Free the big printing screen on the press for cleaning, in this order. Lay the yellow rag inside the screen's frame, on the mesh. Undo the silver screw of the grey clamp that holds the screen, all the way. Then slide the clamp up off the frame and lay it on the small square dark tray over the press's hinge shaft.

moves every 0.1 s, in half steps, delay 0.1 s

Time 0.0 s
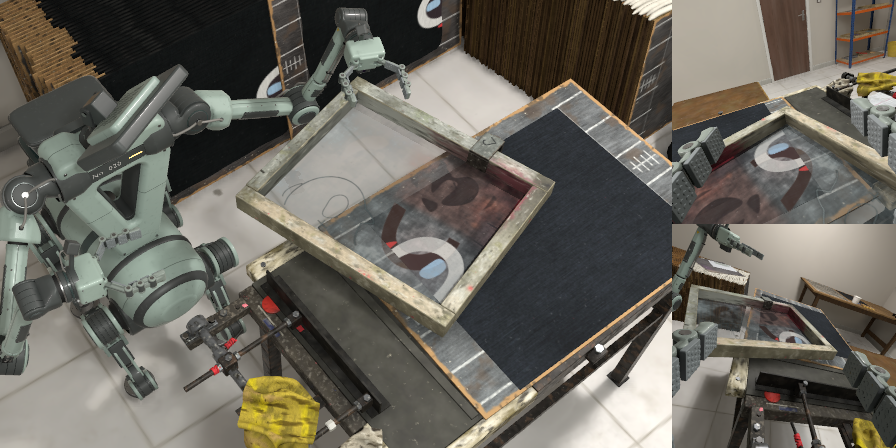C555 R416866489587507548549487414116e328939469 L533864590526513404404493473116e486935652

hold
R500496500 L500496500
R500484500e500484500 L500484500e500484500
R500470500e499470502 L500470500e500470500
R500458500e500458500 L499456502e500458500
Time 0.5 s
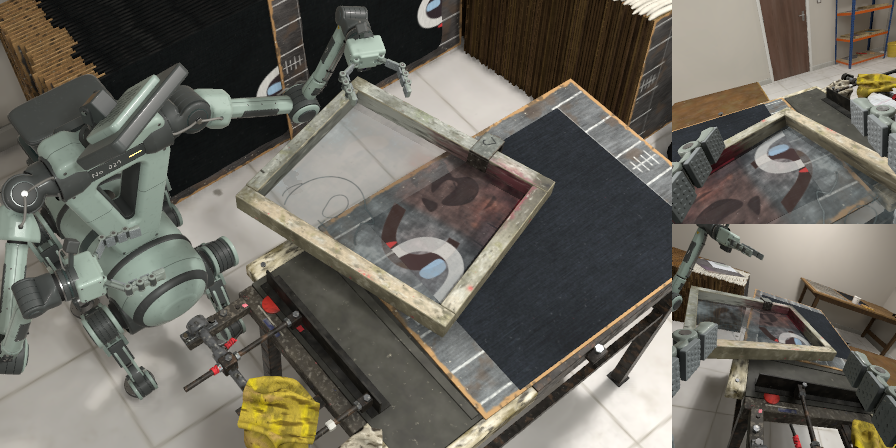C555 R416864489587507548549487414116e328937469 L533863590526513404404493473116e486934652

R500450500e502450497 L500450500e503450502
R500450500e502450497 L500450500e503450502
R500458500e500458500 L500456500e500458500
R500458500e500458500 L500458500e500460500
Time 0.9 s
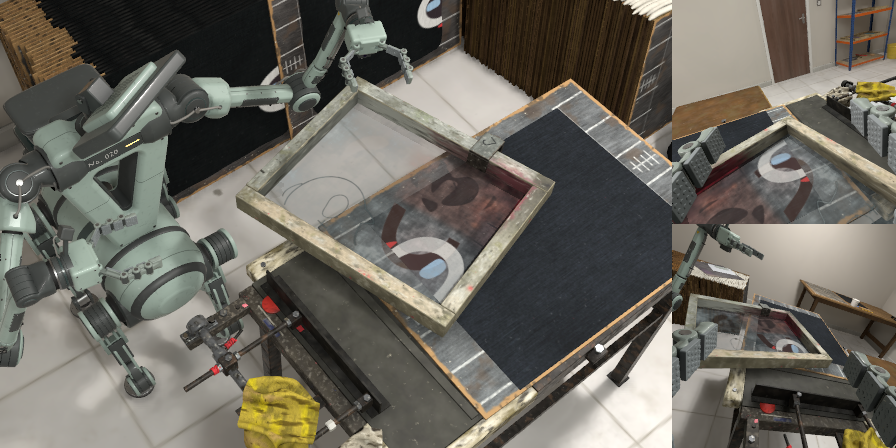C555 R416854489587507548549487414116e329927468 L533852590526513404404493473116e487923652

R500458500e500460500 L500460500e500460500
R500460500e500460500 L500460500e500460500
R500462500e499462502 L500462500e500462500
R500460500e500460500 L500460500e500462500
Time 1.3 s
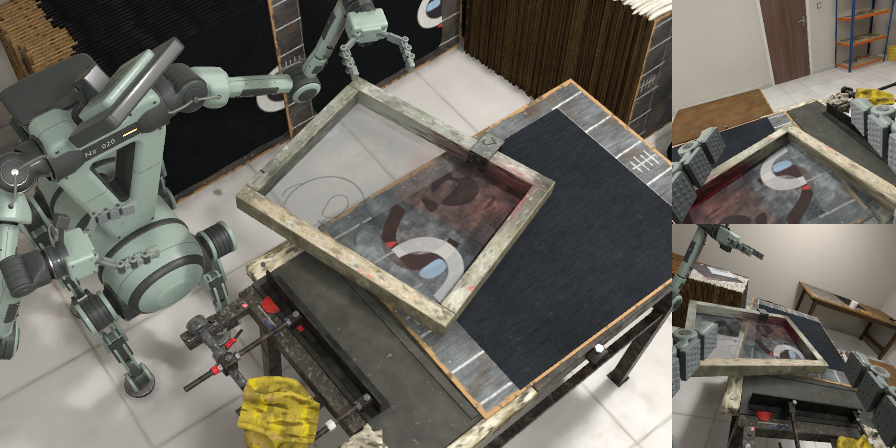C555 R416843489587507548549487414116e329918468 L533842590526513404404493473116e487914652

R500462500e499462502 L500462500e498462499
R500472500e496470507 L500472500e495470497
R500486500e496484507 L500486500e495486497
hold
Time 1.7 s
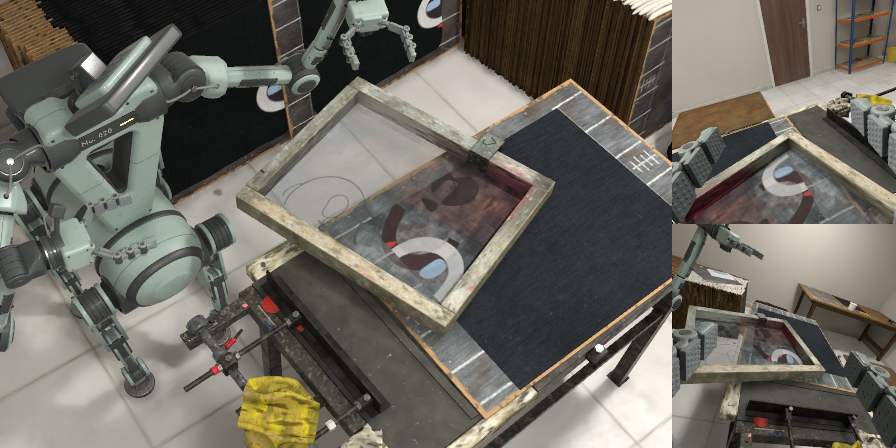C555 R416836489587507548549487414116e328910469 L533835590526513404404493473116e486906652

hold
hold
hold
L500500500
Le494496513
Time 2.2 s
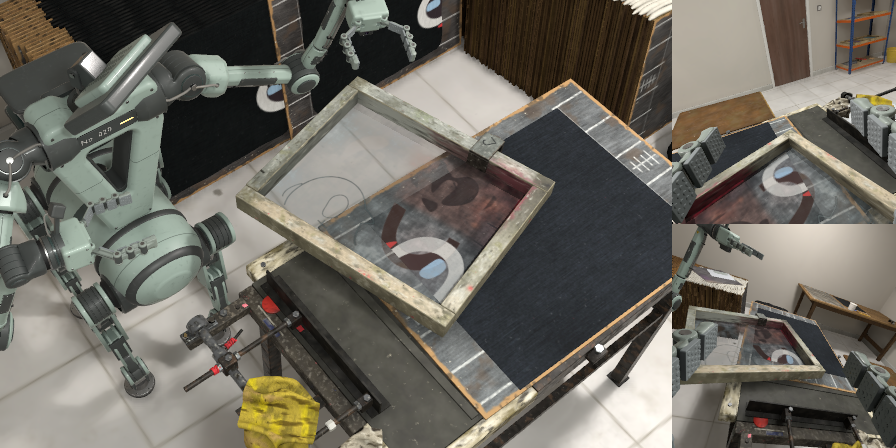C555 R416836489587507548549487414116e328909469 L533835590526513404404493473116e486906652

Le485494531
Le480488542
Le480486542
Le479484539
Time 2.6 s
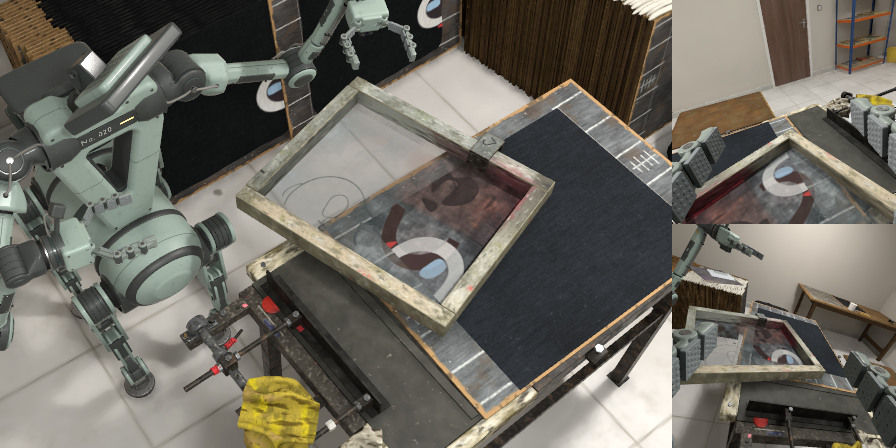C555 R416836489587507548549487414116e328909469 L533835590526513404404493473116e483904657

Le479484536
Le480482535
Le480482535
Le481480533
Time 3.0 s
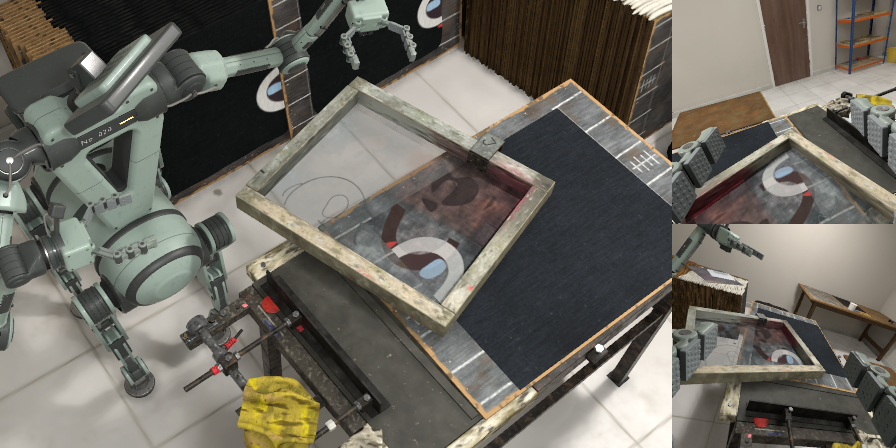C555 R416836489587507548549487414116e328909469 L533835590526513404404493473116e479901665

Le480480530
Le481478528
Le479480529
Le480478527
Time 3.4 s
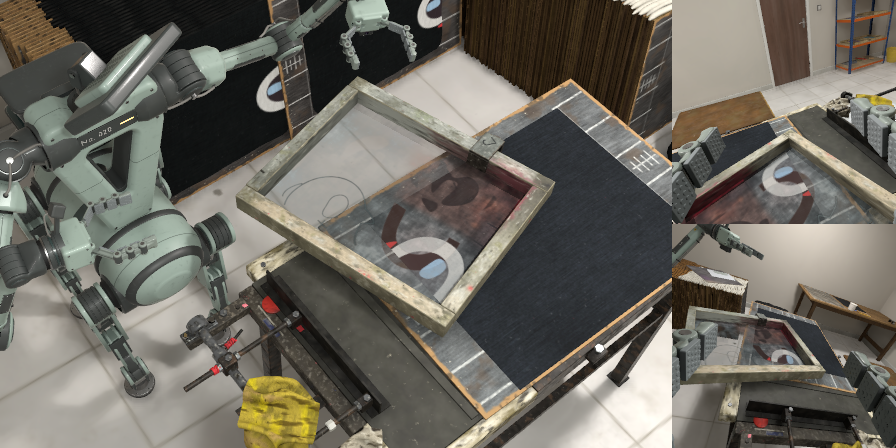C555 R416836489587507548549487414116e328909469 L533834590526513404404493473116e475896672

Le481476526
Le481476526
Le479478525
Le480474523
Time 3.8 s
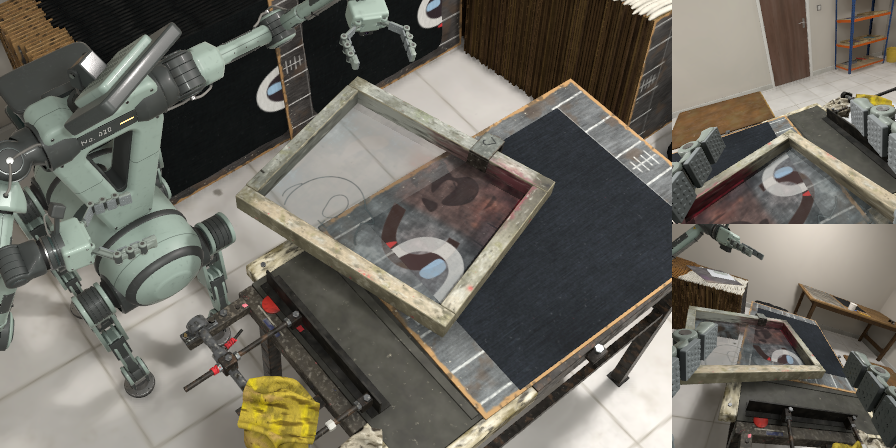C555 R416836489587507548549487414116e328909469 L533835590526513404404493473116e470891678

Le482476520
hold
hold
hold
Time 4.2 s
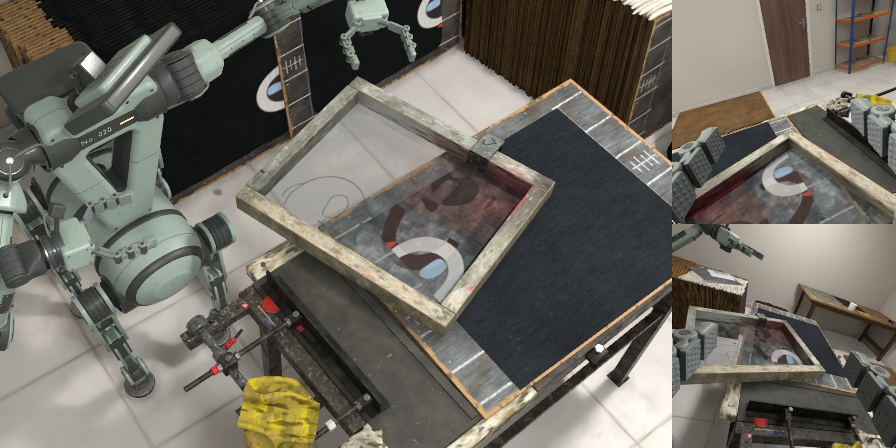C555 R416836489587507548549487414116e328909469 L533835590526513404404493473116e467887682

R515514488499504504497 L510520511503496502497e496512499
R531530475499508509492 L522544521508490503491e494530494
R547544464501512513500 L534566532511484505500e491542492
R558554455502516516486 L541580539514482507486e480536501
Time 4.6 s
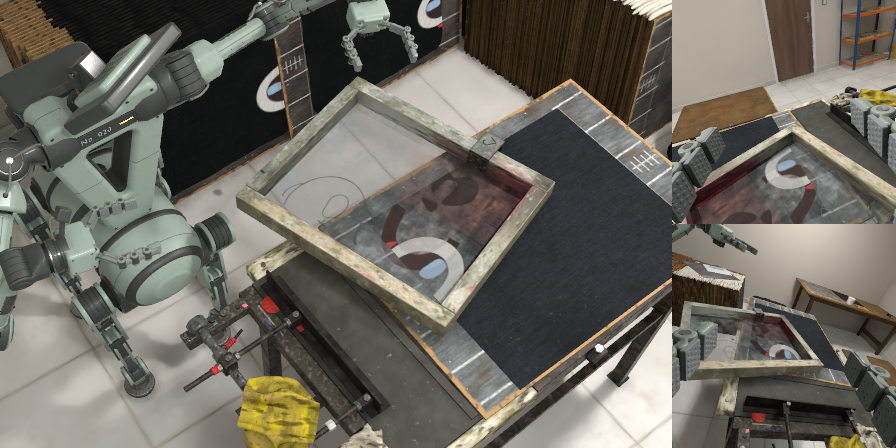C555 R419839486588510546546488412116e328909469 L535839592529516406405493469115e466890681

R562560450501518517500 L543586545516480508500
R561562447498518518484 L544588546516478508494
R559564446500518519500 L544588546516478508500e477528502
R559564446500520519493 L545590544516480508493e481528500
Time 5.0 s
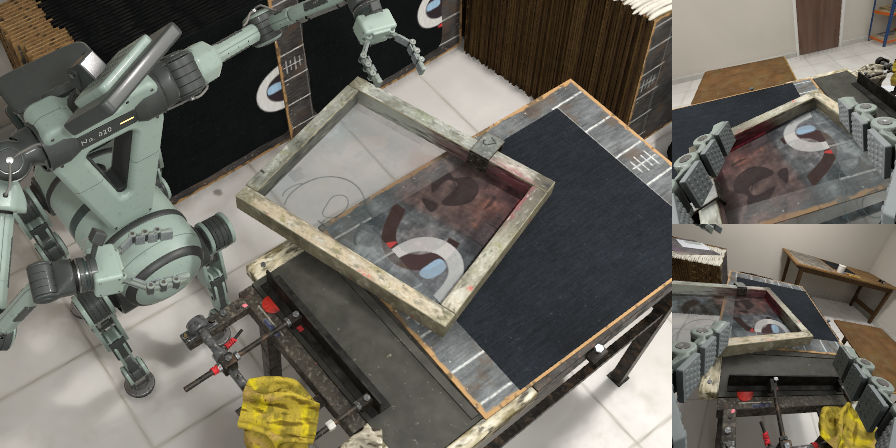C555 R433852475591521535537493407097e329909469 L545858602542528414411492454097e461896683

R558566445500520519500 L545588544516480508500
R556566443500520519493 L543588545516478508493
R554568442500520519500 L541586546516478508500e483514503
R553568441500522519495 L543590547516480508494e489524495
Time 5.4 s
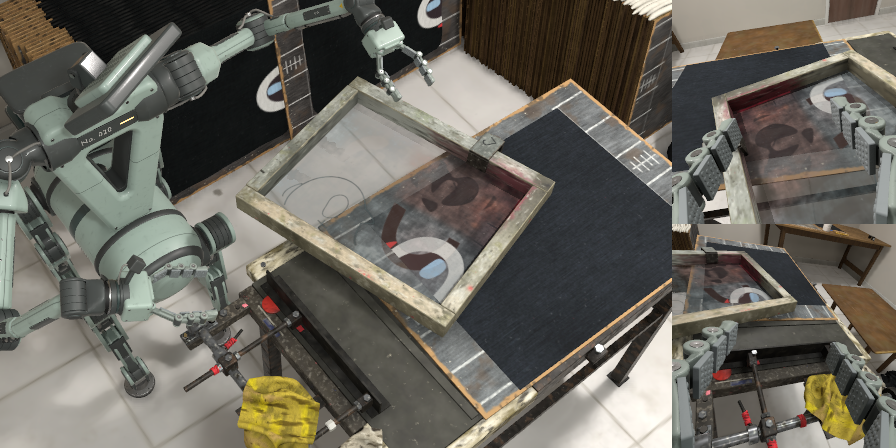C555 R444865465592533524526498403088e333907468 L553875610551539423419493442089e456900683

R550570442500522519500 L544588546514480507500
R548568441499522521500 L543586545514478507494
R547570440500522522500 L541584543516478508500
R544570440500522522500e542492501 L539578540514482507497
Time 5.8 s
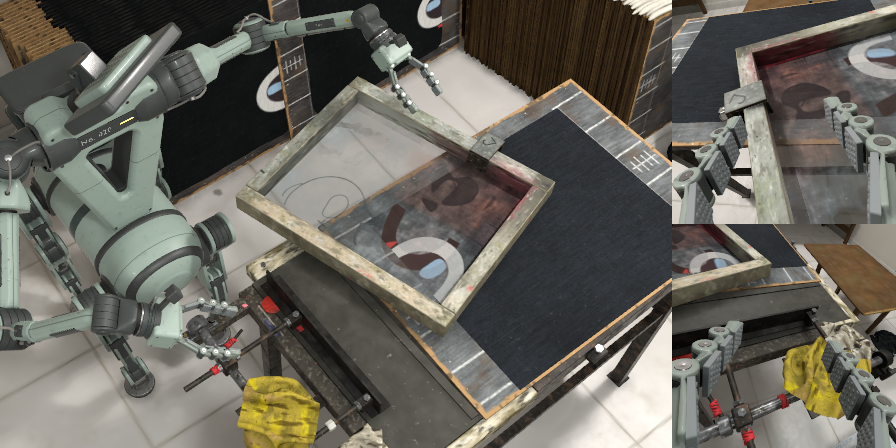C555 R457882451587548508509500400080e340905467 L564897622561551439431496428075e454903683

R540570443499522521500 L528560530511486505500
R537562448500520519500 L517538521508490503500
R526546460500516514500 L510516511
R516530475499512509500 L503506502502498501500
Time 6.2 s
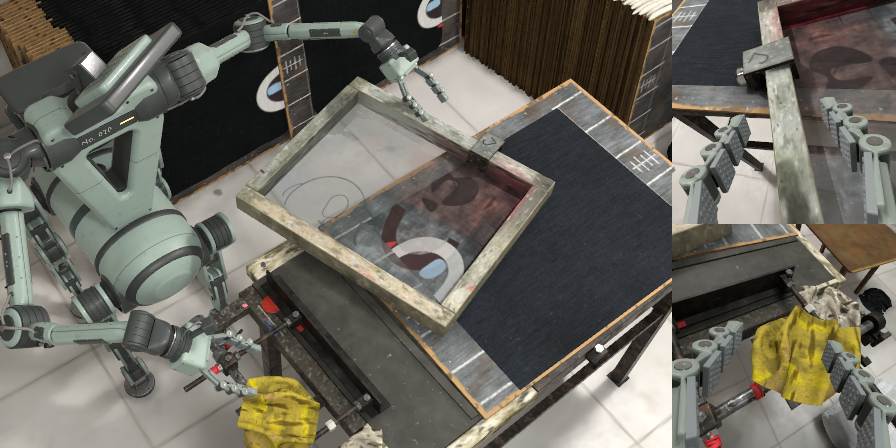C555 R466897438579561496494501400080e349903467 L570910629565558450439500421072e454902683

R508516488499506504500
hold
L500498500
R500498500
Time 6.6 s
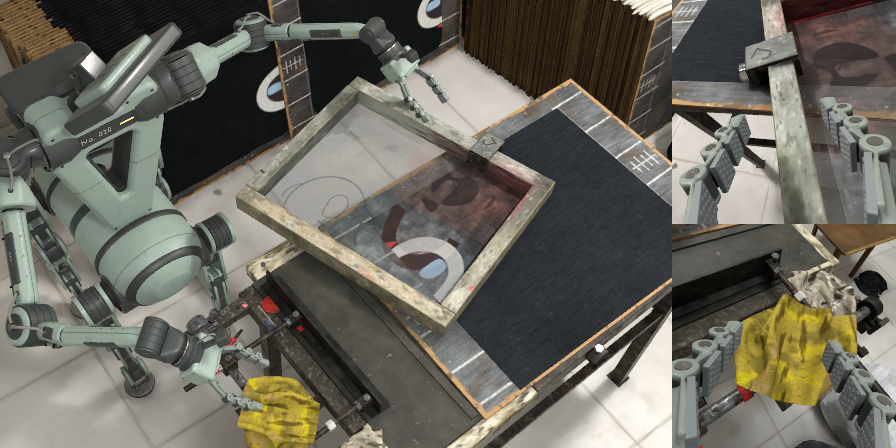C555 R468901435576564492489500401080e352902468 L571911629565559452440500420072e454902683

R501502498
R510516499500504500500
R522532500500508500500
R531542501498508499500
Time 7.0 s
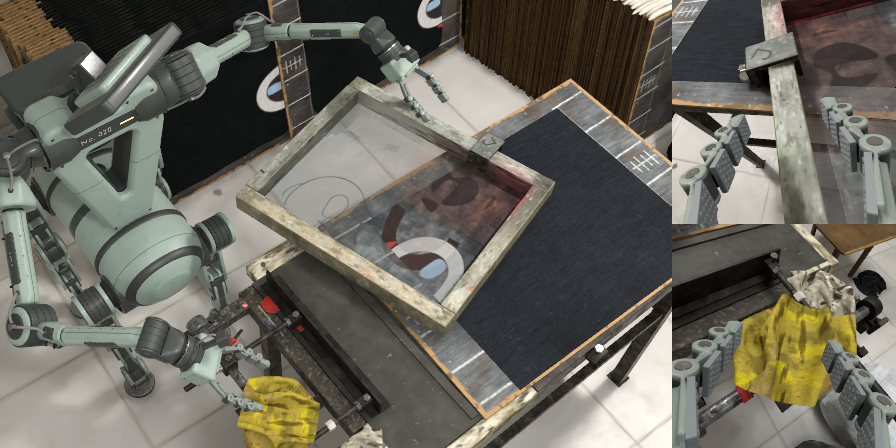C555 R469902435576564491488500401080e352902468 L571911629565559452440500420072e454902683

R531546501498508499500
R524542499500508500500
R519534500500506500500
R512528500
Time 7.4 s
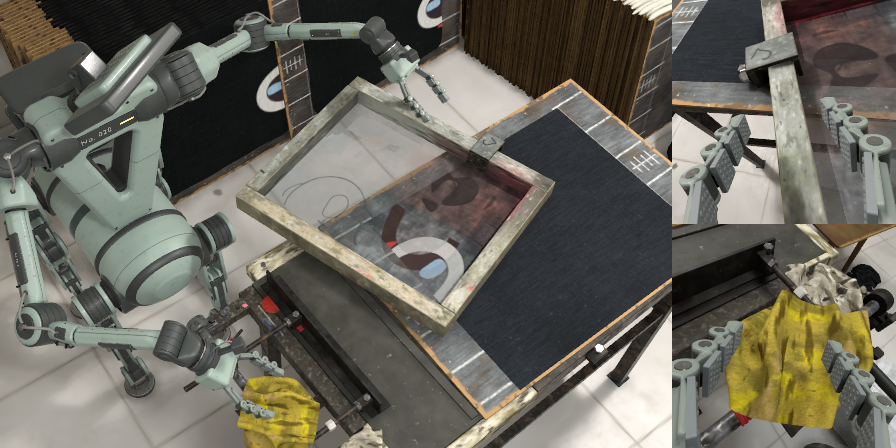C555 R475912435575564486482500402080e355906470 L571911629565559452440500420072e454902683

R507524500
R506520499
R506518499
hold
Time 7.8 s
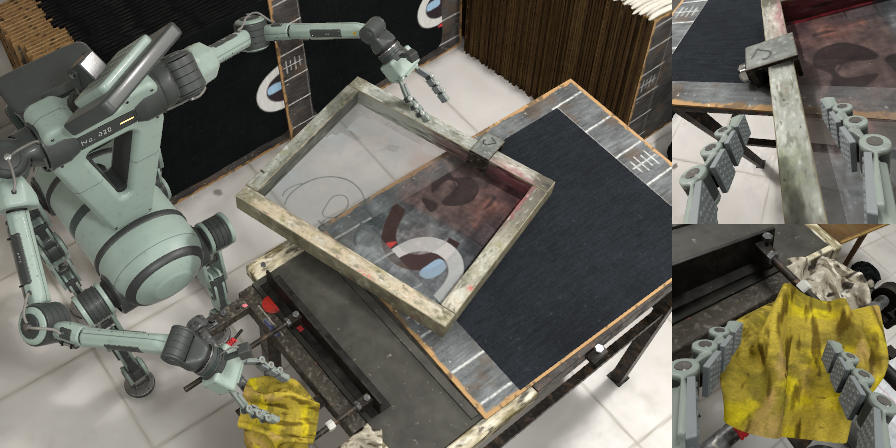C555 R477917435575564485480500402080e356908472 L571911629565559452440500420072e454902683

hold
R500500500500500500460
R500500500500502500460
R500500500500500500460
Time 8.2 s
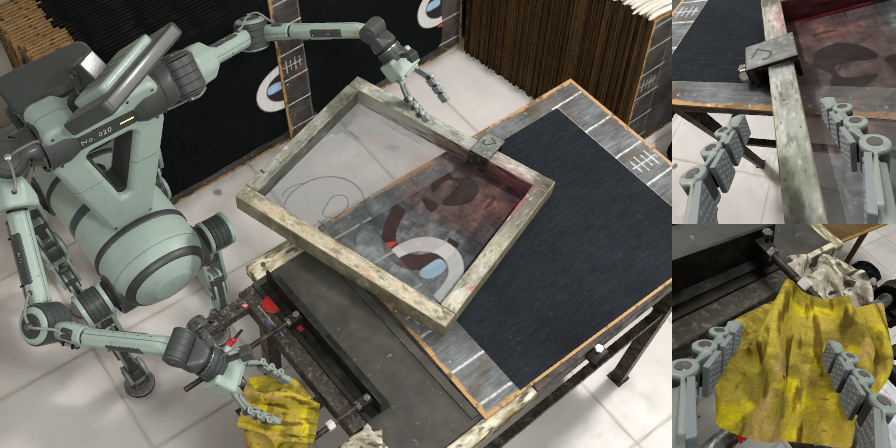C555 R478919434575564485480500402080e356908472 L571911629565559451440500420072e454902683

hold
R500500500500500500460
R500500500500500500460
R500500500500500500460
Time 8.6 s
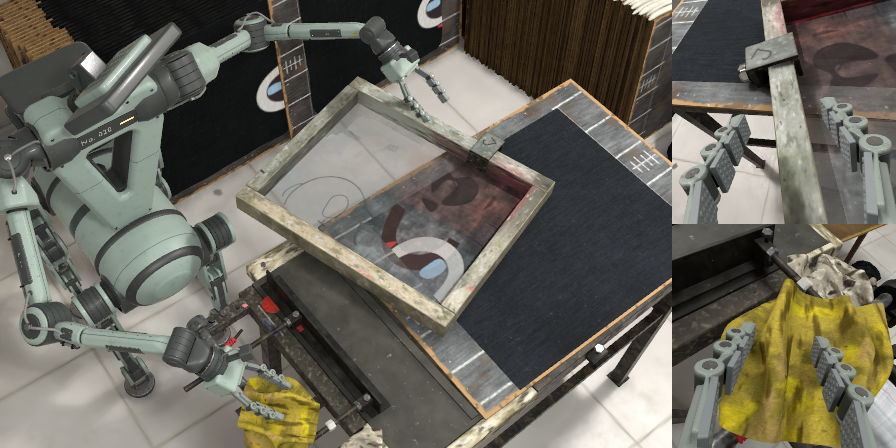C555 R478919434575564485480500402050e356908472 L571911629565559451440500420072e454902683

R500500500500500500460
R500500500500500500460
hold
hold
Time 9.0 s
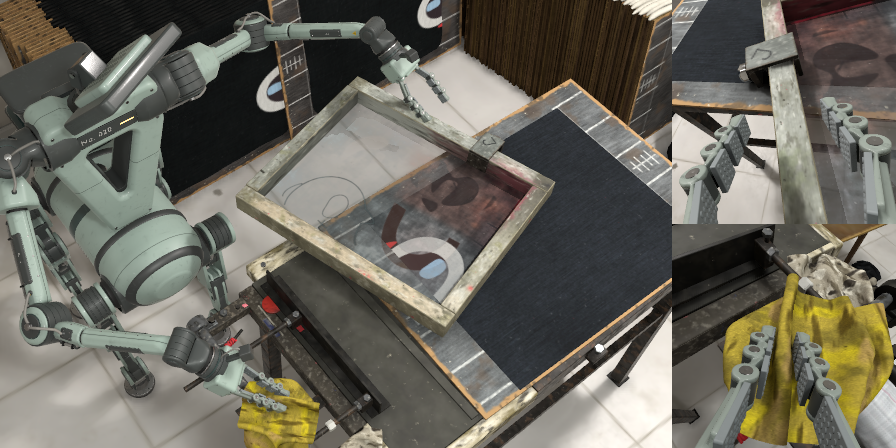C555 R478919435575564485480500402013e356908472 L571911629565559451440500420072e454902683

hold
hold
hold
hold
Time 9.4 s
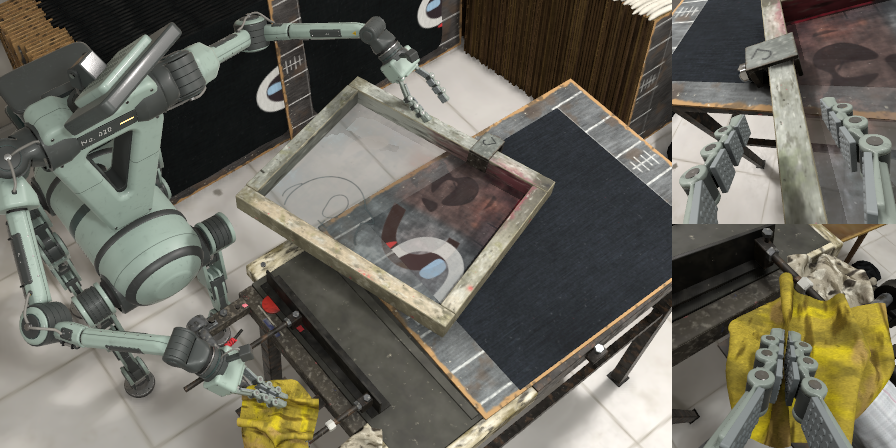C555 R478919434575564485480500402002e356908472 L571911629565559451440500420072e454902683

hold
hold
hold
hold
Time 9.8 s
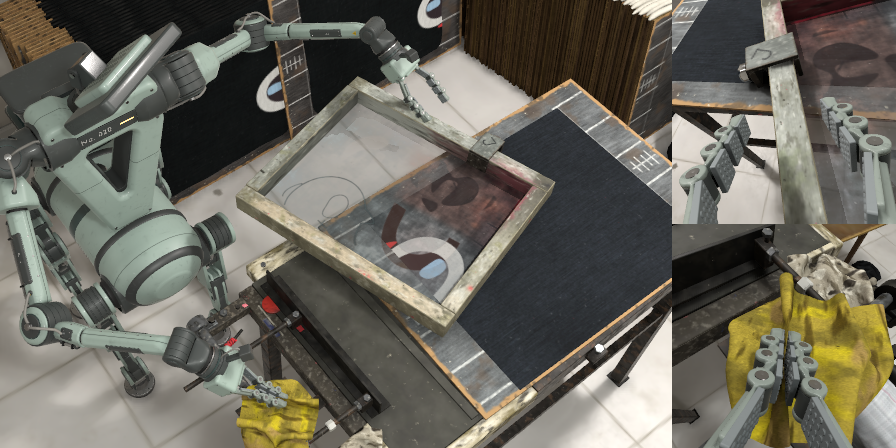C555 R478919434575564485480500402002e356908472 L571911629565559451440500420072e454902683

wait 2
R502476501500498500500
R502448504500496500500
R501422506501492498500
R502410508501490496500e518464488
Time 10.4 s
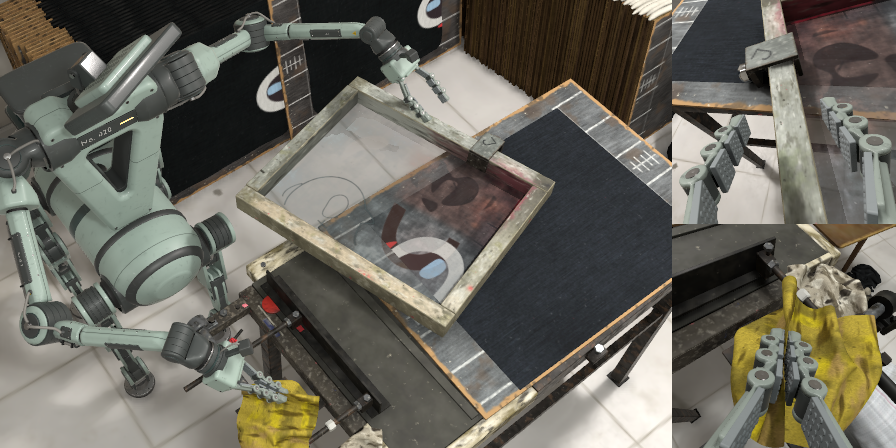C555 R478911435576564486482500402002e357906471 L571911629565559451440500420072e454902683

R502404508501490496500e522460488
R505402510499488497500
R506404513501488498500
R510408521502488497500
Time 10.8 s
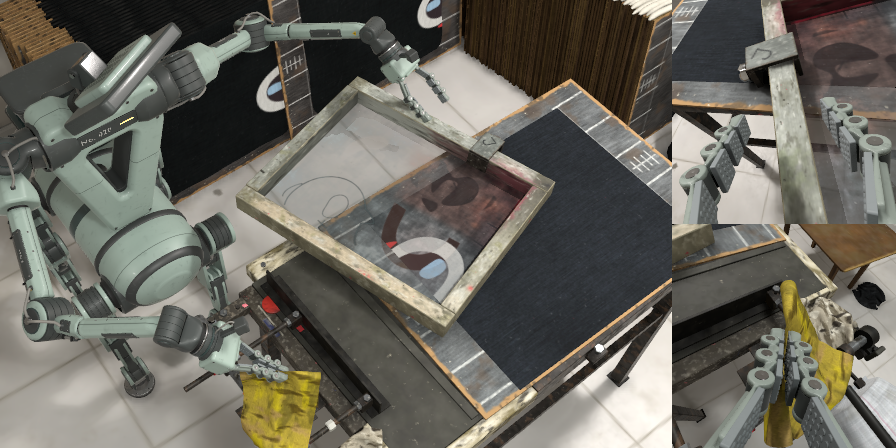C555 R478890437578562493491500400002e361897468 L571911629565559452440500420072e454902683

R518416538501488496500
R526426555501486496500
R533446574501484496500
R540466586501484496500
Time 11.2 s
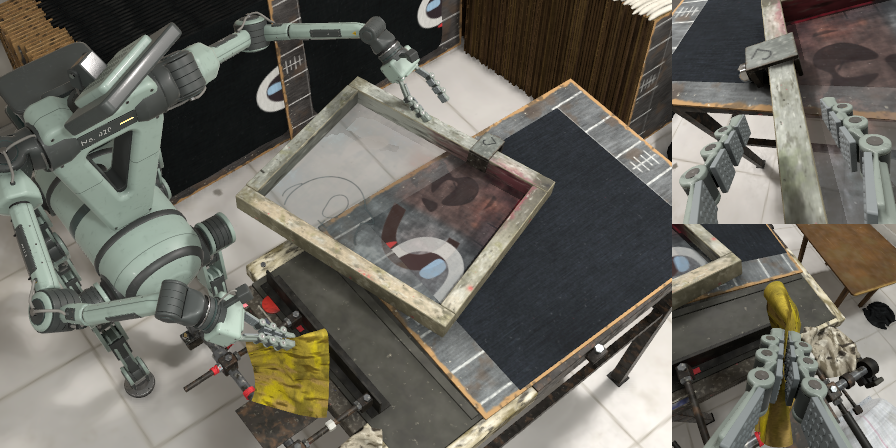C555 R483873447580560502501501400002e367886467 L571911629565559452440500420072e454902683

R544482593502484494500e537506520
R545494596502486494500e538514522
R546502597501486496500e537512524
R546502597501486496500e538508525
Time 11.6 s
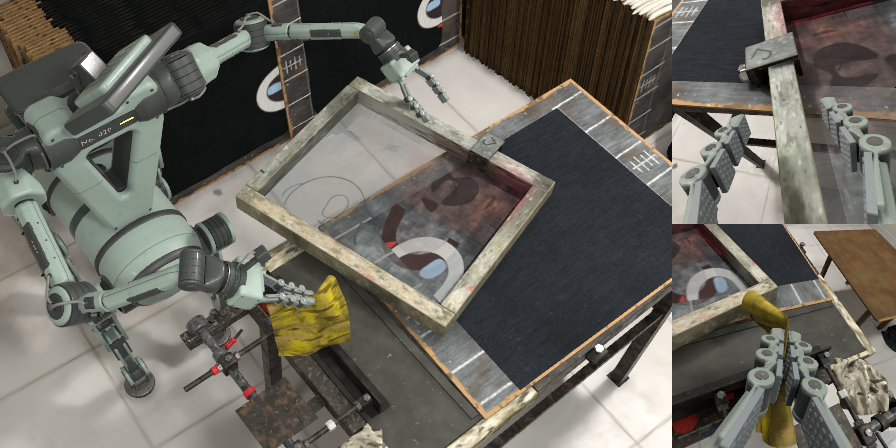C555 R492869468581557511512502401002e375887471 L571911629565559452440500420072e454902683

R544500598501486496500e540506526
R545502596501486496500
R545502596502486497500
R545502596502486497500
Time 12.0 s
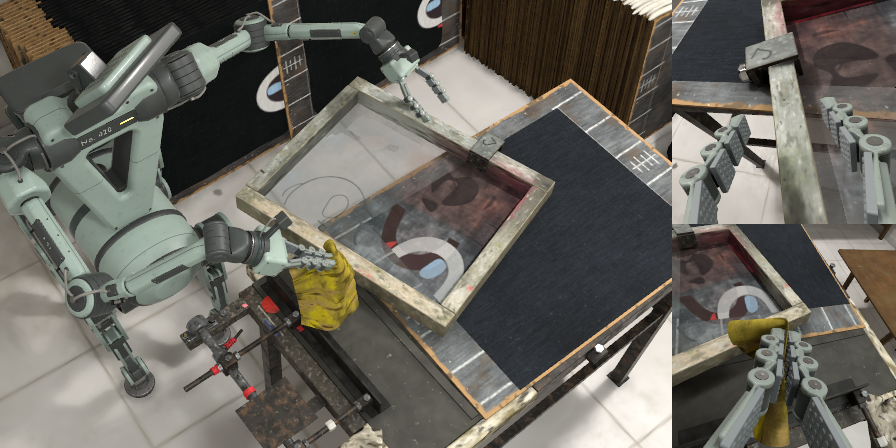C555 R502870489581555520523501403002e384888477 L571911629565559452440500420072e454902683

R545500596501488496500
R545500596501488496500
R544500598501486496500e545500544
R545500596501486496500
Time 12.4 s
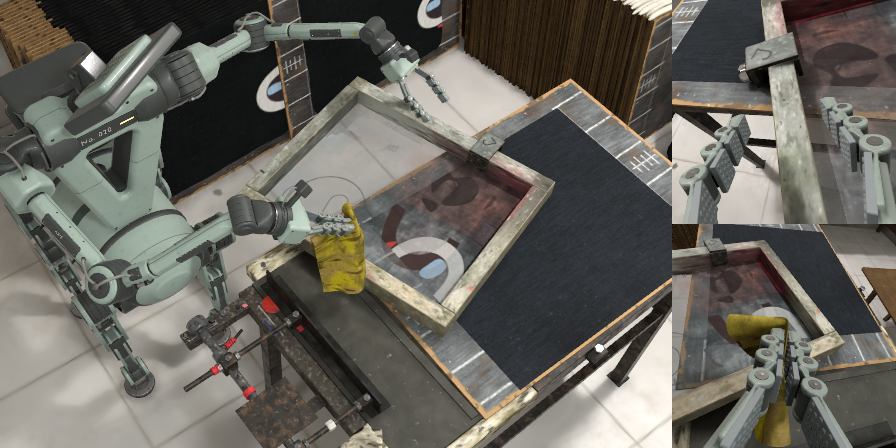C555 R512870511580552528532501405002e393887485 L571911629565559452440500420072e454902683

R545502596501486496500
R545502596501486496500
R544500598501486496500e534474536
R544502598501488496500e529456526
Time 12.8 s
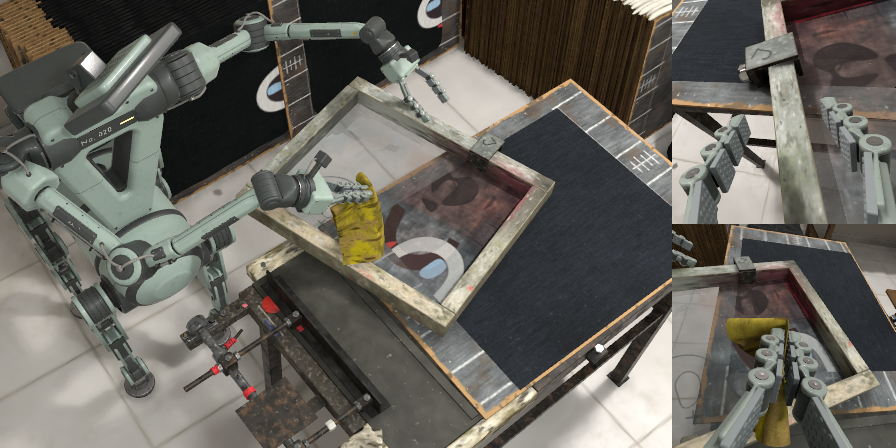C555 R521870530579550536541501409002e402886495 L571911629565559452440500420072e454902683

R541510594499488497500e523448523
R537526586500488500500e523456527
R524552566498492503500e518480524
R509576544495494508500e510510521
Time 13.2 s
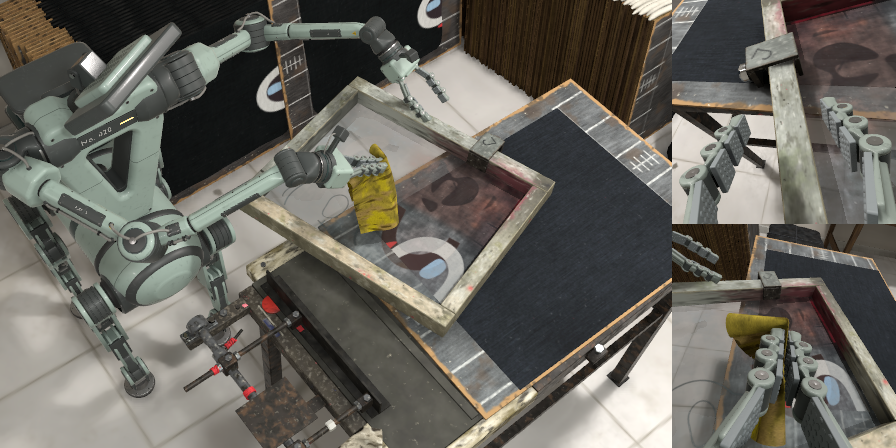C555 R531875553575550543550500414002e408876502 L571911629565559452440500420072e454902683

R497590527495498511500e503532514
R489594517495500511500
R482588517495500508500
R477578521496498507500
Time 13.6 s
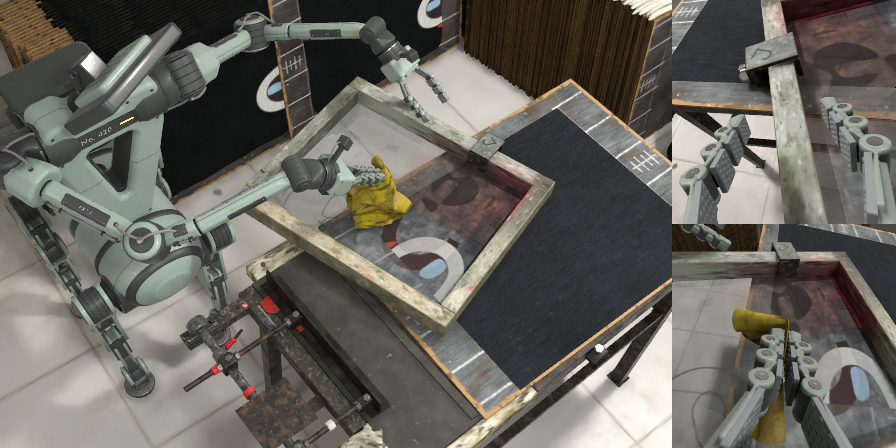C555 R530894559571557542551500414002e409881505 L571911629565559452440500420072e454902683

R473572527
R470568531
R468566531
R468564531
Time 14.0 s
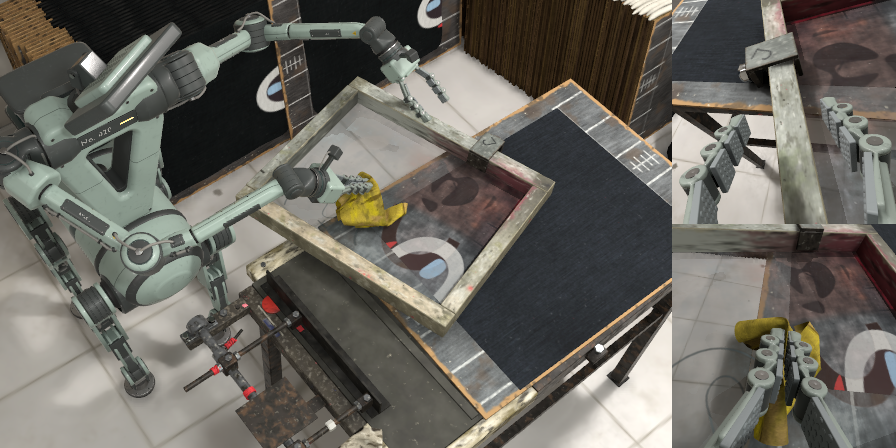C555 R524910565570559542552499414002e406889503 L571911629565559451440500420072e454902683

R469564532
R470564531
R476552525
R484536518
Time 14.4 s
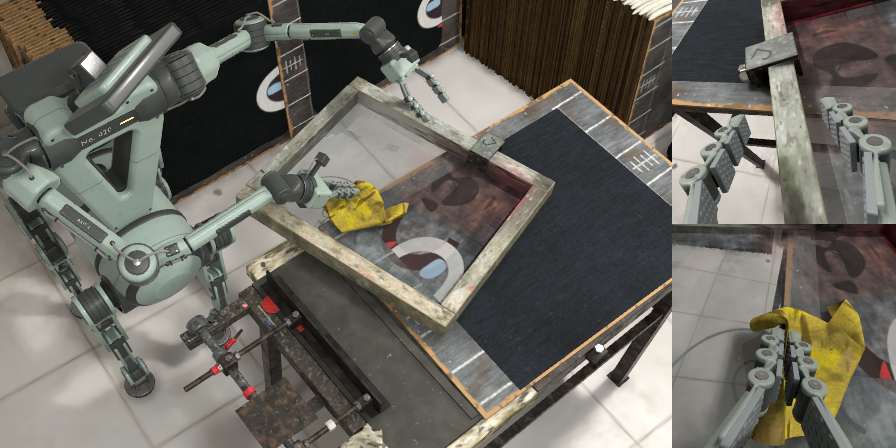C555 R517924571569559542552500414002e403898502 L571911629565559451440500420072e454902683

R490518508
hold
hold
hold
hold
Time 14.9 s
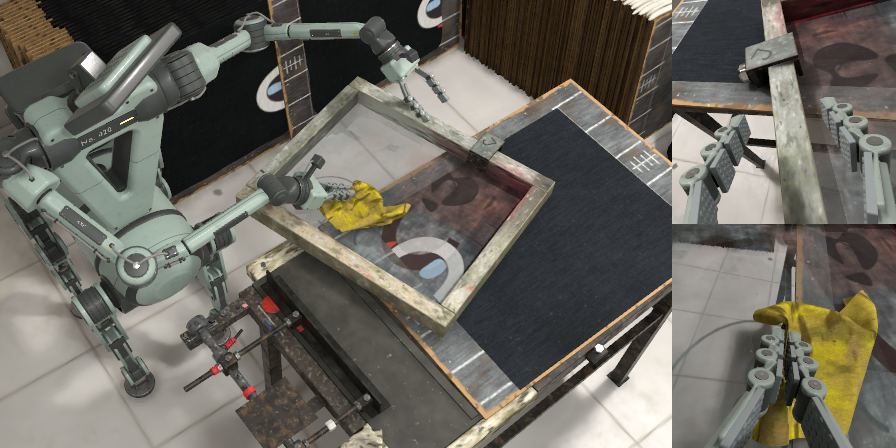C555 R515927573569559542552500415002e401901502 L571911629565559451440500420072e454902683

R500500500500500500540
R500500500500500500540
R500500500500500500540
R500500500500500500540
R500500500500500500540
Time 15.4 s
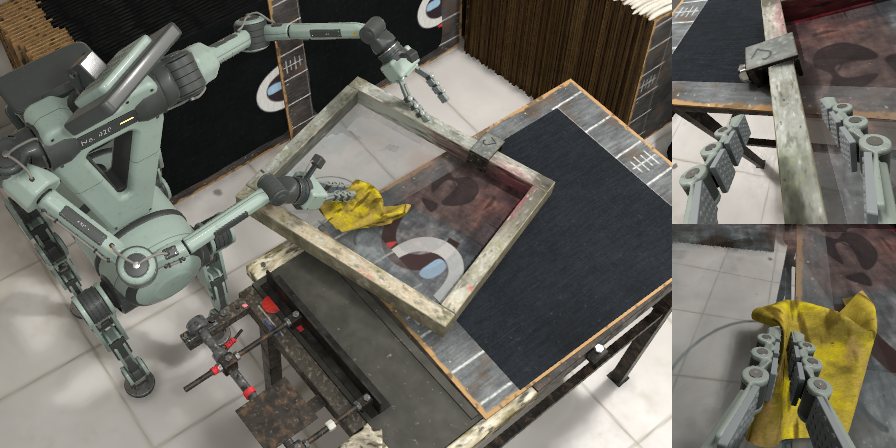C555 R515927573569559542552500415014e401901502 L571911629565559451440500420072e454902683

R500500500500500500540
hold
hold
hold
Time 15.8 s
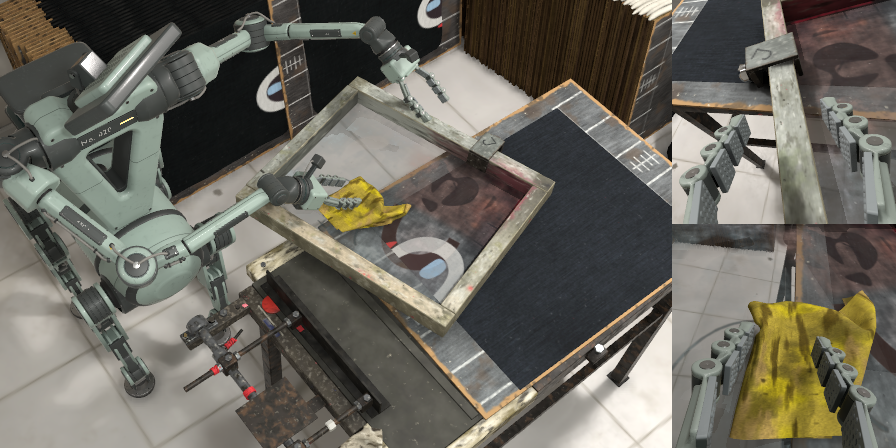C555 R515927573569559542552500415060e401901502 L571911629565559451440500420072e454902683

hold
R497488498500504500500
R492466495500508500500
R487442491500514500504
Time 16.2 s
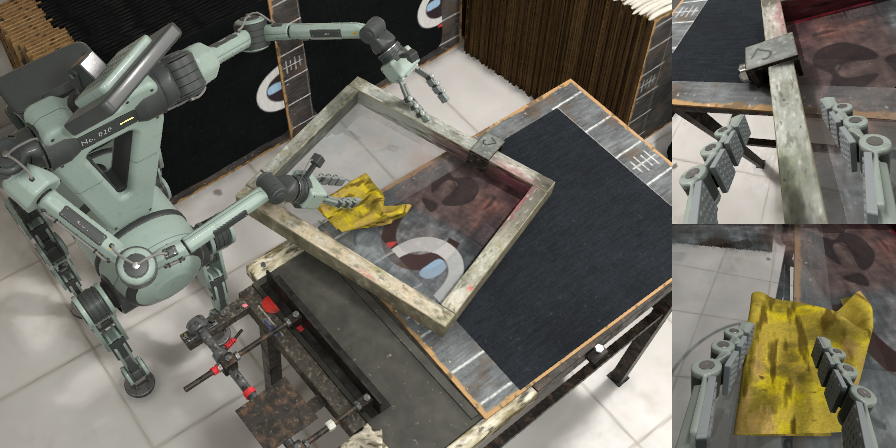C555 R515925573570559540550500413060e401901502 L571911629565559451440500420072e454902683

R484426487499520502500
R482428481499524502505
R484440470500530500500
R486462462500534500500
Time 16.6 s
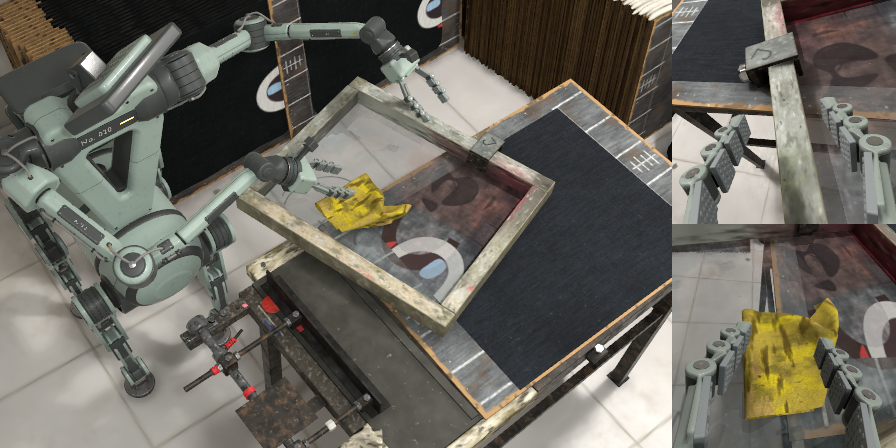C555 R511910569575559528536500407065e402896499 L571911629565559451440500420072e454902683

R489482459500536500500
R491498458500536500500
R492506457500536500500e502484494
R492508457499538502503e505464489
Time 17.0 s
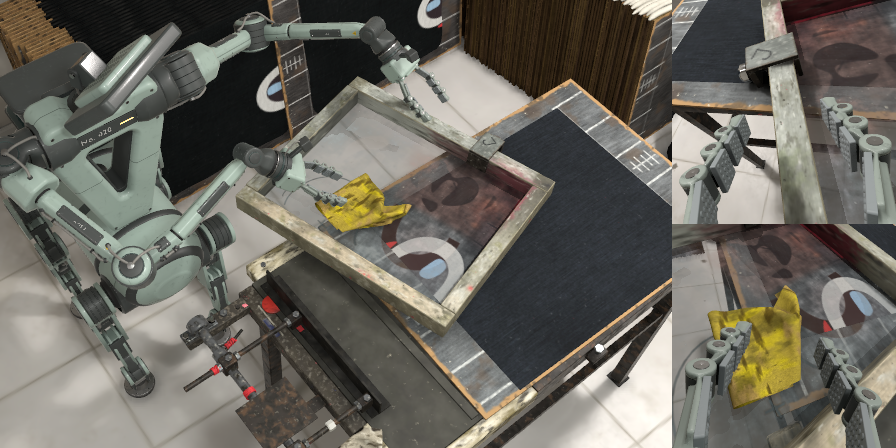C555 R509907560580559507509500400065e401895498 L571911629565559451440500420072e454902683

R492506454499538502500e507462493
R491506456502536501504e508466495
R491508456502536501500e510464499
R492508454499536502505e512462503
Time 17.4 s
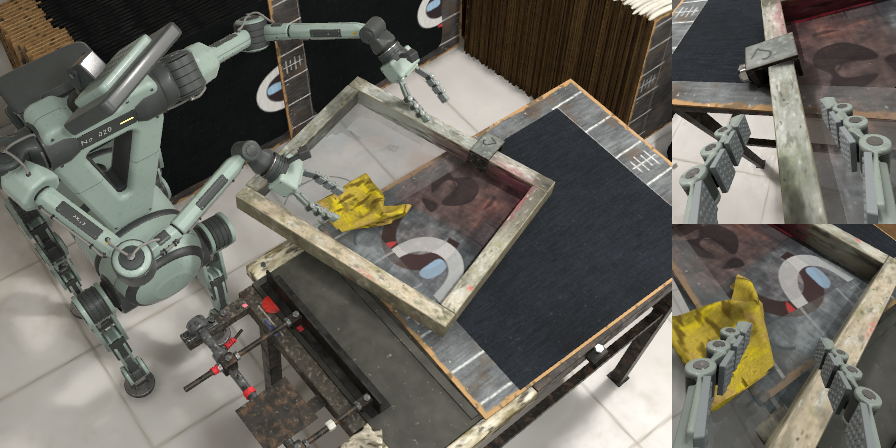C555 R507908550579560485481500402068e403888496 L571911629565559452440500420072e454902683

R491506456499536502500e514458507
R491508456500536500500e515460510
R491506456500536500500e514462512
R491506458499534502500e513466513
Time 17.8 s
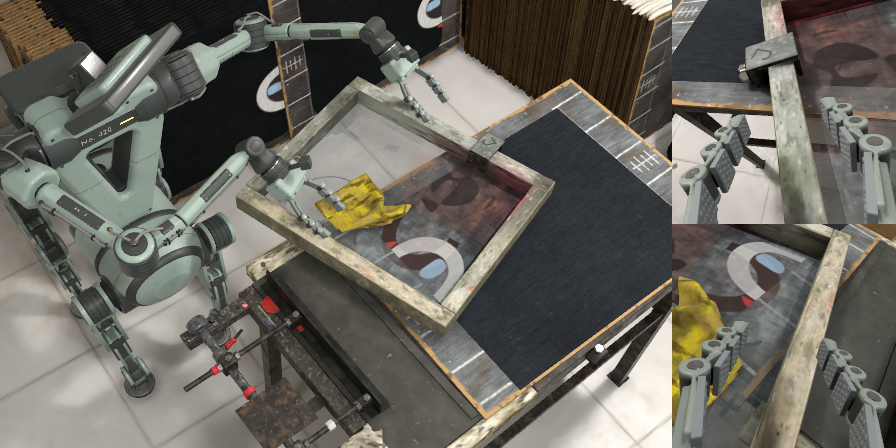C555 R505910540572560464455500411070e405879497 L571911629565559452440500420072e454902683

R492506468499528502500e515464517
R496504481500518500500e510472511
Re504488505
R499500497
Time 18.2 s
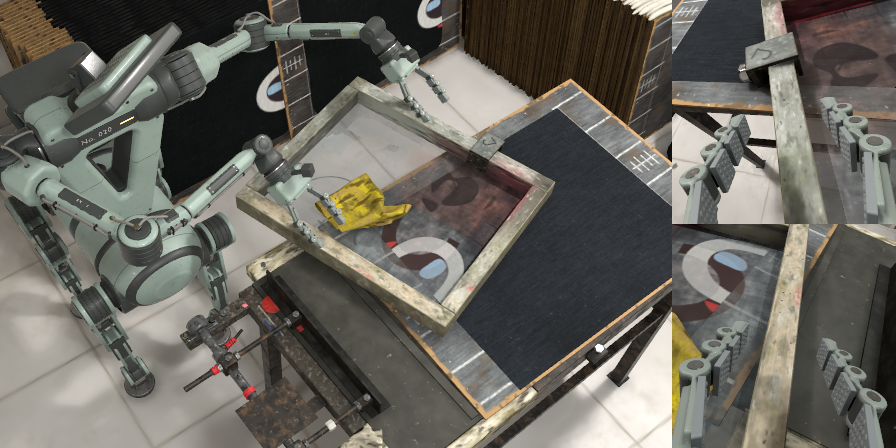C555 R504911534564560451440500420070e408872500 L571911629565559452440500420072e454902683

hold
hold
R505518496 L506518494
R510536492501500503500 L511538490500500500497
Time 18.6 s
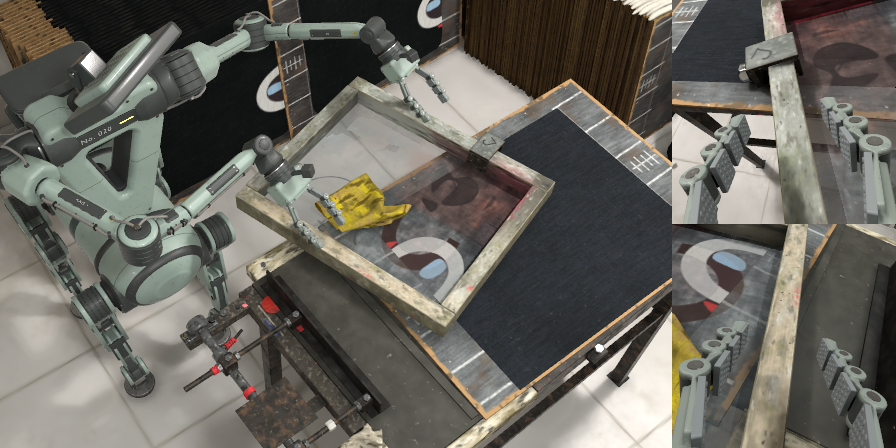C555 R504911534564560452440500420070e408872500 L571911629565559451440500420072e454901683

R514548490 L516550487
R513548492 L518550488
R510542492 L514540490
R509532494 L510532492
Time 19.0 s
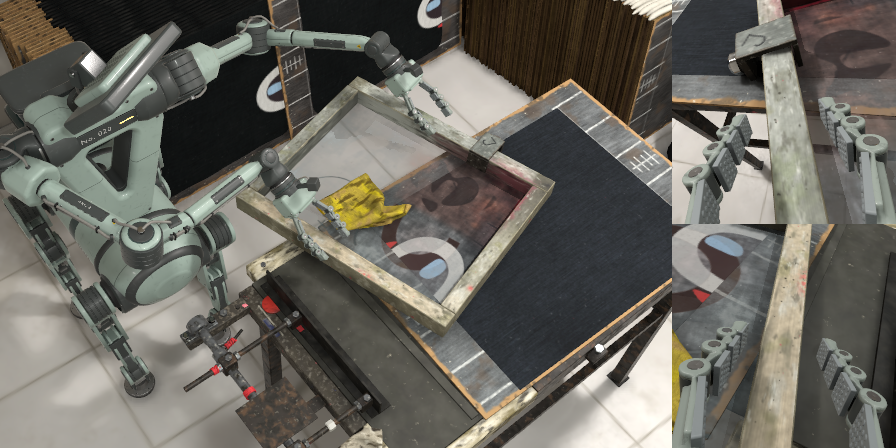C555 R506921532563561452440499420070e408876501 L575922626565559451440500420069e456903682

R508524495 L506526494
R505520496 L505522496
R502512497 L504512498
hold
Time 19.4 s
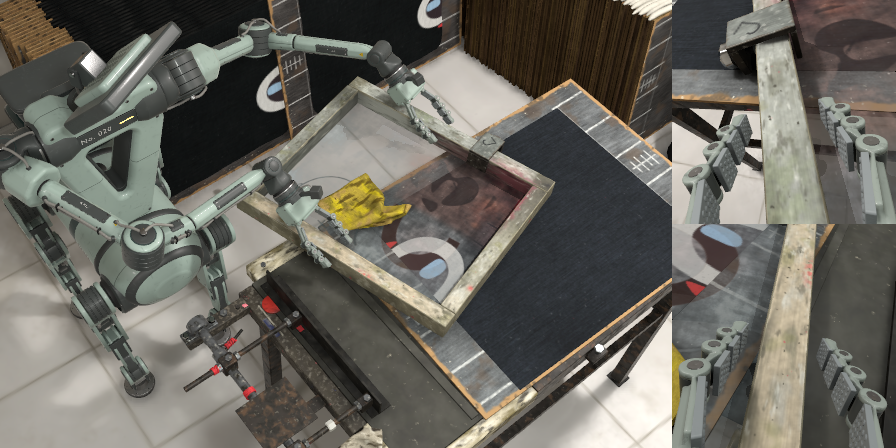C555 R508927530563561452440499420070e408879502 L576927625565559451440500420069e456904681

hold
R500500500500500500460 L500500500500500500461
hold
hold
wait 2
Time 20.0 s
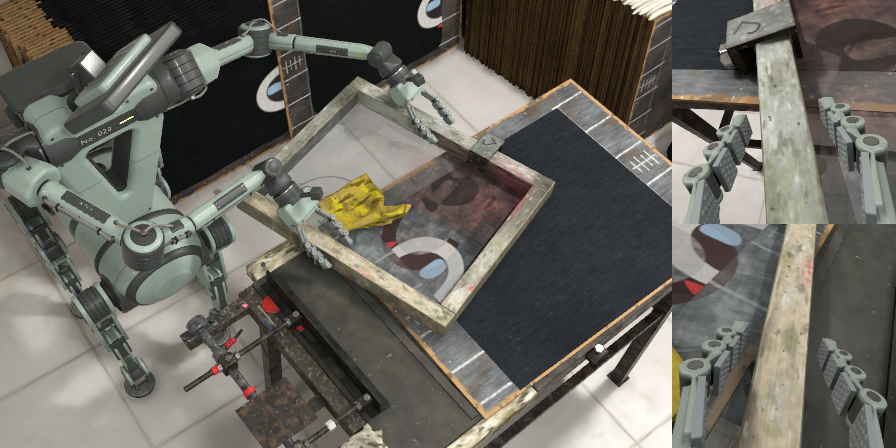C555 R508927530563561452440499420070e408880502 L576927625565559451440500420069e457904681

hold
hold
L499500502
hold
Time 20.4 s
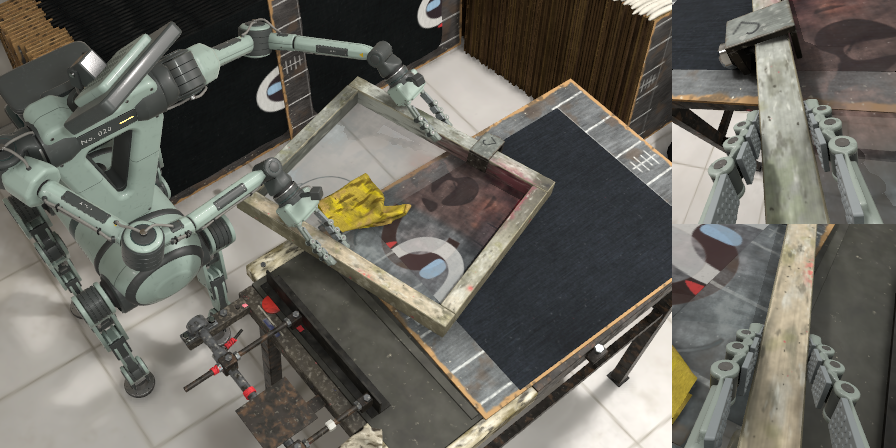C555 R508927530563561452440499420042e408880502 L576927625565559451440500420042e457904681

hold
R502500497500498500500 L496500502500498500500
R503500492500496500500 L491500503500496500500
R505500489500494500500 L483500503500494500500
R505500484500492500500 L478502505500492500500
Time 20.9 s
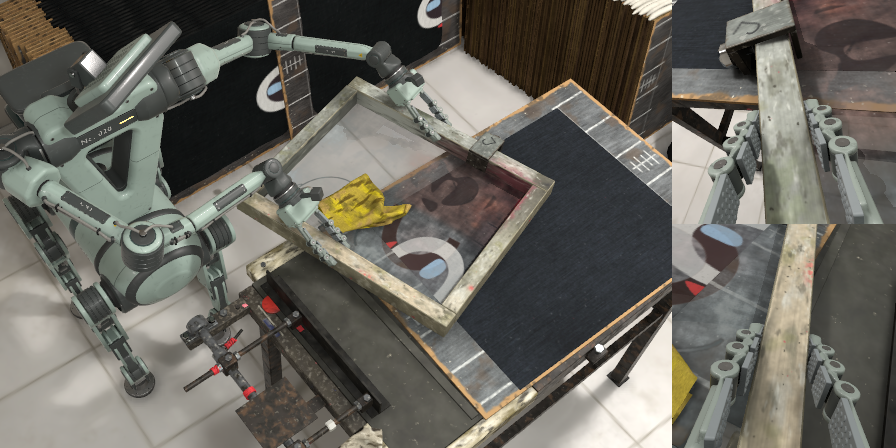C555 R508927530564561453441500419042e407879501 L575927625565559452441500419042e456905681

R508500484500492500500 L476502504500492500500
R509498482500490500500 L475502505500490500500
R510498480500490500500 L473500504500490500500
R511498479500490500500 L471500505500490500500e472504513
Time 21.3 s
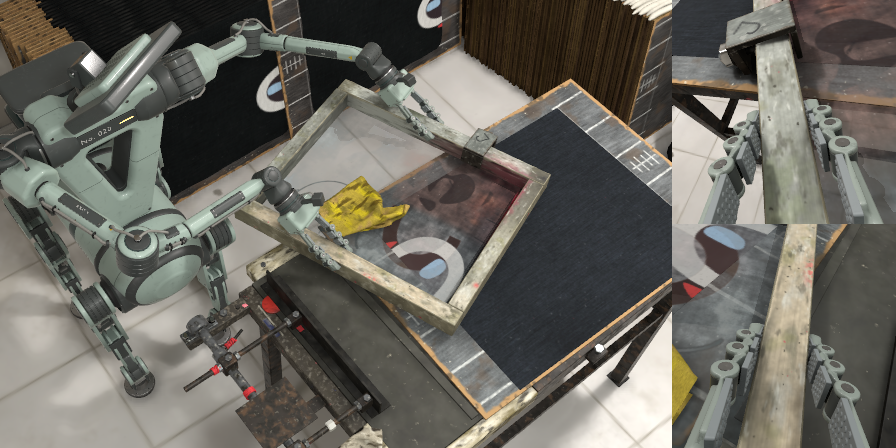C555 R510927527567561457446500416042e405879497 L570927626569559457447500415042e450906683

R511500479500488500500 L469500504500490500500
R511500479500488500500 L467500503500490500500
R513500480500488500500e489490483 L467500503500490500500e471528493
R513498480500488500500 L468500501499490502500e470542483
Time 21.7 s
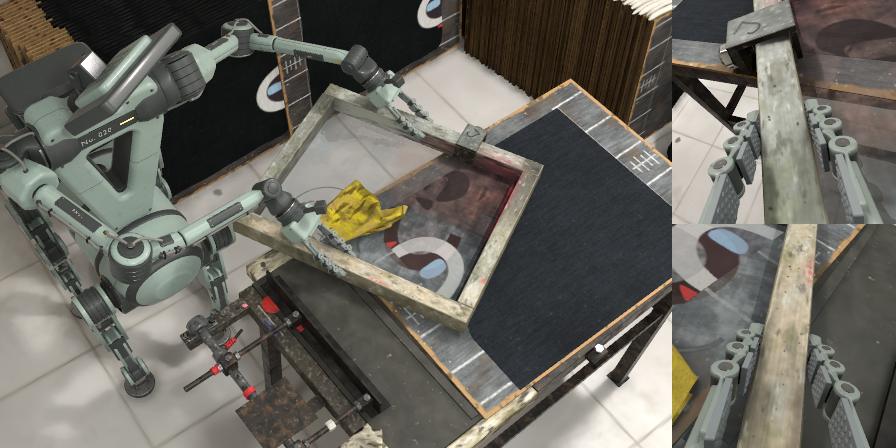C555 R513927522571561464455500411042e402879493 L564927627572559464455500411042e444908685

R515500481500490500500 L471502500499490502500e475532486
R514500483501490498500 L473502501500490500500
R512500486501492498500 L475500502500492500500
R512500489500492500500 L477500502499494502500
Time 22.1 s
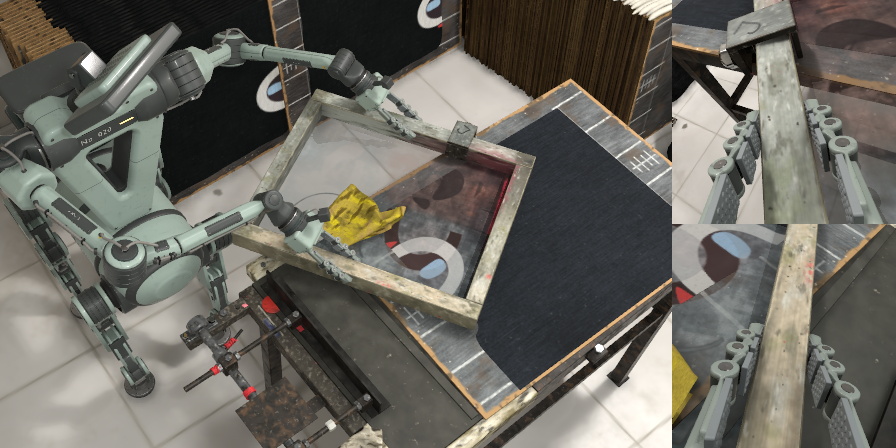C555 R515927518573561470462500407042e400877490 L557927627575559470463500407042e438915682

R511500490498494499500 L483500501499494502500
R510500492499496497500 L487500501
L492500502500498500500
hold
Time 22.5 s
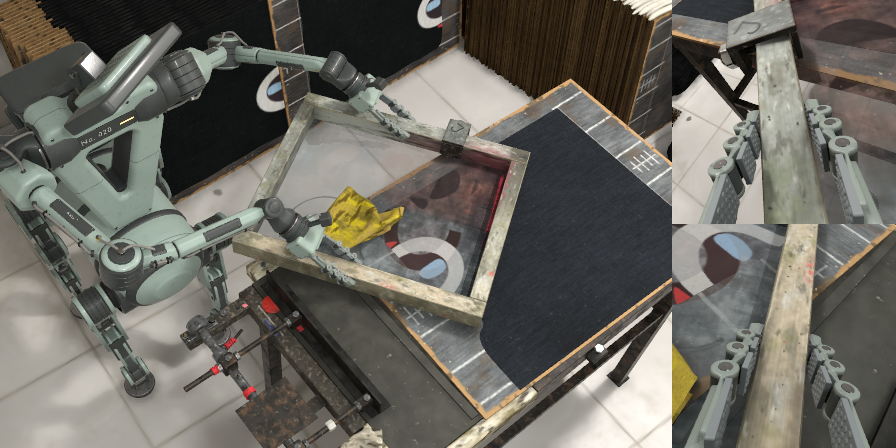C555 R516927517575561474467500406042e399877489 L554927627576559473467500406042e435917682

hold
L500500500
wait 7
L500500500500500500524
hold
hold
hold
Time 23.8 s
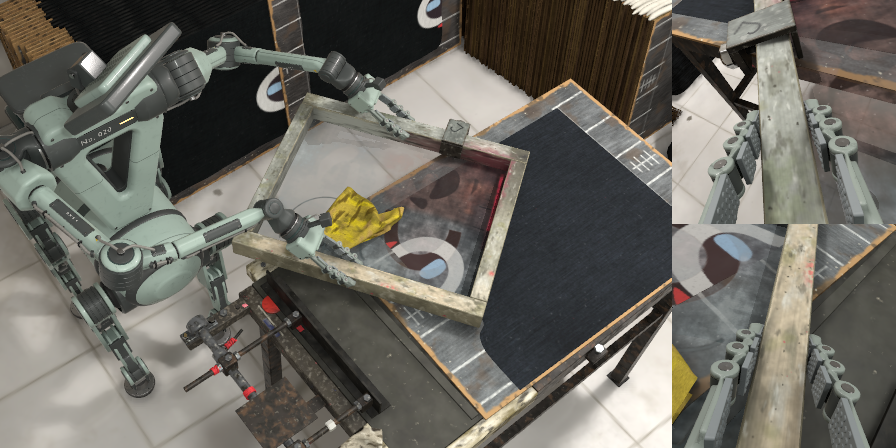C555 R517927516575561474467500406042e399877489 L553927627577559474467500406043e435917681

hold
hold
hold
L499488502496500502500
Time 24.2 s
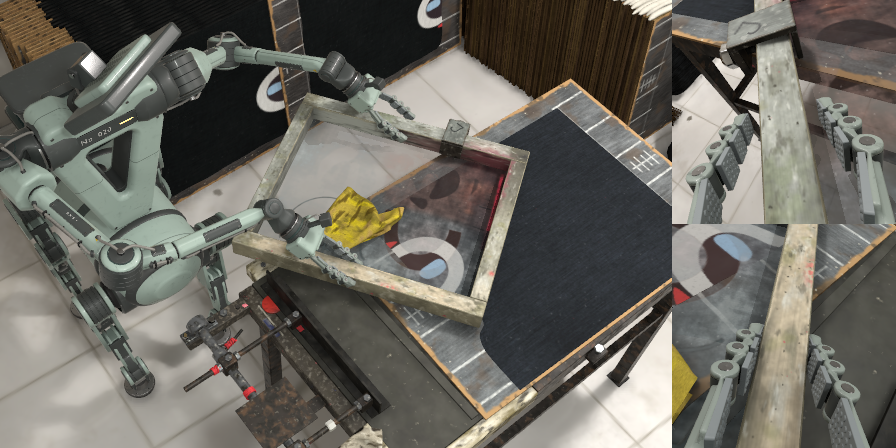C555 R517927516575561474467500406042e399877489 L553927627577559474467500406066e435917682

L493464503493498507500
L497446505486496510500
L505440508480494516497
L516454513475492520500
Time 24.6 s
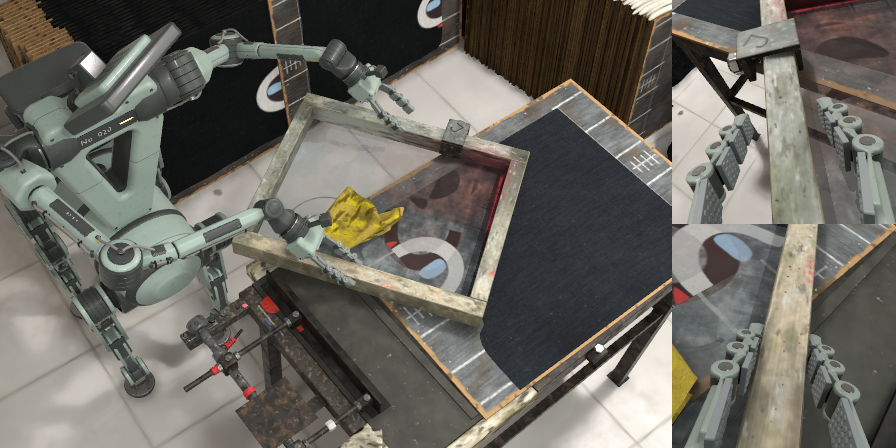C555 R517927516575561474467500406042e399877489 L553918628574561470470491405066e437915682

L527474518474490521500
L535490520472490520500
L536496521472492520500
L536498521472490520500
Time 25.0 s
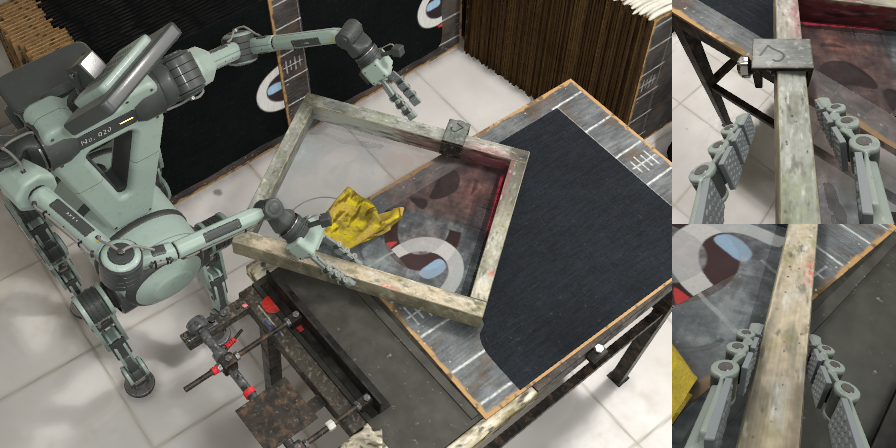C555 R517927516575561474467500406042e399877489 L558913632566565462479467408063e446913681

L536498521472490520497
L536498521472490520500
L535498520472490520500
L534500517474490519500
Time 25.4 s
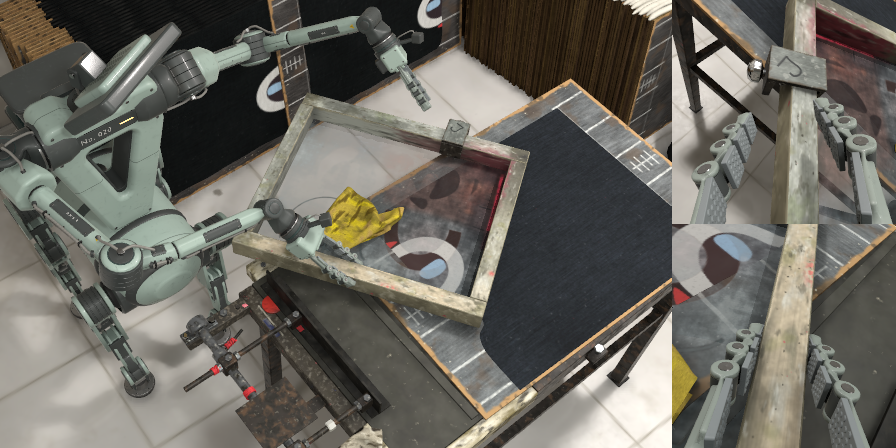C555 R517927516575561474467500406042e399877489 L565912636559566453491448415060e454910679

L532506516475492520497
L531510515474492521500
L529514514472490520500
L528518511472490520500
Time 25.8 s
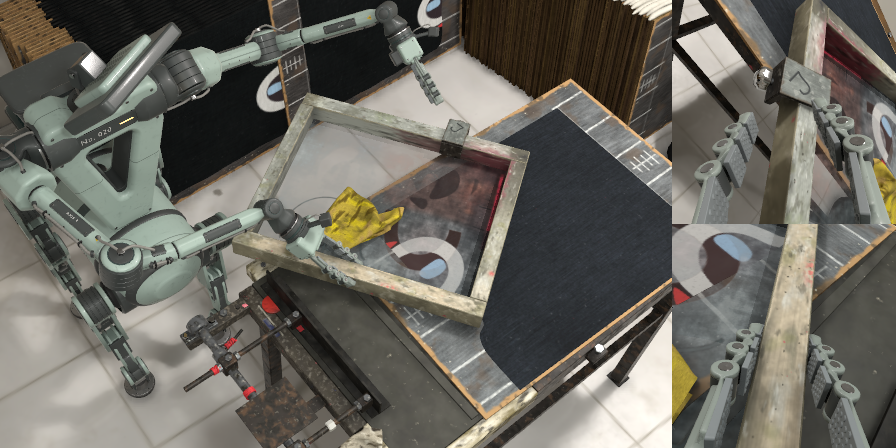C555 R517927516575561474467500406042e399877489 L573913640551563442507429430057e462907676

L525520509472490520500
L525522509472490520500
L525522509474490521497
L525522509474490521500
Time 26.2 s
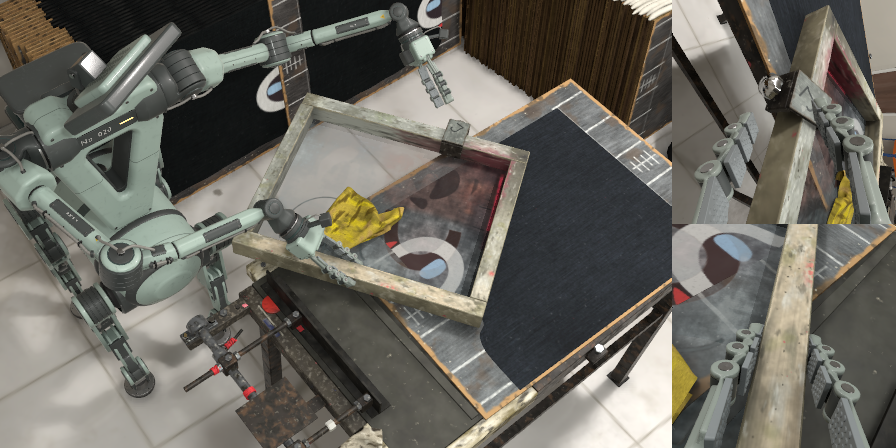C555 R517927516575561474467500406042e399877489 L579918642546557432524418448057e468905673

L525522509472490520497
L523522508476492518500
L519516508481492514497
L513508506489494510500
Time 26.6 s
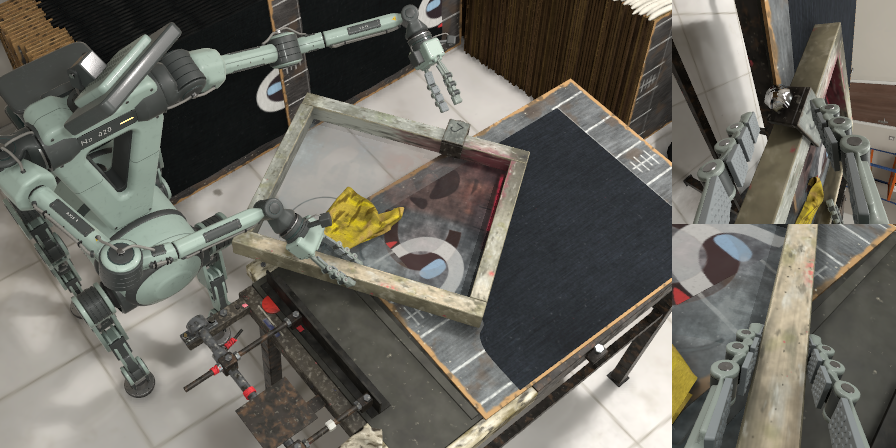C555 R517927516575561474467500406042e399877489 L584922644543549424539414466054e475902668

L505506503
hold
hold
L501500498500500500500
hold
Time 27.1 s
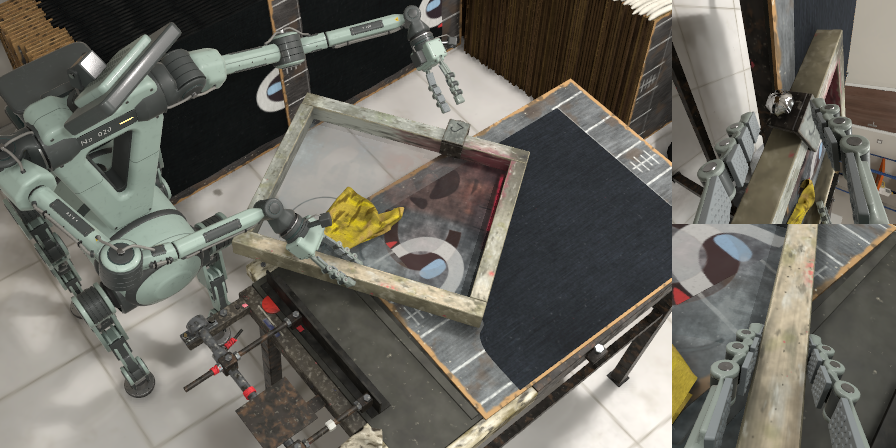C555 R517927516575561474467500406042e399877489 L585923645543548423542414470054e477901667

hold
L500502500501500498500
L503506495501504491500
L508514488502506482500
L510518485505508474500
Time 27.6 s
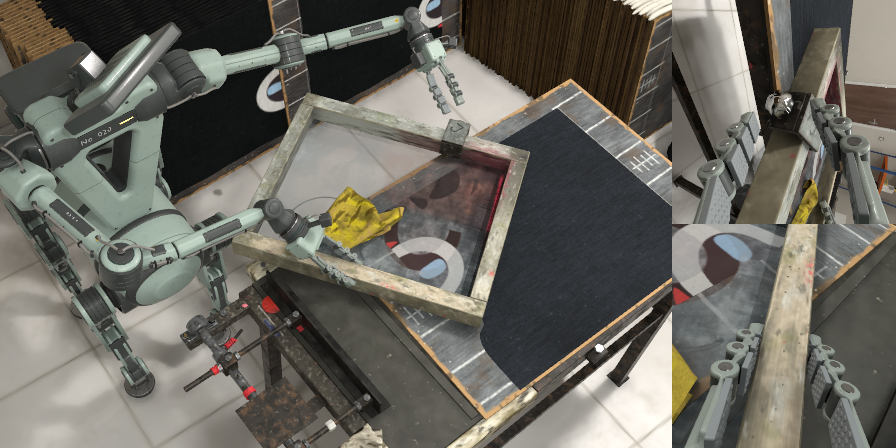C555 R517927516575561474467500406042e399877489 L585924644543546423537413468054e477901667

L508518484504508472500
L509518482504508472500
L509518482505508474500
L510516480502506482500
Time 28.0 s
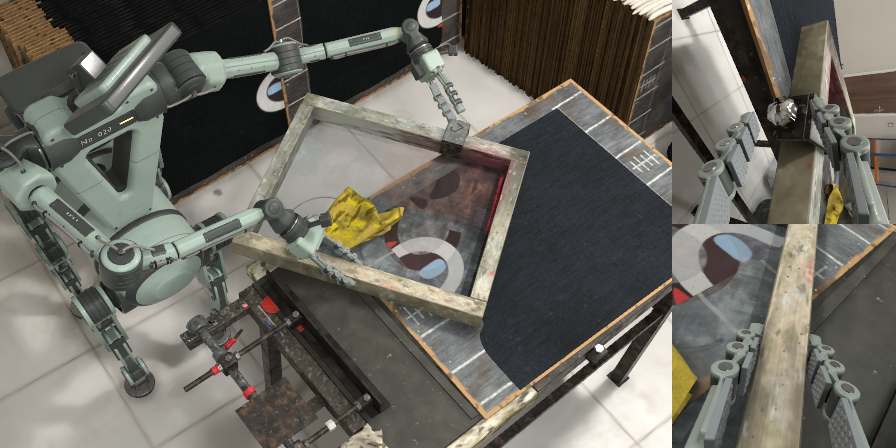C555 R517927516575561474467500406042e399877489 L587928640548540422516408464054e476906664

L510514480501502491500
L512510482
L511508483501500498470
L507508490
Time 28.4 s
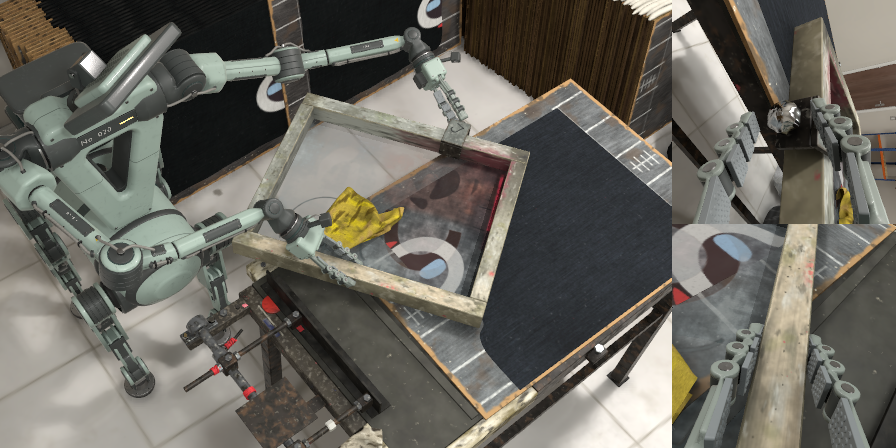C555 R516927516575561474467500406042e399877489 L590929636549537421509408463054e478908662

R507500500
R507500500500498500500 L501510496
hold
hold
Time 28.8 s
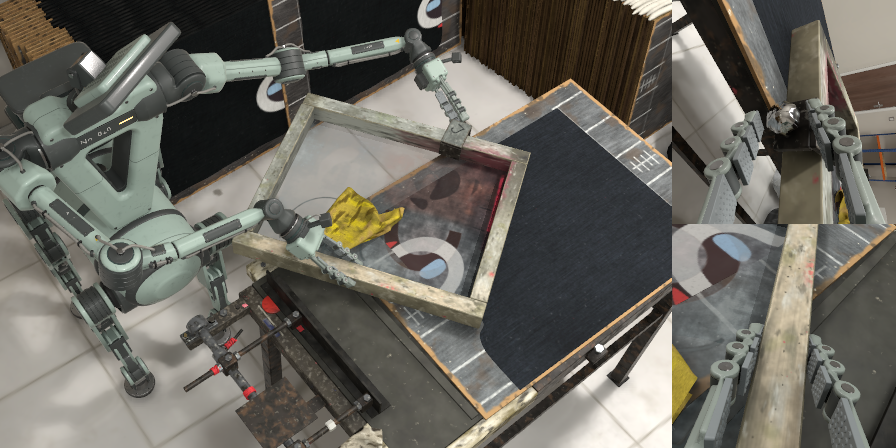C555 R517927516575561474467500406042e399877489 L590930635549536421509408463039e478908661

hold
hold
L501506496501498506500
L503506495499490531500
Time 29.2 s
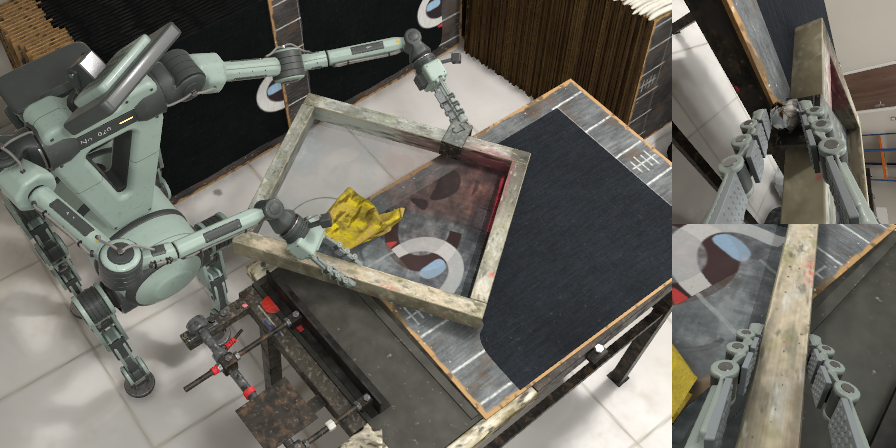C555 R517927516575561473467500406042e399877489 L590930635549537421509408463029e478908661

L501506496499478557500
L501504496501466575500
L501504496501460582495
L503500495503458579500
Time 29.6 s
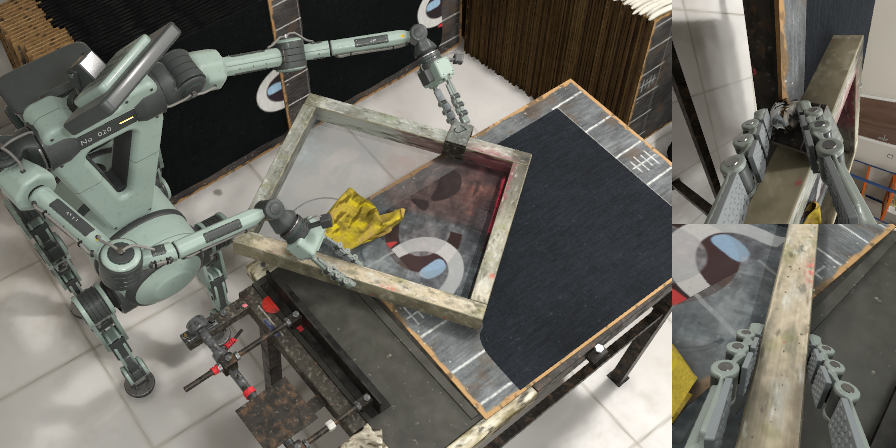C555 R517927516575561473466500406042e399877489 L590930635543557430554421469028e479902664

L502504494504458574504
L499506497505464558500
L497510501506474538500
L497514501504482527507
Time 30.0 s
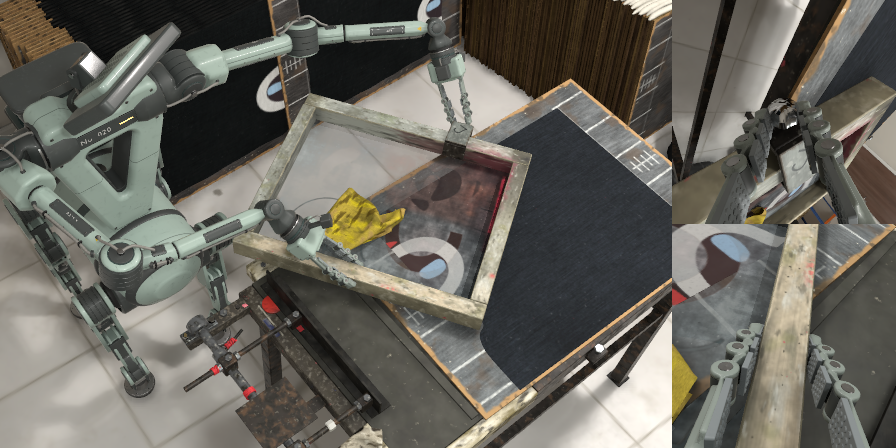C555 R517927516575561473466500406042e399877489 L591928634530576442589455488026e487886662

L496514499504486524500e518484480
L494514501505486525500e517484478
L494516501505486525500
L494516501505490518500
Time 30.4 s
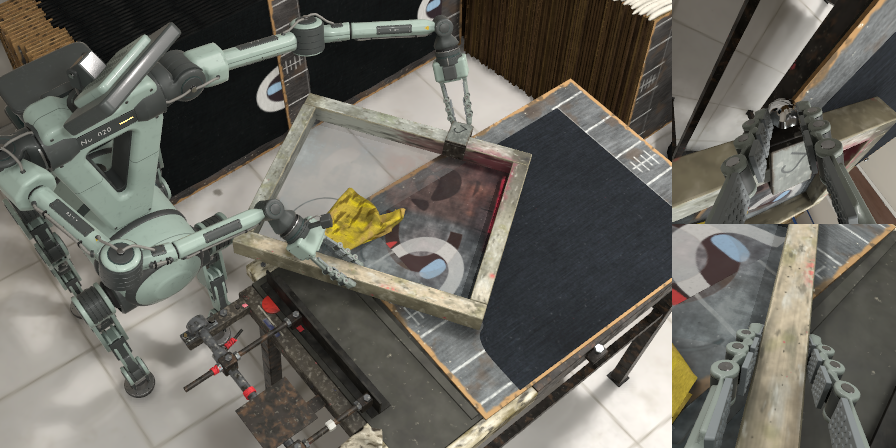C555 R517926516575561473466500406042e399877489 L591928634524581447595469497027e491881659

L494516501
hold
L494516501501500506500
hold
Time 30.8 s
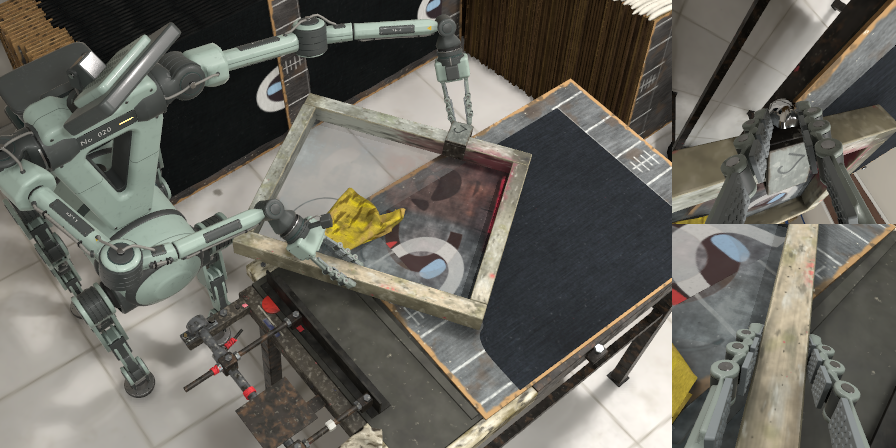C555 R517927516575561473466500406042e399877489 L591928634523583449596473499027e493880657

hold
L502502501500500500500
hold
hold
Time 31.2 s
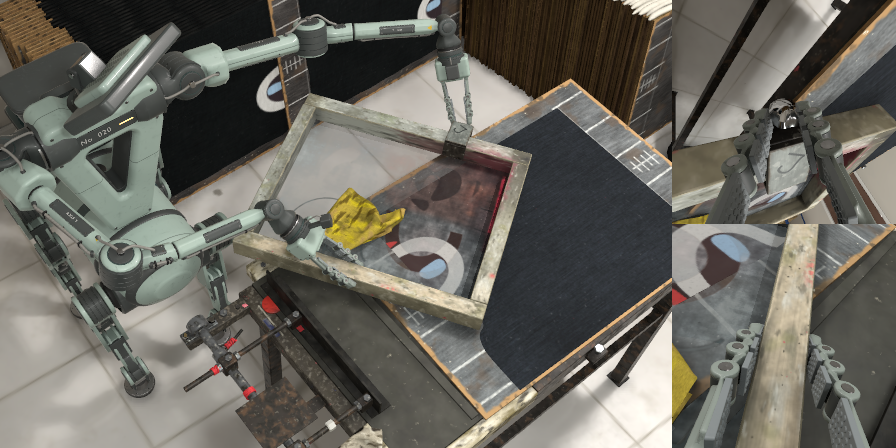C555 R517927516575561473466500406042e399877489 L591927634523582448596473499025e493880656

hold
L501504498
L500502500500500500500
hold
hold
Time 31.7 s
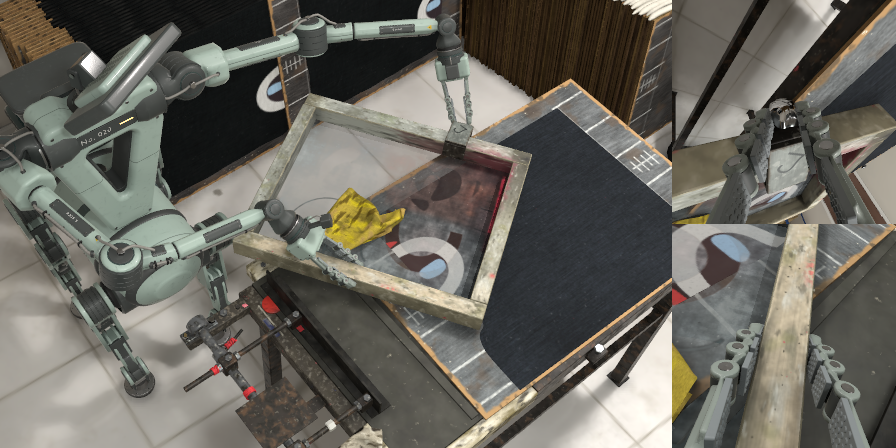C555 R517927516575561473466500406042e399877489 L591927635523582448596473499024e493879657

L501502498500500500490
L500502500500500500532
hold
hold
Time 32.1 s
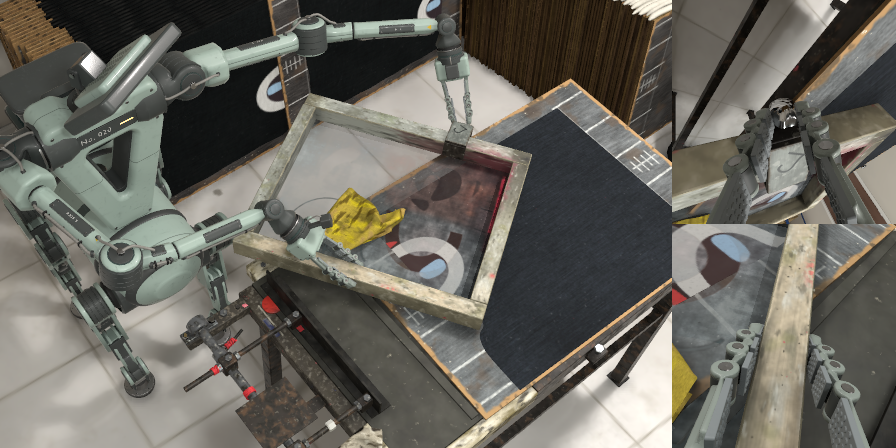C555 R517927516575561473466500406042e399877489 L591927635523582448596473499024e492879657

hold
hold
hold
hold
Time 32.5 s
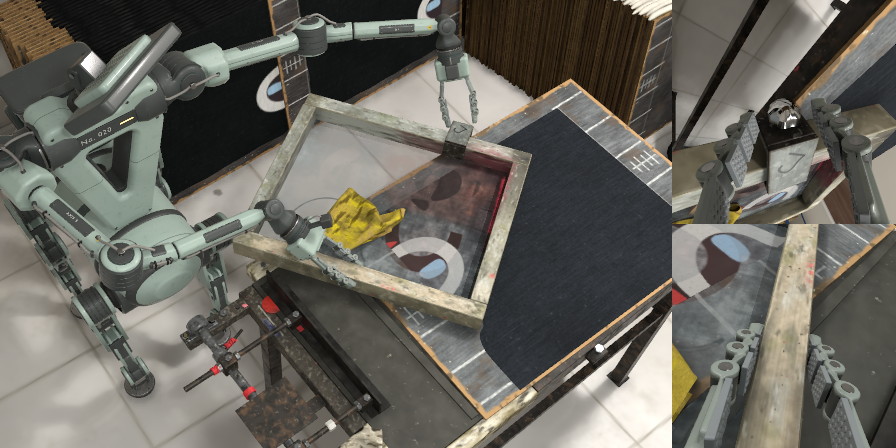C555 R517927516575561473466500406042e399877489 L591927634523582448596473499056e492879657

hold
L500502500
L500506500499504497500
L497508501498508492500e490512512
L496508499498510484500e477524528
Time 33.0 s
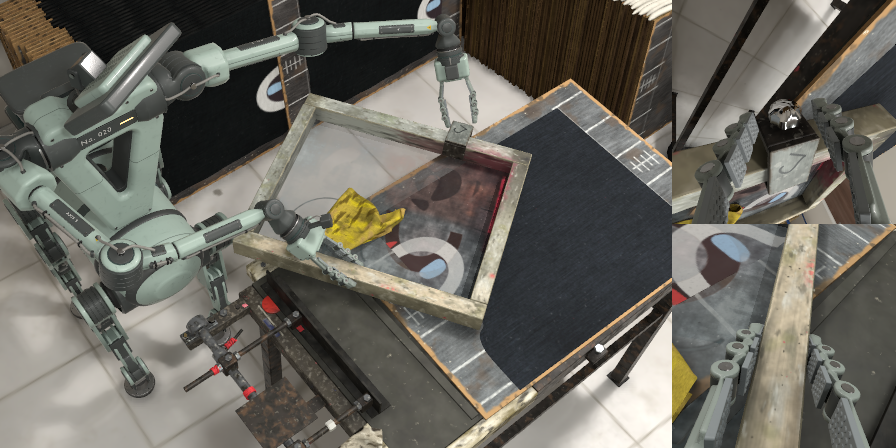C555 R517927516575561474466500406042e399877489 L591928634523582448596472499056e492879657

L497502501498512477500e471532534
L498494503497516472500
L498492506496518466500
L498498506496520459500
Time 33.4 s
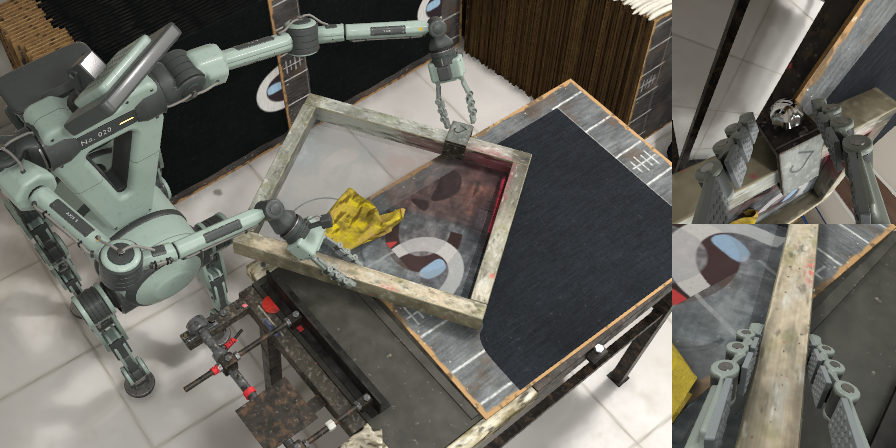C555 R517927516575561474467500406042e399877489 L590928635531577444589457489056e487886663

L496502507497522453500
L493504507500524450500
L494504506500522452500
L496504507498520456500
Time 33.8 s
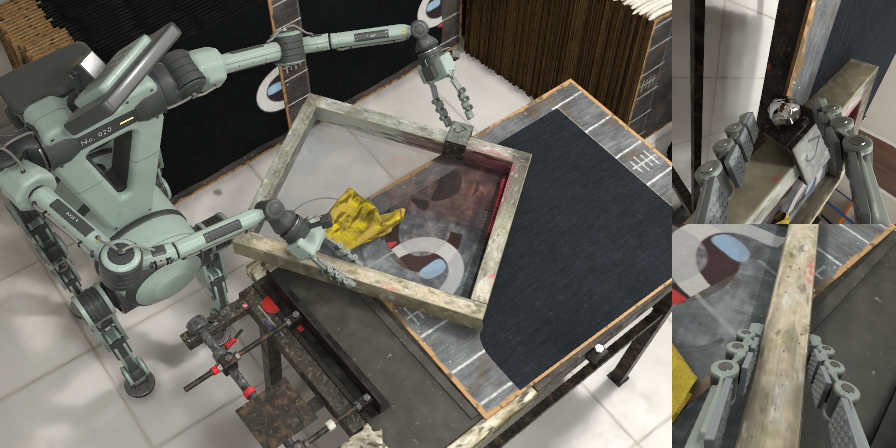C555 R517927516575561474467500406042e399877489 L589928636545563437567429477056e477900667

L497504505499518461500
L496504502500514471500
L497502501499508483500
hold
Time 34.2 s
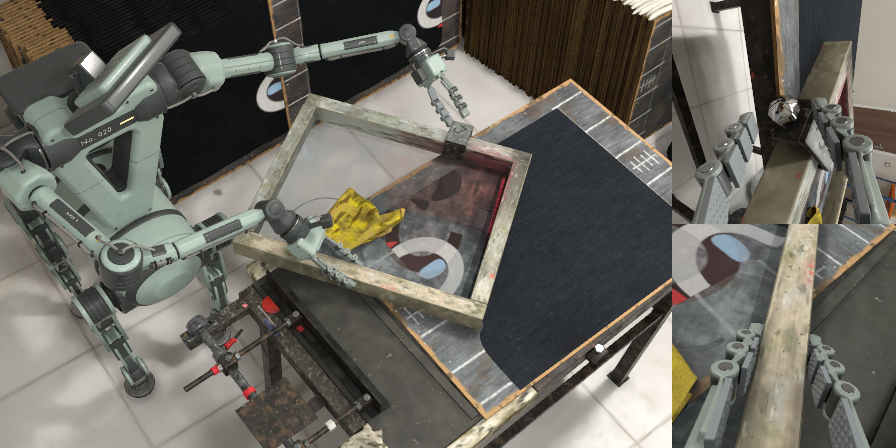C555 R517927516575561474467500406042e399877489 L588928637553549430540413470056e472909667

hold
L503504499490500505497
L506510499478500512495
L506512499473498516500
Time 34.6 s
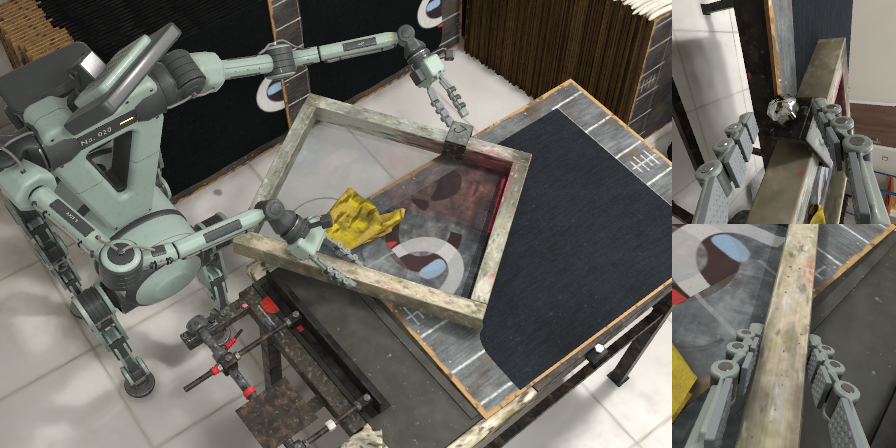C555 R517927516575561474467500406042e399877489 L588928637553545428538412472056e472910666

L505512496473498516500
L506514494474498514500
L508514491478498512495
L512510486487500508500
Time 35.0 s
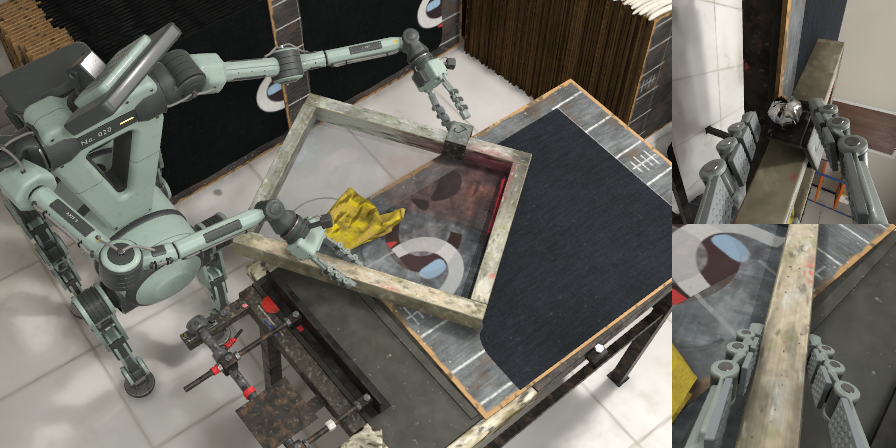C555 R517927516575561474467500406042e399877489 L589931637549535420548413491051e477909661

L512510482495500504500
L512508482
L511510483
hold
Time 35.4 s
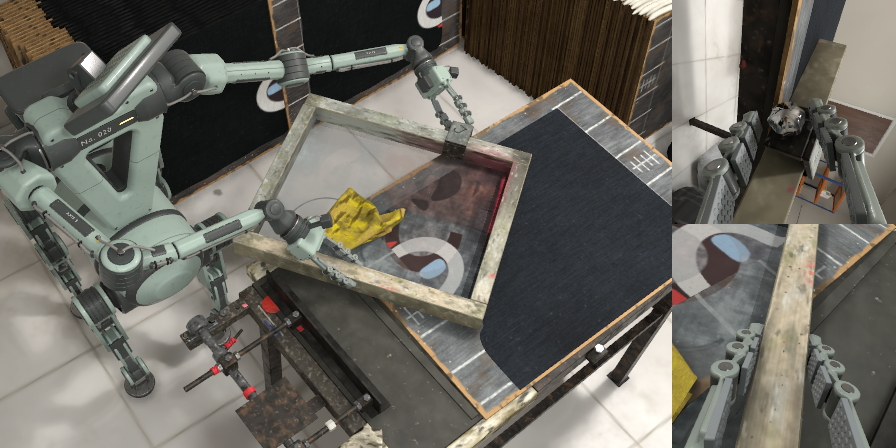C555 R517927516575561474467500406042e399877489 L591933633548531418551414497049e481908658

hold
hold
L500502500500500500476
hold
hold
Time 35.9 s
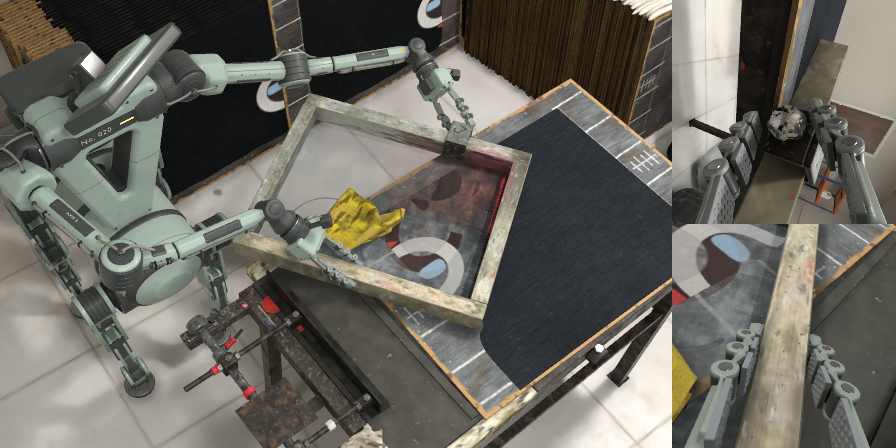C555 R517927516575561474467500406042e399877489 L592934632548532418551414497049e482908657

hold
hold
L500504500
hold
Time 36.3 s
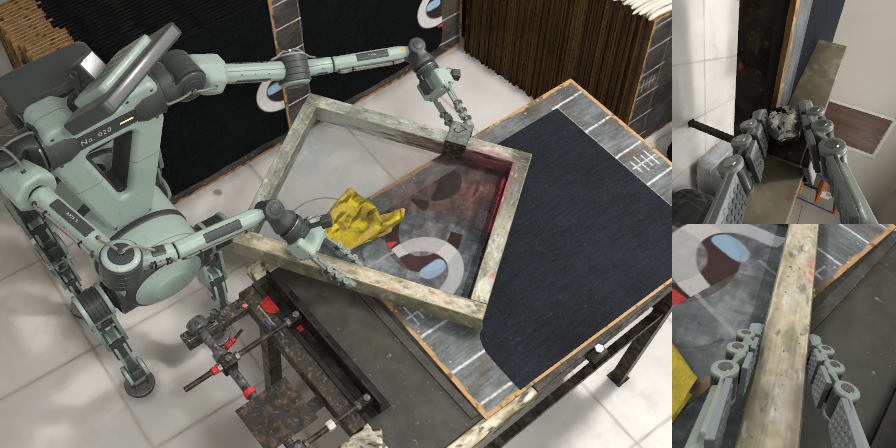C555 R517927516575561474467500406042e399877489 L592933632548531418551414497030e482908657

hold
L500504500502500501490
hold
L500502500503502499500
L500500500508506495500
L500498500513510494500
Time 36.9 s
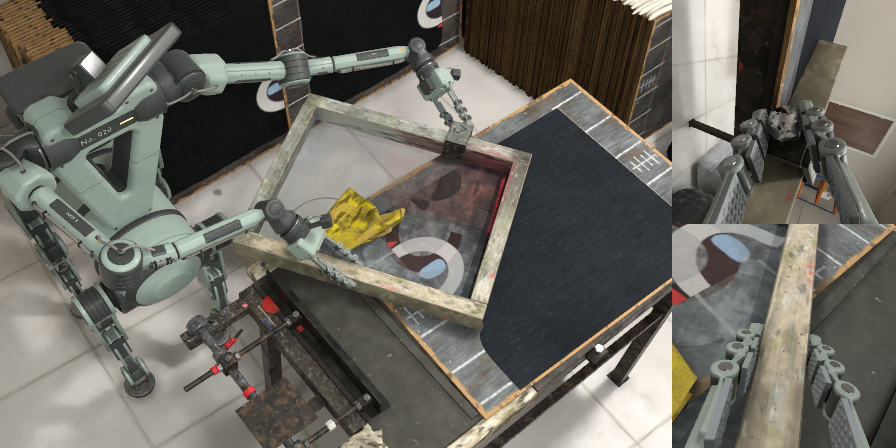C555 R517927516575561474467500406042e399877489 L592933632548532418551414497030e482908657

L500496500515510495500
L499496502517508504500
L499494502518506512500
L500496500518502519500
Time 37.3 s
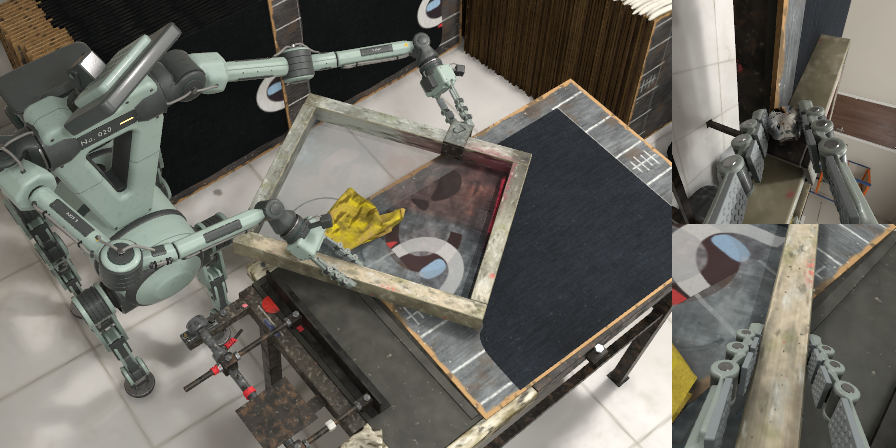C555 R517927516575561474467500406042e399877489 L592932632544539419549414485030e484903657

L500498500514496523500
L500500500512492529500
L500500500512488532500
L500498500515484531500
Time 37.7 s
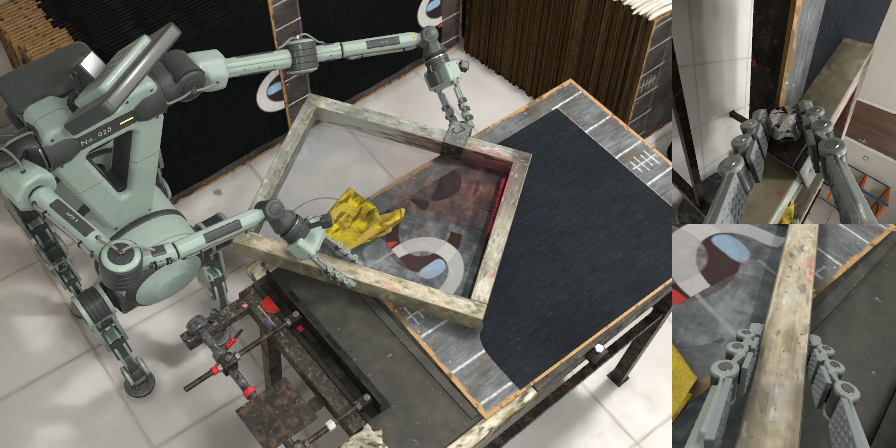C555 R517927516575561474467500406042e399877489 L592931632536556425564427477030e487896658

L501498498516484530500
L502498497517484528500
L503498499517484525500
L501498498516486523500
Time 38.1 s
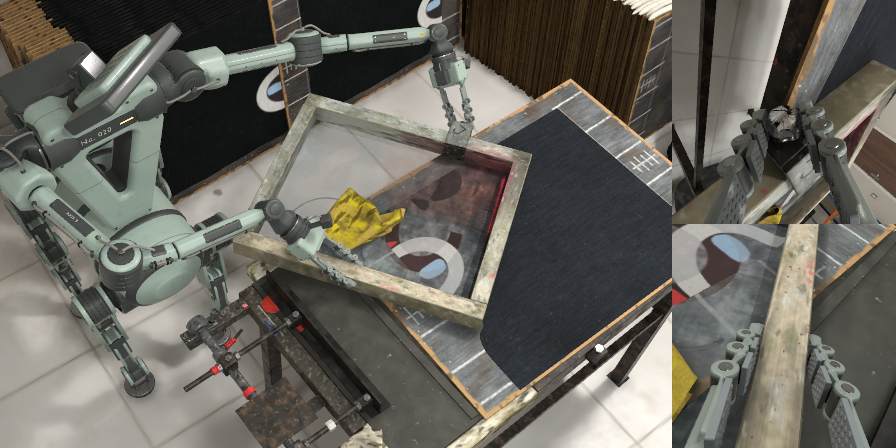C555 R517927516575561474467500406042e399877489 L592931632529572438582447477030e490889658

L502500501514488519500
L502500501511490512500
hold
hold
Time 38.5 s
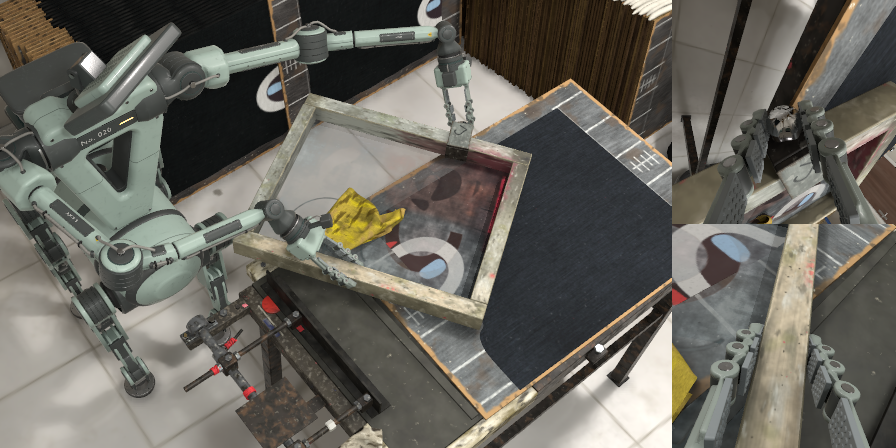C555 R517927516575561474467500406042e399877489 L592930632523582449590462480030e493884655

hold
L500502500500500500500
hold
hold
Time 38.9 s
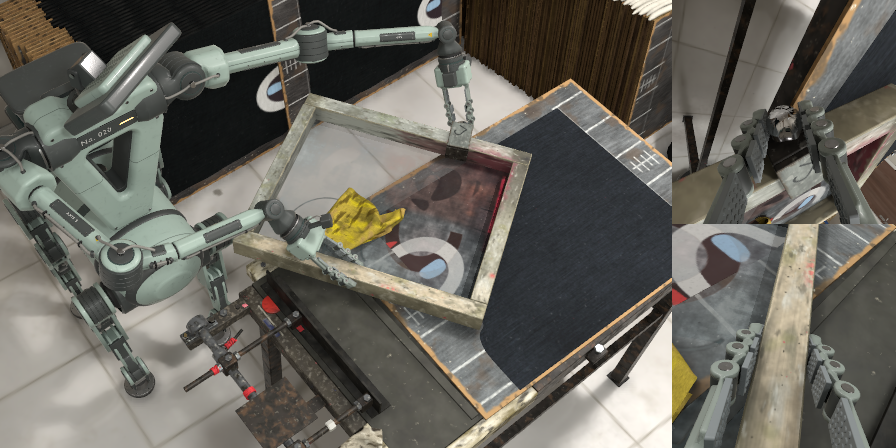C555 R517927516575561474467500406042e399877489 L592930632523583449590462480030e493883655

hold
L502502501500500500515
hold
hold
hold
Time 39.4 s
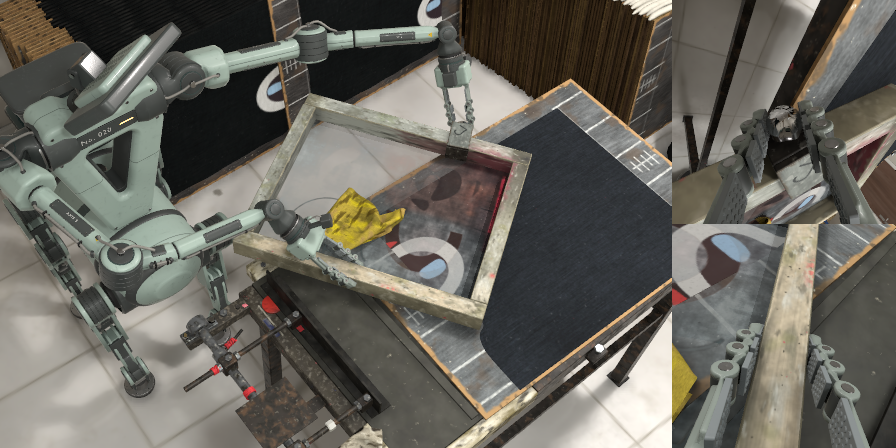C555 R517927516575561474467500406042e399877489 L592930632523583449590462480031e493883655

hold
hold
L501502498499500497500
L503502499495502492500
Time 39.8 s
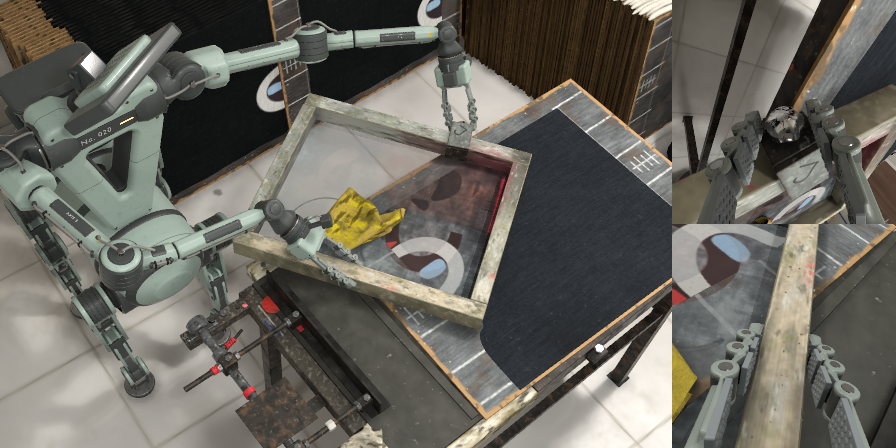C555 R517927516575561474467500406042e399877489 L592930632523583449590462480045e493883655

L503502499492506483500
L501502498489510476500e471536529
L499502502490510472500
L501502503484512466500
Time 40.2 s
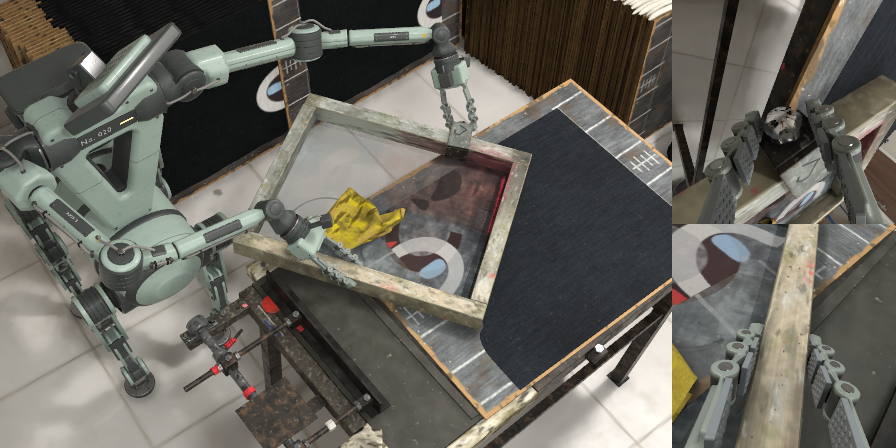C555 R517927516575561474467500406042e399877489 L592931631530577444584451478045e489888660

L499502504481518456500
L501504503478522450500
L502504501476526449500
L503502499479526452500
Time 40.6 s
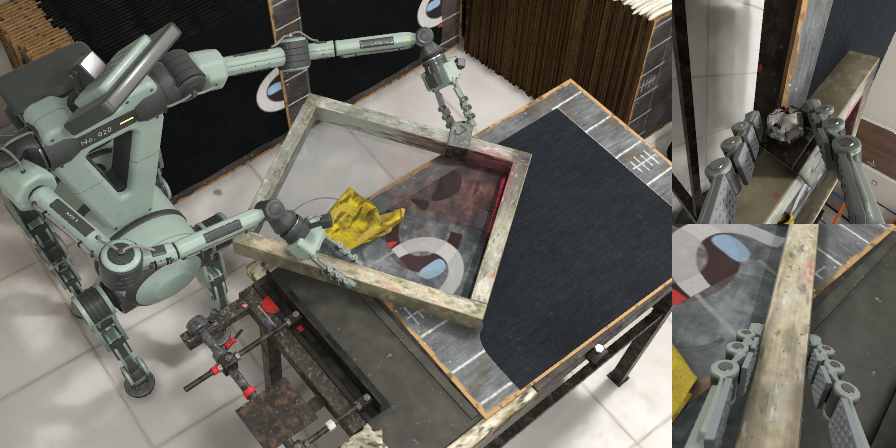C555 R517927516575561474467500406042e399877489 L592931632544557430561424477045e481902662

L503502499481524459500
L501502498488516471470
hold
L501502498499502497500
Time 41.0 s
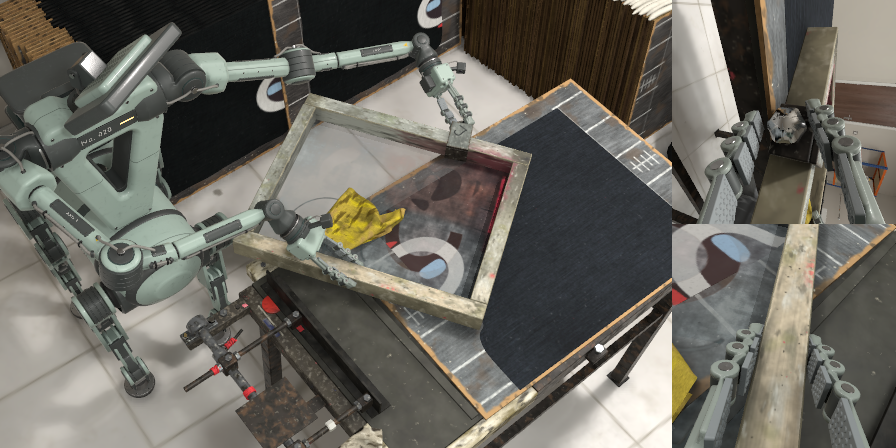C555 R517927516575561474467500406042e399877489 L592931632545532417532407481045e485904656

hold
hold
hold
L498504499503498509500
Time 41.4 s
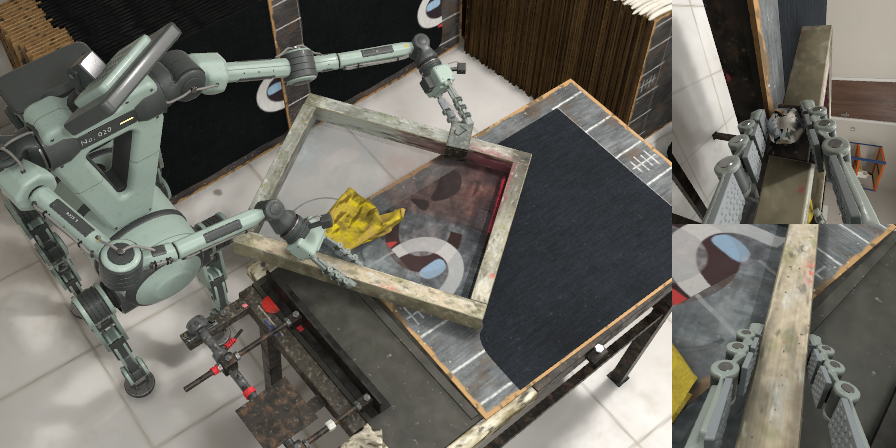C555 R517927516575561474467500406042e399877489 L593931632545531416530406482034e486903655

L497502501507496522500
L499502502511494534500
L500500500515490543500
L500500500517486547500
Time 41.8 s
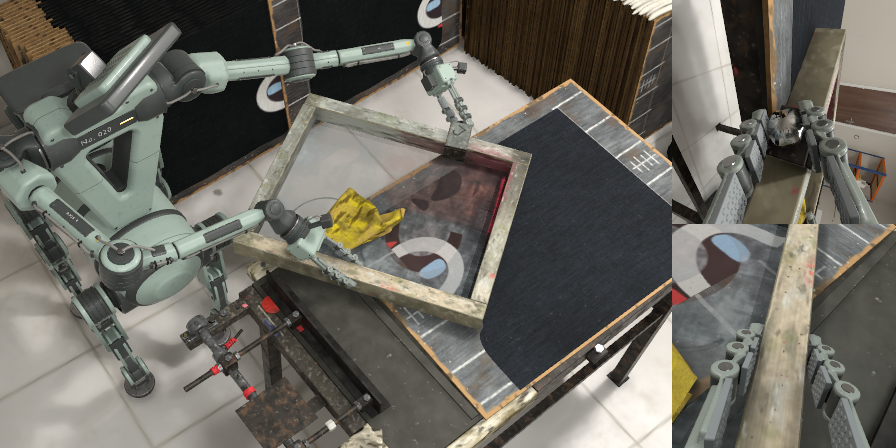C555 R517927516575561474467500406042e399877489 L592931632542540419545413480031e485901657

L500498500520482546500
L500498500523480546500e518458498
L501498498525478542500
L501498498525478538500
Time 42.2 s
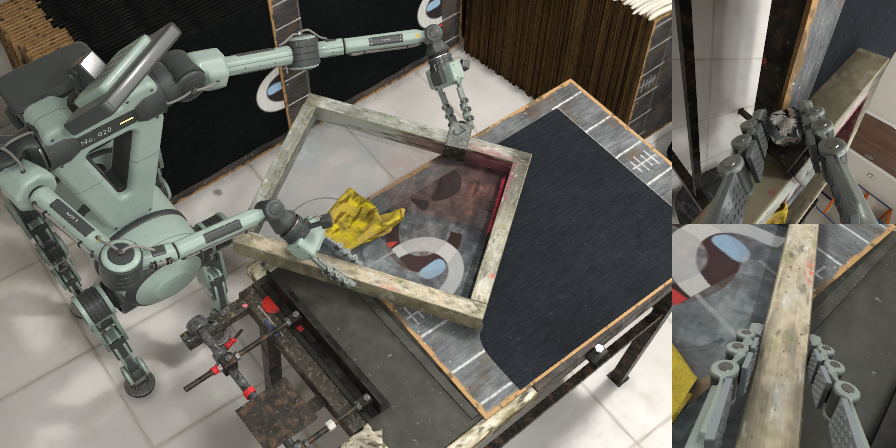C555 R517927516575561474467500406042e399877489 L592931632533565432575438477030e488893658

L501498498522480531500
L503498499515486522515
L503498499506492509500
hold
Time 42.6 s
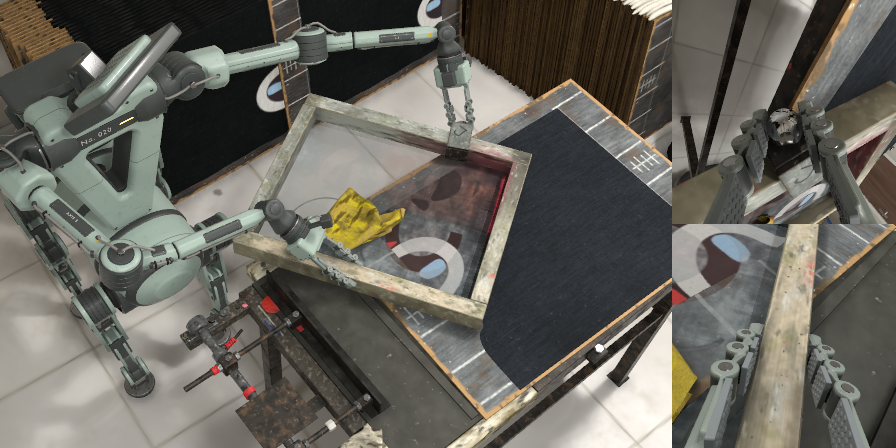C555 R517927516575561474467500406042e399877489 L592931632523582448590462479030e493884654

L502500501500500500500
hold
hold
L500502500498500496500
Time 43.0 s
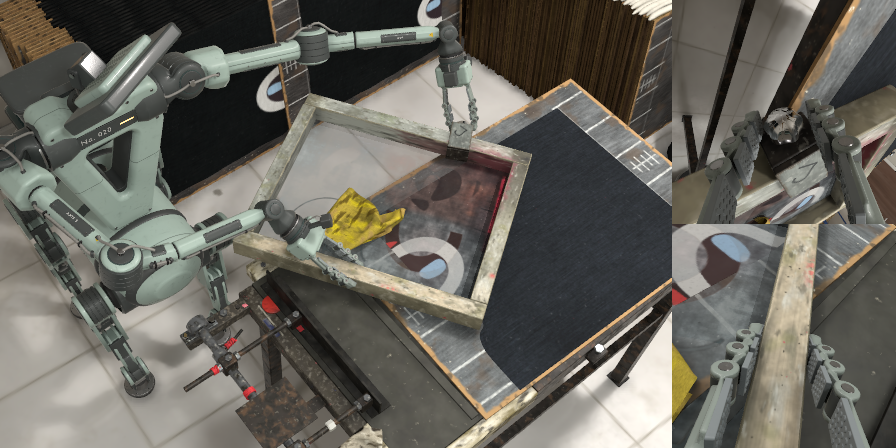C555 R517927516575561474467500406042e399877489 L592930632523583449590462480045e494884654

L500502500495504490500
L500504500493508481500e474530529
L501502498489510473500
L499502502488510468500
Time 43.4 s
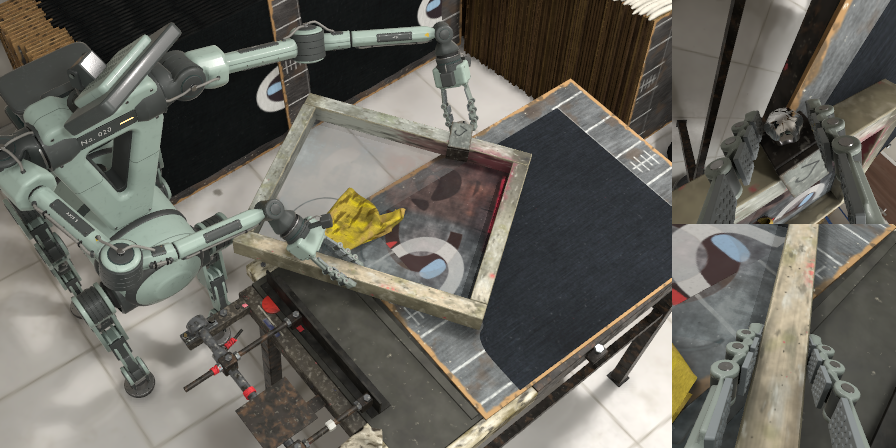C555 R517927516575561474467500406042e399877489 L592931631528579446587455479045e490887658

L499502502483514460500
L501504503479520452500
L503504502476524449500
L503504499476526449500
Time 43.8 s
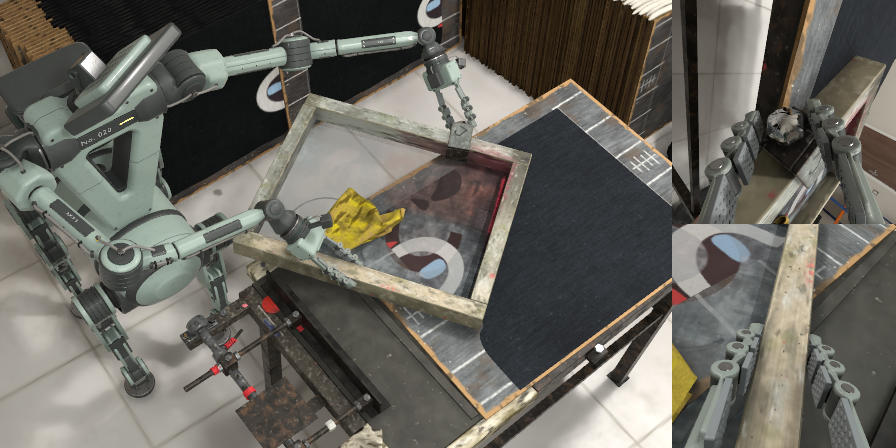C555 R517927516575561474467500406042e399877489 L592931632542561433566429477045e482901662

L501504498480526454500
L501502498485522464470
L501500498493514478500
hold
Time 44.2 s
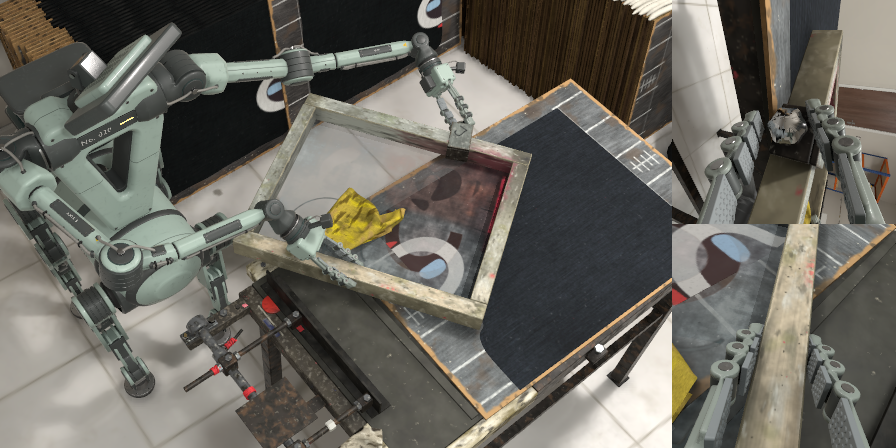C555 R517927516575561474467500406042e399877489 L592932632545536419537409480045e484905656

hold
hold
hold
hold
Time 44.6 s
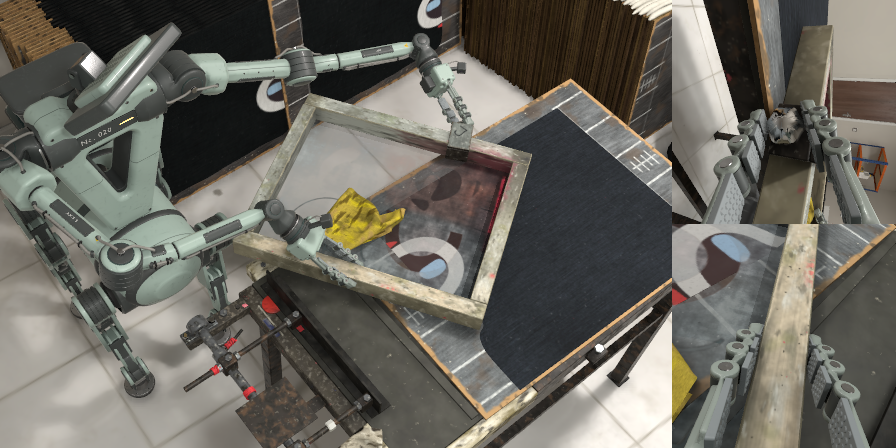C555 R517927516575561474467500406042e399877489 L592931632545532416530407481035e485904655

hold
hold
L499502502504498512500
L499502502507494529500
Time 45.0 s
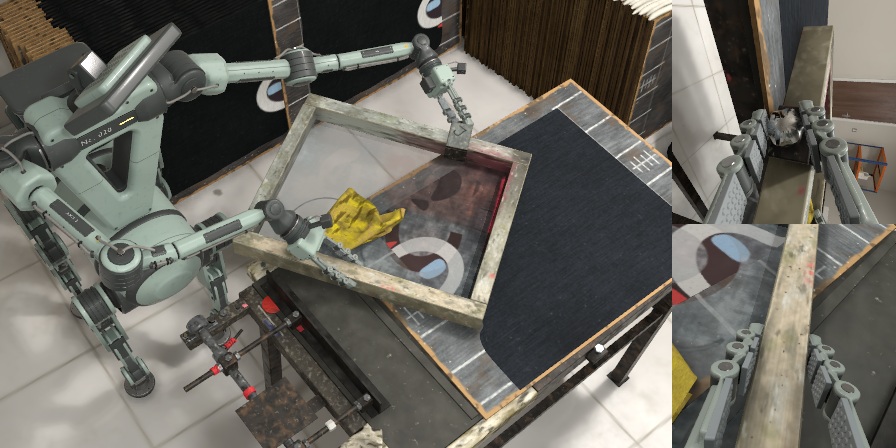C555 R517927516575561474467500406042e399877489 L593931632545532416531407481031e485904655

L499502502511492538500
L500500500515488543500
L500500500519484548500
L500498500521480548500e519462500
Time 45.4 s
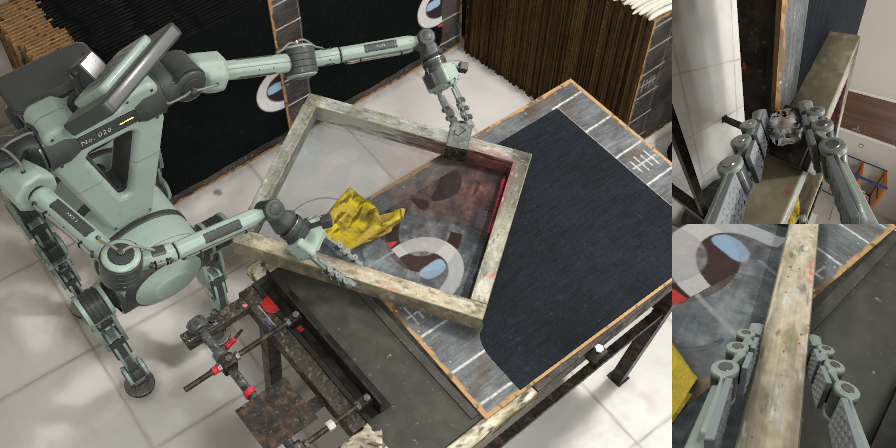C555 R517927516575561474467500406042e399877489 L592931632539549422556420478031e486899657

L500498500524478544500
L501496498526478541500
L501498498525480535500
L501498498520482528500
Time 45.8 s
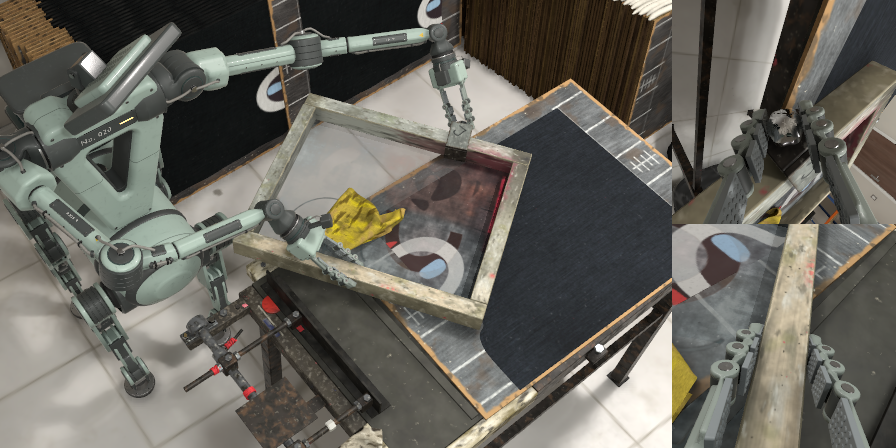C555 R517927516575561474467500406042e399877489 L592931632529573439583448477030e490890656

L502498501512488518500
hold
hold
hold
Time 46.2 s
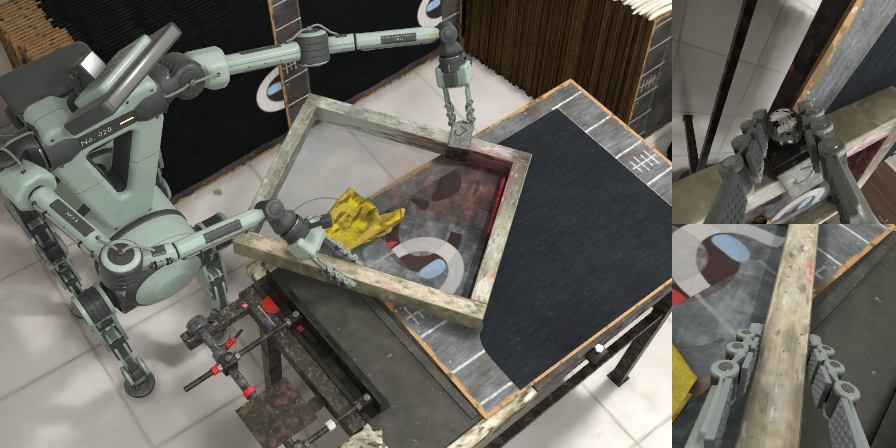C555 R517927516575561474467500406042e399877489 L592931632523583449591463480030e494885653

L500498500499500497515
hold
L500500500500500500500
hold
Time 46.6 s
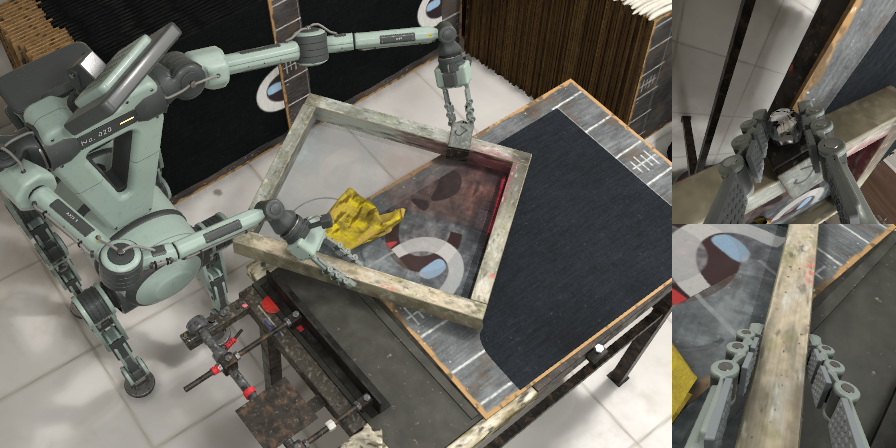C555 R517927516575561474467500406042e399877489 L592931632524583449590462481030e493885654

L500500500
hold
L500502500499502497500
L501502498497504491500
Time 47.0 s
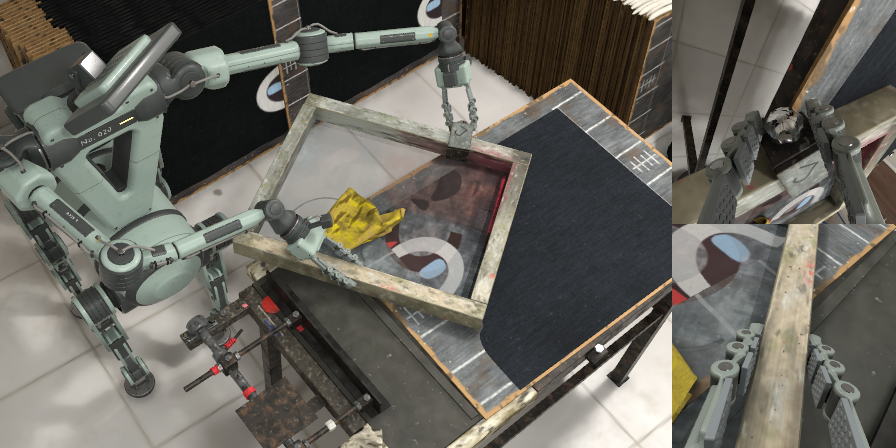C555 R517927516575561474467500406042e399877489 L592930632524583449590462480045e493885654

L501504498492506483500
L500504500489510473500e468550527
L499502502486512467500
L501502503483516460500
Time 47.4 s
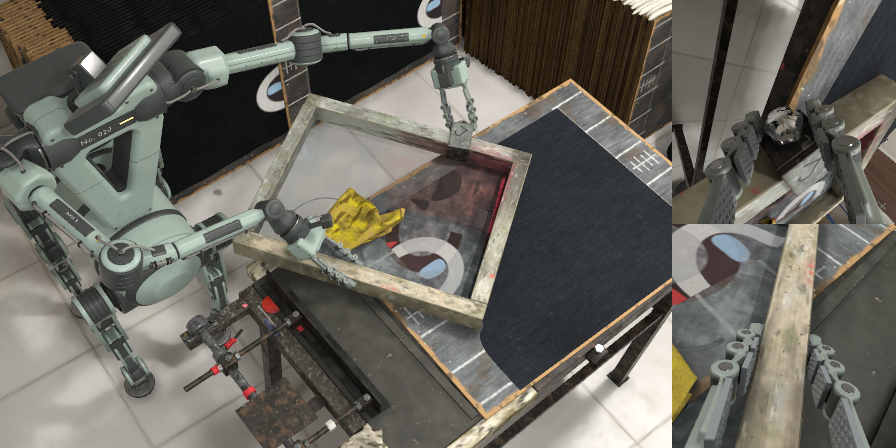C555 R517927516575561474467500406042e399877489 L592931631531577444584450478045e489891659

L501502503480520451500
L502504501476524449500
L502504501478526450500
L504502498479524455500
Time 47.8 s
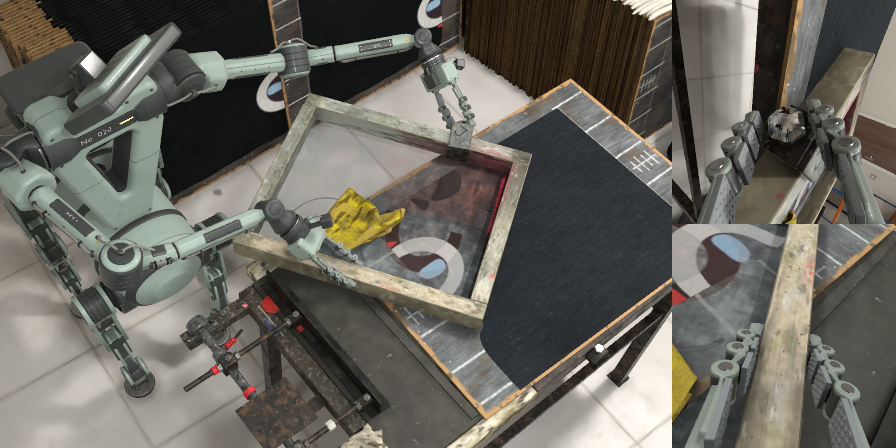C555 R517927516575561474467500406042e399877489 L592931632545554428558422477045e481905660

L503502499484522463500
L501502498491514477500
hold
hold
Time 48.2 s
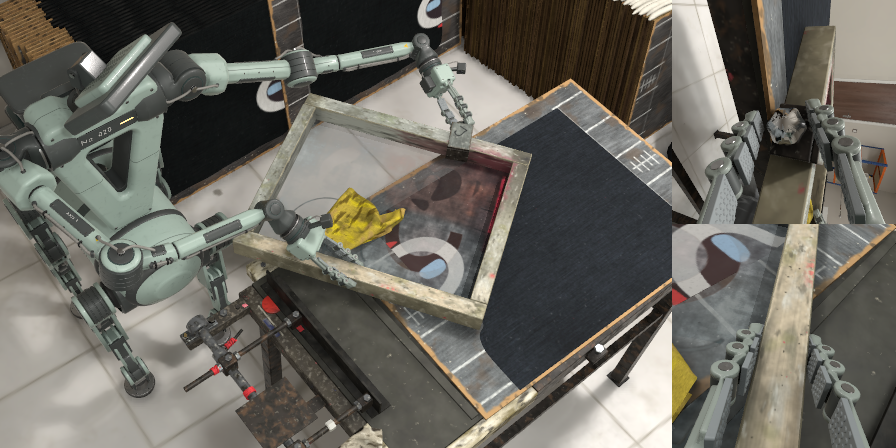C555 R517927516575561474467500406042e399877489 L592931632545531416531407481045e486904654

L500500500502500501470
hold
hold
hold
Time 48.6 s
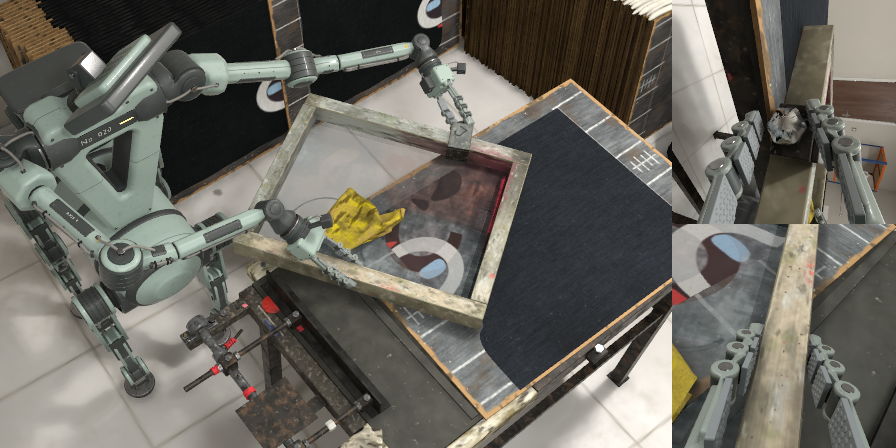C555 R517927516575561474467500406042e399877489 L592931632544531416531407481045e486904654

hold
hold
hold
L498502499506498513500
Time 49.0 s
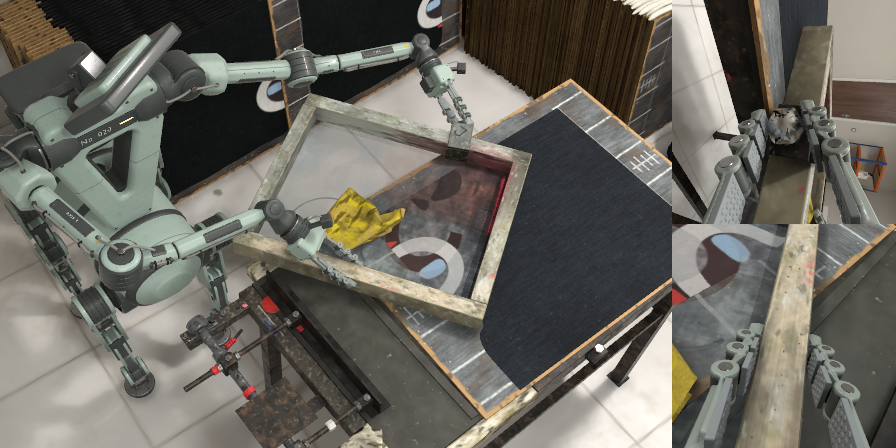C555 R517927516575561474467500406042e399877489 L593931632545531416531407482033e486904654

L498502499509494527500
L500500500511492538500
L500500500514488545500
L500498500517484547500
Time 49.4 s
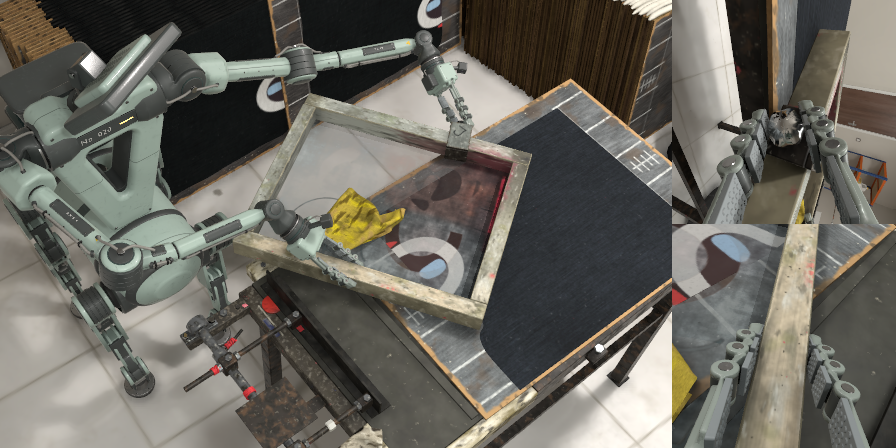C555 R517927516575561474467500406042e399877489 L592931632541543420548415479031e486902656

L500498500520482546500
L500498500515488529500
L500500500506496509500
hold
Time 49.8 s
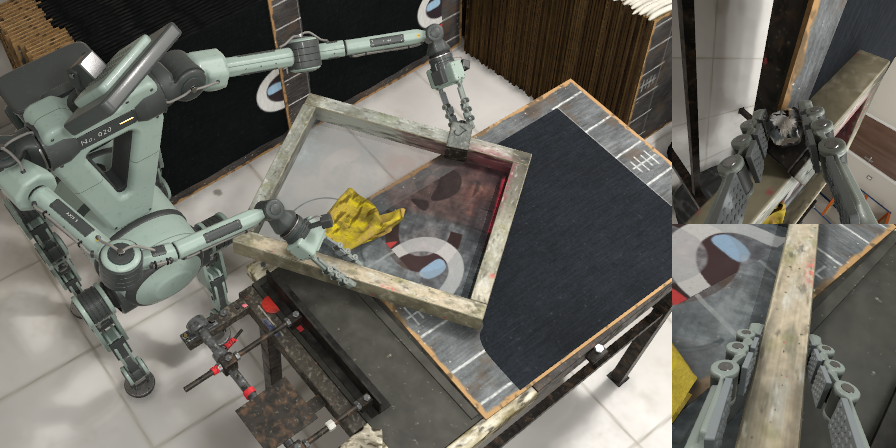C555 R517927516575561474467500406042e399877489 L592931632534564431574436477030e488894657

hold
L500500500512492518500e509484494
L501498498523482534500
L501496498526480534500
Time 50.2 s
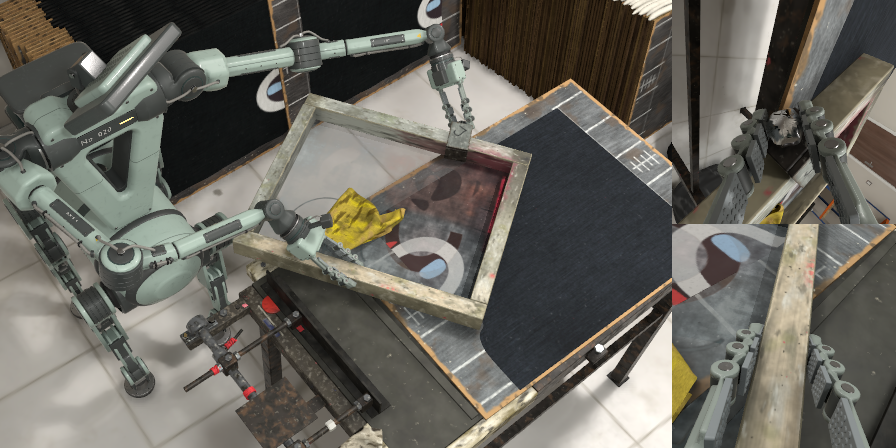C555 R517927516575561474467500406042e399877489 L592931632532568433578442478030e489893656

L500496500521484526515
L502498501512490515500
hold
hold
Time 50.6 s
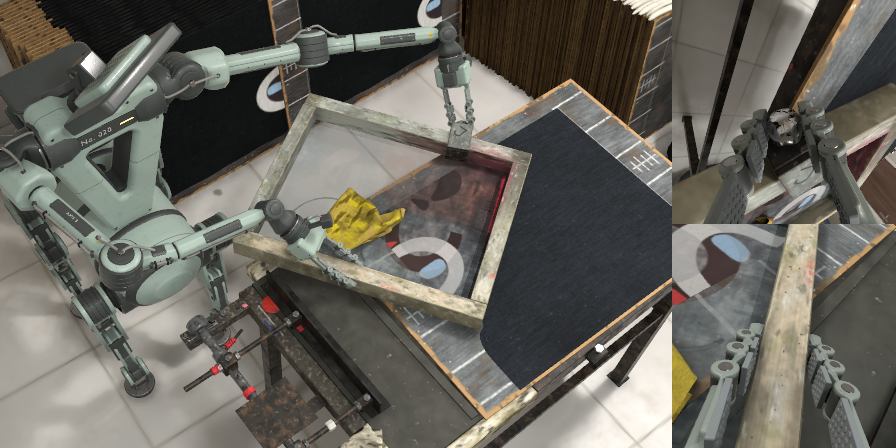C555 R517927516575561474467500406042e399877489 L592931632523583449590462480030e494886653

hold
hold
hold
hold
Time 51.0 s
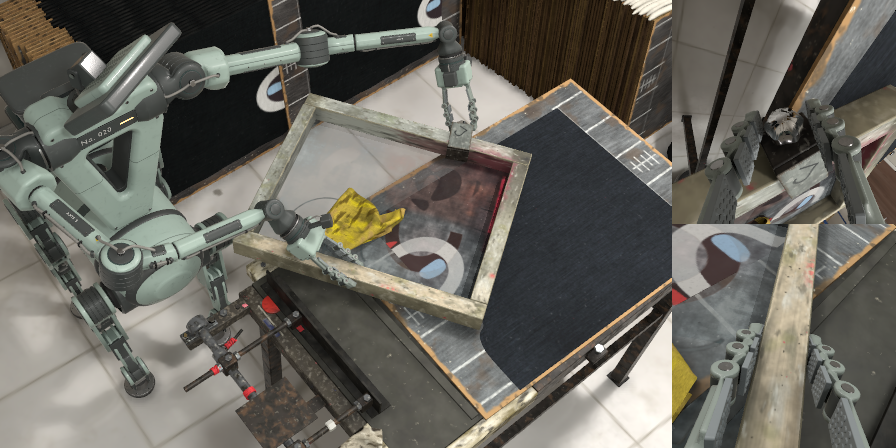C555 R517927516575561474467500406042e399877489 L592931632523583449590462480045e494885653

hold
L501502498497502493500
L501502498494506484500
L498504499492510476500
L500502500489510469500
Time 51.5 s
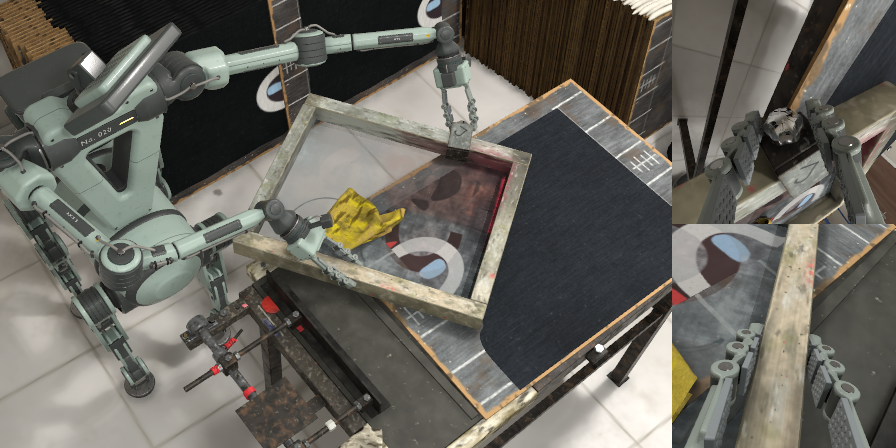C555 R517927516575561474467500406042e399877489 L592931631527580446588456479045e491888656

L499502502484514463500
L499502504480520454500
L501504503476524449500e474568488
L502504501476526449500
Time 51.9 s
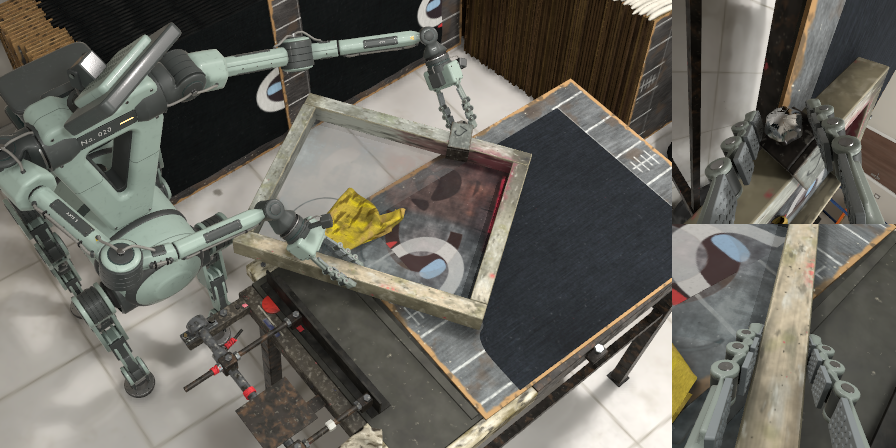C555 R517927516575561474467500406042e399877489 L592931632541563435569431477045e483900661

L503504499479526452500
L503504499483524460470
L501502498489516473500
hold
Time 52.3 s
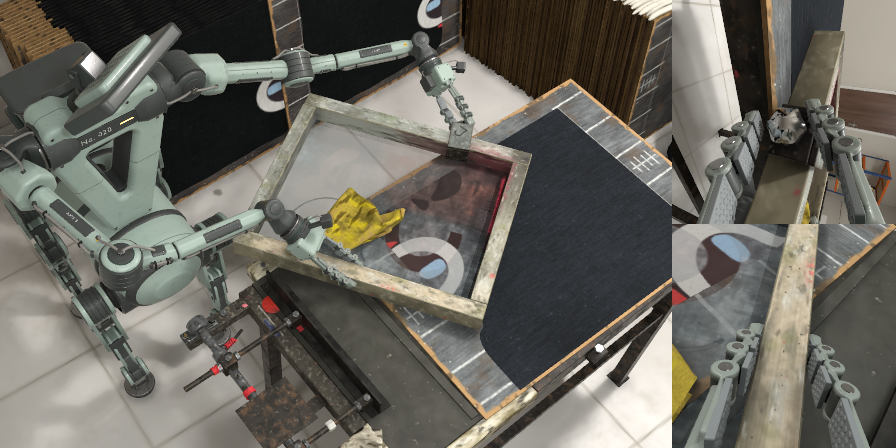C555 R517927516575561474467500406042e399877489 L592931632545538419539410479045e484905655

hold
hold
hold
hold
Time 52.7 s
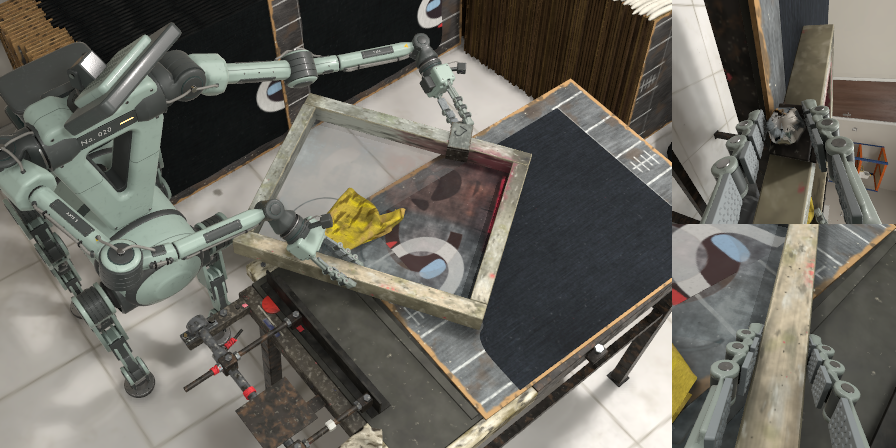C555 R517927516575561474467500406042e399877489 L592931632544532416531407481035e486904654

hold
hold
L500502500503500509500
L500502500506496523500
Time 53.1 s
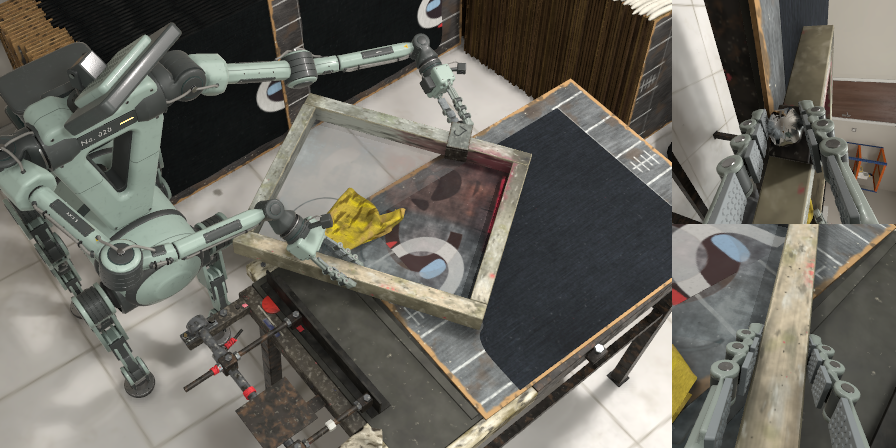C555 R517927516575561474467500406042e399877489 L592931632545531416531407481032e486905654

L500502500510492535500
L500500500513488542500
L500500500518484545500
L500498500521482548500
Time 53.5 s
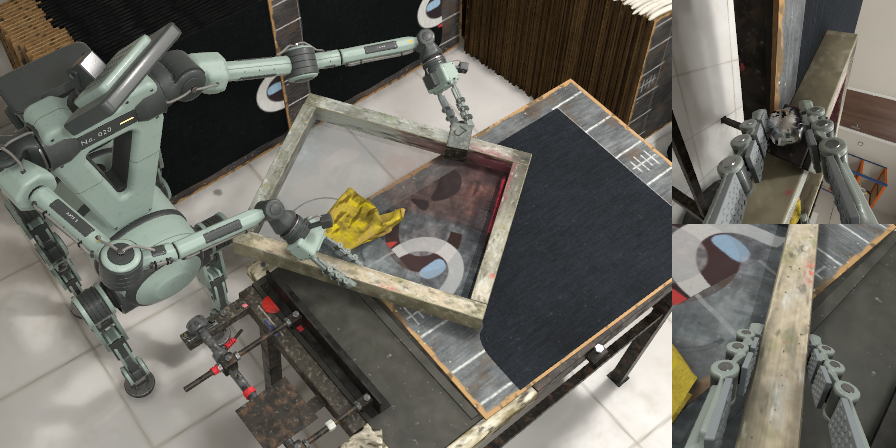C555 R517927516575561474467500406042e399877489 L592931632540547421554418479031e487900656

L500498500523480546500
L499498497525478542500
L499498497526480536500e523462484
L500498500524482530515
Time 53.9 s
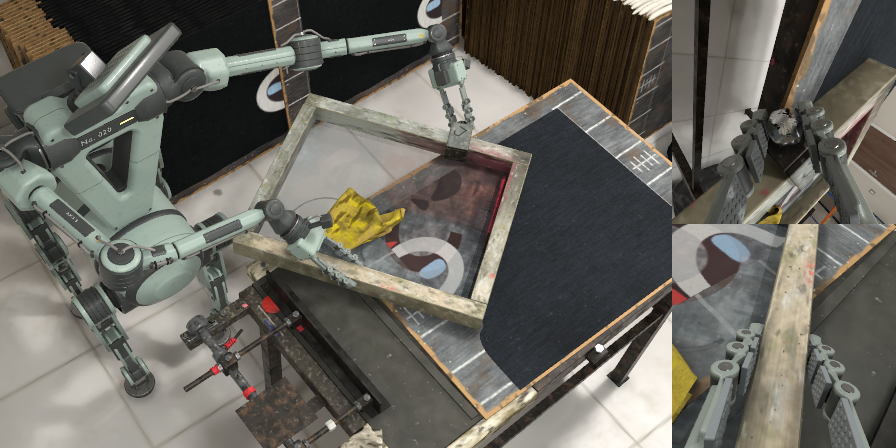C555 R517927516575561474467500406042e399877489 L592931632530572437581446478030e490891656

L502498501516486520500
hold
hold
hold
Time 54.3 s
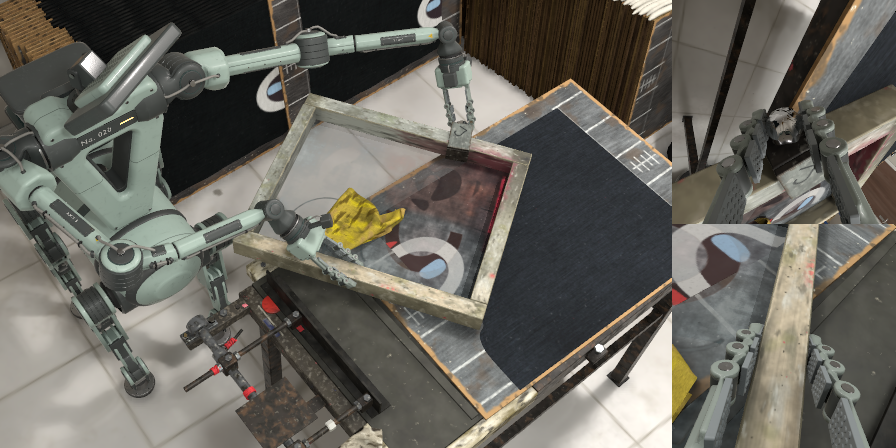C555 R517927516575561474467500406042e399877489 L592930632523583449590462480036e494886653

hold
hold
L500502500498502496500
L500502500495504490500
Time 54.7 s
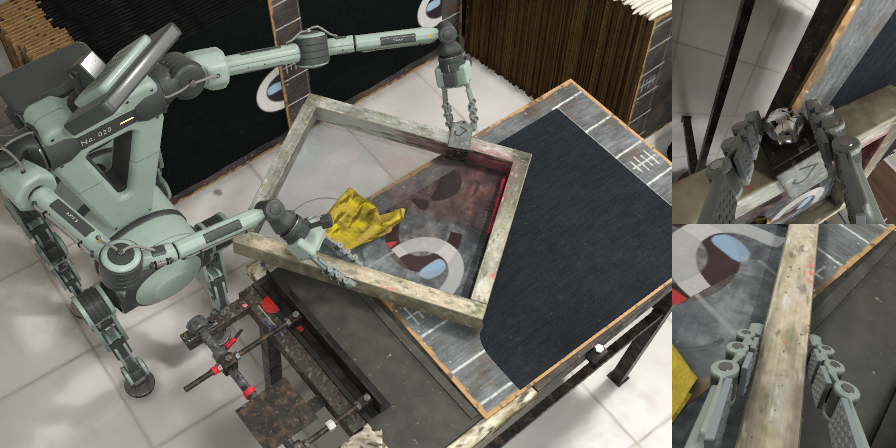C555 R517927516575561474467500406042e399877489 L592931632524583449590462480045e494886653

L501502498492508480500
L501502498490510472500
L499504502485512464500
L501502503481518456500
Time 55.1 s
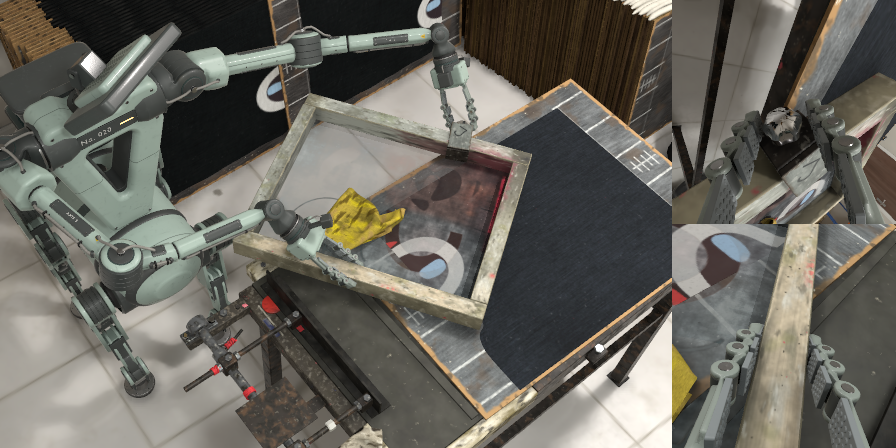C555 R517927516575561474467500406042e399877489 L592931631530577444585451478045e488892658

L501504503478522450500
L502504501476524449500
L502504501477526451500
L501502498481526456500
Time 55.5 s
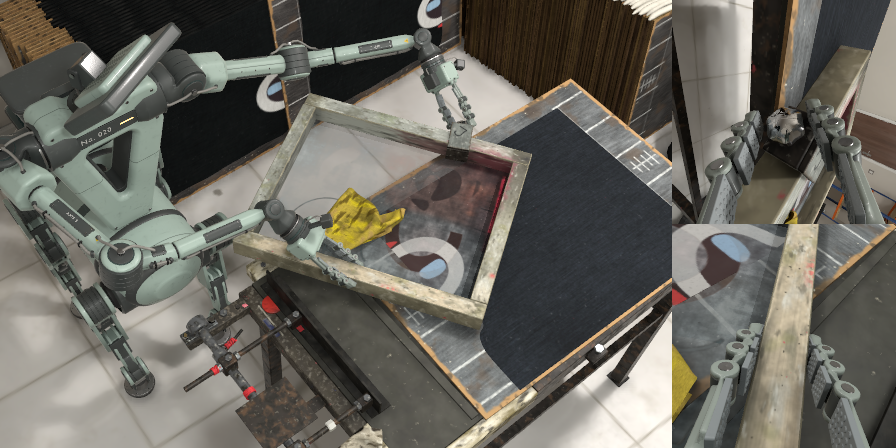C555 R517927516575561474467500406042e399877489 L592931632545551427555420478045e481905659

L501504498488520468470
L501502498495510482500
L500500500
hold
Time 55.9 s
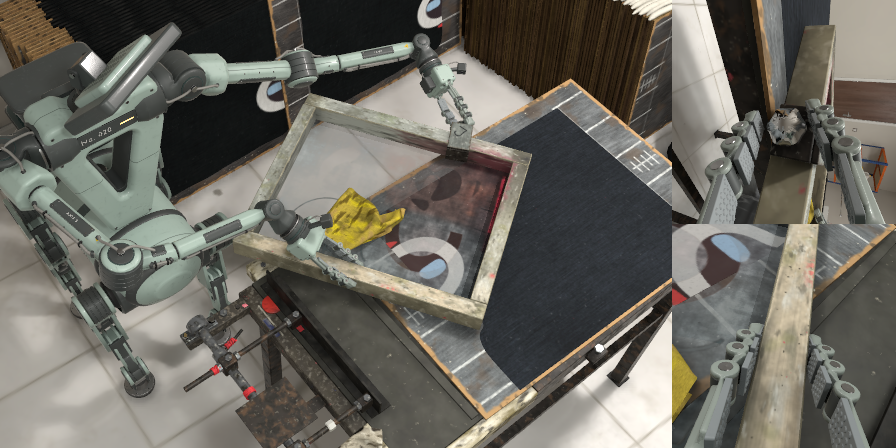C555 R517927516575561474467500406042e399877489 L592931632544532416531407481045e486904654

hold
hold
L500502500501500506500
L500500500505496518500
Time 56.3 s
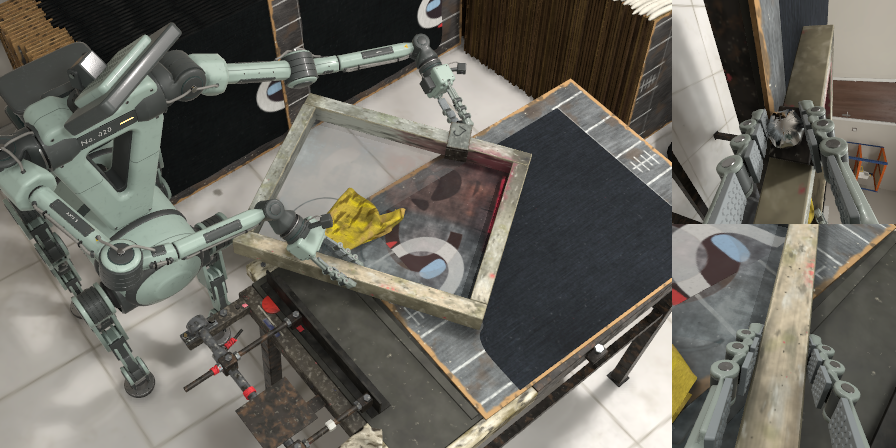C555 R517927516575561474467500406042e399877489 L592931632545531416530407481032e486904654

L500500500509494530500
L500500500513490539500
L500498500515486546500
L500498500519482548500
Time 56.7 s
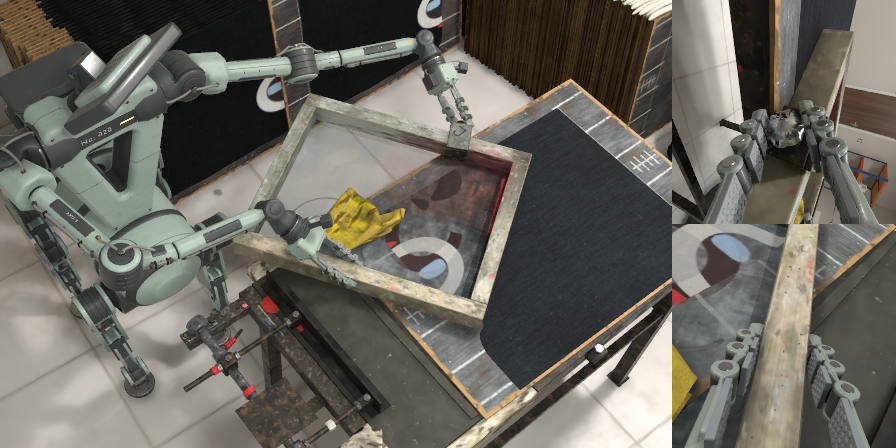C555 R517927516575561474467500406042e399877489 L592931632541545420550416479031e486901656

L500498500521480548500e518462498
L499498497524480544500
L499498497527480539500
L500496500524480533500
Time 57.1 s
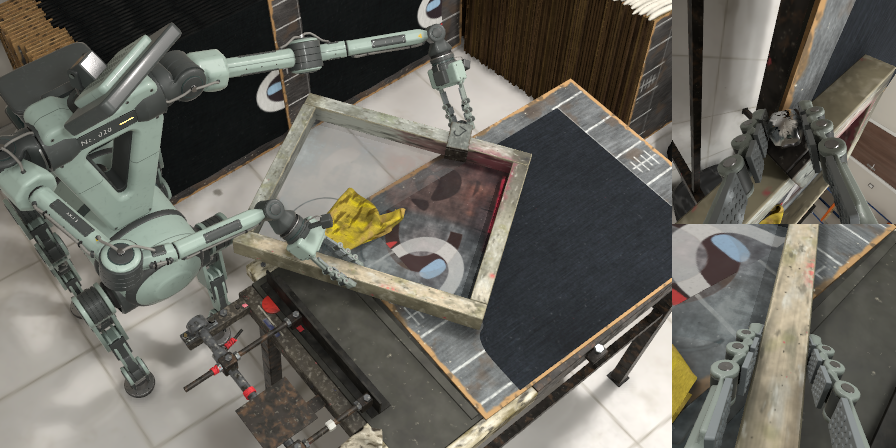C555 R517927516575561474467500406042e399877489 L592931632531569435579443477030e490893656

L500496500520484525500
hold
L503500499502496504500
L502500501
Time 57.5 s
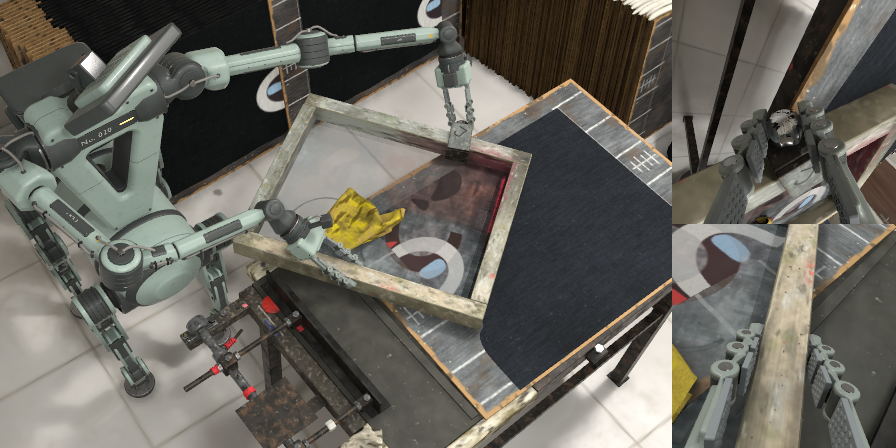C555 R517927516575561474467500406042e399877489 L592931632523583449590462479030e494886653

hold
L502500501499500497515
hold
L502500501500500500500
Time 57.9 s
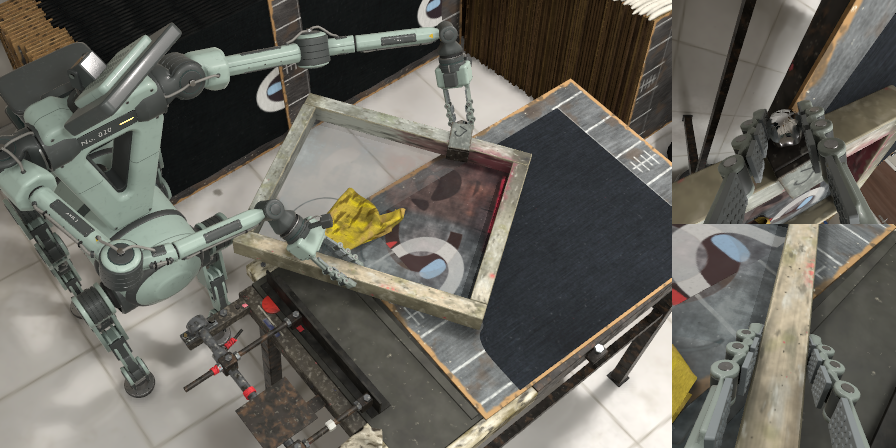C555 R517927516575561474467500406042e399877489 L592931632523583449590462480030e494886653

hold
hold
L500502500
L500502500499500497500
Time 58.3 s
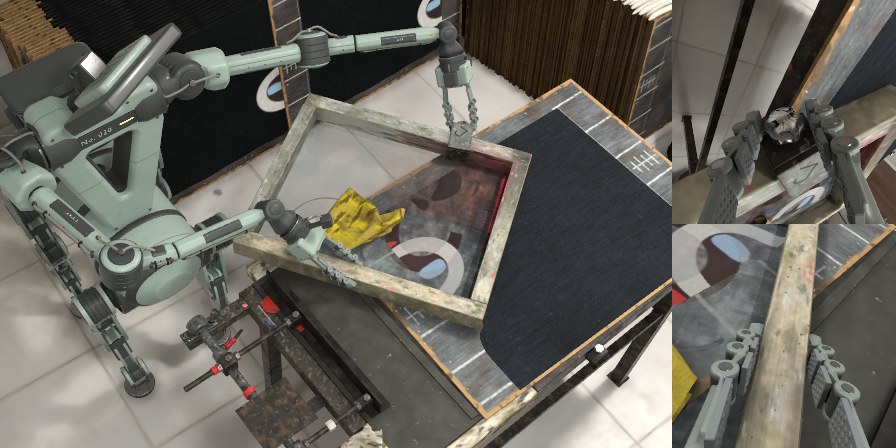C555 R517927516575561474467500406042e399877489 L592930632523583449590462480045e494886652

L500502500497502491500
L501502498494506484500
L499502497489510476500
L498502499488512468500
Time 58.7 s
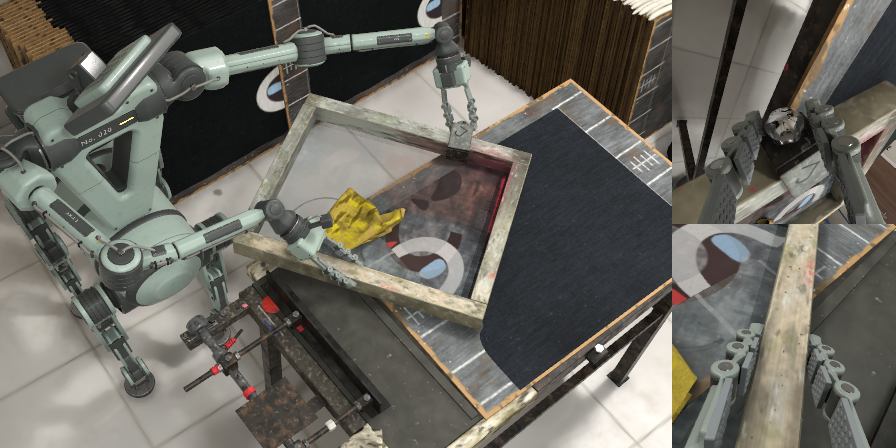C555 R517927516575561474467500406042e399877489 L592931632528580447587456479045e491889656

L501504503483516460500
L501504503479520452500
L501504503476524449500
L501504503476526449500
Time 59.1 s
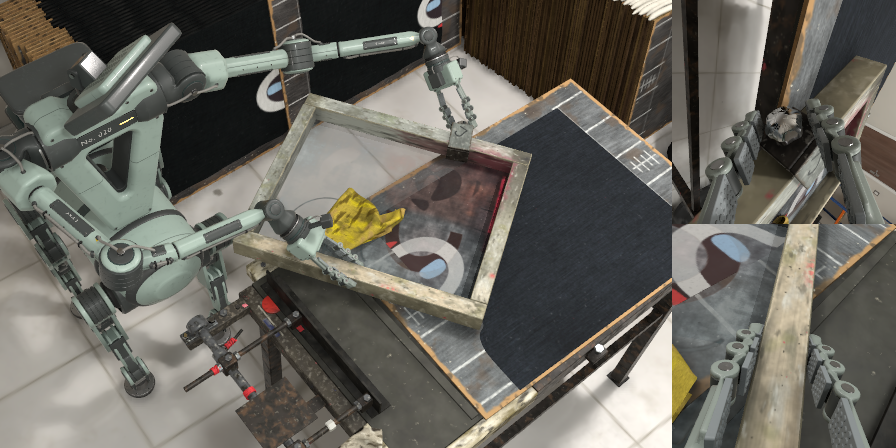C555 R517927516575561474467500406042e399877489 L592931632542562433567430477045e483901660

L503504499480526454500
L502504497485522461470
L501502498489514476500
L500500500
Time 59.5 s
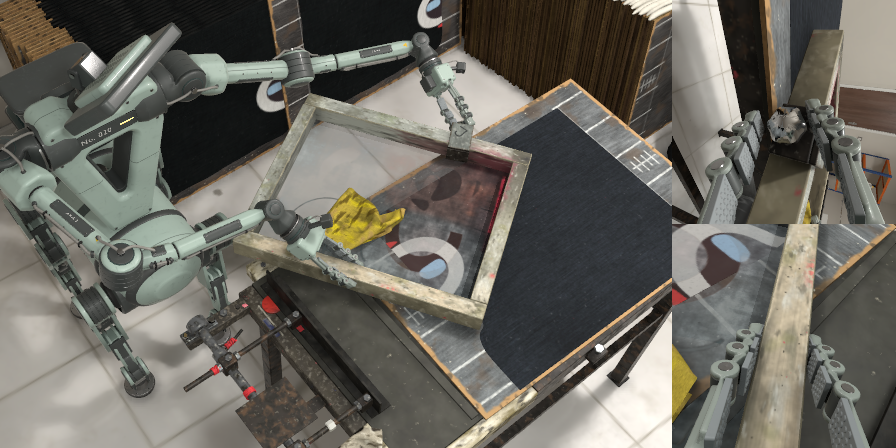C555 R517927516575561474467500406042e399877489 L592931632545535418534408480045e484906655

hold
hold
hold
hold
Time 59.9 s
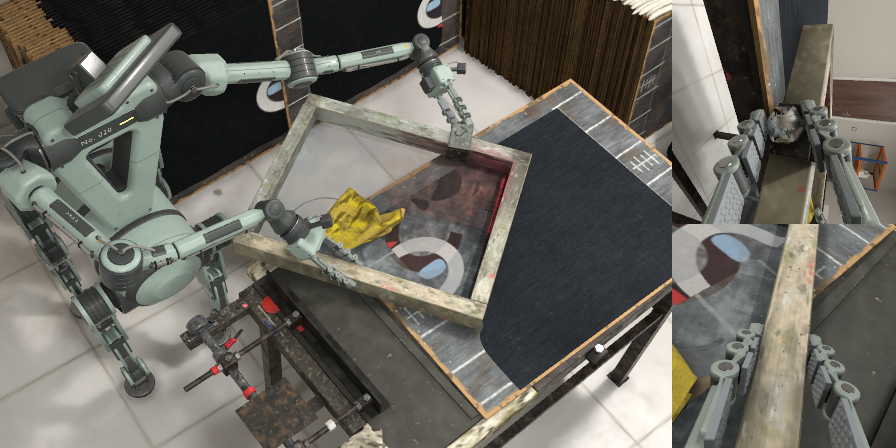C555 R517927516575561474467500406042e399877489 L592931632544531416530407481035e486904654

hold
hold
L500502500505498510500
L500502500509496527500
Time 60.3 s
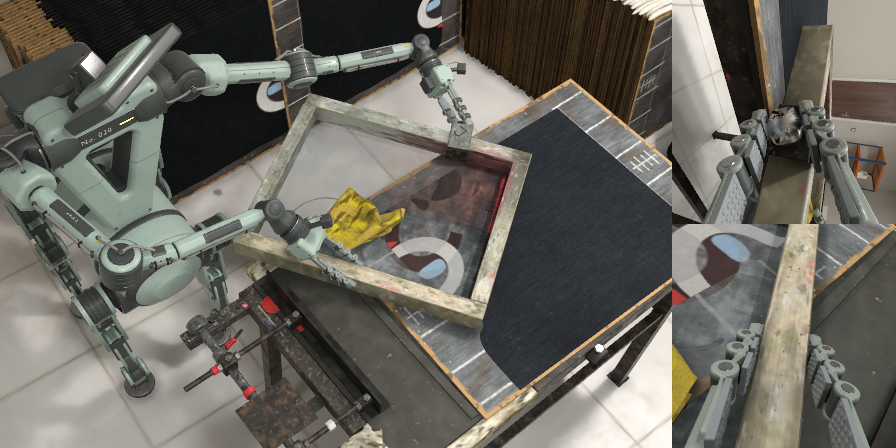C555 R517927516575561474467500406042e399877489 L592931632545531416531407482031e486905654

L500502500511492538500
L500500500515488543500
L500500500517484547500e509472501
L500500500521480548500
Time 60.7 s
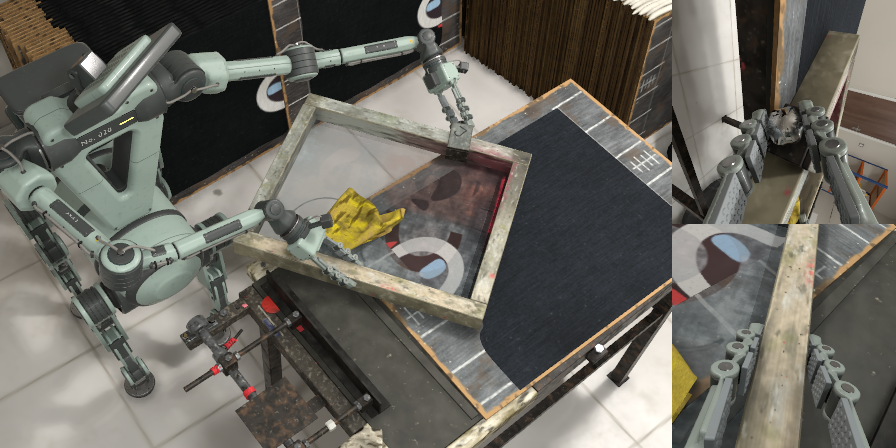C555 R517927516575561474467500406042e399877489 L592931632539548422555419478031e487900656

L500498500524478544500
L498498499526480541500
L499498497526482536500
L500498500524482530515
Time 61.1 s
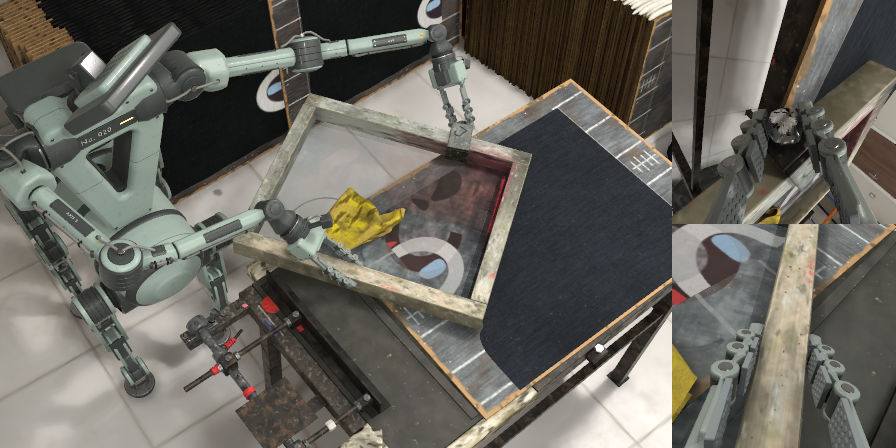C555 R517927516575561474467500406042e399877489 L592931631530572438582447478030e490892655

L502498501515488517500
hold
hold
hold
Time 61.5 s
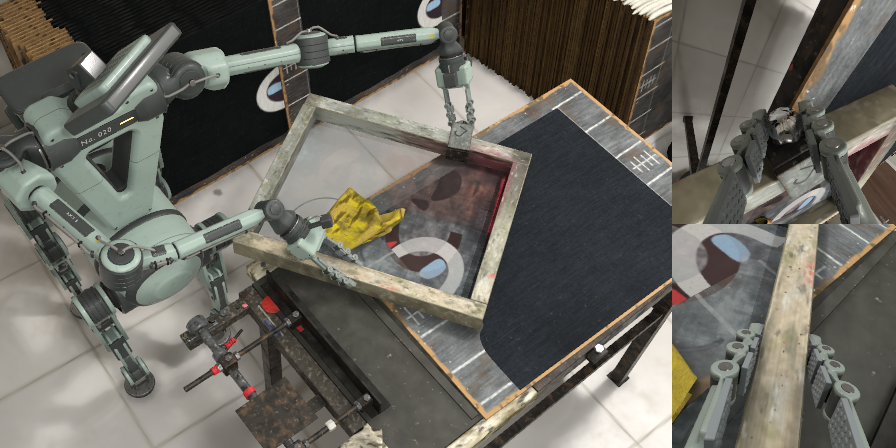C555 R517927516575561474467500406042e399877489 L592930632523583450590462480035e494886652

hold
hold
L500502500496502495500
L500502500494504487500
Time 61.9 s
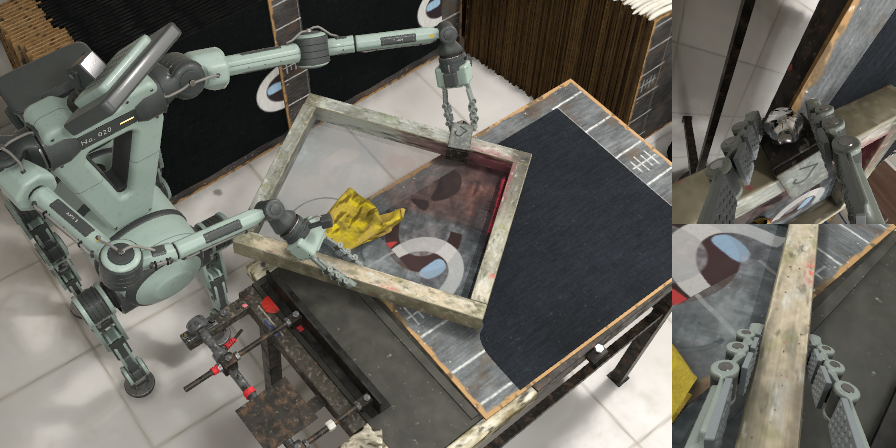C555 R517927516575561474467500406042e399877489 L592930632523583449590462480045e494886652

L501502498491508477500
L501502498488512471500
L499504502485514464500
L499504502482518455500
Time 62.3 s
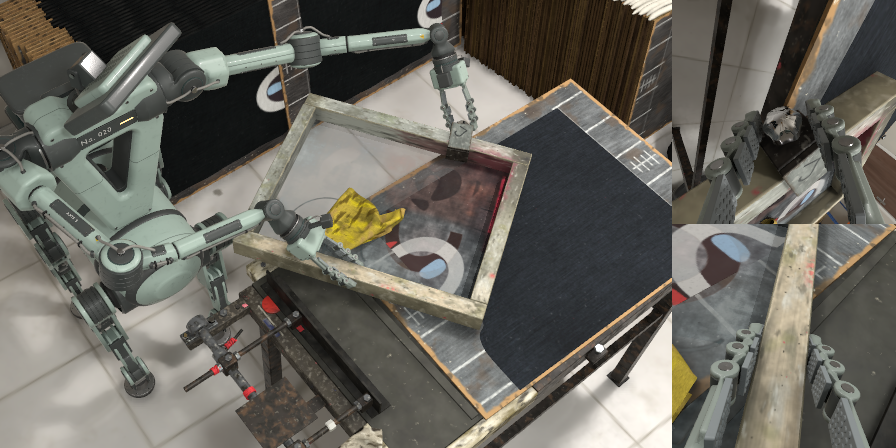C555 R517927516575561474467500406042e399877489 L592931631533575443582447478045e488893659

L501504503478522450500
L502504501475526448500
L503504499477526451500
L503502499481524459500
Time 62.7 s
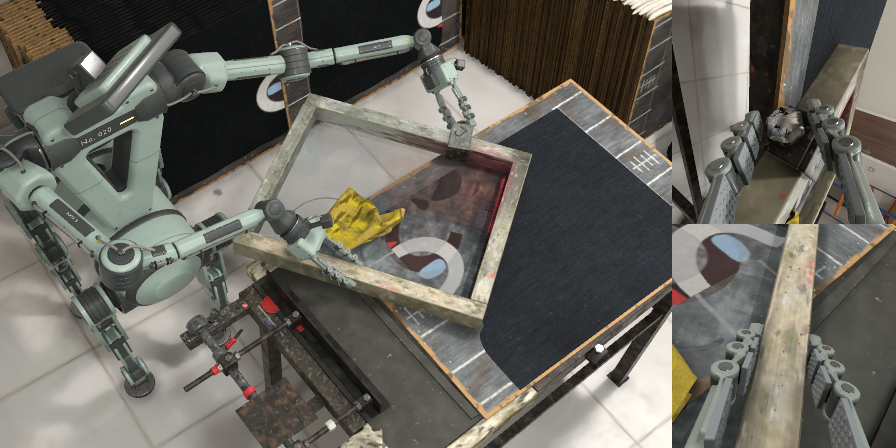C555 R517927516575561474467500406042e399877489 L592931632545550426553418478045e482906659

L501500498488518471470
L500500500495508485500
hold
hold
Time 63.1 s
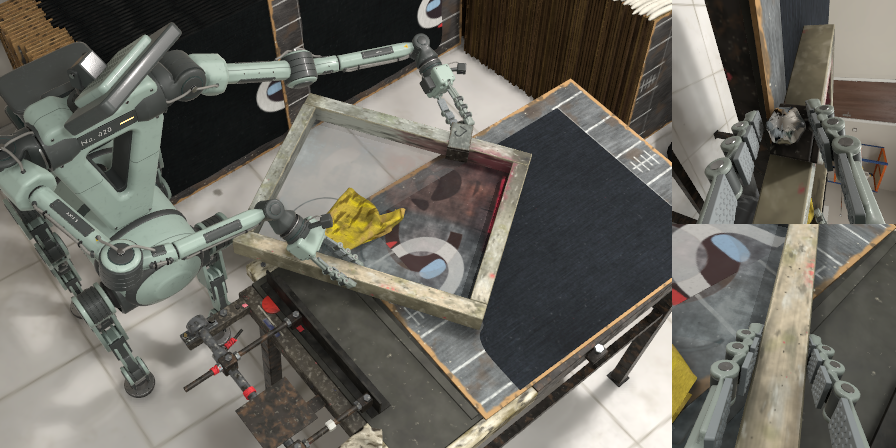C555 R517927516575561474467500406042e399877489 L592931632544532416530407481045e486905654

hold
hold
hold
hold
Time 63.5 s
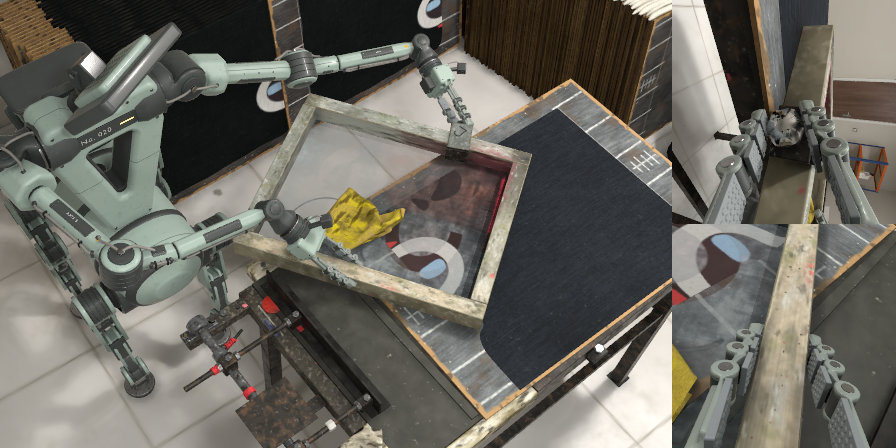C555 R517927516575561474467500406042e399877489 L592931632545532416531407481032e485905654

L500500500503500507500
L500500500506496520500
L500500500510492533500
L500500500511490541500
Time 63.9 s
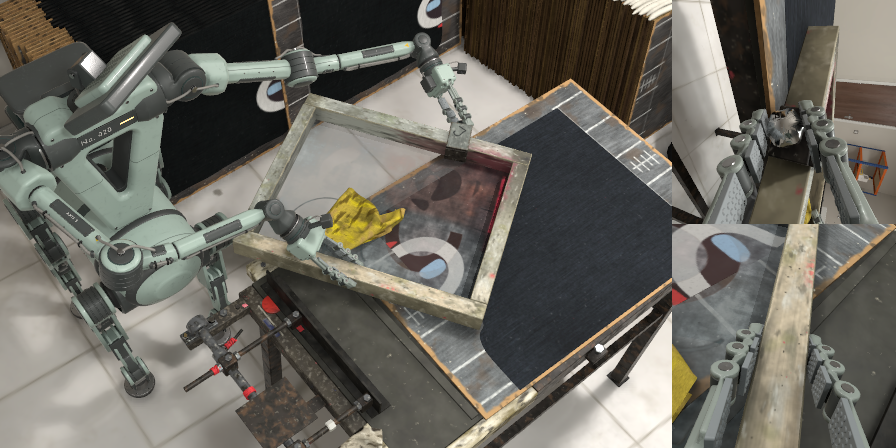C555 R517927516575561474467500406042e399877489 L592931632543536417537409480031e486904655

L500500500515486546500e513470502
L500498500519482548500
L500498500523480546500
L499498497526478544500
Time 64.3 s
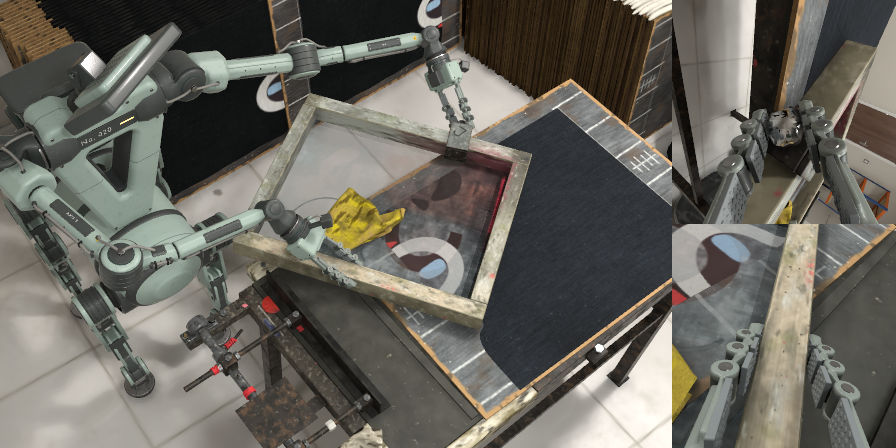C555 R517927516575561474467500406042e399877489 L592931632536558427568430477030e488897656

L499498497527478539500
L501496498524482533500
L502496501517486521515
L502498501508492510500
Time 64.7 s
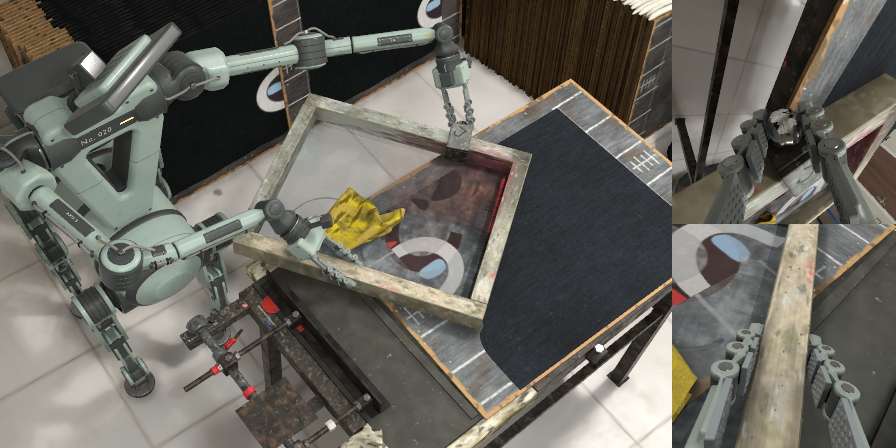C555 R517927516575561474467500406042e399877489 L592931631525580445588458478030e493887653

hold
hold
hold
hold
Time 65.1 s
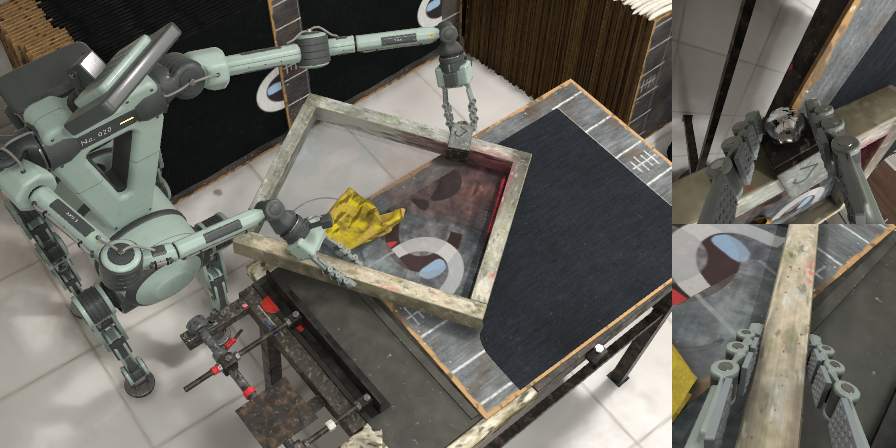C555 R517927516575561474467500406042e399877489 L592930632523583449591463480045e494886652

L501502498498500496500
L500502500495504490500
L500502500493508481500
L501502498490510472500
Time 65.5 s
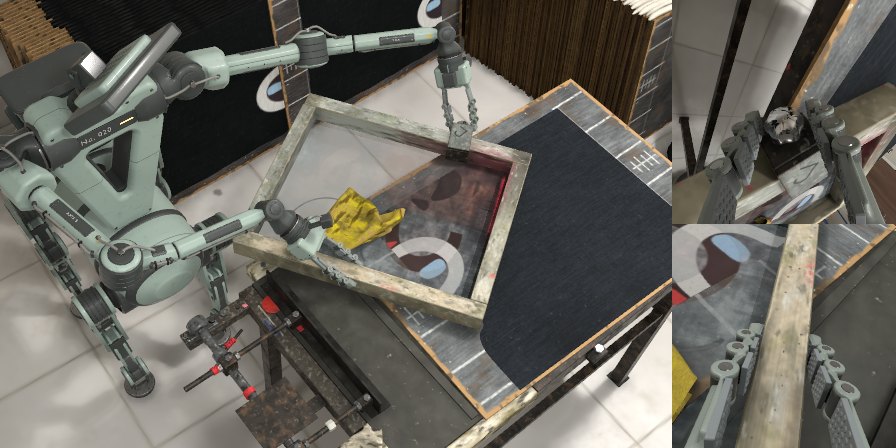C555 R517927516575561474467500406042e399877489 L592931631526581447589459480045e492887654

L500504500485512464500e459566526
L499504504481518456500
L501504503480522451500
L502502501476524449500
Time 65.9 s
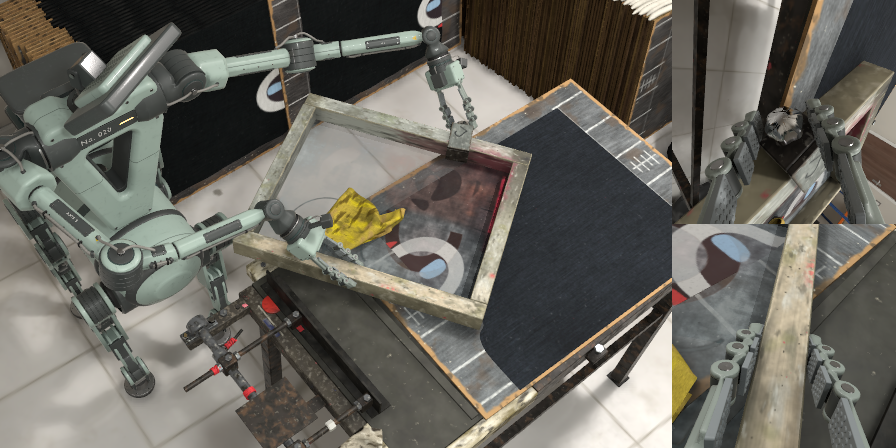C555 R517927516575561474467500406042e399877489 L592931632539566436572435477045e484900660

L500504500477526451500
L501504498481524456500
L503502499485520464470
L502500501493512481500
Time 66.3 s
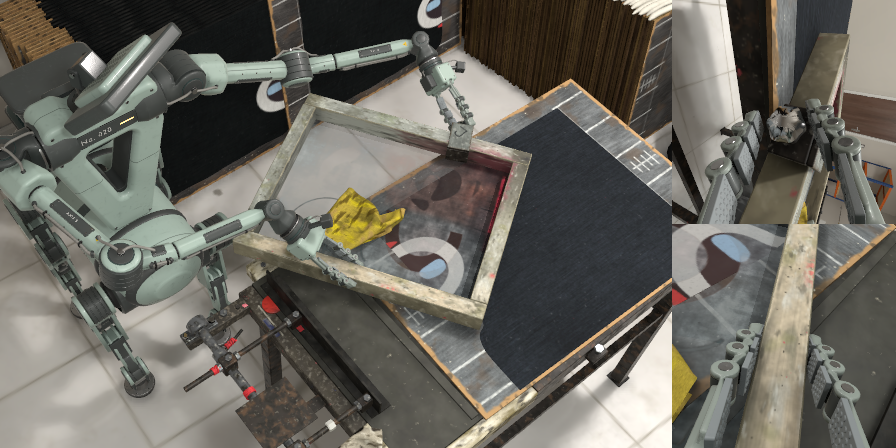C555 R517927516575561474467500406042e399877489 L592931632546538420539410479045e483907656

L500500500499504494500
hold
hold
hold
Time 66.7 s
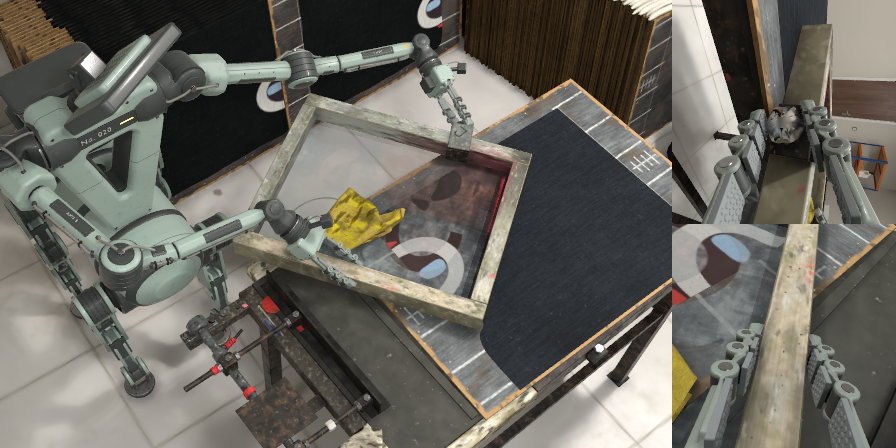C555 R517927516575561474467500406042e399877489 L592931632544531416530406481034e486904654

L500502500502500504500
L500502500506498516500
L500500500509494530500
L500500500511490541500
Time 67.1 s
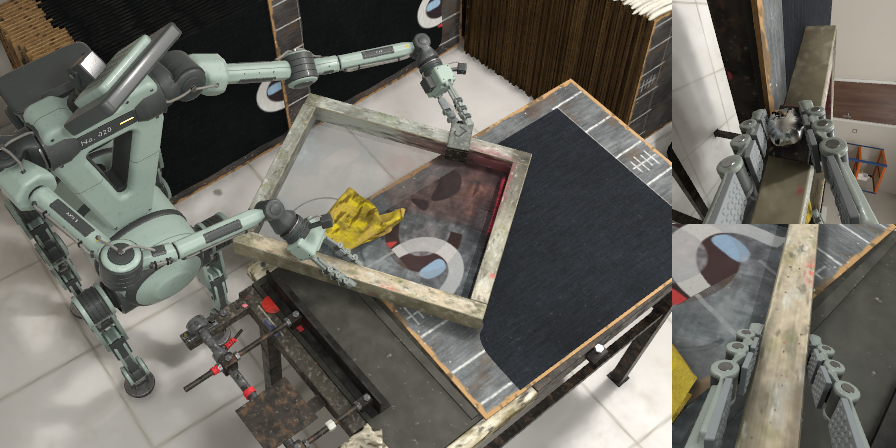C555 R517927516575561474467500406042e399877489 L593931632544535417535409480031e486904654

L500500500514486545500
L500498500518482545500
L500498500521480548500e517464499
L499498497525480545500
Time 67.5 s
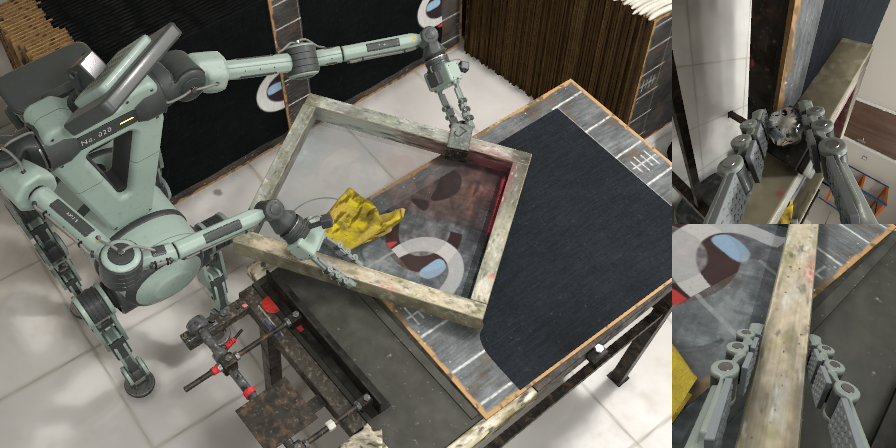C555 R517927516575561474467500406042e399877489 L592931632537556426565427478031e487898656

L499498497526480541500
L500498500526480534500
L500496500521484526500
L502498501511490512500
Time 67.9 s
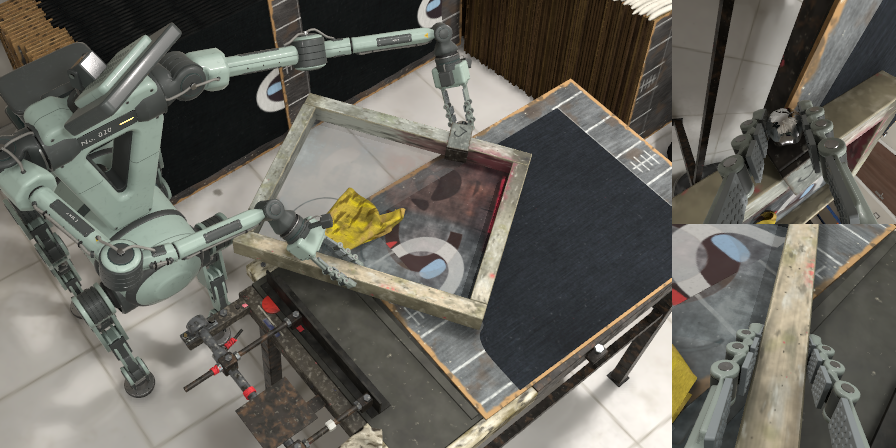C555 R517927516575561474467500406042e399878489 L592931631526579444587456478030e492889654

L502500501502496504500
hold
hold
L502500501500500500515
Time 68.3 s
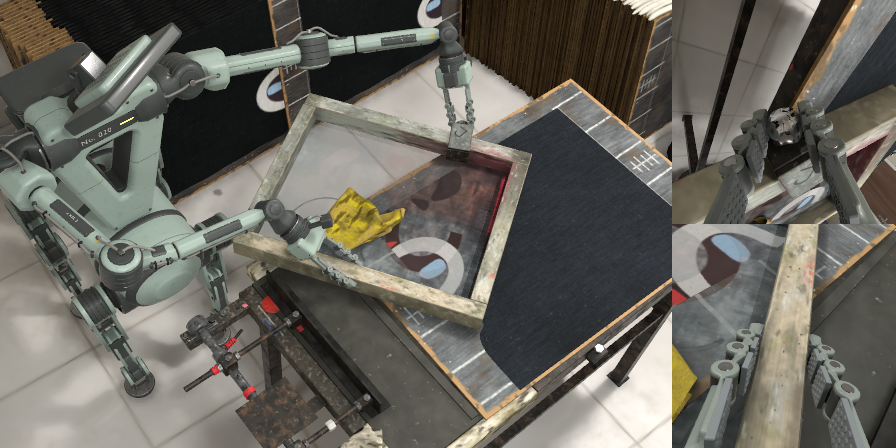C555 R517927516575561474467500406042e399878489 L592931631523583449591463480030e494886652

hold
hold
hold
L500500500
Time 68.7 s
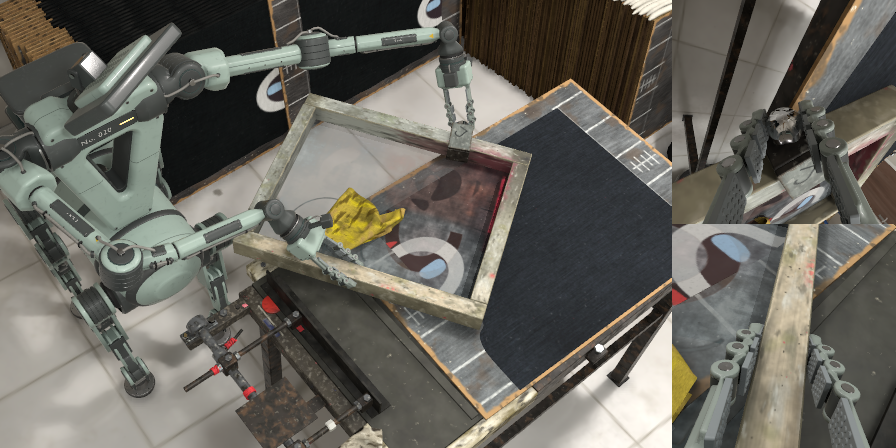C555 R517927516575561474467500406042e399878489 L592931632523583449591463480035e494886652

hold
L501502498499500497500
L501502498497502491500
L500504500494506484500
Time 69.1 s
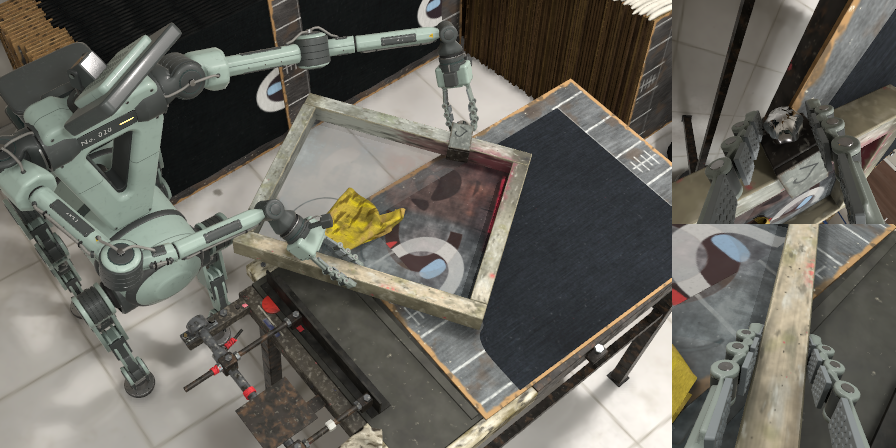C555 R517927516575561474467500406042e399878489 L592930631524583449590462480045e494886653

L500502500490510475500
L500502500486512467500
L499502502483516460500
L501504503479520452500
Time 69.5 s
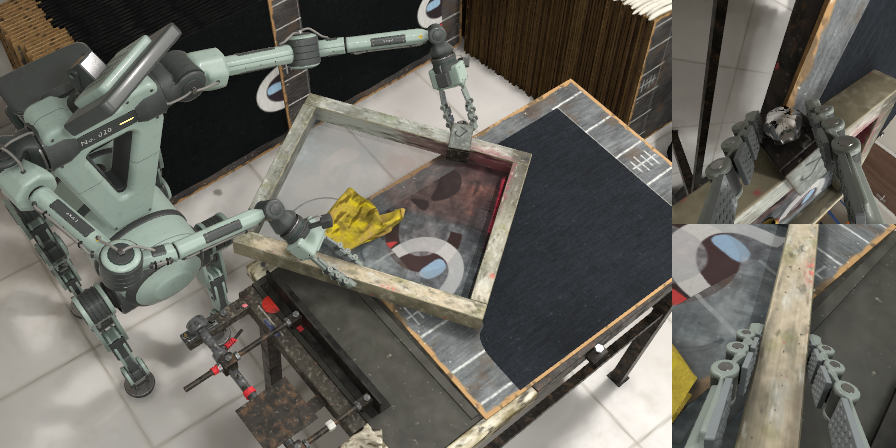C555 R517927516575561474467500406042e399878489 L592931631534573442580445478045e487895659

L502504501476524449500
L502504501476526449500
L501504498480526454500
L501504498485522461470
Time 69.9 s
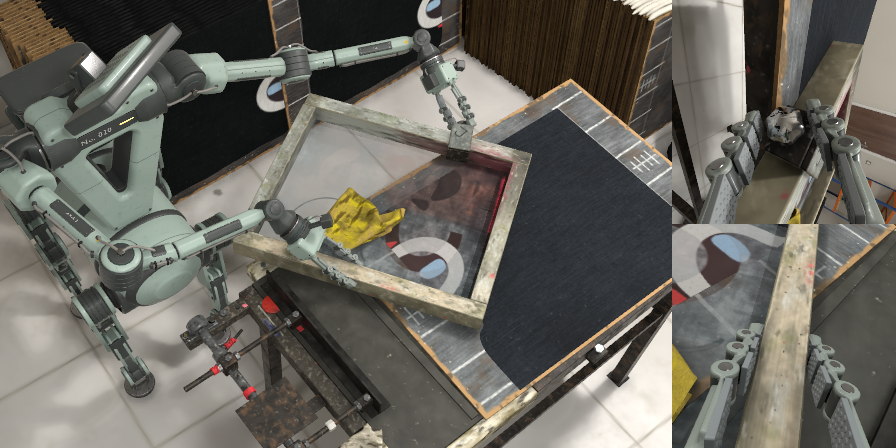C555 R517927516575561474467500406042e399878489 L592931632546547424550416478045e482907658

L501502498491514477500
L500500500
hold
L502500501500500500500
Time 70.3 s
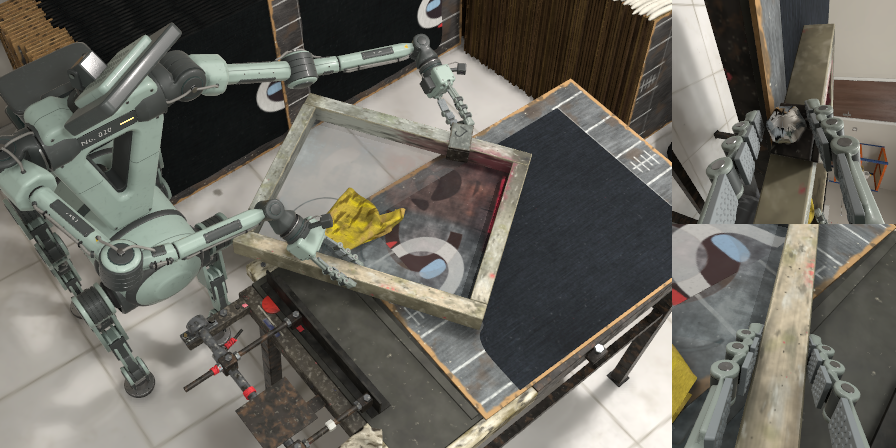C555 R517927516575561474467500406042e399878489 L592931632544532416531407481041e486905654

hold
hold
L497502501504498512500
L499502502509494527500
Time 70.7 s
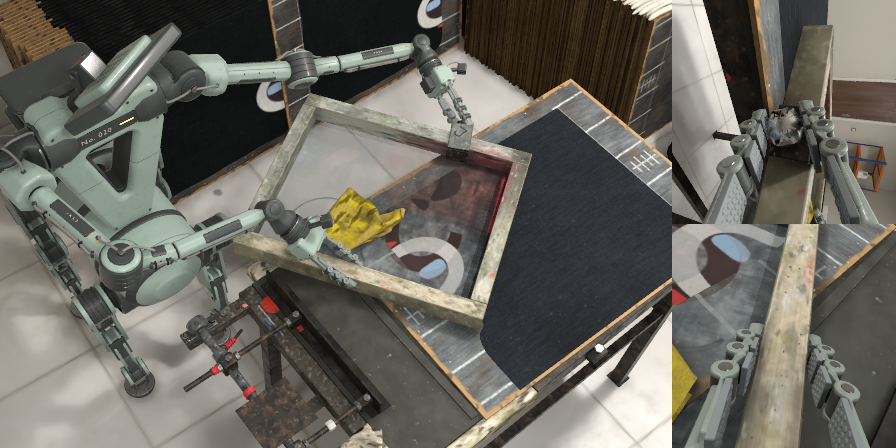C555 R517927516575561474467500406042e399878489 L593931632545531416531407482031e486905654

L500500500512492537500
L500500500515488543500e512474503
L500498500517484547500
L501498498520480546500
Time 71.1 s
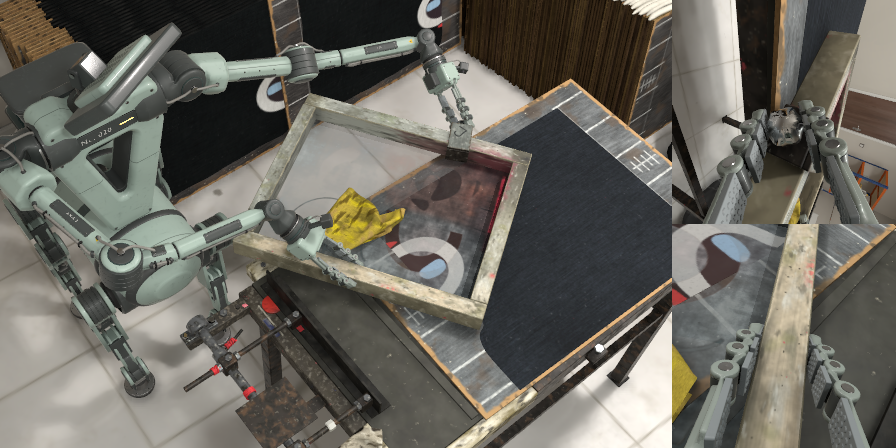C555 R517927516575561474467500406042e399877489 L592931632539548422555420478031e487901655

L501498498524480544500
L498498499525480542500
L498498499526480536500
L500498500524482530515
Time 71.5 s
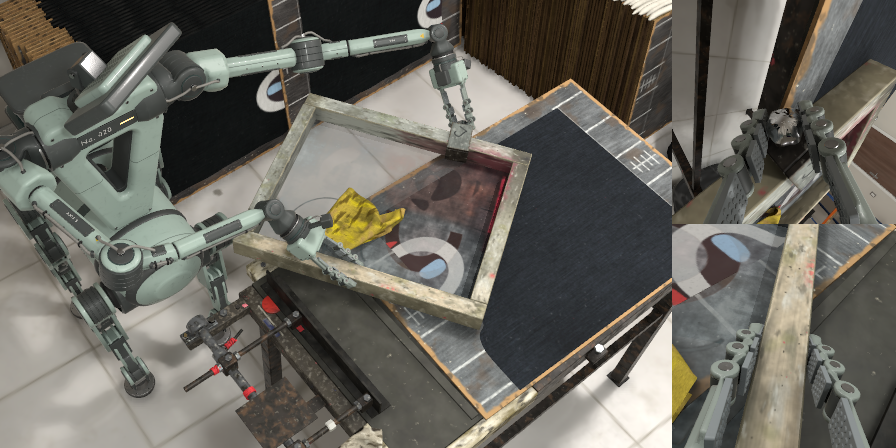C555 R517927516575561474467500406042e399877489 L592931631529572438582447478030e491892655

L502496501515488517500
hold
hold
hold
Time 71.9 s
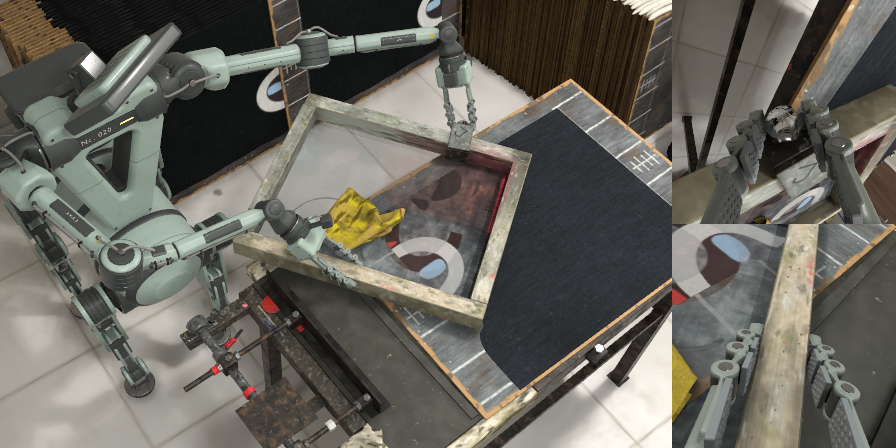C555 R517927516575561474467500406042e399877489 L592930631523583450590462480043e494886652

hold
hold
L500502500496502495500
L500502500494504487500
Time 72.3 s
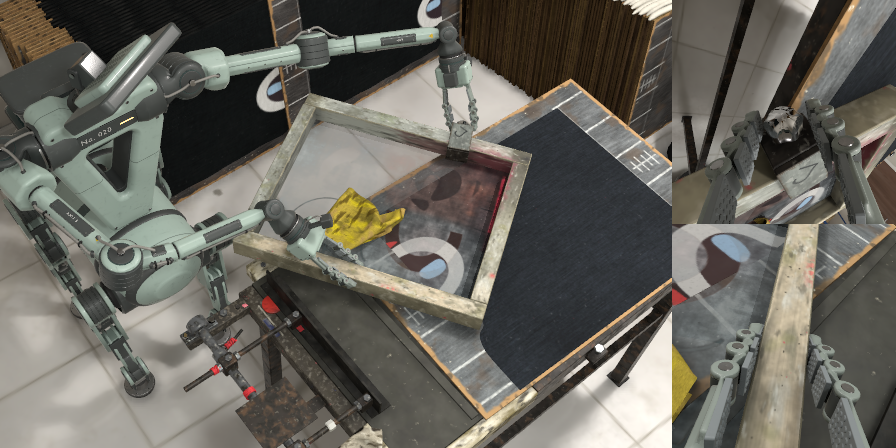C555 R517927516575561474467500406042e399877489 L592930631524583449590462480045e494886652

L501504498491508477500
L499504497489512469500
L499502502485516461500
L499502504480520454500
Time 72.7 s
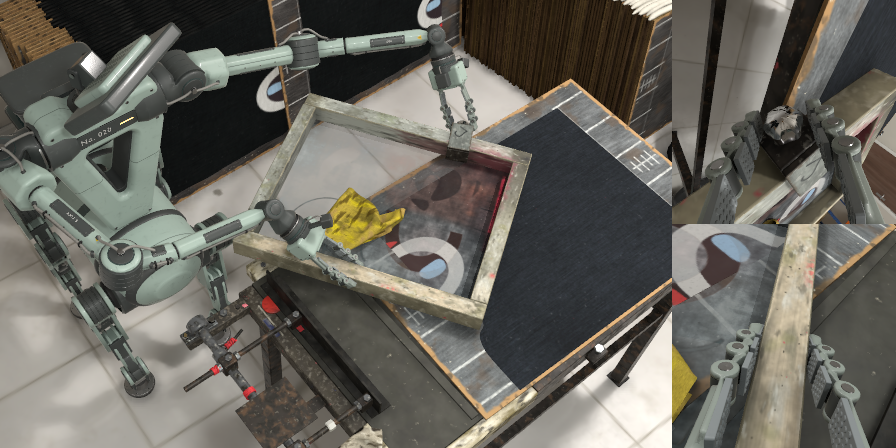C555 R517927516575561474467500406042e399877489 L592931631535573441579443477045e488894659

L501504503476522449500e473570490
L502504501476526449500
L501504498479526452500
L503504499481524459500
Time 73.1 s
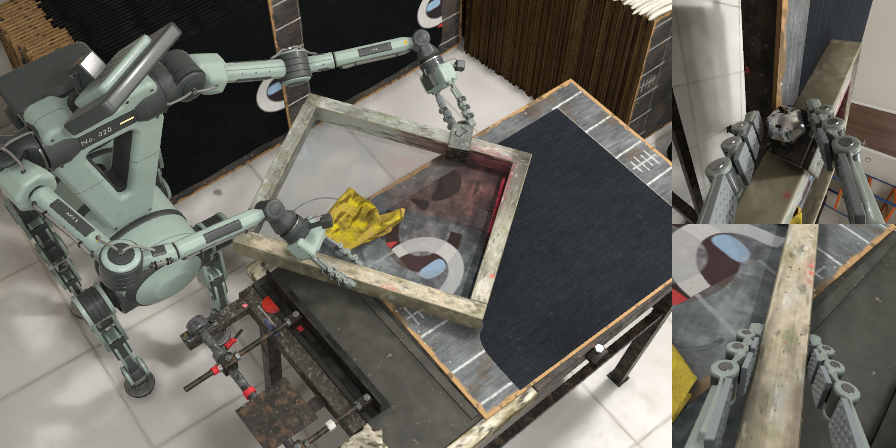C555 R517927516575561474467500406042e399877489 L592931632546546424548415478045e482907658

L503502499487518472470
L501498498496508488500
hold
hold
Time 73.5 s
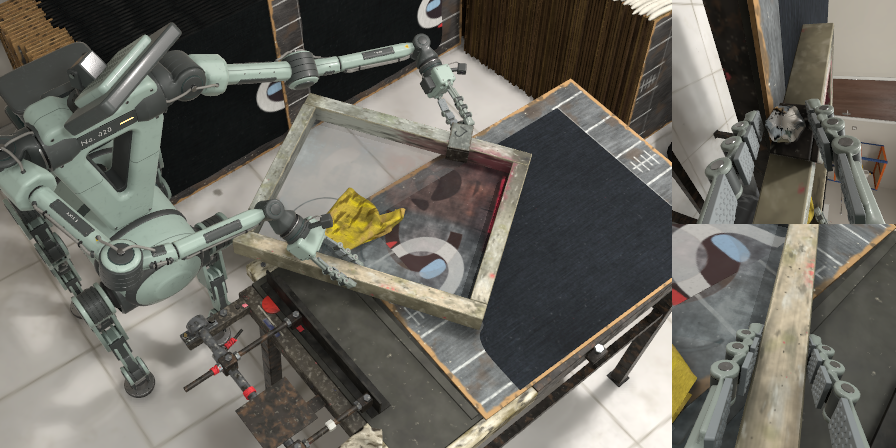C555 R517927516575561474467500406042e399877489 L592931632544532416530407481044e486904653

L502502501500500500500
hold
hold
hold
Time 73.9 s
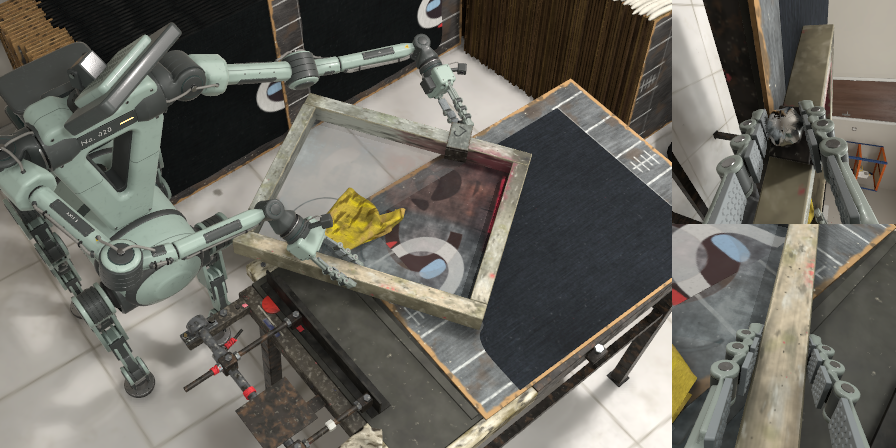C555 R517927516575561474467500406042e399877489 L593931632544531416531407481032e486904653

L500500500503498507500
L498500499507496522500
L500500500510492535500
L500500500513488542500
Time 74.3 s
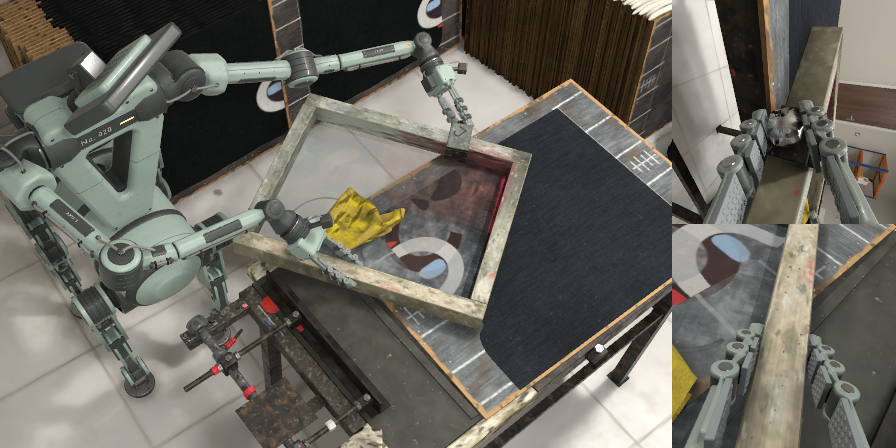C555 R517927516575561474467500406042e399877489 L592931632542539418541411479031e486904654

L500498500515484546500
L500498500519482548500
L500498500523480546500
L498498499525480542500
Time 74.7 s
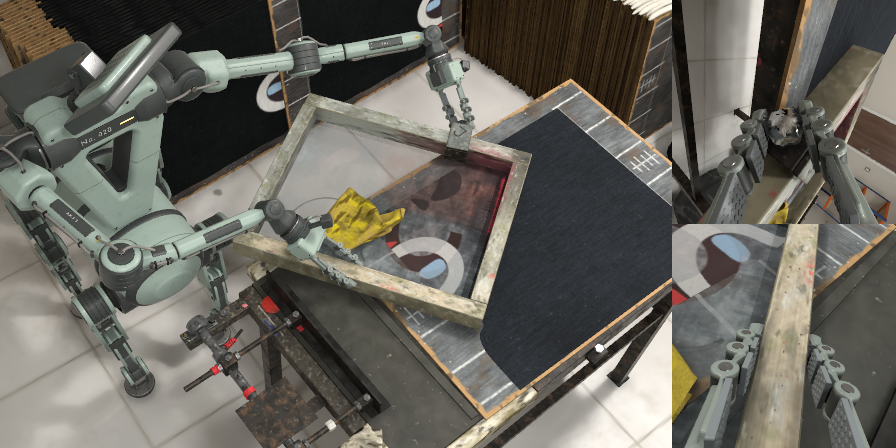C555 R517927516575561474467500406042e399877489 L593931632534562429572434477030e488897656

L499498497525480538500
L501496498525482531500e524466475
L502496501517486521500
L502500501508492510500
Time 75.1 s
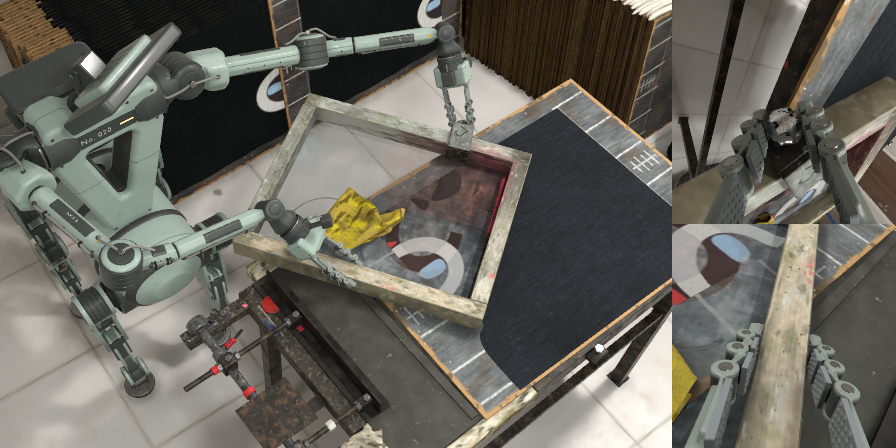C555 R517927516575561474467500406042e399877489 L592930631524581447589460479030e493888653

hold
hold
L500504500503496507500
L500504500507494512500
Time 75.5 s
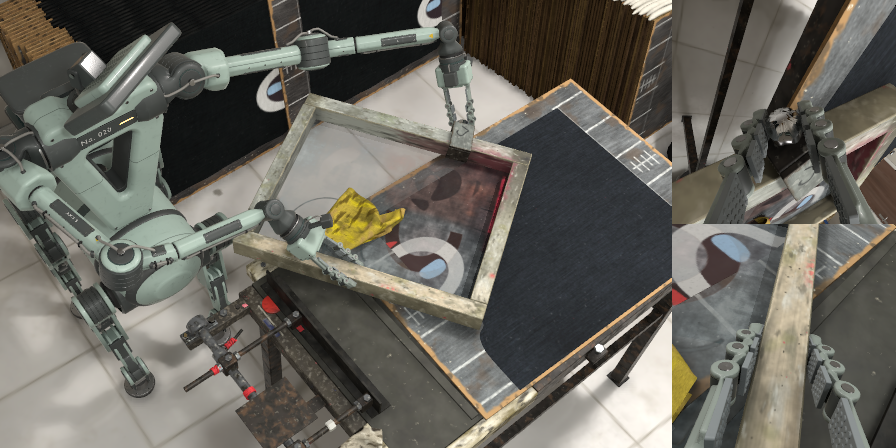C555 R517927516575561474467500406042e399877489 L592930631523583449590462480030e494887652

L501504498510494514500
L500502500510494514500
hold
hold
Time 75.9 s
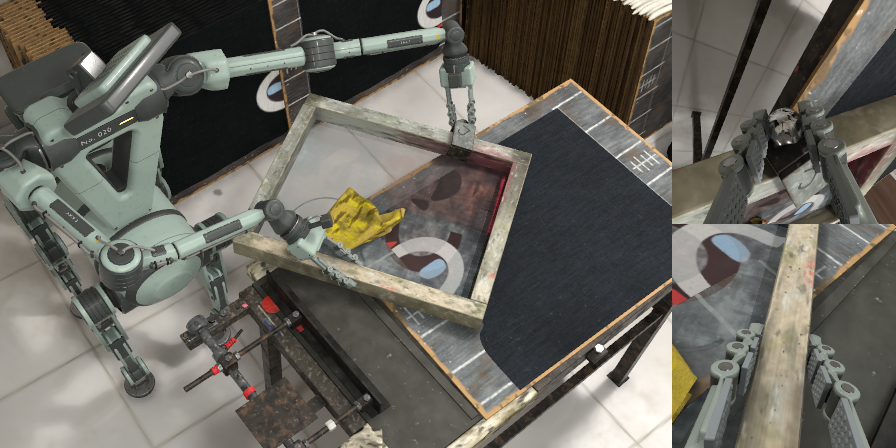C555 R517927516575561474467500406042e399877489 L592930631518587455594471481030e498883646

hold
hold
Le500488507
hold
Le499486509
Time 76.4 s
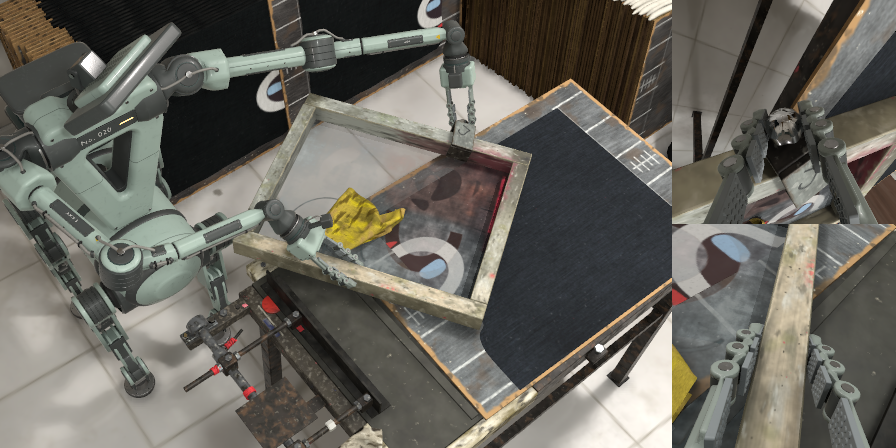C555 R517927516575561474467500406042e399877489 L592930631518587455594471481030e498882646

hold
L500502500e501484506
Le501482506
hold
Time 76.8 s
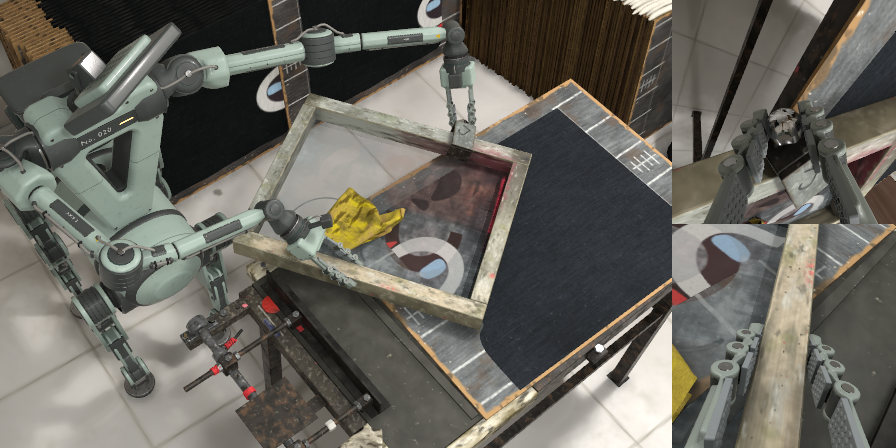C555 R517927516575561474467500406042e399877489 L592930631518587455594471482030e497879648

Le502484504
hold
hold
Le501488503
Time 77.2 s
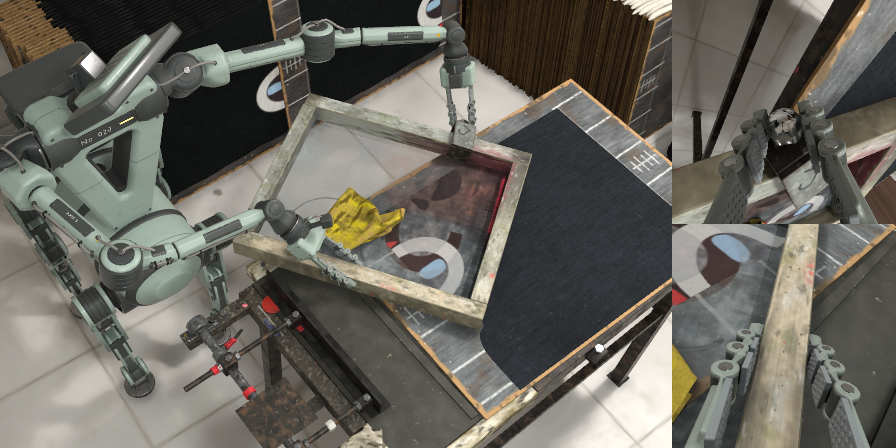C555 R517927516575561474467500406042e399877489 L593930631518587455594471482030e497876649

hold
hold
hold
hold
L498502499501500503520
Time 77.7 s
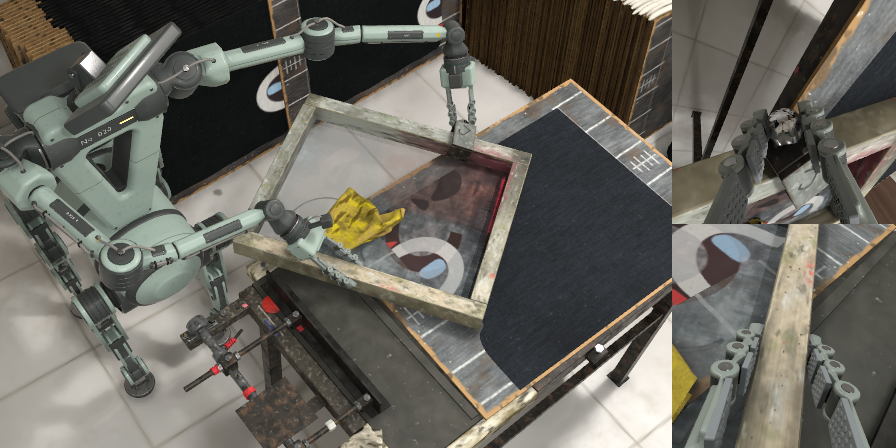C555 R517927516575561474467500406042e399877489 L593930631518587455594471482030e497874650

hold
hold
hold
hold
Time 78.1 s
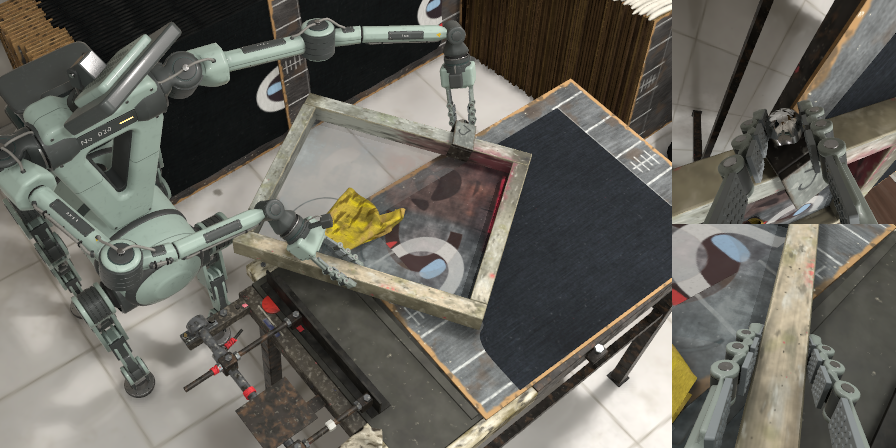C555 R517927516575561474467500406042e399877489 L593930631517588455594472482031e497874649

hold
hold
hold
L498492506501500498500
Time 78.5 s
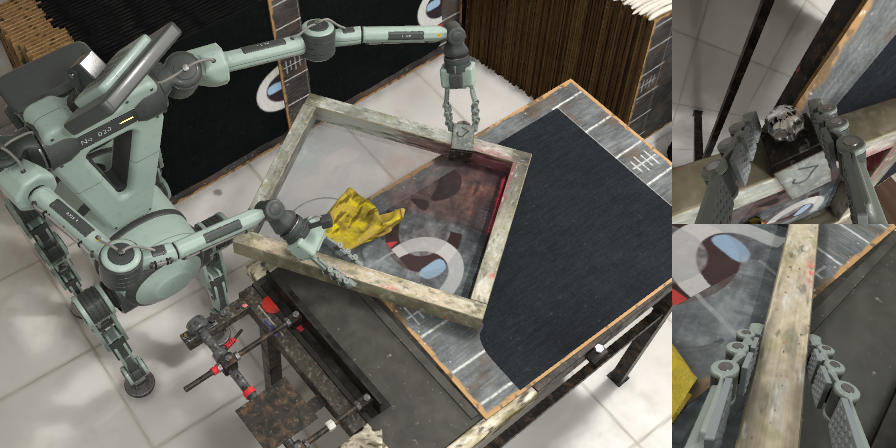C555 R517927516575561474467500406042e399877489 L592930631517588455594472482050e497875649

L496470514503504495500
L493448522509512489500
L490434522515520481503
L490438512519526474508
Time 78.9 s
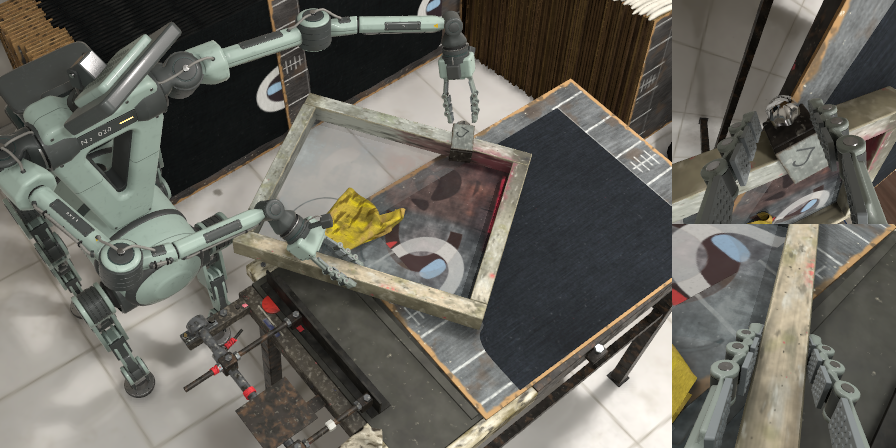C555 R517927516575561474467500406042e399877489 L591922634520589459591468475050e495871654

L490454493525534469500
L490468479529540464513
L491472477529540464500
L492474476529540464510
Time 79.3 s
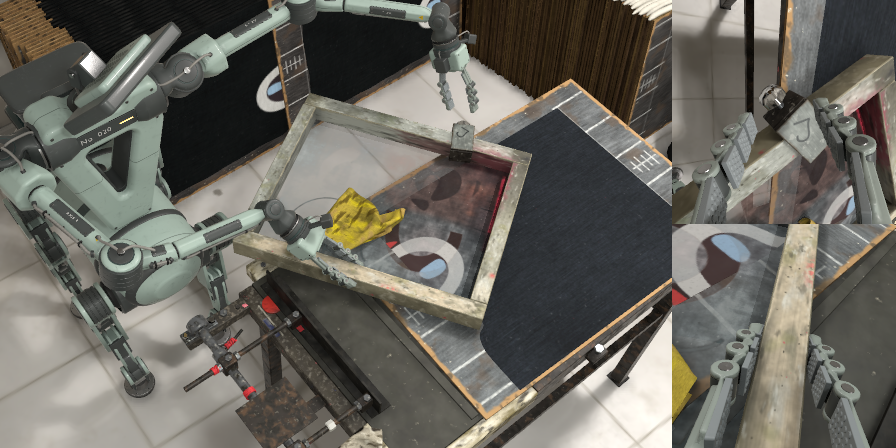C555 R517927516575561474467500406042e399877489 L589912633533589470571455445063e486861667

L493476474529540464500
L492480476530540462510
L494486477530540462500e470476524
L494494477529540464512e475484520
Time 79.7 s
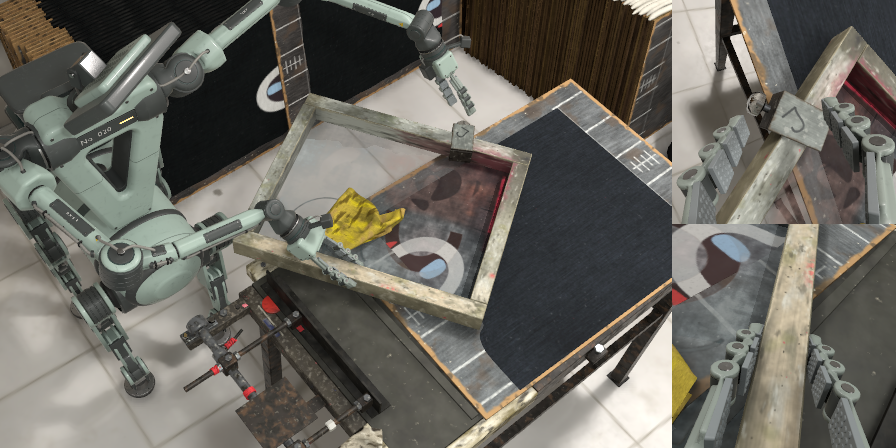C555 R517927516575561474467500406042e399877489 L587907627550584478536456418078e479852673

L495498478529540464500
L494500480530540465513
L493502478530540465500
L493502478529538464513
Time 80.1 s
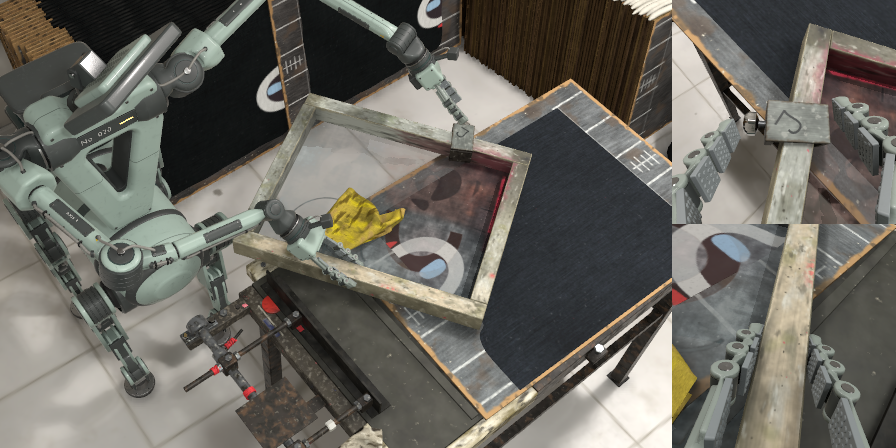C555 R517927516575561474467500406042e399877489 L586907622566572478498473404095e473848677

L493504478527536465500
L495504482524532470507
L497502486516524479500
L498500492509514487500
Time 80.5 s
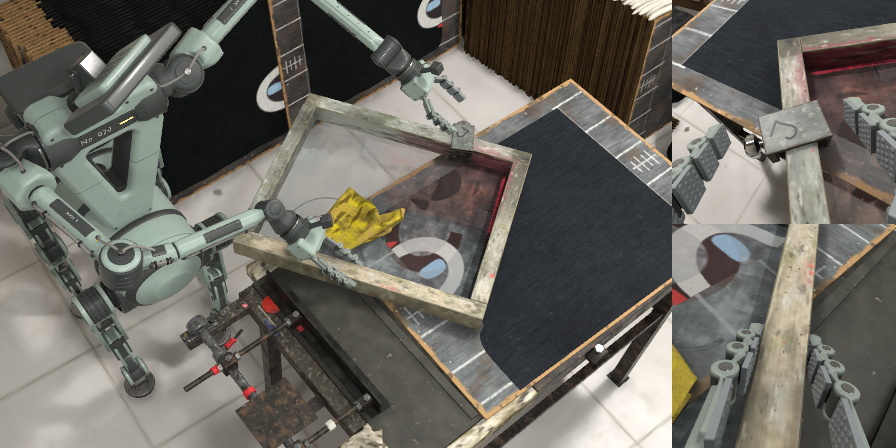C555 R517927516575561474467500406042e399877489 L584907618576560473469496405108e470845679

hold
hold
hold
hold
hold
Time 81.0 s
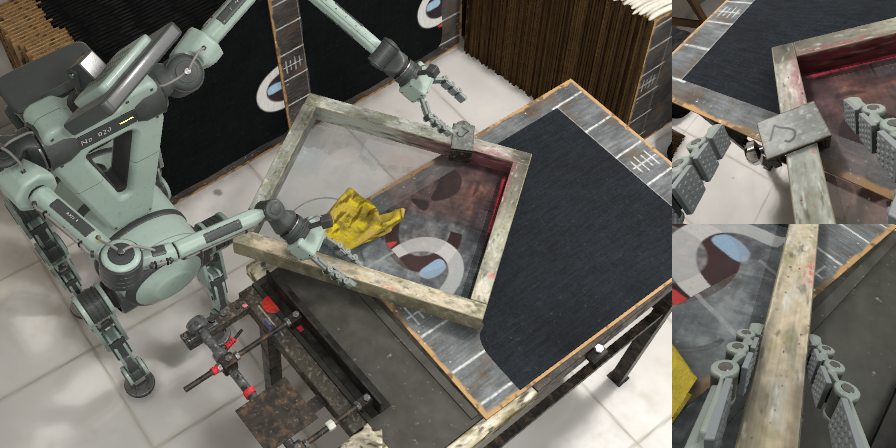C555 R517927516575561474467500406042e399877489 L584907617577557471465500406108e469845679

L502502501
hold
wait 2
L510516495502490501500
L521532490502478501500
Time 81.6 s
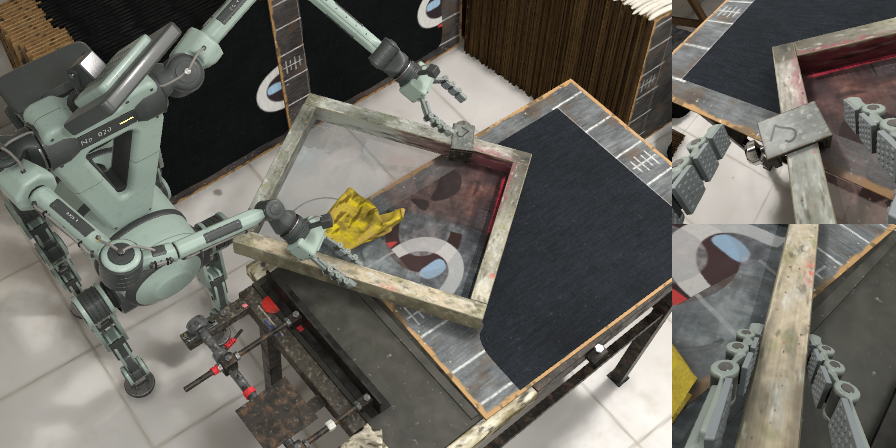C555 R517927516575561474467500406042e399877489 L584907618577557471465500406108e469845679

L525540488500474500500
L524540489499476497500
L519540493499486497500
L514538497500496500500
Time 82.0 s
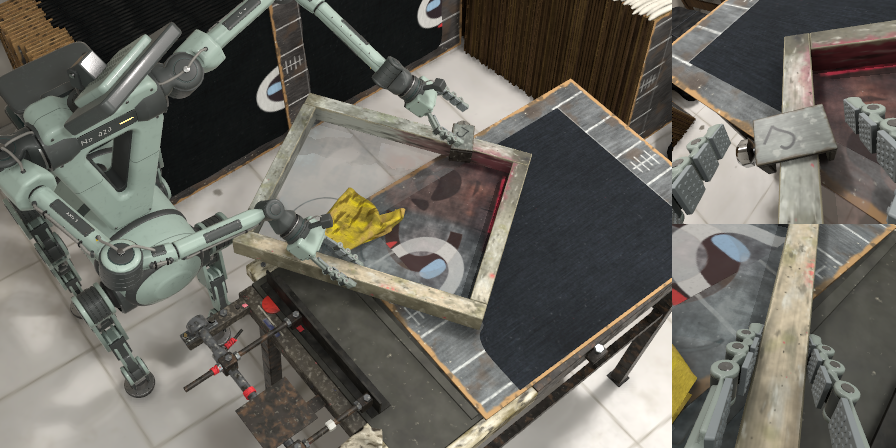C555 R517927516575561474467500406042e399877489 L589915615580557485482500402108e477854676

L510530499
L508522498
L507520497
L506518499
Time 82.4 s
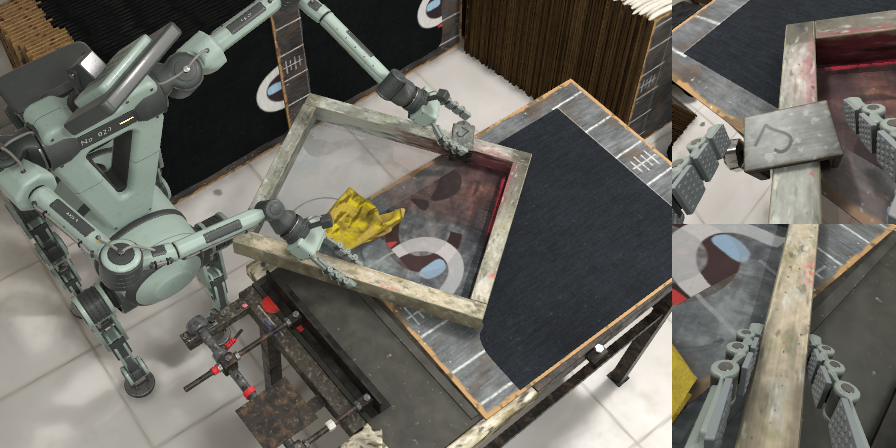C555 R517927516575561474467500406042e399877489 L591921615581557486483500401108e480857673

hold
hold
L500500500
L500500500500500500462
hold
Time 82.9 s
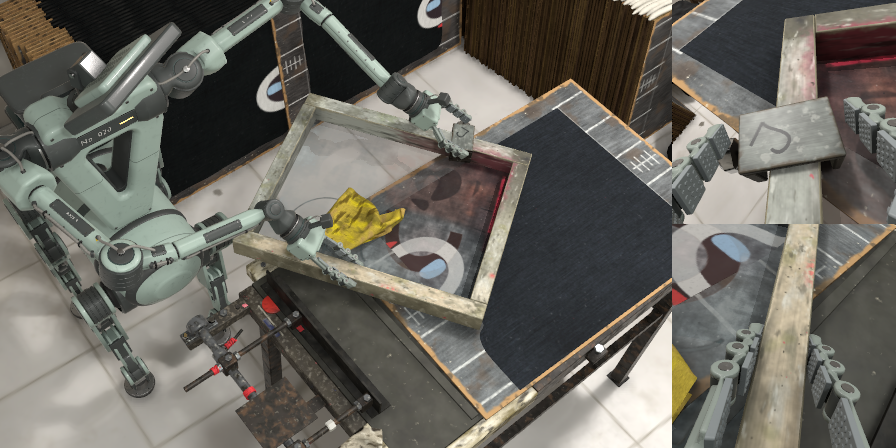C555 R517927516575561474467500406042e399877489 L592924615581557487483500401108e481858672

hold
hold
hold
L502502501
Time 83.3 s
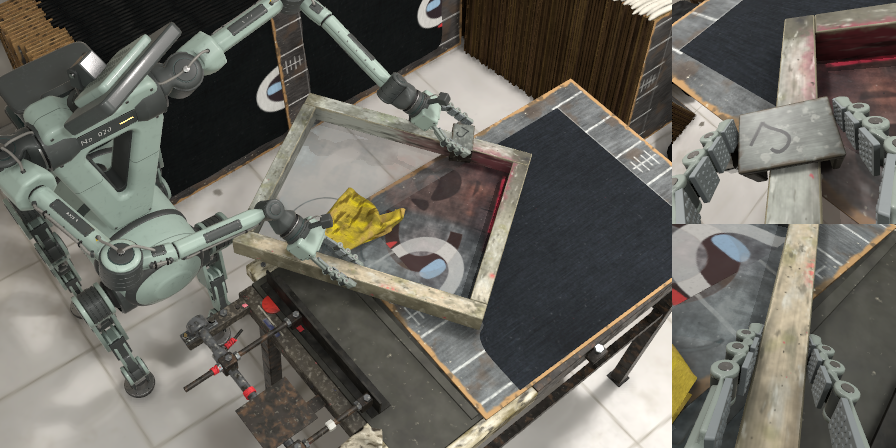C555 R517927516575561474467500406042e399877489 L592924614581557486483500401086e481858672

hold
hold
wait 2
L502492501500506500500
L502480501500512500500
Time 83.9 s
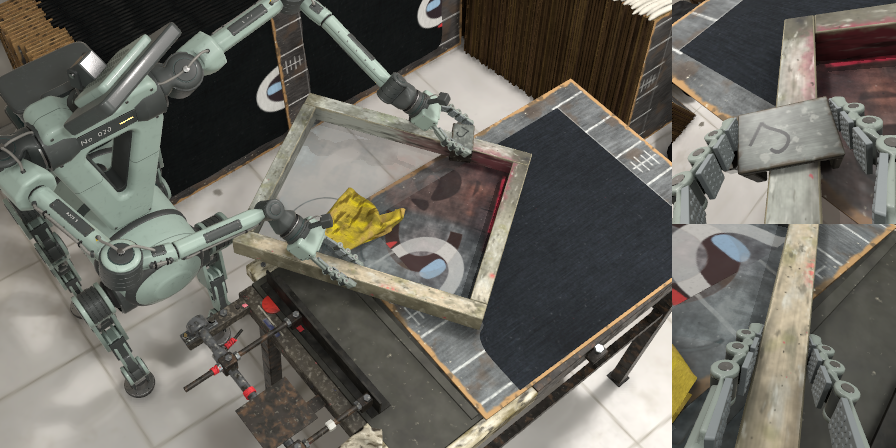C555 R517927516575561474467500406042e399877489 L592924614581557486483500401086e481858672

L501464498500512500500
L499454497501508498500
L498448499
R504500505498498499533 L500450500500504500500
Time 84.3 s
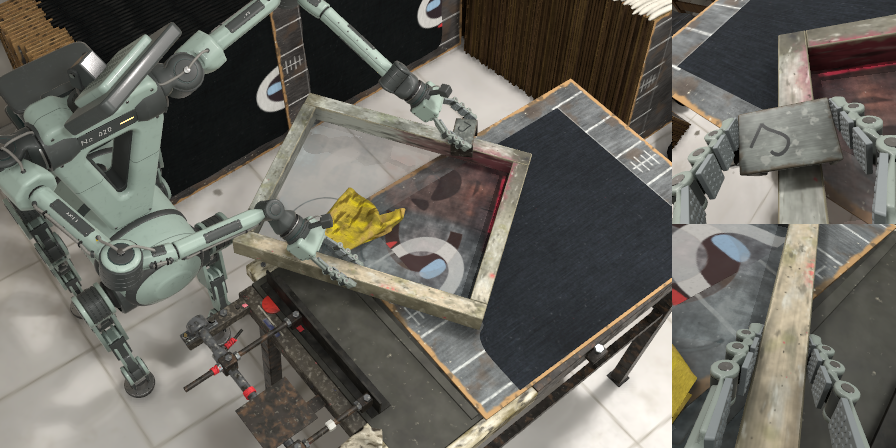C555 R517927516575561474467500406042e399877489 L592917614579558480476500403086e479855674

L500456500
L500466500
L500480500
R501500503 L500492500499502497500
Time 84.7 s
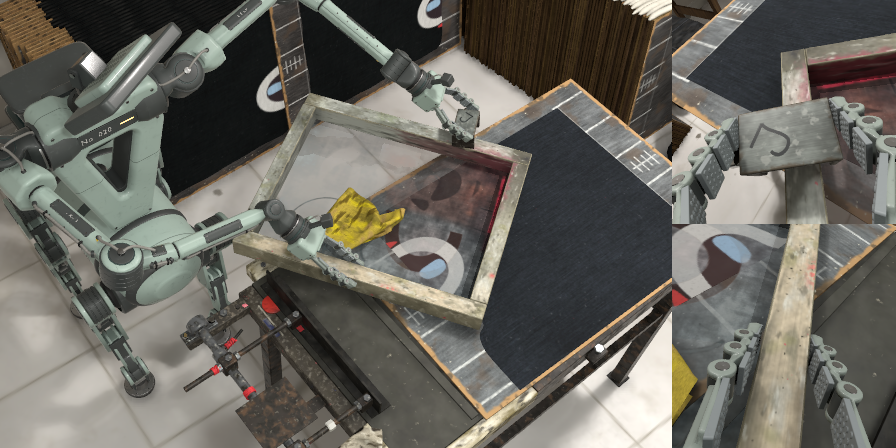C555 R517927516575561474467500406049e399877489 L592909614579558479474500403086e477852675

L499496502
L499496502500500500500
hold
L498496499
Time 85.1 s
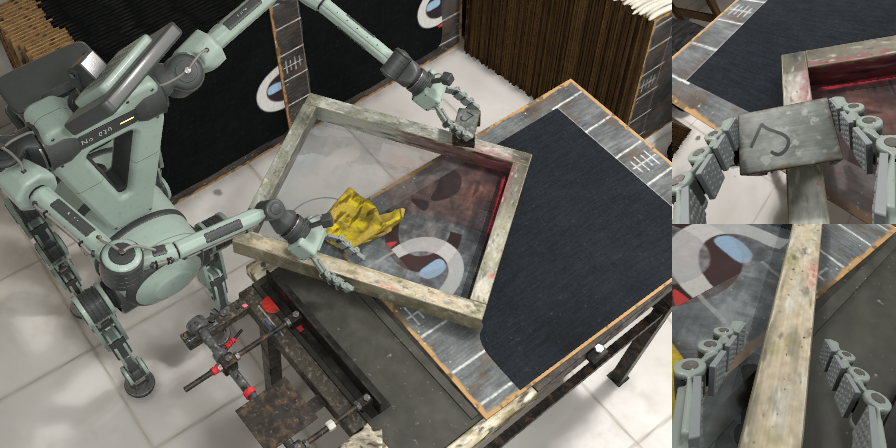C555 R517927516575561474467500405075e399877489 L592908614579558478474500404086e476852675

hold
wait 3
L497494501
hold
hold
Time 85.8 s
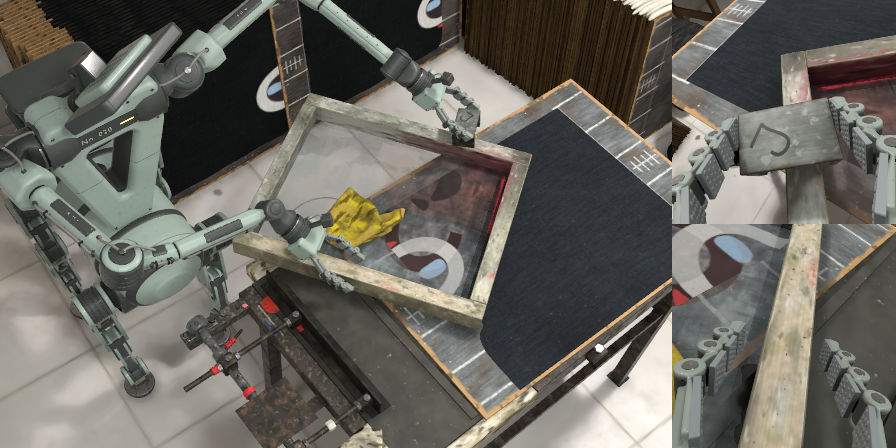C555 R517927516575561474467500405075e399877489 L592908614579558478474500404086e476852675

L498496499
hold
R499494502 L497494498
R494474501 L488484485
R489450502 L479472470501502498500
R483430501 L468462450501504498500
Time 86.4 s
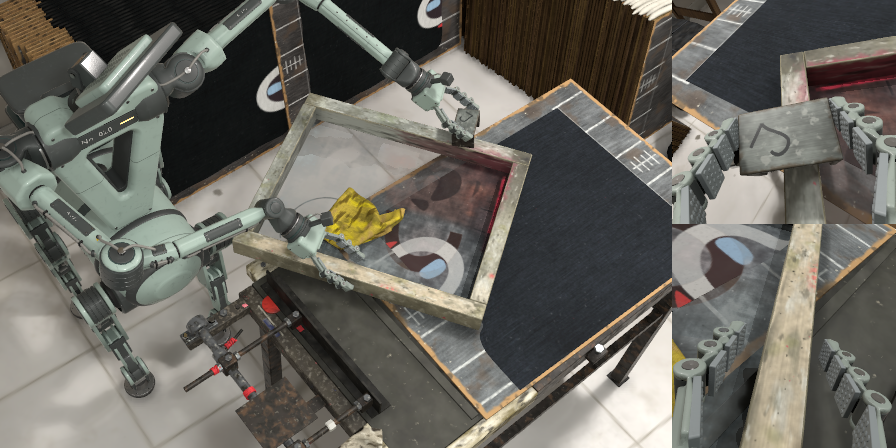C555 R517924517575560474468500405075e399876488 L591907613579558478474500404086e476852675

R478420497 L459456435500506500500
R463426480500504500500 L452460423500506500500
R444438461500506500500e456458457 L448468416500508500500e507504497
R429458444500506500500e437468447 L445482412500510500500e517520489
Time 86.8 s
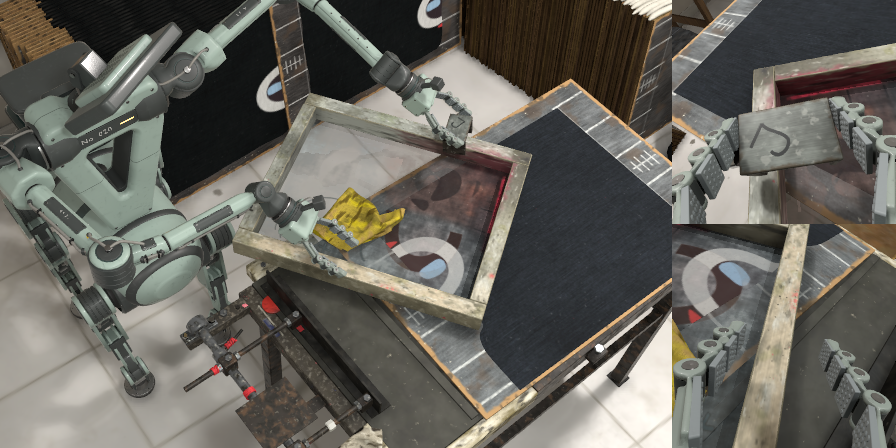C555 R511909515575560473466500406075e395868484 L583899599578558476470500405086e477852675

R421474431500506500500e426482442 L442490410500510500500e523530484
R417482426500508500500e417490444 L442494410500510500500
R417480426500508500500e416488450 L442494410498510499500
R416480428500508500500e414490456 L442496410498510499500
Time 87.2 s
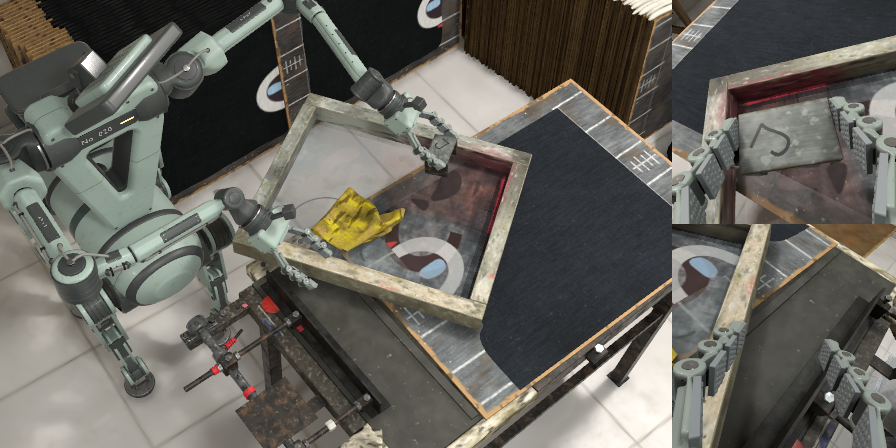C555 R495901501574560469462500407075e379863471 L571897580576558471464501407086e482858671

R417480426500508500500e411492461 L442496410500510500500
R417482426500508500500e405490466 L442496410500512500500e537540455
R416482428500508500500e403490473 L444496411500512500500
R413484431500508500500e400494478 L444496411500510500500
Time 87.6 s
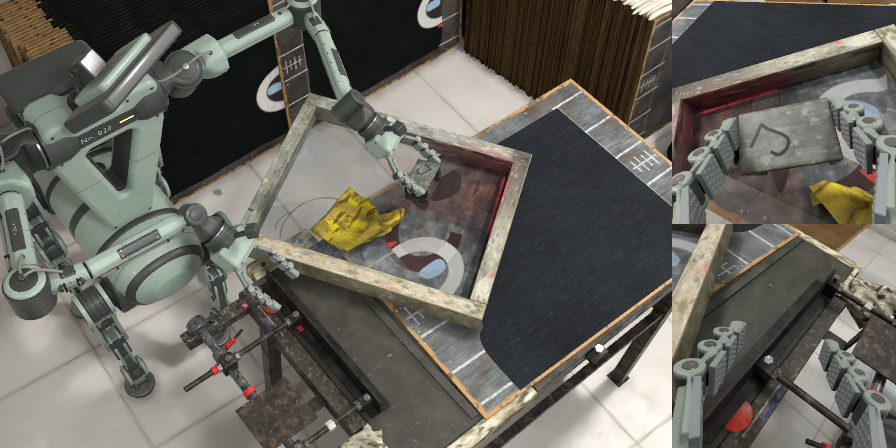C555 R477896485573559465457500410075e359861462 L558897560574558465457500410086e489864663

R411484432500508500500e400496485 L442494410500510500500
R408486435500508500500e392498489 L440496408498510499500
R408488440500508500500e394496498 L444494411498510499500
R403490444500508500500 L441494411500510500500
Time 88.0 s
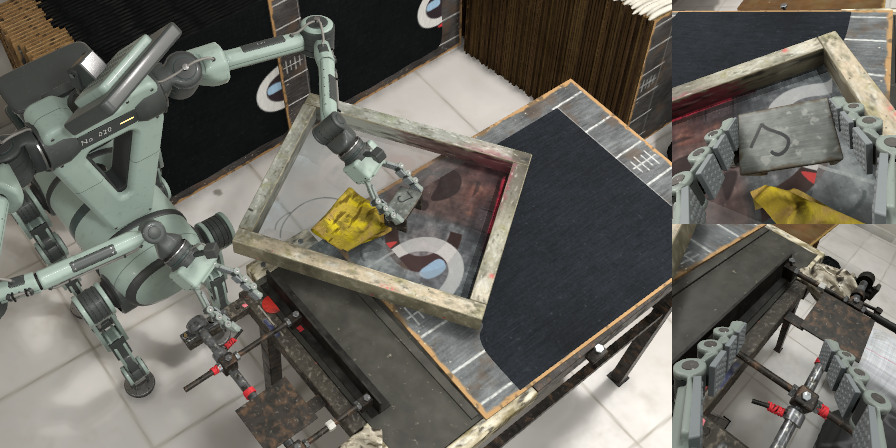C555 R457893471571559462452500412075e336860459 L546897540571558460451500413086e498874649

R401492447500508500500 L441496411500512500500
R401494447500508500500 L442496410498512499500
R401496450499508502500e392506527 L443496412498510499500
R400494451500506500500e389504538 L441494411500510500500
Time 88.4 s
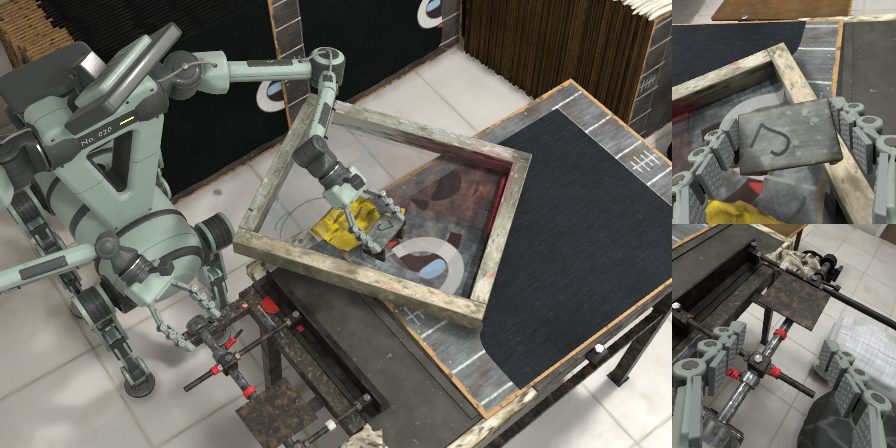C555 R436891459569558457447500415075e312861461 L534896520568557454444500417086e503883630

R399494453500508500500e392506544 L441494411500510500500
R399494453500508500500e397508552 L442494410500510500500
R401494454500508500500e405508557 L441496411500510500500
R404496454500508500500 L443496412498510499500
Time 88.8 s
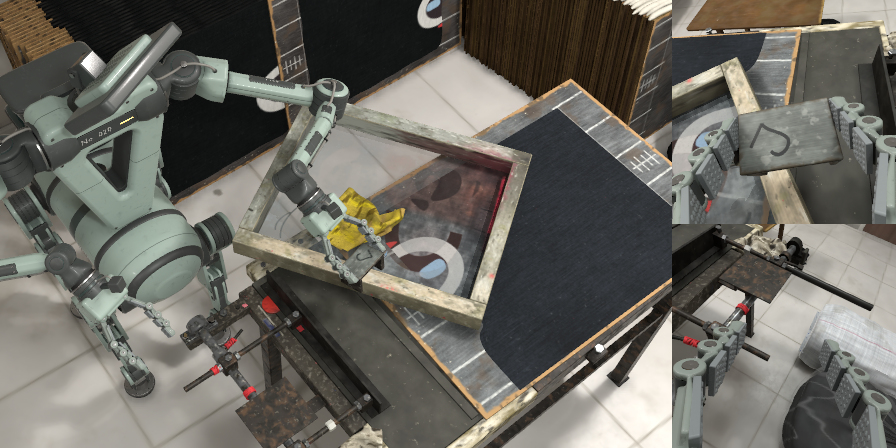C555 R414889448567558454443500418075e288863471 L521896500564558450438500421086e504887608

R413496457498506499500 L443494412498510499500
R433496468500504500500 L443496412500510500500
R457496479500504500500 L441496411500512500500e477494415
R479498489 L443494412498512499500e473492420
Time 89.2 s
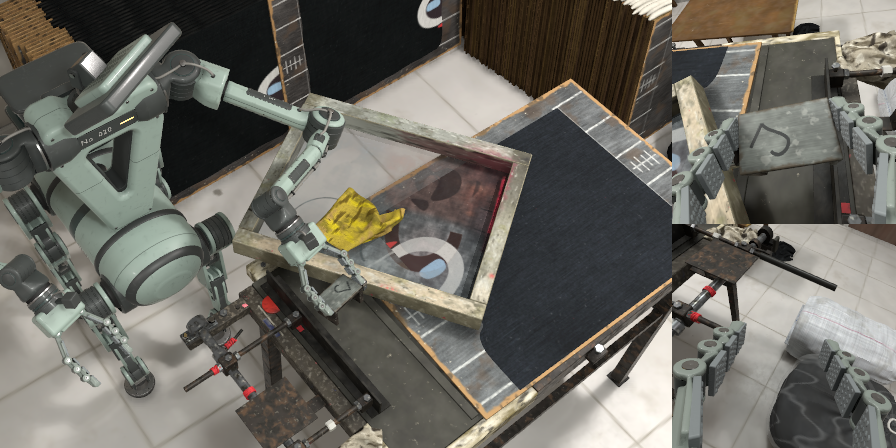C555 R395889439566557451440501420075e272865483 L509896480561558445433500426086e500889588

L442494414498510499500e469494423
L441496411500510500500e465492422
L441496411500510500500e463486425
L443496412498510499500e466466432
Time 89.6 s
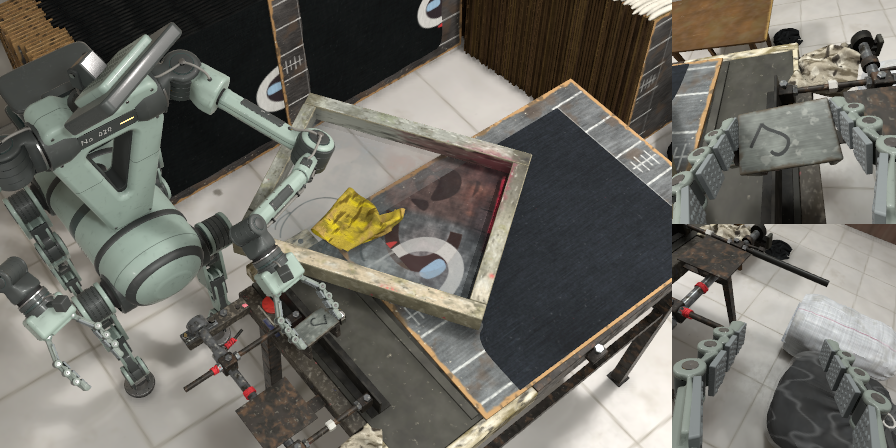C555 R393889438565557450439500421075e270866485 L496896460556558441427501431086e494887570

R499498502 L445500416498510499500e464466438
L449508424499510502500e466468446
L456518433499508502500e466478454
L463524443498506499500e466494461
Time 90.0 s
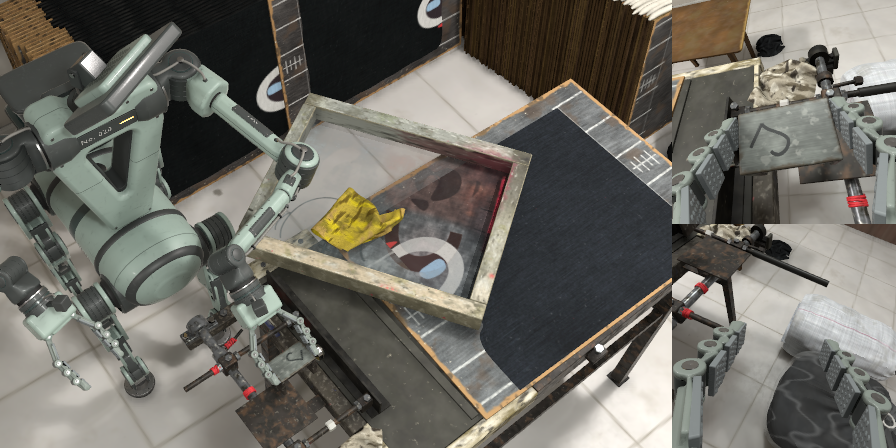C555 R393888438565557450439500421075e270865485 L484897441552558437423500436086e485881556

L466528449500506500500e466494464
L476524463500504500500e478486476
L485514476e483488482
L492506490e493494493
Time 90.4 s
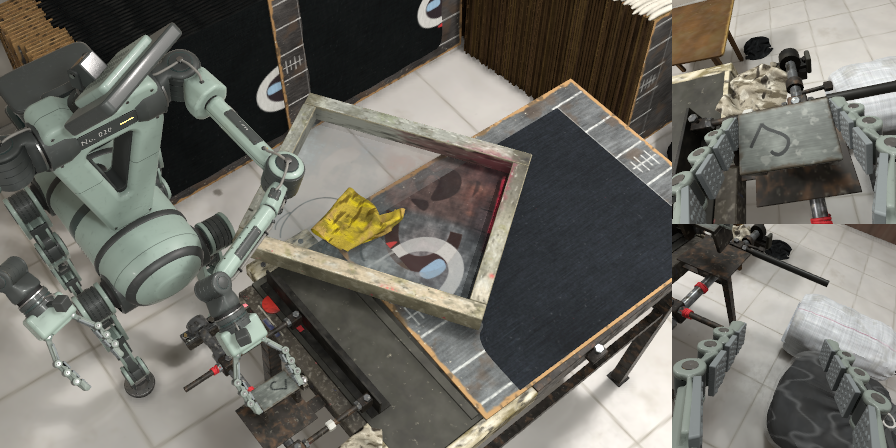C555 R393888438565557450439500421075e270866485 L477903429550557435421501439086e478878548

hold
hold
hold
hold
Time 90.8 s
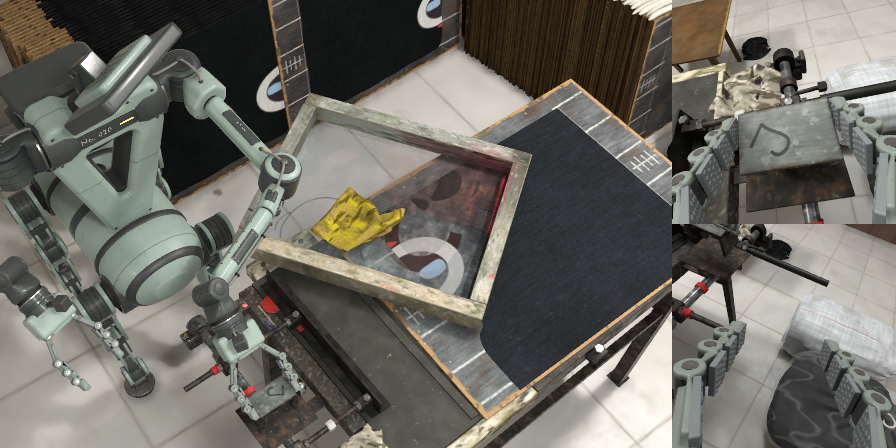C555 R393888438565557450439500421075e270866485 L476904428550557435420500439086e477878546

hold
hold
L501496503
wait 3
L500514500
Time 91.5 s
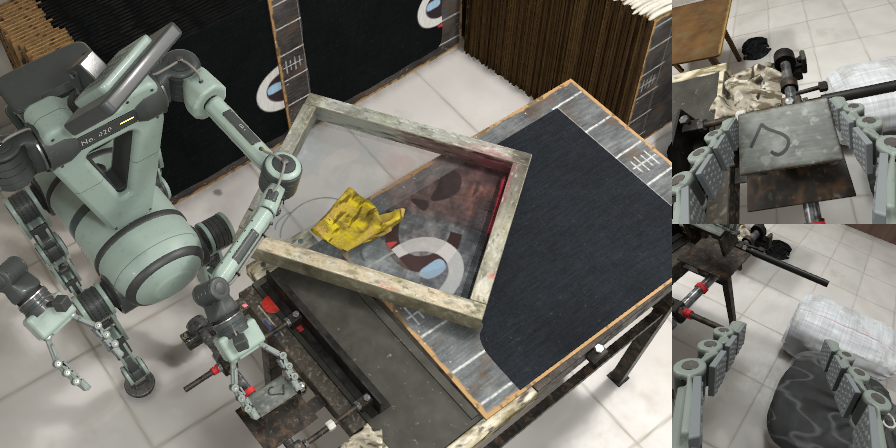C555 R393888438565557450439500421075e270866485 L476904428550557435420500439086e477878547

L499530497
L499534497e499508502
L498524499e500498500
L498514499e500494500
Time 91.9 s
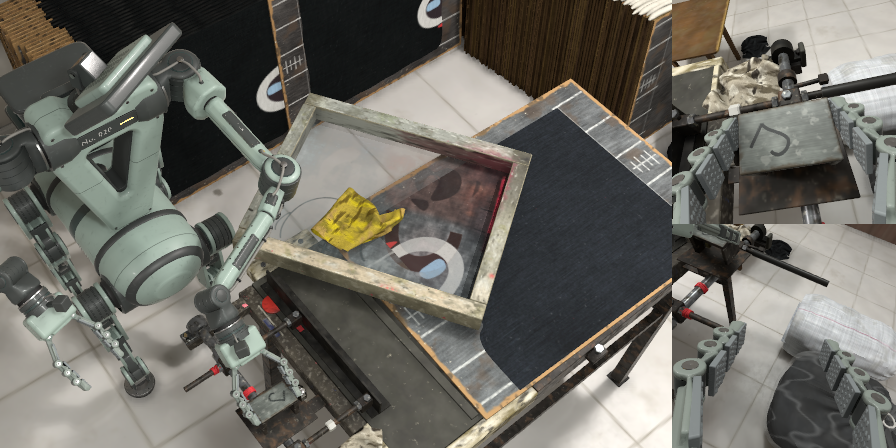C555 R393888438565557450439500421075e270866485 L477910427550557435420500439086e477880547

L501510498e499492497
L502508497e498496496
L502510497e498502499
L501508498
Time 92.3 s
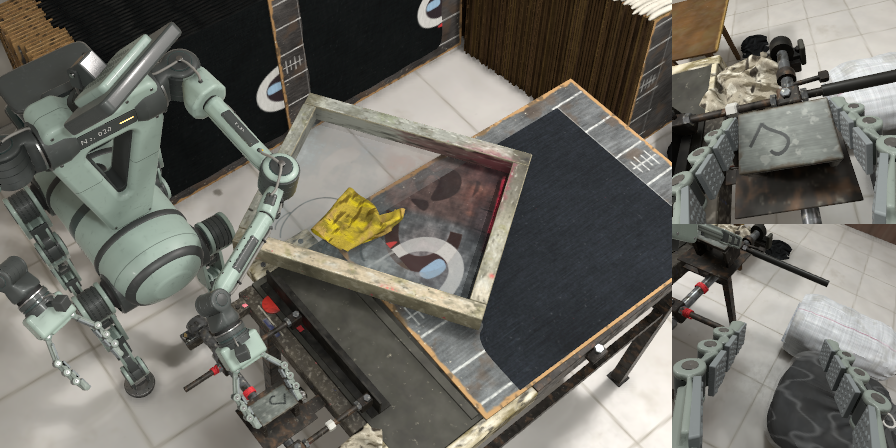C555 R393888438565557450439500421075e270865485 L477912427550557435420501439086e476879546

hold
hold
L499498502500500500500
hold
L500496500
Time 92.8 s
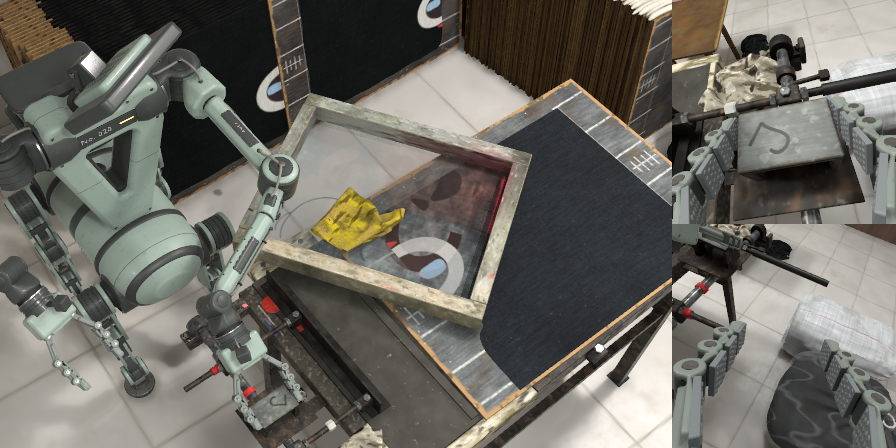C555 R393888438565557450439500421075e270865485 L477913427550558435420501439086e476879546

hold
L499498502
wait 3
L500500500500500500522
hold
hold
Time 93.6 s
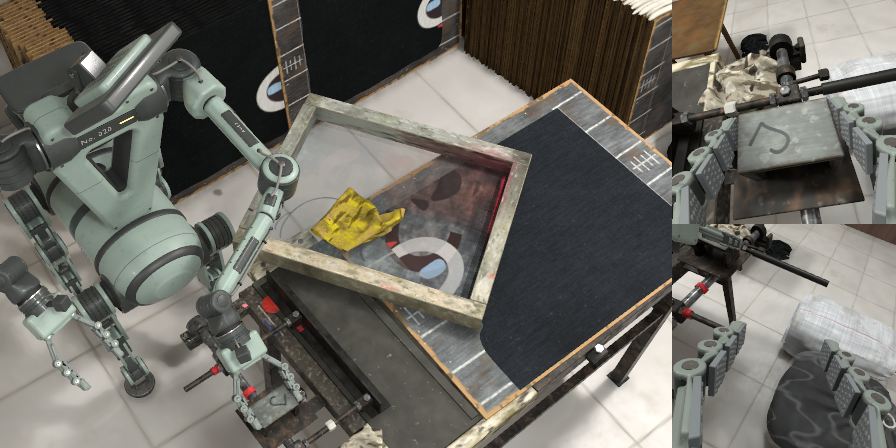C555 R393888438565557450439500421075e270865485 L477913427550558435420501439086e476879546

hold
hold
hold
hold
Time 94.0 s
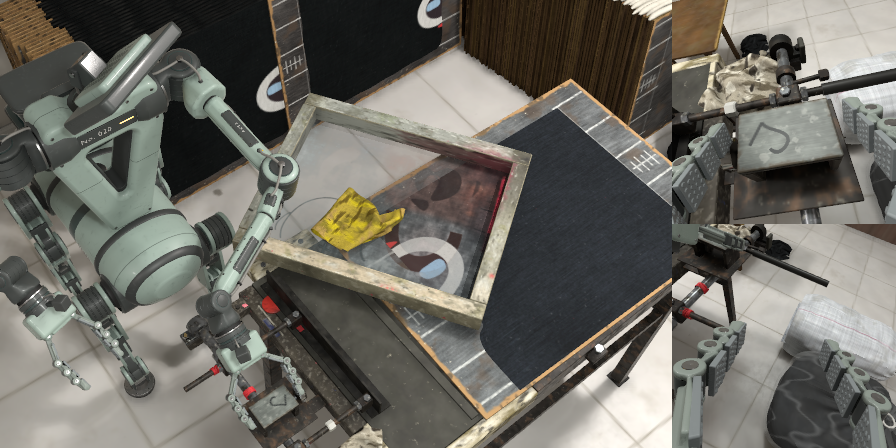C555 R393888438565557450439500421075e270865485 L477913427550558435420501439108e476879546

hold
L499496502
L497478505
L493458510
L489446517
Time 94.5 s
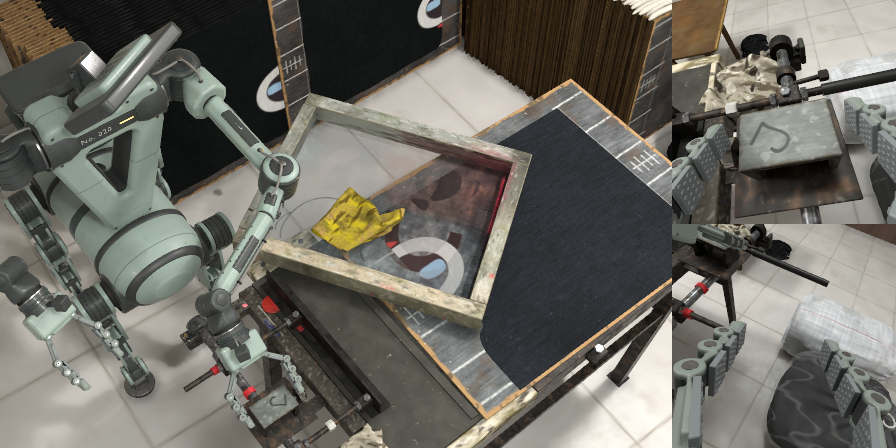C555 R393888438565557450439500421075e270865485 L477911427550558435420501439108e477878546

L486442522
L485432531
L479422539
L477418542
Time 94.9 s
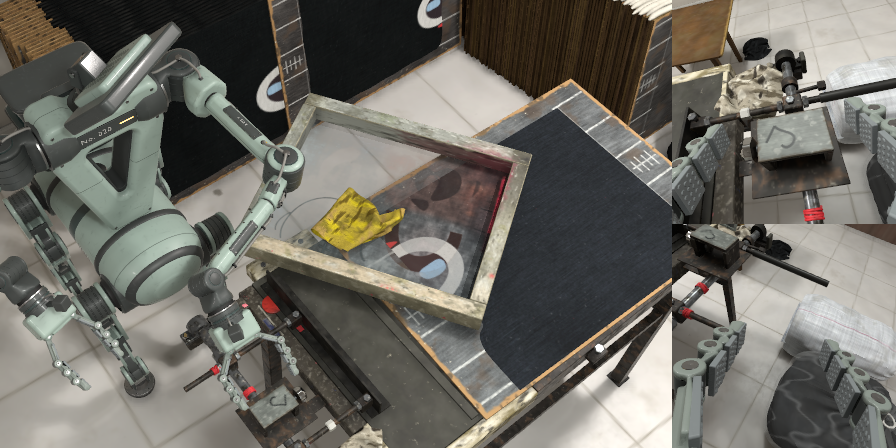C555 R393888438565557450439500421075e270865485 L474898432550558435420501440108e480872548

L478426541
L485444531
L491462521
L496482509
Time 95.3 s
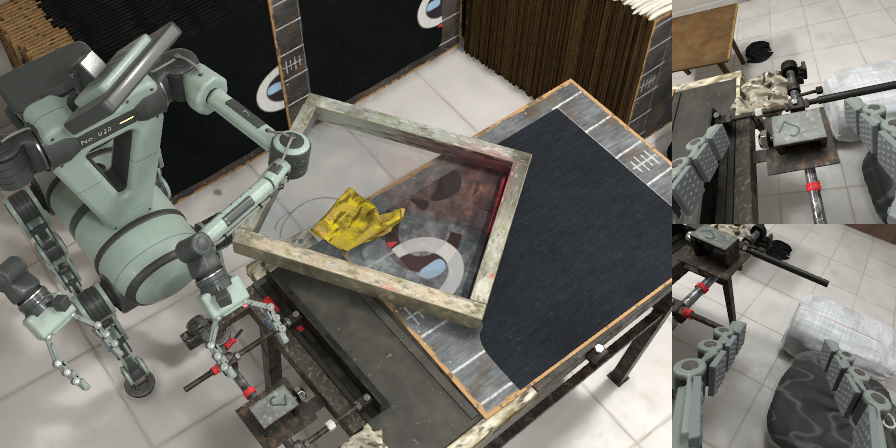C555 R393888438565557450439500421075e270865485 L469882441550557435420500440108e483865551

hold
hold
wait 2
L498502499
hold
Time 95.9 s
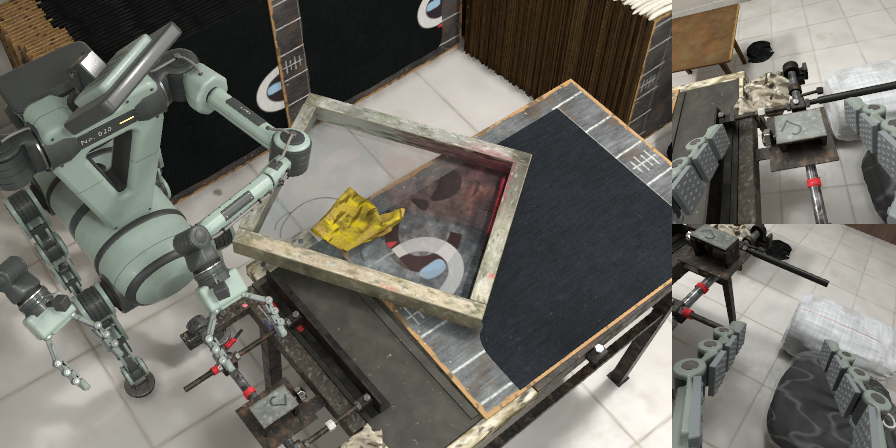C555 R393888438565557450439500421075e270865485 L469880442550558435420501439108e483864551

hold
hold
hold
hold
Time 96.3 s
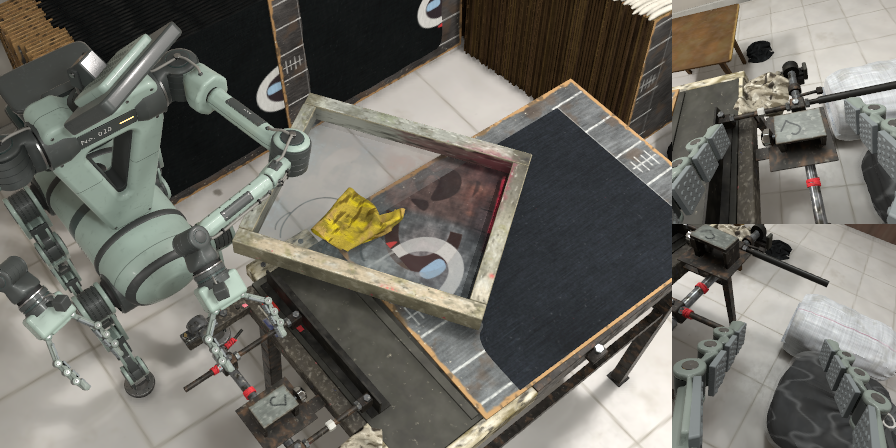C555 R393888438565557450439500421075e270865485 L468880442550558435420501439108e483864551

hold
hold
hold
hold
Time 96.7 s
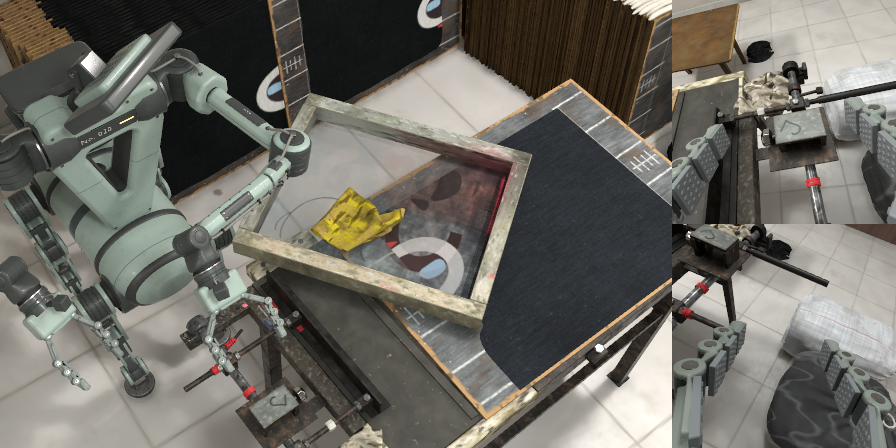C555 R393888438565557450439500421075e270865485 L468880442550558435420501439108e483864551

done
